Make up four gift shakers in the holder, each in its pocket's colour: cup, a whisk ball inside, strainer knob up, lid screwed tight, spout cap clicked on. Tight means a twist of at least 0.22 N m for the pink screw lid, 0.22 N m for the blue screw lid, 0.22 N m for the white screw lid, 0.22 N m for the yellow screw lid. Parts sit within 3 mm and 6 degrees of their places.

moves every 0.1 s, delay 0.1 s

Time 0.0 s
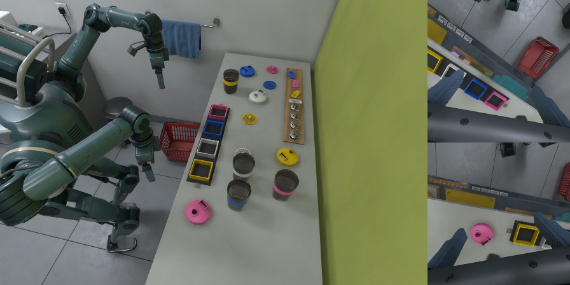C551 R448669363500600501480499598110e400615306 L448652458500600500481500598110e387610498

hold
R500497500 L500497500
R500490500e500491500 L500490500e500491500
R500482500e500482500 L500482500e500482500
R500477500e500477500 L500477500e500477500
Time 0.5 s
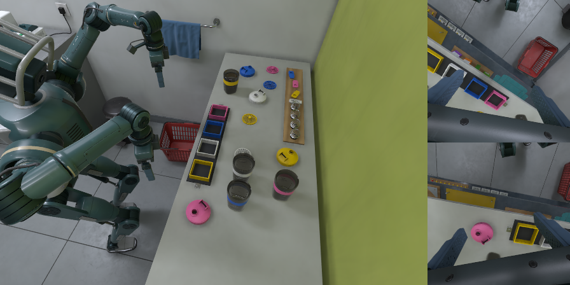C551 R448666363500600501480499598110e400613306 L448649458500600500481500598110e387609498

R500476500e500477500 L500476500e500478499
R500478500e500478500 L500478500e500478500
R500484500e501481499 L500484500e500480501
R500493500e501489499
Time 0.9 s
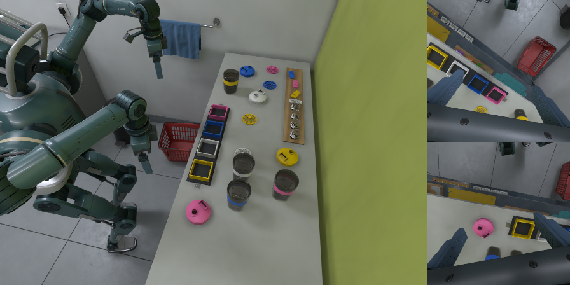C551 R448656363501600501480499598110e400604306 L448639458500600500481500598110e387599498

L500499500
hold
hold
hold
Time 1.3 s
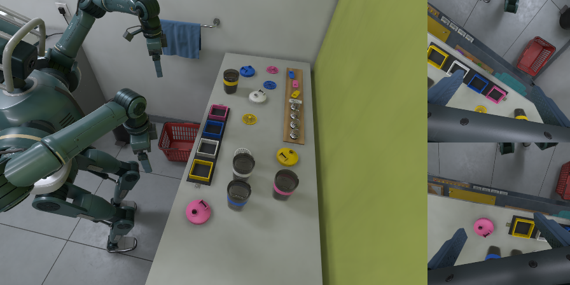C551 R448656363500600501480499598110e400601306 L448638458500600500481500598110e387596498

hold
B506500493
B517499478
B530497462
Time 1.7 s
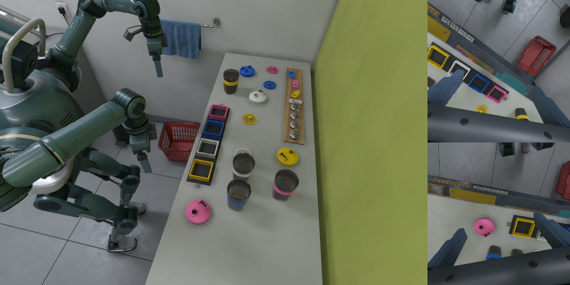C551 R449655362501600501482500598110e400601305 L450638456501600500482500598110e388596498

B542495448
B550494438
B554494432
B556493430
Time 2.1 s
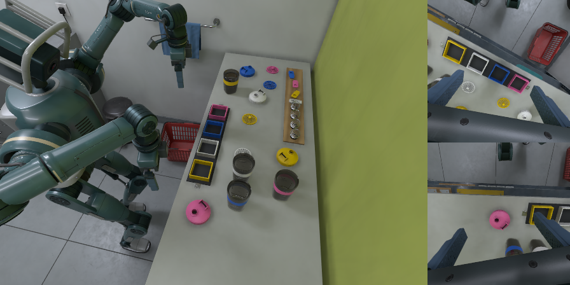C551 R459656346501600500498500600110e401601298 L475638439500600500498500600110e417596491

B554493432
B549494438
B540496450
B529497463
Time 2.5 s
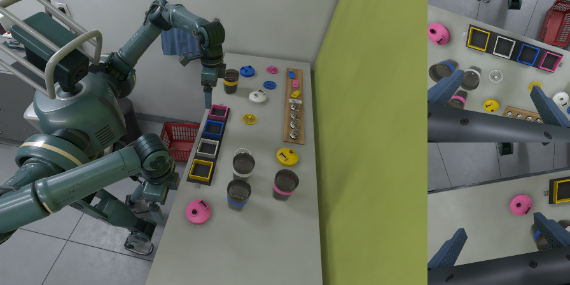C551 R468656324500600501517499598110e401601289 L502638412500600501518499598110e456596474

B516499479
hold
hold
hold
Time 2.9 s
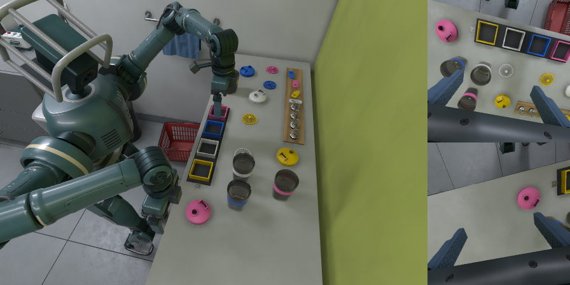C551 R469656318501600501523499597110e401601285 L508638404500600501523499597110e469596466

hold
hold
hold
hold
L502505513500494500500
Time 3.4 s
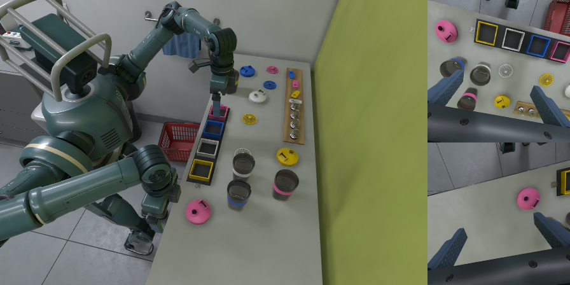C551 R469655318501600500522499597110e401601286 L507638404500600500523500597110e468596467

L504511527500488500500
L506517541500482500500
L507520548500478500500e491507539
L508522552500476500500e489508540
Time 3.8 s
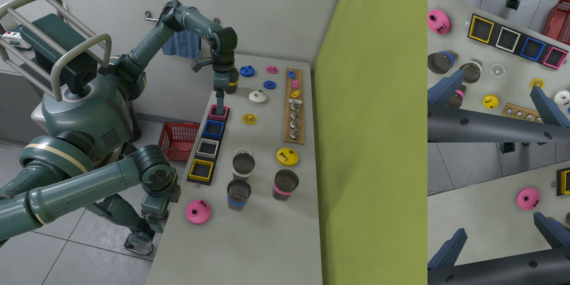C551 R469655318501600500522499597110e401601286 L509643415501600500507500600110e468598476

L508521552500476500500e488510538
L508522553500476500500
L507522553500476500500e492522537
L507522553500476500500e492526536
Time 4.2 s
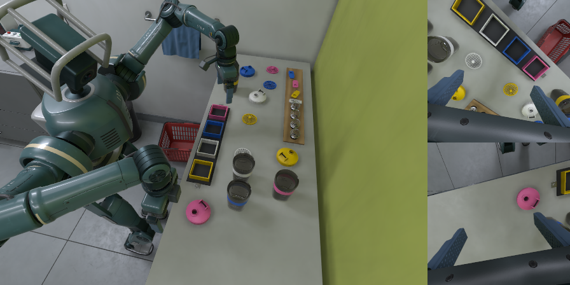C551 R469656318501600500522499597110e401601286 L512652437500600500471500596110e463603493

L508522553500476501500e492529534
L508521552501477500500e490527530
L508522552501477500500e489528527
L508522553500476500500e488528525
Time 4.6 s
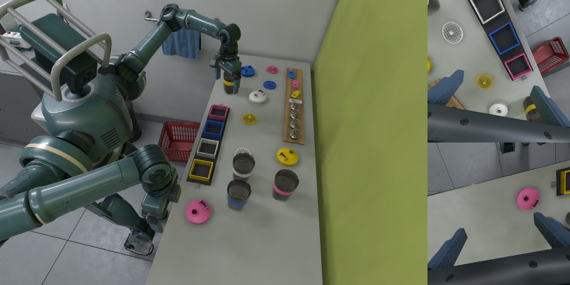C551 R469655318501600500522499597110e401601286 L516662460500600500439500579110e459614508

L508522553500476500500
L508522553501476500500
L508522553501476500500e490523515
L508522552500476500500
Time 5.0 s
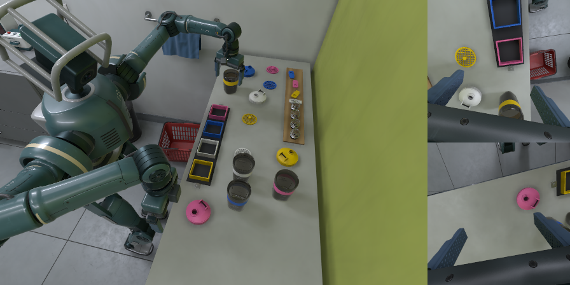C551 R469655318501600500522499597110e401601286 L519672483500600500415500553110e454625518

L508522553500476500500
L508522553500476499500
L507521550501477499500
L506518542501481500500
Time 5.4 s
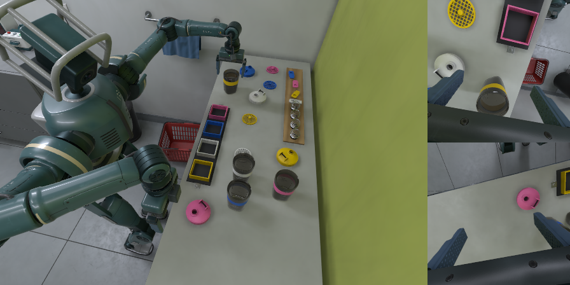C551 R469655318501600500522499597110e401601286 L523681506500600499402500519110e450633522

L505513532500486500500
L503507517500492500500
hold
hold
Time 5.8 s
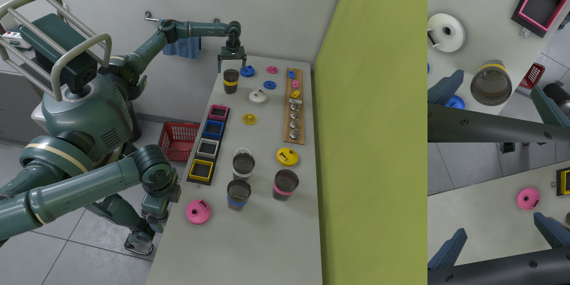C551 R469655318501600500522499597110e401601286 L525688520500600499400500496110e450636523

hold
hold
hold
L502508509
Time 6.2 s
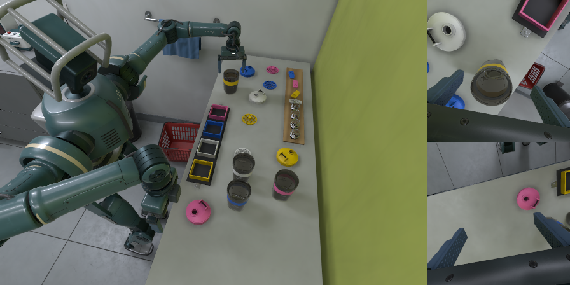C551 R469655318501600500522499597110e401601286 L525687520500600500400500496110e450636523

L504518519
L504528522e502513500
L503533518e503515500
L501531511e501510500
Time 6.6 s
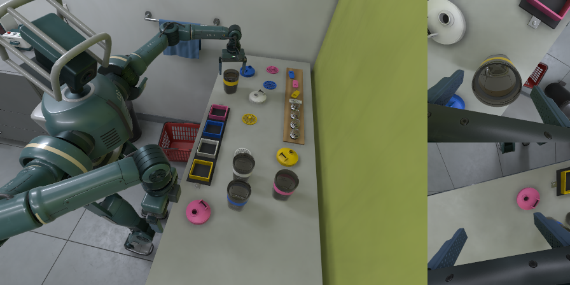C551 R469655318501600500522500597110e401601286 L526696527500600500400500496110e452638522

L501523504e501504499
L500512500500500499500
hold
L500500500
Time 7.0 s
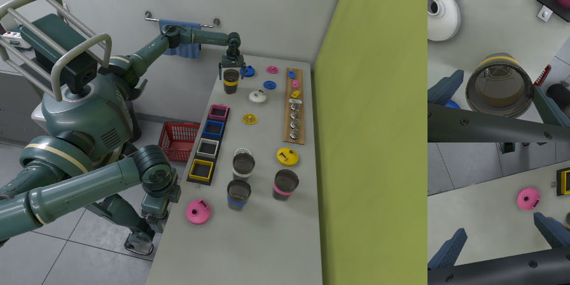C551 R469656318501600500522499597110e401601286 L526704529500600500400500497110e453641522

L500500500500500500471
hold
hold
hold
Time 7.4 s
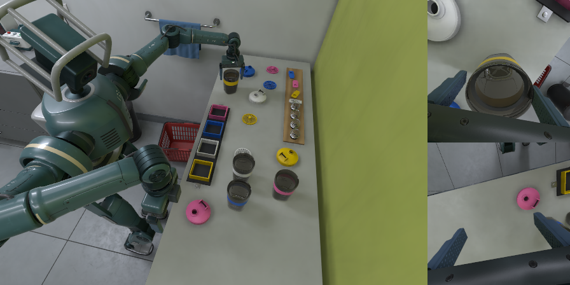C551 R469655318501600500522499597110e401601286 L527704529500600500400500497097e452641522

hold
hold
hold
L500500500500500500493
L500500500500500500504
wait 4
L500488500
L500475498
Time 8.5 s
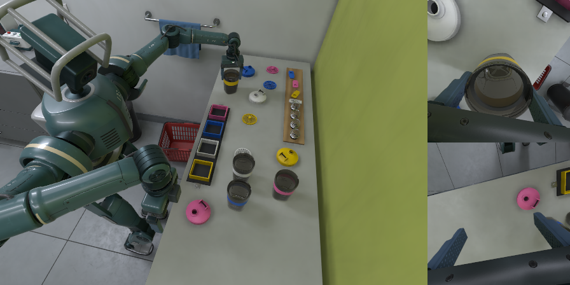C551 R469655318501600500522499597110e401601286 L526704529500600500400500497086e452641522

L498466485500502500500
L495466471500504500500
L492476459500505500500
L491488451500506501500
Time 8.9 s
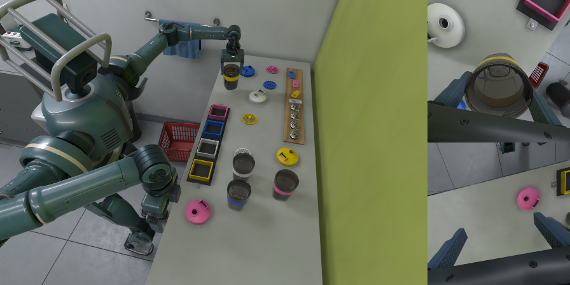C551 R469655318501600500522499597110e401601286 L525692522501600500400501499086e451639523

L490496447500506501500
L491499445500506500500
L490502447499507500500e506495496
L491502447499507500500e510492493
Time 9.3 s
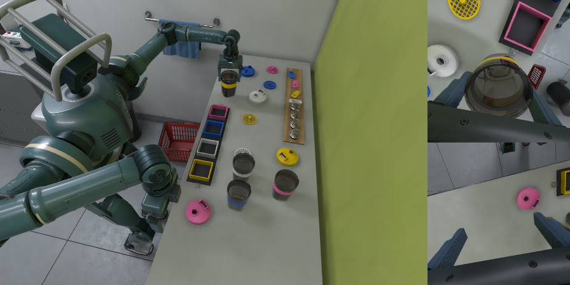C551 R469655318501600500522500597110e401601286 L521689500500600501400500508086e450638523

L491502447499506500500e512490491
L490502446500506501500
L490501446500507501500
L491502447499507500500
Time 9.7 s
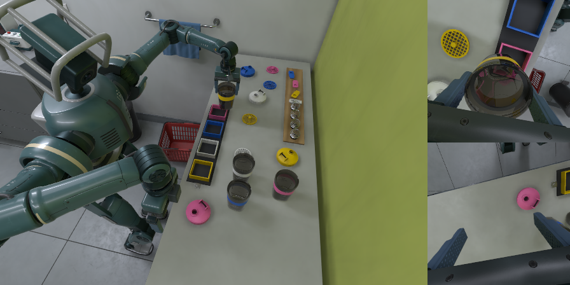C551 R469655318501600500522500597110e401601286 L517690477500600501402500518086e455634519

L491501447499506500500
L490501447500506500500
L491501447500507500500e523486473
L491502447499507500500
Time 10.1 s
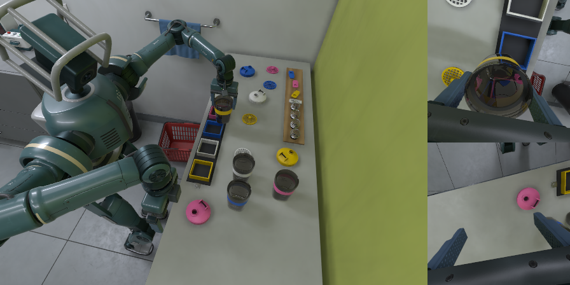C551 R469655318501600500522500597110e401601286 L513690454500600501404500528086e465631511

L491501447499506500500
L490501446499506500500
L490501446500507500500
L490502447500507500500e520492459
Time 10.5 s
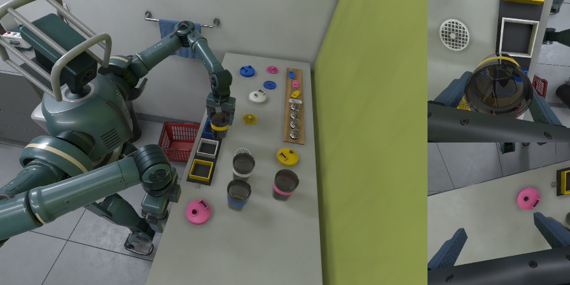C551 R469655318501600500522500597110e401601286 L509691431500600500407500537086e474626497

L491501447500506500500e518493457
L491501447499506500500e516496456
L490502446499507500500e514498454
L491501449499507500500e510499455
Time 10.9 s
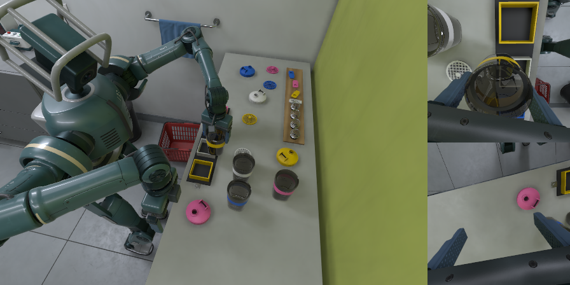C551 R469655318501600500522500597110e401601286 L504691408500600500411500546086e482624478

L492501457500505500500
L494501468500504500500
L497500483
hold
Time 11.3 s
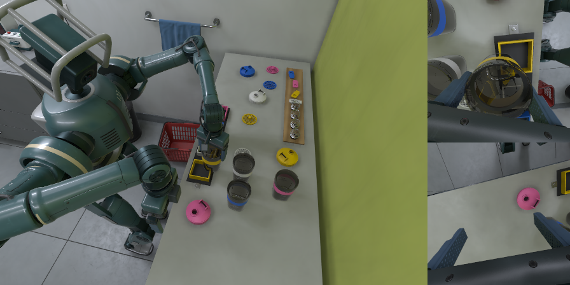C551 R469656318501600500522499597110e401601286 L501692389500600501415500553086e485624461

hold
hold
hold
hold
L490500503
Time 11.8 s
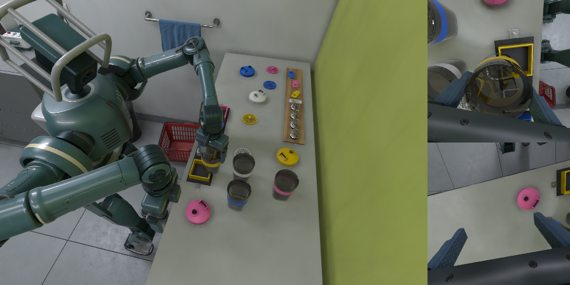C551 R469655318501600500522499597110e401601286 L501692388500600500415500553086e485624460

L480500505
L476501506
L478503506
L485509504
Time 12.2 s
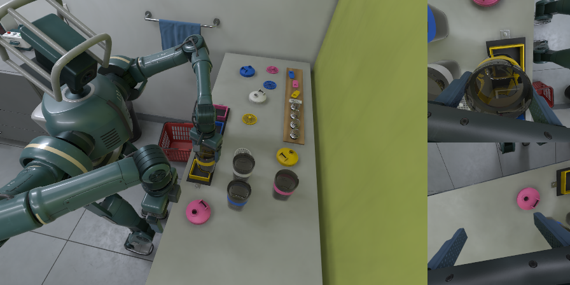C551 R469655318501600500522499597110e401601286 L494692390501600500415500553086e485623463

L493514502
L497517500
L499516500
L500515500
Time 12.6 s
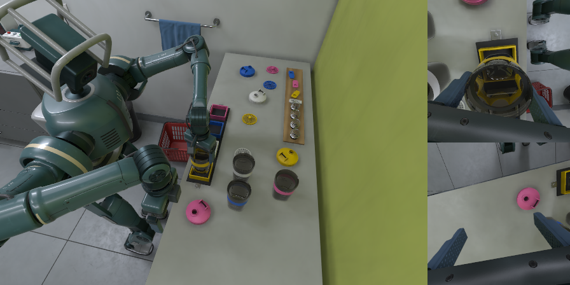C551 R469655318501600500522499597110e401601286 L490698391500600500415500553086e485624463

L500514500
L500508500
L500503500
hold
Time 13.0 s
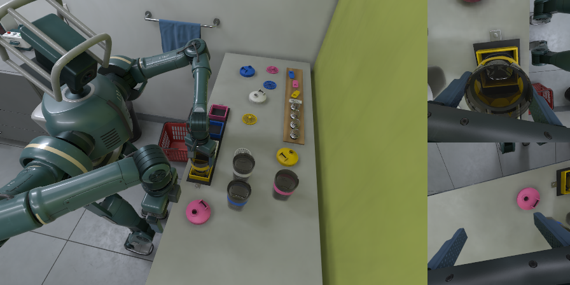C551 R469655318501600500522499597110e401601286 L490703391500600500415500553086e486627463

hold
L500502500500500500513
hold
hold
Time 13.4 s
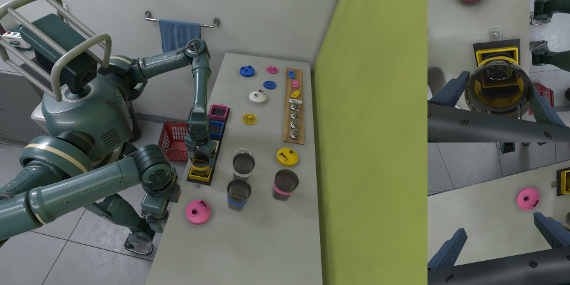C551 R469656318501600500522499597110e401601286 L490703391500600500415500553099e486627463

hold
L500493500
L501480500e496488502
L502466500e494482503
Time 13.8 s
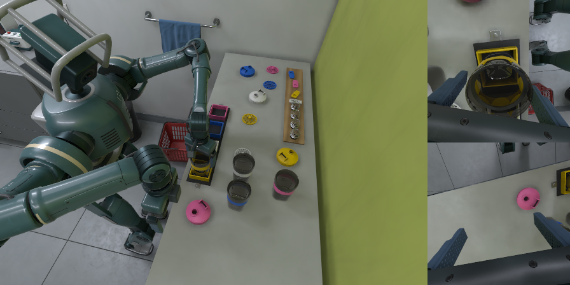C551 R469656318501600500522499597110e401601286 L490701391500600500416500553099e486627463

L505454499500499500500e492479503
L515455494e494483497
L530465489500498501500e498491487
L542483484500498501511
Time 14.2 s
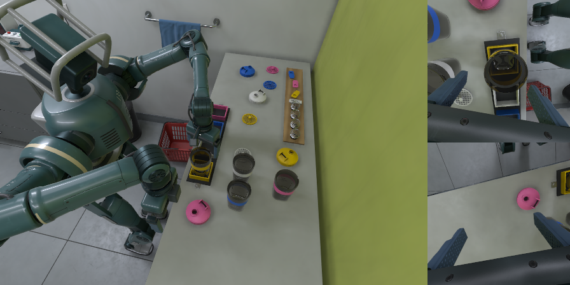C551 R468655318501600500522500597110e401601286 L494683389500600500415500552099e483619463

L549501482500498500500
L550514482500497499500
L550518482500497499500
L545518483500498499500
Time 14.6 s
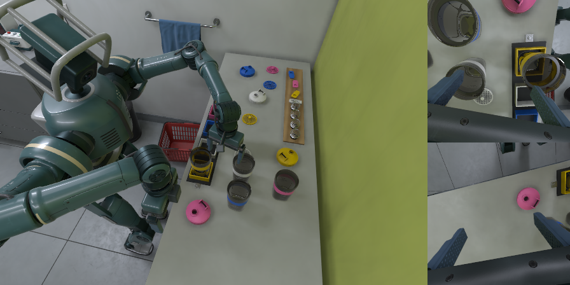C551 R469655318501600500522500597110e401601286 L515684382500600500413500549110e485623452

L535516487500498499500
L523511492
L511505496
hold
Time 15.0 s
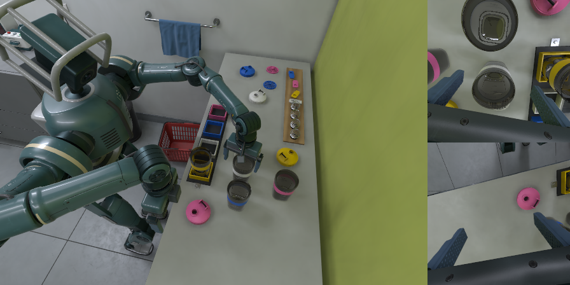C551 R469656318501600500522500597110e401601286 L528689377500600500412500547110e485631439

hold
hold
L505507509
L509514518
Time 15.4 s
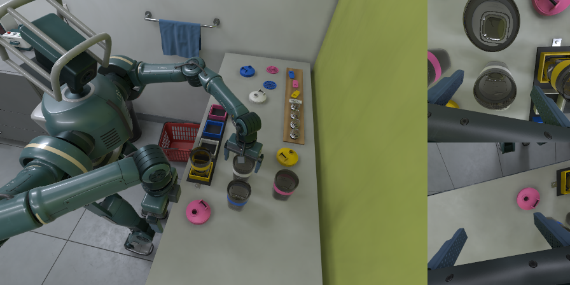C551 R469655318501600500522499597110e401601286 L528689377500600500412500547110e485631438

L510523520
L508529515
L504528508
L501522503
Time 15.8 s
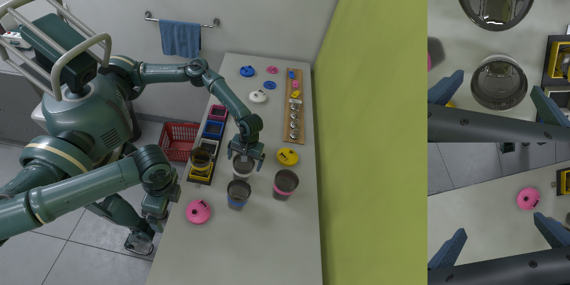C551 R469655318501600500522499597110e401601286 L532700385500600500412500547110e487636444

L500512500
hold
hold
L500499500500500500471
hold
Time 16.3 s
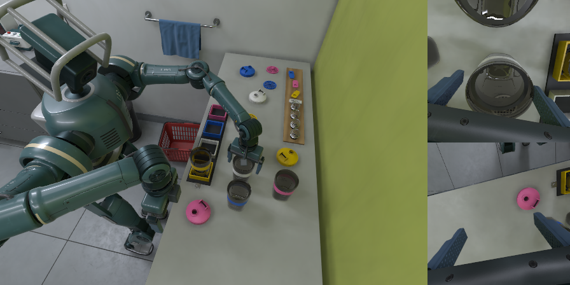C551 R469655318501600500522499597110e401601286 L532704385500600500412500547110e488639444

hold
L500500500
hold
hold
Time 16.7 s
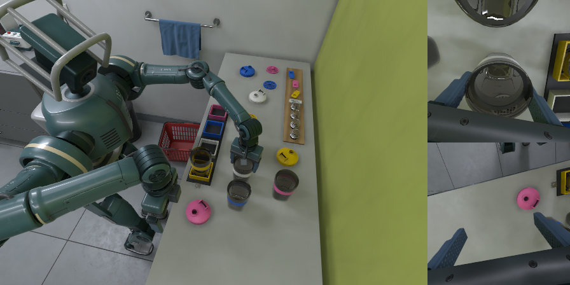C551 R469655318501600500522499597110e401601286 L532704385500600500412500547085e488639444

hold
L500500500500500500495
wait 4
L500489500
L499476501
L496462504
L492456507e496473510
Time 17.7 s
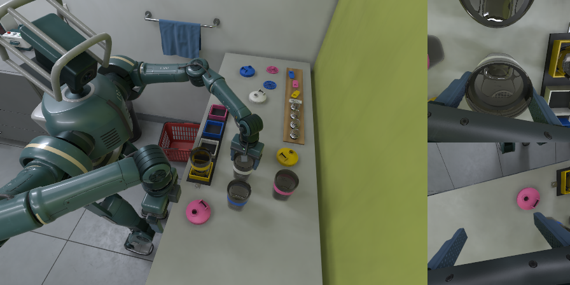C551 R469656318501600500522499597110e401601286 L532697385500600500412500547085e488636445

L487455514500499500500e494470520
L480459521500498501500
L474466527500498501500
L470473530500498500500
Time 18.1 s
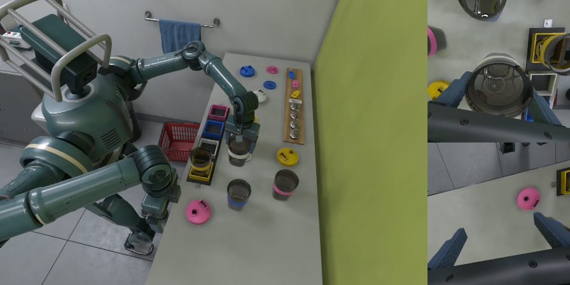C551 R469655318501600500522499597110e401601286 L525679392500600500411500545085e486624453

L467477533501497500500
L466482534501497501500
L465487535500497501500
L465494536500497501500e483493543
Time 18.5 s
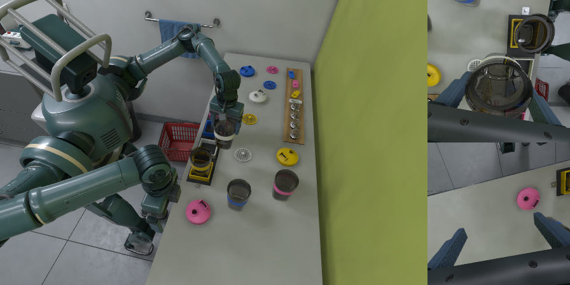C551 R469655318501600500522499597110e401601286 L511670406501600500409501542085e481617472

L468510533
L473526527500498501500
L481540518
L490545510
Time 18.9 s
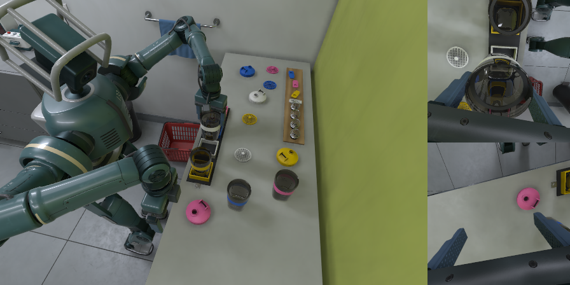C551 R469655318501600500522499597110e401601286 L498676419500600499408501539085e475617489

L495541504
L498530501
L500516500e502503499
L500505500
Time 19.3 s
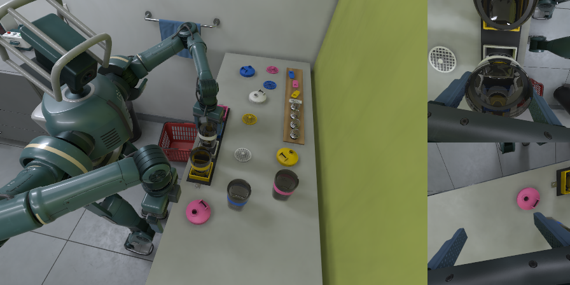C551 R469655318501600500522499597110e401601286 L496692421500600500408500539085e477625492

hold
hold
L500507500500499500500
L499514500
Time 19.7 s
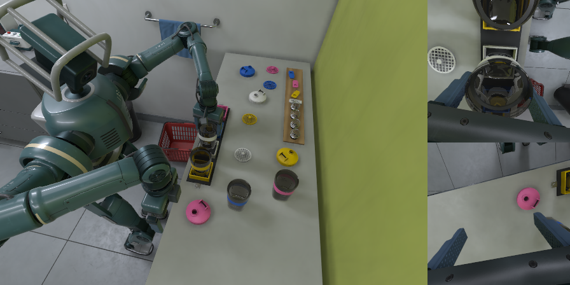C551 R469655318501600500522500597110e401601286 L496692421500600500408500539085e477624492

L499517499
L499517499
L500517500
L500516500
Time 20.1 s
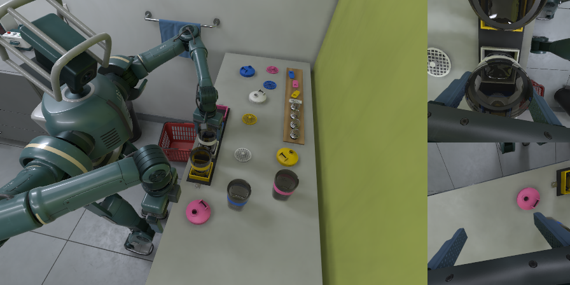C551 R469655318501600500522499597110e401601286 L496700421500600500408500538085e478627491

L500510500
hold
hold
hold
L500502500501500500514
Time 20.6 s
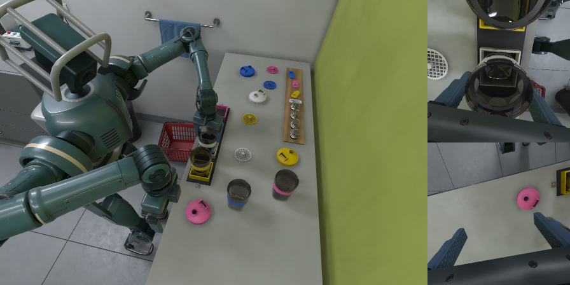C551 R469655318501600500522499597110e401601286 L496703421500600500408500538085e479629491

hold
L500501500500500500500
hold
L500493500
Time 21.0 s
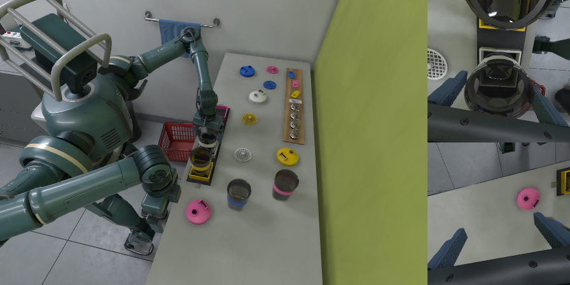C551 R469656318501600500522499597110e401601286 L496703421500600500407500538099e479629491

L500482500
L501468499
L501456497500499500500e493480499
L505454488499496501500e496478491
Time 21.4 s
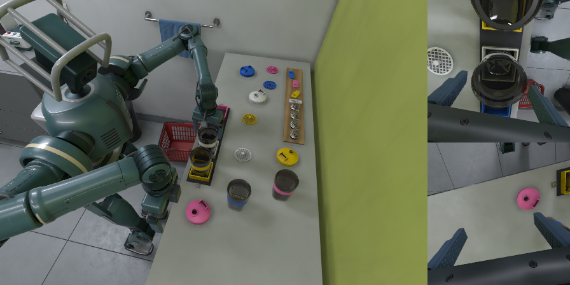C551 R469655318501600500522499597110e401601286 L496693421500600500407500538099e478626491

L511459474498491501500
L516473462496487501511
L519489454495485501500
L521502451495483501500
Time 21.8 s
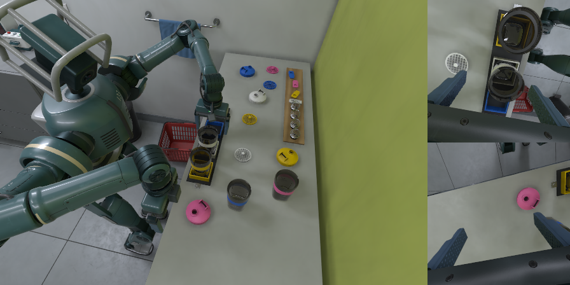C551 R469655318501600500522500597110e401601286 L502678405499600495402500521110e480619479

L522508450494483501500
L522511450494483500500
L522512451494483500500e508506458
L522512450494483499500
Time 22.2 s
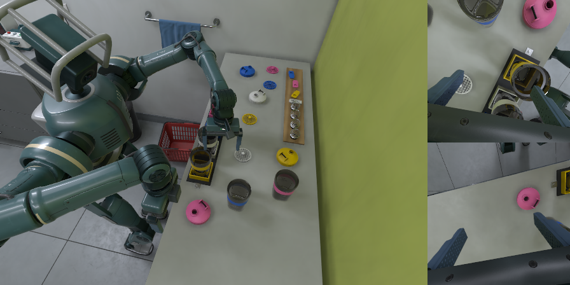C551 R469655318501600500522500597110e401601286 L510681387500599487400500499110e484621465

L523511450494483498500
L523512451495483498500
L523512451495483498500
L521510456495484498500
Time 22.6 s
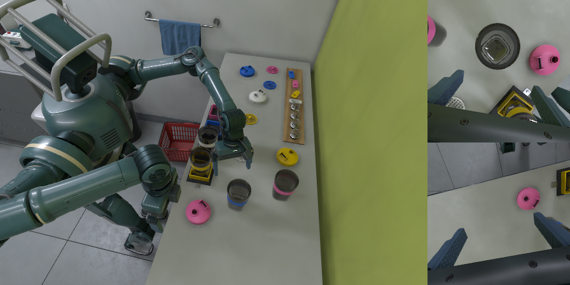C551 R469655318501600500522500597110e401601286 L520686365505598480404500473110e485625445

L517508466496487498500
L512506478497492498500
L506503491
hold
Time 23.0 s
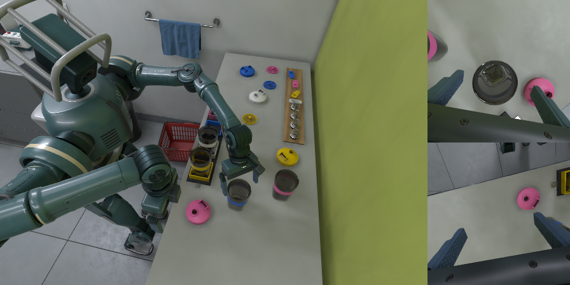C551 R469656318501600500522500597110e401601286 L526689352510597477409500458110e483631430

hold
hold
L500500500
L500502500
L500509502
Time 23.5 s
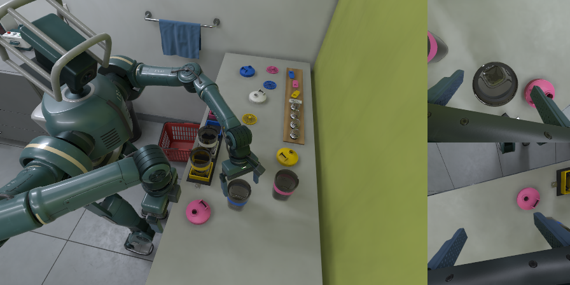C551 R469655318501600500522499597110e401601286 L526689352511597477409500459110e483631429

L501518504
L501525504
L499528503
L499525502
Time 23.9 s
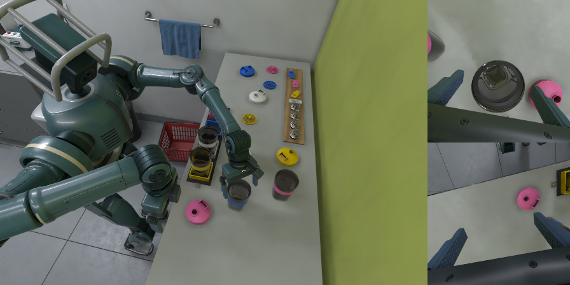C551 R469655318501600500522499597110e401601286 L526697353511597477409500459110e484634431

L500519501
L500510500500499500500
L500503500
hold
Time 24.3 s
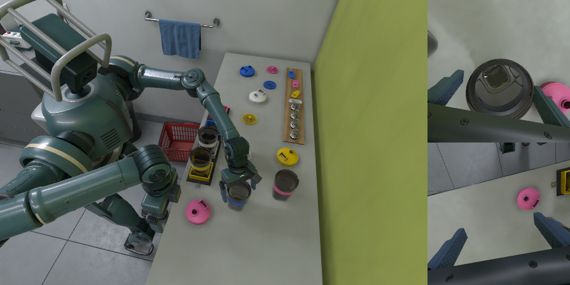C551 R469655318501600500522499597110e401601286 L526704354511597477409500458110e484638431

L500499500500500500471
L500500500
hold
hold
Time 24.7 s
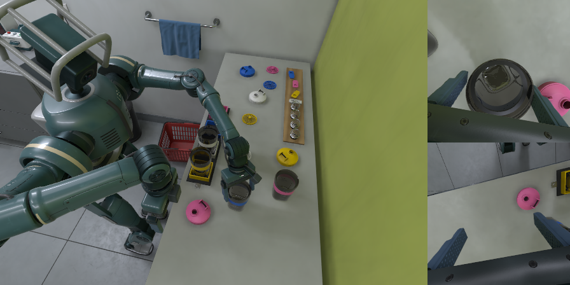C551 R469655318501600500522499597110e401601286 L526704354511597477409500458093e484638431

hold
hold
hold
L500500500500500500493
L500500500500500500504
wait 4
L500488500
L500474501
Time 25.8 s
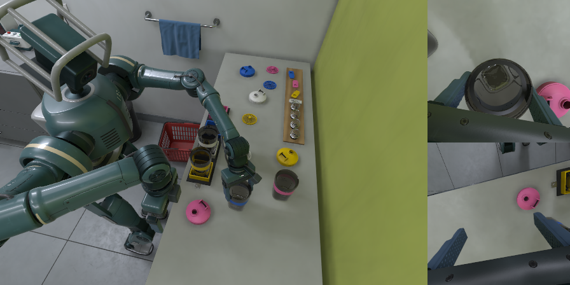C551 R469655318501600500522499597110e401601286 L526704354511597477409500458086e484638431

L500459503
L498452506
L496449513
L495452521500499500500
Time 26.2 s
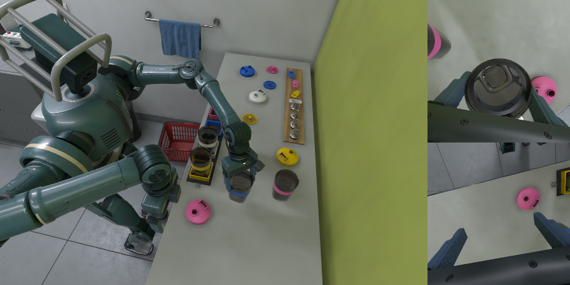C551 R469655318501600500522499597110e401601286 L526686356511597477409500458086e484630433

L493458531500498500500e497470533
L491466539500498500500e496472541
L489476545500498501500
L488484549500497501500
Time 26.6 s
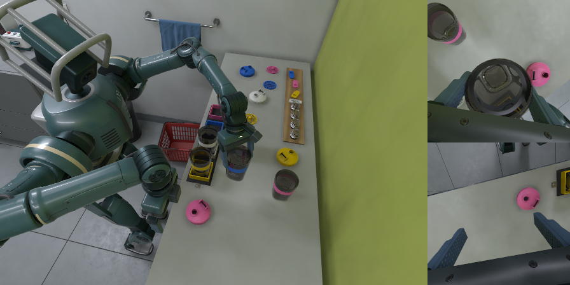C551 R469656318501600500522499597110e401601286 L522669370512596476410501455086e483618447

L488488551501497501500
L488489552501497500500
L487490553500497500500
L487490552500497500500
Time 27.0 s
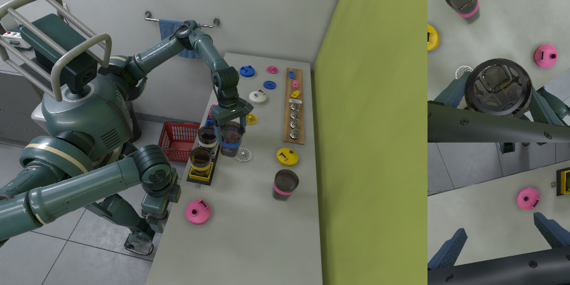C551 R469655318501600501522499597110e401601286 L517663392513596477413500452086e480613469

L488490552501497501500e481498546
L488490551501497501500e479500543
L488490551500497500500e477504542
L488491552501497500500
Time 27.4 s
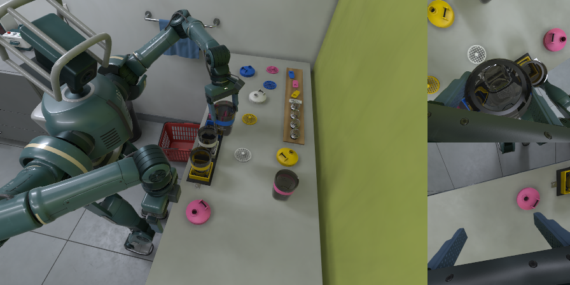C551 R469656318501600500522499597110e401601286 L512659414514596478415500448086e472612490

L488493552501497501500
L488498551500497501500
L489511548500497500500
L490526542
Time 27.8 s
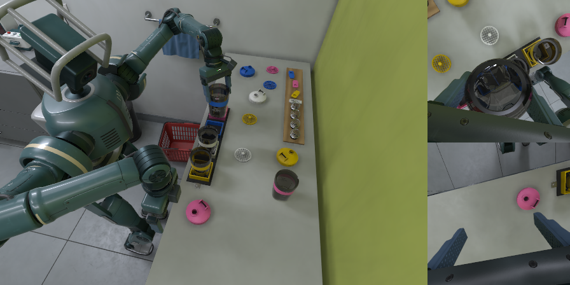C551 R469656318501600501522499597110e401601286 L506657436515596478417500444086e461618508

L493539531501498500500
L496547521e486523517
L498551512e491519511
L499551507e495518508
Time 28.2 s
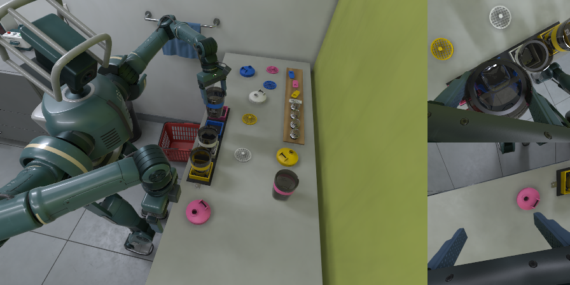C551 R469656318501600500522499597110e401601286 L504675448515597479419500442086e453629520

L499543503e499514504
L499532501e500509502
L500517500e500504501
L500505500
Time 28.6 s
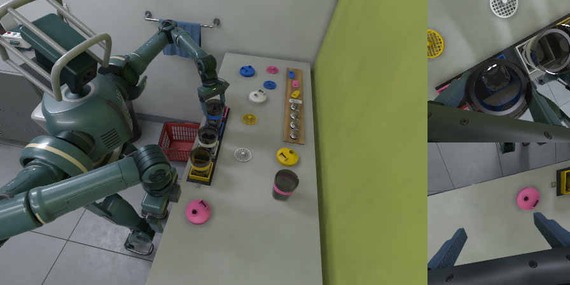C551 R469656318501600500522500597110e401601286 L503692450515597479419500442086e452635522

hold
hold
hold
L499507499
L498514499
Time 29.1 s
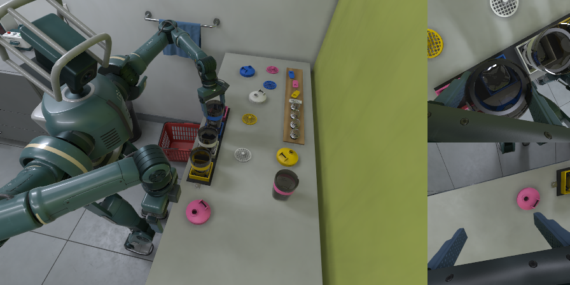C551 R469655318501600500522499597110e401601286 L503692449515597479419500442086e452636522

L498517499
L500517500
L500517500
L500516500
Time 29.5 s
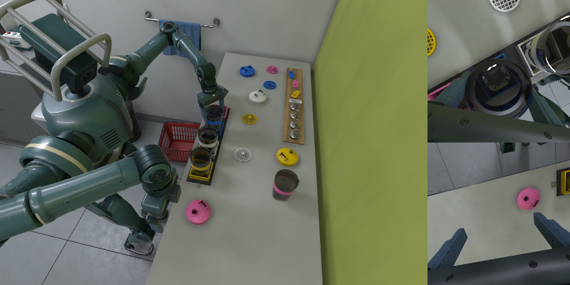C551 R469655318501600500522499597110e401601286 L503700449515597479418500442086e452637522

L500510500
L500503500
hold
hold
L500502500500500500513
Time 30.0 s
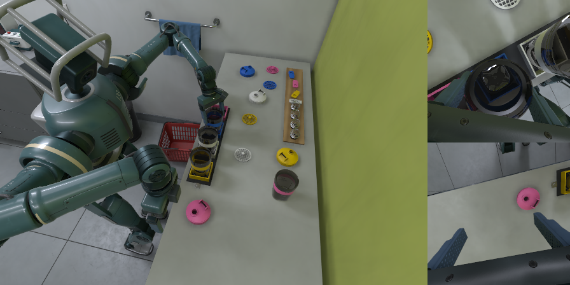C551 R469655318501600500522499597110e401601286 L503703449515597479419500442086e453638522

hold
hold
hold
L500493500
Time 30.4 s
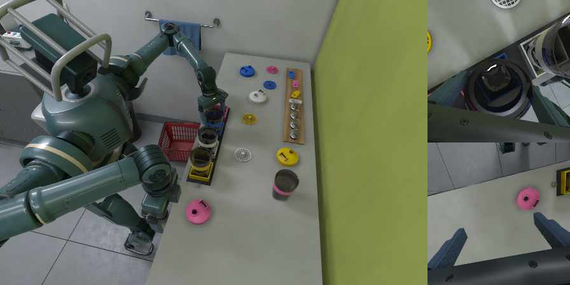C551 R469656318501600500522499597110e401601286 L503703449515597479419500442099e453639522

L500481500
L504471494499498500500
L510467484498496499500e510483490
L519473471496495497500e519480483
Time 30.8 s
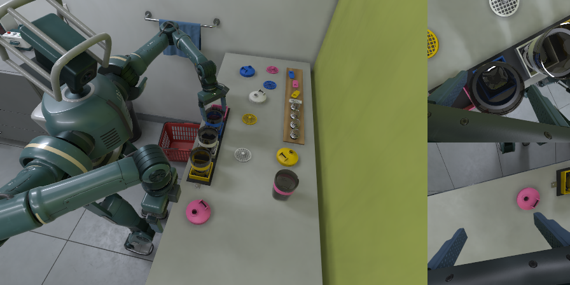C551 R469655318501600500522500597110e401601286 L504694447516596478420500440099e453637521

L526484461495492495500e527481475
L530495455494491495511e531484470
L531499453493490494500e530487467
L532500453493490494500
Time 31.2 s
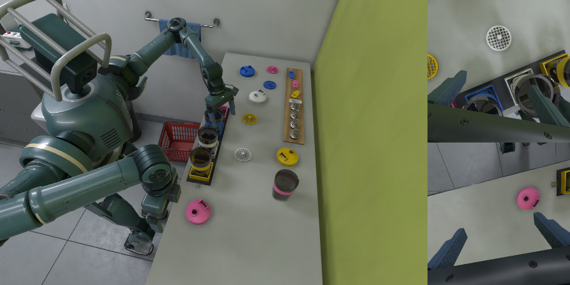C551 R469655318501600500522500597110e401601286 L515688430525593473427500431106e463629511

L532500453494490493500
L532500454494490493500
L532501453494490493500
L532500454495490492500
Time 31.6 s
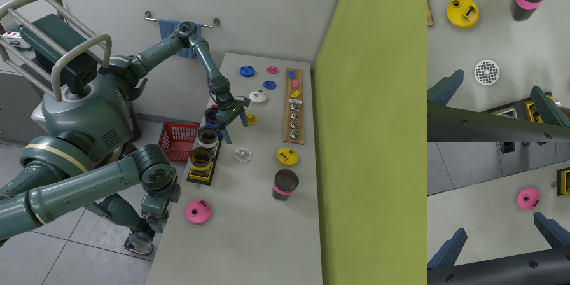C551 R469655318501600500522500597110e401601286 L529688410538588470438500421110e475625495

L532500454495490492500
L532500455495490492500e517502453
L532500454495490492500e514502450
L532500455496490492500
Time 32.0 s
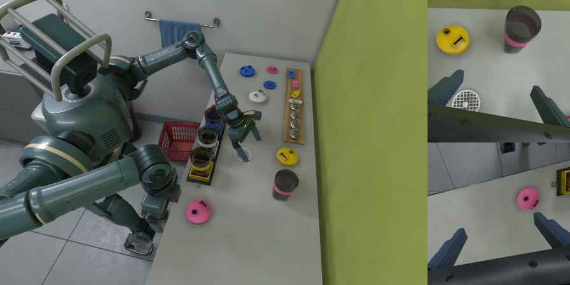C551 R469655318501600500522500597110e401601286 L544688388553580471452500412110e485626470

L532501455496490492500
L529500460497491492500
L524500469498493493500
L515500481498496495500
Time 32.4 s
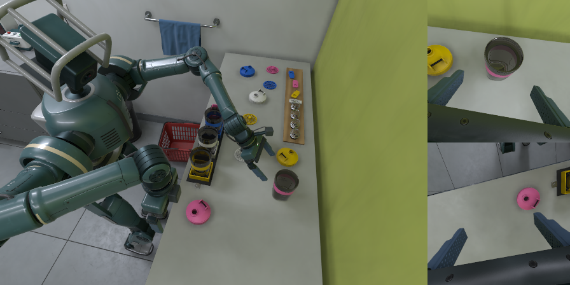C551 R469656318501600500522500597110e401601286 L555688372563573475463500407110e487629453

L507500492
L502500499500499499500
hold
hold
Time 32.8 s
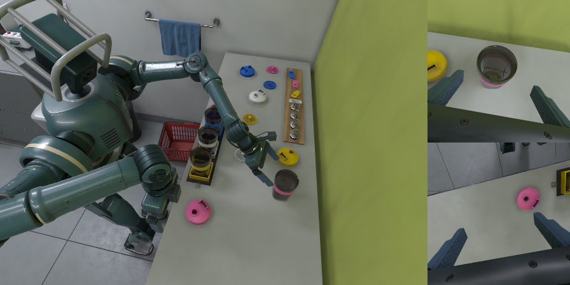C551 R469655318501600500522500597110e401601286 L557688368566571476466500406110e487632446

L508505500
L516512499
L522519496
L525522494
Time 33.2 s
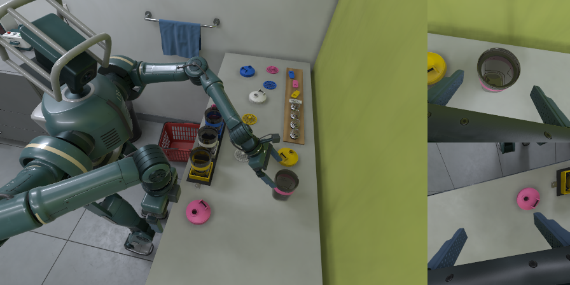C551 R469655318501600500522500597110e401601286 L562691368566571476466500406110e487634444

L523521493
L519519494
L515516495
L512512496
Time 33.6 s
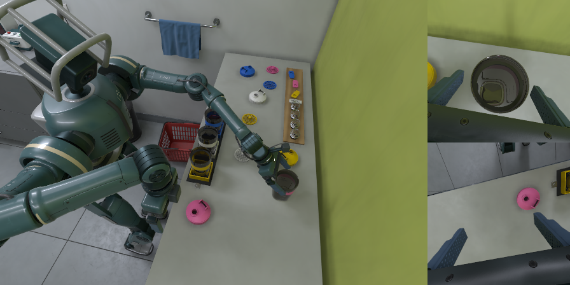C551 R469655318501600500522500597110e401601286 L571700365566571476466500406110e486645434

L507506497
L502502499
hold
L500500500500500500471
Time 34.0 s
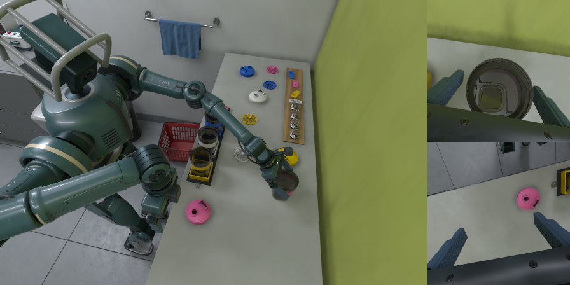C551 R469655318501600500522500597110e401601286 L574702364566571476465500406110e484650429

hold
L500500500
hold
hold
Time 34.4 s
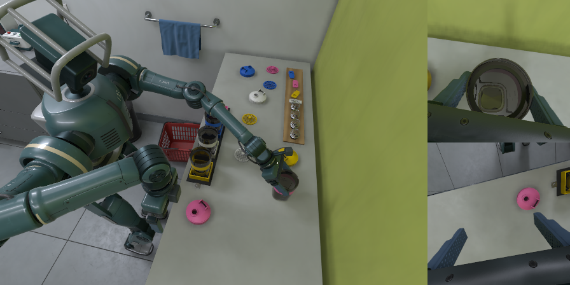C551 R469655318501600500522499597110e401601286 L574702364566571476465500406085e484650429

hold
hold
L500500500500500500495
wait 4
L500487501
L499472502
L496458507500503500500
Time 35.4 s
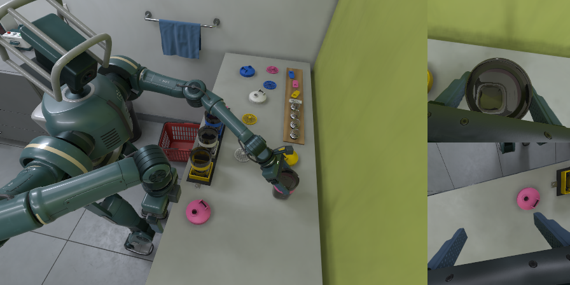C551 R469656318501600500522499597110e401601286 L574699365566571476466500406085e485649430

L491452513500506500500
L486456525499510500500
L480466535499514500500e503470565
L475477542500518500500
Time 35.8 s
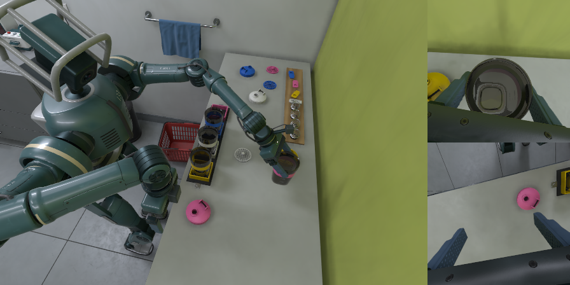C551 R469656318501600500522499597110e401601286 L568679374563570466453500412085e488633452

L472484546500519500500
L471490546500519500500
L471492547500520500500
L471492547500520500500
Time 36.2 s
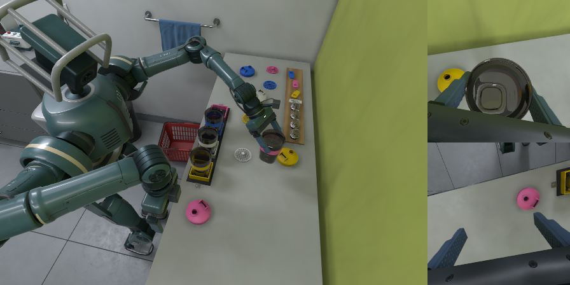C551 R469655318501600501522499597110e401601286 L557674392553570453433500426085e485631475

L470493548500520501500
L470493549500520501500
L470493549500520500500
L470493548500519500500
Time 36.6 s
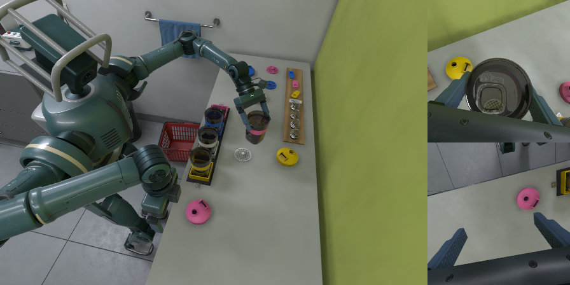C551 R469655318501600500522499597110e401601286 L545671413537571439414500448085e476636499

L470493548500519500500e473510532
L470494549500520500500e473508528
L470493549500520500500e474507524
L470493550500520500500e476506520
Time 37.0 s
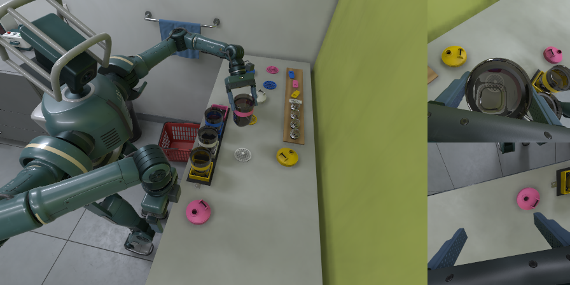C551 R469655318501600500522499597110e401601286 L532668433518571432403500474085e464640514

L470493549500520500500e479505516
L470493550500520500500e479504514
L470494550500519501500
L471496550500519501500
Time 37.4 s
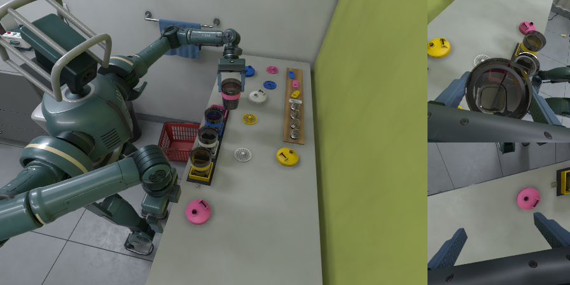C551 R469656318501600500522499597110e401601286 L519665455498571429400501503085e454643522

L471502550500520500500
L473516545500518500500
L477531540500515500500
L484544529500511500500
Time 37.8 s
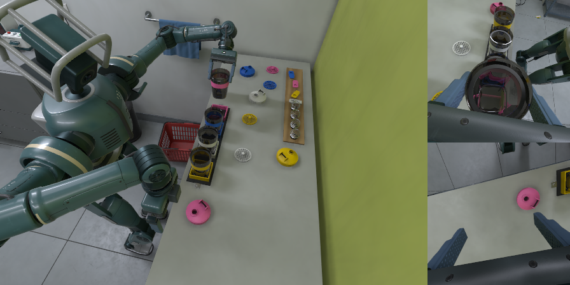C551 R469655318501600500522499597110e401601286 L507668475480570432404501529085e447645525

L490550517501506500500
L495546508501503500500
L498536503
L501519501
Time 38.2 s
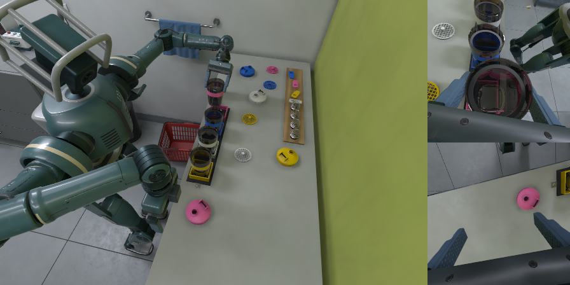C551 R469655318501600500522499597110e401601286 L503688482474571434407500538085e444648527

L501507500
hold
hold
L506499493
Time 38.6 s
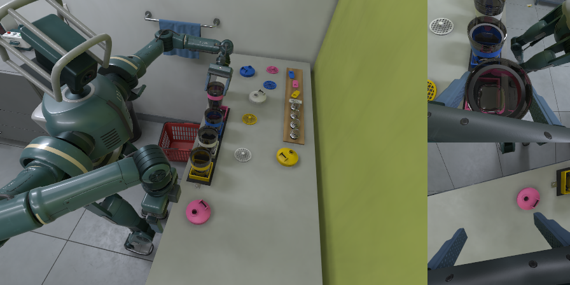C551 R469655318501600500522499597110e401601286 L503691482474571435407500538085e444649527

L512501487
L511508488
L507514493e509500497
L503516497e505500498
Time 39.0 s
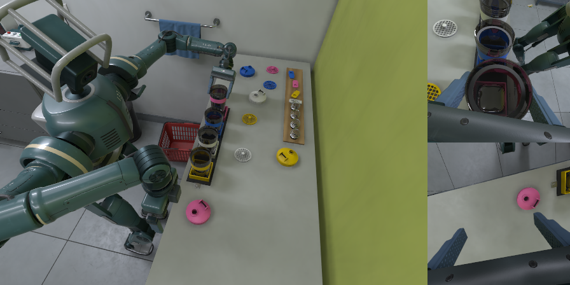C551 R469656318501600500522499597110e401601286 L507693477473571435407500538085e448649525

L501516499e503501499
L500517500e502502499
L500515500
L500510501
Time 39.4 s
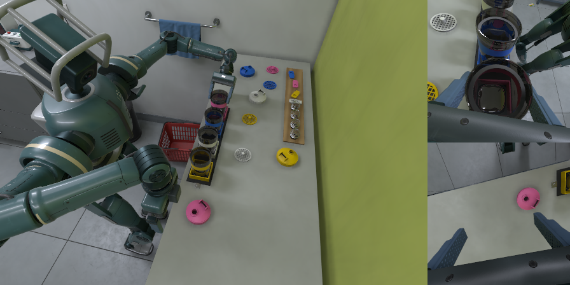C551 R469655318501600500522499597110e401601286 L508700477474571434407500538085e449650525

hold
hold
hold
L500502500500500500514
hold
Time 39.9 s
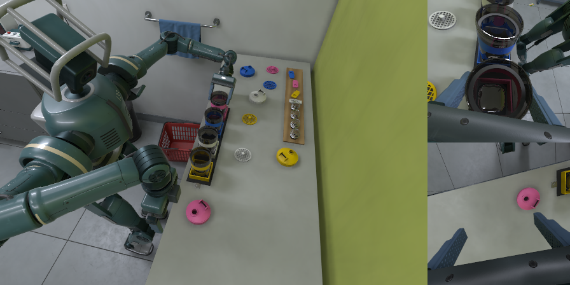C551 R469656318501600500522499597110e401601286 L508701477474571434407500538085e450650524

hold
L499499500
L499498500
L500490500
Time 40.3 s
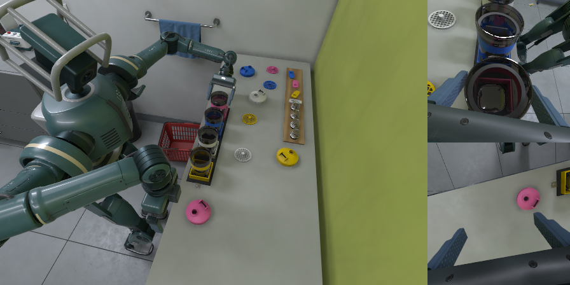C551 R469656318501600500522499597110e401601286 L507702477473571434407500538099e449650524

L500480500
L500467500501500500500
L500459501502500500500
L500457501505500498500
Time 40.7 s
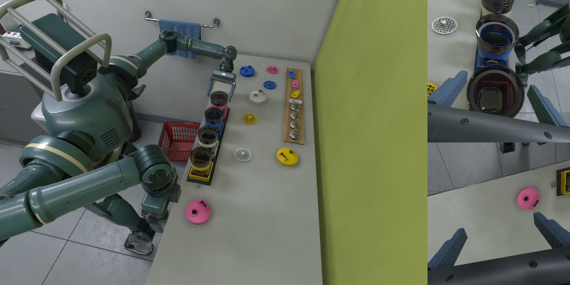C551 R469655318501600500522499597110e401601286 L507694477474571435407500538099e449649525

L501461502509500496500
L502468503516500494500
L502477504522501492500
L502488504522501492500
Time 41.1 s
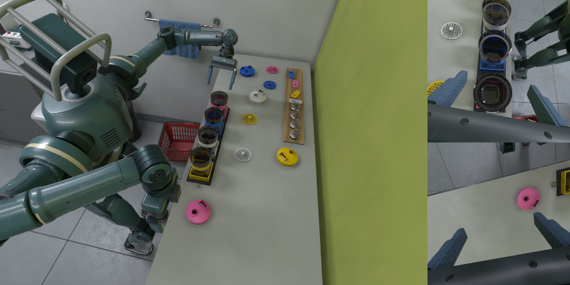C551 R469655318501600500522500597110e401601286 L508677478478581445407500537099e448645525

L501496504518500493500
L501500503510500496500
L501500501503500498500
hold
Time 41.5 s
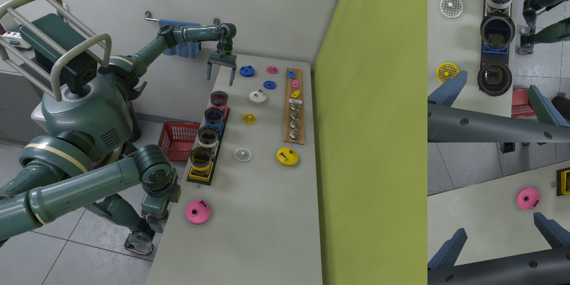C551 R469655318501600500522500597110e401601286 L508674480487594468407500538099e449643524

hold
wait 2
L499501500
hold
L499501500
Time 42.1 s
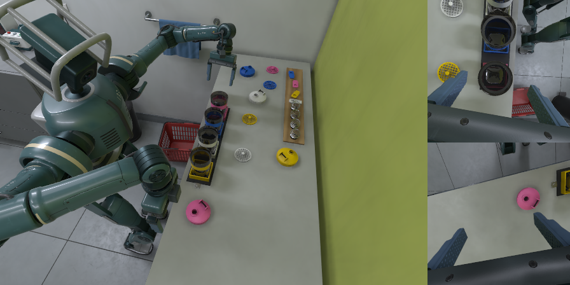C551 R469655318501600500522499597110e401601286 L509674480487594468407500538099e449643524

hold
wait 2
B499501500
B499506498
B499512495
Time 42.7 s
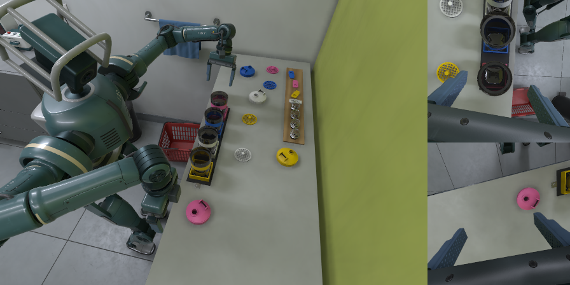C551 R469656318501600500522499597110e401601286 L508674480487594468407500538099e449643525

B500519492
B499525490
B499529489
B499532488
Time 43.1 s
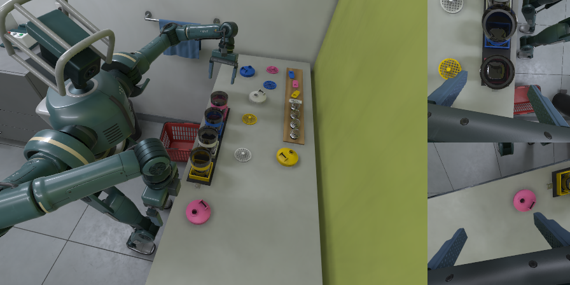C551 R468656324501600501525499597110e400601293 L511674484487594469408500540099e453643531

B499534487
B498535486
L500500500 B498534486
B499532487
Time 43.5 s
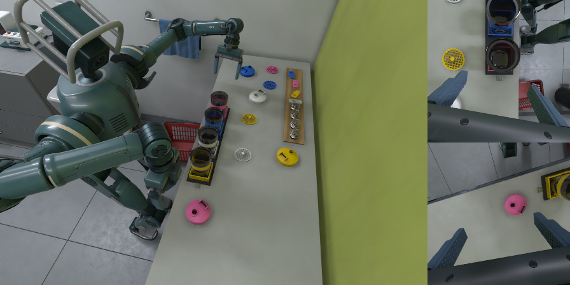C551 R468656335501600500528499596110e398601307 L517674494485594469410500543099e461643542

B499530488
B499526490
B499520492
B499514495
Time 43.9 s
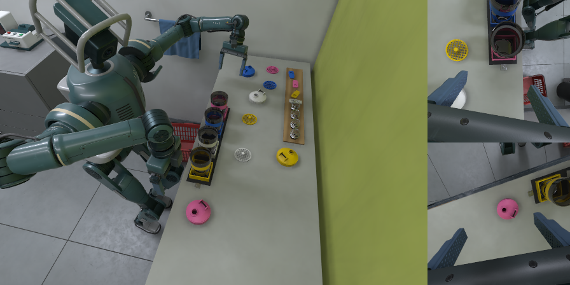C551 R468655345501600500532500595110e397601319 L523674502484594469411500546099e468643552

B500508497
hold
hold
B500501500
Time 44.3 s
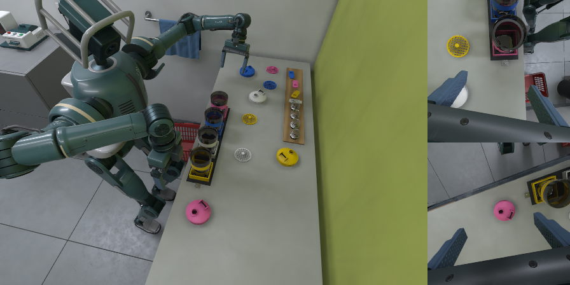C551 R468655348501600500533500594110e397601323 L525674504484594470412500547099e471643555

B499503499
B499504498
B500505498
B500505498
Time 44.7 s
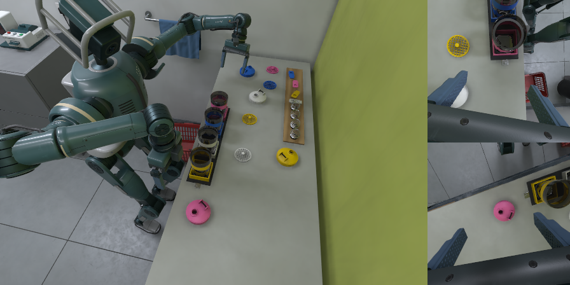C551 R468655349501600500533500594110e397601324 L525674505484594470412500548099e471643556

B500506498
B500507497
B500508497
B499508497
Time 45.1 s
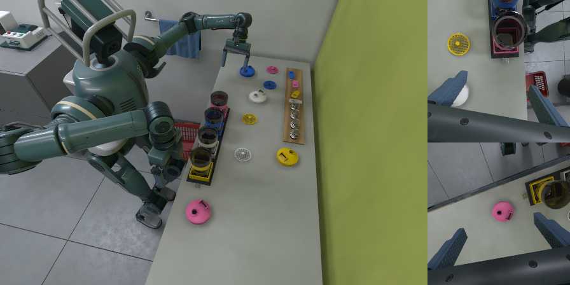C551 R468655351501600500534499594110e397601326 L526674506484594470412500548099e473643558

B499509497
B499509496
B500510496
B500510496
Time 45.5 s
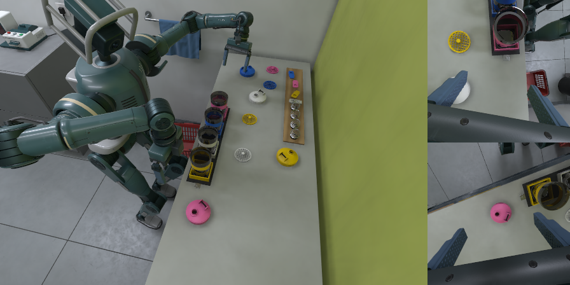C551 R468655354501600500535500594110e397601331 L528674509483594470413500549099e476643562

B500511496
B499511496
B499511495
B499510495
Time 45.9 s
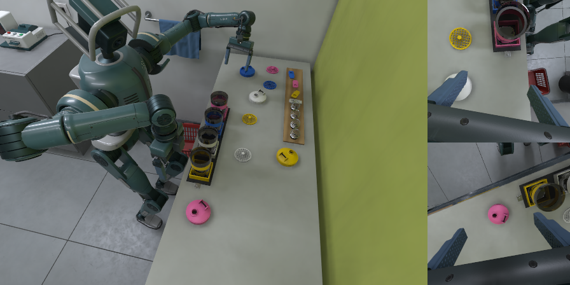C551 R468655357501600500536499593110e397601334 L530674511483594470414500550099e478643564

B500510496
B500511496
B500511496
B499510496
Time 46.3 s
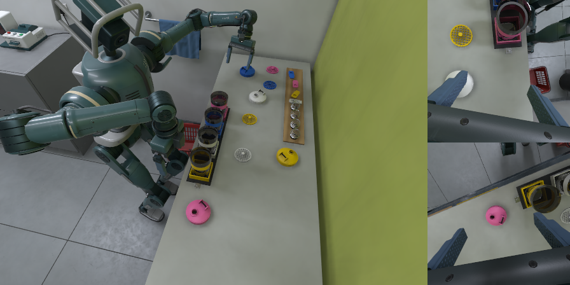C551 R469656361501600500537499593110e397601339 L532674514483594470414500551099e481643567

B499510496
B499509496
B500509497
B500508497
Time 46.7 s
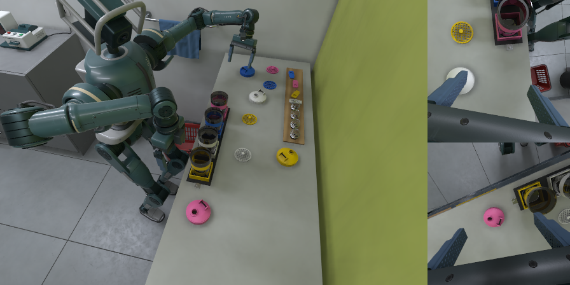C551 R469655364501600500538499592110e397601343 L534674516482594471415500552099e483643571

B500508497
B499507497
B500506498
B500505498
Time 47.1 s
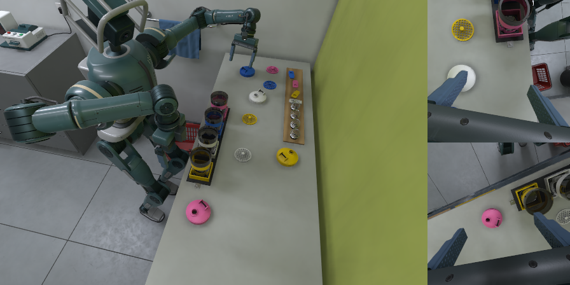C551 R469655367501600500539499592110e397601346 L536674518482594471415500553099e486643573

B500504498
B500503498
B500503499
hold
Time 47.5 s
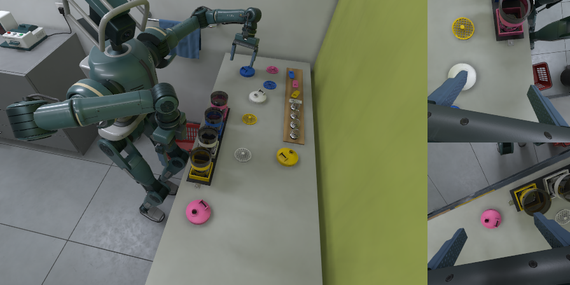C551 R469655368501600500540500592110e397601348 L537674519482594471416500554099e487643574

hold
hold
hold
hold
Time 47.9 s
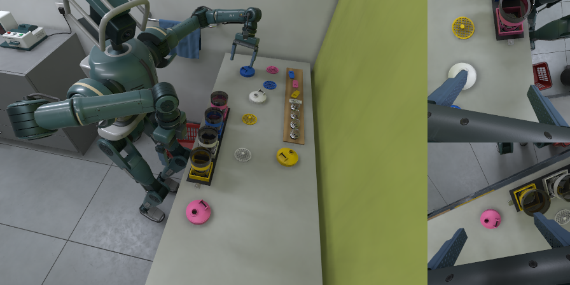C551 R469655368501600500540499592110e397601348 L537674520482594471416500554099e487643575

hold
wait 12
L510505496498493501463
L522511491496485502500
L533517487494478503500
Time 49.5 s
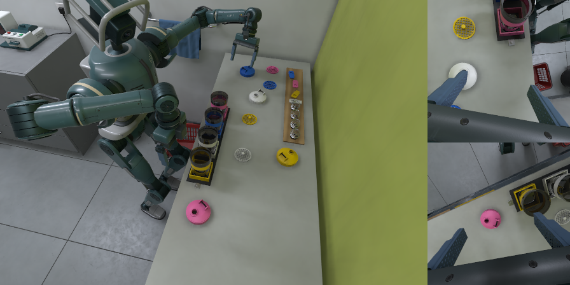C551 R469655368501600500540499592110e397601348 L539675519483594469414501550099e488643574

L541520484492473503500
L546522483490470502500
L548522483490468501500
L548521483490469499500
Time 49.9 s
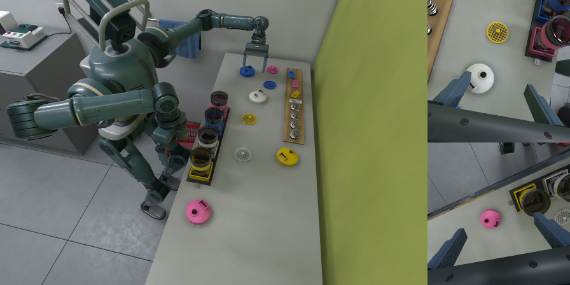C551 R469655368501600500540499592110e397601348 L555683512493589454401500515083e493645570

L548521483490469498500
L549522484491468497500e510506491
L550522485491468496500e511505488
L550521486491468495500
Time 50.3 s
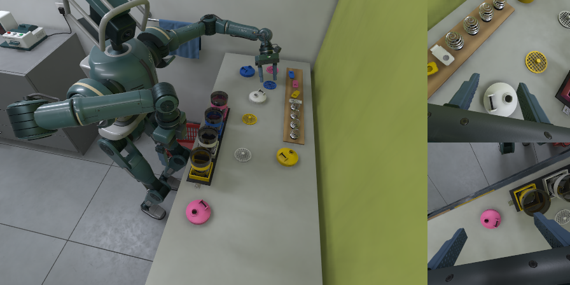C551 R469655368501600500540500592110e397601348 L576693505518581445405500469062e497648565

L547521487492470495500
L539517490494475495500
L529512493495481495500
L516506496497489497500
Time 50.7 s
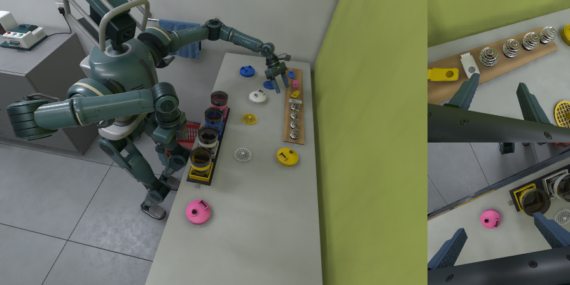C551 R469655368501600500540499592110e397601348 L595701500545573449426500433062e503652558

L506502499
hold
hold
hold
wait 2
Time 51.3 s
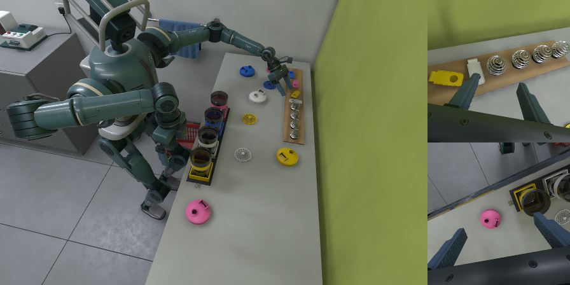C551 R469655368501600500540499592110e397601348 L599703499552571452433500426062e504652556

L500499500
hold
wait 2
L506506496
L513513493
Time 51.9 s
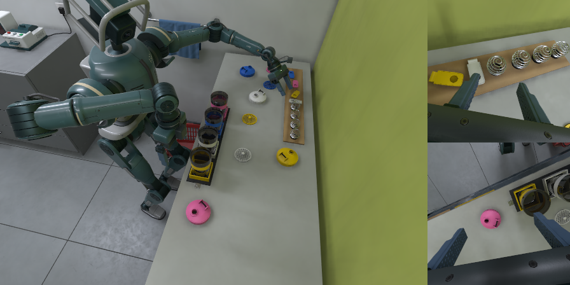C551 R469655368501600500540499592110e397601348 L599703499552571452433500426062e504652556

L518520489
L520523487
L518523486
L515520488
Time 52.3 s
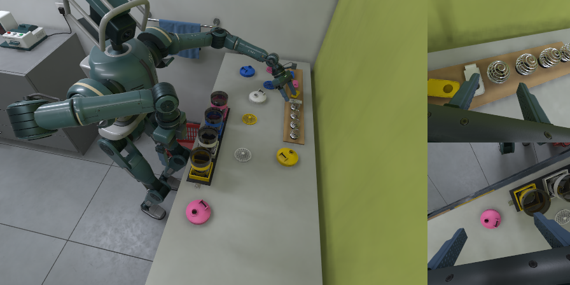C551 R469655368501600500540500592110e397601348 L606710494552571452432500426062e509657546

L512516490
L509512492
L505506496
L502502499
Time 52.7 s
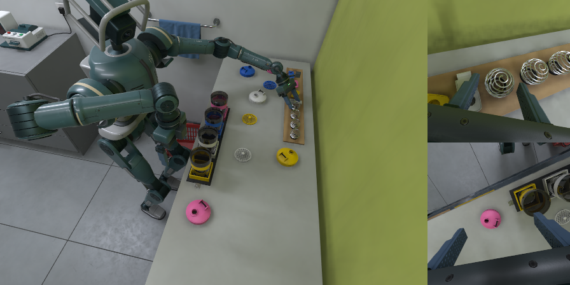C551 R469655368501600500540500592110e397601348 L611717490552571452432500426062e512663534

hold
L500500500500500500482
hold
hold
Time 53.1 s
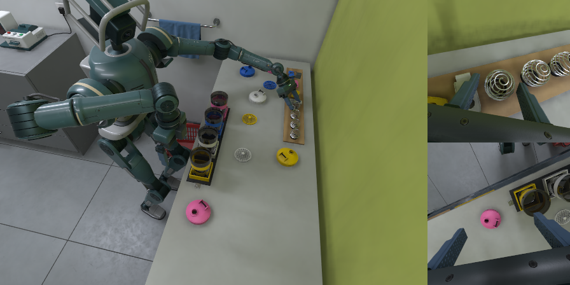C551 R469655368501600500540499592110e397601348 L612718489552571452432500426057e512663533

hold
hold
hold
L500487500500500500496
L499473500
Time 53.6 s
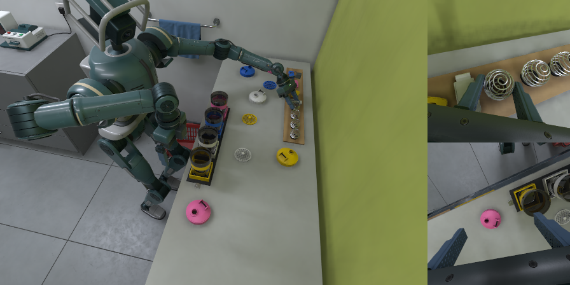C551 R469656368501600500540499592110e397601348 L612718489552571452432500426047e512663533

L493460499501500501500
L484454498503500502500
L472456497504500505500
L461465496506501507500
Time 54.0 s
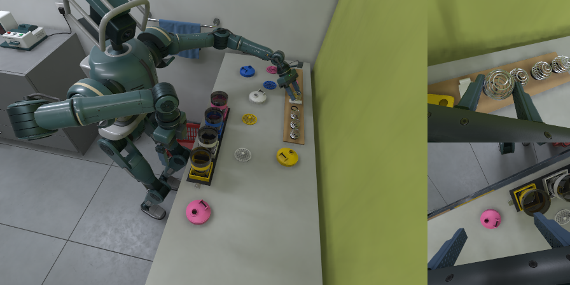C551 R469656368501600500540499592110e397601348 L607700489551573454433501426047e511653541

L452476496507501508500e485472528
L447485496508500509500
L444489495508500510500
L445492494509500511500
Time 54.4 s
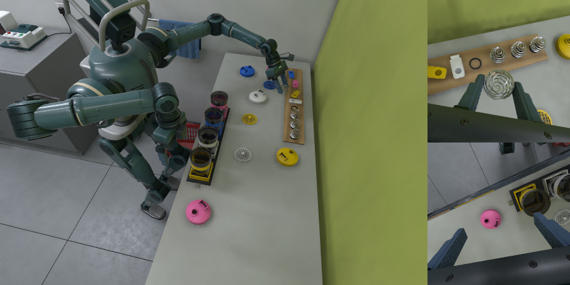C551 R469655368501600500540499592110e397601348 L583690487541584464433501426047e504640555

L443493494509501511500
L443492495509501510500
L444492495508500510500
L443492495508500511500e495489504
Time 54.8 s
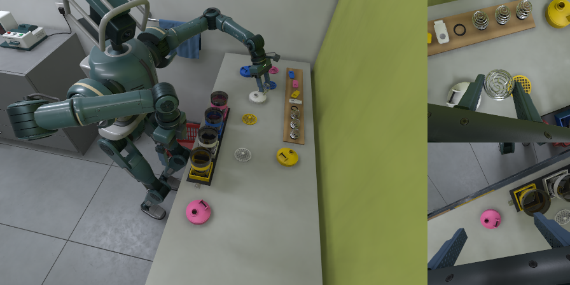C551 R469655368501600500540499592110e397601348 L562687486530592474433501426047e501637559

L442491495509501511500
L443491495509501510500
L442492494509500510500
L443492494508500511500
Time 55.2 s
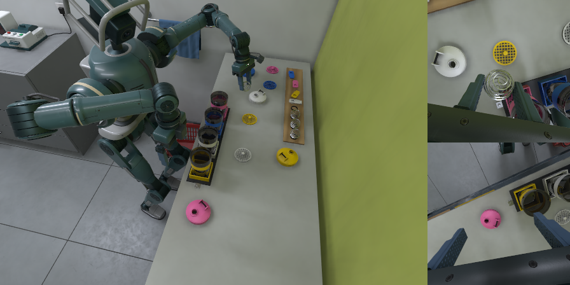C551 R469656368501600500540500592110e397600348 L538683484517597486433501426047e499633560

L444494494508501511500e503488491
L445498495508501510500e504489489
L457506496507500508500e505494490
L473512497504500506500e505499492
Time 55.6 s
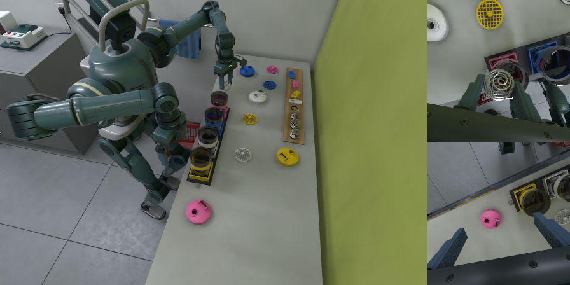C551 R469656368501600500540499592110e397601348 L515681482504600497433501426047e500629558

L488510498
L496504499
hold
hold
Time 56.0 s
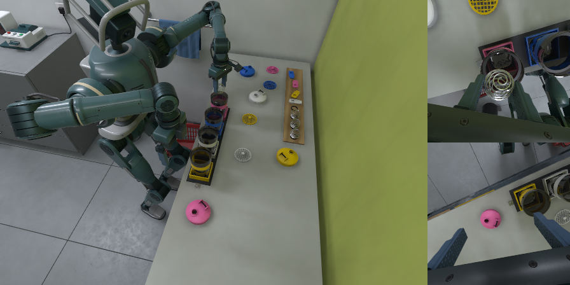C551 R469655368501600500540500592110e397600348 L510685481500600500433500426047e501629556

L500500500
hold
L500503498
L499509495501500500500
L499516495
L500521497
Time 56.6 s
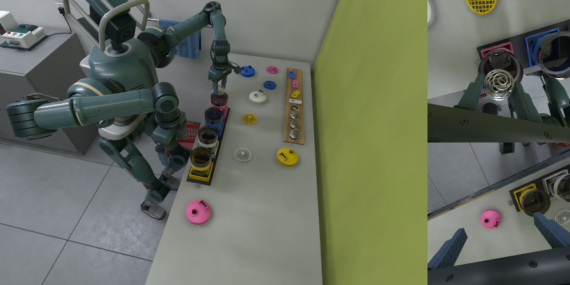C551 R469655368501600500540499592110e397601348 L510687480500600501433501426047e502629555

L500524499
L500524500
L500518500
hold
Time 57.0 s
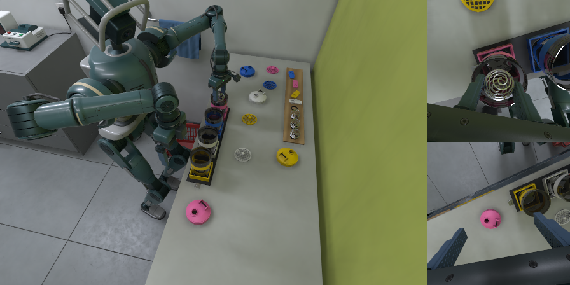C551 R469655368501600500540499592110e397601348 L510697480500600501433501426047e504633553

hold
hold
L500500500
L500500500500500500510
L500500500500500500506
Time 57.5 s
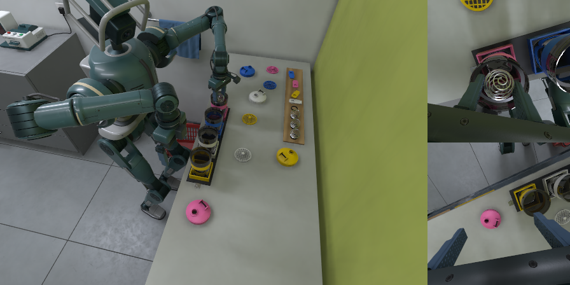C551 R469655368501600500540499592110e397601348 L510698480500600500433501426047e504633553

hold
hold
L500498500
L500488500
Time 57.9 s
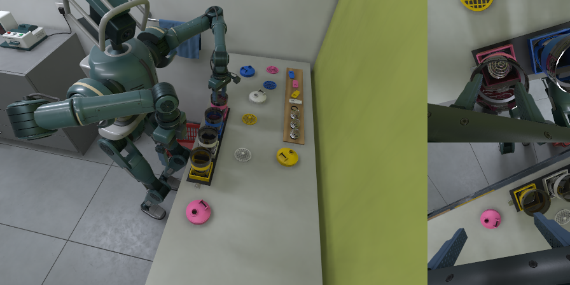C551 R469655368501600500540499592110e397601348 L510698480500600500433501426053e504633553

L503476500499500500500
L516470501497500497500e493489506
L532471501495500494509
L546486501492500491500
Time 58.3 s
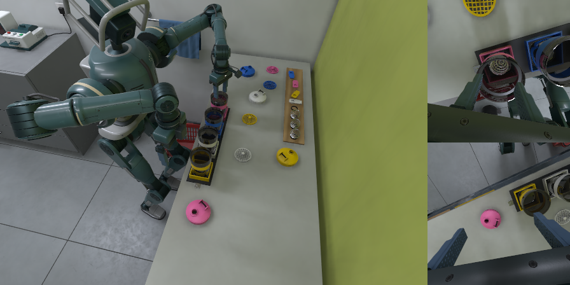C551 R469656368501600500540499592110e397601348 L513690480502600498433500426053e502630555

L554500501490500490500
L556510501490500489500
L557513501491500488500
L557515501491500488500e500510503
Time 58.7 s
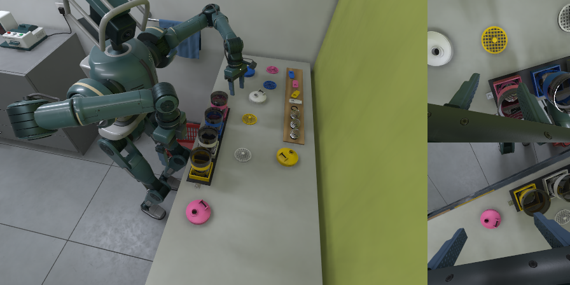C551 R469655368501600500540499592110e397601348 L534687480515598485432500426062e501633558

L556515501490500489500e501509501
L556515501490500489500e503512499
L556515501490500489500e504511497
L555514501490500488500
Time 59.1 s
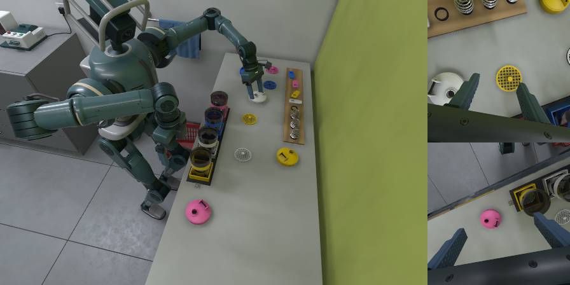C551 R469655368501600500540499592110e397601348 L558694480530591472432500426062e502638558

L555514501490500488500
L555514501490500489500
L553513500490500489500
L545511500491499490500
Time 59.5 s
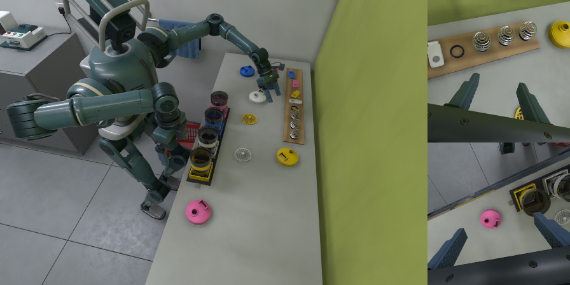C551 R469655368501600500540500592110e397601348 L582699481544580459432500427062e505644554

L533509500494499493500
L518504500497500496500
hold
hold
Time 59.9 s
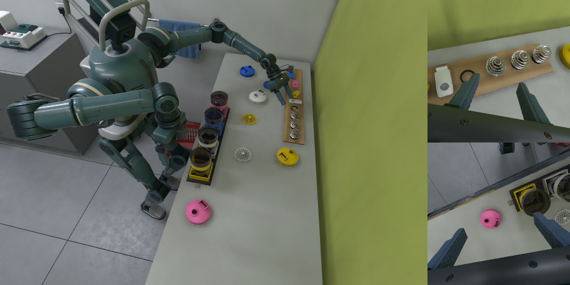C551 R469655368501600500540499592110e397601348 L596703481552571453432500426062e508650549

hold
L505507497
L511514494
L515522490499500500500
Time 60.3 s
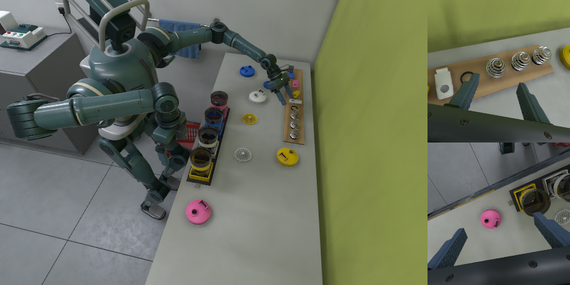C551 R469655368501600500540499592110e397601348 L598705480552571453432501426062e509652546

L518524488
L517523488
L514518489
L511514490
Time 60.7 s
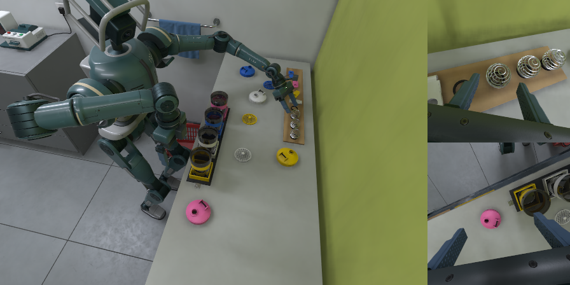C551 R469655368501600500540500592110e397601348 L604713476552571452432500427062e512657537

L508512492
L505507496
hold
hold
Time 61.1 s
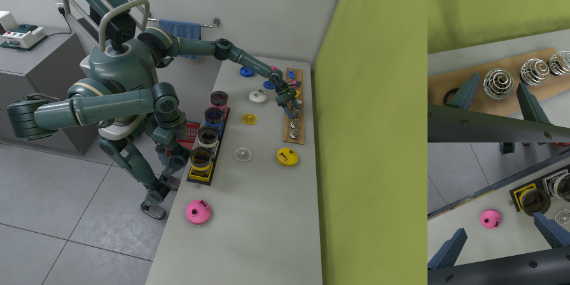C551 R469656368501600500540499592110e397601348 L608718473552571452432500427062e513662529

L500500500500499500482
hold
L500500500500500500500
hold
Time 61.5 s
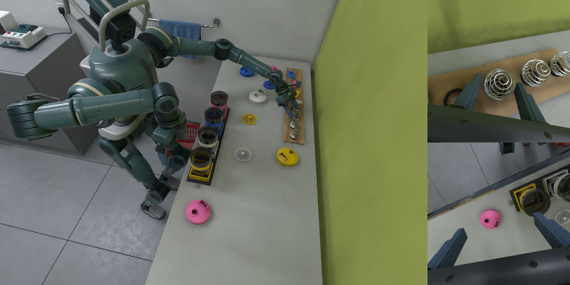C551 R469655368501600500540499592110e397601348 L608718473552571452433500426049e513662529

hold
hold
L500486500
L499471499
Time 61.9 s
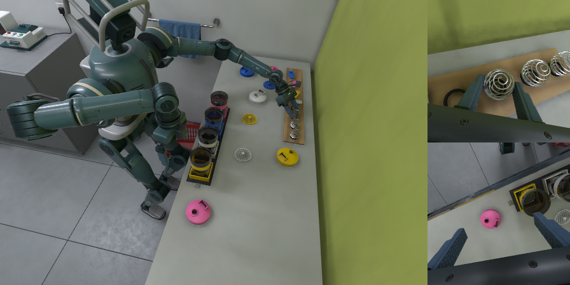C551 R469656368501600500540499592110e397601348 L608718473552571452433500426047e513662529

L492457498502500501500
L482453496503501503500
Re500500500 L470456493504501505500e495462519
L458466490506500507500e494465518
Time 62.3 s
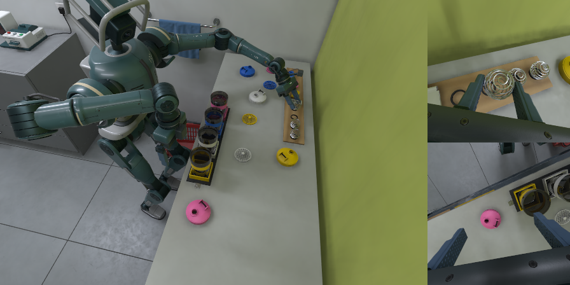C551 R469656368501600500540499592110e397601348 L603700471550573454432500426047e513651535

L449478488508500509500e492471516
L445486487508500510500e493476511
L443491487508500510500
L443492487508500510500
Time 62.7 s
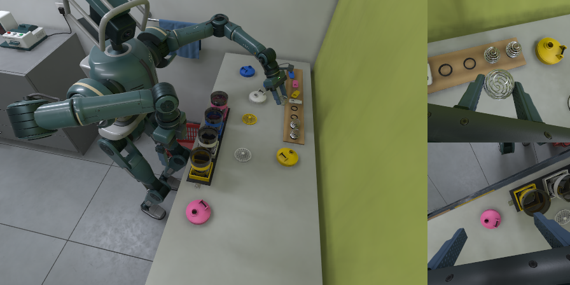C551 R469656368501600500540499592110e397601348 L581690467541583463433500426047e510638542

L443492487509501510500
L442493487509501510500
L442493486508501510500
L441492486508500510500
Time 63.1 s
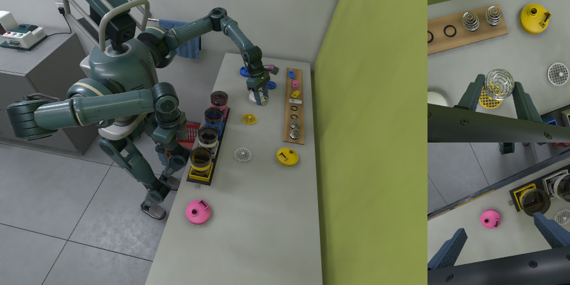C551 R469655368501600500540499592110e397601348 L557687462530592474433501426047e508631543

L442492486509500510500e501483485
L442491486509501511500e501481481
L442491486508501511500
L441492486508500510500
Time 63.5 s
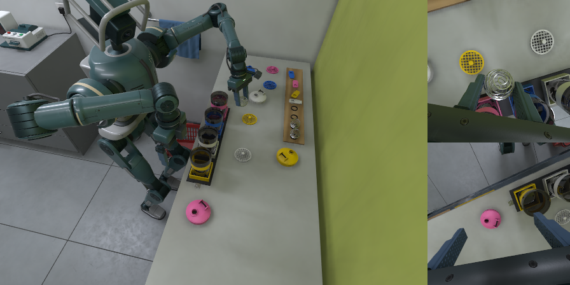C551 R469655368501600500540500592110e397601348 L532683456517598486433501426047e508624538

L441494486509500510500
L444498487508500510500
L456506490506500508500
L472513494504501505500
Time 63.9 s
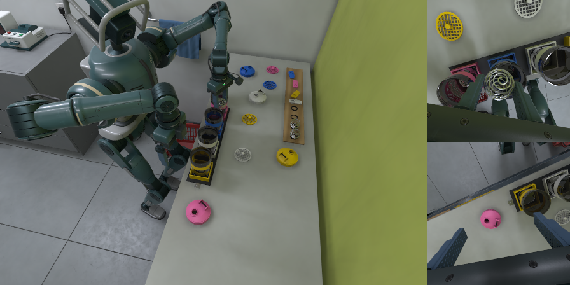C551 R469656368501600500540500592110e397601348 L508681451504600497433501426047e509619528

L487510497
L496504499500500501500
hold
hold
hold
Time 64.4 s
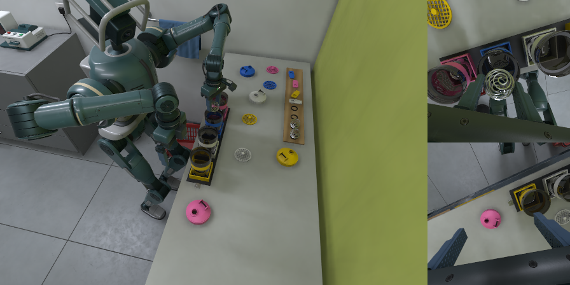C551 R469655368501600500540499592110e397601348 L503685450500600500433500426047e510619524

hold
L501500499
hold
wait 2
L500507500
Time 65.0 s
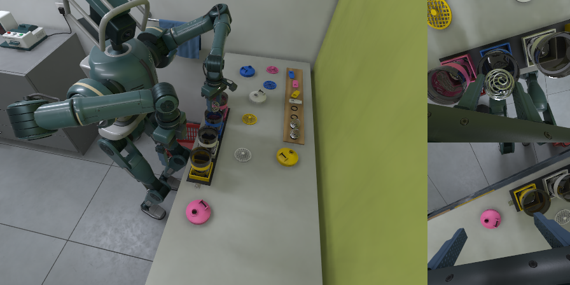C551 R469655368501600500540499592110e397601348 L503685450500600500433500426047e510619523

L501514500
L501520500e502504497
L500522500e503507497
L500522500e504510498
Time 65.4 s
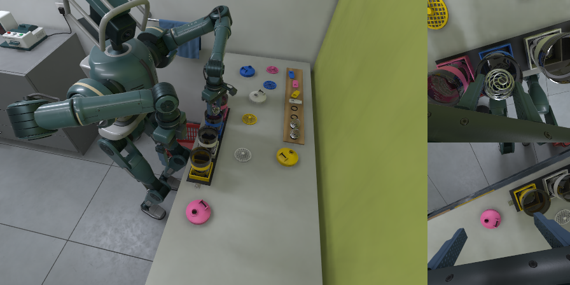C551 R469655368501600500540499592110e397601348 L503691450500600500433500426047e511621523

L500521500e504510497
L500513500e502505497
hold
hold
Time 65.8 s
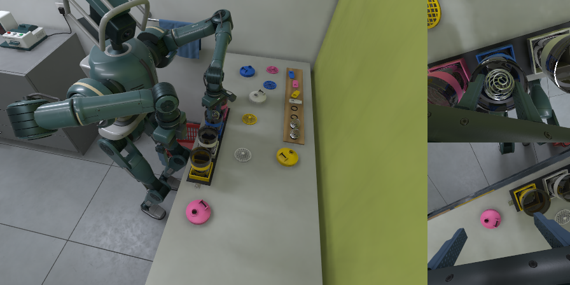C551 R469655368501600500540500592110e397600348 L503698450500600500433500426047e512624522

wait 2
L500500500500500501510
L500500500500500501506
L500500500500500500500
hold
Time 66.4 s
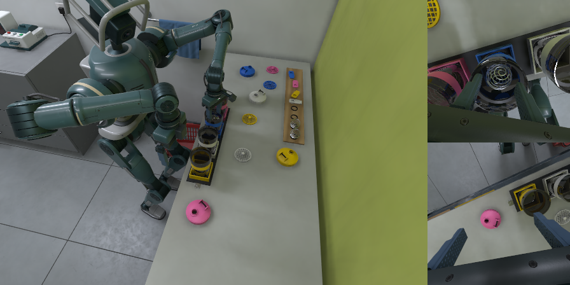C551 R469655368501600500540499592110e397601348 L503698450500600500433500426053e512625522

L500498500
L500487500
L503474500
L518469503497500497500
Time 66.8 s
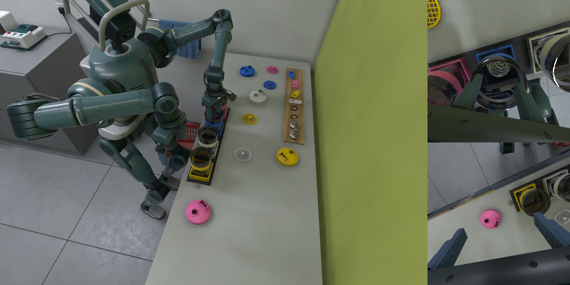C551 R469656368501600500540499592110e397601348 L503696450500600500433500426053e512624522

L536472506494500493509
L549487508492500491500
L556501509491500490500
L557511509491500489500e498513522
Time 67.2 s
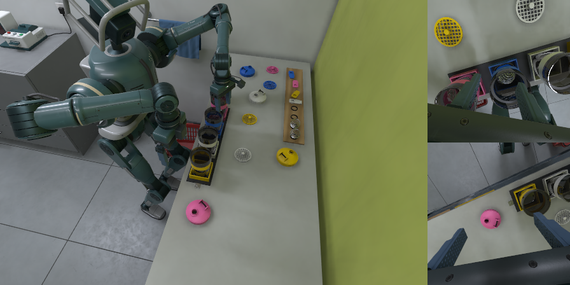C551 R469655368501600500540499592110e397601348 L517685452508599492433500426062e510622530

L557514509490500489500e498513520
L557514509490500489500
L557514510490500489500
L557514509490500489500
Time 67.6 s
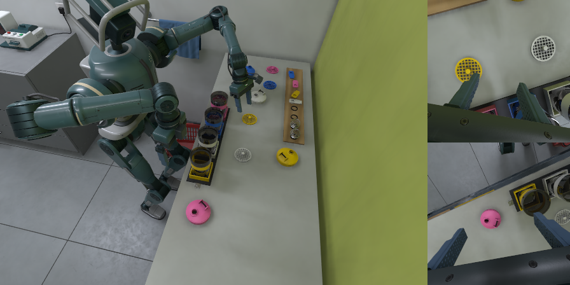C551 R469655368501600500540499592110e397601348 L544691456525594477432500426062e509630540

L558514509490499488500
L557514509490499488500
L557514509490500489500e502518502
L557513509490500489500e503518498
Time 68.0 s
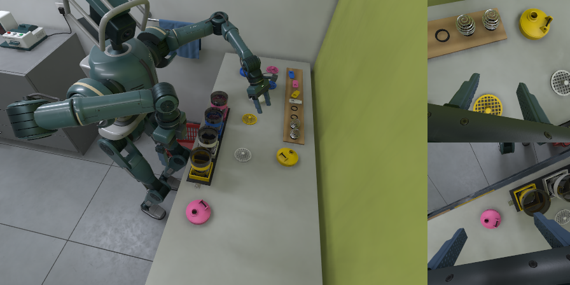C551 R469655368501600500540499592110e397601348 L566697460538586465433500426062e510637543

L555513509490500489500e504519495
L546510507492500491500
L534507505494499493500
L518504502496499495500
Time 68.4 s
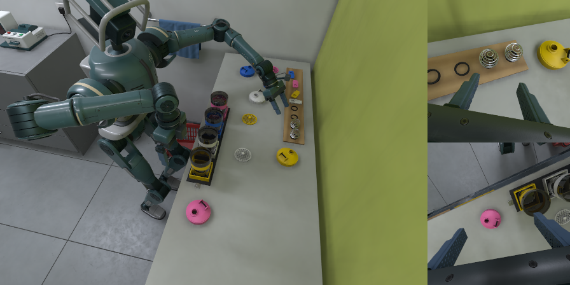C551 R469655368501600500540499592110e397601348 L589702464549574455432500426062e511644541

L506502500498500498500
hold
hold
hold
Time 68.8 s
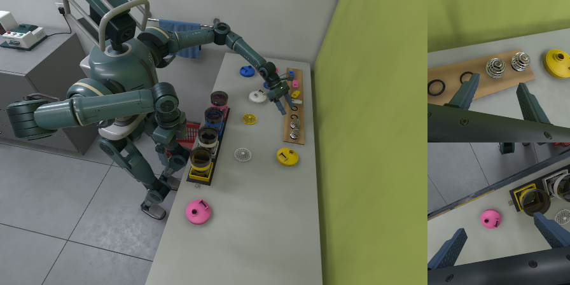C551 R469655368501600500540499592110e397601348 L593703464552571452433500426062e512647540

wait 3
L500499499
hold
L500500500
hold
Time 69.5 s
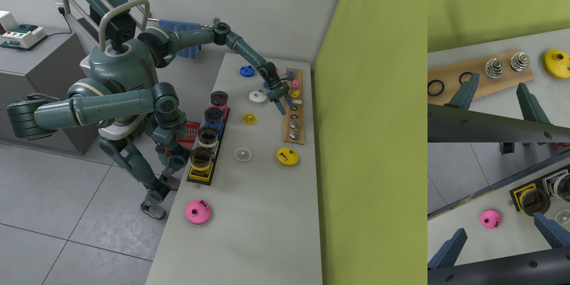C551 R469655368501600500540499592110e397601348 L593703464552571452433500426062e512647540

L502504500
L507510499
L512516495
L516522490
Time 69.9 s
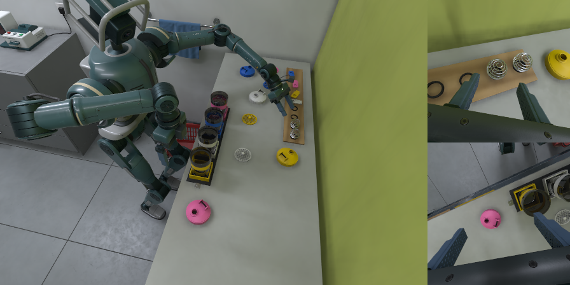C551 R469655368501600500540499592110e397601348 L595706464552571452433500426062e512648539

L517524487
L515521487
L513517489
L510513491
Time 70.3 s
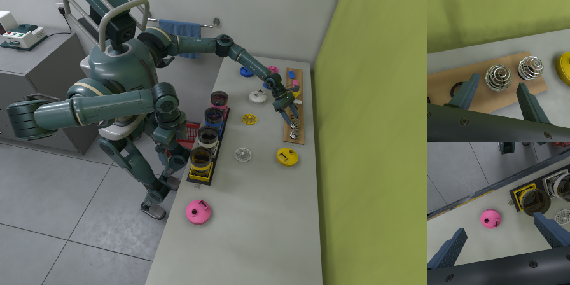C551 R469655368501600500540500592110e397601348 L602715458552571452432500426062e514656528

L506509494
L503504497
hold
hold
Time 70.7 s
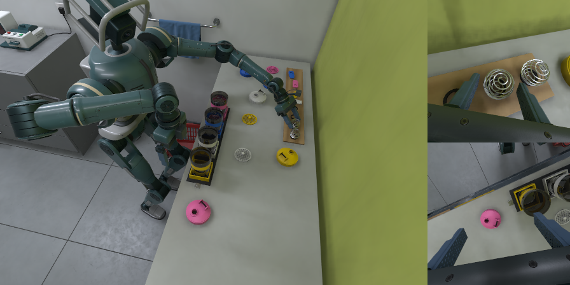C551 R469655368501600500540499592110e397601348 L604718456552571452432500426062e515660521

L500500501500500500482
hold
L500500500
hold
hold
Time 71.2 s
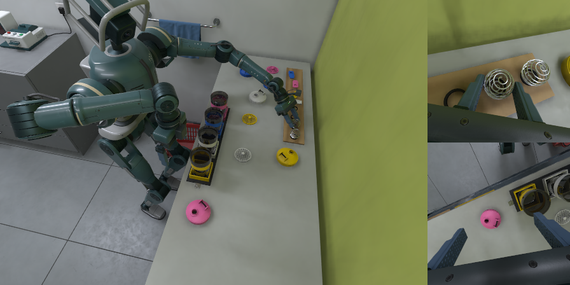C551 R469655368501600500540499592110e397601348 L604718456552571452432500426047e515660521

hold
L500500500500500500496
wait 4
L501500501
hold
L500500500
hold
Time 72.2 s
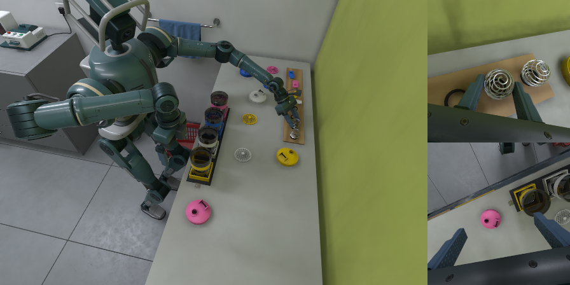C551 R469655368501600500540499592110e397601348 L605718456552571452432500426047e515660521

hold
L500487500
L499473500
L493460498501500501500
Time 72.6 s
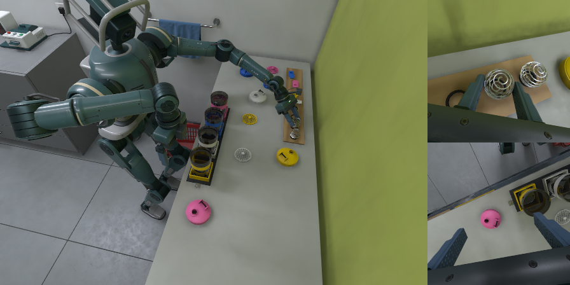C551 R469656368501600500540499592110e397601348 L605714456552571452433500426047e515659522

L485454494502500502500
L473457490504500505500
L463466487506501507500
L455477484507501507500e497469505
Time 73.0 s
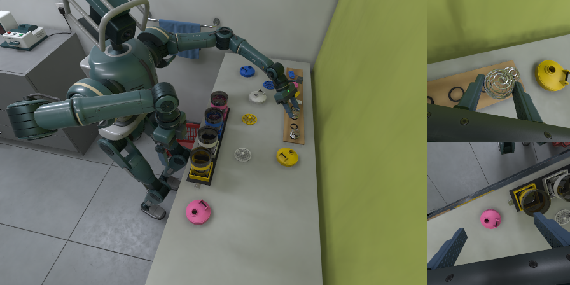C551 R469655368501600500540499592110e397601348 L596696453549575455433500426047e515646527

L450486483507500508500
L447490481508500509500
L446492481508500509500
L446494481508500509500
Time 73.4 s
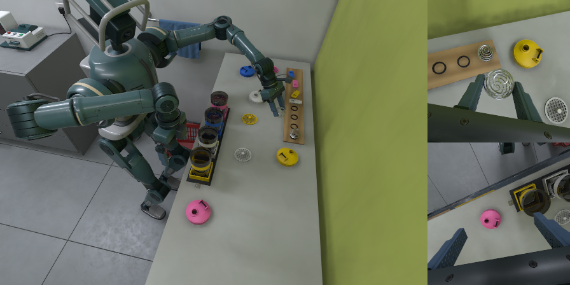C551 R469655368501600500540500592110e397601348 L574690446540584464433500426047e513634529

L447494482507501509500
L447493481507501509500
L447492481508500509500e498483479
L446492480508500509500e497482477
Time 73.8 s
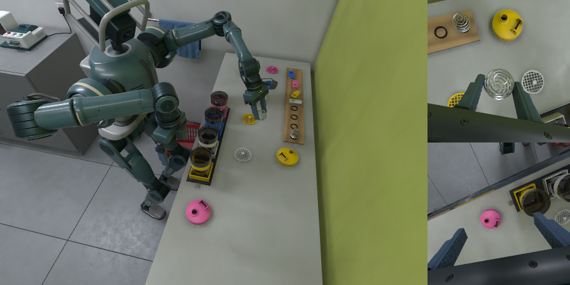C551 R469655368501600500540500592110e397601348 L552687439529592474433500426047e513628524

L447493482507500509500e497485477
L447492482507500509500
L447492482508501509500
L447492482508501509500
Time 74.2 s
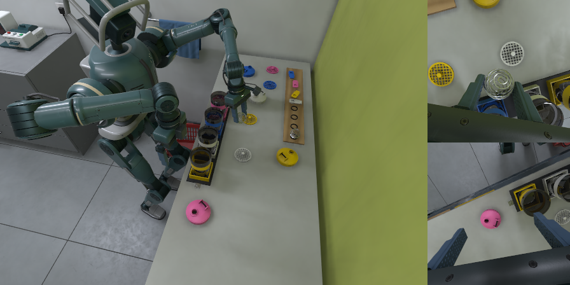C551 R469655368501600500540500592110e397601348 L529683431517597485433500426047e511620514

L447493482507500509500
L447495482507500508500
L450499483507500508500
L461507486505500507500
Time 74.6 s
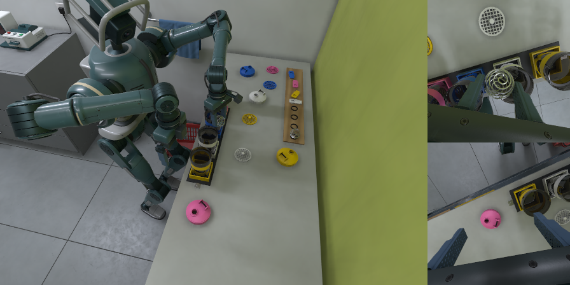C551 R469655368501600500540500592110e397601348 L506681423505600496432500426047e508617501

L476513492503500504500
L489510496501500502500
hold
hold
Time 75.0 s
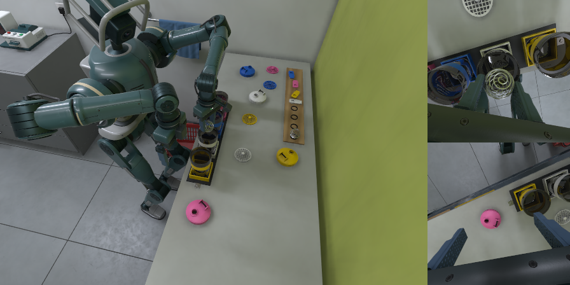C551 R469655368501600500540500592110e397601348 L497684420500600500433500426047e507618493

L500500500
L500501501
L500507501
L500513501
L500519500
L500522500e501506496
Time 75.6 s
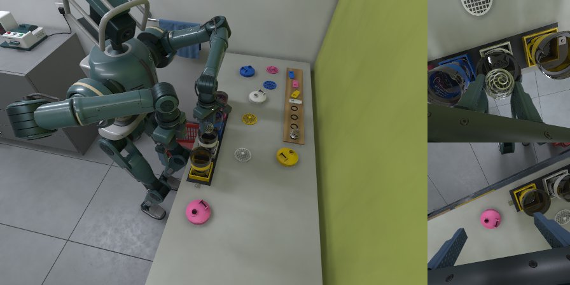C551 R469655368501600500540499592110e397601348 L496687421500600500433500426047e507620493

L499523500
L500521500
L500513500
hold
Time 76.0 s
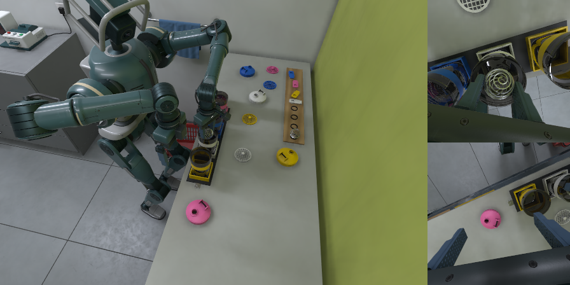C551 R469655368501600500540499592110e397601348 L496697420500600500432500426047e508623492

hold
R500503494500511500500 L500500500500500500510
R501507487500522500500 L500498500500500500506
R502510482500530500500 L500488500
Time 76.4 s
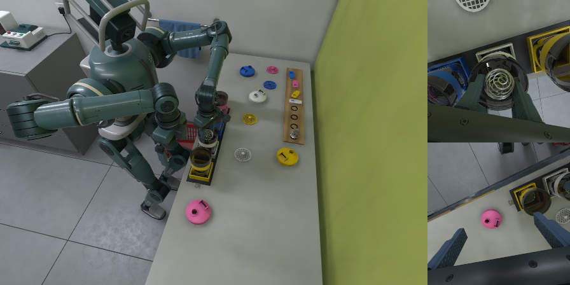C551 R469656367501600500545499589110e397601348 L496698421500600500432500426050e508623492

R502511479500535500500 L503476500
R502511479499537500500 L515470504498499498500
R502511479499537500500 L529470508496499495509
R502511479499537500500 L542483512494499492500
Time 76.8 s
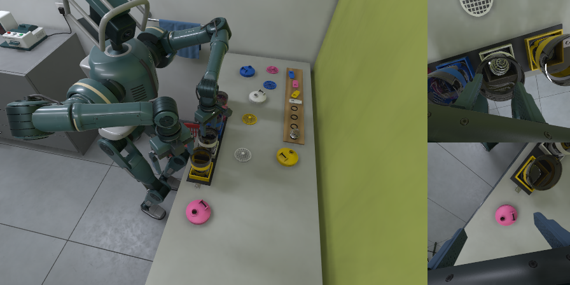C551 R470661359500600500582500557110e396600348 L499689421501600499433500426053e508620494

R502511478500537500500 L550498514492498490500
R502511479500537500500 L552508515491498490500
R502511479499537500500 L552511514492498490500
R502511479499536500500 L552513515492497490500
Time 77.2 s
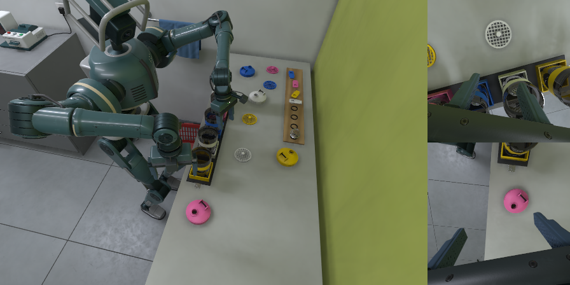C551 R471665350500600500600500504110e397600349 L519686427514598487435500424062e510619507

R502512479499536500500e504506496 L552513515492497490500
R502512479499537500500e503510493 L553512515492498490500e503510522
R502512479500537499500 L552512514492498490500
R502511478500537499500 L552512514492498489500
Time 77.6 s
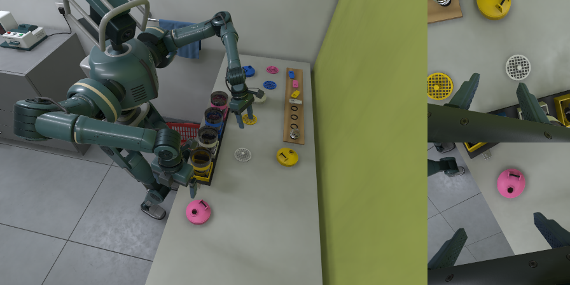C551 R472670341500600500587500451110e399602348 L542692433529593477437500422062e512625517

R502511479499537500500 L552512515492498489500
R502511479499537500500e506507496 L552512516492498490500
R502511479500536500500e505510494 L552511516492497490500
R501510481500532500500e506506497 L551511515493497489500
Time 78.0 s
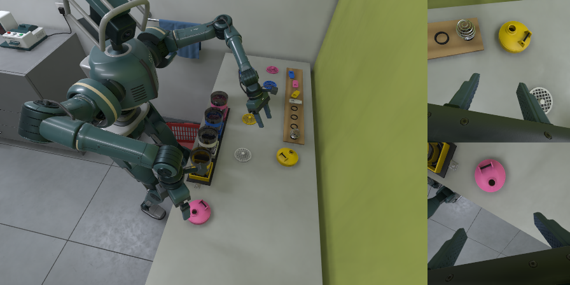C551 R473675331500600500548500412110e402603347 L564697439543584467440500420062e514632524

R502508485499527500500 L549510514493498489500
R501505492499515500500 L541509512494499491500
R500502497500505499500 L531506510495498494500
L517503505497499496500
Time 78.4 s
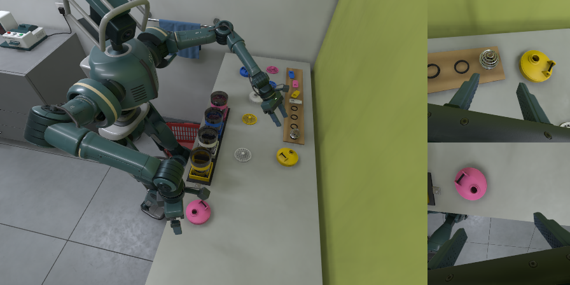C551 R473679325500600500512500401110e404605346 L585702445555574461442500419062e515639526

R500499500500500500500
hold
hold
L505506500
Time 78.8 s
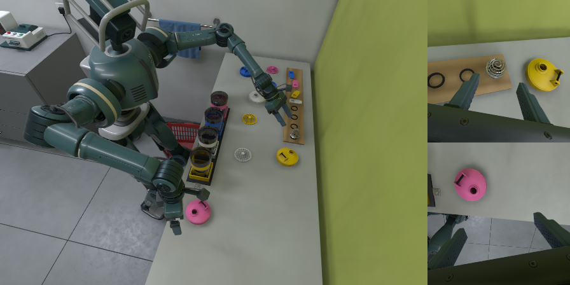C551 R473679325500600500511500401110e404605346 L589703446558571459442500418062e515641526

L510513498
L515520494
L518523489
L517522489
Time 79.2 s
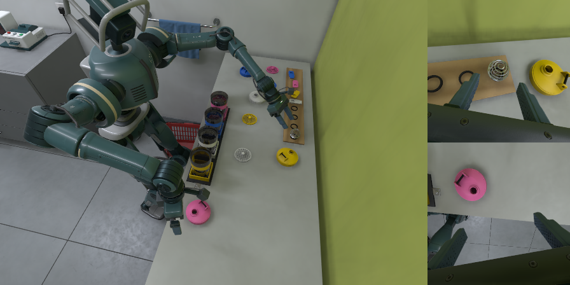C551 R473679325500600500511500401110e404605346 L593707445558571459442500418062e516645522

L515519490
L513514492
L510512493
L505506496
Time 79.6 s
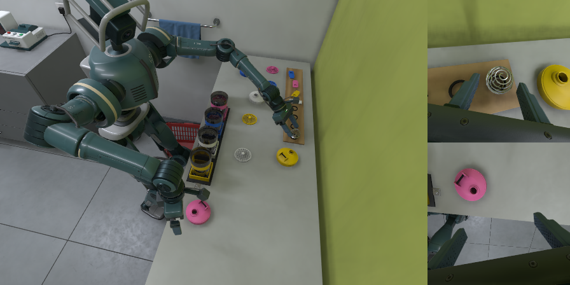C551 R473679325500600500511500401110e404605346 L600716441558571460442500418062e516654512

L501502499
hold
L500500500500499500482
hold
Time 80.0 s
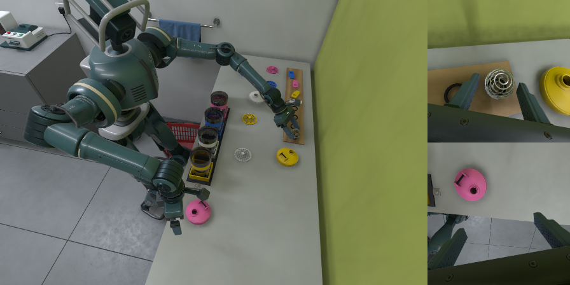C551 R473679325500600500512500401110e404605346 L601718440558571459442500418062e515656509

hold
hold
hold
hold
L501487500
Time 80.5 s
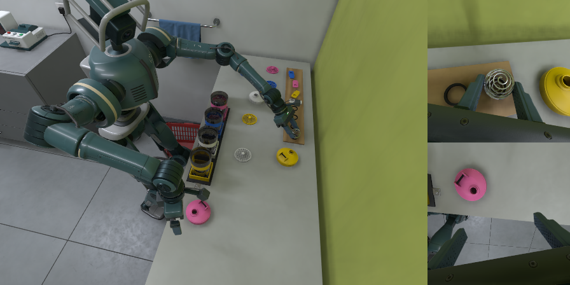C551 R473679325500600500511500401110e404605346 L601718440558571460443500418047e515655509

L500474500
Re500499500 L494462497500501501500e501473508
L487456493501501503500
L476457489503501504500
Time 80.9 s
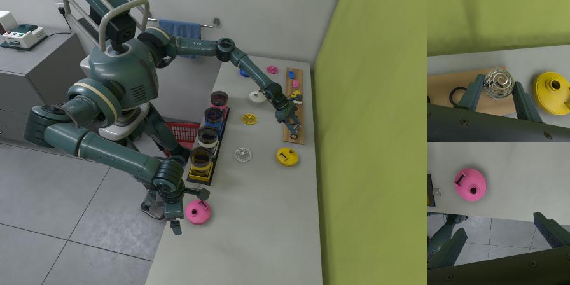C551 R473679325500600500511500401110e404605346 L599705439557571460443500418047e516645512

L465467484505501506500
L458477481506502507500
L454485478506502508500
L451490477506502509500
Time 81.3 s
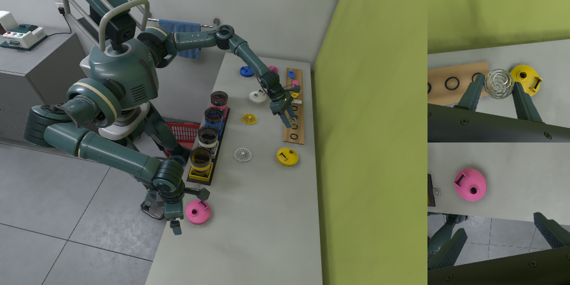C551 R473679325500600500511500401110e404605346 L587693433551577463441500419047e515636513

L451492477506502509500
L450493477506502509500
L451494477506502508500
L450494477506502508500
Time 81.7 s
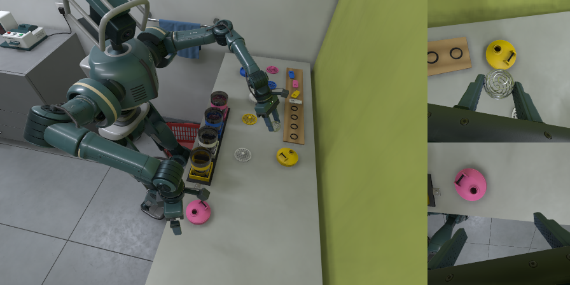C551 R473679325500600500511500401110e404605346 L565689424540586469439500420047e513629508

L451494477506502508500
L451493477506502509500
L450493477507502509500e490489473
L451493478507501508500
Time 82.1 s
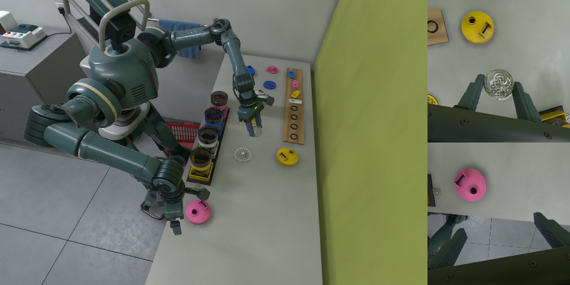C551 R473679325500600500511500401110e404605346 L544686414529593477437500422047e511625499

L451493478506502508500
L451493478506502508500
L450492478506502508500
L450492478506502508500
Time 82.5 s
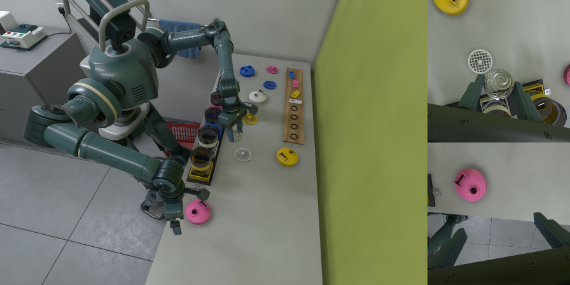C551 R473679325500600500511500401110e404605346 L522683405517597486435500424047e505621486

L451494478507502508500
L452497478507501508500
L454501479506501507500
L465507484504501505500
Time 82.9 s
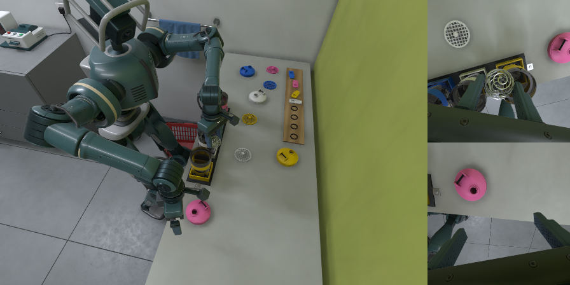C551 R473679325500600500511500401110e404605346 L501680395506600495434500425047e498621472

L479512490503501503500
L491510496
L497504499500500501500
hold
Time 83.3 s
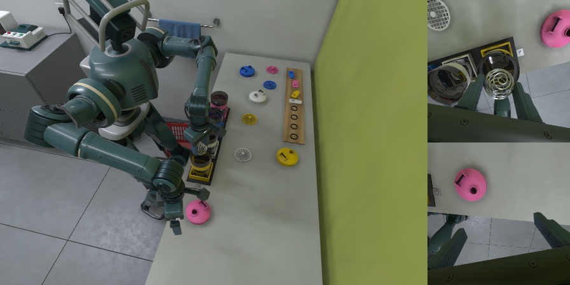C551 R473679325500600500512500401110e404605346 L490684390500600501433501426047e493624465

hold
L500507501
L501514501
L501520501
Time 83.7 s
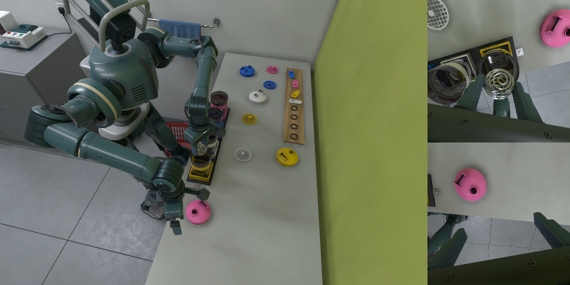C551 R473679325500600500512500401110e404605346 L490685391500600500433500426047e493625465

L501522500
L500523500
L499521500
L500513501
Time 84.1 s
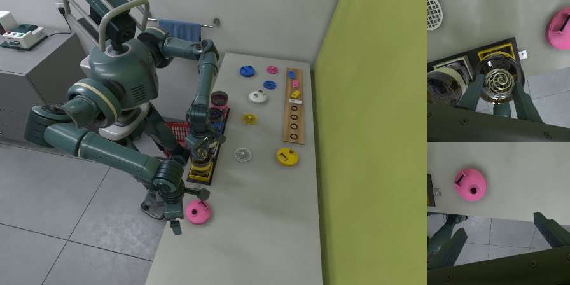C551 R473679325500600500511500401110e404605346 L490694391500600500433500426047e495629465

L500504500
hold
hold
L500500500500500500510
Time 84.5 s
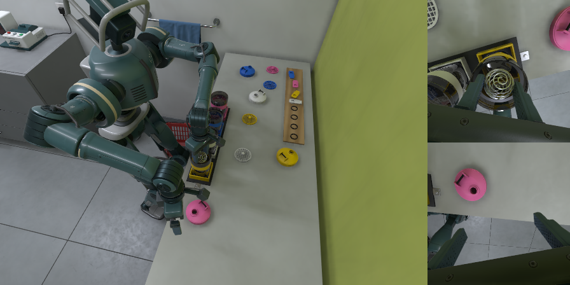C551 R473679325500600500511500401110e404605346 L490697391500600500433500426047e495631464

L500500500500500500506
hold
hold
L500493500
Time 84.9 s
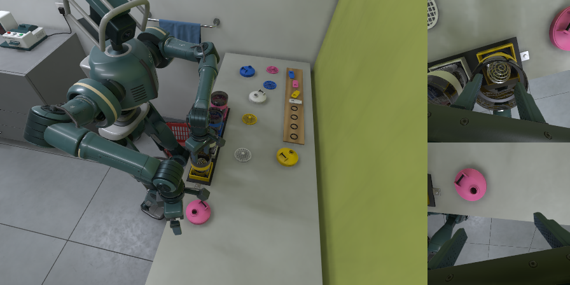C551 R473679325500600500511500401110e404605346 L490697391500600500433500426053e495631464

L501481500
L506471506500501500500
L514467517500502500500
L522473529500503500487
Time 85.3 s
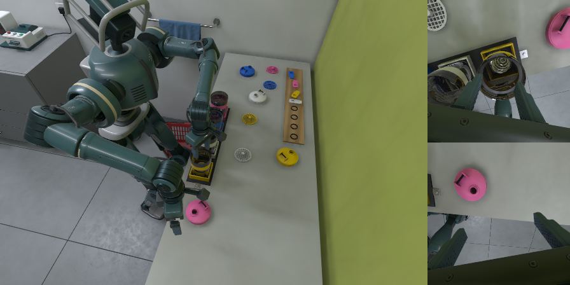C551 R473679325500600500511500401110e404605346 L492689393500600500432500427053e495627466

L529487538500504500500
L532499541500504500500e521493541
L534506543500504500500
L533508543500504500500
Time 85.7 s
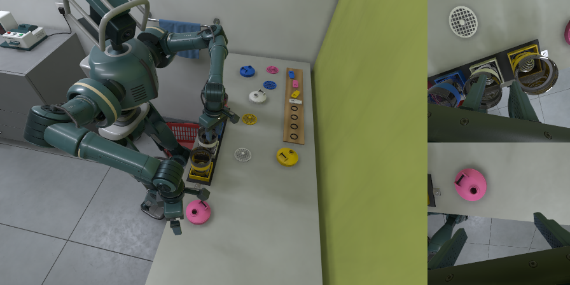C551 R473679325500600500512500401110e404605346 L504684409500600500428500431040e503622481

L533509543501504500500
L533509543501504500500
L533509543500504500500
L533509542500504500500
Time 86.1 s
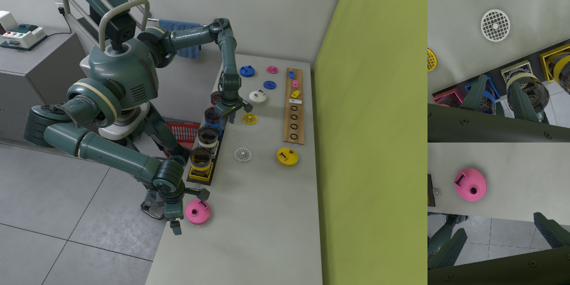C551 R473679325500600500511500401110e404605346 L519688427500600500424500435040e510624499

L533509542500504500500
L534509543501504500500
L533508542501504500500e500505532
L533509542500504500500e499505530
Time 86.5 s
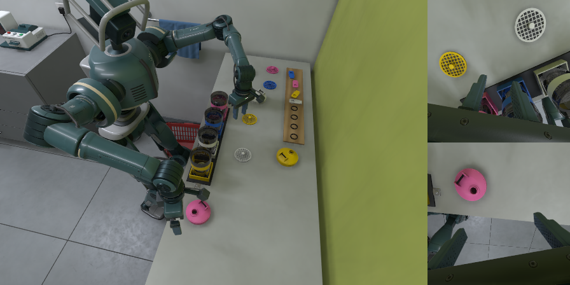C551 R473679325500600500511500401110e404605346 L533692446500600500420500440040e513627515

L533511541500504499500
L532518540500504499500
L528525536500503500500
L522530528500502500500
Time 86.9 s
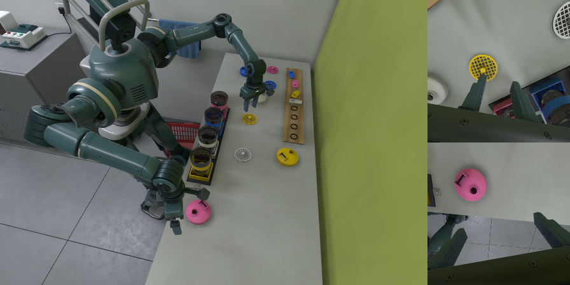C551 R473679325500600500511500401110e404605346 L547698463500600500417500445040e513631527

L511529515
L504522506
L501511501
hold
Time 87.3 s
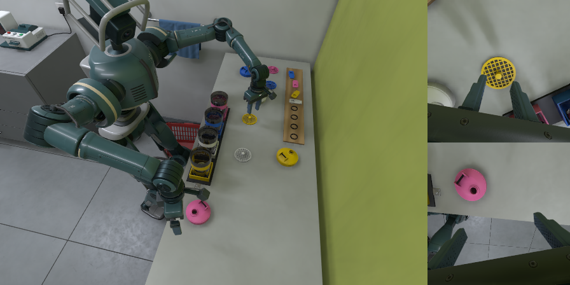C551 R473679325500600500511500401110e404605346 L552709469500600500416500446040e513637531

hold
hold
L498507502
L495516505
L495524506
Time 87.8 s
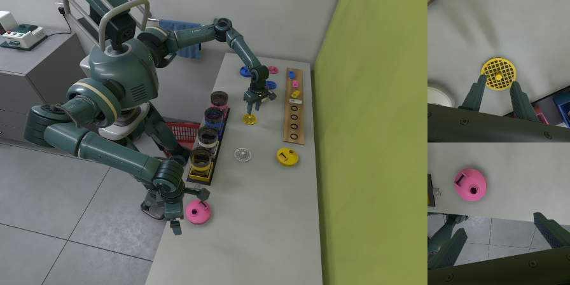C551 R473679325500600500511500401110e404605346 L552710469500600500416500446040e513638531

L497527504500501500500
L498525502
L499518500
L500509500
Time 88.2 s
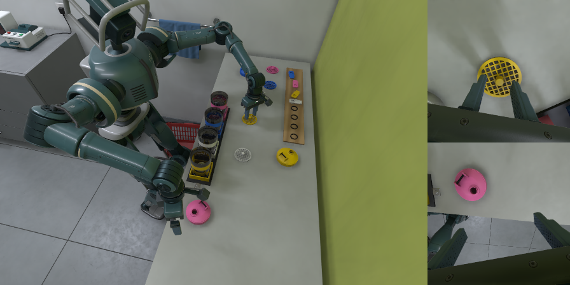C551 R473679325500600500511500401110e404605346 L550721471500600500415500447040e514643532

L500503500
hold
L500500500500500500470
hold
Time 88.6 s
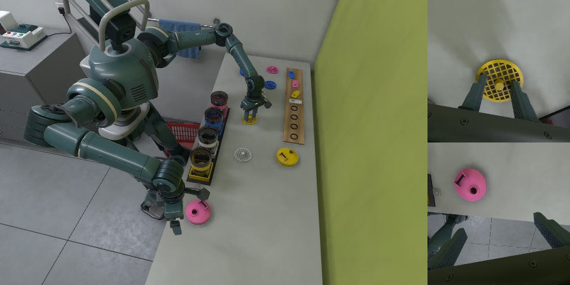C551 R473679325500600500511500401110e404605346 L550723471500600500415500447040e514644532

hold
hold
hold
hold
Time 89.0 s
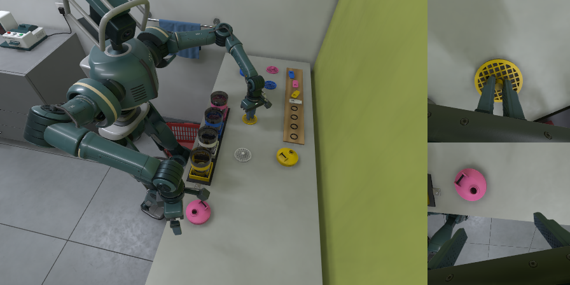C551 R473679325500600500511500401110e404605346 L550723471500600500415500447013e514644532

hold
L500500500500500500496
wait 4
L499488500e499491501
L499474500
L499460498
L496452494
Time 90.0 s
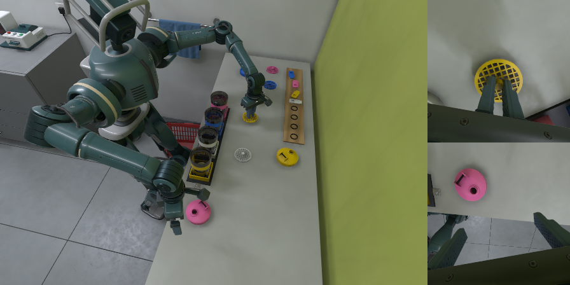C551 R473679325500600500511500401110e404605346 L550718471500600500415500447013e513641533

L492450488
L487453482
L480462474
L475471466e500481478
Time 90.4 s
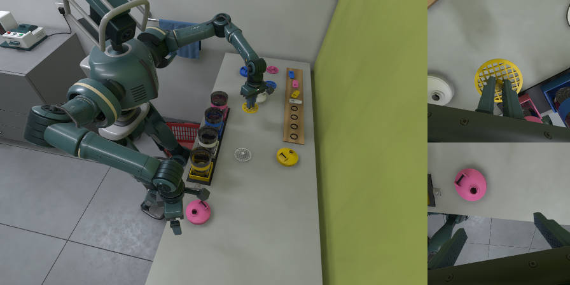C551 R473679325500600500511500401110e404605346 L546697467500600500415500447013e512632532

L472481461
L470489458
L469494457
L469495458
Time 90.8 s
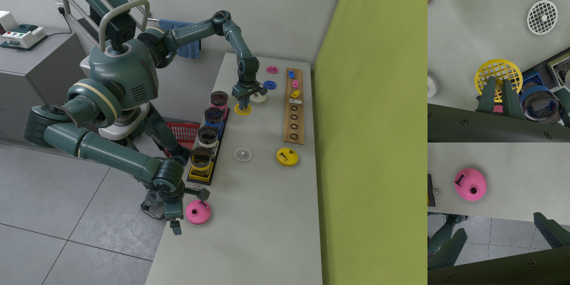C551 R473679325500600500511500401110e404605346 L533688448500600500415500447013e512625518

L468495457
L468495456
L469495457
L469495458e491494460
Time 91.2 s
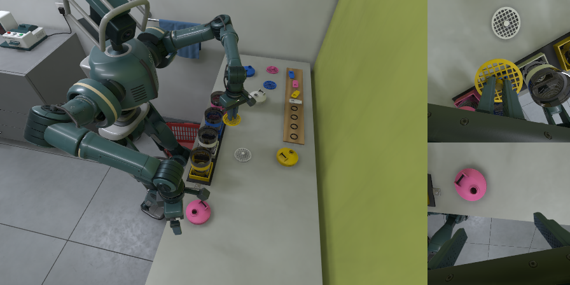C551 R473679325500600500512500401110e404605346 L521686432500600500416501446013e511624505

L468495457e488494458
L469495457500500500500
L469495457
L469496457
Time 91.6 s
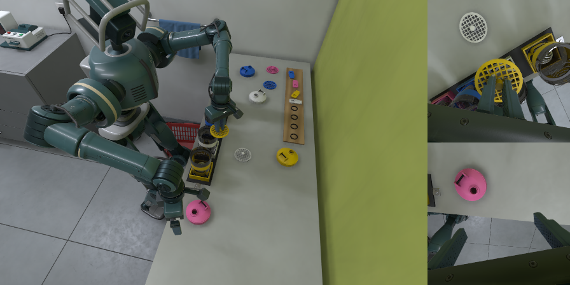C551 R473679325500600500511500401110e404605346 L507683414500600500416501446013e506622488

L469499457
L470503459
L478509470
L486513482
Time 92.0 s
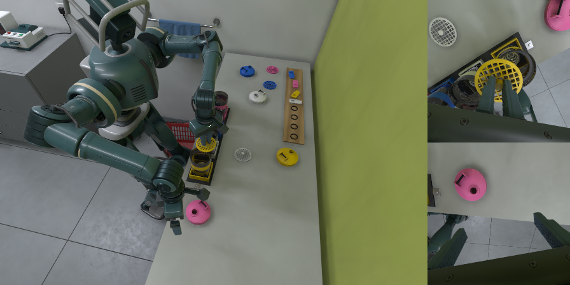C551 R473679325500600500511500401110e404605346 L494683395500600501416501446013e497624469

L495510492
hold
hold
hold
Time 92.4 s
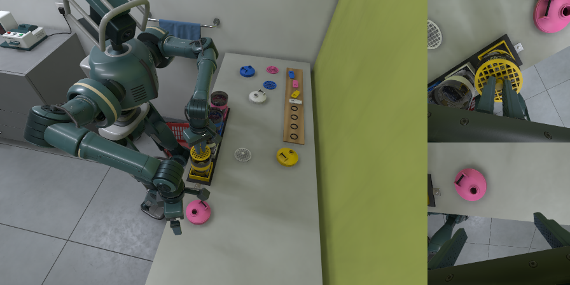C551 R473679325500600500512500401110e404605346 L490687390501600500416501446013e494626465

L500507502500500501500
L500514502
L500516502
L500515501
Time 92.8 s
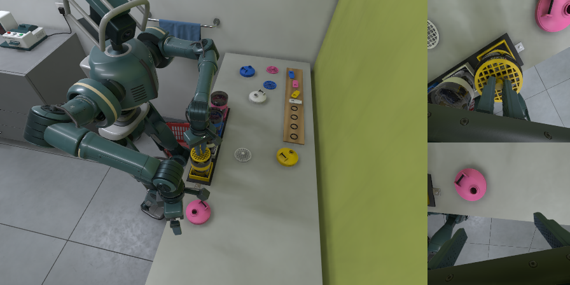C551 R473679325500600500511500401110e404605346 L490691391500600500416500446013e495628465

L500514500
L500512500
L500507500
L500503500
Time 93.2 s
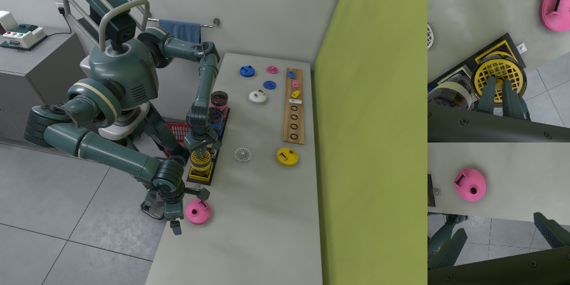C551 R473679325500600500511500401110e404605346 L490696391500600500415500447013e495630465

hold
hold
L500500500500500500511
hold
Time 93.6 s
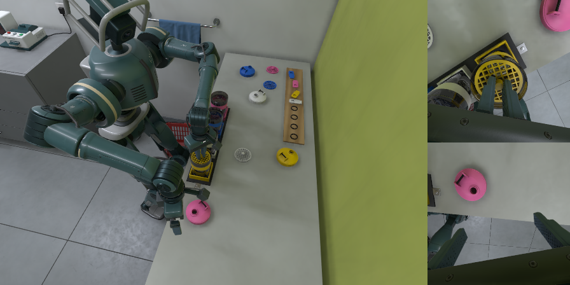C551 R473679325500600500511500401110e404605346 L490697391500600500416500446013e495631465

hold
hold
L500498500
L501488500
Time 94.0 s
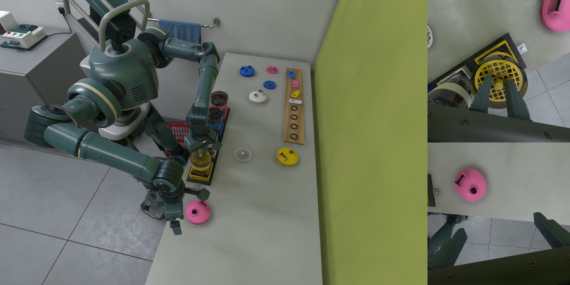C551 R473679325500600500511500401110e404605346 L490697391500600500416500446024e495631465

L505478502
L520478509500503500500
L538484516500506500516
L548493521500508500500
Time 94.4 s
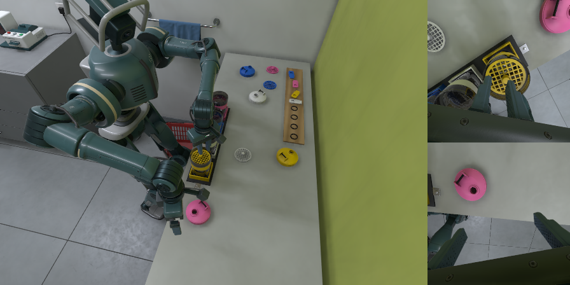C551 R473679325500600500511500401110e404605346 L499688395500600500413500450026e498628469

L549499522500508500500
L549503522500508500500
L549505521500508499500
L548511521500507499500
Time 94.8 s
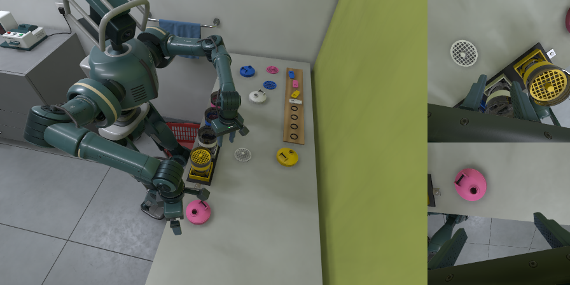C551 R473679325500600500511500401110e404605346 L517688403499600500408499460040e503629475

L544519520500507500500
L536530516500506500500
L527539511500504499500
L515539506
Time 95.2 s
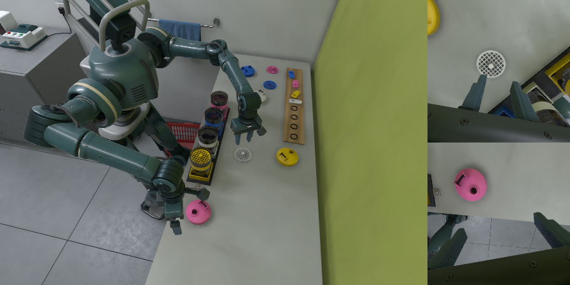C551 R473679325500600500511500401110e404605346 L535698411500600500405500469040e506636479

L506530502499501500500
L501517501
hold
hold
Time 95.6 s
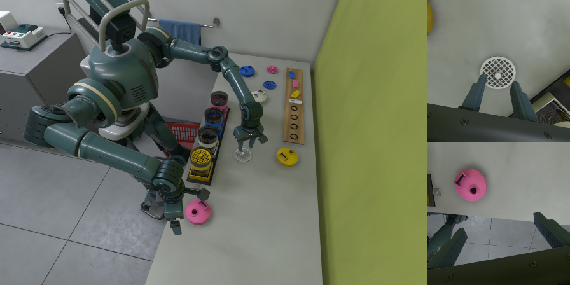C551 R473679325500600500511500401110e404605346 L538709412499600500405499470040e507644479

hold
hold
L499508502
L498516505
L498524505
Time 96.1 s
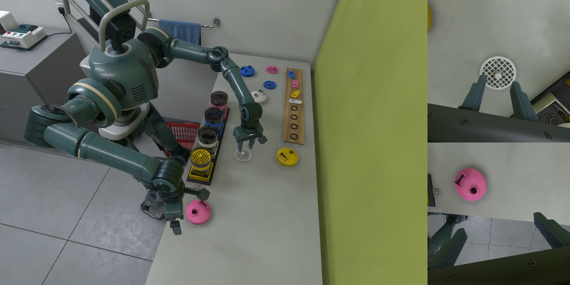C551 R473679325500600500511500401110e404605346 L537711412500600500405500470040e508644480

L499527504
L499524502
L500518501
L500509499
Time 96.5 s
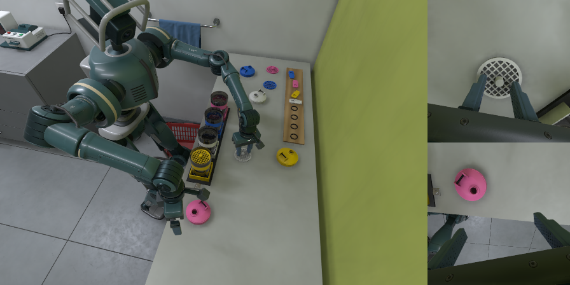C551 R473679325500600500511500401110e404605346 L537722414500600500405499470040e508649481

hold
L500500500
L500500500500500499470
hold
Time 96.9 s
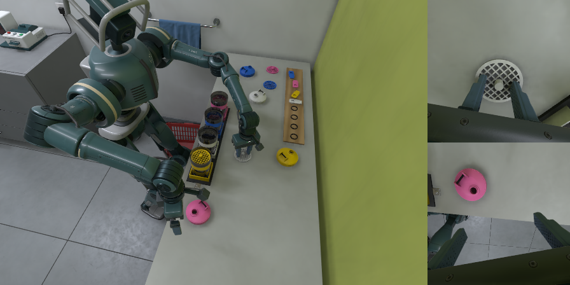C551 R473679325500600500511500401110e404605346 L537723414500600500405500470035e508651480

L500499500
hold
hold
hold
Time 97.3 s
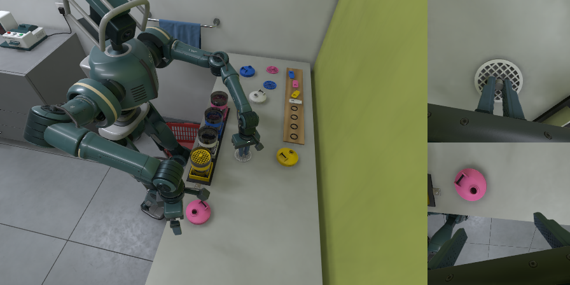C551 R473679325500600500511500401110e404605346 L537723414500600500405500470013e508650481

hold
L500500500500500501496
hold
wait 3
L500488500e501490500
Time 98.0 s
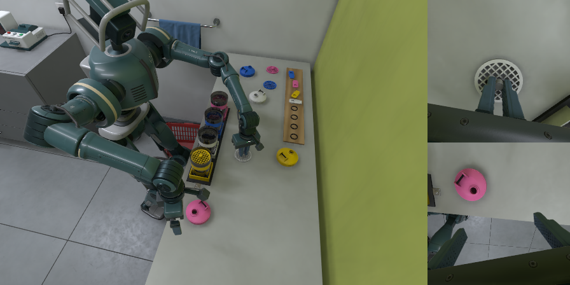C551 R473679325500600500511500401110e404605346 L537723414500600500405500470013e508650480

L500475500
L498461501
L494454501501500500500
L488449502
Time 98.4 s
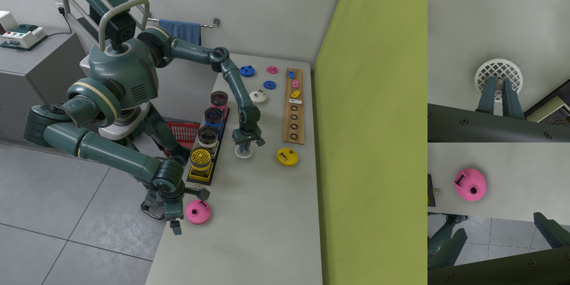C551 R473679325500600500511500401110e404605346 L536711414500600500405500470013e509641483

L481451503
L472458505
L464465506
L457473507
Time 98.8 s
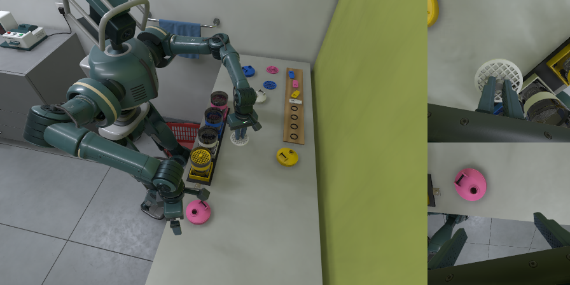C551 R473679325500600500511500401110e404605346 L526691415500600500405500470013e509629489

L453482508e497478513
L450489508
R500500500 L451495508
L462504506
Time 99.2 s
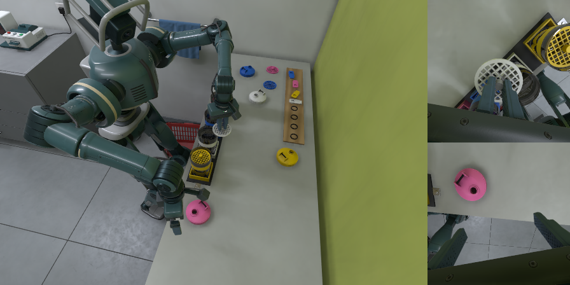C551 R473679325500600500511500401110e404605346 L509684418501600500405501470013e508622493

L477511503
L490510501
hold
hold
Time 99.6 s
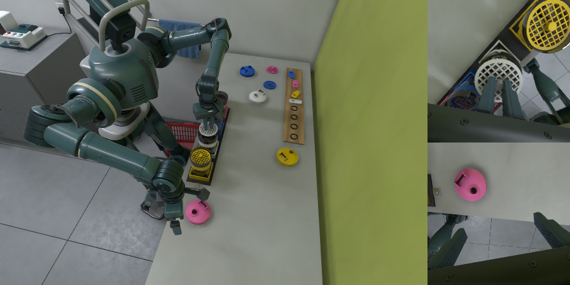C551 R473679325500600500511500401110e404605346 L497687420500600500405500470013e508621493

hold
L499508500
L498515501
L499517501
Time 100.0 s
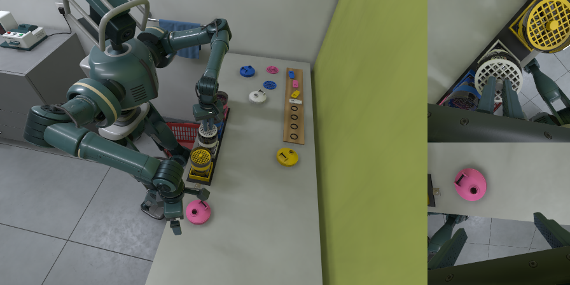C551 R473679325500600500511500401110e404605346 L497690420500600500405500470013e508623493

L500515500
L500514500
L500513500
L499508500
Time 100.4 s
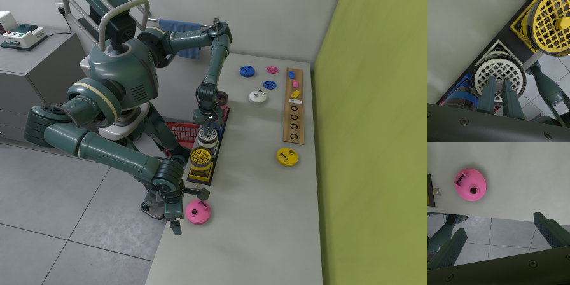C551 R473679325500600500511500401110e404605346 L497696421500600500405500470013e509625492

hold
L500500500
hold
L500500500500500500511
L500500500
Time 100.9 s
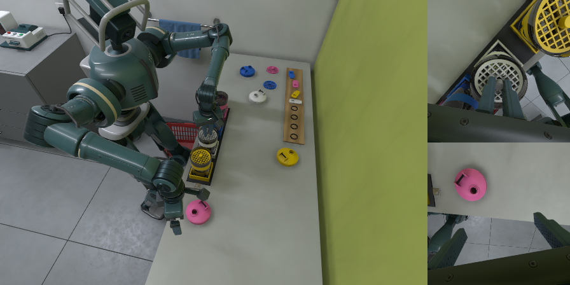C551 R473679325500600500511500401110e404605346 L497697421500600500405500470013e509626492

hold
hold
L500498500
L500488500
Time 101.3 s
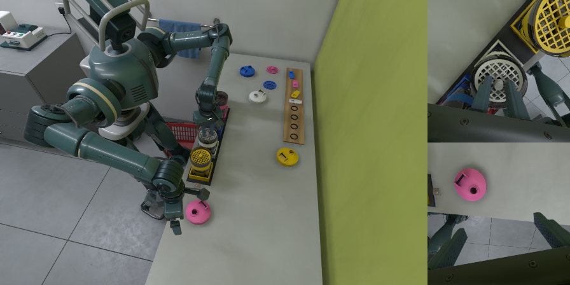C551 R473679325500600500511500401110e404605346 L497697421500600500405500470024e509626492

L502476502500499500500
L510470513499497500500
L520471525499494499516
L527481536498491499500
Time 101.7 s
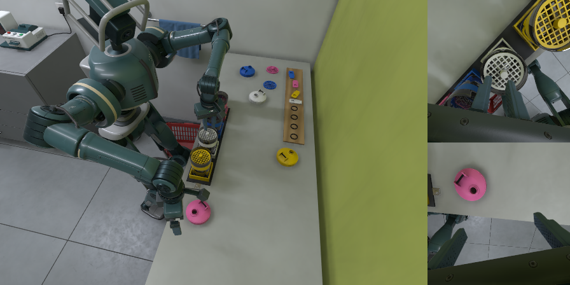C551 R473679325500600500511500401110e404605346 L499687424500600499406500467024e509622496

L531494541498490499500e503496547
L533503543498489499500
L532506542498489499500
L532508543498489499500
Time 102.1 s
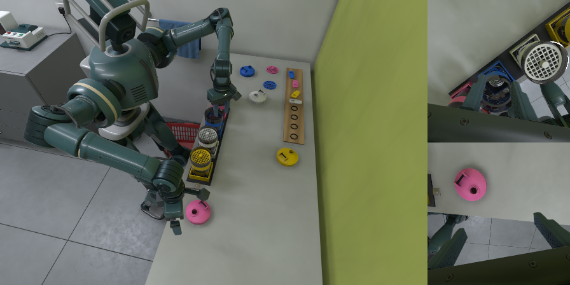C551 R473679325500600500511500401110e404605346 L513684441502600496412500453040e511620515

L533509544498489498500
L533508542498490498500
L533508542498490498500e492508537
L532508542499489498500e490507534
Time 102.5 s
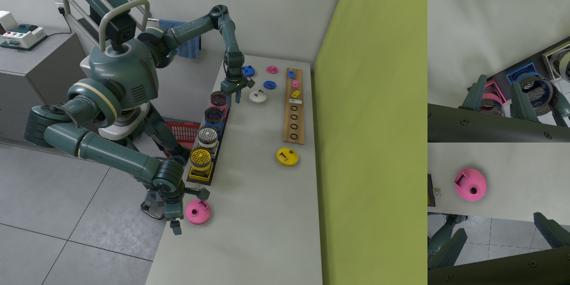C551 R473679325500600500511500401110e404605346 L527688460505600493420500440040e510625535

L533507543499489498500e489509533
L533507543498489498500e489511530
L533508543498489498500
L532508543499489498500
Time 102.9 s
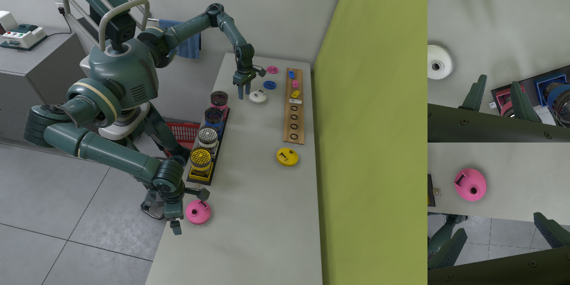C551 R473679325500600500511500401110e404605346 L541691478509599491431500427040e505629549

L533508543499489497500
L533508543499489497500
L533508544499490498500
L533507544499490498500
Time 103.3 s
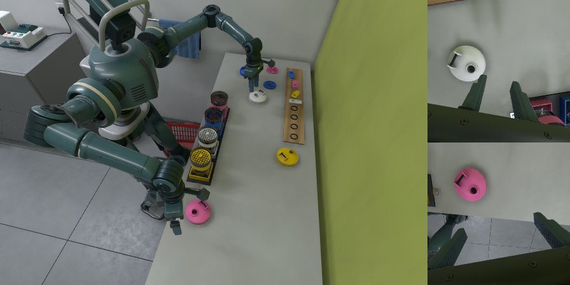C551 R473679325500600500511500401110e404605346 L557695500514599491446500416040e500635560

L533507542499489497500e494504508
L534507543499489497500e495503506
L533507544499489497500e499506503
L532509543499489497500e500505501
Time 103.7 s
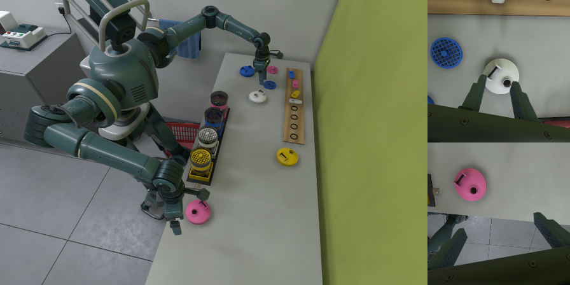C551 R473679325500600500511500401110e404605346 L570698516518598491458500409040e499637562

L533510543499489497500
L533511542499490497500
L530515539500490497500
L522518529500493498500
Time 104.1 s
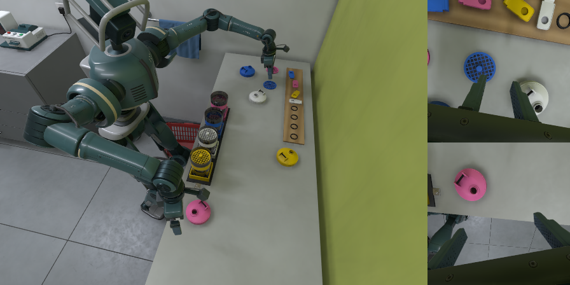C551 R473679325500600500511500401110e404605346 L584703534523597493473500404040e500639561

L513519517500496498500
L506512507
L502504501
hold
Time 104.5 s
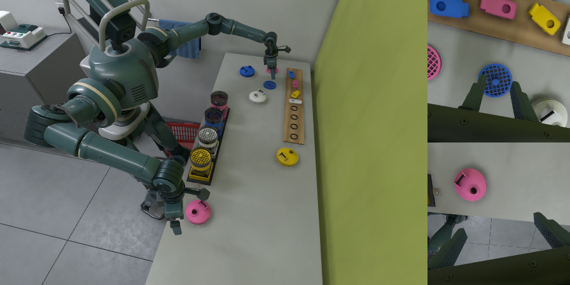C551 R473679325500600500511500401110e404605346 L589709541525597494478500402040e503643558

hold
hold
hold
L497507502
L495516504
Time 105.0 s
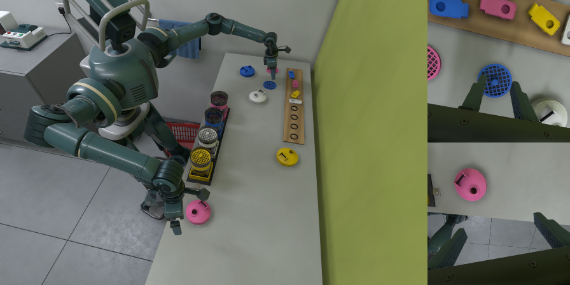C551 R473679325500600500511500401110e404605346 L589709541526597494478500402040e503643558

L496524503
L499528501
L501524499
L501518499500499500500
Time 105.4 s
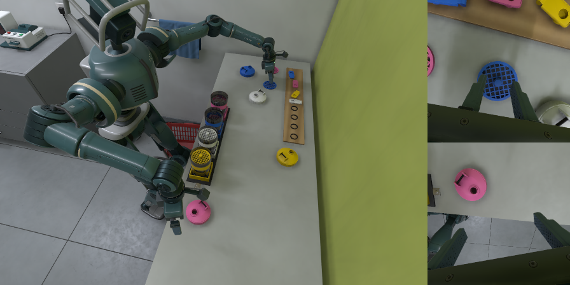C551 R473679325500600500511500401110e404605346 L588718542525597494478500402040e502647558

L501509500
hold
L500500500
L500500500500500500470
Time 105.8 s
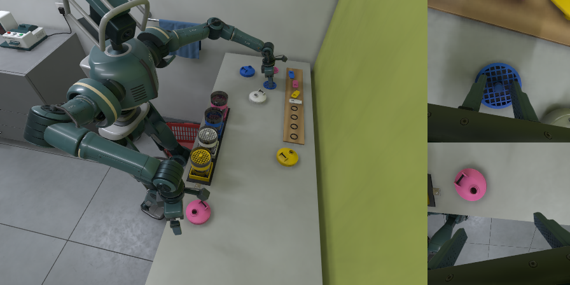C551 R473679325500600500511500401110e404605346 L588723542526597495479500402040e503649557

L500500500
hold
hold
hold
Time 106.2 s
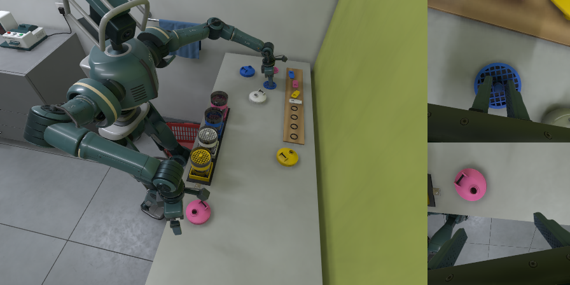C551 R473679325500600500511500401110e404605346 L588723542526597495479500402018e503649557

hold
hold
L500500500500500500496
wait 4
L500486500
L499471500
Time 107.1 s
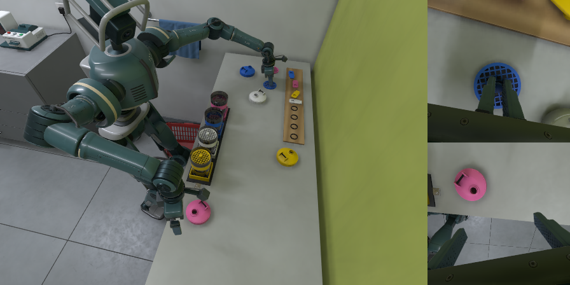C551 R473679325500600500511500401110e404605346 L588723542525597495479500402013e503649557

L497456497500501500500
L494449493e493479508
L488447486500503500500e491478510
L480453479500504501500
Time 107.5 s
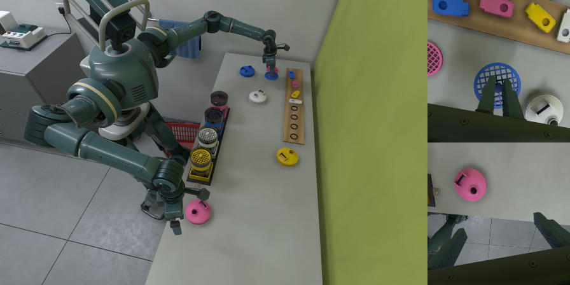C551 R473679325500600500511500401110e404605346 L586703540526596494478500403013e501642560

L473464471500505501500
L467474464500506501500
L463485460500506500500
L462493458500507500500
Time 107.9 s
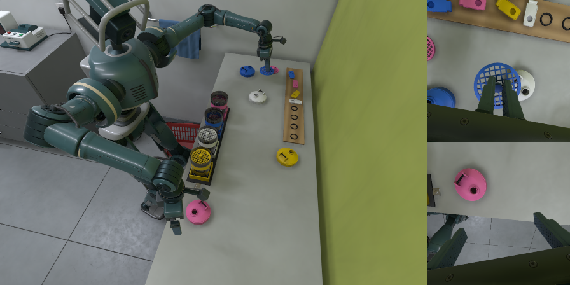C551 R473679325500600500511500401110e404605346 L574689526525597492470500405013e495636566

L461496458500507501500
L461497457499507501500e498496501
L461496457499507501500e500493498
L461496457500507501500e503492495
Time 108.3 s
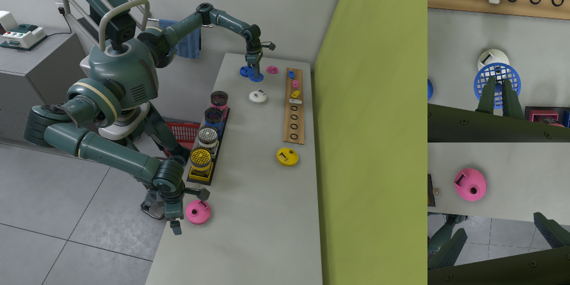C551 R473679325500600500511500401110e404605346 L557687508524596490460500408013e493636569

L461496457500507501500e506492492
L461496458500507501500e508491489
L461496458500507501500e510489486
L461496457500507500500e512488482
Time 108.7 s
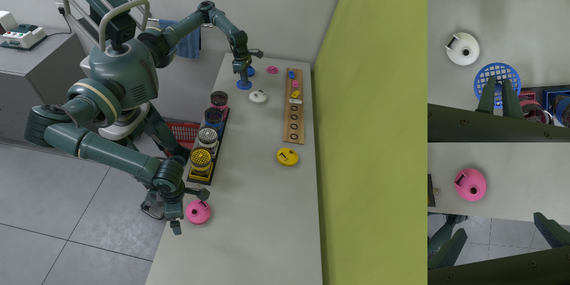C551 R473679325500600500511500401110e404605346 L538684488523597488450501413013e496631563

L460496457499507500500e513486478
L460496457499507501500e514485474
L462495458500507501500e515484469
L461497457500508501500e515483464
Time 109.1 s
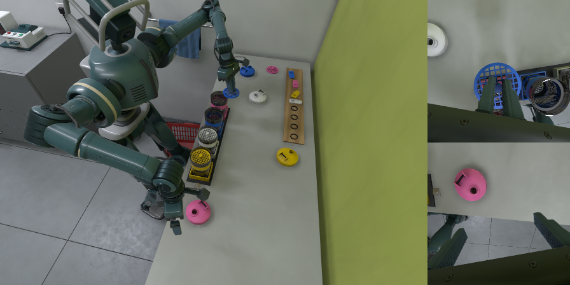C551 R473679325500600500511500401110e404605346 L522683472521597485442500418013e500626556

L461499458500507500500
L462503459500507500500
L471510469499506501500
L483515481
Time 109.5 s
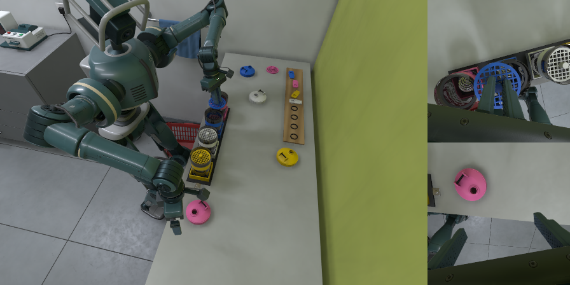C551 R473679325500600500511500401110e404605346 L506683454520597484434501425013e506619538

L493511492499501500500
L497504498
hold
hold
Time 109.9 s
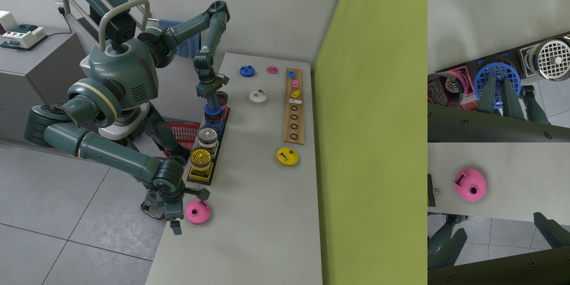C551 R473679325500600500512500401110e404605346 L503687451519597482433500426013e508620532

L504505497
L506510494
L504513494
L502512497
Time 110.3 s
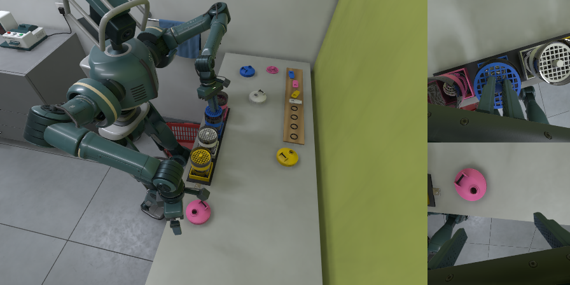C551 R473679325500600500511500401110e404605346 L504690449519597482433500426013e509621531

L500511500e501502497
L500511501e500500497
L500511500e502504499
L500510500e502505498
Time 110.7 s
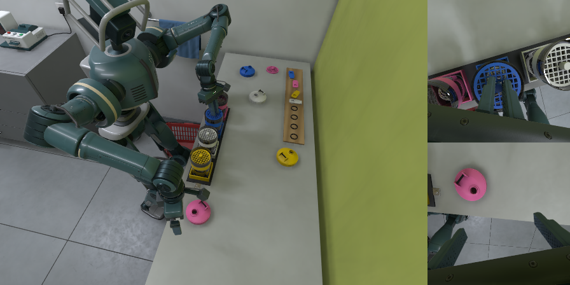C551 R473679325500600500511500401110e404605346 L505694449519597482433500426013e510622529

L500506500
hold
hold
L500500500500500500511
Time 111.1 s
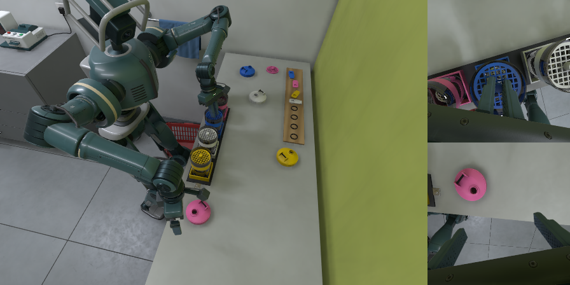C551 R473679325500600500511500401110e404605346 L504697449519596482433500426013e510623529

hold
hold
hold
L501494500
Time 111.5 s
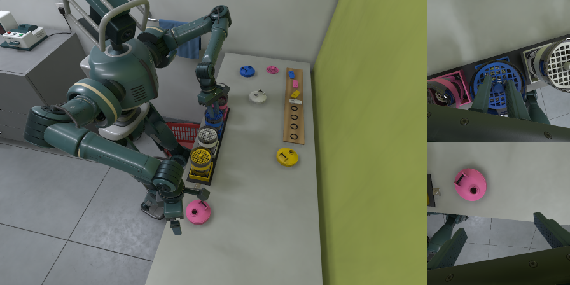C551 R473679325500600500511500401110e404605346 L504697449519596482433500426024e510623529

L501482501
L509477510500498500500
L524481525499494498500
L535490536498492497516
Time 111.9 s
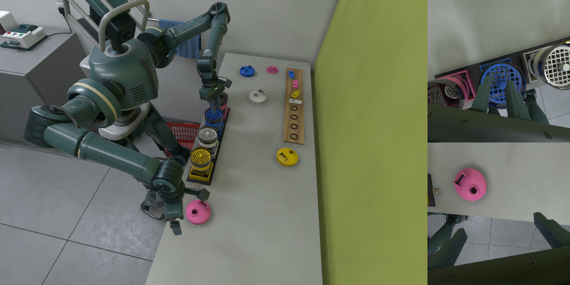C551 R473679325500600500511500401110e404605346 L507690452520596483434500425024e509621532

L538497540498491497500
L538501541498491497500e484512540
L539502541498490497500e483512537
L539503541498490497500e483514533
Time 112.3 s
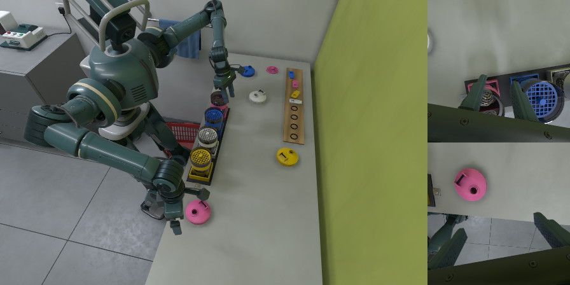C551 R473679325500600500511500401110e404605346 L524688469527595482445500416040e503626550

L538504541499490497500e483514530
L538503542499491496500
L537502542499491496500
L536503544499490496500
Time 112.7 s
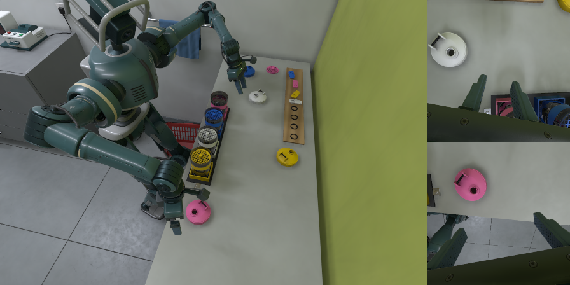C551 R473679325500600500511500401110e404605346 L540690487533593484457500410040e496632564

L535504545499490496500
L533503546499490496500
L532502546499491497500
L531503547499491496500e487505511
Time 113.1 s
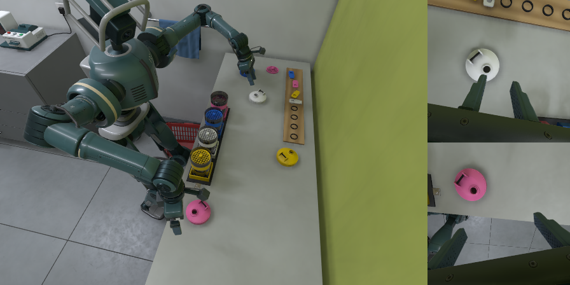C551 R473679325500600500511500401110e404605346 L555691506540591488471500404040e489638572

L530503548500490496500e488505510
L529502548500490496500e491508508
L527503550500490496500e491507507
L526503550500491496500
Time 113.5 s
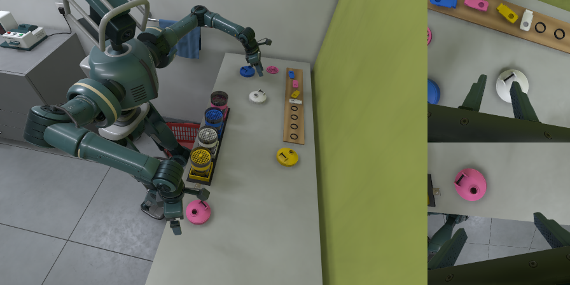C551 R473679325500600500511500401110e404605346 L568693527546589493485500401040e485642576

L525502550500491496500
L524503551500490496500
L524503552500490496500
L523504552500491496500
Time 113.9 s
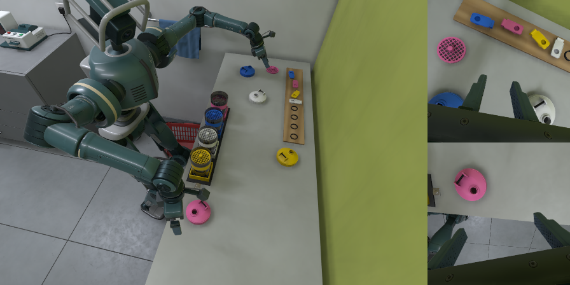C551 R473679325500600500511500401110e404605346 L581694552552586500501500400040e482644578

L523505550500491496500
L522511549501491496500
L521520545501491497500
L516527535501493497500e513500490
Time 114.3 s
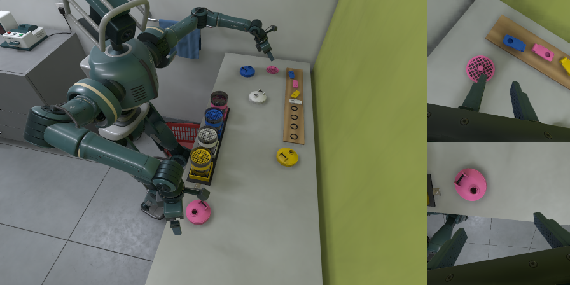C551 R473679325500600500511500401110e404605346 L590699573555583508514500401040e486644576

L509529519500496498500
L504522507
hold
L500502499
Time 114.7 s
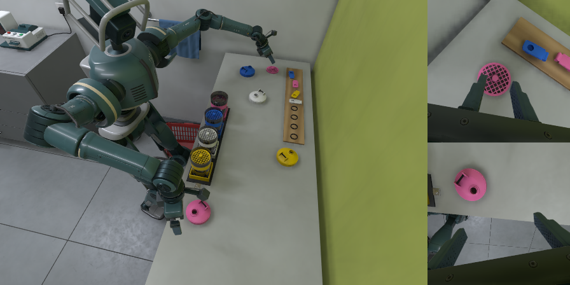C551 R473679325500600500511500401110e404605346 L593708579556582510518500402040e489645573

hold
hold
hold
L500509502
L501518504
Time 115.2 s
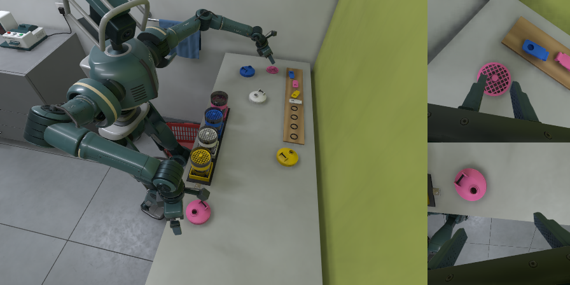C551 R473679325500600500511500401110e404605346 L592708578556582510517500402040e489645573

L507525504
L514527503
L514524502
L511517502
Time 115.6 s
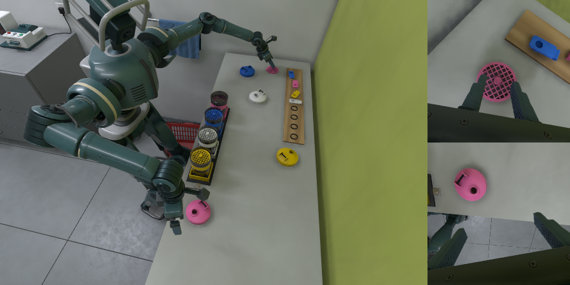C551 R473679325500600500511500401110e404605346 L595718580556582510517500402040e494648569

L505508502
hold
L500500500
L500500500500500500470
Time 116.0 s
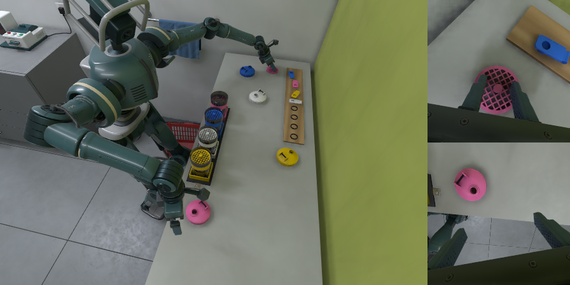C551 R473679325500600500511500401110e404605346 L598722581556582510517500402040e498652564

hold
hold
hold
hold
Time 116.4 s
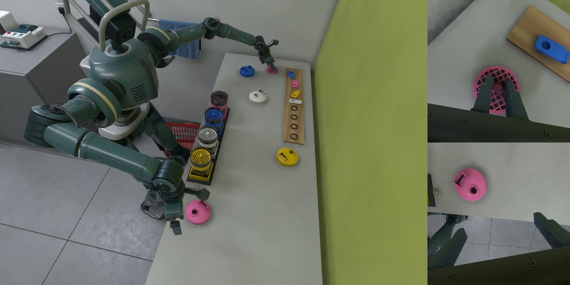C551 R473679325500600500511500401110e404605346 L598722581556582510517500402016e498652564

hold
hold
L500500500500500500496
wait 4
L500487500
L500473499
L498460493500503500500
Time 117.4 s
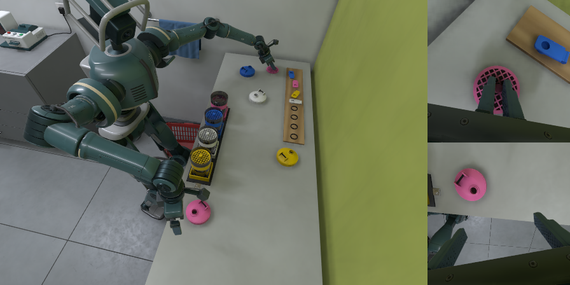C551 R473679325500600500511500401110e404605346 L598720581556582510517500402013e497651565

L496454485500507500500
L493456472500513500500
L489464460500518500500
L487476452500522500500
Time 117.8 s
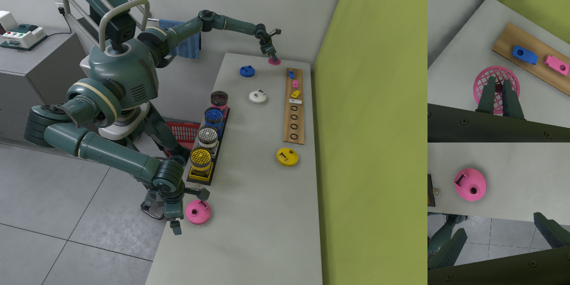C551 R473679325500600500511500401110e404605346 L597702574557582504507500400013e492644571

L485485448500524500500e489496508
L484490445500525500500e493496505
L483492443500526500500
L482494445500526500500
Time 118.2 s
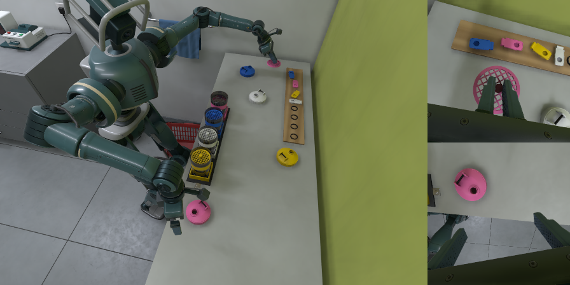C551 R473679325500600500511500401110e404605346 L590694552556582485473501404013e487643575

L479493446500526500500
L475493447499527501500
L472493449499527501500
L468493452500527500500
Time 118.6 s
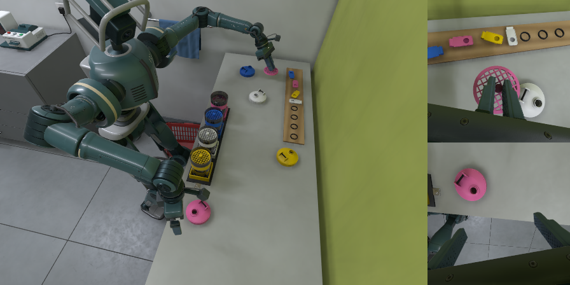C551 R473679325500600500511500401110e404605346 L581691529545582465438501421013e486643575

L464492455500528500500
L460492458500528500500e499496500
L457492461500527501500
L455492465500526501500
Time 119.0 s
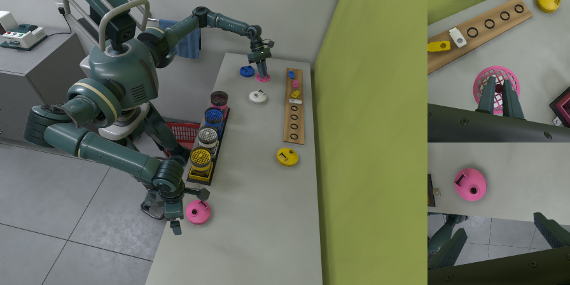C551 R473679325500600500511500401110e404605346 L563688507525582449409501458013e486642575

L452493469499526501500
L450493472499526500500
L448493474500526500500
L448493476500525501500
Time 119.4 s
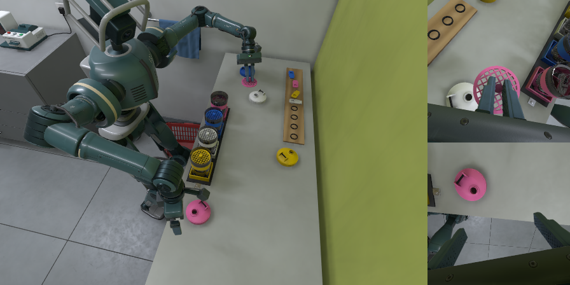C551 R473679325500600500511500401110e404605346 L545685495506582443400501490013e485642576

L448494477500525501500
L448496477500526501500
L451501478500524500500e506493495
L462508483500518500500
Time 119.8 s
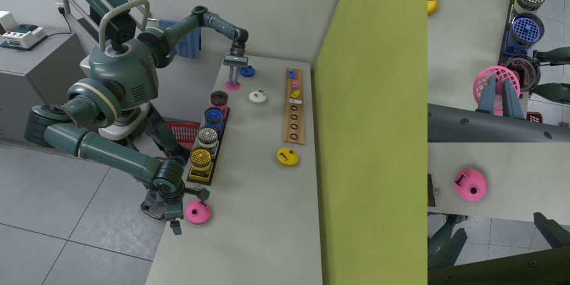C551 R473679325500600500511500401110e404605346 L522682485484582445404500528013e486642575

L477513490500511501500
L490510496500505501500
L497504499
hold
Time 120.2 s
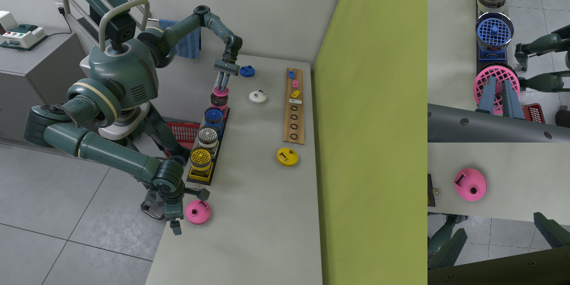C551 R473679325500600500511500401110e404605346 L510686480473582449411500546013e488640573

L501500500500500500500
hold
hold
L497504496
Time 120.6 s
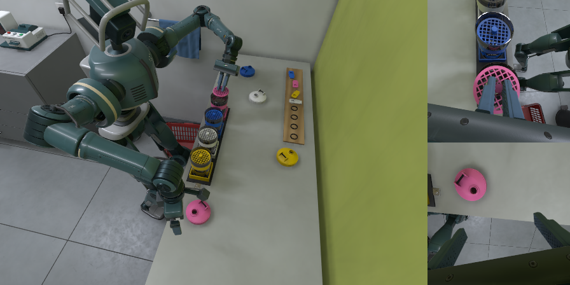C551 R473679325500600500511500401110e404605346 L511686480473582449411500546013e489640573

L494509492
L495512493
L497512497
L499512500
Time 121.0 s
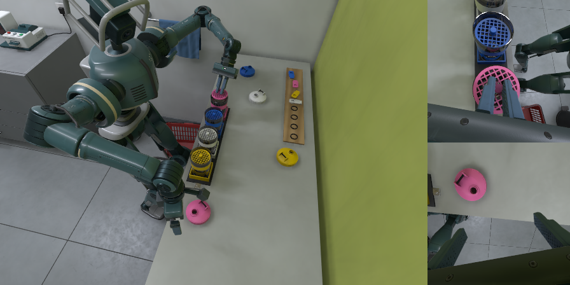C551 R473679325500600500511500401110e404605346 L509689478474582449411500546013e490641572

L500511500
L500511500
L500510500
L500506500
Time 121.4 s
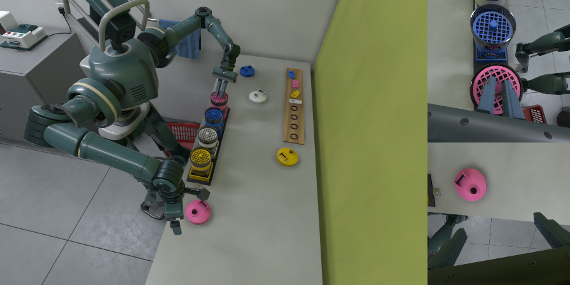C551 R473679325500600500511500401110e404605346 L509695478473582449411500546013e490642572

hold
hold
L500500500500500500511
hold
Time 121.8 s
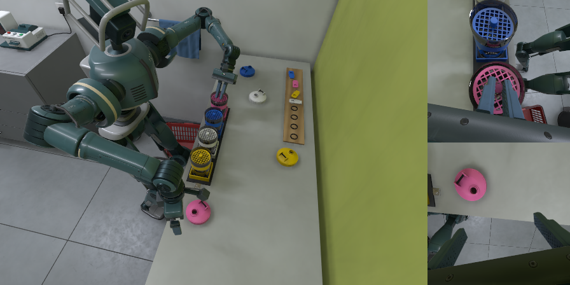C551 R473679325500600500511500401110e404605346 L508696478474582449411500546013e490642572

hold
hold
L500498500
L501488501
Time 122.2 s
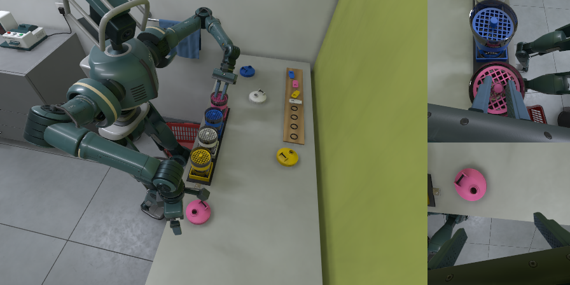C551 R473679325500600500511500401110e404605346 L508696478473582449411500546024e490642572

L504478504501499499500
L517482518504495498500
L531492533506492497540
L538502541508491497540
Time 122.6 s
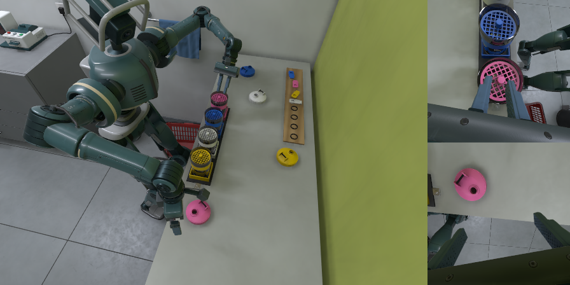C551 R473679325500600500511500401110e404605346 L513689483478584451409500542024e488641573

L539508543509490497540
L537511544509490497540
L536512545510490497540
L533513547510490497540e495501503
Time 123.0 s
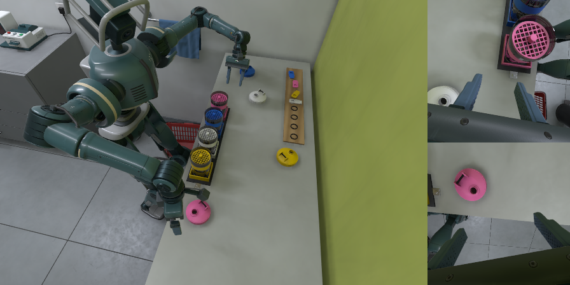C551 R473679325500600500511500401110e404605346 L530692502488591460404500528058e485643577

L530513548510490497540e494500504
L527512550510489498538e494501504
L524512552510489499500
L522512553510490499500
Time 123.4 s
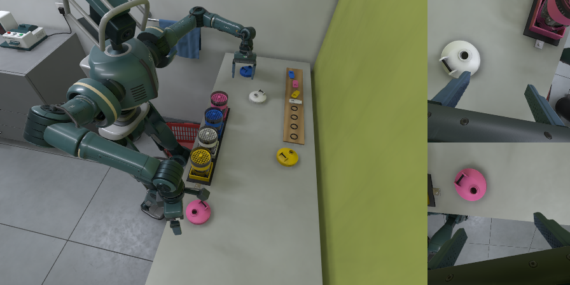C551 R473679325500600500511500401110e404605346 L543698523496596472401500513094e482644578

L520512553510490499500
L519511554510490499500
L518511554510490500500
L516511554510490500500
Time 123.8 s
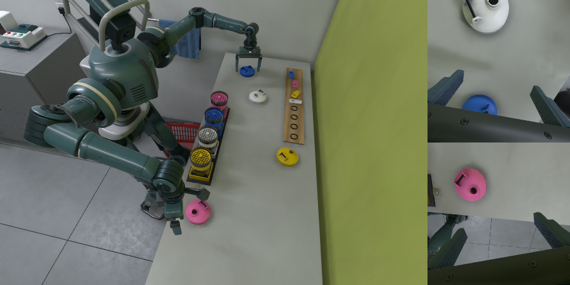C551 R473679325500600500511500401110e404605346 L551703546500599486400500498110e481645579

L514511552509490500500
L511509545508492500500
L508506533506494501500
L505503518504497501500
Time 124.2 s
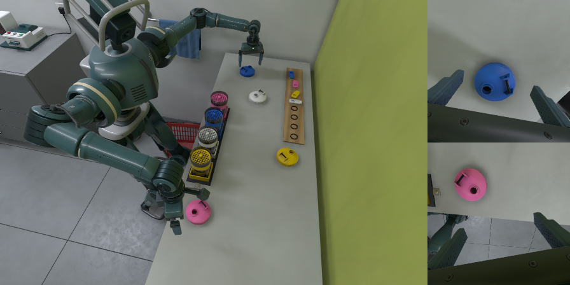C551 R473679325500600500511500401110e404605346 L557707568500600499401500483110e483645578

L502501506502499500500
hold
L500500499
hold
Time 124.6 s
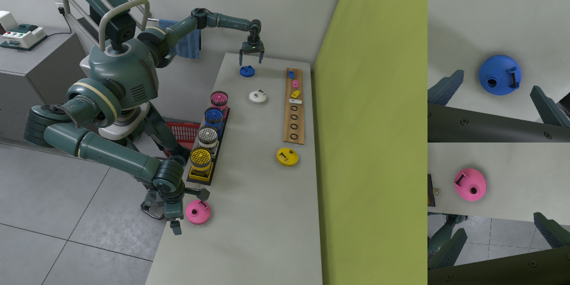C551 R473679325500600500511500401110e404605346 L558707570500600500402500483110e484645577

hold
hold
L500501499
hold
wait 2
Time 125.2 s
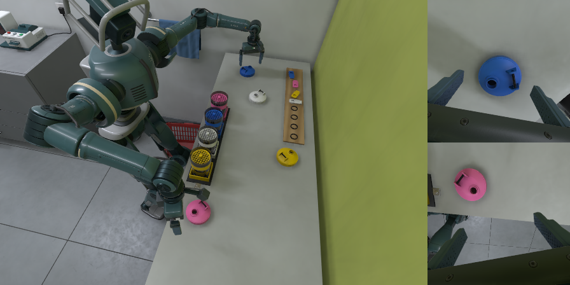C551 R473679325500600500511500401110e404605346 L558708569500600500402500483110e484645577

L497509505
L494519509
L494529510
Re500501500 L496533506e501501499
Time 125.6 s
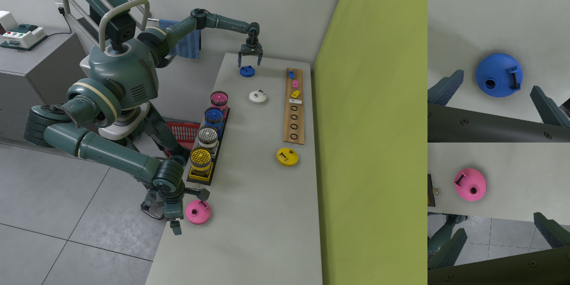C551 R473679325500600500512500401110e404605346 L556713572500600500402500483110e483646578

L498529503
L500520501
L500512500
L500504500
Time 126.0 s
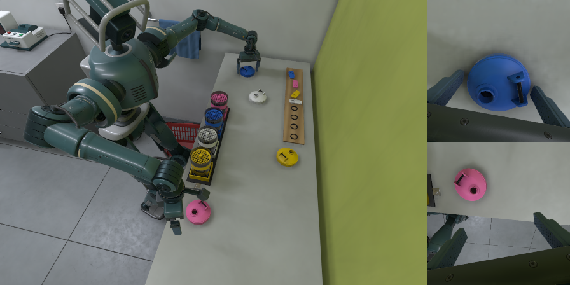C551 R473679325500600500511500401110e404605346 L555724573500600500402500483110e484647577

hold
L499499500500500500480
hold
hold
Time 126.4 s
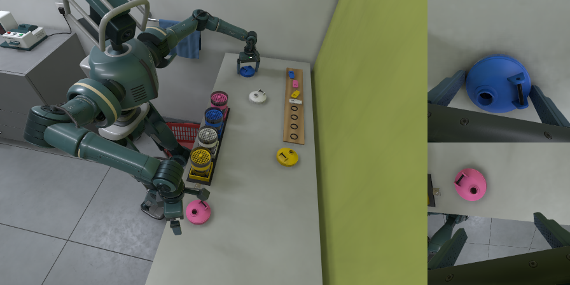C551 R473679325500600500511500401110e404605346 L555724573500600500401500483101e484647577

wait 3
L500500500500500500494
hold
L500500501
hold
hold
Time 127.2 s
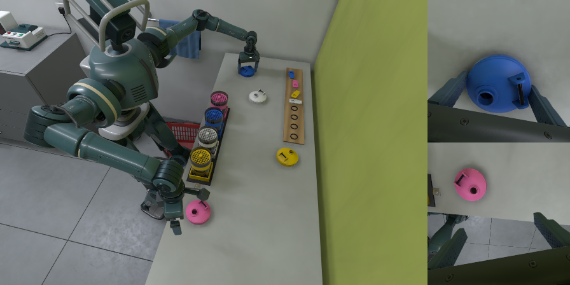C551 R473679325500600500511500401110e404605346 L555724573500600500401500483094e484647577

hold
L500486500
L500471499500499500500
L500458491500496500500
L500452482500492500500
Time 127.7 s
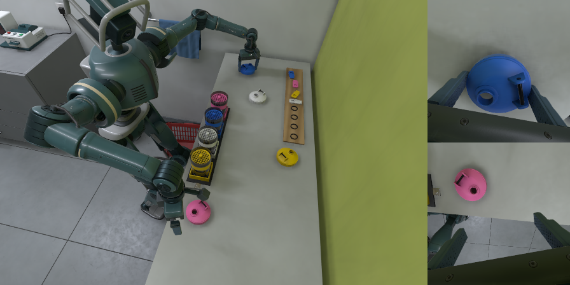C551 R473679325500600500511500401110e404605346 L555716572500600500402500481094e482646579

L500457469500486500500
L499467457500480501500
L499478447500477501500
L499487444499475501500
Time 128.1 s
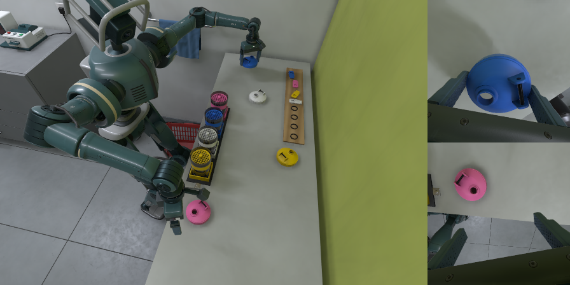C551 R473679325500600500511500401110e404605346 L555699557500600501409500459094e484643577

L498491443499474500500e516489487
L498493442499473500500e518486484
L497493442499473500500
L494493443500473501500
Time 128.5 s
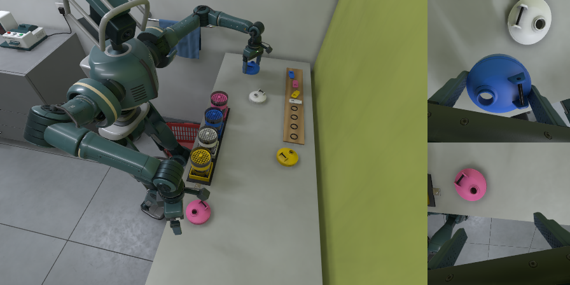C551 R473679325500600500512500401110e404605346 L554696536500600500428500431094e489640573

L490493444500473501500
L487492445500472500500
L483492446499472500500e515488479
L479493447499472500500e513486479
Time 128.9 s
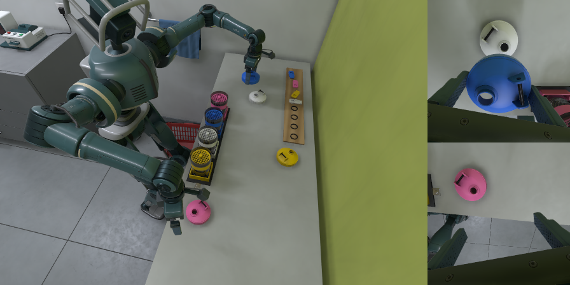C551 R473679325500600500511500401110e404605346 L550692511500600501461501408094e497635563

L475492448499471500500
L472492451500472501500
L468492452500472501500
L465493454500472500500
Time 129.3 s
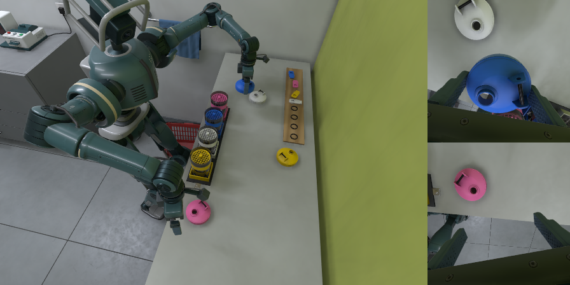C551 R473679325500600500511500401110e404605346 L540689489500600500501500400094e503630554

L462493458499473500500e507484476
L461492460499473501500e506482473
L460492459500473501500e506482469
L459494459500473501500e505481465
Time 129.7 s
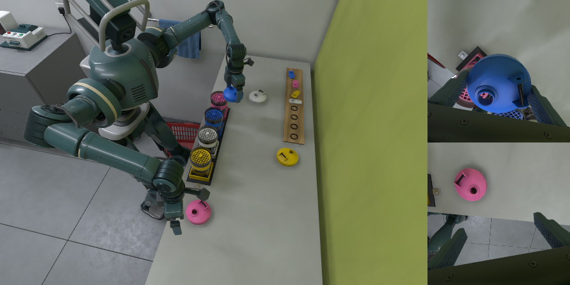C551 R473679325500600500511500401110e404605346 L524686470501600500541500409094e506623543

L459497460500473500500e504483463
L461500462500474500500e503486461
L471507471500481501500e503493468
L481513481499487501500e502498476
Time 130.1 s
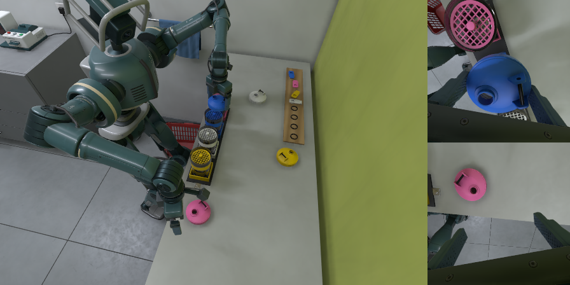C551 R473679325500600500511500401110e404605346 L506684453501600500572500431094e508615526

L491511492
L498504498
L500500500500500500500
L501500500
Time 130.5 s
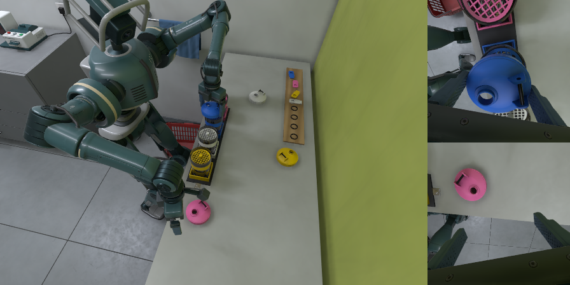C551 R473679325500600500512500401110e404605346 L501688448500600499580500440094e508615520

hold
L505504503
L508509506
L506512505
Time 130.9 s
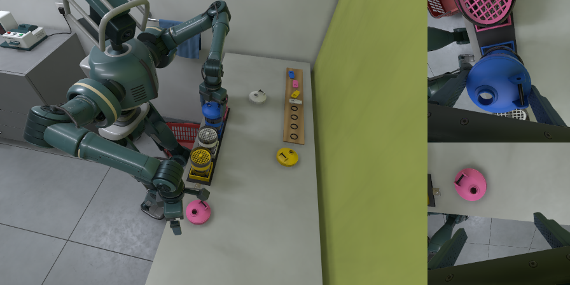C551 R473679325500600500511500401110e404605346 L502689449500600500580500440094e508615521

L503512503
L501512501
L500511500
L500507500
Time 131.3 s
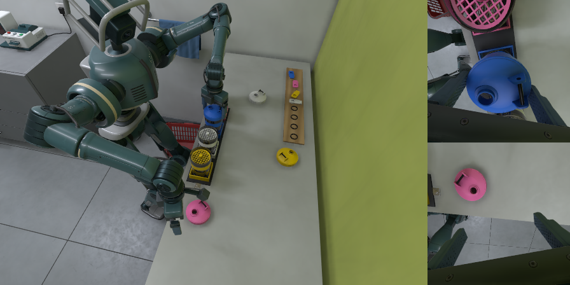C551 R473679325500600500511500401110e404605346 L503695450500600500580500440094e509618521

L500502500
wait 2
L500502500
L500504500499502500500
L500504500500511500500
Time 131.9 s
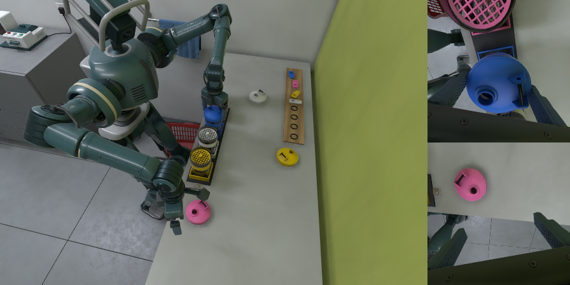C551 R473679325500600500511500401110e404605346 L503696450500600500580500440094e510619521

L500502500500522500500
L501503500499535500500
L501503500499545501500
L500503500499552500500
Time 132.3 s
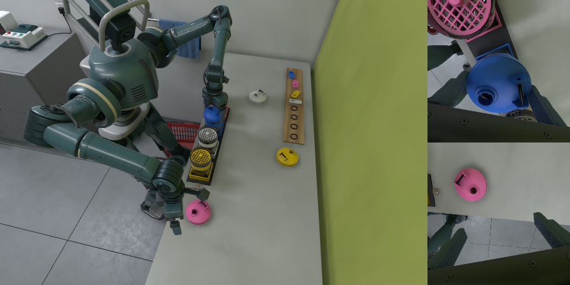C551 R473679325500600500511500401110e404605346 L503696450500600500558500419094e511621521

L500503500499554500500e502507501
L500503500499554500500
L501503500499554500500
L501503500499554500500
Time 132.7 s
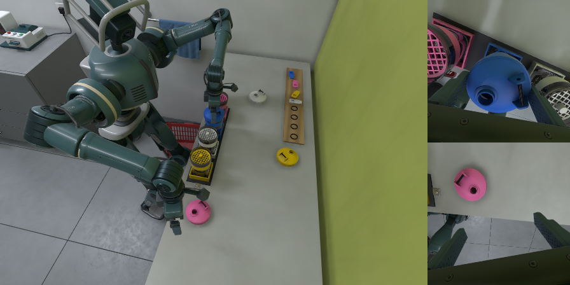C551 R473679325500600500511500401110e404605346 L503697450500600500484500401094e512624522

L501503500499554500500
L500503500499554500500e502507501
L500503500499554500500
L500503500499555500500
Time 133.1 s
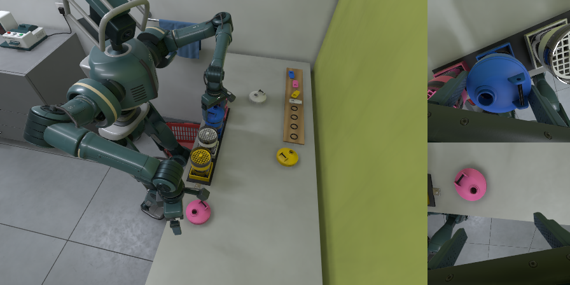C551 R473679325500600500511500401110e404605346 L503697450500600501418500442094e513628522

L501503500499554500500e501506501
L501503500499555501500
L501503500500555501500
L500503500499555500500
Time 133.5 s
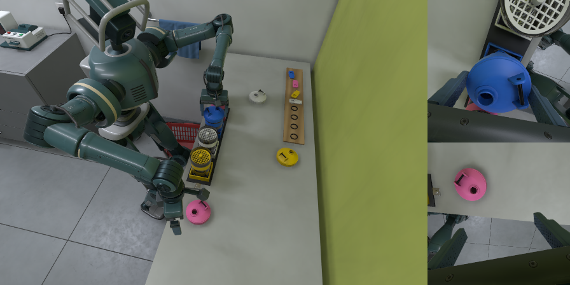C551 R473679325500600500511500401110e404605346 L503697450500600500402500518094e513630523

L500503500499554500500e501505501
L500503500500555500500
L500503500500555500500
L501502500500555500500
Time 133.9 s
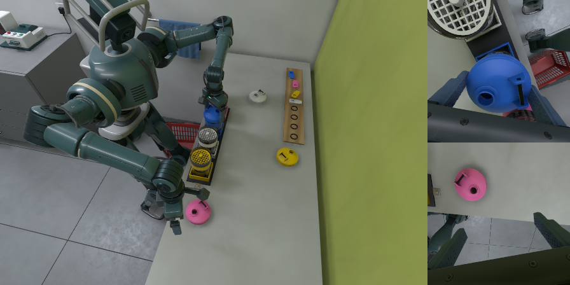C551 R473679325500600500511500401110e404605346 L503697450501600500445500583094e514632523

L501502500500555501500e501505501
L501502500500555500500
L500503500499554500500
L500502500499554500500
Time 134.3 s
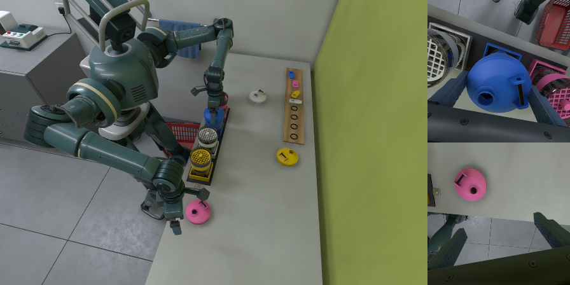C551 R473679325500600500511500401110e404605346 L503697450500600500522500598094e514634523

L501502500500554500500e501504501
L501502500500553500500
L501502500500550500500
L501502500500541500500e500501499
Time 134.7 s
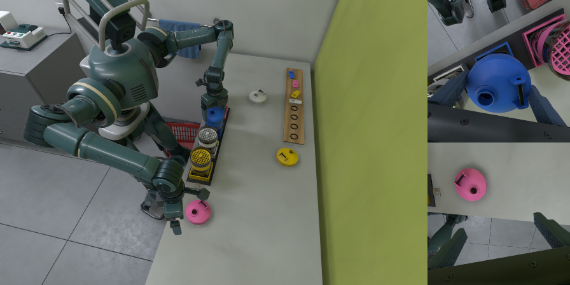C551 R473679325500600500512500401110e404605346 L503697450500600500584500554094e515637523

L501502500500530500513
L501502500500516500500
hold
L500500500
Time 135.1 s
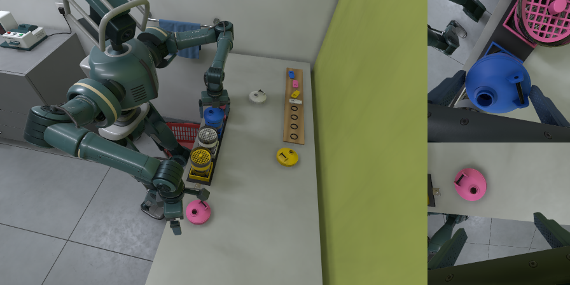C551 R473679325500600500511500401110e404605346 L504698450500600500599500510107e515637523

L500500500500499500500
L500500500500490500500
L500500500500479500500
L500500500500466500500
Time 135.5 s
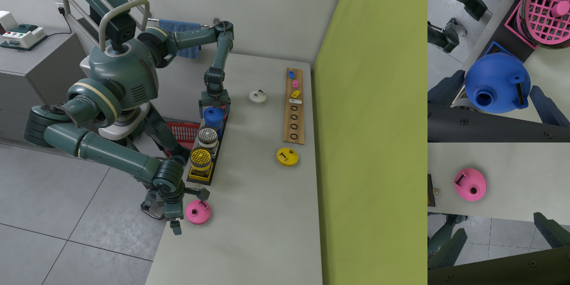C551 R473679325500600500511500401110e404605346 L504698450500600500598500520107e515637523

L500500500500455500500
L500500500500450500500
L500500500501448500500e499492499
L500500500501446500500
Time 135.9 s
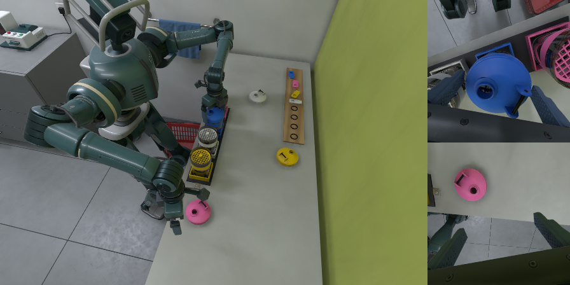C551 R473679325500600500511500401110e404605346 L504698450500600500565500576107e515637524

L500500500500446500500
L500500500500447500500
L500500500500447500500
L500500500500448500500e499494499
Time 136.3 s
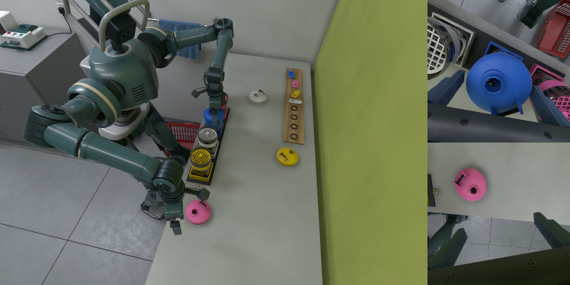C551 R473679325500600500511500401110e404605346 L504698450500600500491500600107e514634523

L500500500500450500500
L499500500500460501500
L499500500500472501483
L500500500500485500500
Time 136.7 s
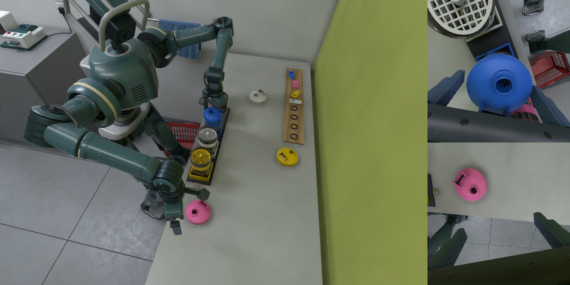C551 R473679325500600500511500401110e404605346 L503698450500600500432500573107e514633523

hold
hold
L500500500500502500500
L500500500500509500497
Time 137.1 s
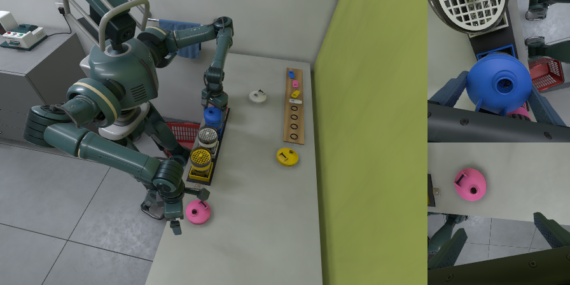C551 R473679325500600500511500401110e404605346 L503698450500600500426500567093e514633523

L500500500500519500497
L501500500500532500500
L501500500500542500500e500501500
L501501500500546499500
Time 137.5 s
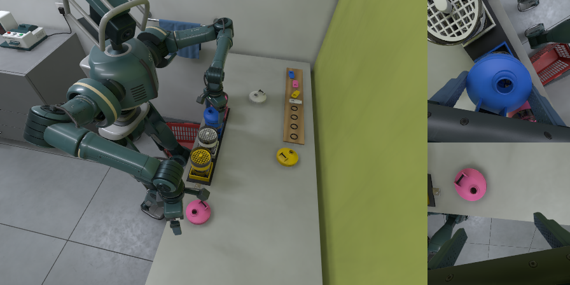C551 R473679325500600500511500401110e404605346 L503698450500600500454500589093e514634523

L500501500500547499500
L500500500500544500500
L500500500500539500500
L500500501499534500500e500501502
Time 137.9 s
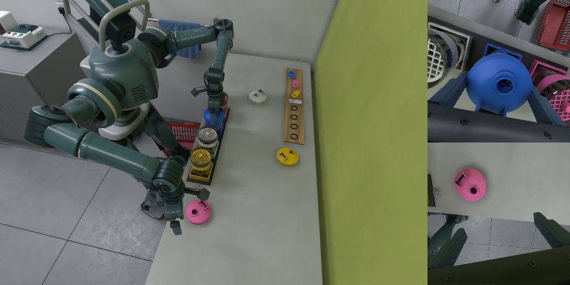C551 R473679325500600500511500401110e404605346 L503698450500600500519500598093e514635523

L500500501499530500500
L500500500500526499500
L500500500500522499500
L500500500500514500506
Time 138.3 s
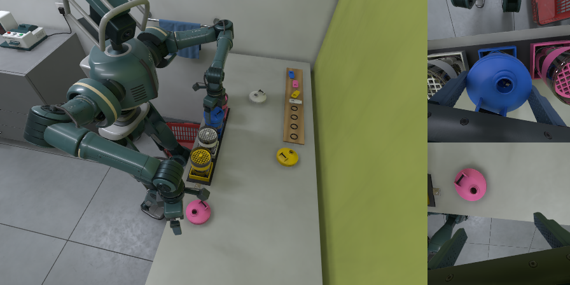C551 R473679325500600500512500401110e404605346 L504698450500600500556500583094e514636524

hold
hold
hold
hold
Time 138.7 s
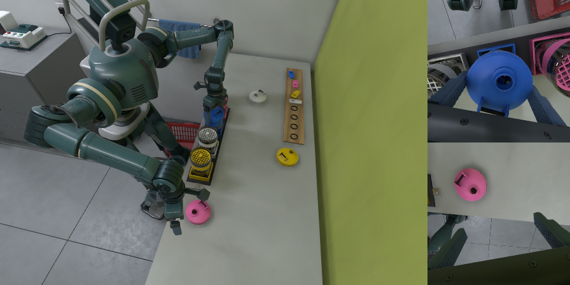C551 R473679325500600500511500401110e404605346 L504698450500600499561500580094e515636524

hold
hold
hold
hold
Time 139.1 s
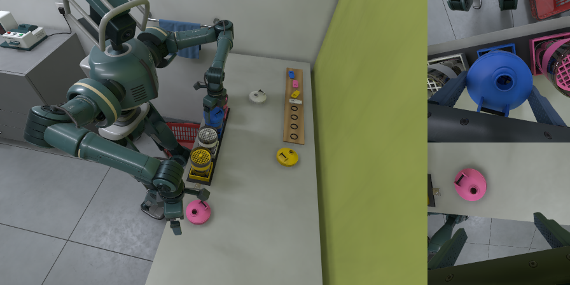C551 R473679325500600500511500401110e404605346 L504698450500600499561500579094e515636524

hold
L498501501501495500500
L498501501501485500500
L499501501501473501500
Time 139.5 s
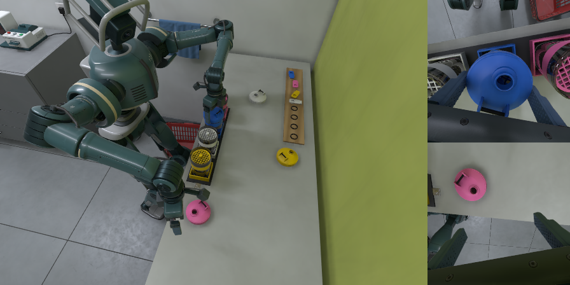C551 R473679325500600500511500401110e404605346 L504698450501600500556500583094e515636523

L499501501500468501500e499496500
L500500500500470501500
L499500500500477500513
L500500499500487500500
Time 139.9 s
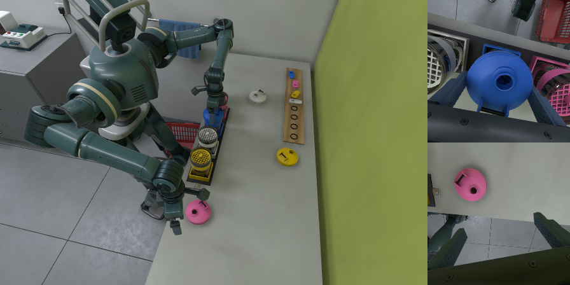C551 R473679325500600500511500401110e404605346 L504698450500600501517499599094e514635523

hold
L500500500
L500498500
L500487500
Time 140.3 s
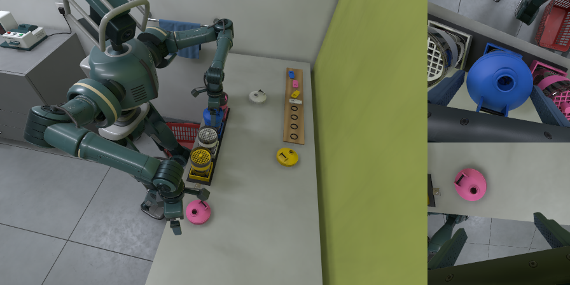C551 R473679325500600500511500401110e404605346 L503698450500600501510499600107e514635523

L500474500
L502460502500499500500
L505452505500497500500
L514455514500491500500e492480516
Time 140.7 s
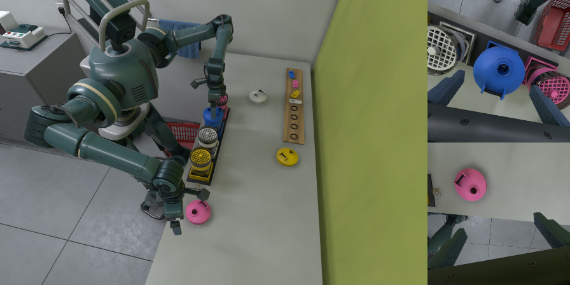C551 R473679325500600500511500401110e404605346 L504685451500600500509500600107e513630524

L524466523500485500503e491485524
L533482531500480500500
L538497536500477500500
L540507537500476500500
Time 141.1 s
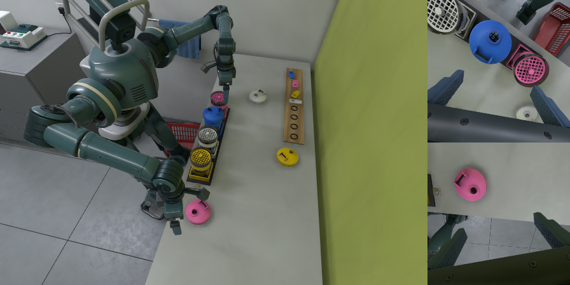C551 R473679325500600500511500401110e404605346 L515673461500600500485500599110e510625533

L540511537500475500500
L539512537501475500500
L539512537501476500500e492507521
L539512537500476500500
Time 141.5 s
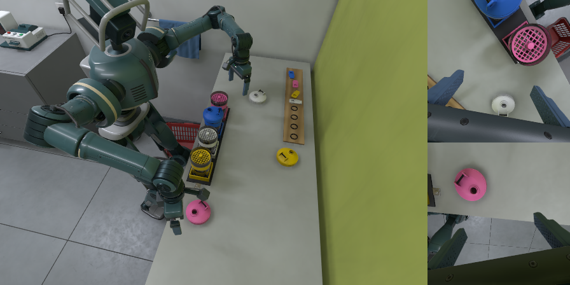C551 R473679325500600500511500401110e404605346 L532677477500600500450500587110e507630546

L539512537500475499500
L538513537500476499500
L538515536500477500500
L537520534501477500500
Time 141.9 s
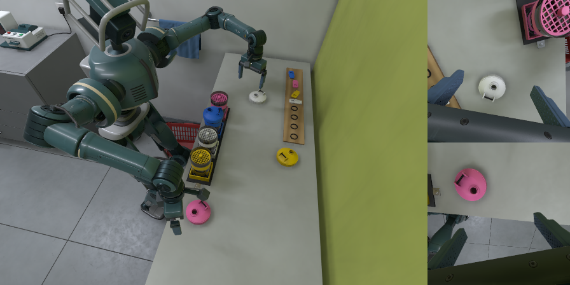C551 R473679325500600500511500401110e404605346 L549683493500600499422500563110e505633552

L534527531501479500500
L528536526500483499500
L519543519500488499500e502513500
L511541510500493499500e502511499
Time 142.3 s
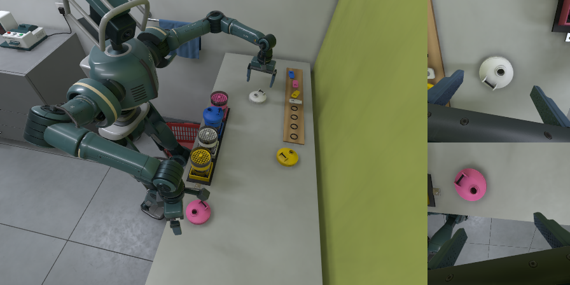C551 R473679325500600500511500401110e404605346 L563696506500600500408500538110e505638553

L505532503e502508498
L501517500e501505499
L499505500500500500500
hold
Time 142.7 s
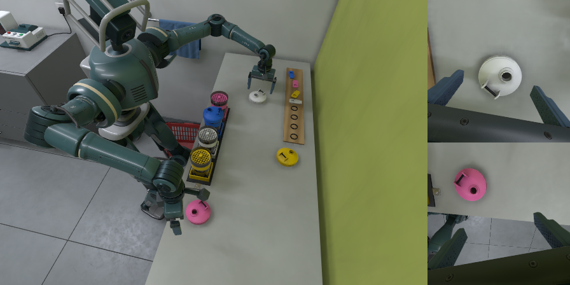C551 R473679325500600500511500401110e404605346 L565707507500600500406500534110e506642552

hold
L500509505
L500520510
L500529511
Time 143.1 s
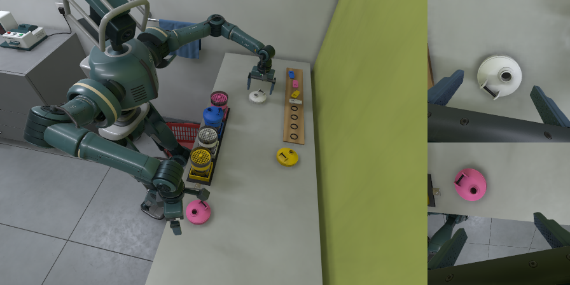C551 R473679325500600500511500401110e404605346 L564711510500600500406500534110e505644553

L500532508
L500528504
L500520501
L500511500
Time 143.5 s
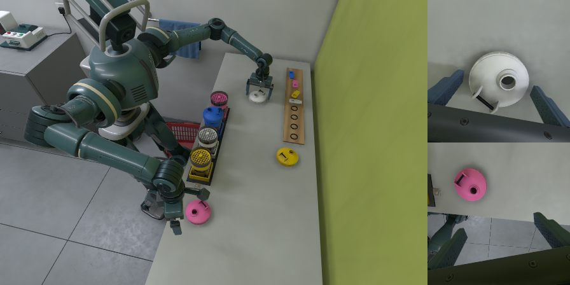C551 R473679325500600500511500401110e404605346 L564722512500600500406500534110e505648553

L500504500
hold
L500500500500500500480
hold
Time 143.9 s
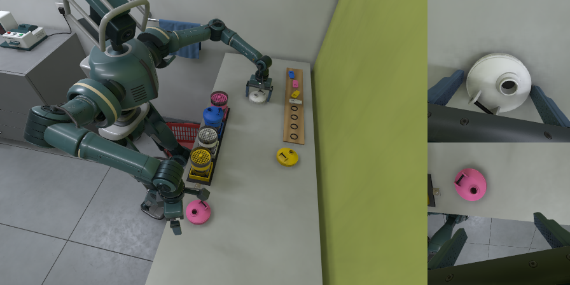C551 R473679325500600500511500401110e404605346 L564724512500600500406500534108e506649553

hold
hold
hold
hold
L500486500500500500496
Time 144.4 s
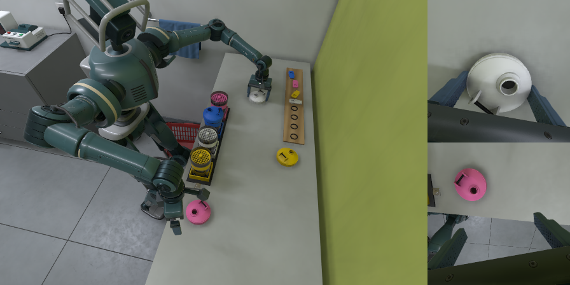C551 R473679325500600500511500401110e404605346 L564724512500600500406500534093e506649553

L499471499
L498457497500501500500
L495449493500502500500
L490447486500504500500e498480501
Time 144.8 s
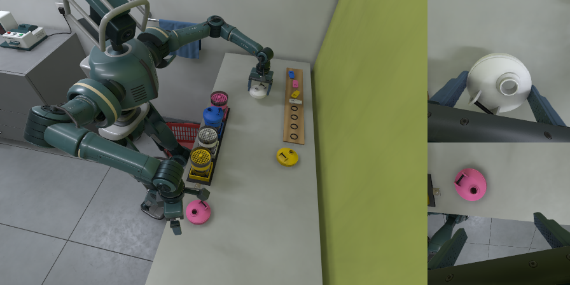C551 R473679325500600500511500401110e404605346 L564710511500600500406500535093e505645555

L485450479500506500500e499479498
L479459471500508500500
L474468463501510501500
L471478458501511501500
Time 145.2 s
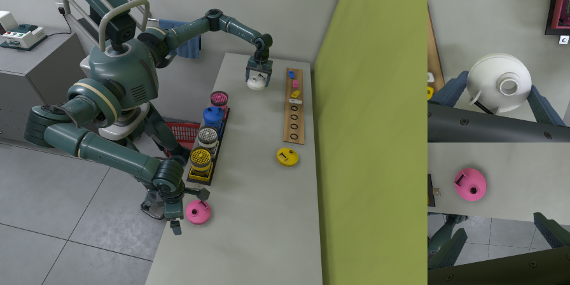C551 R473679325500600500511500401110e404605346 L556691501501600500410501544093e504637555

L468485455500512500500
L468488455499512500500
L467488454499513501500e508488479
L467488454500513501500
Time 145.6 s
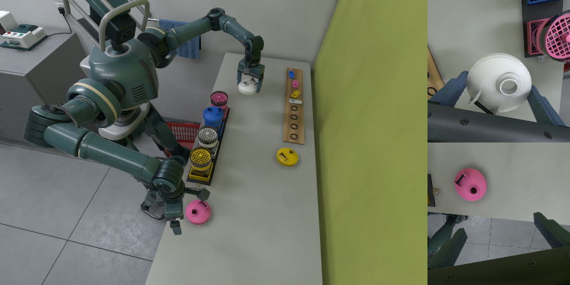C551 R473679325500600500511500401110e404605346 L543684481501600500420500559093e507633548

L468489455500512500500
L468489455500512500500
L467489454500512501500
L467488454500512501500
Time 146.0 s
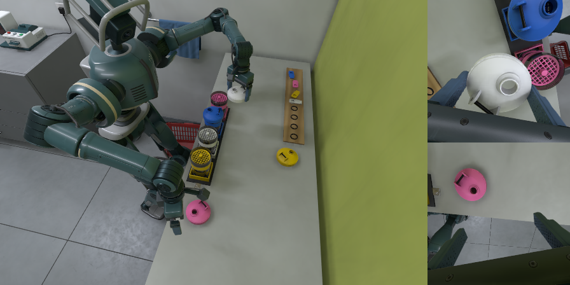C551 R473679325500600500511500401110e404605346 L528679462500600501432500573093e510628536

L468488454499512500500e503487462
L468489455499513500500
L468490455500513500500
L468494455500512500500
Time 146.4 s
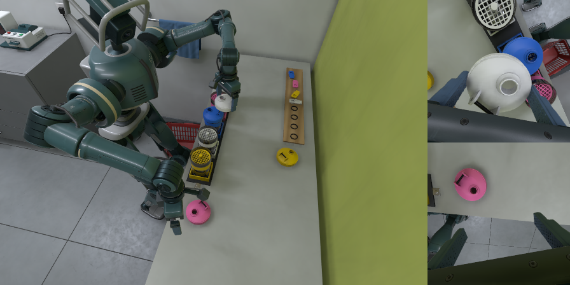C551 R473679325500600500511500401110e404605346 L514674442500600500447500585093e512623519

L469501456499512501500
L472516461499511501500
L478531469500508500500
L488537482500505500500e500513481
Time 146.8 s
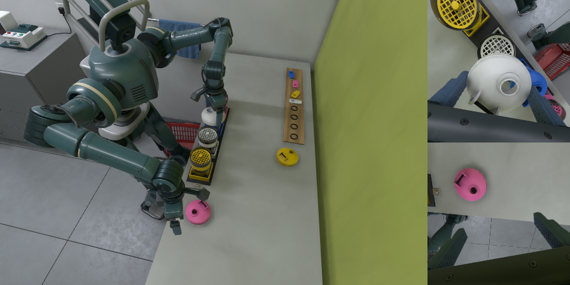C551 R473679325500600500511500401110e404605346 L501677424500600501462499593093e510623500

L496532493
L499518499499500500500
hold
hold
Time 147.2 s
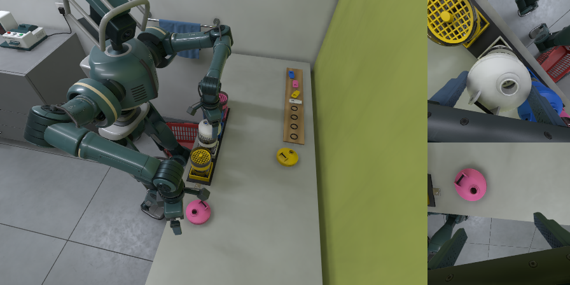C551 R473679325500600500512500401110e404605346 L499688421500600500465500594093e511628494

hold
L497505499
L494511498
L494513499
L497512499
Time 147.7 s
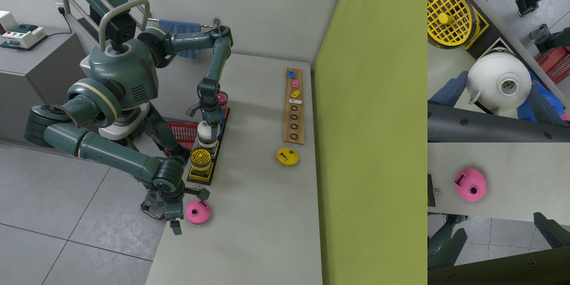C551 R473679325500600500511500401110e404605346 L498690421500600500465500594093e511629494

L499512500
L500511500
hold
L500502500
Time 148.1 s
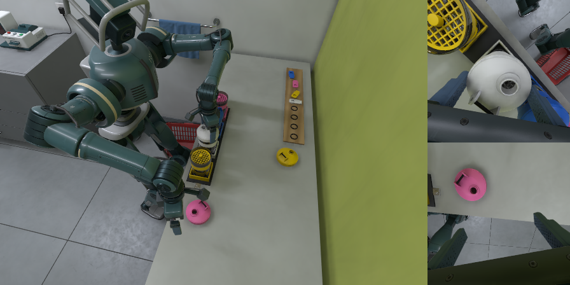C551 R473679325500600500511500401110e404605346 L497696421500600500465500594093e511632493

hold
hold
L500502500
L500504500500502500500
L500504500499510500500
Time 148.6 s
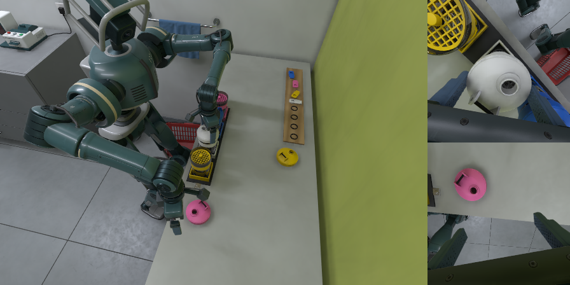C551 R473679325500600500511500401110e404605346 L497696420500600500465500594093e511632493

L500504500500521500500
L500504500500535500500
L499504500500546500500
L499504500500551500500
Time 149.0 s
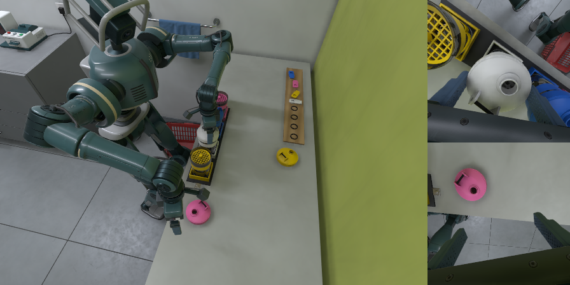C551 R473679325500600500511500401110e404605346 L497696420500600500494500600093e511633493

L499504500500553500500
L500504500499555500500e501505501
L500504500499554500500e501504501
L500504500499553500500e501505501
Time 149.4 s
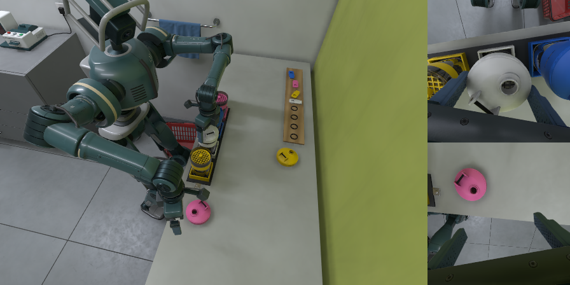C551 R473679325500600500511500401110e404605346 L497697420500600500573500569093e512636493

L500504500500551500500
L500504500500541500500
L500504500500529500514
L501504500500516500500
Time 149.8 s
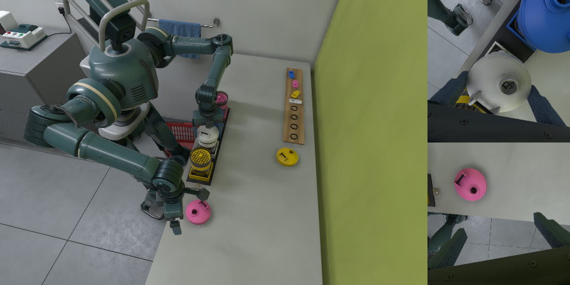C551 R473679325500600500511500401110e404605346 L497697420501600500599499515093e512637493

L501503500
hold
L499499501499498500500
L500500500500490500500
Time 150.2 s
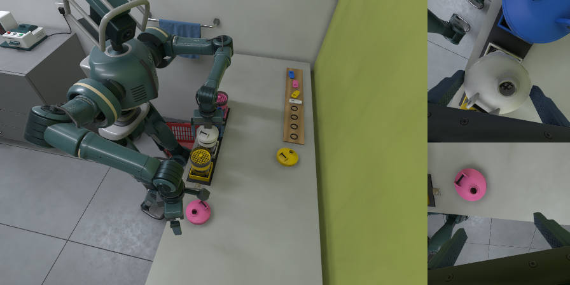C551 R473679325500600500511500401110e404605346 L497698420501600501600499501107e512638493

L500500500500478501500
L500500500500464501500
L500500500500453500500
L500500500501447500500
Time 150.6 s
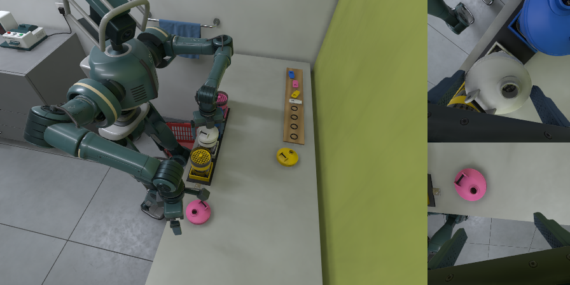C551 R473679325500600500511500401110e404605346 L497698421500600500595500531107e512638493

L500500500501446500500e499493500
L500500500500445500500
L500500500500445500500
L500500500501446500500
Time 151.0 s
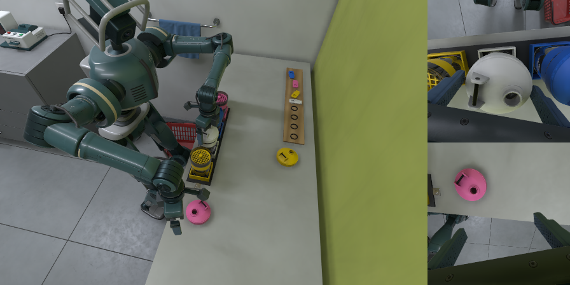C551 R473679325500600500512500401110e404605346 L497698420500600500543500590107e512636493

L500500500501445500500e498492499
L500500500500445500500
L500500500500445500500
L500500500500445500500
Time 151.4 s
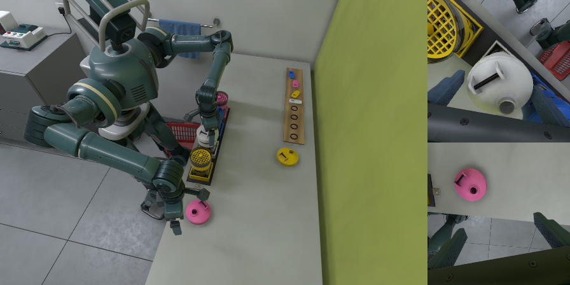C551 R473679325500600500511500401110e404605346 L497698421500600500464500593107e511633493

L500500500500445500500
L500500500500445501500e498492499
L500500500500445501500
L500500500501445500500
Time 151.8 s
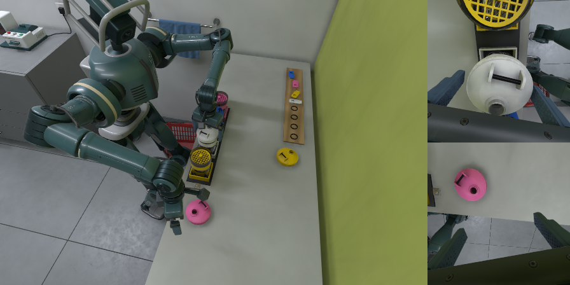C551 R473679325500600500511500401110e404605346 L497698420500600500407500538107e511630493

L500500500501445500500
L500500500500445500500e496489498
L500500500500444500500
L500500500500445500500
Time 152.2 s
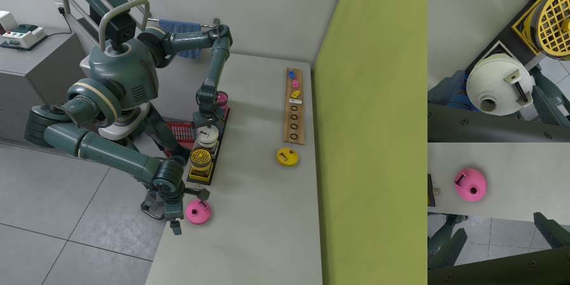C551 R473679325500600500511500401110e404605346 L497698421500600500409500458107e509626492

L500500500501445500500
L500500500501446500500
L500500500500445500500
L500500500500445500500
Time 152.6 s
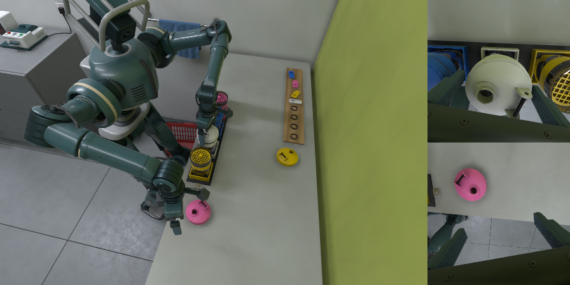C551 R473679325500600500511500401110e404605346 L497698420500600500469500405107e508622491

L500500500500445500500
L500500500501446500500e492486495
L500500500501448501500
L500500500500458500500
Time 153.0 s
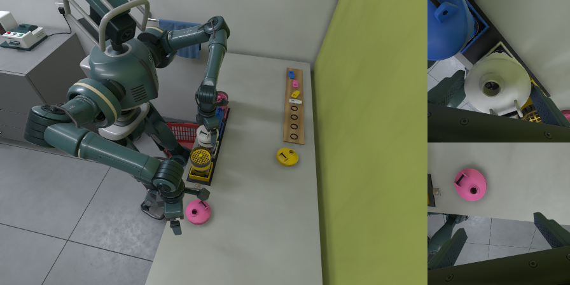C551 R473679325500600500511500401110e404605346 L497698421500600500547500412107e505617490

L500500500500471500483
L500500500500484500500
hold
hold
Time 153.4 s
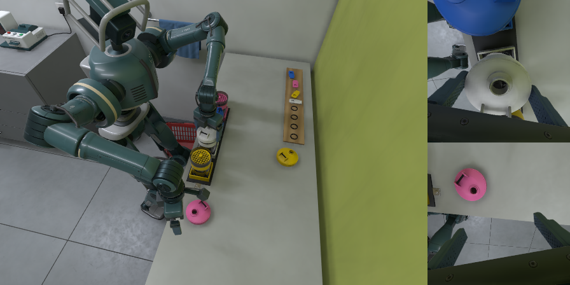C551 R473679325500600500511500401110e404605346 L497698420500600500582500443094e503614489

L500500500500503500500
L500500500500512500495
L500500500500523500500
L500500500500536500500
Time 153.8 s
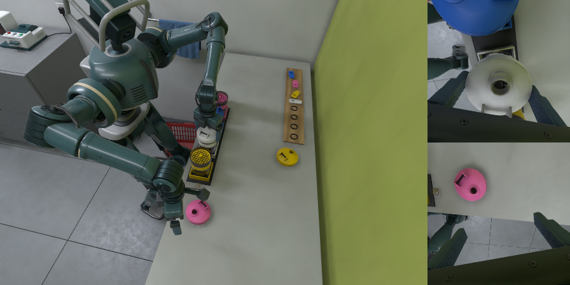C551 R473679325500600500511500401110e404605346 L497698420500600500578500438094e503614489

L500500500500547500500
L500500500499553500500
L500501501500555500500
L500501501500556500500
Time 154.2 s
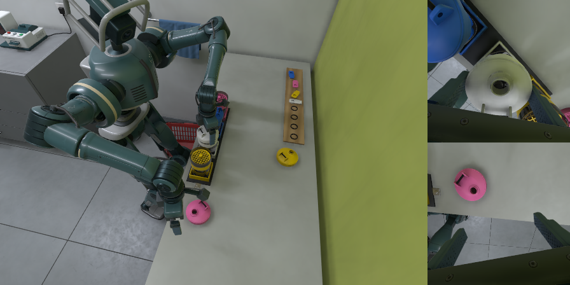C551 R473679325500600500511500401110e404605346 L497698420500600500525500403094e506619490

L500501500500556500500e504509502
L500501501500556500500
L500501501500556500500
L500501501500556500500
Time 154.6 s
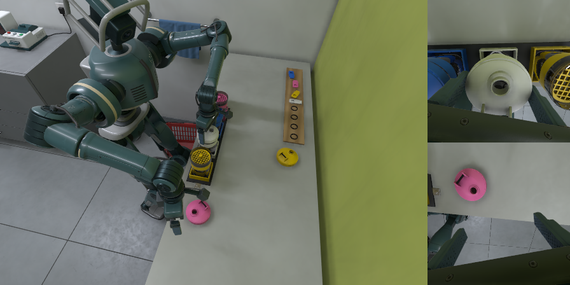C551 R473679325500600500511500401110e404605346 L497698420500600500445500417094e508624491

L500501501500556500500
L500501501500556500500
L500501501500556500500e502507500
L500501501500556500500
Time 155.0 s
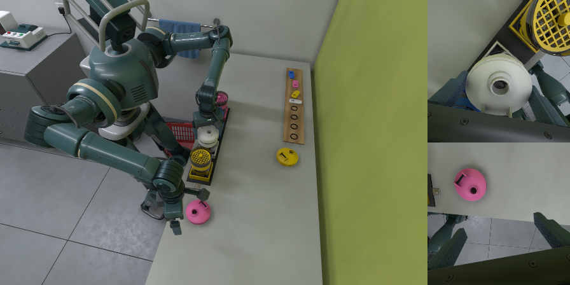C551 R473679325500600500511500401110e404605346 L497698420500600499400500495094e510629493

L500501500500556500500
L500501500500556500500
L500501500500557500500
L500501501500556500500e501505499
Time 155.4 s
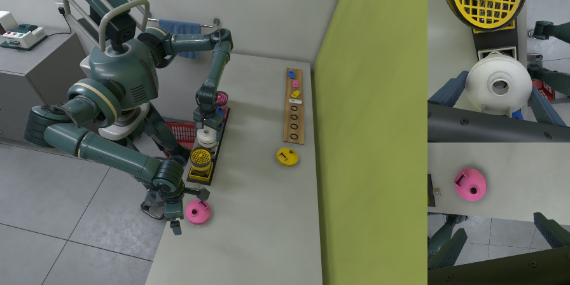C551 R473679325500600500511500401110e404605346 L497698420500600499430501571094e511633493

L500501501500555500500
L500501500500556500500
L500500500501556500500
L500500500501553500500
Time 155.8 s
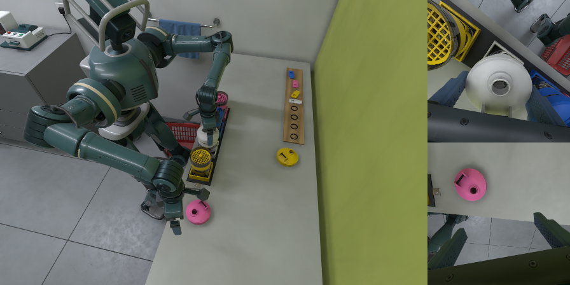C551 R473679325500600500511500401110e404605346 L497698420500600499494501600094e512635493

L500500501500548500500
L500500501500542500500
L500500501500536499500e500500500
L500500501500531499500
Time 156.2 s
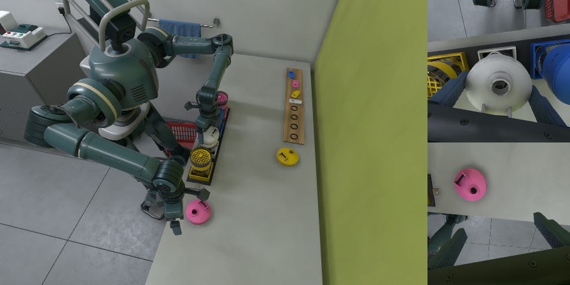C551 R473679325500600500511500401110e404605346 L497699420500600499561501579094e512637493

L500500501501526499500
L500500500501516500500
hold
hold
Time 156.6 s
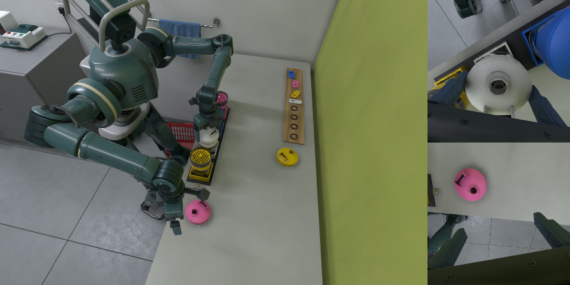C551 R473679325500600500511500401110e404605346 L497699420500600500583500556094e512638493

L500500500500504499500
L500500500500502499500
L500500500500494500500
L500500500500484500500
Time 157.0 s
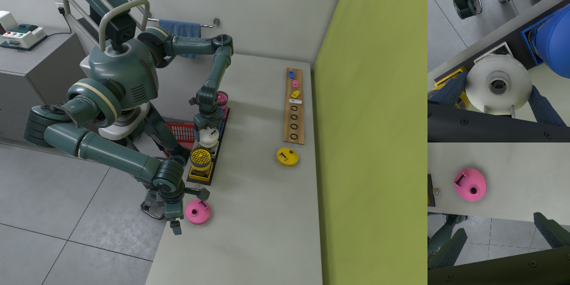C551 R473679325500600500511500401110e404605346 L497699420500600500582500558094e512638493

L500500500500473500500
L500500500500469500500
L500500500501472500500
L500500500501478500513
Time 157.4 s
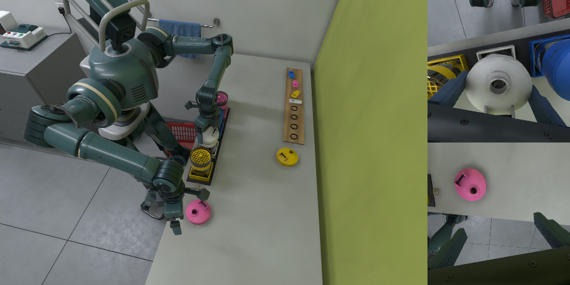C551 R473679325500600500511500401110e404605346 L497699420500600500556500583094e512637493

L500500500500488500500
hold
hold
L500497500
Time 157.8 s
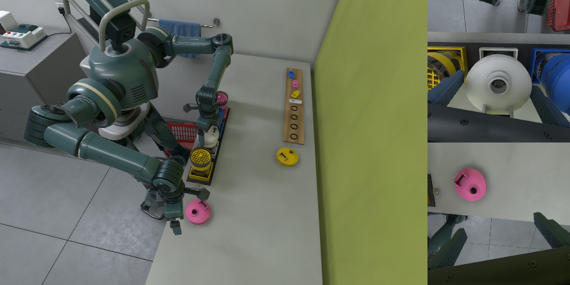C551 R473679325500600500511500401110e404605346 L497699420500600500543500590107e512637493

L500486500
L500473500e497482502
L500459500e496478502
L499453500e495478501
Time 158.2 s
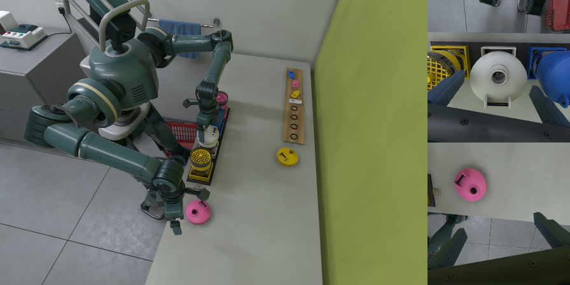C551 R473679325500600500511500401110e404605346 L497691420500600500543500590107e511633493

L499460500e495481501
L500470500
L500485500
L500495500
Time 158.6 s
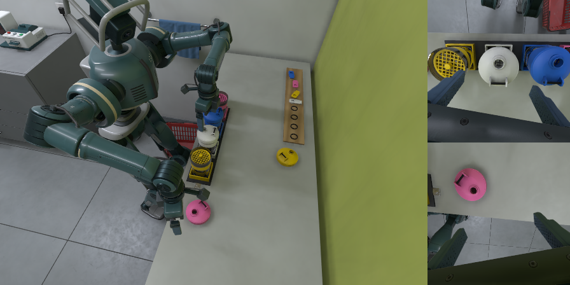C551 R473679325500600500511500401110e404605346 L497675420500600500543500590107e509625494

L500500500
hold
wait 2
B500499501
B501495502
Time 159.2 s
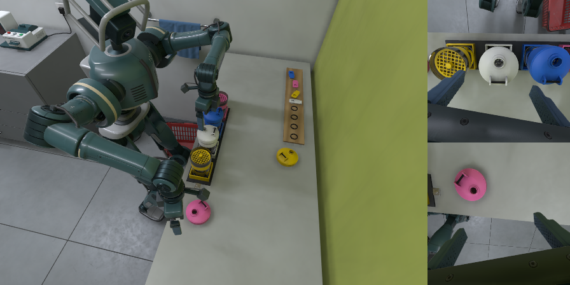C551 R473679325500600500512500401110e404605346 L497675420500600500543500590107e509624494

B501490504
B502485507
B502480509
B503476511
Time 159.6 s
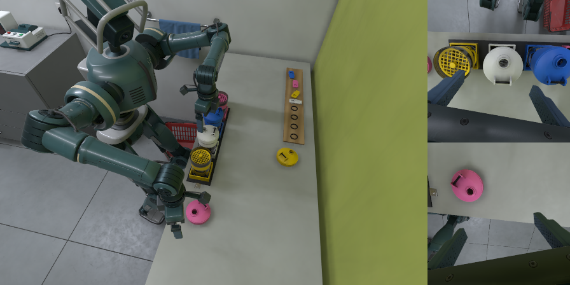C551 R474679321500600500513500401110e404605342 L496675417500600500542500591107e508624491

B503472513
B504469514
B504466515
B505464516
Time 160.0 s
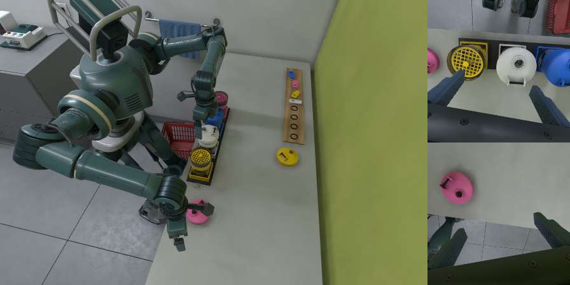C551 R476679312500600500517500401110e406605331 L494675409500600500538500593107e504624484

B505464517
B505463517
B505463517
B505464516
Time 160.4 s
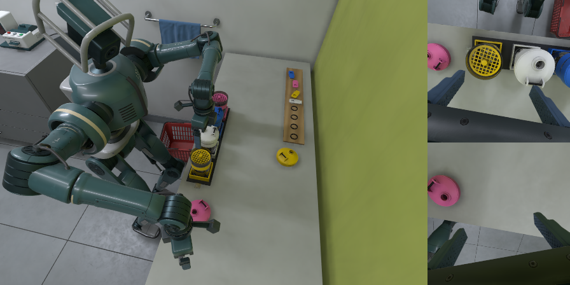C551 R480679301500600500522500402110e408605316 L493675398500600500533500594107e498624474

B504466516
B504468515
B504471513
B503475511
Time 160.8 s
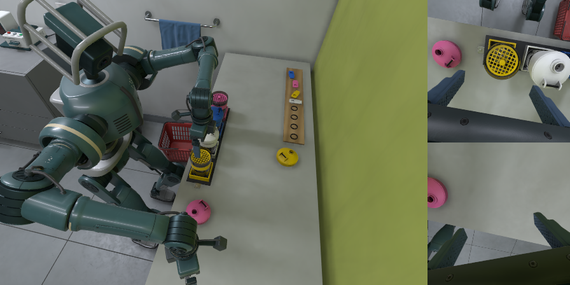C551 R483679290500600500527500404110e412605302 L492675388500600500529500596107e494624463

B502479510
B502483508
B502487506
B501492504
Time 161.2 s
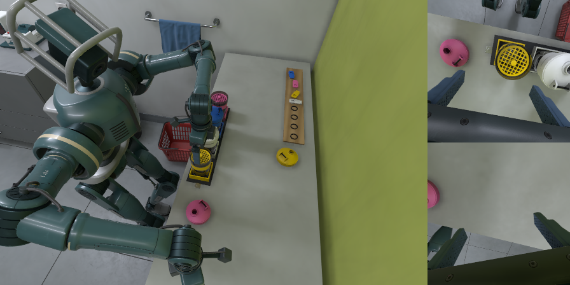C551 R486679284500600500529500404110e414605293 L492675382500600500526500597107e491624457

hold
hold
hold
hold
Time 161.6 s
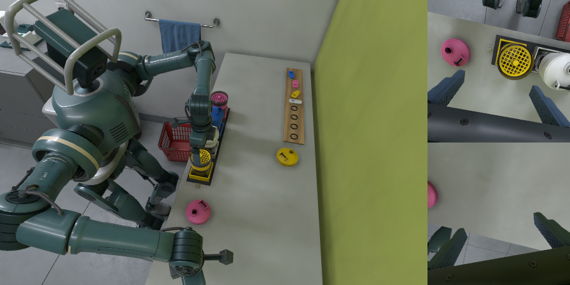C551 R486679283500600500530500404110e414605291 L492675381500600500526500597107e491624456

L500501499500498500503
L500505495500490500500
L500509489500480500500
L499513484500471500500
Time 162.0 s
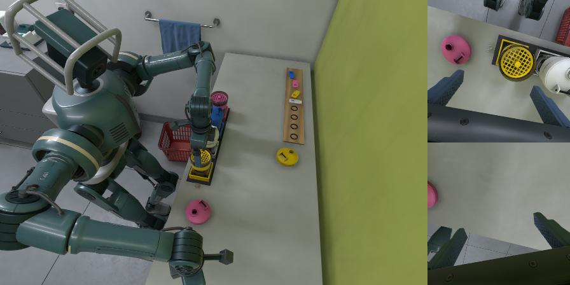C551 R486679283500600500530500404110e414605291 L492677379500600500511500599110e490625453

L499516481500466500500
L499516481500465500500
L500516481500464500500
L500516481500464501500
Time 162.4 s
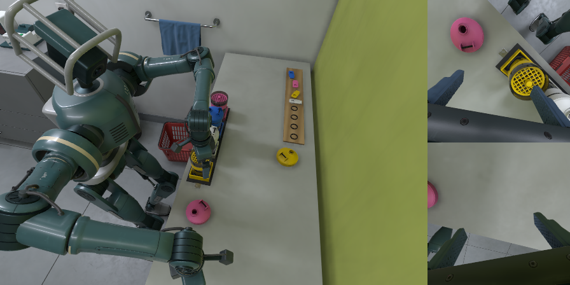C551 R486679283500600500530500404110e414605291 L491683372500600500466500594110e490626447

L499517481500464501500
L499517481500464500500
L499516481500465500500
L499515481500465500500e493501480
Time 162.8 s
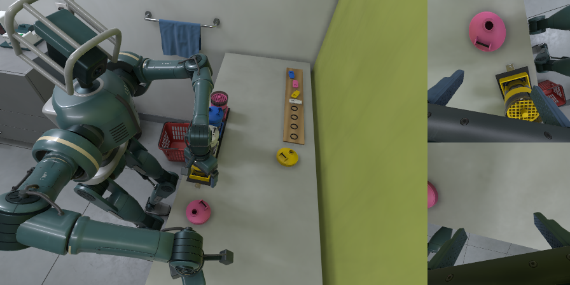C551 R486679283500600500530500404110e414605291 L491690364500600500422500563110e488628439

L499516481500464500500e493503480
L500516481500463500500e493506480
L500517481500464500500
L499516481500464500500
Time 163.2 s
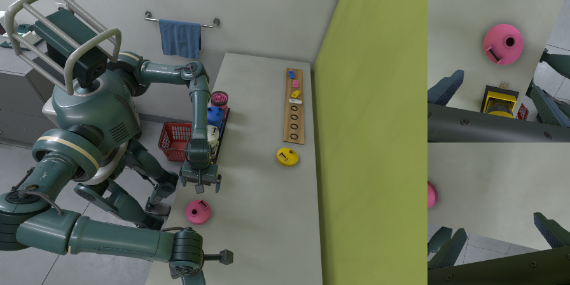C551 R486679283500600500530500404110e414605291 L491697355500600500401500514110e485630430

L499516481500464500500
L499516481500464500500
L500516481500465500500
L500514484500469500500
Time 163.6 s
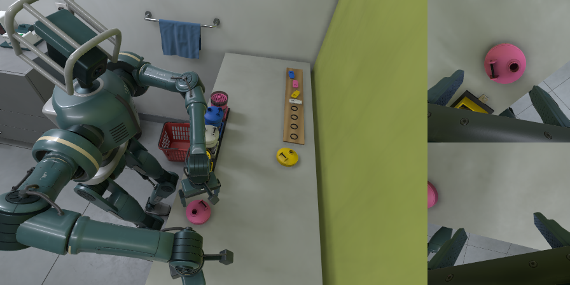C551 R486679283500600500530500404110e414605291 L490704347500600500408500461110e481634421

L499511487500475500500
L499506492500486500500
L500502497
hold
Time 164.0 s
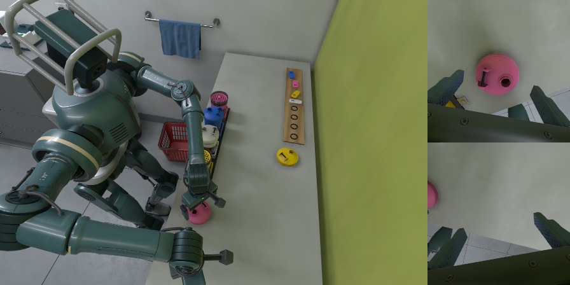C551 R486679283500600500530500404110e414605291 L490708342500600500423500436110e477638415

L500500501500500500500
hold
hold
L498509503500495500500
L495520506500490500500
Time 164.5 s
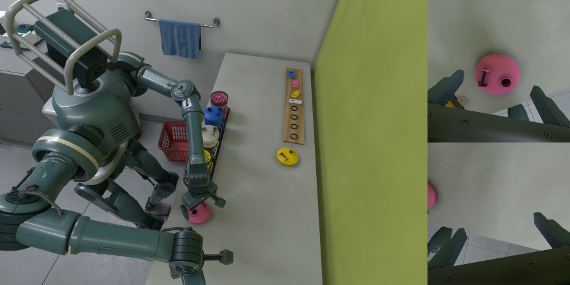C551 R486679283500600500530500404110e414605291 L490708343500600500423500436110e477638415

L495528505500491500500
L496530503500494500500
L497527501
L499520500
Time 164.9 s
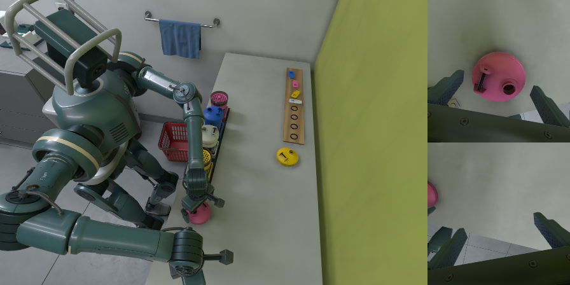C551 R486679283500600500530500404110e414605291 L488718345500600500432500427110e478643416

L500511500
hold
hold
L500499500500500500480
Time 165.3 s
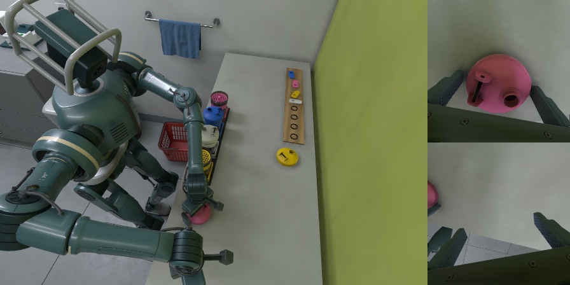C551 R486679283500600500530500404110e414605291 L488724345500600500432500427110e478646415

hold
hold
hold
hold
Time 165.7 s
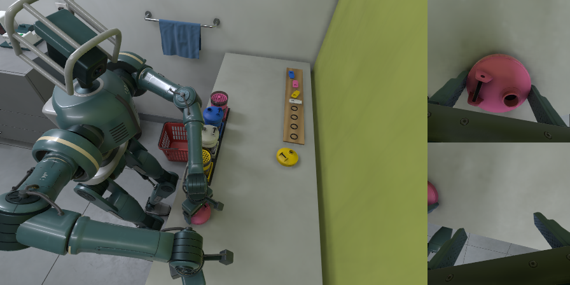C551 R486679283500600500530500404110e414605291 L488724345500600500432500427094e478646415

hold
L500500500500500500495
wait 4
L500487500
L501471500
L501457501
L500449503
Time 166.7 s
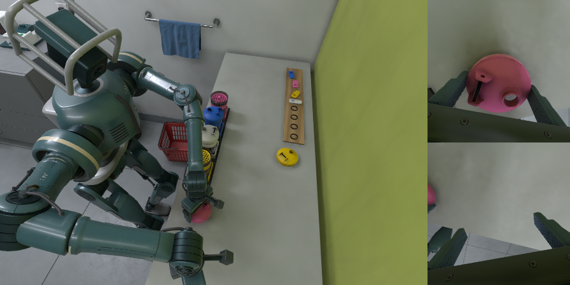C551 R486679283500600500530500404110e414605291 L488716345500600500432500427094e479639417

L500445506501501500500
L501444509501502500500
L502445514500503500500
L502449520500504500500
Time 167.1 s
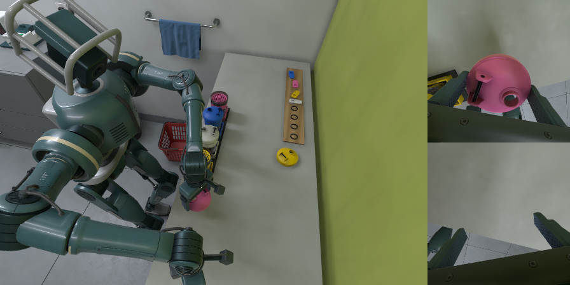C551 R486679283500600500530500404110e414605291 L488695347500600500431500427094e479629420

L504455530500505500500
L505464539501507501500
L506479548501509501500
L506494553500510501500
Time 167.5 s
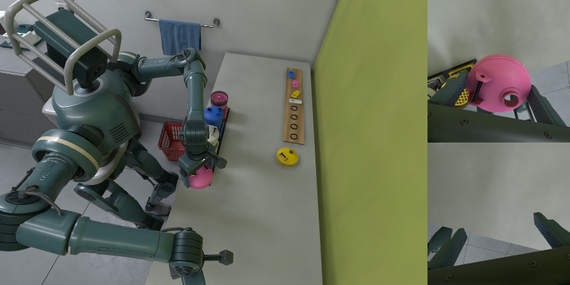C551 R486679283500600500530500404110e414605291 L490675359500600500426500433094e482618434

L506502555500510500500
L507504557501510500500
L507505556501510500500
L507505557500510501500
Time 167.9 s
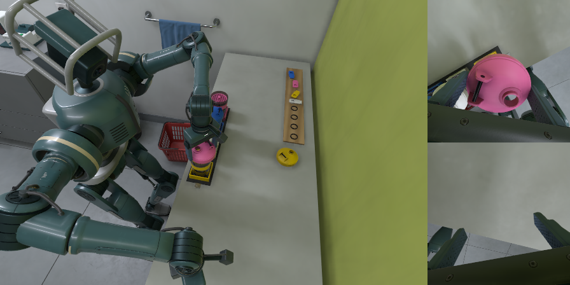C551 R486679283500600500530500404110e414605291 L493674383500600500417500445093e487616457

L507505556500510501500
L507505556501510500500
L506505556501510500500e488507551
L506504556501510500500
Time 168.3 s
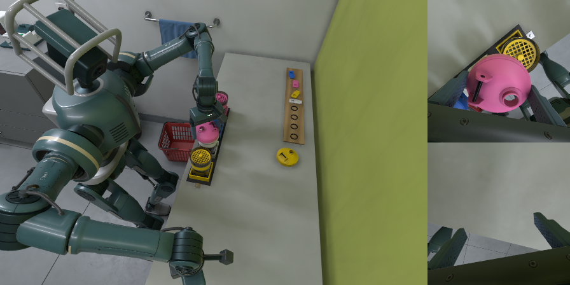C551 R486679283500600500530500404110e414605291 L496676407500600500409500458093e487619481

L506503556500510500500
L507504556501510500500
L507505556501511500500
L507504556501511501500
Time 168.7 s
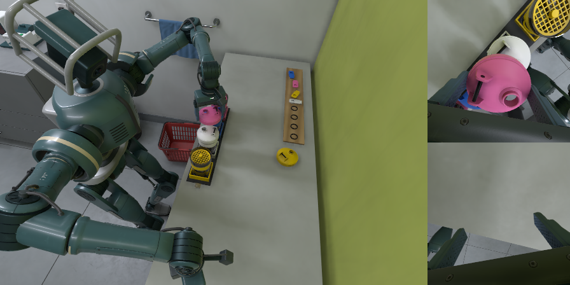C551 R486679283500600500530500404110e414605291 L499678431500600500404500473093e479625503

L507504556500510501500e470515538
L507504557500510500500e467515536
L506504556501510499500e468517531
L506504555501510500500e469516526
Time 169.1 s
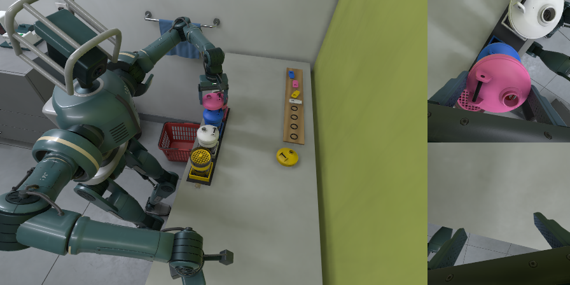C551 R486679283500600500530500404110e414605291 L502680456499600500401499488093e466632521

L507507555501510500500
L507511552501510500500
L505516540501508500500
L503518524
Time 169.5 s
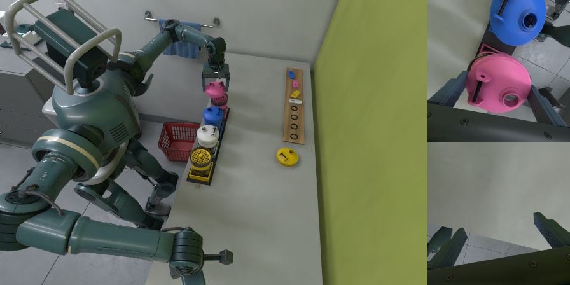C551 R486679283500600500530500404110e414605291 L504683479499600501400499503093e453640531

L501512510500502500500
L501504503
hold
hold
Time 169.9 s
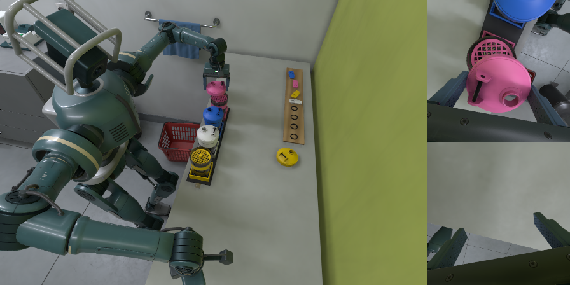C551 R486679283500600500530500404110e414605291 L505688486499600501400499507093e450642533

L504499492
L509500485
L510504484
L508508488
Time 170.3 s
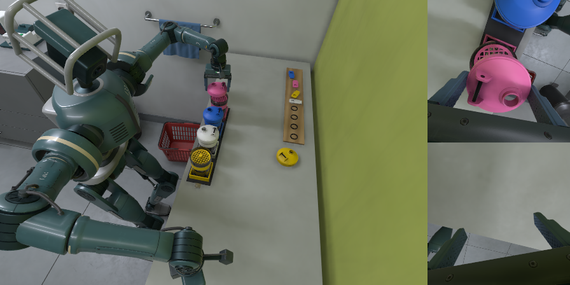C551 R486679283500600500530500404110e414605291 L507688483499600501400499507093e453641532

L504511494
L501512498
L500512499
L500510500
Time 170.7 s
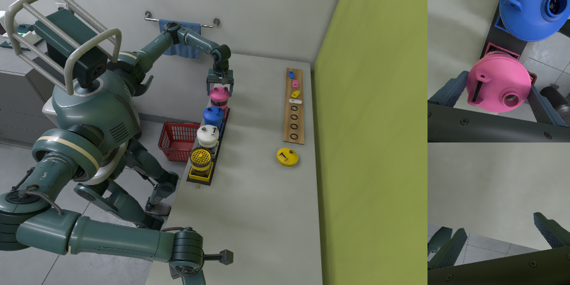C551 R486679283500600500530500404110e414605291 L509692479499600501400499507093e456641530

L500506500
L500502500
hold
hold
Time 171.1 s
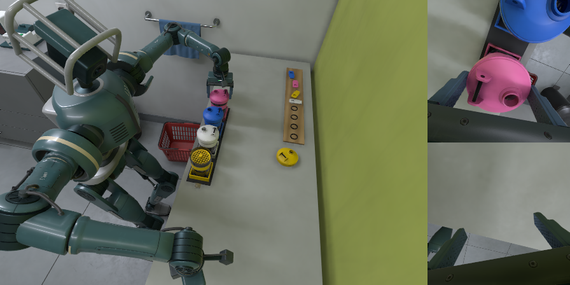C551 R486679283500600500530500404110e414605291 L509695479499600501400499507093e456642530

L500502500
L500504500501501500500
L500504500501508500500
L500502500500518500500
L500501501500530500500
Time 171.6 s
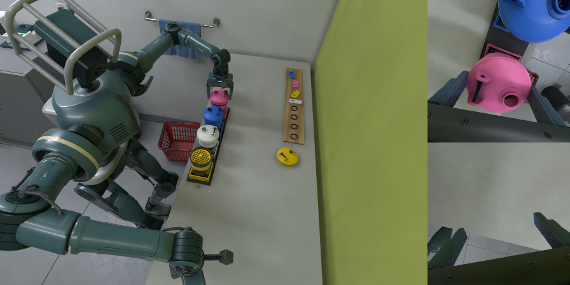C551 R486679283500600500530500404110e414605291 L509696479499600502401499512093e456642530

L500501501500540499500e498499501
L500501500500546499500
L501501500499547499500
L501501500499548500500
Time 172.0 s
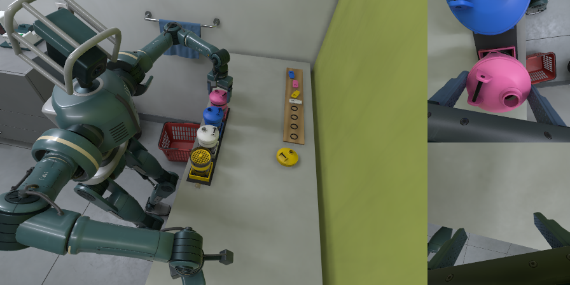C551 R486679283500600500530500404110e414605291 L509696479500600502421499562093e455642530

L501501500499549500500
L501502500499549499500
L501502499499549499500e497497501
L501502499499546500500
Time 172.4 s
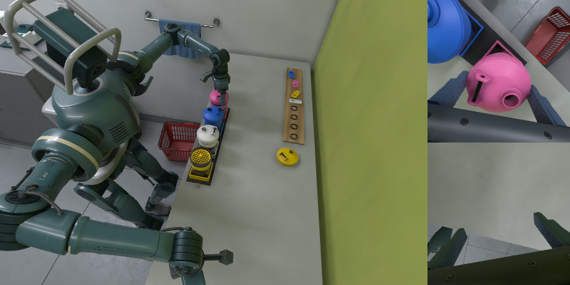C551 R486679283500600500530500404110e414605291 L509697480500600501491499600093e455642530

L501502499499543500500
L500502499499535500500
L500502499499525500513
L500502499499513501500
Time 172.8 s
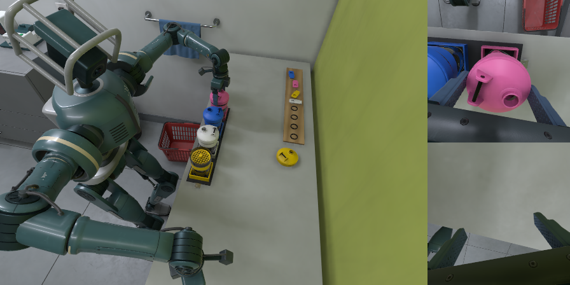C551 R486679283500600500530500404110e414605291 L509697480501600501542499591093e455642530

L500501500499505501500
L500500500
L500499500499498500500
L500500500500489500500
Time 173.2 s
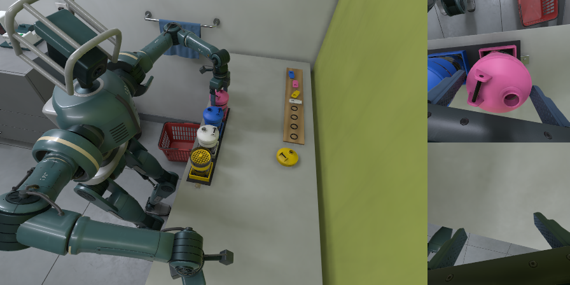C551 R486679283500600500530500404110e414605291 L509697479500600500553500585106e455642530

L500500500500477500500
L500500500500464500500
L500500500500453500500
L500500500500447500500
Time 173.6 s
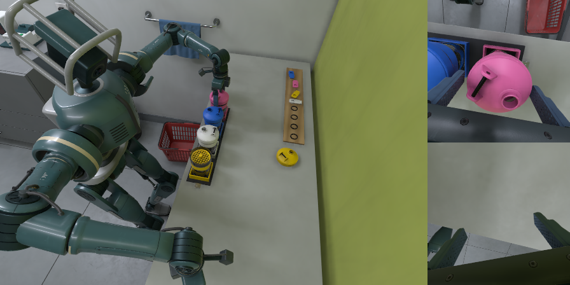C551 R486679283500600500530500404110e414605291 L509697479500600500524500597106e455642530

L500500500500446500500e498497501
L500500500500445500500
L500500500500445500500
L500500500500445501500
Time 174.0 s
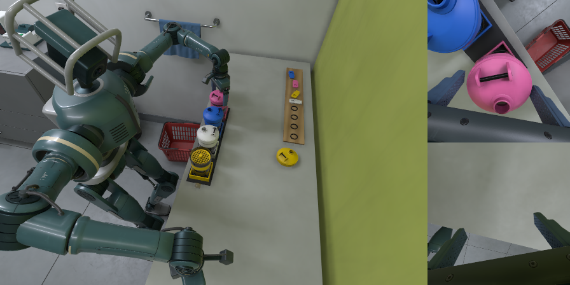C551 R486679283500600500530500404110e414605291 L509697479501600500447500585106e455642530

L500500500500445501500
L500500500500445500500
L500500500500445500500e497498502
L500500500500445500500
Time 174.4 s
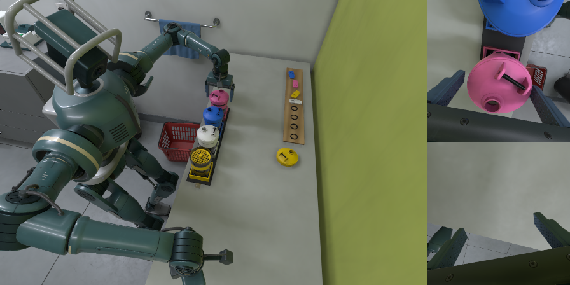C551 R486679283500600500530500404110e414605291 L509697479500600500402500519106e455643530

L500500500500445500500
L500501500500445500500
L500500500500446500500
L500500500500445500500e498497501
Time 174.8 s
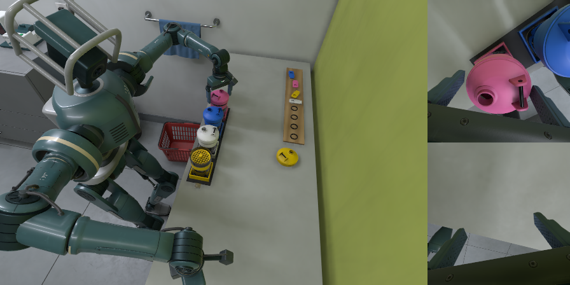C551 R486679283500600500530500404110e414605291 L509697479500600500419500441106e455642530

L500500500500444500500
L500499500500446500500
L500500500500445500500
L500500500500445500500
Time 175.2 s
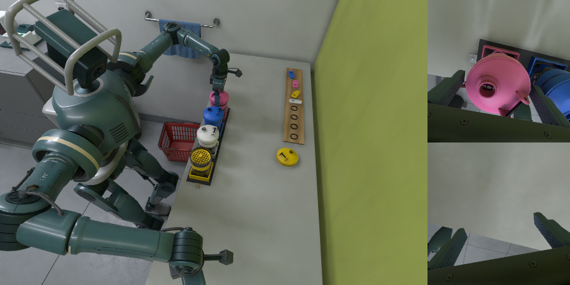C551 R486679283500600500530500404110e414605291 L509697479500600500487500401106e455642530

L500500500500446500500
L500500500500444501500e500498500
L500500500500445501500
L500500500500445500500
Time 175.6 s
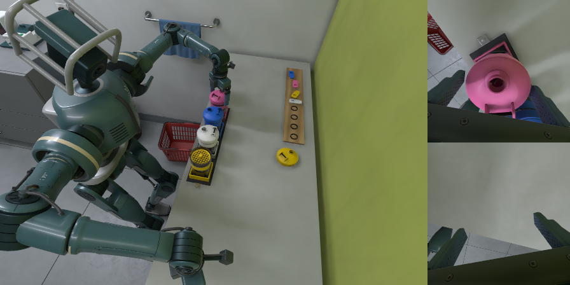C551 R486679283500600500530500404110e414605291 L509697479500600500564500423106e455642530

L500500500500446500500
L500500500500446500500
L500501500500449500500e499496500
L500500500500459500500
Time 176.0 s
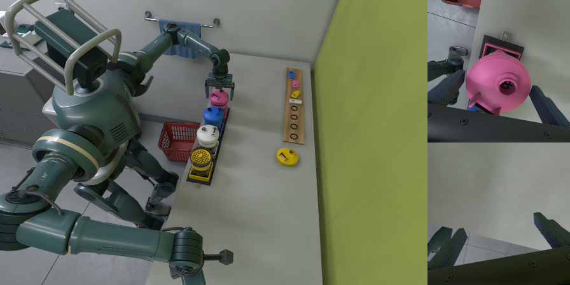C551 R486679283500600500530500404110e414605291 L509697479500600500600500494106e455642530

L500499500500471500484
L500500500500484500500
hold
hold
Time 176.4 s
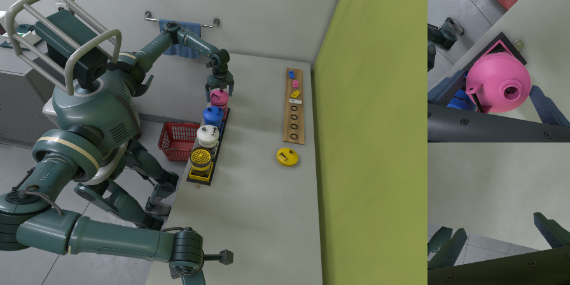C551 R486679283500600500530500404110e414605291 L509697479501600500592499539106e455641530

hold
hold
hold
hold
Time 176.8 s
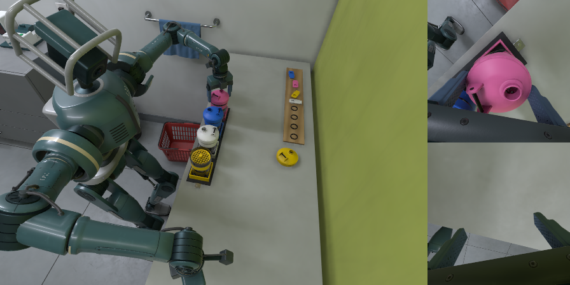C551 R486679283500600500530500404110e414605291 L509697479501600500592499539094e455641530

L500500500500501500500
L500500500500510500495
L500500500500522500500
L500500500500536500500
L500501500500547500500
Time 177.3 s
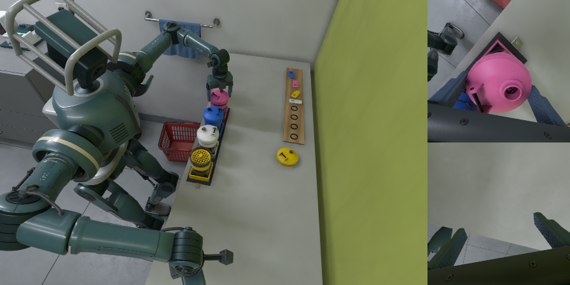C551 R486679283500600500530500404110e414605291 L509697479500600501597500524094e455641530

L500501500500551500500
L500501500500554500500
L501501500500555500500e500498500
L501501500500555500500
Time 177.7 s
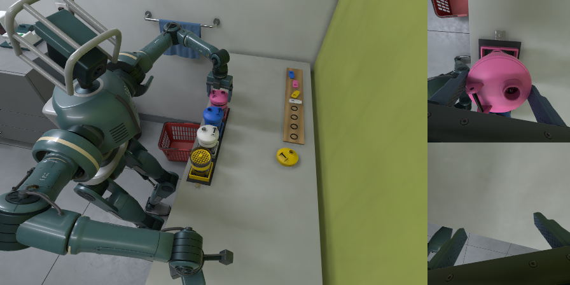C551 R486679283500600500530500404110e414605291 L509697479500600500588500453094e455642530

L501501500500554499500
L501501500500555499500
L501501500500555499500
L501501500499555499500e499499500
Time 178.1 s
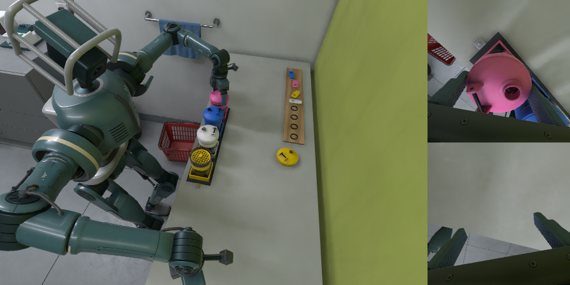C551 R486679283500600500530500404110e414605291 L509697480499600501526501403094e455642530

L501501500499555499500
L501501499499555499500
L501501499500555499500
L501501499500555499500
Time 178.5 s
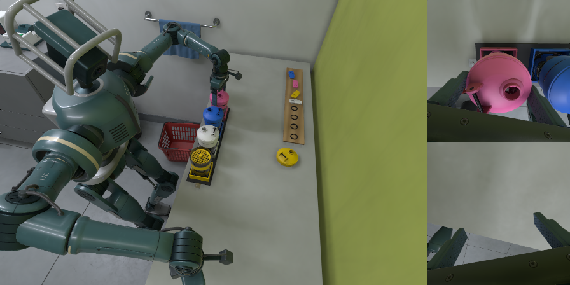C551 R486679283500600500530500404110e414605291 L509697480500600500447500415094e455642530

L501501500500555499500e498498501
L501501500499555499500
L501501500500554499500
L501501500500554499500
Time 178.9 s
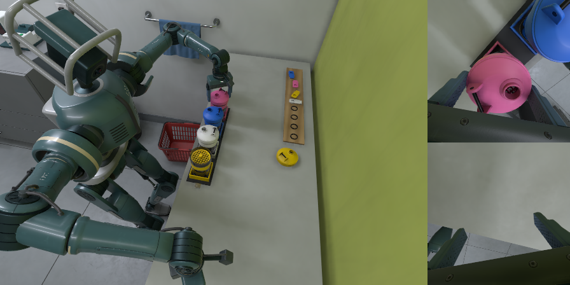C551 R486679283500600500530500404110e414605291 L509698479500600500402500481094e455642530

L501501500500556499500
L501501500500555499500
L501501500500551499500
L501501499499546498500e499499500
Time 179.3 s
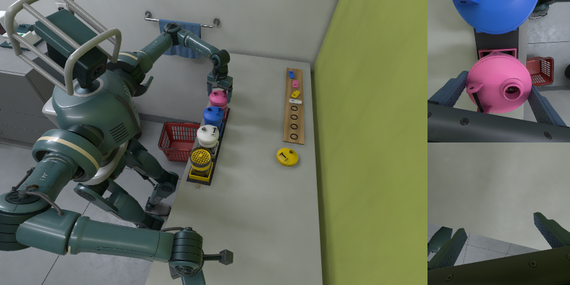C551 R486679283500600500530500404110e414605291 L509698480499600500418499557094e455643530

L502501499499539498500
L502501499499535499500
L502501499499530499500
L501501499499526499500
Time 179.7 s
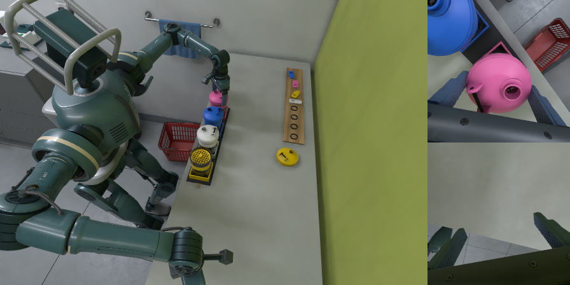C551 R486679283500600500530500404110e414605291 L509698480499600501464499593094e455642530

L501500499499516499500
hold
hold
hold
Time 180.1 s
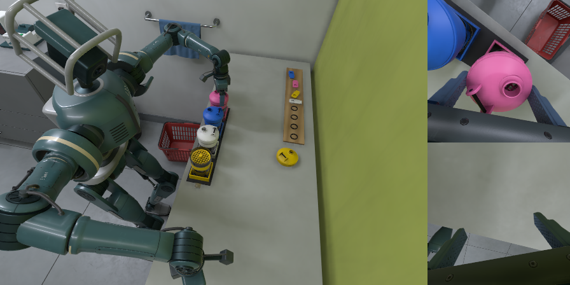C551 R486679283500600500530500404110e414605291 L510698480500600501484499599094e455643530

L499500499499496500500
L499500499499486500500
L499500499499474500500
L499500499499468500500e499498500
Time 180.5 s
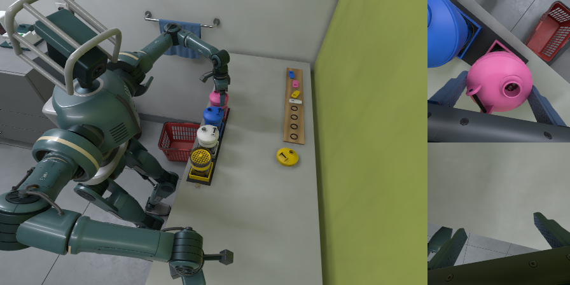C551 R486679283500600500530500404110e414605291 L509698480500600501476499597094e455643530

L500500499500471500500
L500500499500477500513
L500500499499487500500
hold
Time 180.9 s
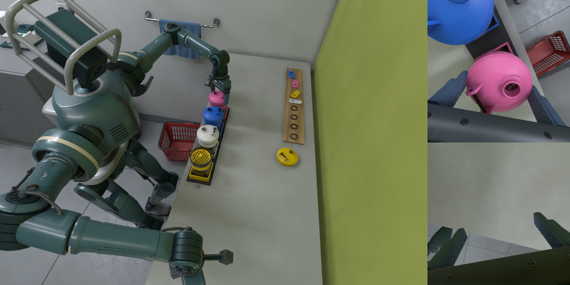C551 R486679283500600500530500404110e414605291 L509698479500600501437499577100e455642530

hold
L500498501
L500488500
L500475500
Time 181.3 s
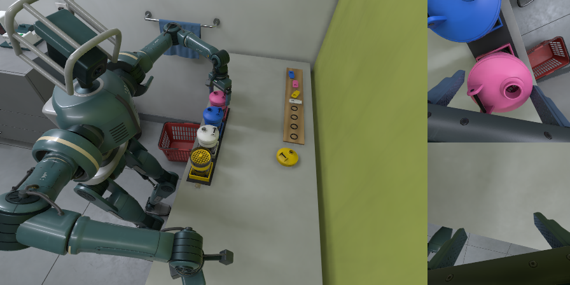C551 R486679283500600500530500404110e414605291 L509698479500600500436500577107e455642531

L500461500
L500454500
L500458500
L499471500e502488497
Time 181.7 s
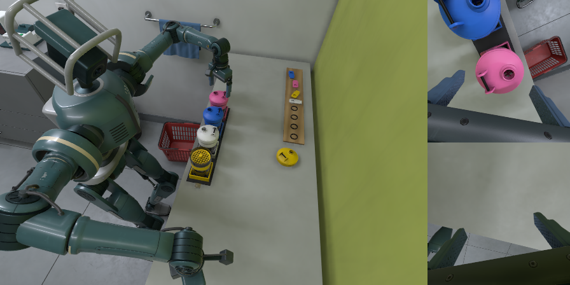C551 R486679283500600500530500404110e414605291 L509683479501600500436501577107e455640530

L500484500e501491498
Le501497499
hold
hold
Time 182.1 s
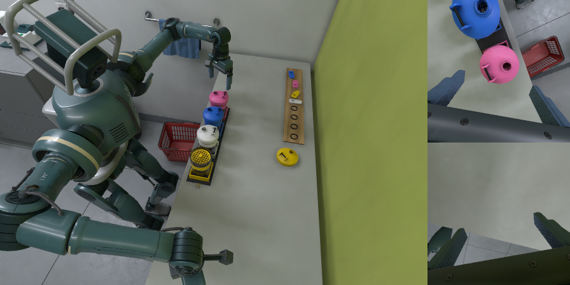C551 R486679283500600500530500404110e414605291 L509674479500600500436500577107e456636529

hold
hold
B500501497
B498504490
B496508479
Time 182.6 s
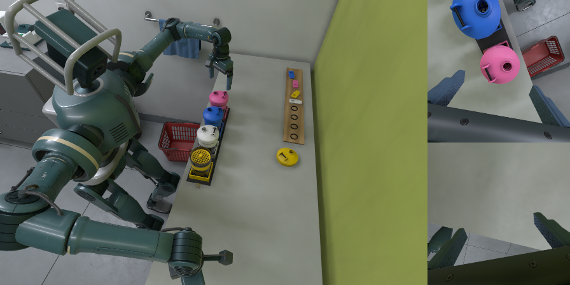C551 R486679283500600500529500404110e414605291 L510674479500600500436500577107e456636529

B494513467
B493517456
B492520446
B491522439
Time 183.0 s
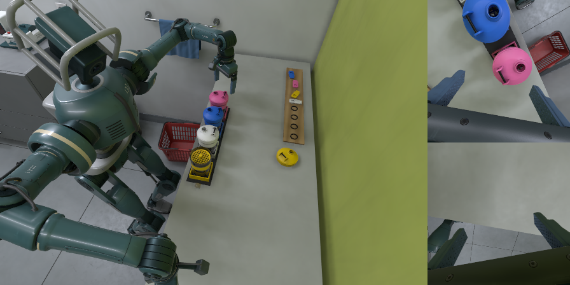C551 R467679279500600500516500401110e397605297 L516675471500600500447500585107e471636527

B490525432
B490528426
B490529424
B489529422
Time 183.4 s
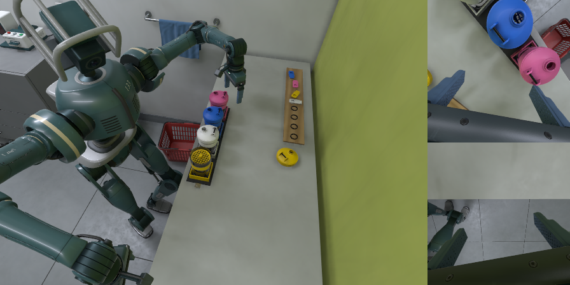C551 R436679279500600500495500400110e371605311 L525674455500600500466500594107e493636520

B489529422
B489529422
B489527427
B490525432
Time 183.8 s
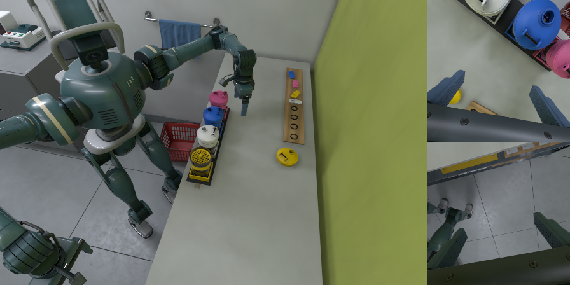C551 R407679284500600500474500403110e353605326 L530674438500600500486500599107e509636510

B491523439
B493520447
B494516457
B495511468
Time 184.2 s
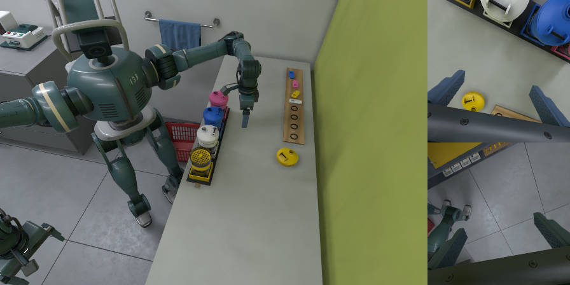C551 R384679294500600500458500409110e337605346 L532674424500600500504500600107e525636497

B496507479
B498503491
hold
hold
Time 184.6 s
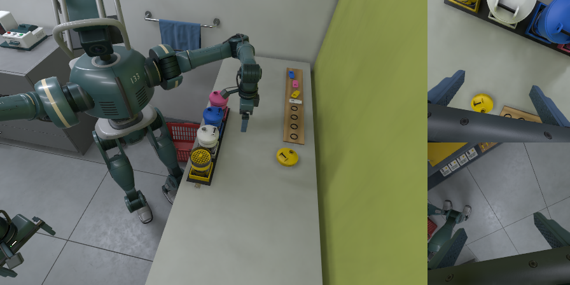C551 R377679297500600500453500412110e331605354 L532674419500600500509500600107e530636492

hold
hold
L511507497500493500503
L523515494500485500500
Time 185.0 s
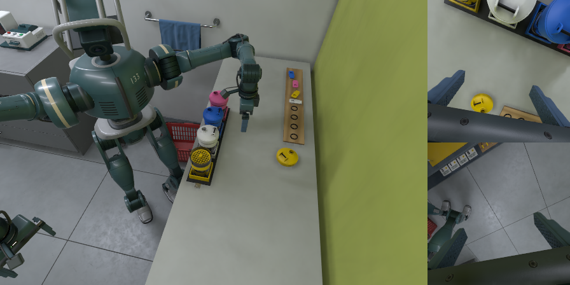C551 R377679297500600500453500412110e332605354 L532675419500600500508500600107e530636492

L535523491500477500500
L542527489500472500500
L546529488500469500500
L547530488500469500500
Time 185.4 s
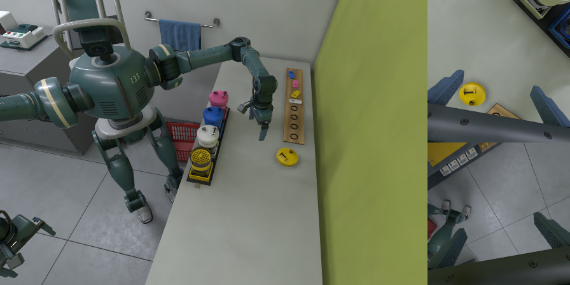C551 R377679297500600500453500412110e332605354 L548685415500600500472500596110e531638488

L547530488500469500500
L546530488500469499500
L546530487500469499500e502504466
L545529488499470499500e501506463
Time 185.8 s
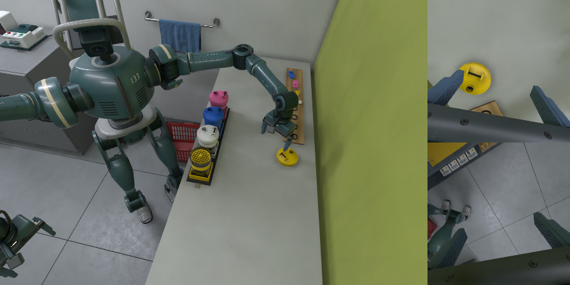C551 R377679297500600500453500412110e332605354 L568698410499600501432499574110e532640477

L539524490499474499500
L529519492500481500500
L516510495500490499500
L505503498499497499500
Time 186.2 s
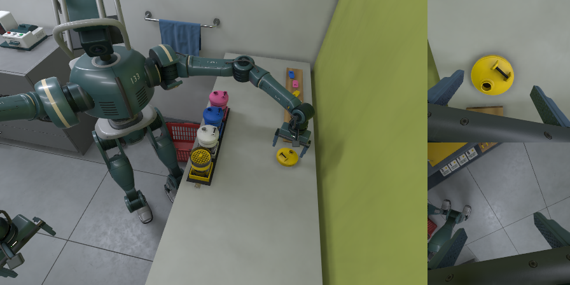C551 R377679297500600500453500412110e332605354 L582707406499600501412499547110e532643461

hold
L500499500500500500500
L500500499
hold
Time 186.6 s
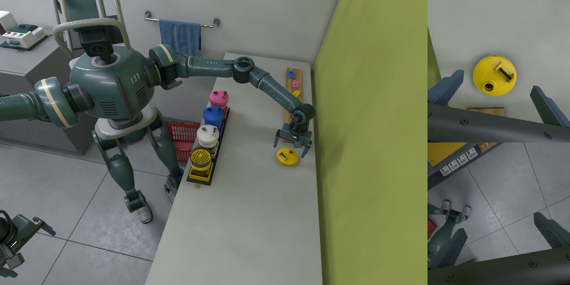C551 R377679297500600500453500412110e332605354 L583707406500600500411500546110e532644460

L500502501
L504509505
L507518509
L507528508
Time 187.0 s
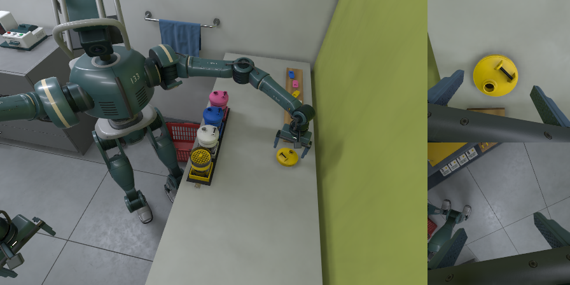C551 R377679297500600500453500412110e332605354 L584711408500600500411500546110e532646460

L505532506
L502528502
L501521501
L500511500
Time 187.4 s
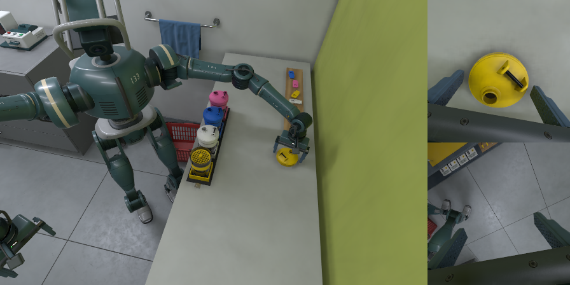C551 R377679297500600500453500412110e332605354 L586722409500600500411500546110e532651459

L500504500
hold
L500500500500500500480
hold
hold
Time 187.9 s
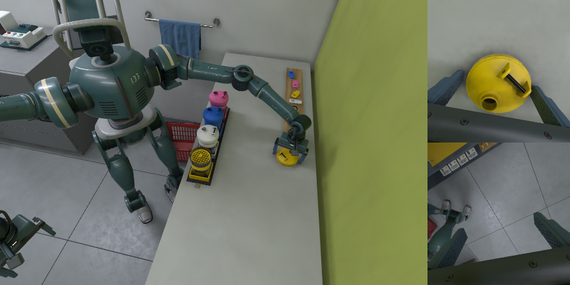C551 R377679297500600500453500412110e332605354 L586724409500600500411500546108e531652458

hold
hold
hold
L500487500500500500496
L499473500500499500500
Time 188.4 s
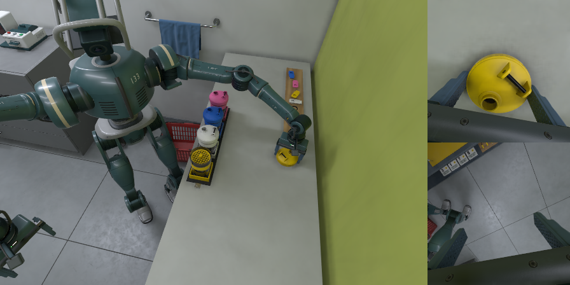C551 R377679297500600500453500412110e332605354 L586724409500600500411500546093e531651458

L494459498500495500500
L486453497500491500500
L476455495500484500500
L467463494500477501500
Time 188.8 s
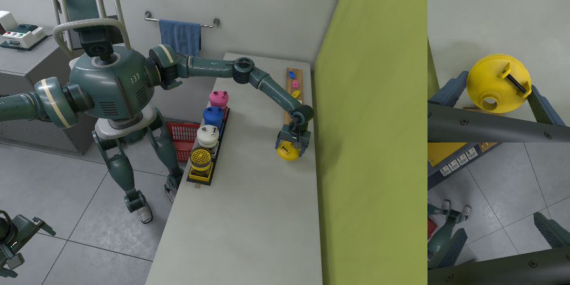C551 R377679297500600500453500412110e332605354 L582706408500600500407501537093e532642466

L458472492500471501500e500483519
L452478491500467501500
L449483490500465501500
L448486489500464501500
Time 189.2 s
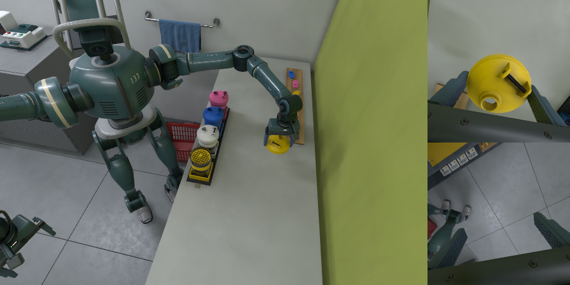C551 R377679297500600500453500412110e332605354 L566695405501600499400501500093e532637473

L447488488500464501500
L448488489500464501500
L448488489500464502500
L448488489500465502500e498488492
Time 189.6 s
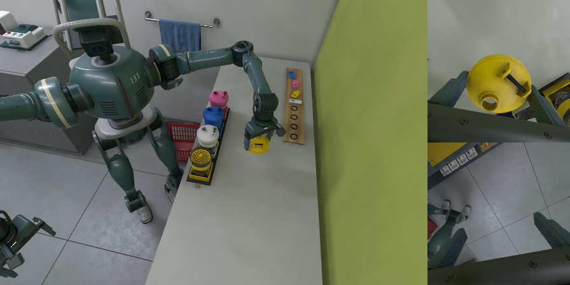C551 R377679297500600500453500412110e332605354 L543690401501600499414500449093e532635475

L448488488500464501500
L449487489500464500500
L449488489501465501500
L448488489501464501500
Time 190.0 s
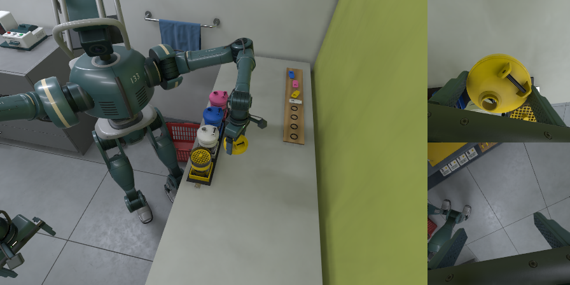C551 R377679297500600500453500412110e332605354 L521684396501600499451499413093e531630471

L448489489500464501500e492481477
L449492489500464500500
L450500490500465500500
L453509490500467500500
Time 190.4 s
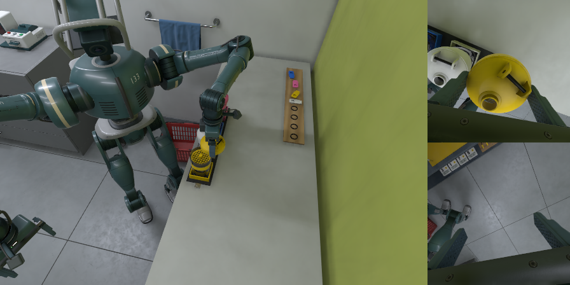C551 R377679297500600500453500412110e332605354 L499680392501600500502499400093e527622461

L469519494500478501500
L485523497500489501500
L496516499
L500506500
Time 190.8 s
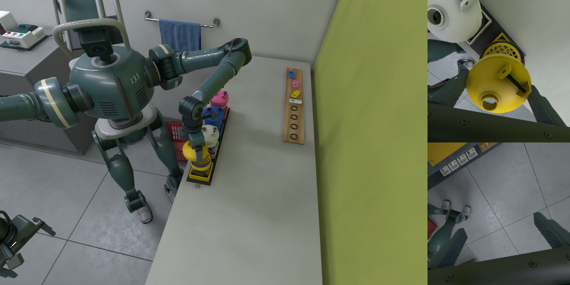C551 R377679297500600500453500412110e332605354 L484686389501600500535499406093e524620451

L500501500
L500500500
L502500500
L509501502
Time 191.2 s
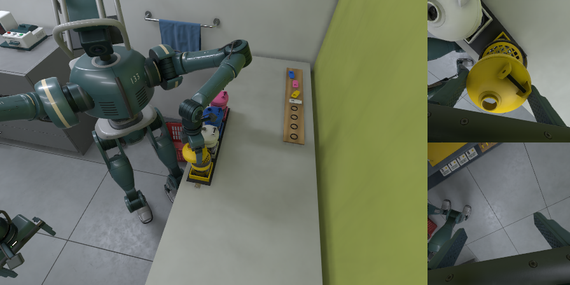C551 R377679297500600500453500412110e332605354 L484688389501600500536499407093e524621450

L516503505499500501500
L514509504
L507515502
L502517501e501503499
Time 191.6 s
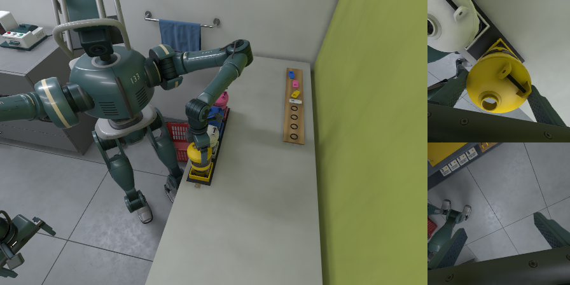C551 R377679297500600500453500412110e332605354 L489690390500600499536499407093e526623454

L501514500
L500508500
hold
hold
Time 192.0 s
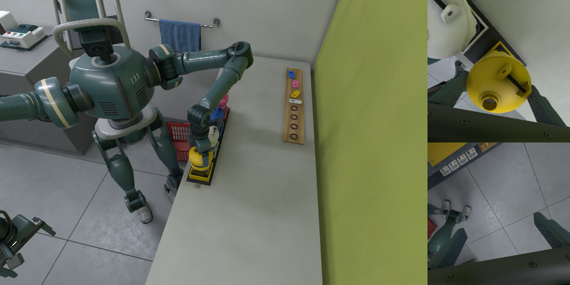C551 R377679297500600500453500412110e332605354 L490696391500600499535499407093e527625454

hold
L500502500
L500504500500501500500
L500503500500510500500
L500502500500521500500
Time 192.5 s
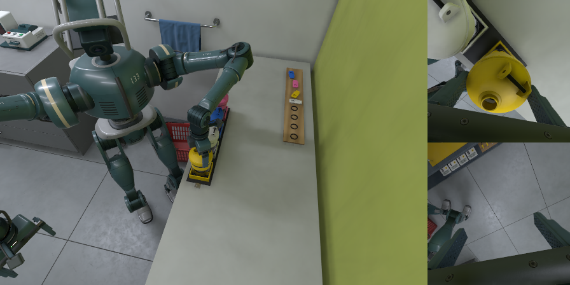C551 R377679297500600500453500412110e332605354 L490696391500600499535499406093e527625454

L501502499500534500500
L501502499499544500500
L500502500499550500500e502505502
L500502501499553500500
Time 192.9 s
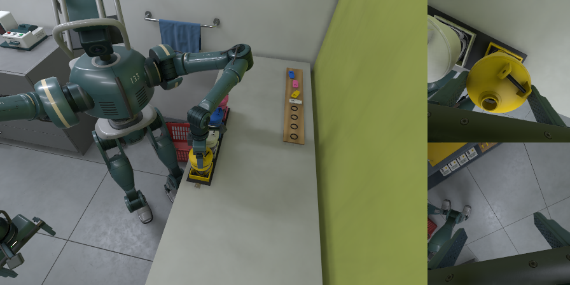C551 R377679297500600500453500412110e332605354 L490696390500600499490499401093e527627453

L500502500500554501500
L500502500500554501500e501504500
L500502501500554500500
L500502501500553500500
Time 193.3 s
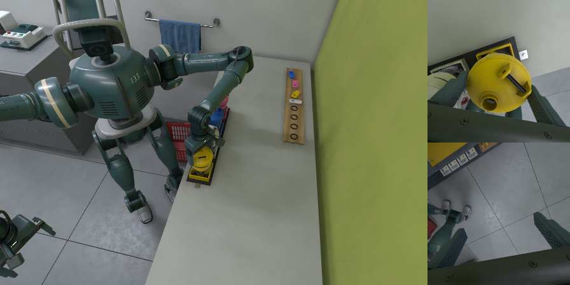C551 R377679297500600500453500412110e332605354 L490697390500600499423499436093e528629453

L500502501500553500500
L500502501500554500500
L500502501500554500500e501503500
L500502501500554500500
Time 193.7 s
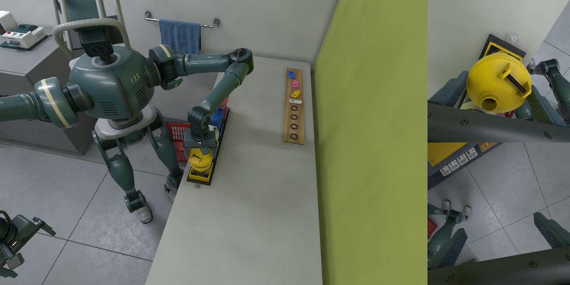C551 R377679297500600500453500412110e332605354 L490697390500600499400500509093e528631453

L500502501500553500500
L500502501501553500500
L500502501501553500500e500504498
L500502501500553500500
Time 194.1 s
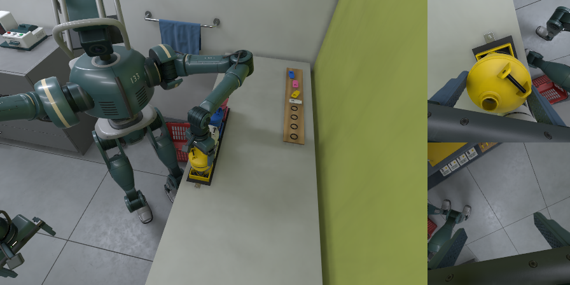C551 R377679297500600500453500412110e332605354 L490697390500600499436500577093e529633453

L500501501500553500500
L501501501500554500500e500501500
L501502501500554500500
L500502501500553500500
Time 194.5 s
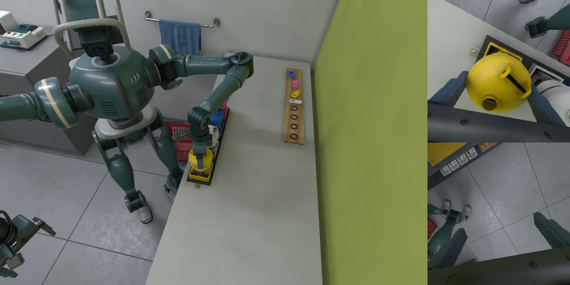C551 R377679297500600500453500412110e332605354 L490697390500600500510500600093e529634453

L500502501500552500500
L500501501500552500500e501502501
L500501501500552500500
L500502501500553500500
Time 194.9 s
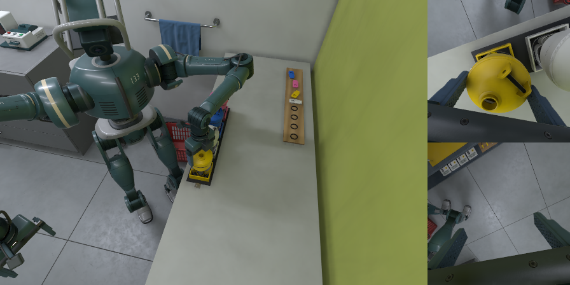C551 R377679297500600500453500412110e332605354 L490697390500600499577500563093e529636453

L500502501500552500500
L500502501500548500500e500501500
L500501501500539500500
L500501500500528500514
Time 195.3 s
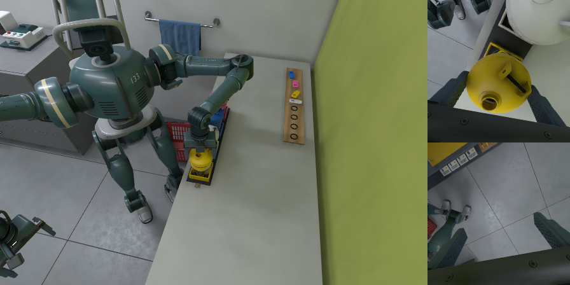C551 R377679297500600500453500412110e332605354 L490697390500600499600500493093e530637454

L500501500501515500500
hold
L500500500500501500500
L500500500500498500500
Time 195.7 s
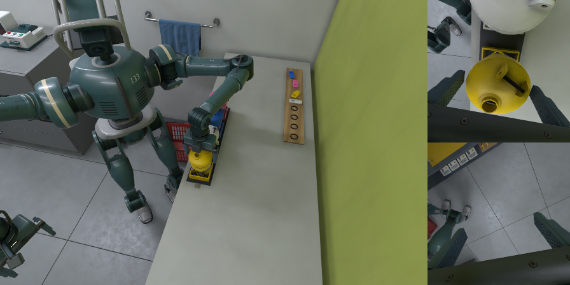C551 R377679297500600500453500412110e332605354 L490698390500600500594500467107e530637453

L500500500500489500500
L500500500500478500500
L500500500500464500500
L500500500500452500500e500496501
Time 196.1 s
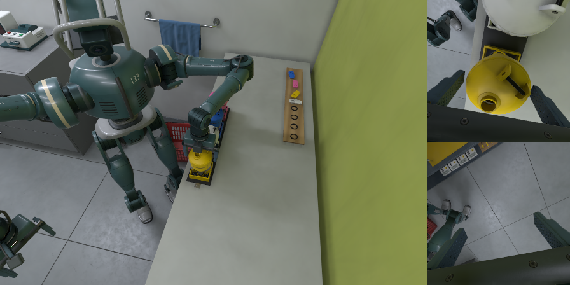C551 R377679297500600500453500412110e332605354 L490698390500600500598500483107e530637453

L500500500500447500500
L500500500501446500500
L500500500501445501500e499496500
L500500500500445500500
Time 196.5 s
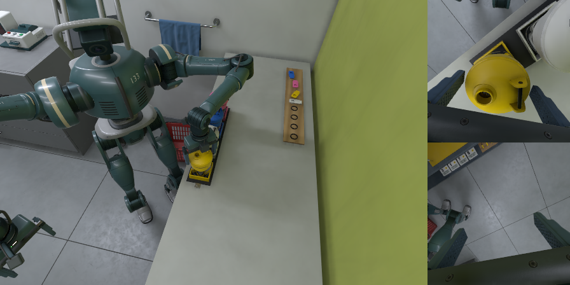C551 R377679297500600500453500412110e332605354 L490698390500600500583500555107e529636453

L500500500500444500500
L500500500500445500500
L500500500501445500500e499495499
L500500500501448500500
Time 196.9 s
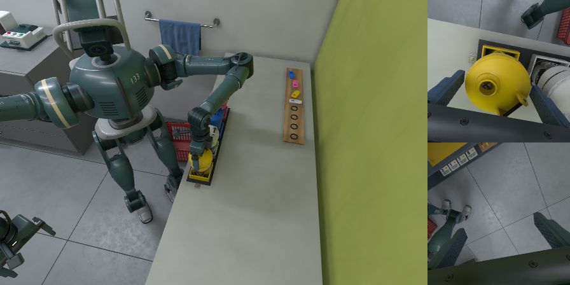C551 R377679297500600500453500412110e332605354 L490698390500600500517500599107e529635453

L500500500500459500500
L500500500500470500483
L500500500500484500500
L500500500500495500500
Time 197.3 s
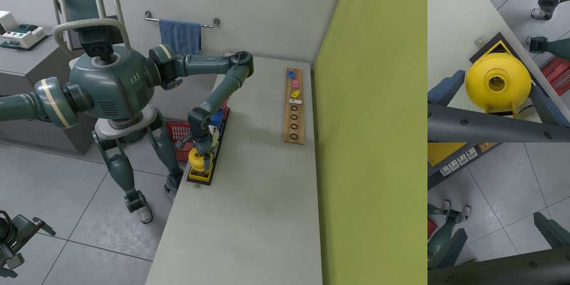C551 R377679297500600500453500412110e332605354 L490698390500600500455500589102e529634453

hold
L500500500500502500500
L500500500500510500496
L500500500500520500500
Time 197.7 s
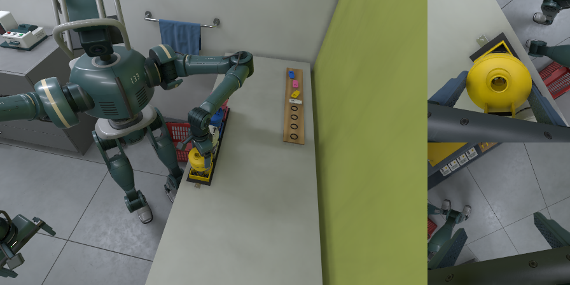C551 R377679297500600500453500412110e332605354 L490698390500600500452500588094e529634453

L500500500500533500500e500499500
L500500500500544500500
L500501500499550500500
L500501501499550500500
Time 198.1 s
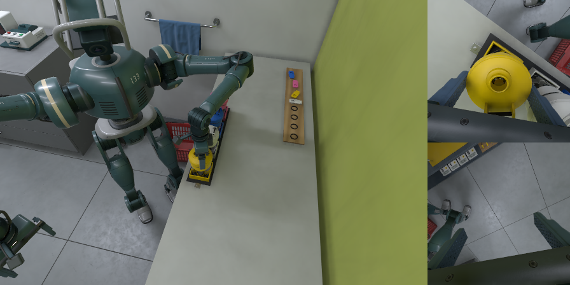C551 R377679297500600500453500412110e332605354 L490698390500600500496500600094e529634453

L500501501500548500500e500501500
L500501500500543500500
L500501500500537500500
L500501501500532501500
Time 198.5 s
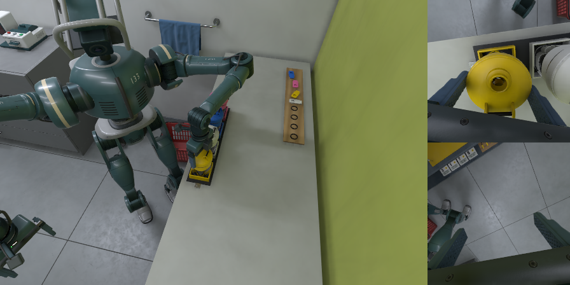C551 R377679297500600500453500412110e332605354 L490698390500600499562500579094e529635453

L500501501501529501500
L499501501501524500500
L499501501500515500500
hold
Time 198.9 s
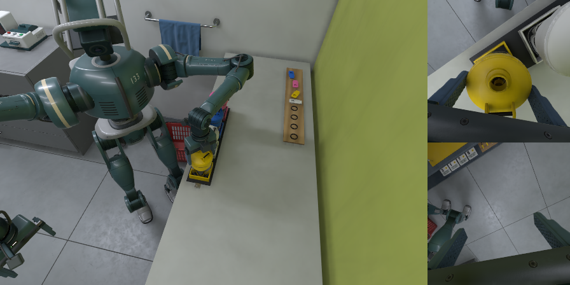C551 R377679297500600500453500412110e332605354 L490698390500600500587500549095e530637453

hold
L500500500501494500494
L500500500501484500500
L500500500501473500500e499495499
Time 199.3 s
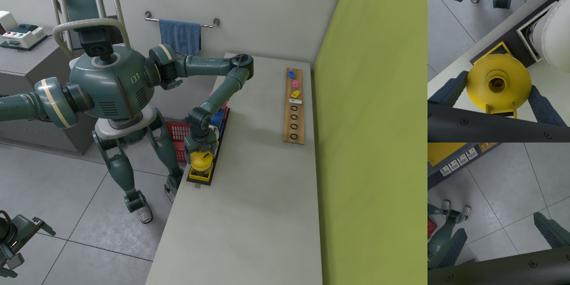C551 R377679297500600500453500412110e332605354 L490698390500600500588500548094e530637453

L500500500500467500500
L500500500500469500500
L501500500500477500513
L500500499500487500500
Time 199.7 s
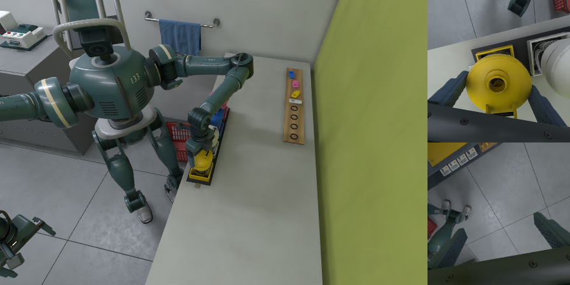C551 R377679297500600500453500412110e332605354 L490698391500600500559500580094e529635453

L500500499
hold
L500498500
L500488500
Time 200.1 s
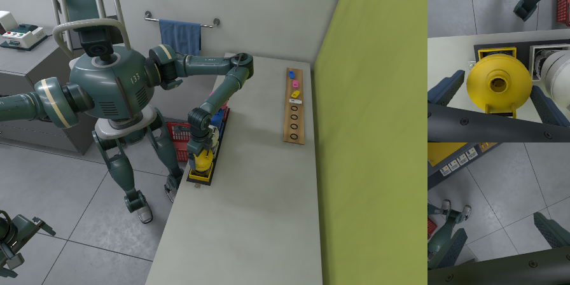C551 R377679297500600500453500412110e332605354 L490698390500600500550500587107e529635453

L500475500
L500461500
L500454500e496478504
L500458500
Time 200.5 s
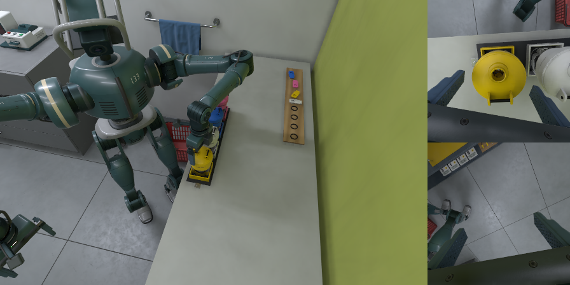C551 R377679297500600500453500412110e332605354 L490688390500600500550500587107e529632454

L500470501
L500484500
hold
hold
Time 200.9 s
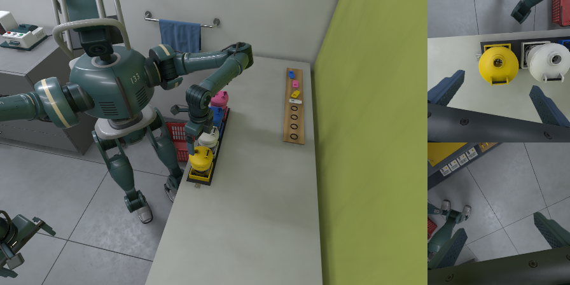C551 R377679297500600500453500412110e332605354 L490674391500600500550500587107e527626455

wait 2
B500500501
L500500500 B498503511
B495508527
B492514545
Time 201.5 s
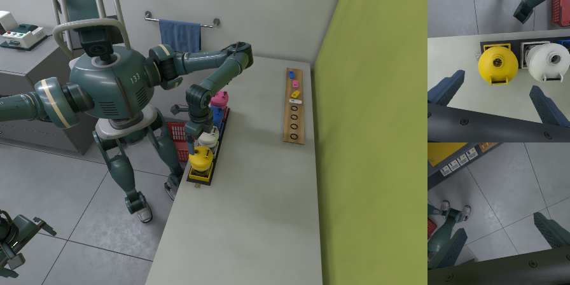C551 R378679297500600500454500411110e333605353 L490675392500600500549500587107e527626456

B490517556
B489518560
B489517556
B491514547
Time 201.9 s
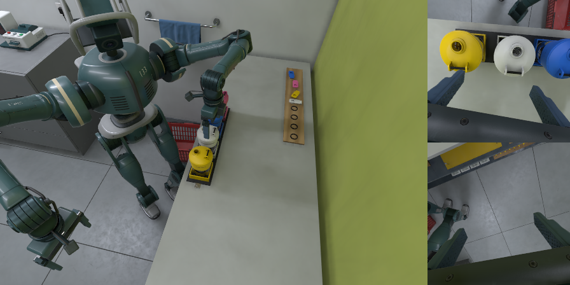C551 R406679303500600500468500405110e353605351 L502675414500600500535500594107e529626483

B495508530
hold
hold
hold
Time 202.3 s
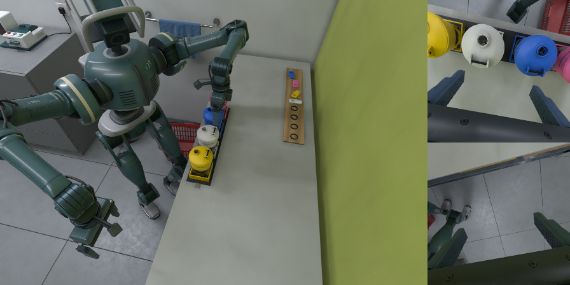C551 R423678309500600500478500402110e365605351 L508675428500600500525500597107e527626500

hold
hold
hold
hold
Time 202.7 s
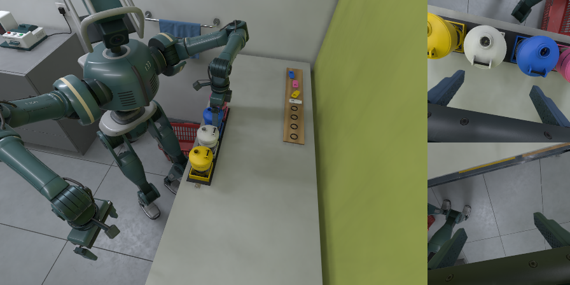C551 R422679308500600500477500403110e364605351 L508675427500600500526500597107e527626499

L511503503500490502460
L523506507501479504460
L532509510501471505460
L535509512500467506460
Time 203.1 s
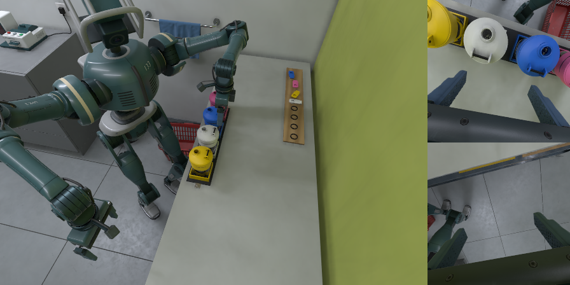C551 R422679308500600500477500403110e364605351 L512676429497600500511500599097e528627501

L537509512499465506460
L537510513498465506463
L537510513497465505500e498508521
L536510513497466505500e497507521
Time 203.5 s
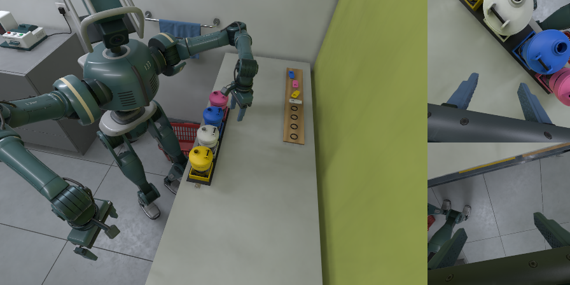C551 R422679308500600500477500403110e364605351 L528680434488599495461500592061e528632510

L536509514496466504500e496507521
L536510515495465504500
L535509515495465503500
L535509516495465503500
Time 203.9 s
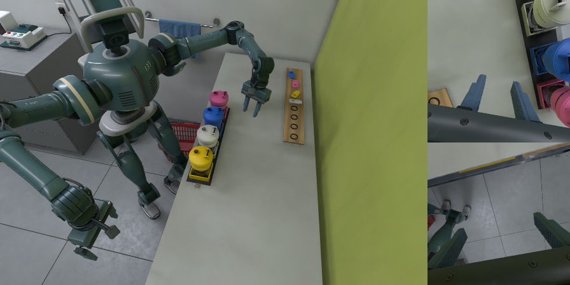C551 R422679308500600500477500403110e364605351 L543684440487598483420500560042e527636520

L536509518494465502500
L535510519494465501500
L534510519494465500500
L535509520493465499500
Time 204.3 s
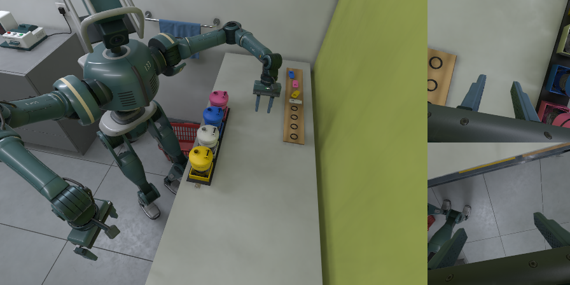C551 R422679308500600500477500403110e364605351 L559688447496595470401500512042e524640529

L534509522494466499500
L534509523494465498500
L534509525494464497500e492503514
L533509527495465496500e492502513
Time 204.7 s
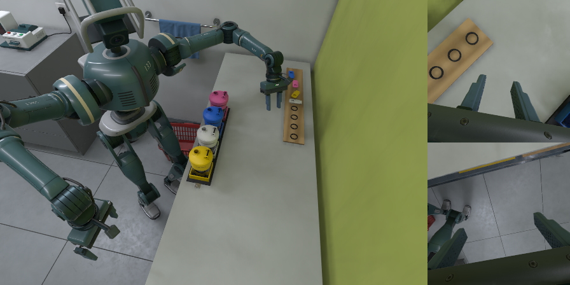C551 R422679308500600500477500403110e364605351 L574692456515592464408500461042e521643536

L531509528495465496500
L531510529496464495500
L530509530497465495500
L529509532497465494500
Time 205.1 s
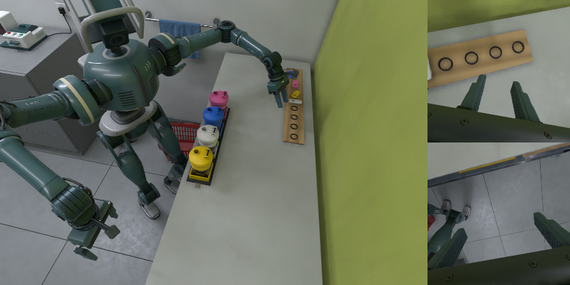C551 R422679308500600500477500403110e364605351 L588697468539588472441500419042e518645541

L528509534498465494500
L527510535499465494500
L526510536499464494500
L524510537500464493500e509498485
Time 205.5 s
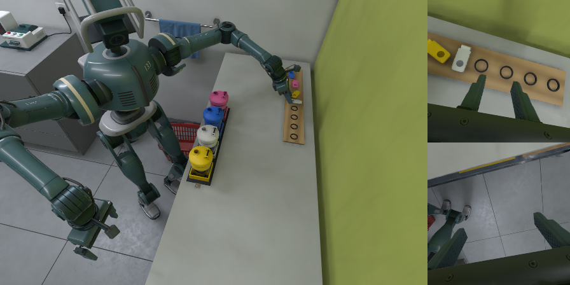C551 R422679308500600500477500403110e364605351 L600700483556583494489500401042e519646540

L523509539501464493500
L522508538502465494500
L519510539503465495500
L518510540504465495500
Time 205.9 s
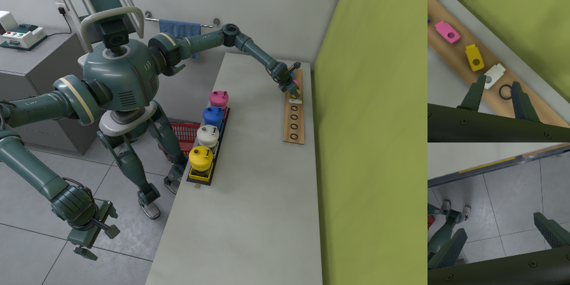C551 R422679308500600500477500403110e364605351 L610704499559577526540500409042e523646532

L515508535504470496500
L511507528503475497500
L506504515502486498500
L501501505
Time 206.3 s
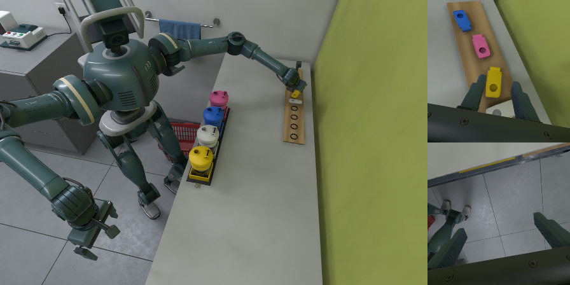C551 R422679308500600500477500403110e364605351 L617708514545571554577500436042e528649518

hold
L500500500500500500500
hold
hold
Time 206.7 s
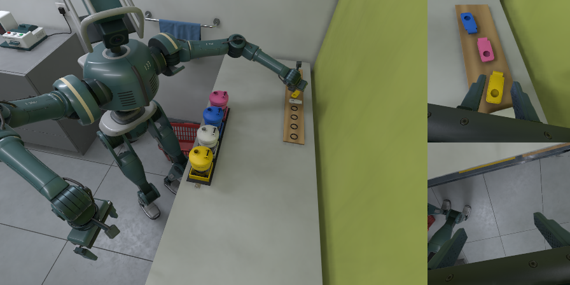C551 R422679308500600500477500403110e364605351 L618708516543570556579500439042e529650516

hold
hold
L501506502500499500500
L503513505
L504520507
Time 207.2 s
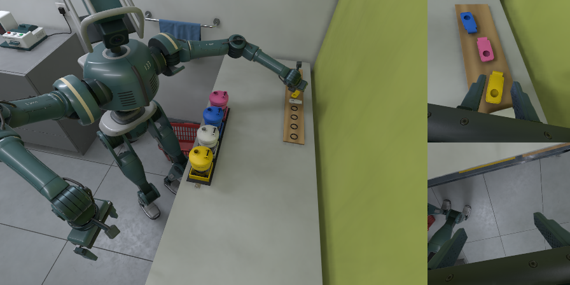C551 R422679308500600500477500403110e364605351 L618709516543570556579500439042e529650515

L505523507
L504520506499500500500
L503515504
L501508502
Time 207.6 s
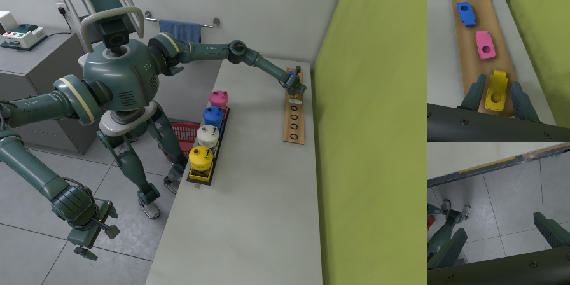C551 R422679308500600500477500403110e364605351 L620718519543571556580500440042e529655512

hold
hold
L500500501500500500479
hold
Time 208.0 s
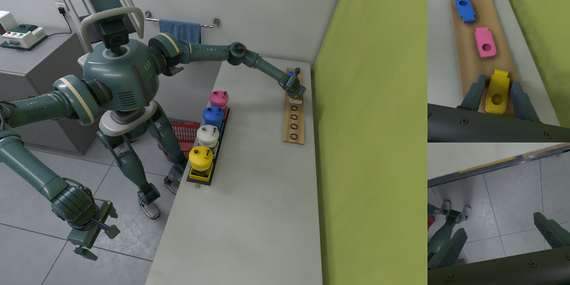C551 R422679308500600500477500403110e364605351 L620720519543571556580500440041e529656511

L500500500
hold
hold
hold
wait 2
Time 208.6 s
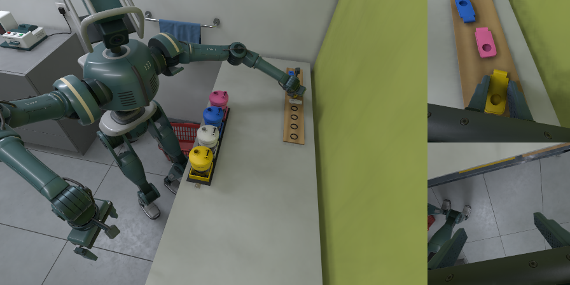C551 R422679308500600500477500403110e364605351 L620720519543571556580500440029e529656511

L499487500
L495475499
Re500500500 L481477496e495478527
L466487493
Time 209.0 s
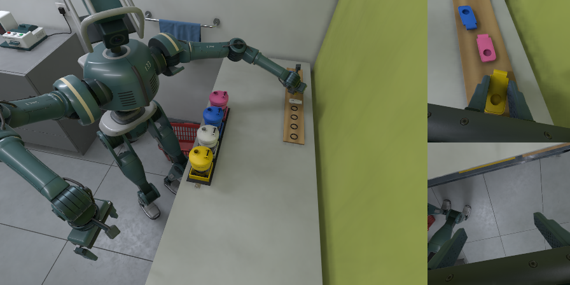C551 R422679308500600500477500403110e364605351 L616712518543571556580499439029e528650517

L456499491
L450510489
L454516490501499501500
L463515492
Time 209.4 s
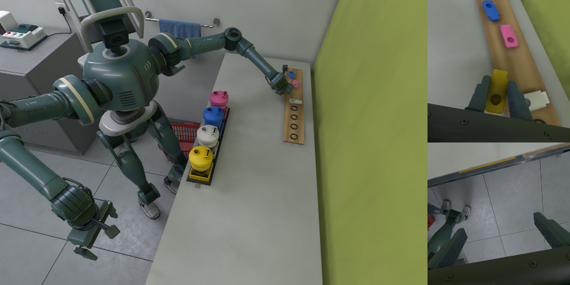C551 R422679308500600500477500403110e364605351 L599714515543571556579499439029e524648529

L477513495
L490511498
L498511500
L501510500
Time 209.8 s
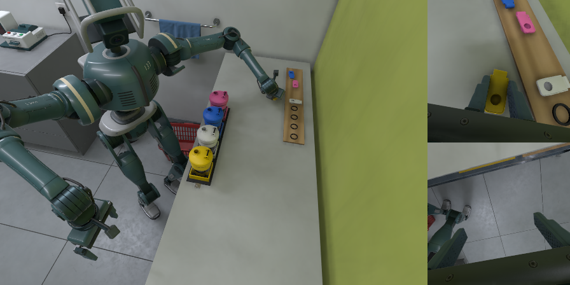C551 R422679308500600500477500403110e364605351 L591719513542571557580500440029e523649533

L500507500
hold
hold
L501500500500500500513
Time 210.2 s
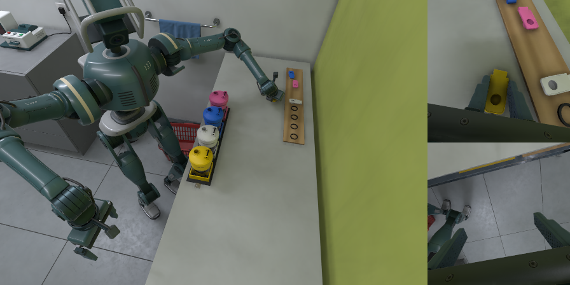C551 R422679308500600500477500403110e364605351 L591722513542571557580500440029e523650532

hold
hold
hold
hold
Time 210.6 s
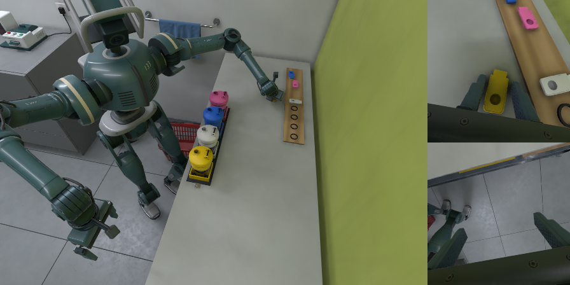C551 R422679308500600500477500403110e364605351 L591722513542571557580500440042e523650532

L500492500
L500481500
L500478500496500502500
L500482500490500506500
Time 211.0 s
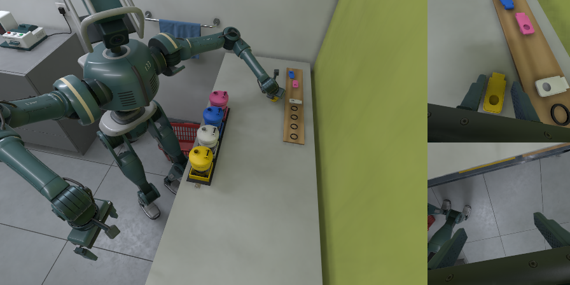C551 R422679308500600500477500403110e364605351 L591717513542571556580500440042e523649533

L500489501485500511500
L500494501480500515500
L500497500476500518500
L500498499474500520500
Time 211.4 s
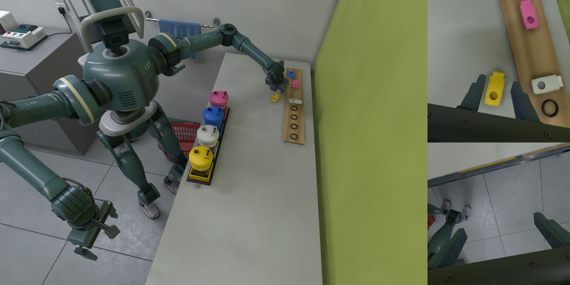C551 R422679308500600500477500403110e364605351 L591712513527590536580500440042e520647538

L500499499475500518500
L500499499478500515500
L500499499485500510500
hold
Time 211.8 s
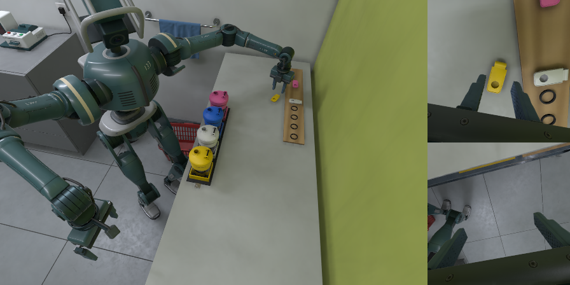C551 R422679308500600500477500403110e364605351 L591712513501600501580500440042e520648537

L499500499499500501500
hold
L500500500
L500504500500501500500
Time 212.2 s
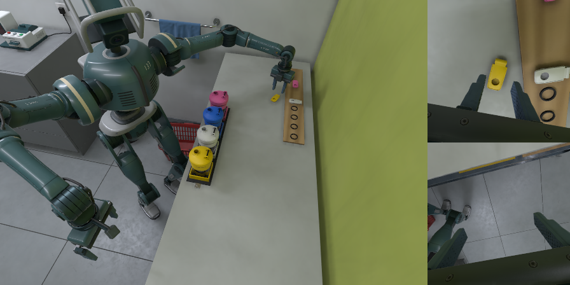C551 R422679308500600500477500403110e364605351 L591712513500600500580500440042e521648537

L498511499500502500500
L497519498500502500500e501501500
L497524499e501503499
L498523499500501500500e502503498
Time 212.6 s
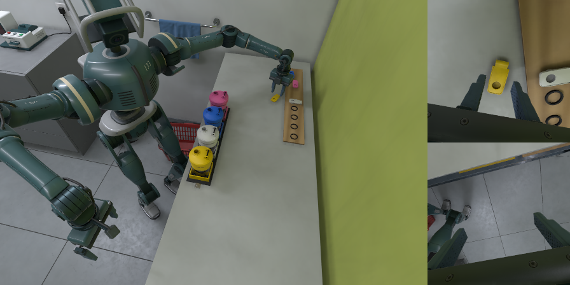C551 R422679308500600500477500403110e364605351 L590717512500600500579500438042e521648537

L499519500
L501510499
L500505500
hold
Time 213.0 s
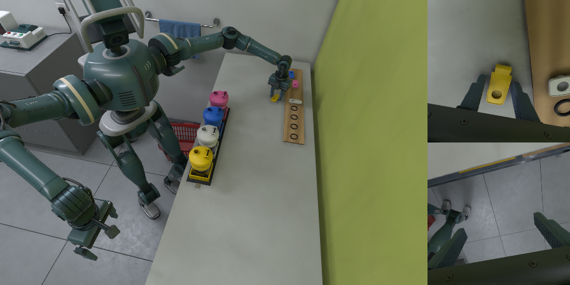C551 R422679308500600500477500403110e364605351 L590724512500600500578500438042e521650535

L500500500500500500479
hold
hold
hold
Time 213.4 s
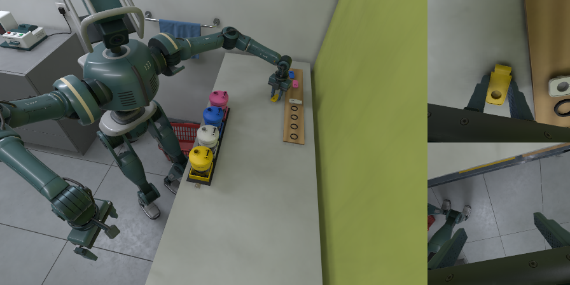C551 R422679308500600500477500403110e364605351 L590724512500600500578500438030e521650535

hold
hold
L500486500
L499471500
L497456497500501500500
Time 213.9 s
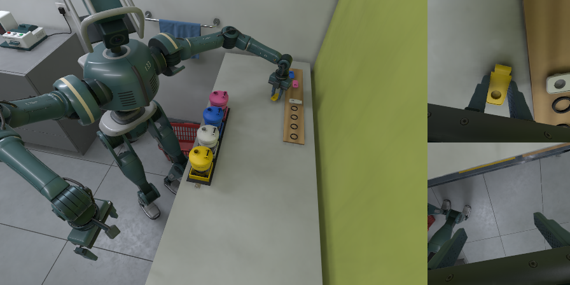C551 R422679308500600500477500403110e364605351 L590720512500600500578500438029e521649536

L494449493500502500500
L489448487501504500500
L483453480501506500500
L476463471501508500500
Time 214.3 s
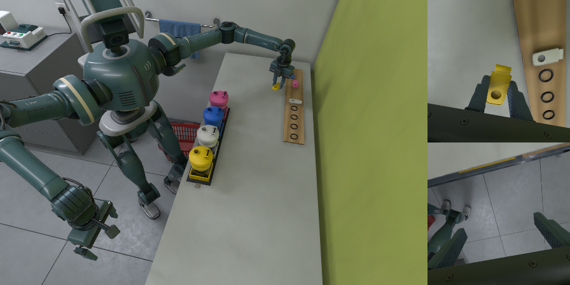C551 R422679308500600500477500403110e364605351 L586699508501600501576500434029e519645540

L470472464501510499500
L467483460501511499500
L464490457501511499500
L464494457501511499500
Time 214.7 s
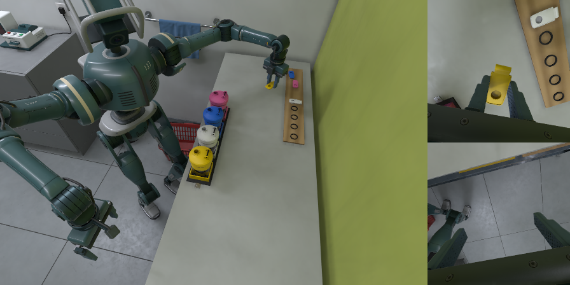C551 R422679308500600500477500403110e364605351 L573688492503600502565499424029e517644542

L463495456501512500500e505493491
L464494456501512500500e507491488
L465494456501512499500e509491484
L464494457501512499500e510491481
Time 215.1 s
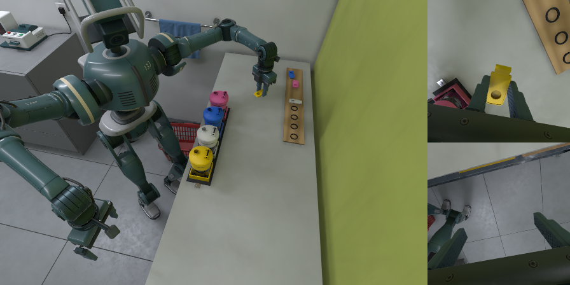C551 R422679308500600500477500403110e364605351 L557686473506600503551500414029e519641538

L464494457500512499500e511490476
L464494456500512499500
L465494457500512499500
L465494457500512499500
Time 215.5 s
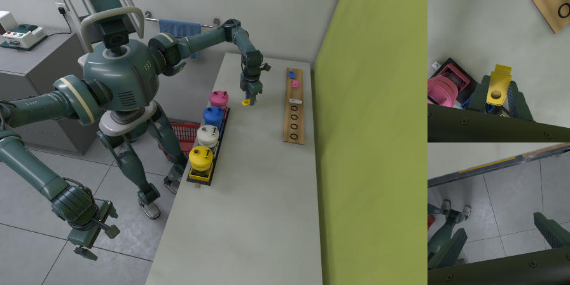C551 R422679308500600500477500403110e364605351 L542683455509600503534500406029e524637528

L464494456500512498500
L464494457501511498500e507484458
L464494457500511499500
L465493457500512499500
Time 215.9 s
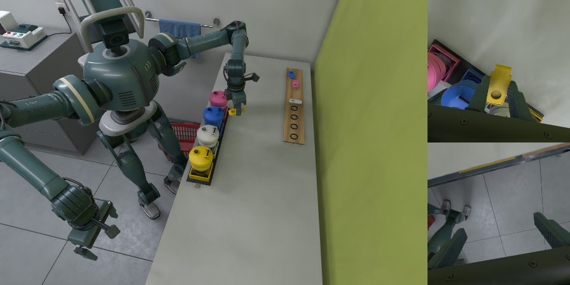C551 R422679308500600500477500403110e364605351 L526680436512599502518500402029e528632511

L465494457500512498500
L463493456500512498500
L464494456500512498500
L465494456499512499500
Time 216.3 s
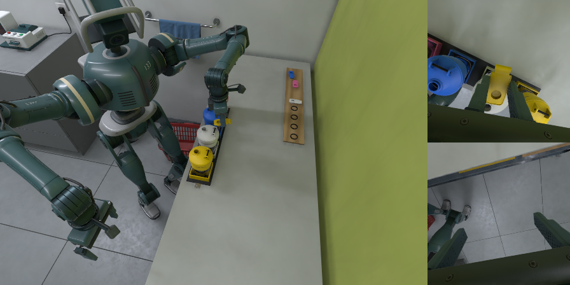C551 R422679308500600500477500403110e364605351 L510677417515599501500501400029e527627490

L465495457499511499500e484490452
L465497457499511498500
L466500459499511498500
L474508469499509499500
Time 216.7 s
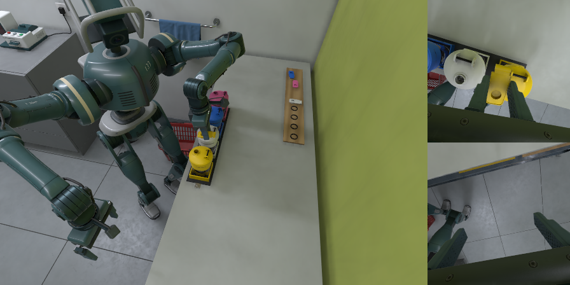C551 R422679308500600500477500403110e364605351 L495675399518598497482500402029e520623469

L484514480499506499500
L493511491
hold
hold
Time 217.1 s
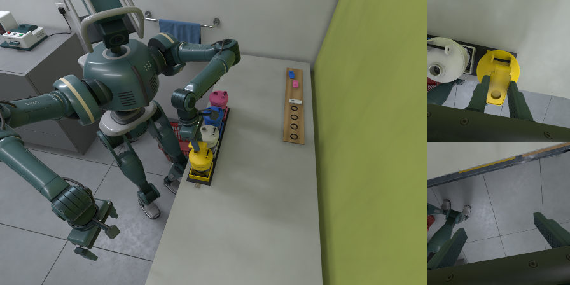C551 R422679308500600500477500403110e364605351 L489680391519598495475500403029e515624458

hold
L502508500
L503516499500500499500
L503518499
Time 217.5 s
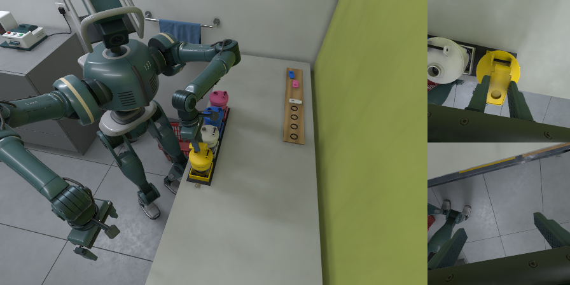C551 R422679308500600500477500403110e364605351 L489682391519598495475500403029e516625458

L501514499
L502509500
L504504500
L504501499500500502500
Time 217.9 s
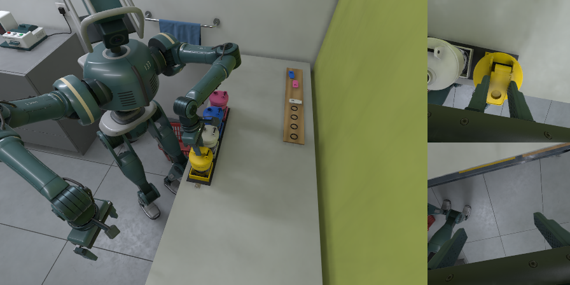C551 R422679308500600500477500403110e364605351 L490687391519598495475500403029e516628458

L503501499501500504500
L501502500502500507500
L500503500502500508500
L499502500501500506500
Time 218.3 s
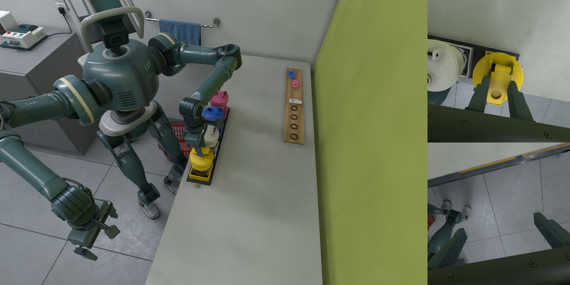C551 R422679308500600500477500403110e364605351 L491688391512599497475500403029e517630459

L498500500
hold
hold
hold
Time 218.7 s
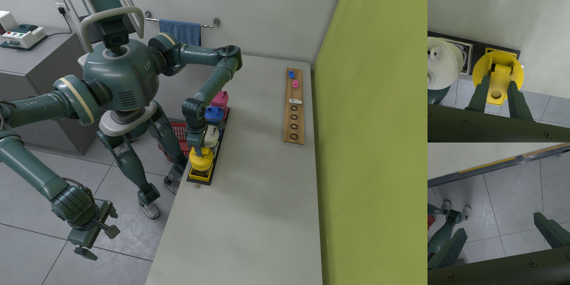C551 R422679308500600500477500403110e364605351 L490688391508600498475500403029e518631459

L500501501501498501500
L500501501501497502500
L500503500501498505500
L500504500502500508500
L500507500501500506500
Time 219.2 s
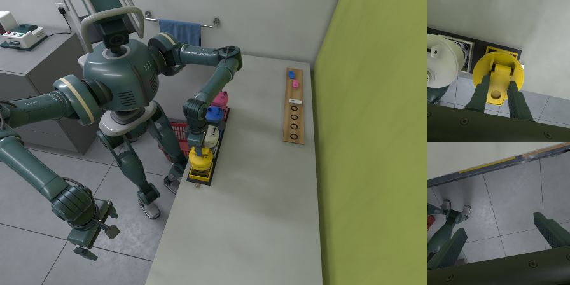C551 R422679308500600500477500403110e364605351 L490689391505600499478500402029e518632459

L500509500
L500512500
L501514500
L501515500
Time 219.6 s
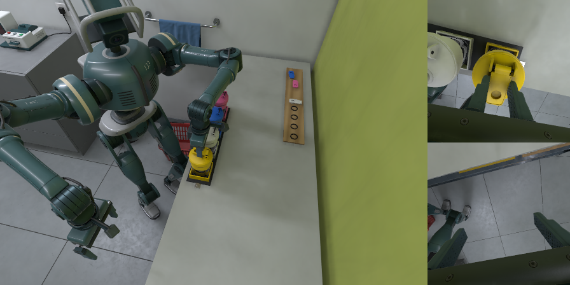C551 R422678308500600500477500403110e364605351 L490689391499600499478499402029e519634460

L500514500
hold
hold
L500505500
L500497499500500500500
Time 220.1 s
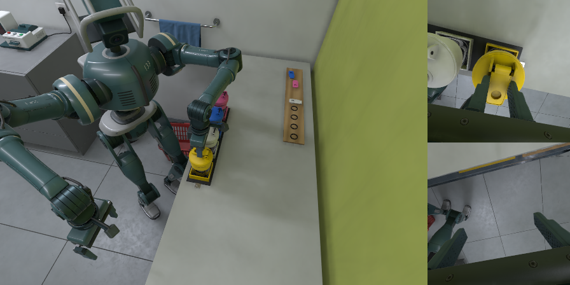C551 R422679308500600500477500403110e364605351 L490690391500600499478499402029e519634460

L500496499499500500500
hold
L499498500
hold
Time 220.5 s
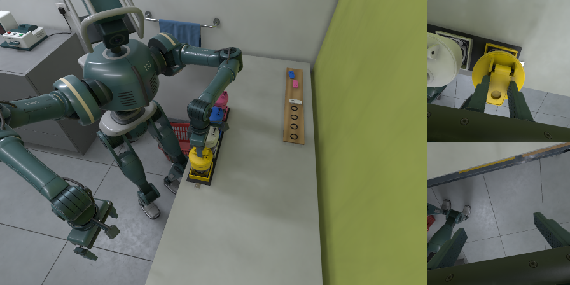C551 R422679308500600500477500403110e364605351 L490689390500600499478498402029e519633460

hold
hold
hold
hold
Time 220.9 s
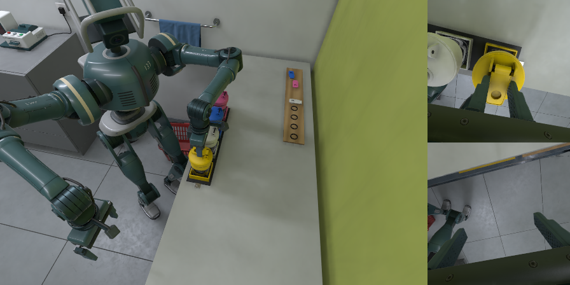C551 R422679308500600500477500403110e364605351 L490688390500600498478498402029e519633460

L500502499
L500504499500500500513
hold
hold
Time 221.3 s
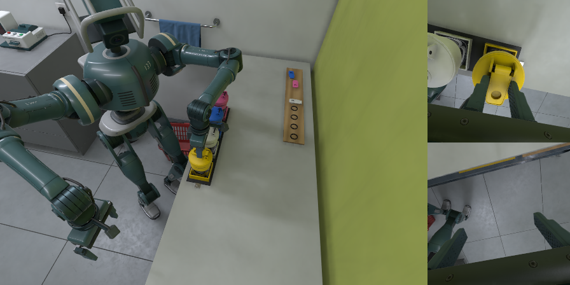C551 R422679308500600500477500403110e364605351 L490689390500600498478498402036e519634460

hold
hold
hold
L500498500
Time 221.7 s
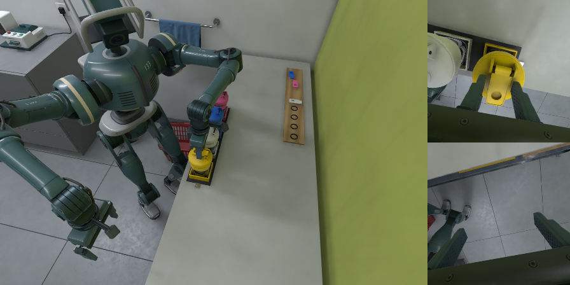C551 R422679308500600500477500403110e364605351 L490689390500600498478498402042e519634460

L500488500
L503476502
L514470513500500498500
L526472525500500497500
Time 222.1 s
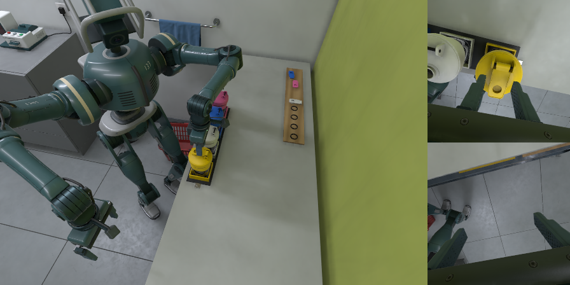C551 R422679308500600500477500403110e364605351 L491683391500600498478498402042e519631460

L535483533499500496500
L540496537499500495500
L541504538499500495500e513500544
L541507538499500495500
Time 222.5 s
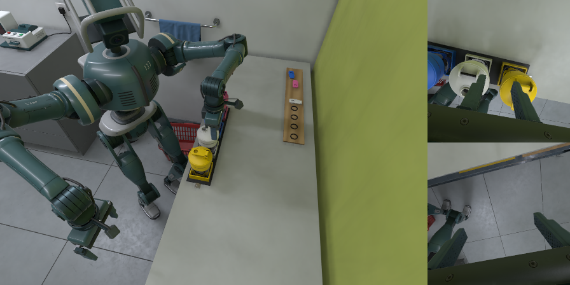C551 R422679308500600500477500403110e364605351 L507677405506600497478498402042e525628475

L541508539499500495500
L541508539500500495500
L541507538500500494500
L541508538500500494500
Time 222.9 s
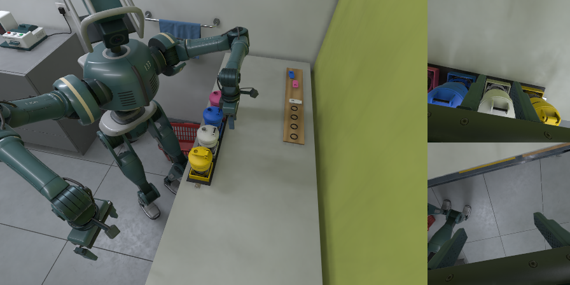C551 R422679308500600500477500403110e364605351 L525680422514599495478499402042e529631495

L540508538499500495500
L540507538499500495500
L541507539499499495500e492507540
L541507538499499495500
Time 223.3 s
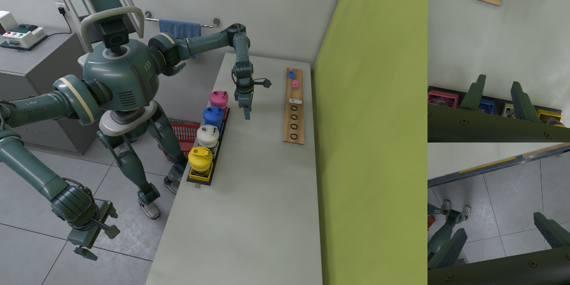C551 R422679308500600500477500403110e364605351 L542684438521598494478499403042e528636514

L541507538499500494500
L540508538500500494500
L541507539500500495500
L541507538499500495500
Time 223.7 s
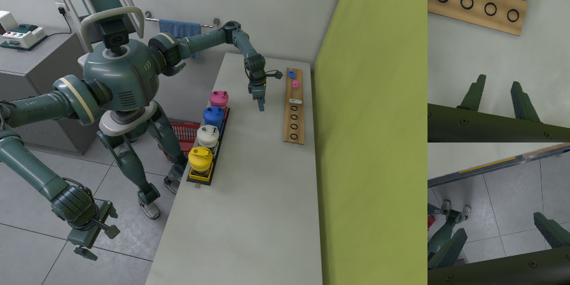C551 R422679308500600500477500403110e364605351 L560687455529596493478499402042e524640529

L541507538499500494500
L541507539499499494500
L541507539499499495500
L540507538499500495500
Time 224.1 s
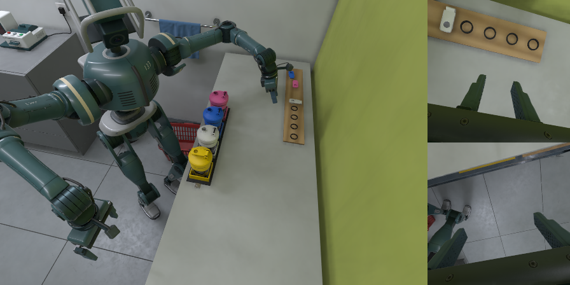C551 R422679308500600500477500403110e364605351 L578690472536593492479499402042e519644538

L541507539499500494500
L540507538499500494500
L540508538499500495500
L540511537499499495500
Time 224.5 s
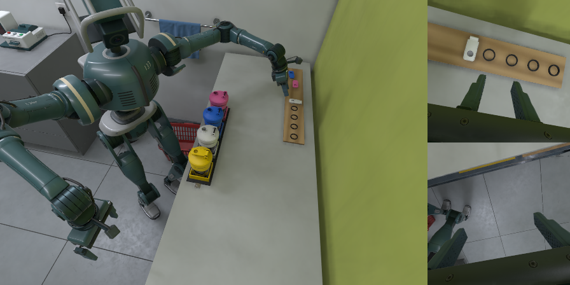C551 R422679308500600500477500403110e364605351 L595693488542590490478500402042e517646543

L537520534499499495500e502500497
L532527530500500495500
L521529519500500497500
L509528508
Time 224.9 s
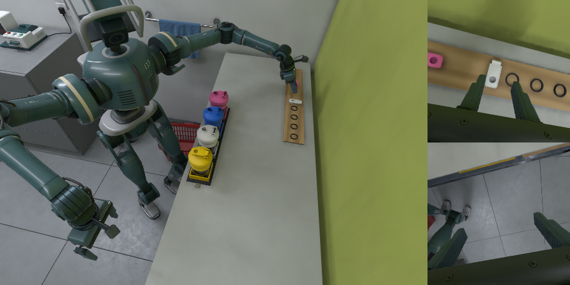C551 R422679308500600500477500403110e364604351 L610702502548587490479500402042e517647542

L503518501499500499500
hold
hold
hold
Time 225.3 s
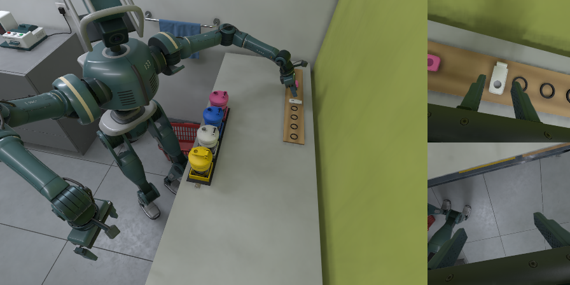C551 R422679308500600500477500403110e364604351 L612708503549587489478500402042e518648540

L500500500
hold
L501504499500501500500
L504511497501502500500
L508518495501503500500
L511524495
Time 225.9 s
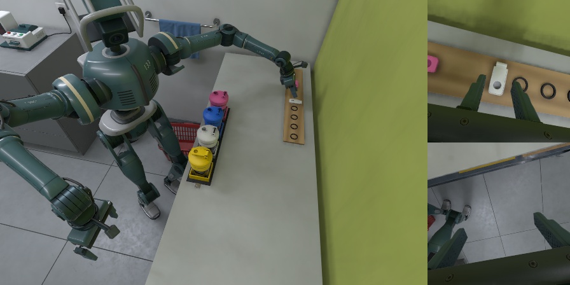C551 R422679308500600500477500403110e364604351 L613710503549587489477500403042e519649539

L512523497
L510519498e509504484
L506512498
hold
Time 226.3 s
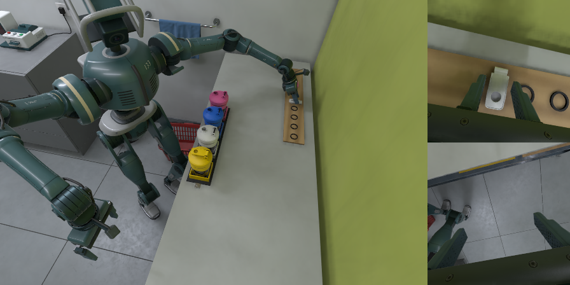C551 R422679308500600500477500403110e364605351 L617720501548587488475500403042e523651532

hold
L500500501
L500501501500500500479
L500500500
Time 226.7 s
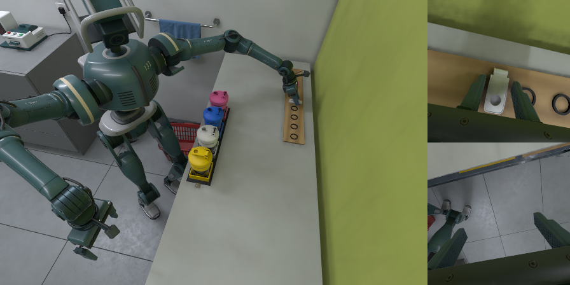C551 R422679308500600500477500403110e364605351 L618721501549587488475501403042e523652531

hold
hold
hold
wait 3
L498491499
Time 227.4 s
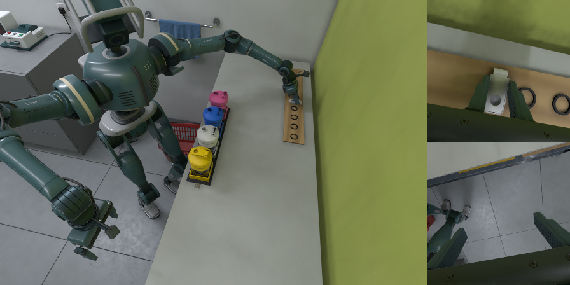C551 R422679308500600500477500403110e364605351 L618721501549587488475500403029e523652531

L494483497500498500500
L482485491500491501500
L469493485500485501500
L462499481500482500500
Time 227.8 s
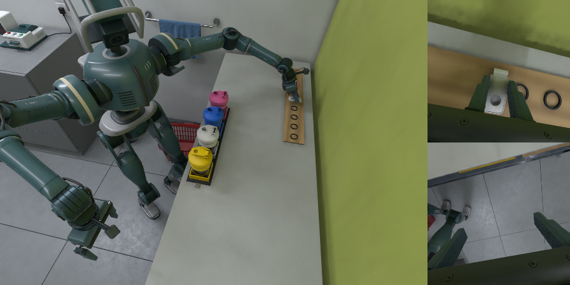C551 R422679308500600500477500403110e364605351 L614716499549587491481500402029e522649535

L459504481500480500500
L458507480500479501500
L460508481500481501500
L467507484500484500500
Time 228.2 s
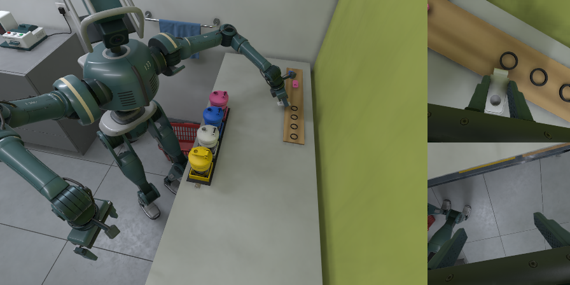C551 R422679308500600500477500403110e364605351 L597717491550586505509500400029e519649539

L476506489500488500500
L487507494
L495509497499498501500
L499510499
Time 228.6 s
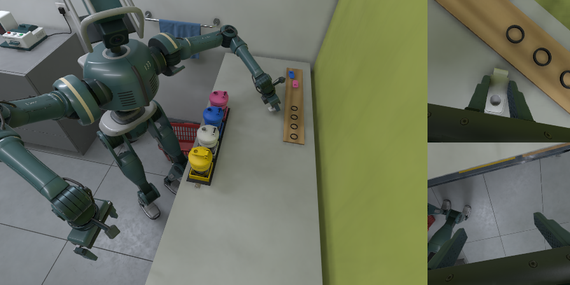C551 R422679308500600500477500403110e364605351 L586719486549586514526500404029e520649538

L500509500
hold
hold
hold
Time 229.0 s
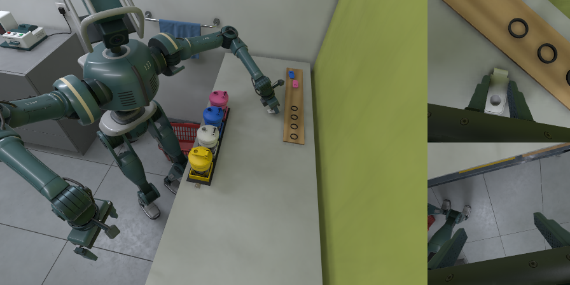C551 R422679308500600500477500403110e364605351 L586723486548587513527500404029e520650537

L500500500500500500513
hold
hold
hold
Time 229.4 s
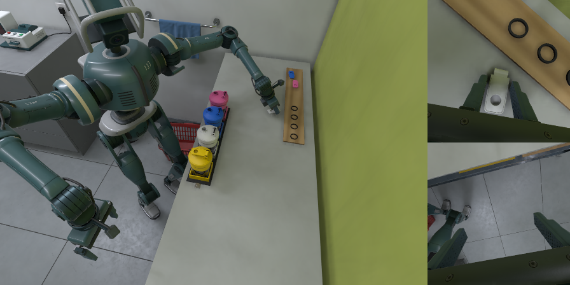C551 R422679308500600500477500403110e364605351 L586723486548587513527500404042e520650537

L500494500
L500483500
L500478501499500503500
L500479500498500510500
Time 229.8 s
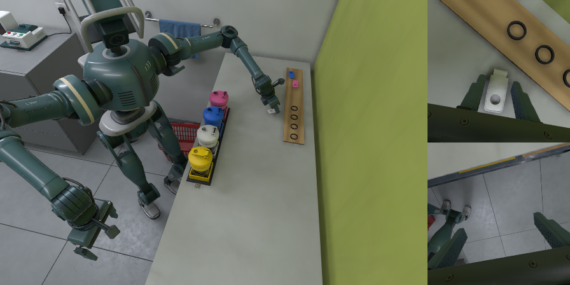C551 R422679308500600500477500403110e364605351 L586720486548587513527500404042e520649538

Re500500500 L500486500496500518500e504492493
L500491499493500524500e508492486
L500493499492500526500
L499496499492500525500
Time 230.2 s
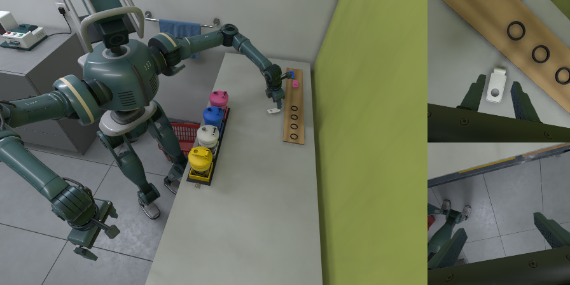C551 R422679308500600500477500403110e364605351 L586713486526596508527501404042e521646535

L498498499494500518500
L499499499497500508500
hold
hold
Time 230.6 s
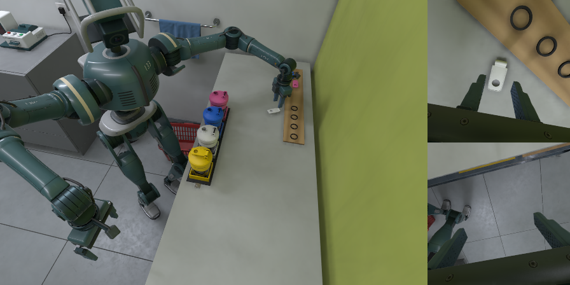C551 R422679308500600500477500403110e364605351 L585712486500600500527500404042e525646528

hold
L498507500
L496515499
L496521500
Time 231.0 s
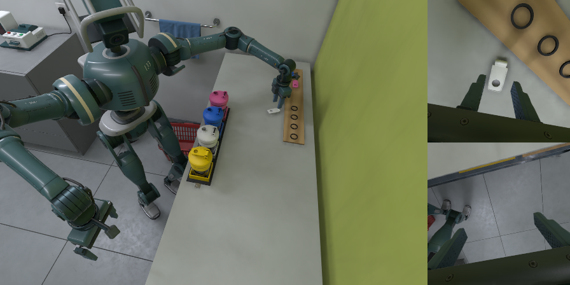C551 R422679308500600500477500403110e364605351 L585714486500600500527500404042e525646528

L498524500500501500500
L499522500
L499516499
L500508500
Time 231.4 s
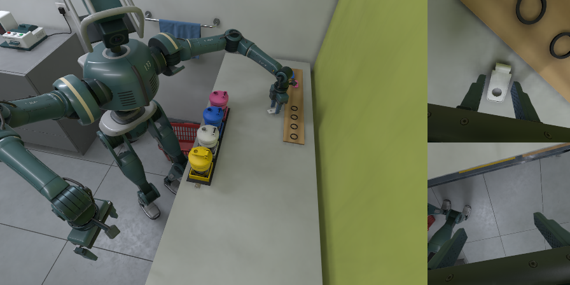C551 R422679308500600500477500403110e364605351 L584723486500600500526500403042e525649528

L500502500
hold
L500500500500500500479
hold
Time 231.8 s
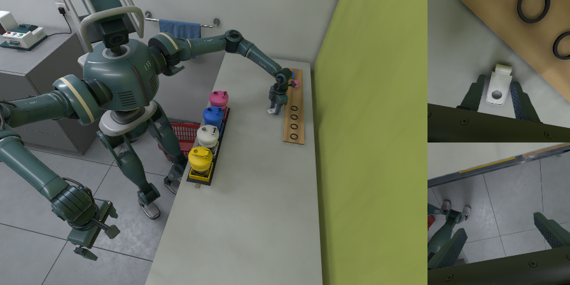C551 R422679308500600500477500403110e364605351 L584724486500600500526500403042e525650528

hold
hold
hold
hold
L500486500
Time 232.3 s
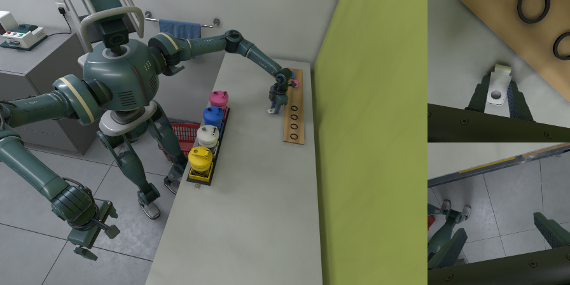C551 R422679308500600500477500403110e364605351 L584724486500600500526500403029e525650528

L500470499
L497456497500500500490
L493448495501501500500
L486448490501502500500
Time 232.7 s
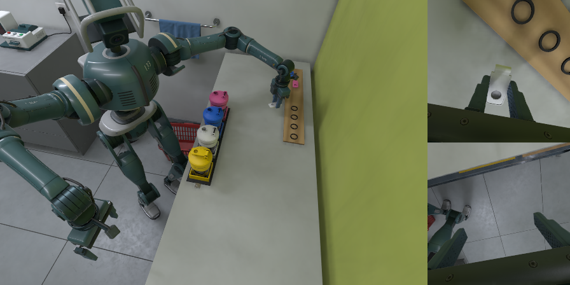C551 R422679308500600500477500403110e364605351 L583710485500600500526500403029e524647530

L478451484501504499500e496485506
L470461478501505498500
L463470472500506498500
L458481468500507499500
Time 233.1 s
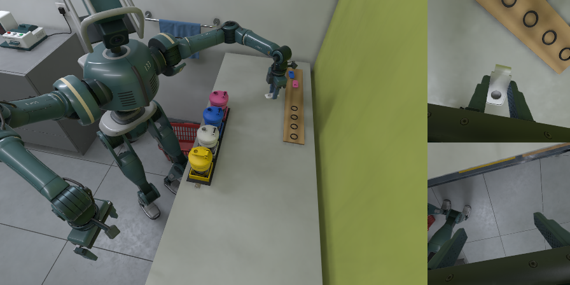C551 R422679308500600500477500403110e364605351 L572691477503600501520500402029e522641533

L456488467501507498500
L454491466501507498500
L454491466500507498500
L455492465500508498500e506491485
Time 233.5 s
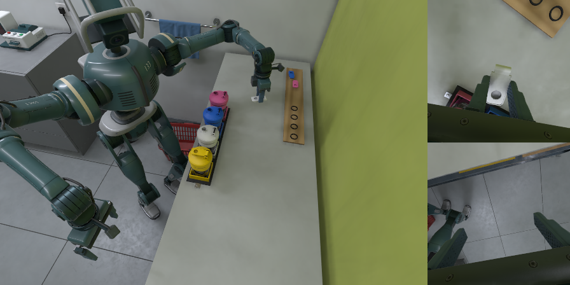C551 R422679308500600500477500403110e364605351 L553685463507600501510501400029e523640532

L455492465500508498500e507489481
L455491465500507498500e508488476
L454491465500507498500e508487472
L454491465500508498500e507484468
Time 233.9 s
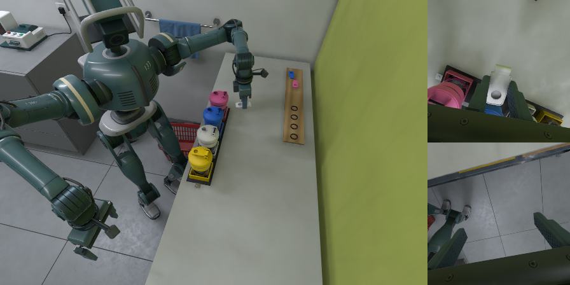C551 R422679308500600500477500403110e364605351 L534681448512599500499501400029e525635524

L455491466499507498500
L455491466499507498500
L455492466500507498500
L455495466500508498500
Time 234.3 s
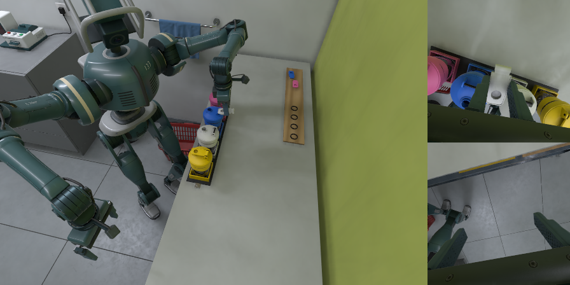C551 R422679308500600500477500403110e364605351 L514677434515599498488500401029e528629508

L457498467499507498500
L467506475499505499500
L478513484499504499500e496497475
L490511493
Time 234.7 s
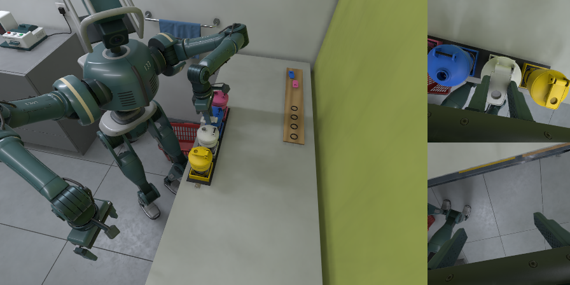C551 R422679308500600500477500403110e364605351 L498678421518598497479501402029e526624489

hold
hold
hold
L500508499500502499500
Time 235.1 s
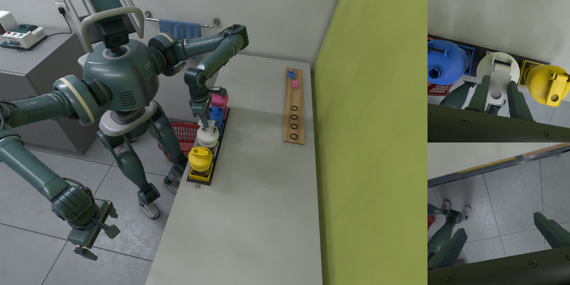C551 R422679308500600500477500403110e364605351 L496680420519598496478500403029e526624486

L500515499500503498500
L500517500500502498500
L501514500499501499500
L502509499
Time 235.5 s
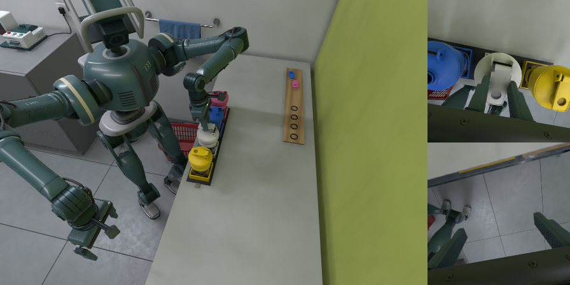C551 R422679308500600500477500403110e364605351 L496686420521598495475500403029e526626485

L504504499
L504501499501500501500
L502501500501500503500
L501502500502500507500
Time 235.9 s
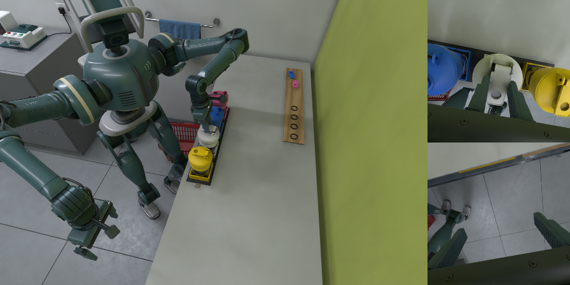C551 R422679308500600500477500403110e364605351 L497687420519598495474500403029e527627485

L501503500502500509500
L499502500502500507500
L498501500
hold
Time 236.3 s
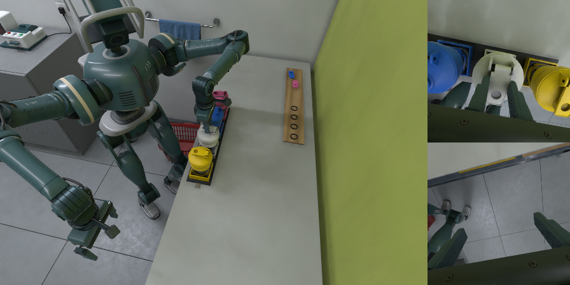C551 R422679308500600500477500403110e364605351 L497688420509600498474500403029e528630487

hold
hold
hold
hold
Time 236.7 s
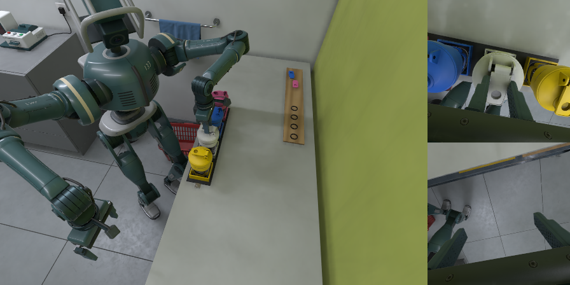C551 R422679308500600500477500403110e364605351 L497688420509600498474500403029e528630486

L500500500500499501500
L500500501500498502500
L500502500501498505500
L500505500502500507500
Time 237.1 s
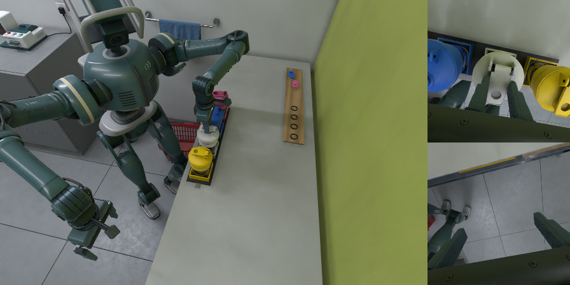C551 R422679308500600500477500403110e364605351 L497689420507600498476500403029e528630487

L501508500502500506500
L500510500
L500513500500500500500
L500515501
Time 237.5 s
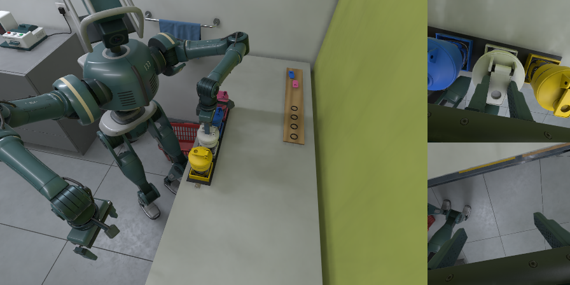C551 R422679308500600500477500403110e364605351 L497689420500600500476500403029e528632488

L500515501
hold
hold
L499513501
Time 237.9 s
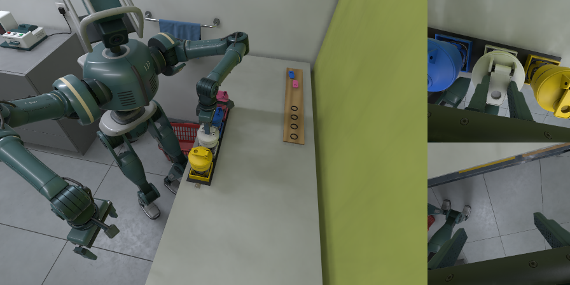C551 R422679308500600500477500403110e364605351 L497690420501600499476499403029e528632488

L499506500500500500500
L499498499
L498497499
hold
hold
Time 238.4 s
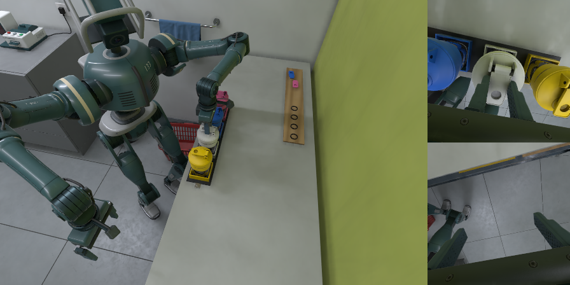C551 R422679308500600500477500403110e364605351 L497689420501600499476500403029e528632487

L501499500
hold
hold
L500501500500498500500
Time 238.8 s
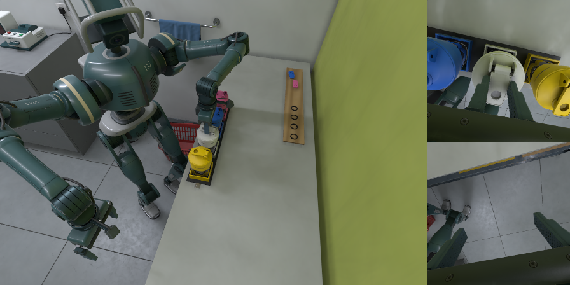C551 R422679308500600500477500403110e364605351 L497689420501600499476499403029e528632488

L499502500500497500513
L499502500500498500500
hold
hold
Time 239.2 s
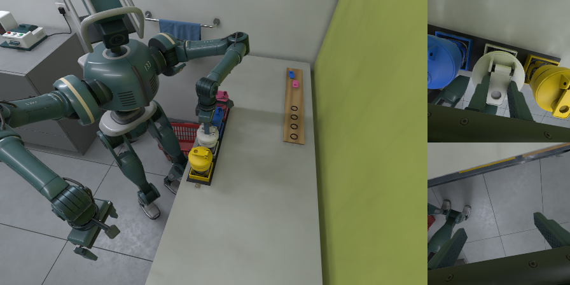C551 R422679308500600500477500403110e364605351 L497689420501600499479499402029e528632487

hold
hold
hold
hold
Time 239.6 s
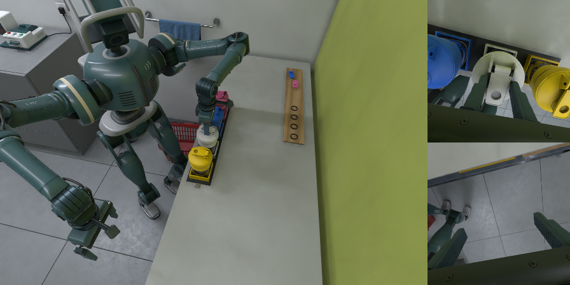C551 R422679308500600500477500403110e364605351 L497690420501600499479499402041e528632487

hold
hold
L500498500
L500488500
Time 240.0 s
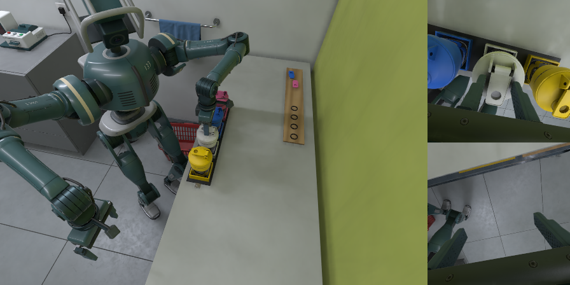C551 R422679308500600500477500403110e364605351 L497689420501600499479499402042e528632487

L500476500
L500462500e495480502
L500455500
L500458500
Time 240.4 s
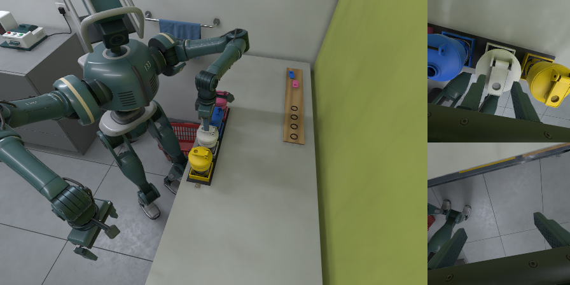C551 R422679308500600500477500403110e364605351 L497680420501600499479499402042e527627488

L500470501501500500500
L501484501
L500495500
hold
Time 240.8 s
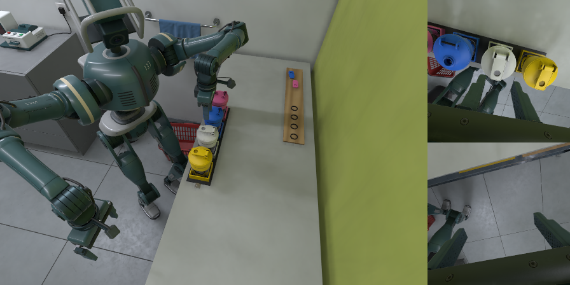C551 R422679308500600500477500403110e364605351 L497666420501600500479500402042e525621488

hold
hold
hold
B500500505
B500500519
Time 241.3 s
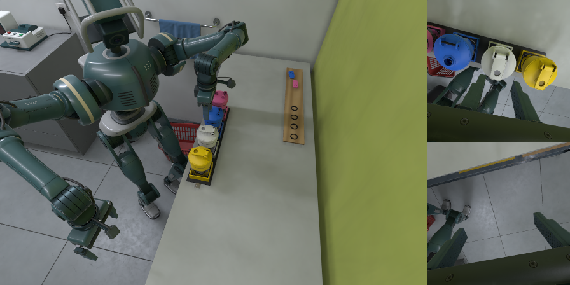C551 R422679308500600500478500403110e364605351 L497666420501600500479500402042e525621488

B500500537
B500500550
B501500552
B501500543
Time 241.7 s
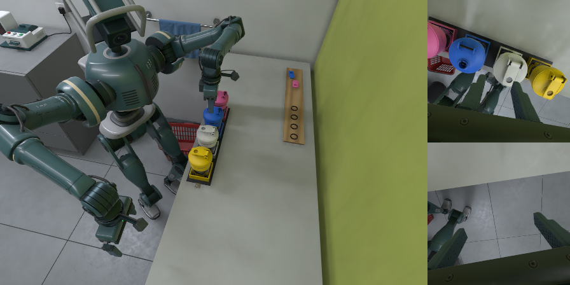C551 R443679312500600500491500400110e380605347 L502666433501600500493500400042e521621504

B500500525
hold
hold
hold
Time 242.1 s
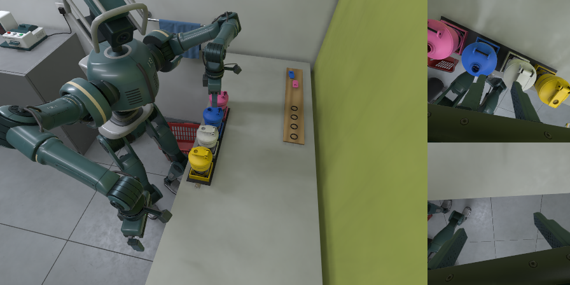C551 R450679314500600500495500400110e385605346 L503666437501600500497500400042e519621509

hold
hold
hold
hold
R500503500 L500503500
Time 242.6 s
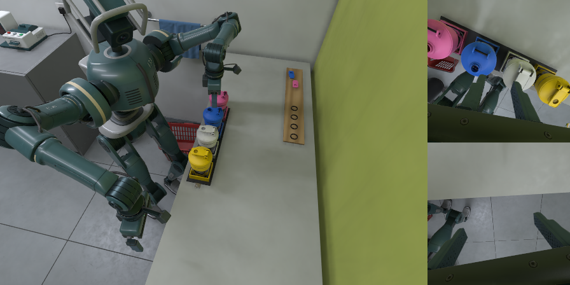C551 R450679314500600500495500400110e385605346 L503666437501600500497500400042e519621509

R500509500e500509500 L500509500e500509500
R500517500e500518500 L500517500e500517500
R500520500e500521500 L500520500e500521500
R500516500e500518501 L500516500e500518500
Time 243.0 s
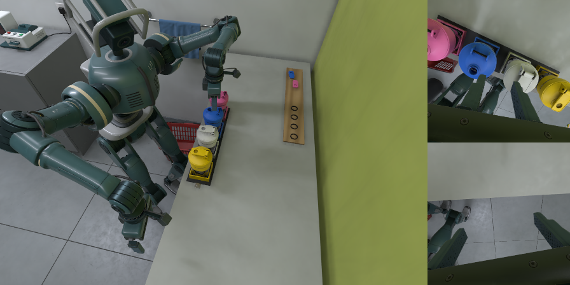C551 R450684314500600500495500400110e385609346 L503672437501600500497500400042e519625509

R500510500e500511501 L500510500
hold
hold
hold
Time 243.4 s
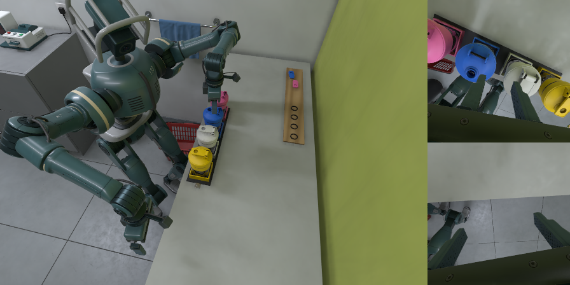C551 R450687314500600500495500400110e385614346 L503675437501600500497500400042e519630509

hold
L502501501500500500539
L513503505500500498500
L526505510500500496500
L539508515500500494500
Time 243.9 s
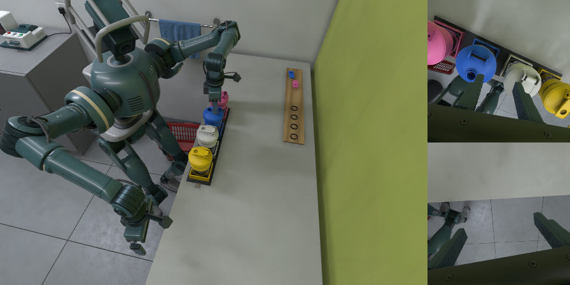C551 R450688313500600500495500400110e385614346 L506675437503600500497500400053e519631510

L548510518500501492500
L553511520500501492500
L553510521499501492500
L552510523499501491500
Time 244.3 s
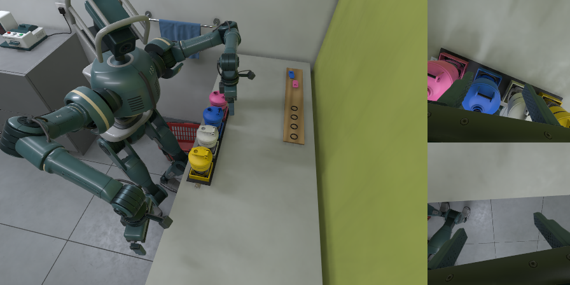C551 R450688314500600500495500400110e385614346 L525679445512599500496500400081e520635519

L552510524500500490500e496506522
L550510525500500490500
L550510527499501491500
L548511530499501491500
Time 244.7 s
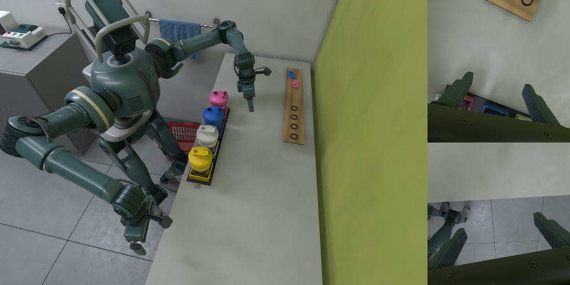C551 R450688313500600500495500400110e385614346 L547684455525597499495500400081e519639528

L546511531500500490500
L544510533500500490500
L544510535499501490500
L542511538499501490500
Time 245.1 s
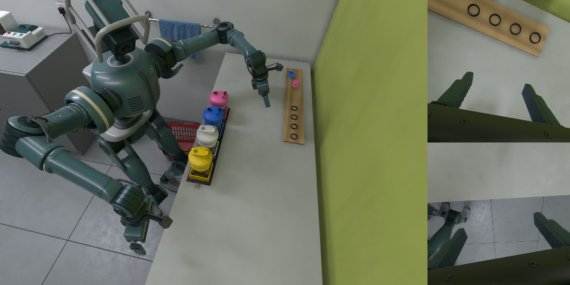C551 R450688313500600500495500400110e385614346 L568688468538592498494500400081e517644537

L540510539499501490500e489508522
L537510540500500491500
L536510543500500490500
L534511544499501490500
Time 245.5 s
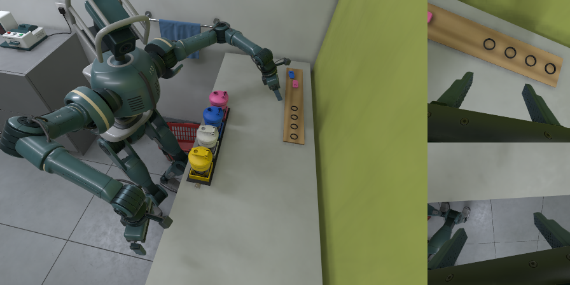C551 R450688313500600500495500400110e385614346 L585693485551586496493500400081e512649546

L532509546499501490500
L529509547499500491500
L527510548499500491500
L525510549499501490500
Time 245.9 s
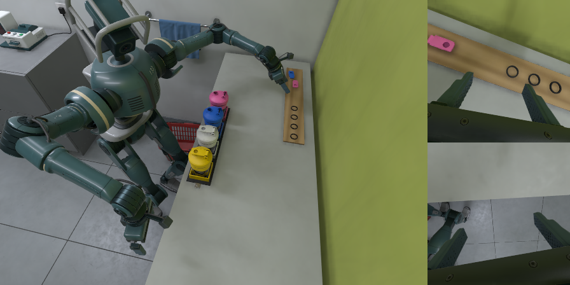C551 R450688314500600500495500400110e385614346 L599697504562578495492500400081e507653554

L522509550500501490500
L519508551499500491500
L518509552499500491500
L517509552499501491500
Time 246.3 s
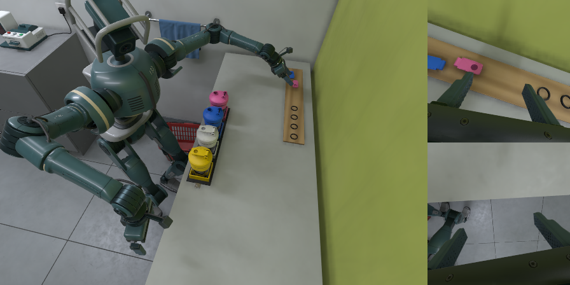C551 R450688314500600500495500400110e385614346 L609702526572569493490500400081e502657561

L515509552499501492500
L513508552499500492500
L512508551500500492500
L510507544500500493500
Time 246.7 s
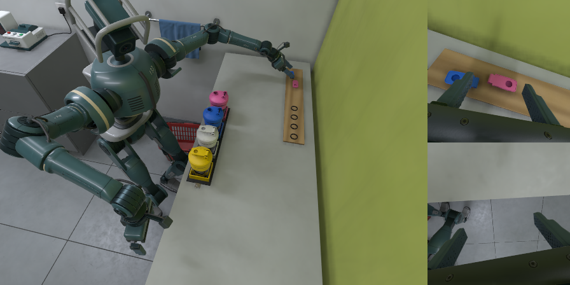C551 R450688314500600500495500400110e385614346 L616705548580560491489499401081e500659563

L508506534500500494500
L505503519
hold
L501499500
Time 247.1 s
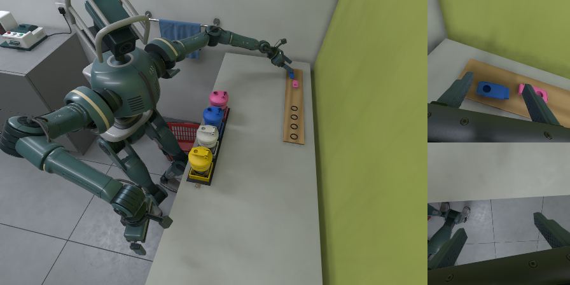C551 R450688314500600500495500400110e385614346 L620708563584553491489500401081e501661562

hold
hold
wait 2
L500501499
L500501498
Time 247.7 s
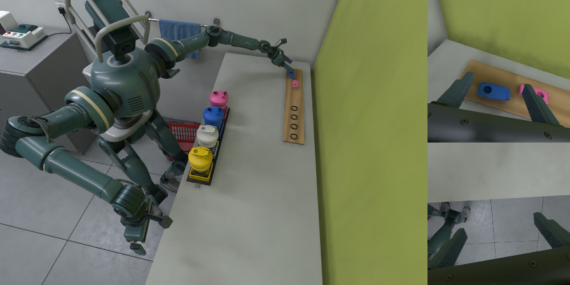C551 R450688314500600500495500400110e385614346 L620708563584553491489500401081e501661561

hold
hold
hold
L501507501501500505500
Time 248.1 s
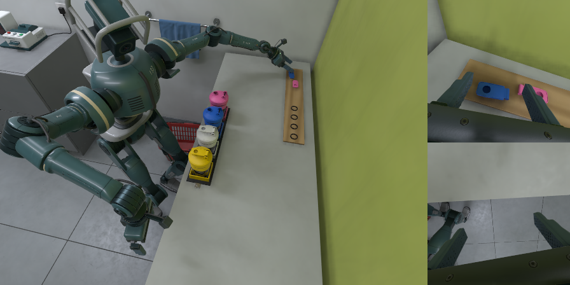C551 R450688314500600500495500400110e385614346 L620708563584553491489500401081e501661561

L503514502501500510500
L507521500501500509500
L508524500500500505500
L506522500500500502500
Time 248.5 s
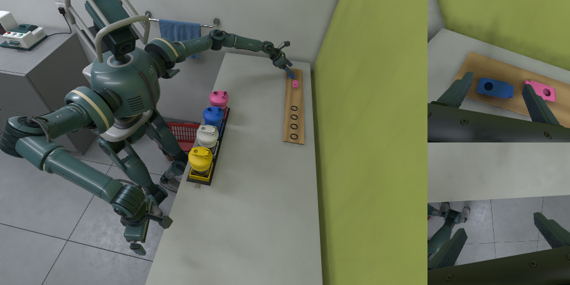C551 R450688313500600500495500400110e385614346 L622714563578562491489500401081e506663556

L505517500
L503509500
hold
hold
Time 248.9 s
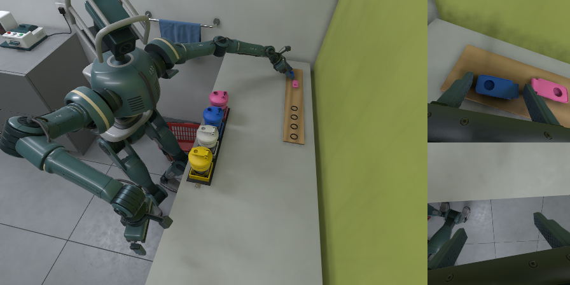C551 R450688313500600500495500400110e385614346 L624720563577563491489500401081e511668549

L500500500500500500483
hold
hold
hold
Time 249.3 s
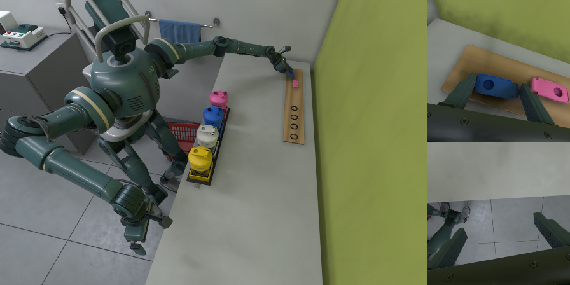C551 R450688313500600500495500400110e385614346 L624720563577563491489500401070e511668549

hold
L500500500500500500492
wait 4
L500499501
hold
hold
hold
L500488499500499500500
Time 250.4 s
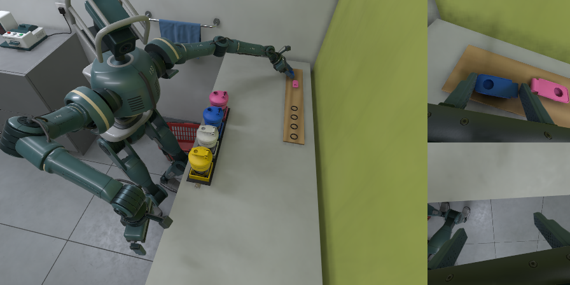C551 R450688314500600500495500400110e385614346 L623720563577563491489500401069e511668549

L499476498500498500500
L493476497500494501500e488475520
L488484495500491501500e485475522
L486490494500489500500
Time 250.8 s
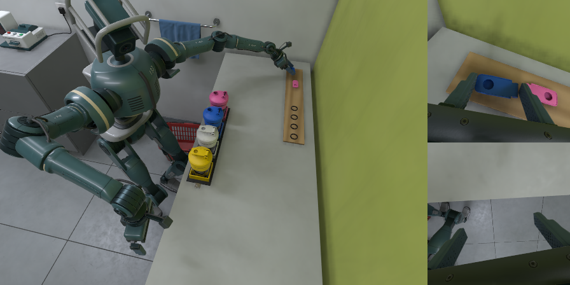C551 R450687314500600500495500400110e385614346 L622713563577563495493500400069e508662554

L485495493500487500500
L484499492499486500500
L483500492499486500500
L483501493500486500500
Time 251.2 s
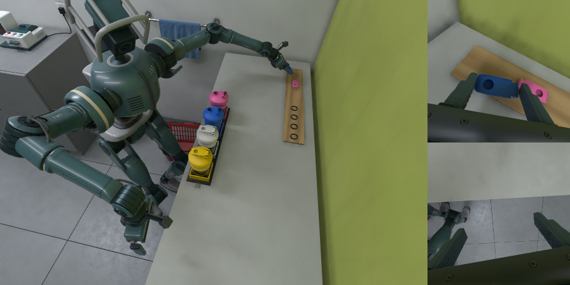C551 R450688313500600500495500400110e385613346 L616711559577563509511500401069e502656561

L478504490500481501500
L468509485500473501500
L461512481500467500500
L457513480500465499500
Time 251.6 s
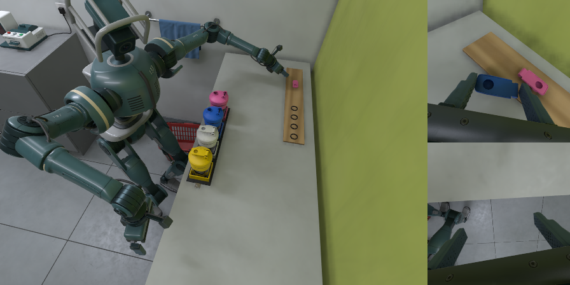C551 R450688314500600500495500400110e385613346 L605712555571564530539500408069e499657563

L460513482501468500500
L467512485501473501500
L478510489500482501500
L490510495499492501500
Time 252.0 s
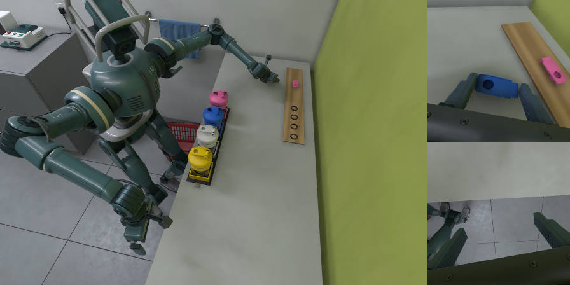C551 R450688313500600500495500400110e385613346 L589717547551562559576500435069e505657557

L497510499
L500510500
L500508500
hold
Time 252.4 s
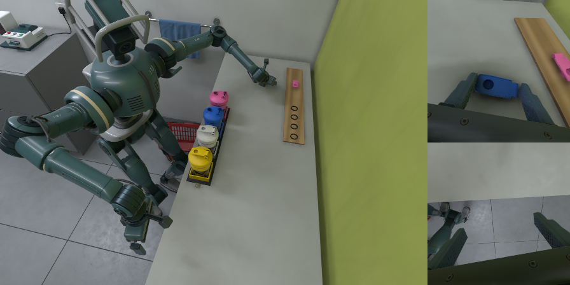C551 R450687314500600500495500400110e385613346 L586721546546563562580500440069e507657555

hold
hold
L500500500500500500511
hold
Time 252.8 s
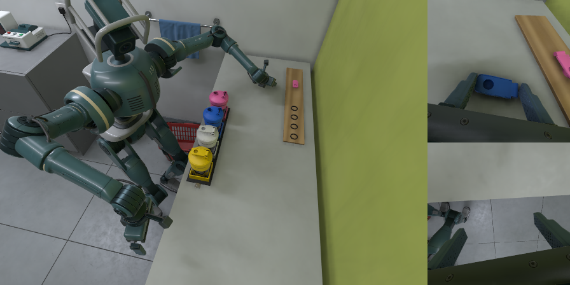C551 R450688314500600500495500400110e385613346 L586722546546563562580500440069e507658555

hold
hold
L500494500
L500483500
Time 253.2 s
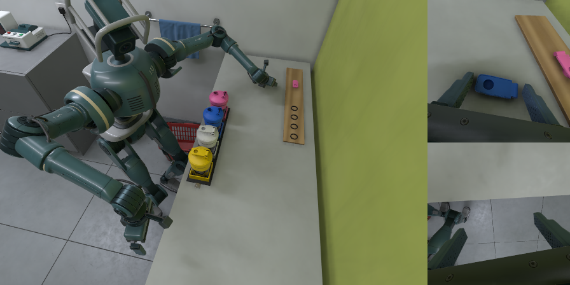C551 R450688314500600500495500400110e385613346 L586722546546563562580500440080e507657555

L501477499499503501500
L502480498496509503500
L503487498494515506462
L504492497492520508500
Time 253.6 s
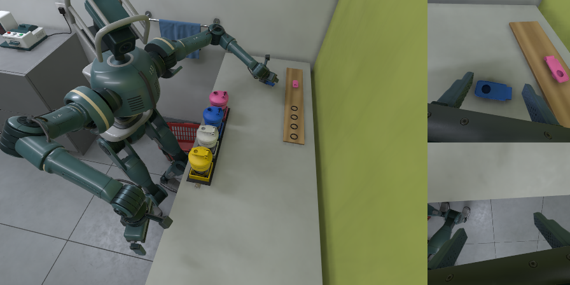C551 R450688313500600500495500400110e385613346 L587714546548566558577500436080e504656558

L503496497491524510500
L503498496491528512500
L502499496492530514500
L502499496493531516500
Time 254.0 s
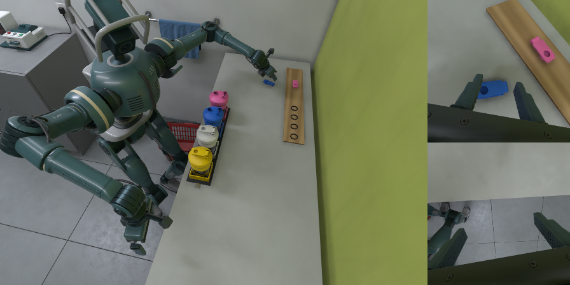C551 R450688314500600500495500400110e385613346 L588712544553579531550500414047e496657566

L501500496495531517500
L500501496497530517500
L499501498499530517500
L499500499501531516500
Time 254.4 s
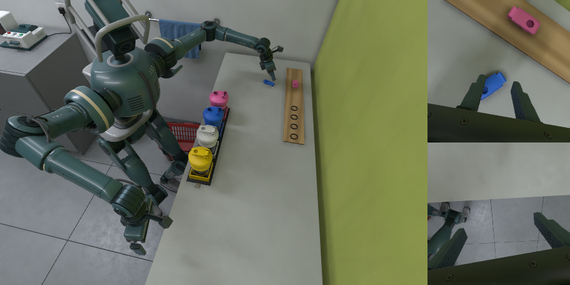C551 R450688314500600500495500400110e385613346 L588712543538592503507500400042e497656565

L498500499503531516500
L498500500505531516500
L499499501506528515500e524492468
L499499502507525512500
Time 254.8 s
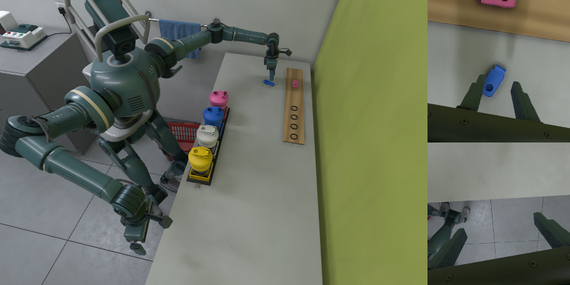C551 R450688314500600500495500400110e385613346 L588712543514599495463500407042e506654556

L499498502505517508500
L499501501503508504500
L500501501
hold
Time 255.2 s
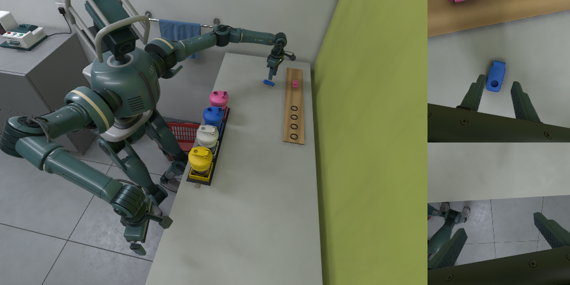C551 R450687314500600500495500400110e385614346 L587712543500600500440500420042e513653546

hold
hold
L498507502
L497514504500501500500
L496521505
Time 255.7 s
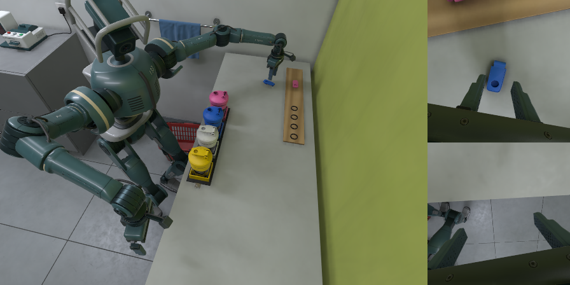C551 R450688313500600500495500400110e385614346 L587713544500600500441500420042e512653547

L497525503
L499522502
L500516501
L500508500
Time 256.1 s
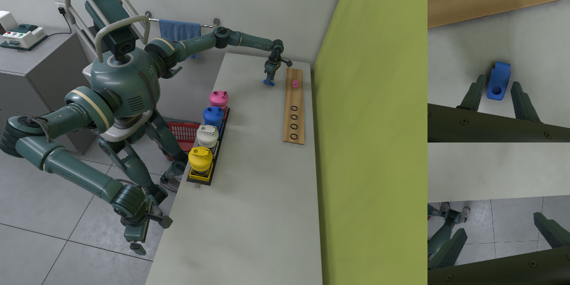C551 R450688314500600500495500400110e385614346 L586722545500600500440500420042e512656548

hold
hold
L500500500500500500479
hold
hold
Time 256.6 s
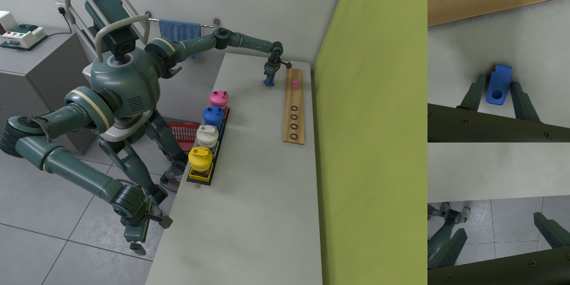C551 R450688314500600500495500400110e385614346 L586724545500600500440500420041e512657548

hold
hold
hold
hold
L500500500500500500490
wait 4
L500487499
L500473499
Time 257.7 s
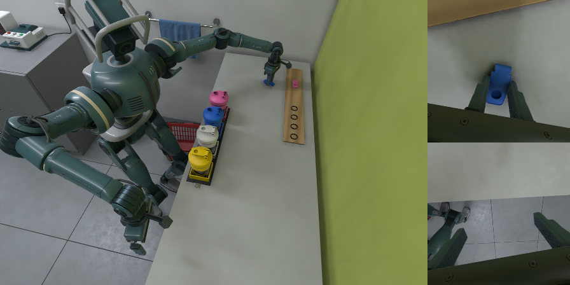C551 R450688314500600500495500400110e385614346 L586724545500600500440500420029e512657548

L498458497
L496450494
L492449487499499499500
L488453479499497499500
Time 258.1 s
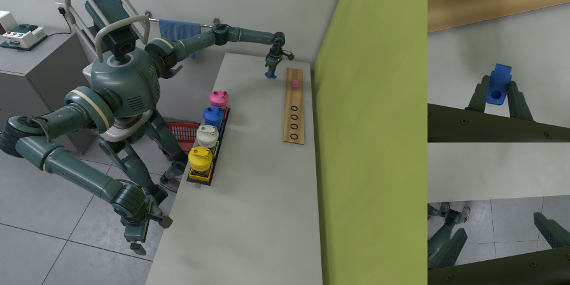C551 R450688314500600500495500400110e385614346 L585708544500600500440500420029e510652550

L482461470499496499500
L478469461499496499500
L475480457499496499500
L473488453498495499500e493497507
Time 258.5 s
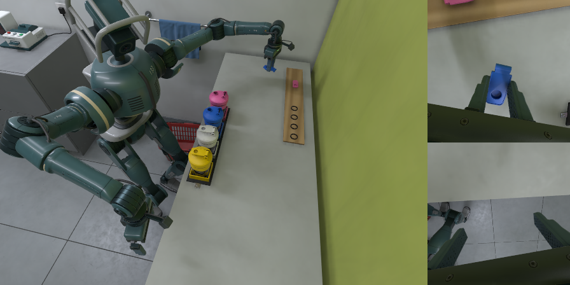C551 R450688314500600500495500400110e385614346 L578691532503600499444501417029e506649555

L473492453498495499500
L472493453498495498500
L470494453498495498500
L469493454498494499500
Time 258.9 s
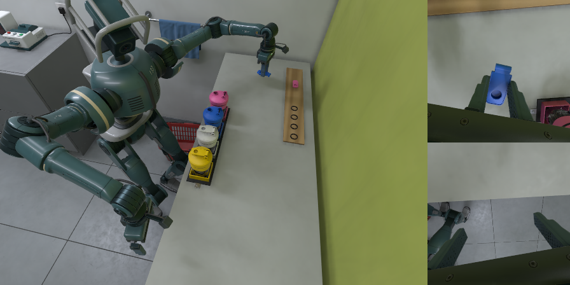C551 R450688314500600500495500400110e385614346 L566686512506600497450501413029e504648557

L467493455498494499500
L466493456498495498500
L465493458499495498500e506491491
L463493459499495499500e507487488
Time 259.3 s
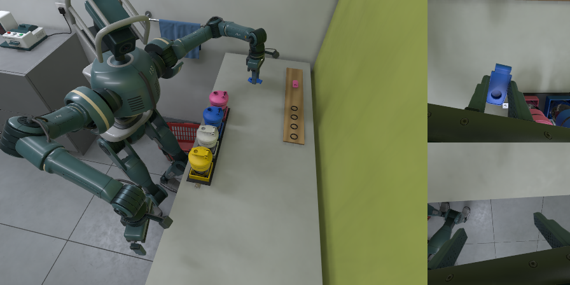C551 R450688313500600500495500400110e385614346 L552683493510599496458500409029e506646555

L462493462499495499500e507486487
L460493463499495498500
L459493465499495498500
L458493466498494498500
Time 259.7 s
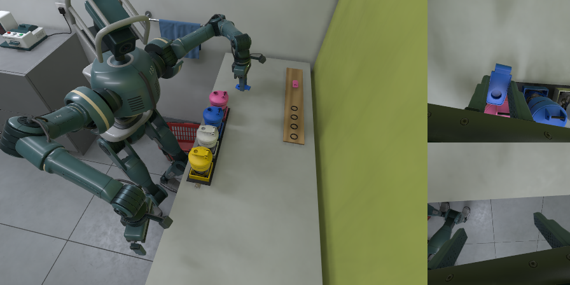C551 R450688314500600500495500400110e385614346 L535680476514599495465501407029e509640549

L458492466498494498500
L457493466499495498500
L458496467500495499500e508476465
L459500469499495499500e506477463
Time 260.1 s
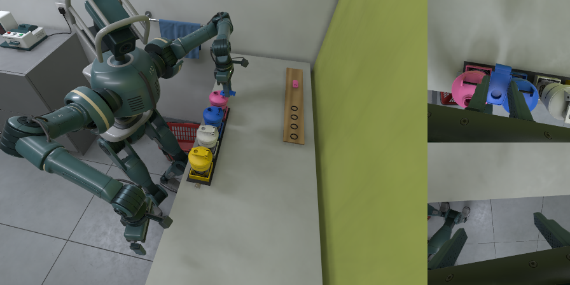C551 R450688314500600500495500400110e385614346 L517676461518598495472500404029e513633538

L469508476499496499500e505485469
L481514486499498499500
L491511493
hold
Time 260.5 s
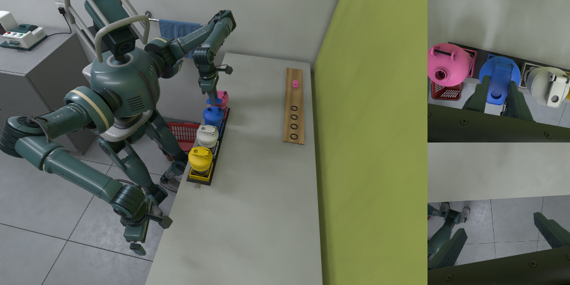C551 R450688313500600500495500400110e385613346 L503679451521598495477500403029e515626525

hold
hold
hold
L499508500501499500500
L497516500
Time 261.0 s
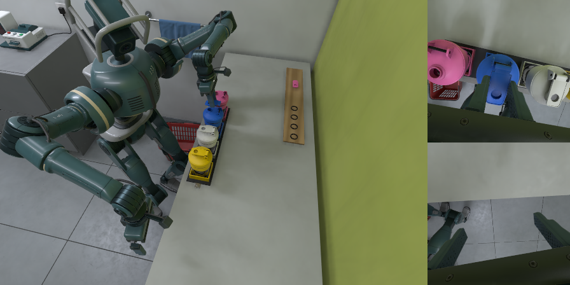C551 R450688314500600500495500400110e385614346 L503680450521598495477500403029e516626524

L497517500500499500500
L499514499
L502509499
L504504499
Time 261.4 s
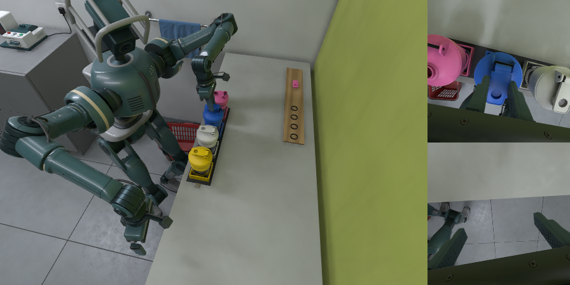C551 R450688314500600500495500400110e385614346 L502687450521598495479500402029e517629522

L504501499500500501500
L502501500501500503500
L501502500502500507500
L500502500502500509500
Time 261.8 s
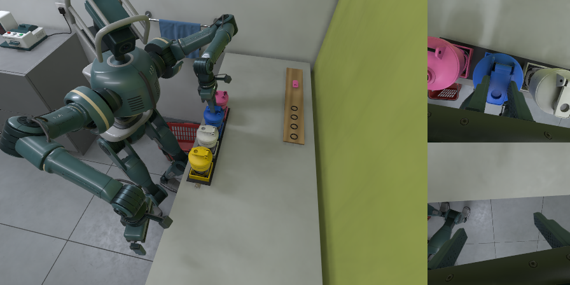C551 R450688314500600500495500400110e385614346 L503688450519598496479500402029e517630522

L499502500501500507500
L498501501
hold
L499500500
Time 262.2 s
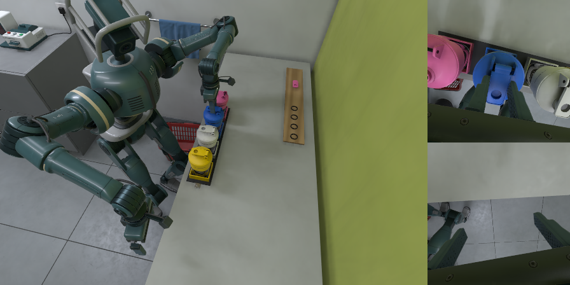C551 R450688314500600500495500400110e385614346 L503689450510600498479500402029e518632523

hold
hold
hold
hold
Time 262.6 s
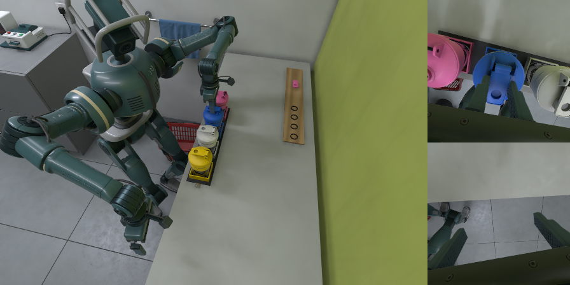C551 R450688314500600500495500400110e385614346 L502689450510599498479500402029e518632523

L500500499500503501500
L500501499501505502500
L500503500502504505500
L500504500502502507500
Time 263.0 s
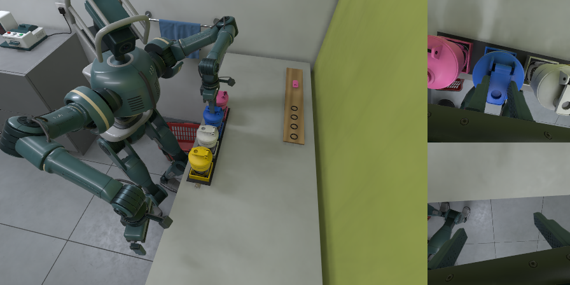C551 R450688314500600500495500400110e385614346 L502689450508600498475500403029e518632523

L500507500501500506500
L500510500
L499513501
L500515501
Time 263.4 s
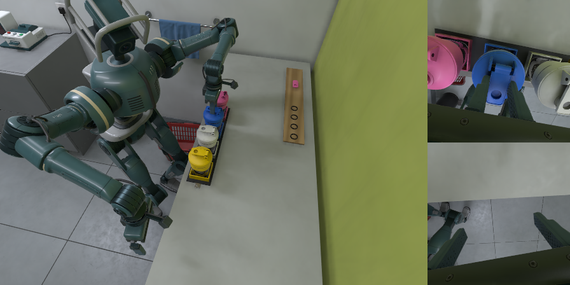C551 R450687314500600500495500400110e385613346 L502690450501600500474500404029e519634523

L499515501
hold
hold
L500506501500500500500
L501499500e498496501
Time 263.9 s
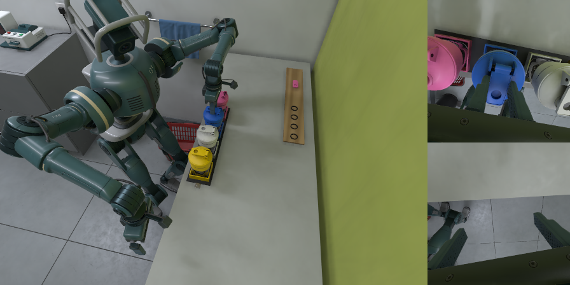C551 R450688314500600500495500400110e385614346 L503690450502600499474500403029e519634523

L501497500
hold
hold
hold
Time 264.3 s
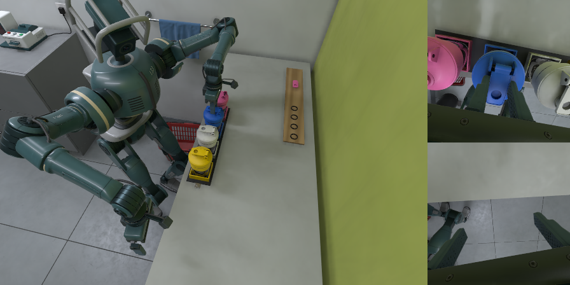C551 R450688314500600500495500400110e385614346 L503689450502600499474500403029e518633523

hold
hold
hold
L500501500500498500500
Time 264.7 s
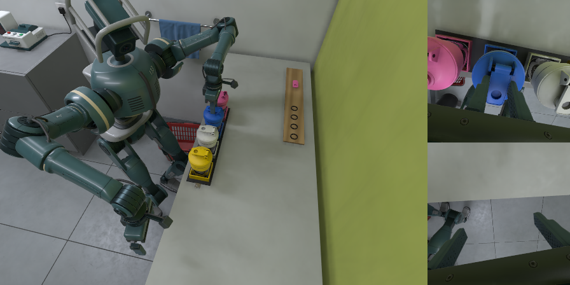C551 R450687314500600500495500400110e385614346 L503689450502600499474500403029e518633523

L500503500500496500513
L500502500500497500500
hold
hold
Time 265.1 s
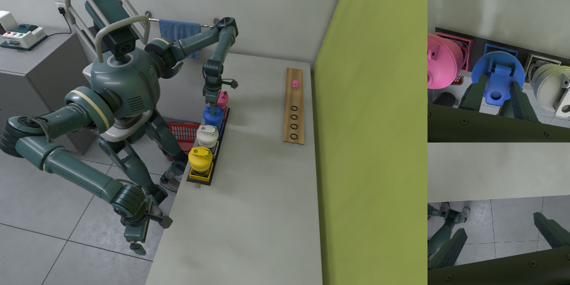C551 R450687314500600500495500400110e385614346 L503690450502600499477500403042e518633523

hold
hold
hold
hold
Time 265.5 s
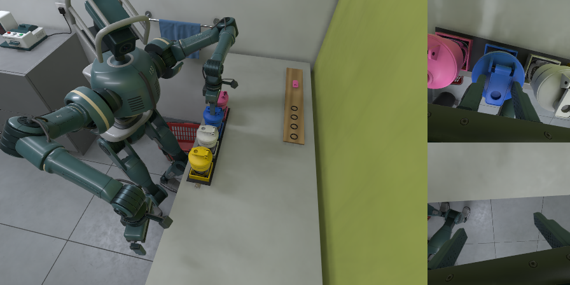C551 R450688314500600500495500400110e385614346 L503690450502600499478500403042e518633523

hold
hold
L500488500
L503476501500500499500
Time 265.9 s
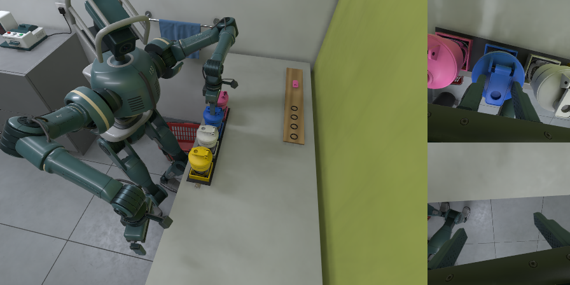C551 R450688314500600500495500400110e385614346 L503690450502600499478500403042e518633523

L516470508499500497500
L530472516499500495539
L541483523499500494500
L547496526499500493500
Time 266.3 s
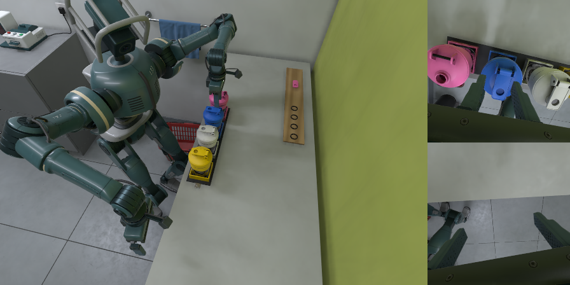C551 R450688313500600500495500400110e385614346 L509679453506600498478500403044e516631528

L549505527498500492500e492513529
L549508527498500491500e491512527
L549508527498500491500
L549508527499500492500
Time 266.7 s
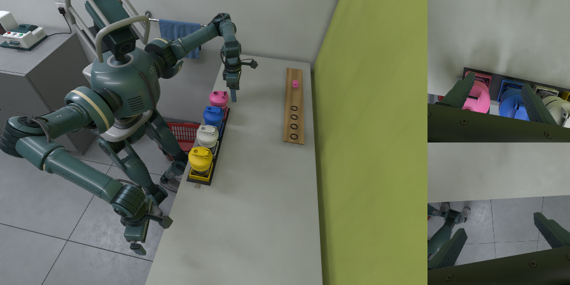C551 R450687314500600500495500400110e385614346 L530679464517599496477499403080e513636540

L547508527499500492500
L546508528498500491500
L545508530498500491500
L545507531498500492500
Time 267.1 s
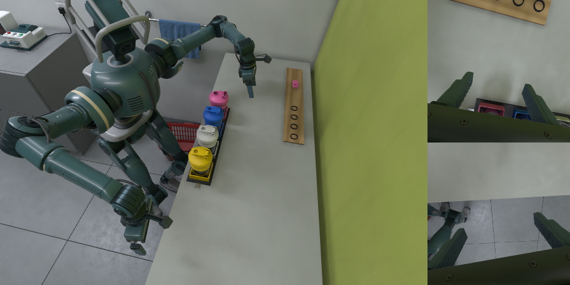C551 R450688313500600500495500400110e385614346 L551682476528596493477500403081e510642549

L545507532498500492500
L544507533498500491500
L542508534499500491500e491507512
L541507535499500491500e492505510
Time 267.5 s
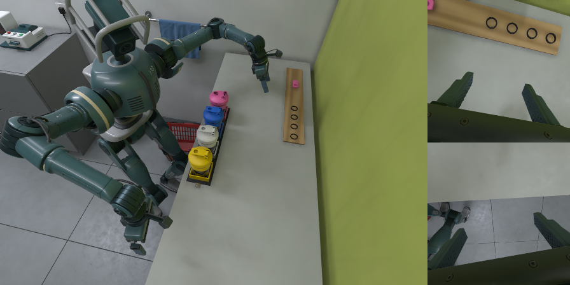C551 R450688313500600500495500400110e385614346 L570686490539592490477500403081e506648555

L540507536498500491500e493507509
L539508538498500492500e493506508
L538507538498500492500
L538506540498499492500
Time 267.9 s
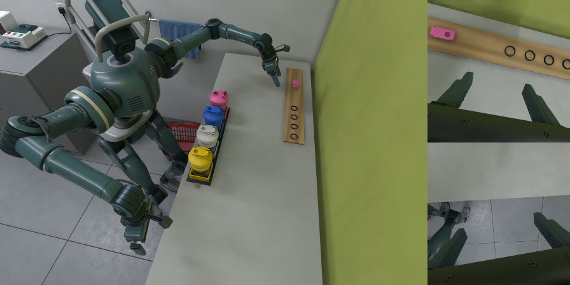C551 R450688314500600500495500400110e385614346 L590690508551585488477500403081e503651559

L536507539498500492500
L536507539498500491500
L536509539498500491500
L536512539498500492500
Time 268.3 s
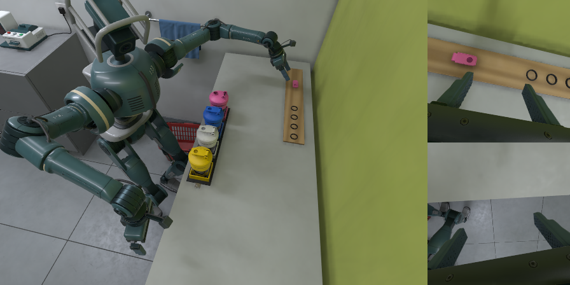C551 R450688314500600500495500400110e385614346 L604692523559579486477500403081e503652560

L533520535498500493500
L529527531498499493500
L519530520
L509527508500500498500
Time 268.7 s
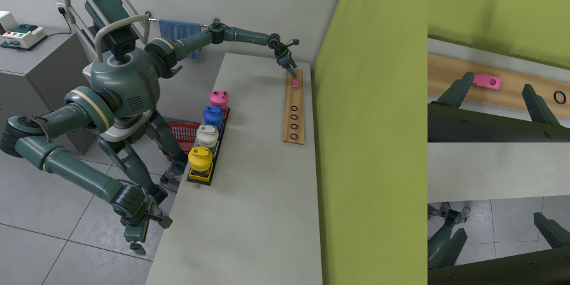C551 R450688314500600500495500400110e385614346 L619702540568572484477500403081e508656554

L503516501500500499500
L500506499
hold
hold
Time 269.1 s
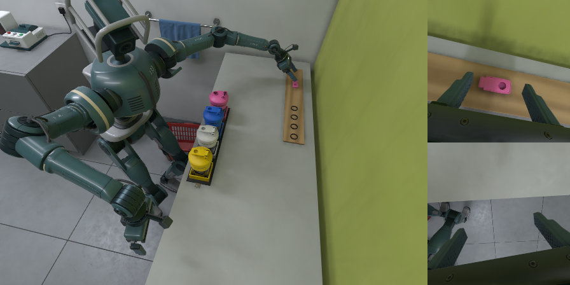C551 R450688313500600500495500400110e385614346 L620708541569571484477500403081e509658553

L503507500
L506515500
L508522499
L509524498499499500500
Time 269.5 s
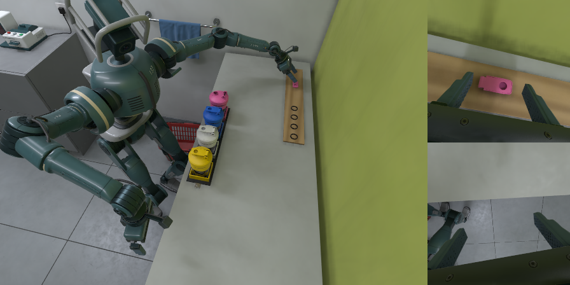C551 R450688314500600500495500400110e385614346 L621711541569571484477501403081e510659551

L507521499
L505516499
L503508500
hold
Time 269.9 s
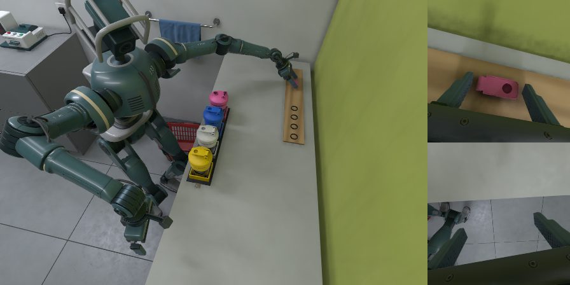C551 R450688314500600500495500400110e385614346 L624720540569571484478500403081e514664545

L500500500
L500500500500500500483
hold
hold
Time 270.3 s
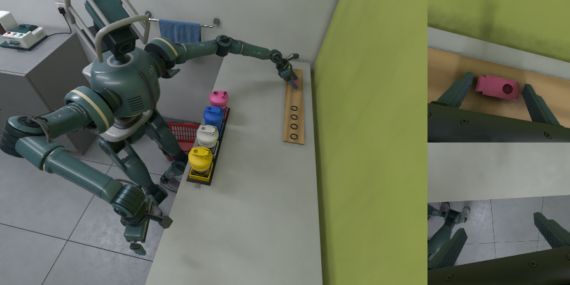C551 R450688314500600500495500400110e385614346 L625720540569571484478500403078e514665544

hold
hold
L500501500500500500492
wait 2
L498491499501502500500
L495483498501504500500
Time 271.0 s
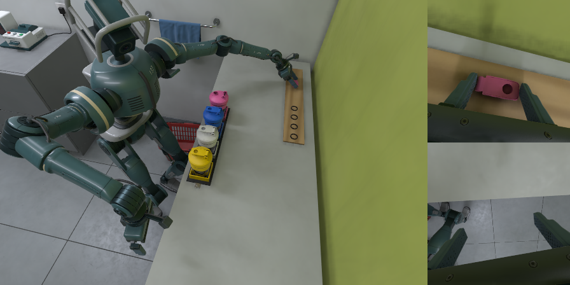C551 R450688313500600500495500400110e385614346 L625720540569571484478500403069e514665544

L489484497500509500500
L483491495499516500500
L475497493500523500500
L468500490500528500500
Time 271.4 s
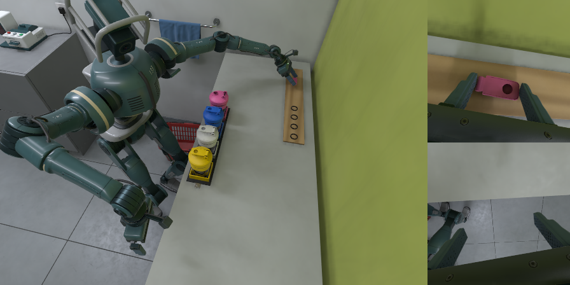C551 R450688313500600500495500400110e385614346 L620715539566571475464500407069e510662550

L463502489500531500500
L462505489499533500500
L460507489499534500500
L460507490500533500500
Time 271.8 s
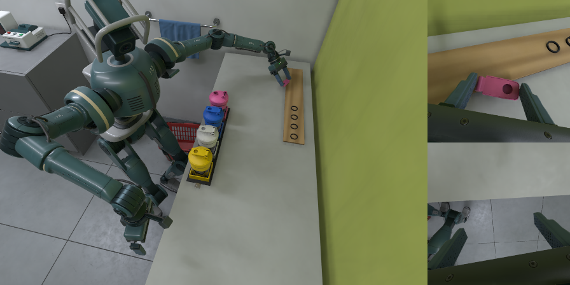C551 R450688314500600500495500400110e385614346 L605716535549571449428500431069e505663557

L465505492500528500500e502499499
L472505494500523500500
L484507496500514500500
L494510498
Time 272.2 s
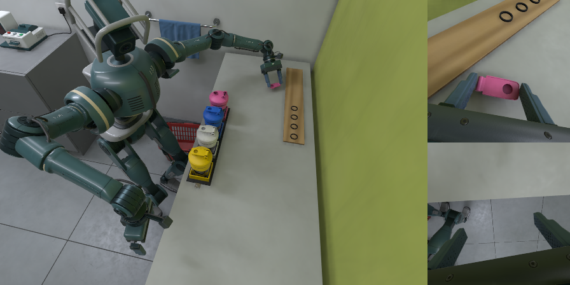C551 R450688314500600500495500400110e385614346 L590718532524571433406501467069e505663557

L500509500
L501508501
L500506500
hold
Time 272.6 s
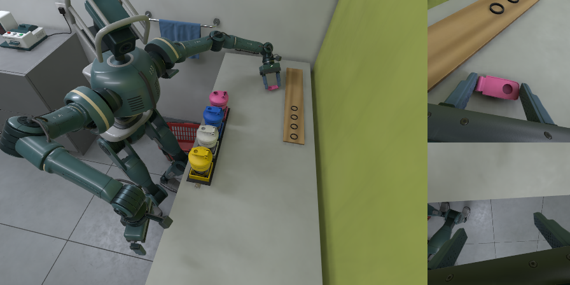C551 R450688314500600500495500400110e385614346 L589722531521571432404500471069e506665555

hold
L500500500500500500511
hold
hold
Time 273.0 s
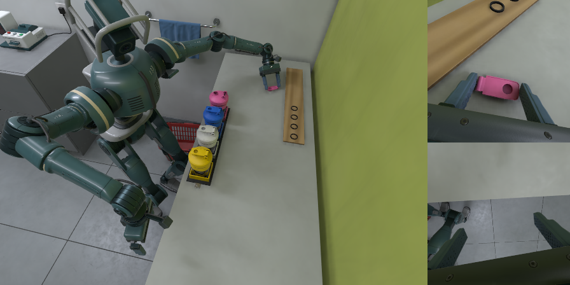C551 R450688313500600500495500400110e385614346 L589722531521571432404500471069e506665555

hold
L500498500
L500488500
L500474500
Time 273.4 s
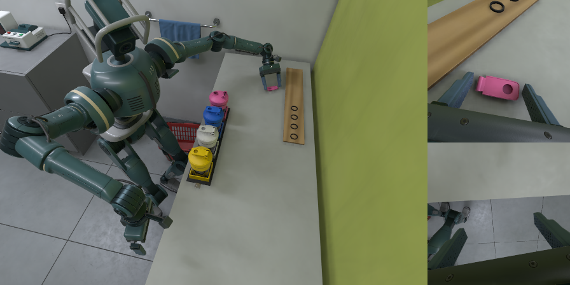C551 R450688314500600500495500400110e385614346 L589722531521571432404500471080e506665555

L500460501500499500500
L500450501501498501500
L501445500502497501500
L501446500502495501500
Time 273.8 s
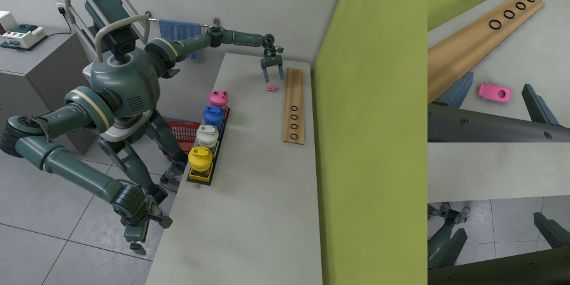C551 R450688314500600500495500400110e385614346 L589703531522572434405500469080e503658560

L502447501504491502500
L503450501506487503462
L503456501509480505500
L504466503511474507500
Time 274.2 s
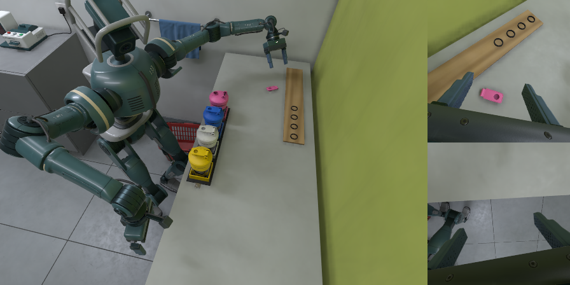C551 R450688314500600500495500400110e385614346 L590683532528576441410500457080e501655561

L504482503511471509500
L503497503511469511500
L503506503510468513500
L501509503508469514500
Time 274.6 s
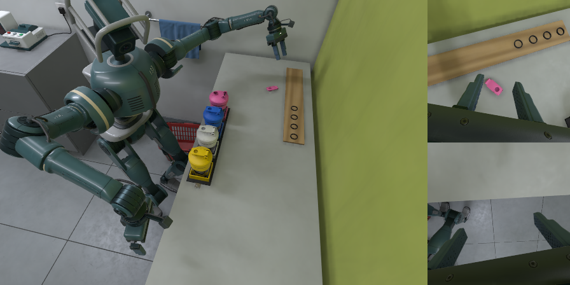C551 R450688314500600500495500400110e385614346 L591674533537588469435500424044e502652560

L500510502506469514500
L500511502505469515500e517489478
L499515501503469516500
L499520500502469515500
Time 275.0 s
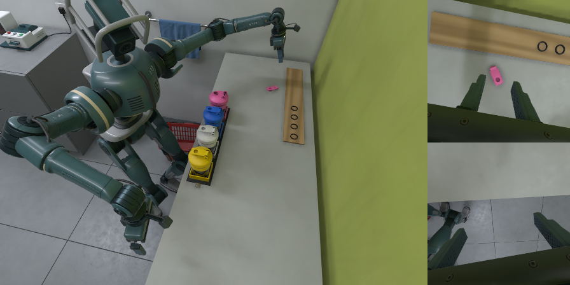C551 R450688314500600500495500400110e385614346 L591678534525596493476499403042e508649553

L498533499500471515500
L499544498499475513500
L499552499499482509500
L499552499499489505500
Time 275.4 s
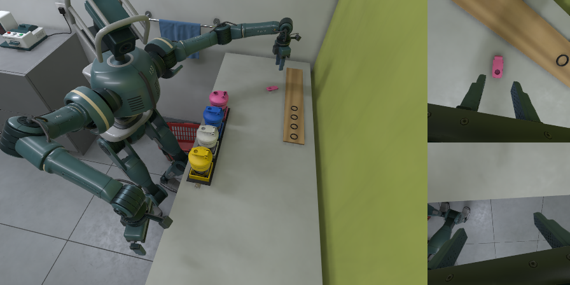C551 R450688313500600500495500400110e385614346 L591691534505600501519500402042e515650542

L499544500499495502500
L500533500499498501500
L501517500
L501505499
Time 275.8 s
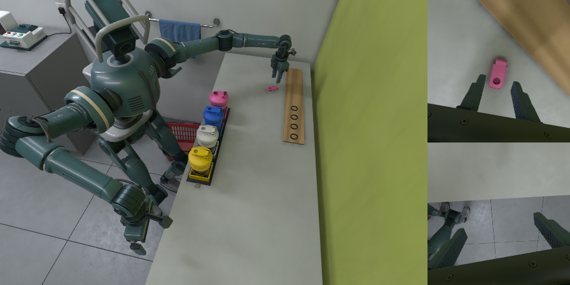C551 R450687314500600500495500400110e385614346 L591711534500600500530500404042e516657540

hold
hold
L497506500
L495513499
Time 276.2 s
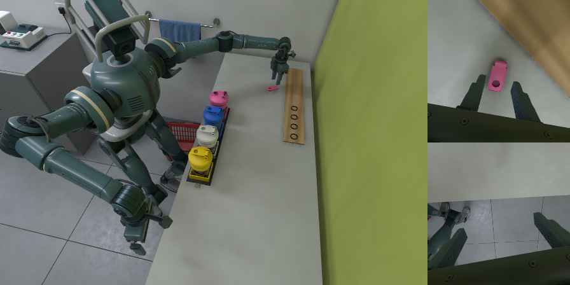C551 R450688314500600500495500400110e385614346 L591712533500600500530500404042e516657540

L496520499500501500500
L497524499
L498521500
L499516500
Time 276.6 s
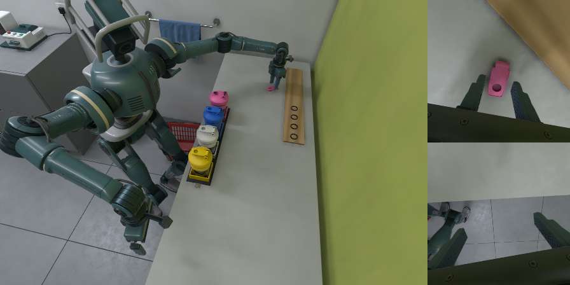C551 R450688313500600500495500400110e385614346 L589720533500600500529500404042e515660542

L500508500
hold
L500500500
L500500500500500500479
hold
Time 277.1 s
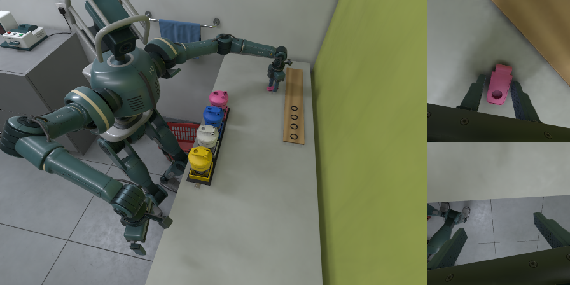C551 R450688314500600500495500400110e385614346 L589724533500600500529500404042e515662542

hold
hold
hold
hold
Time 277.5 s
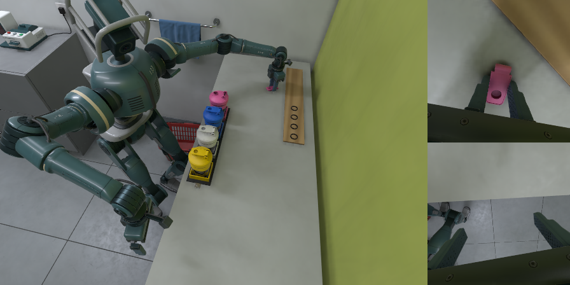C551 R450688314500600500495500400110e385614346 L589724533500600500529500404029e515662542

hold
L500500500500500500490
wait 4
L500488500
L500474500
L498460498500500499500
L496452495500501499500
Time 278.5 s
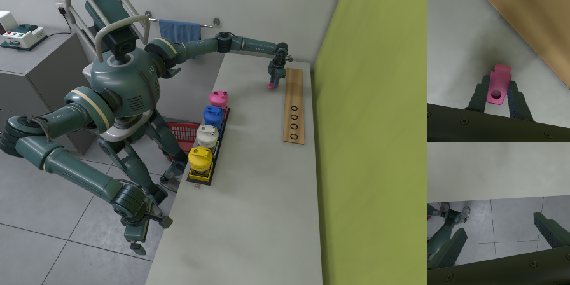C551 R450688314500600500495500400110e385614346 L589717533500600500529500404029e515660543

L491449490500502500500
L486452484501503500500
L479459476501505499500
L473467471501506498500
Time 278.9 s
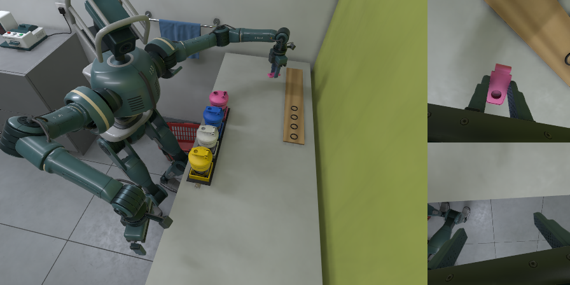C551 R450688313500600500495500400110e385614346 L584696528502600501525500403029e513653547

L469477466500507498500
L466485462500508498500e490495512
L464490462500508498500
L463491463500508498500
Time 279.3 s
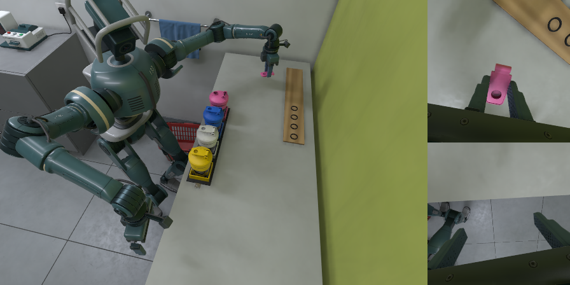C551 R450688314500600500495500400110e385614346 L570687513506600501515500401029e508651553

L461491465500508498500
L458491467500508498500
L456491470500508498500
L455491472500508498500
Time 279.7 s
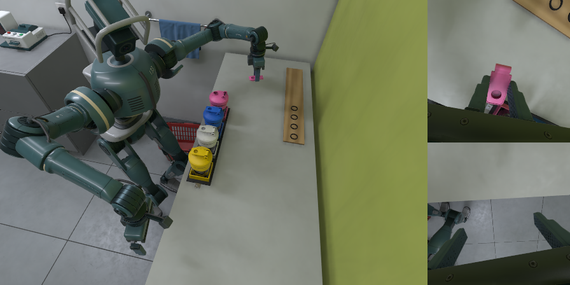C551 R450688314500600500495500400110e385614346 L553682499511599501503501400029e506651556

L454492475499508498500
L452492477499509498500
L451492480499508498500
L450492481500508498500
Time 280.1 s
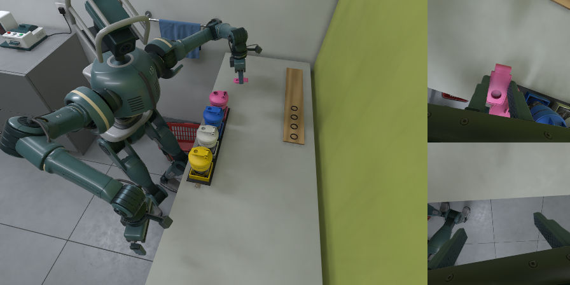C551 R450688314500600500495500400110e385614346 L533678489516599499491500400029e505650556

L450495481500508498500
L453499482499508499500e504489493
L464507487499506500500e503493495
L477513491499504500500
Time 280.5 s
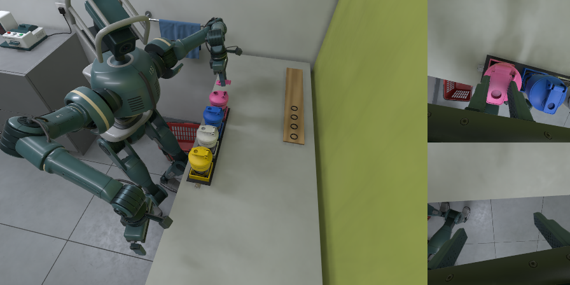C551 R450687313500600500495500400110e385614346 L513677481520598496480500402029e507647554

L490511495
L497504498
hold
hold
L500508499500503499500
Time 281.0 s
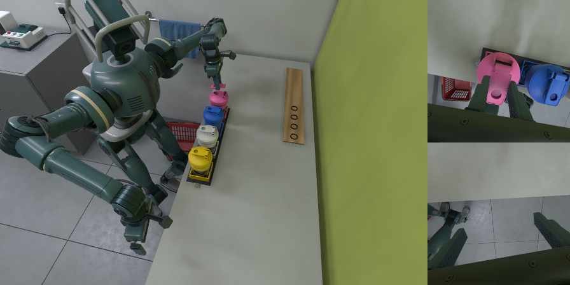C551 R450688314500600500495500400110e385614346 L509680480520598495478500403029e507647554

L499515499500506498500
L499517500
L500514500500502500500
L502509499500501500500
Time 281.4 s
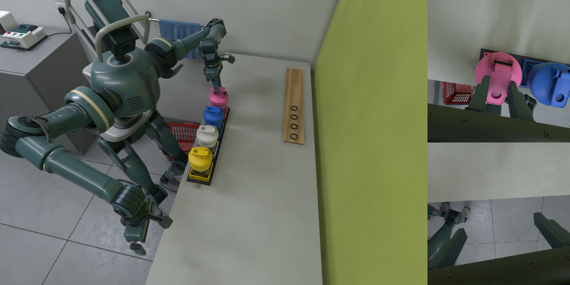C551 R450688314500600500495500400110e385614346 L508685480521598494472500404029e507649555

L503504499
L503501499500500501500
L503502499501500504500
L502503499502500507500
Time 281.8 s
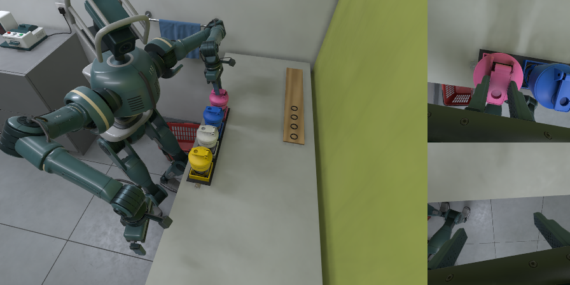C551 R450687314500600500495500400110e385614346 L509687479520598494471500404029e507650555

L501504500503500508500
L500503501502500506500
L498501501
hold
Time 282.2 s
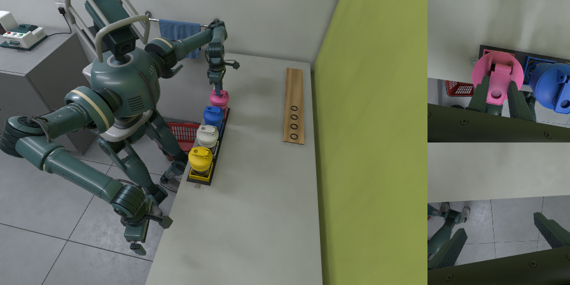C551 R450688313500600500495500400110e385614346 L510689479510599497471500404029e508650553

L499500500500500500500
hold
hold
hold
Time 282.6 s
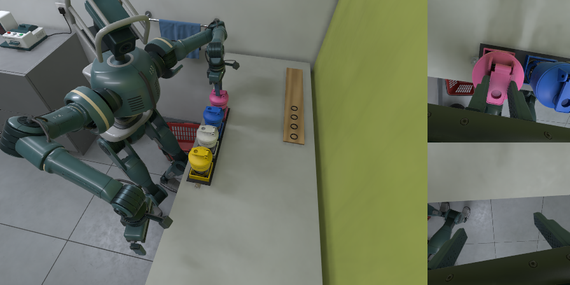C551 R450688313500600500495500400110e385614346 L509689479510599497471500404029e508650554

L500500500500498501500
L500500500500497502500
L500502500501498505500
L500505500502499507500
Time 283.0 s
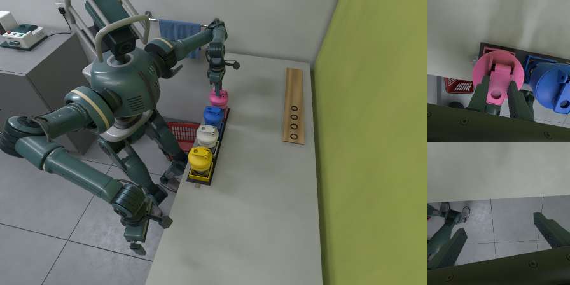C551 R450688314500600500495500400110e385614346 L509689479508600498474500403029e508650554

L500508500502499506500
L500510501
L500513501
L500515501
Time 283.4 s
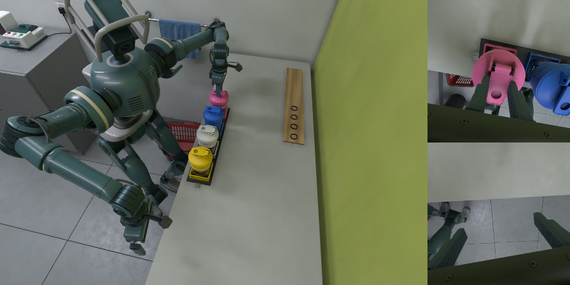C551 R450688313500600500495500400110e385613346 L510690479501600499475500403029e509650552

L498515501
hold
hold
L498506502500500500500
L499498502
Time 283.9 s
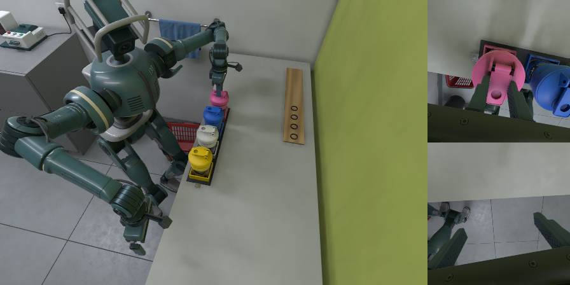C551 R450688313500600500495500400110e385614346 L510690479502600499475500403029e508651553

L499497501500500500500
hold
hold
hold
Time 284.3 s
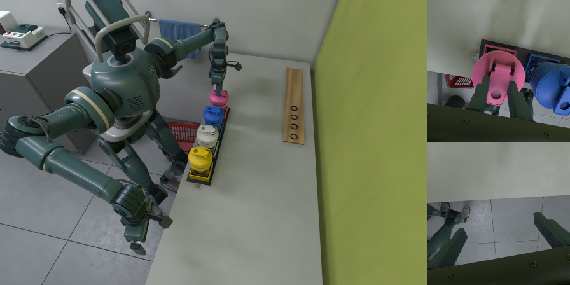C551 R450688314500600500495500400110e385614346 L509689479503600499475500403029e508651553

L501501501500498500500
L501502501500496500513
L501502501500496500500
hold
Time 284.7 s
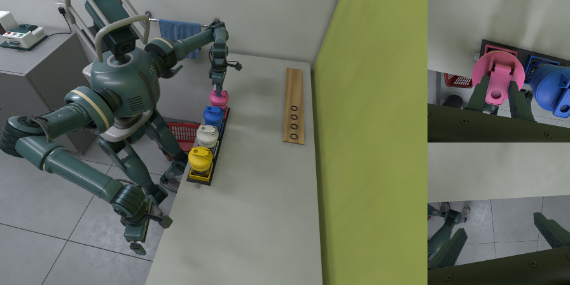C551 R450687314500600500495500400110e385614346 L510690480503600499479500402036e508651553

hold
hold
hold
L500490500
L502479500
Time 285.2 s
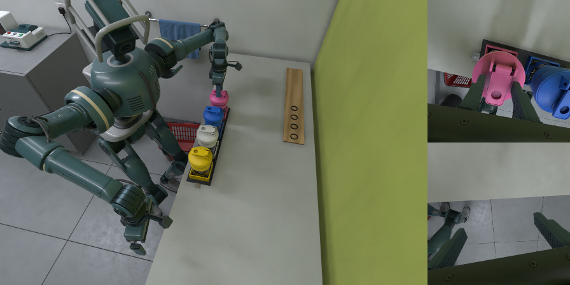C551 R450688314500600500495500400110e385614346 L510689480503600499480500402042e508651553

L513471502
L526468504500500501540
L535470506500500501540e502490495
L539473507501501501540
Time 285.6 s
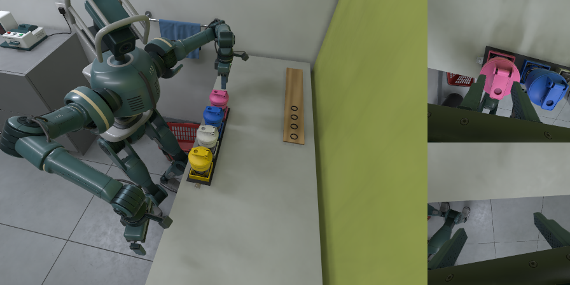C551 R450688314500600500495500400110e385614346 L517677481502600499480499402046e509648552

L541475507501500501540
L540478507500500501540
L532483506500500500540
L524487505500500500532e502490494
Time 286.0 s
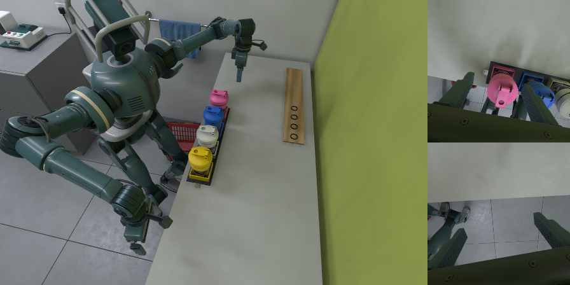C551 R450688313500600500495500400110e385614346 L534666484500600499479499402082e511644548

L513492502
hold
hold
hold
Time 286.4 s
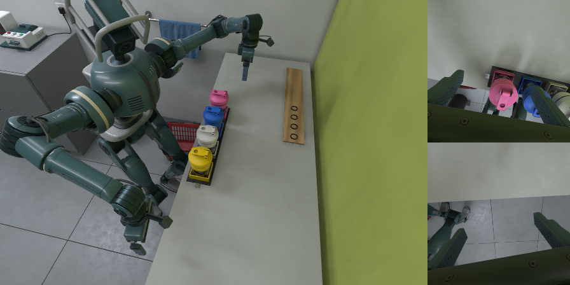C551 R450688313500600500495500400110e385613346 L539663485499600499479499402110e512642546

hold
hold
hold
hold
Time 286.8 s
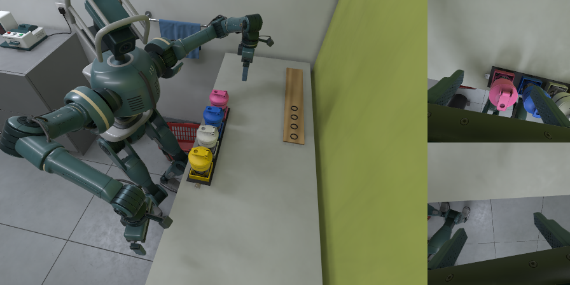C551 R450688314500600500495500400110e385613346 L539664485500600499479499402110e512642546

hold
hold
hold
hold
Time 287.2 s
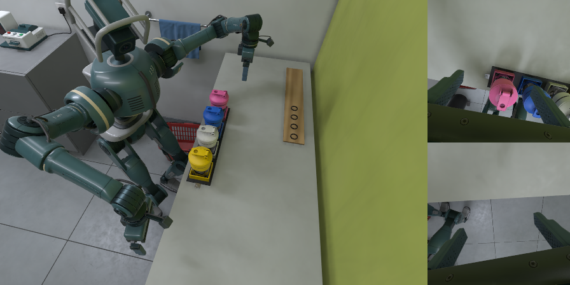C551 R450688314500600500495500400110e385613346 L539664485500600499479499402110e512642546

done
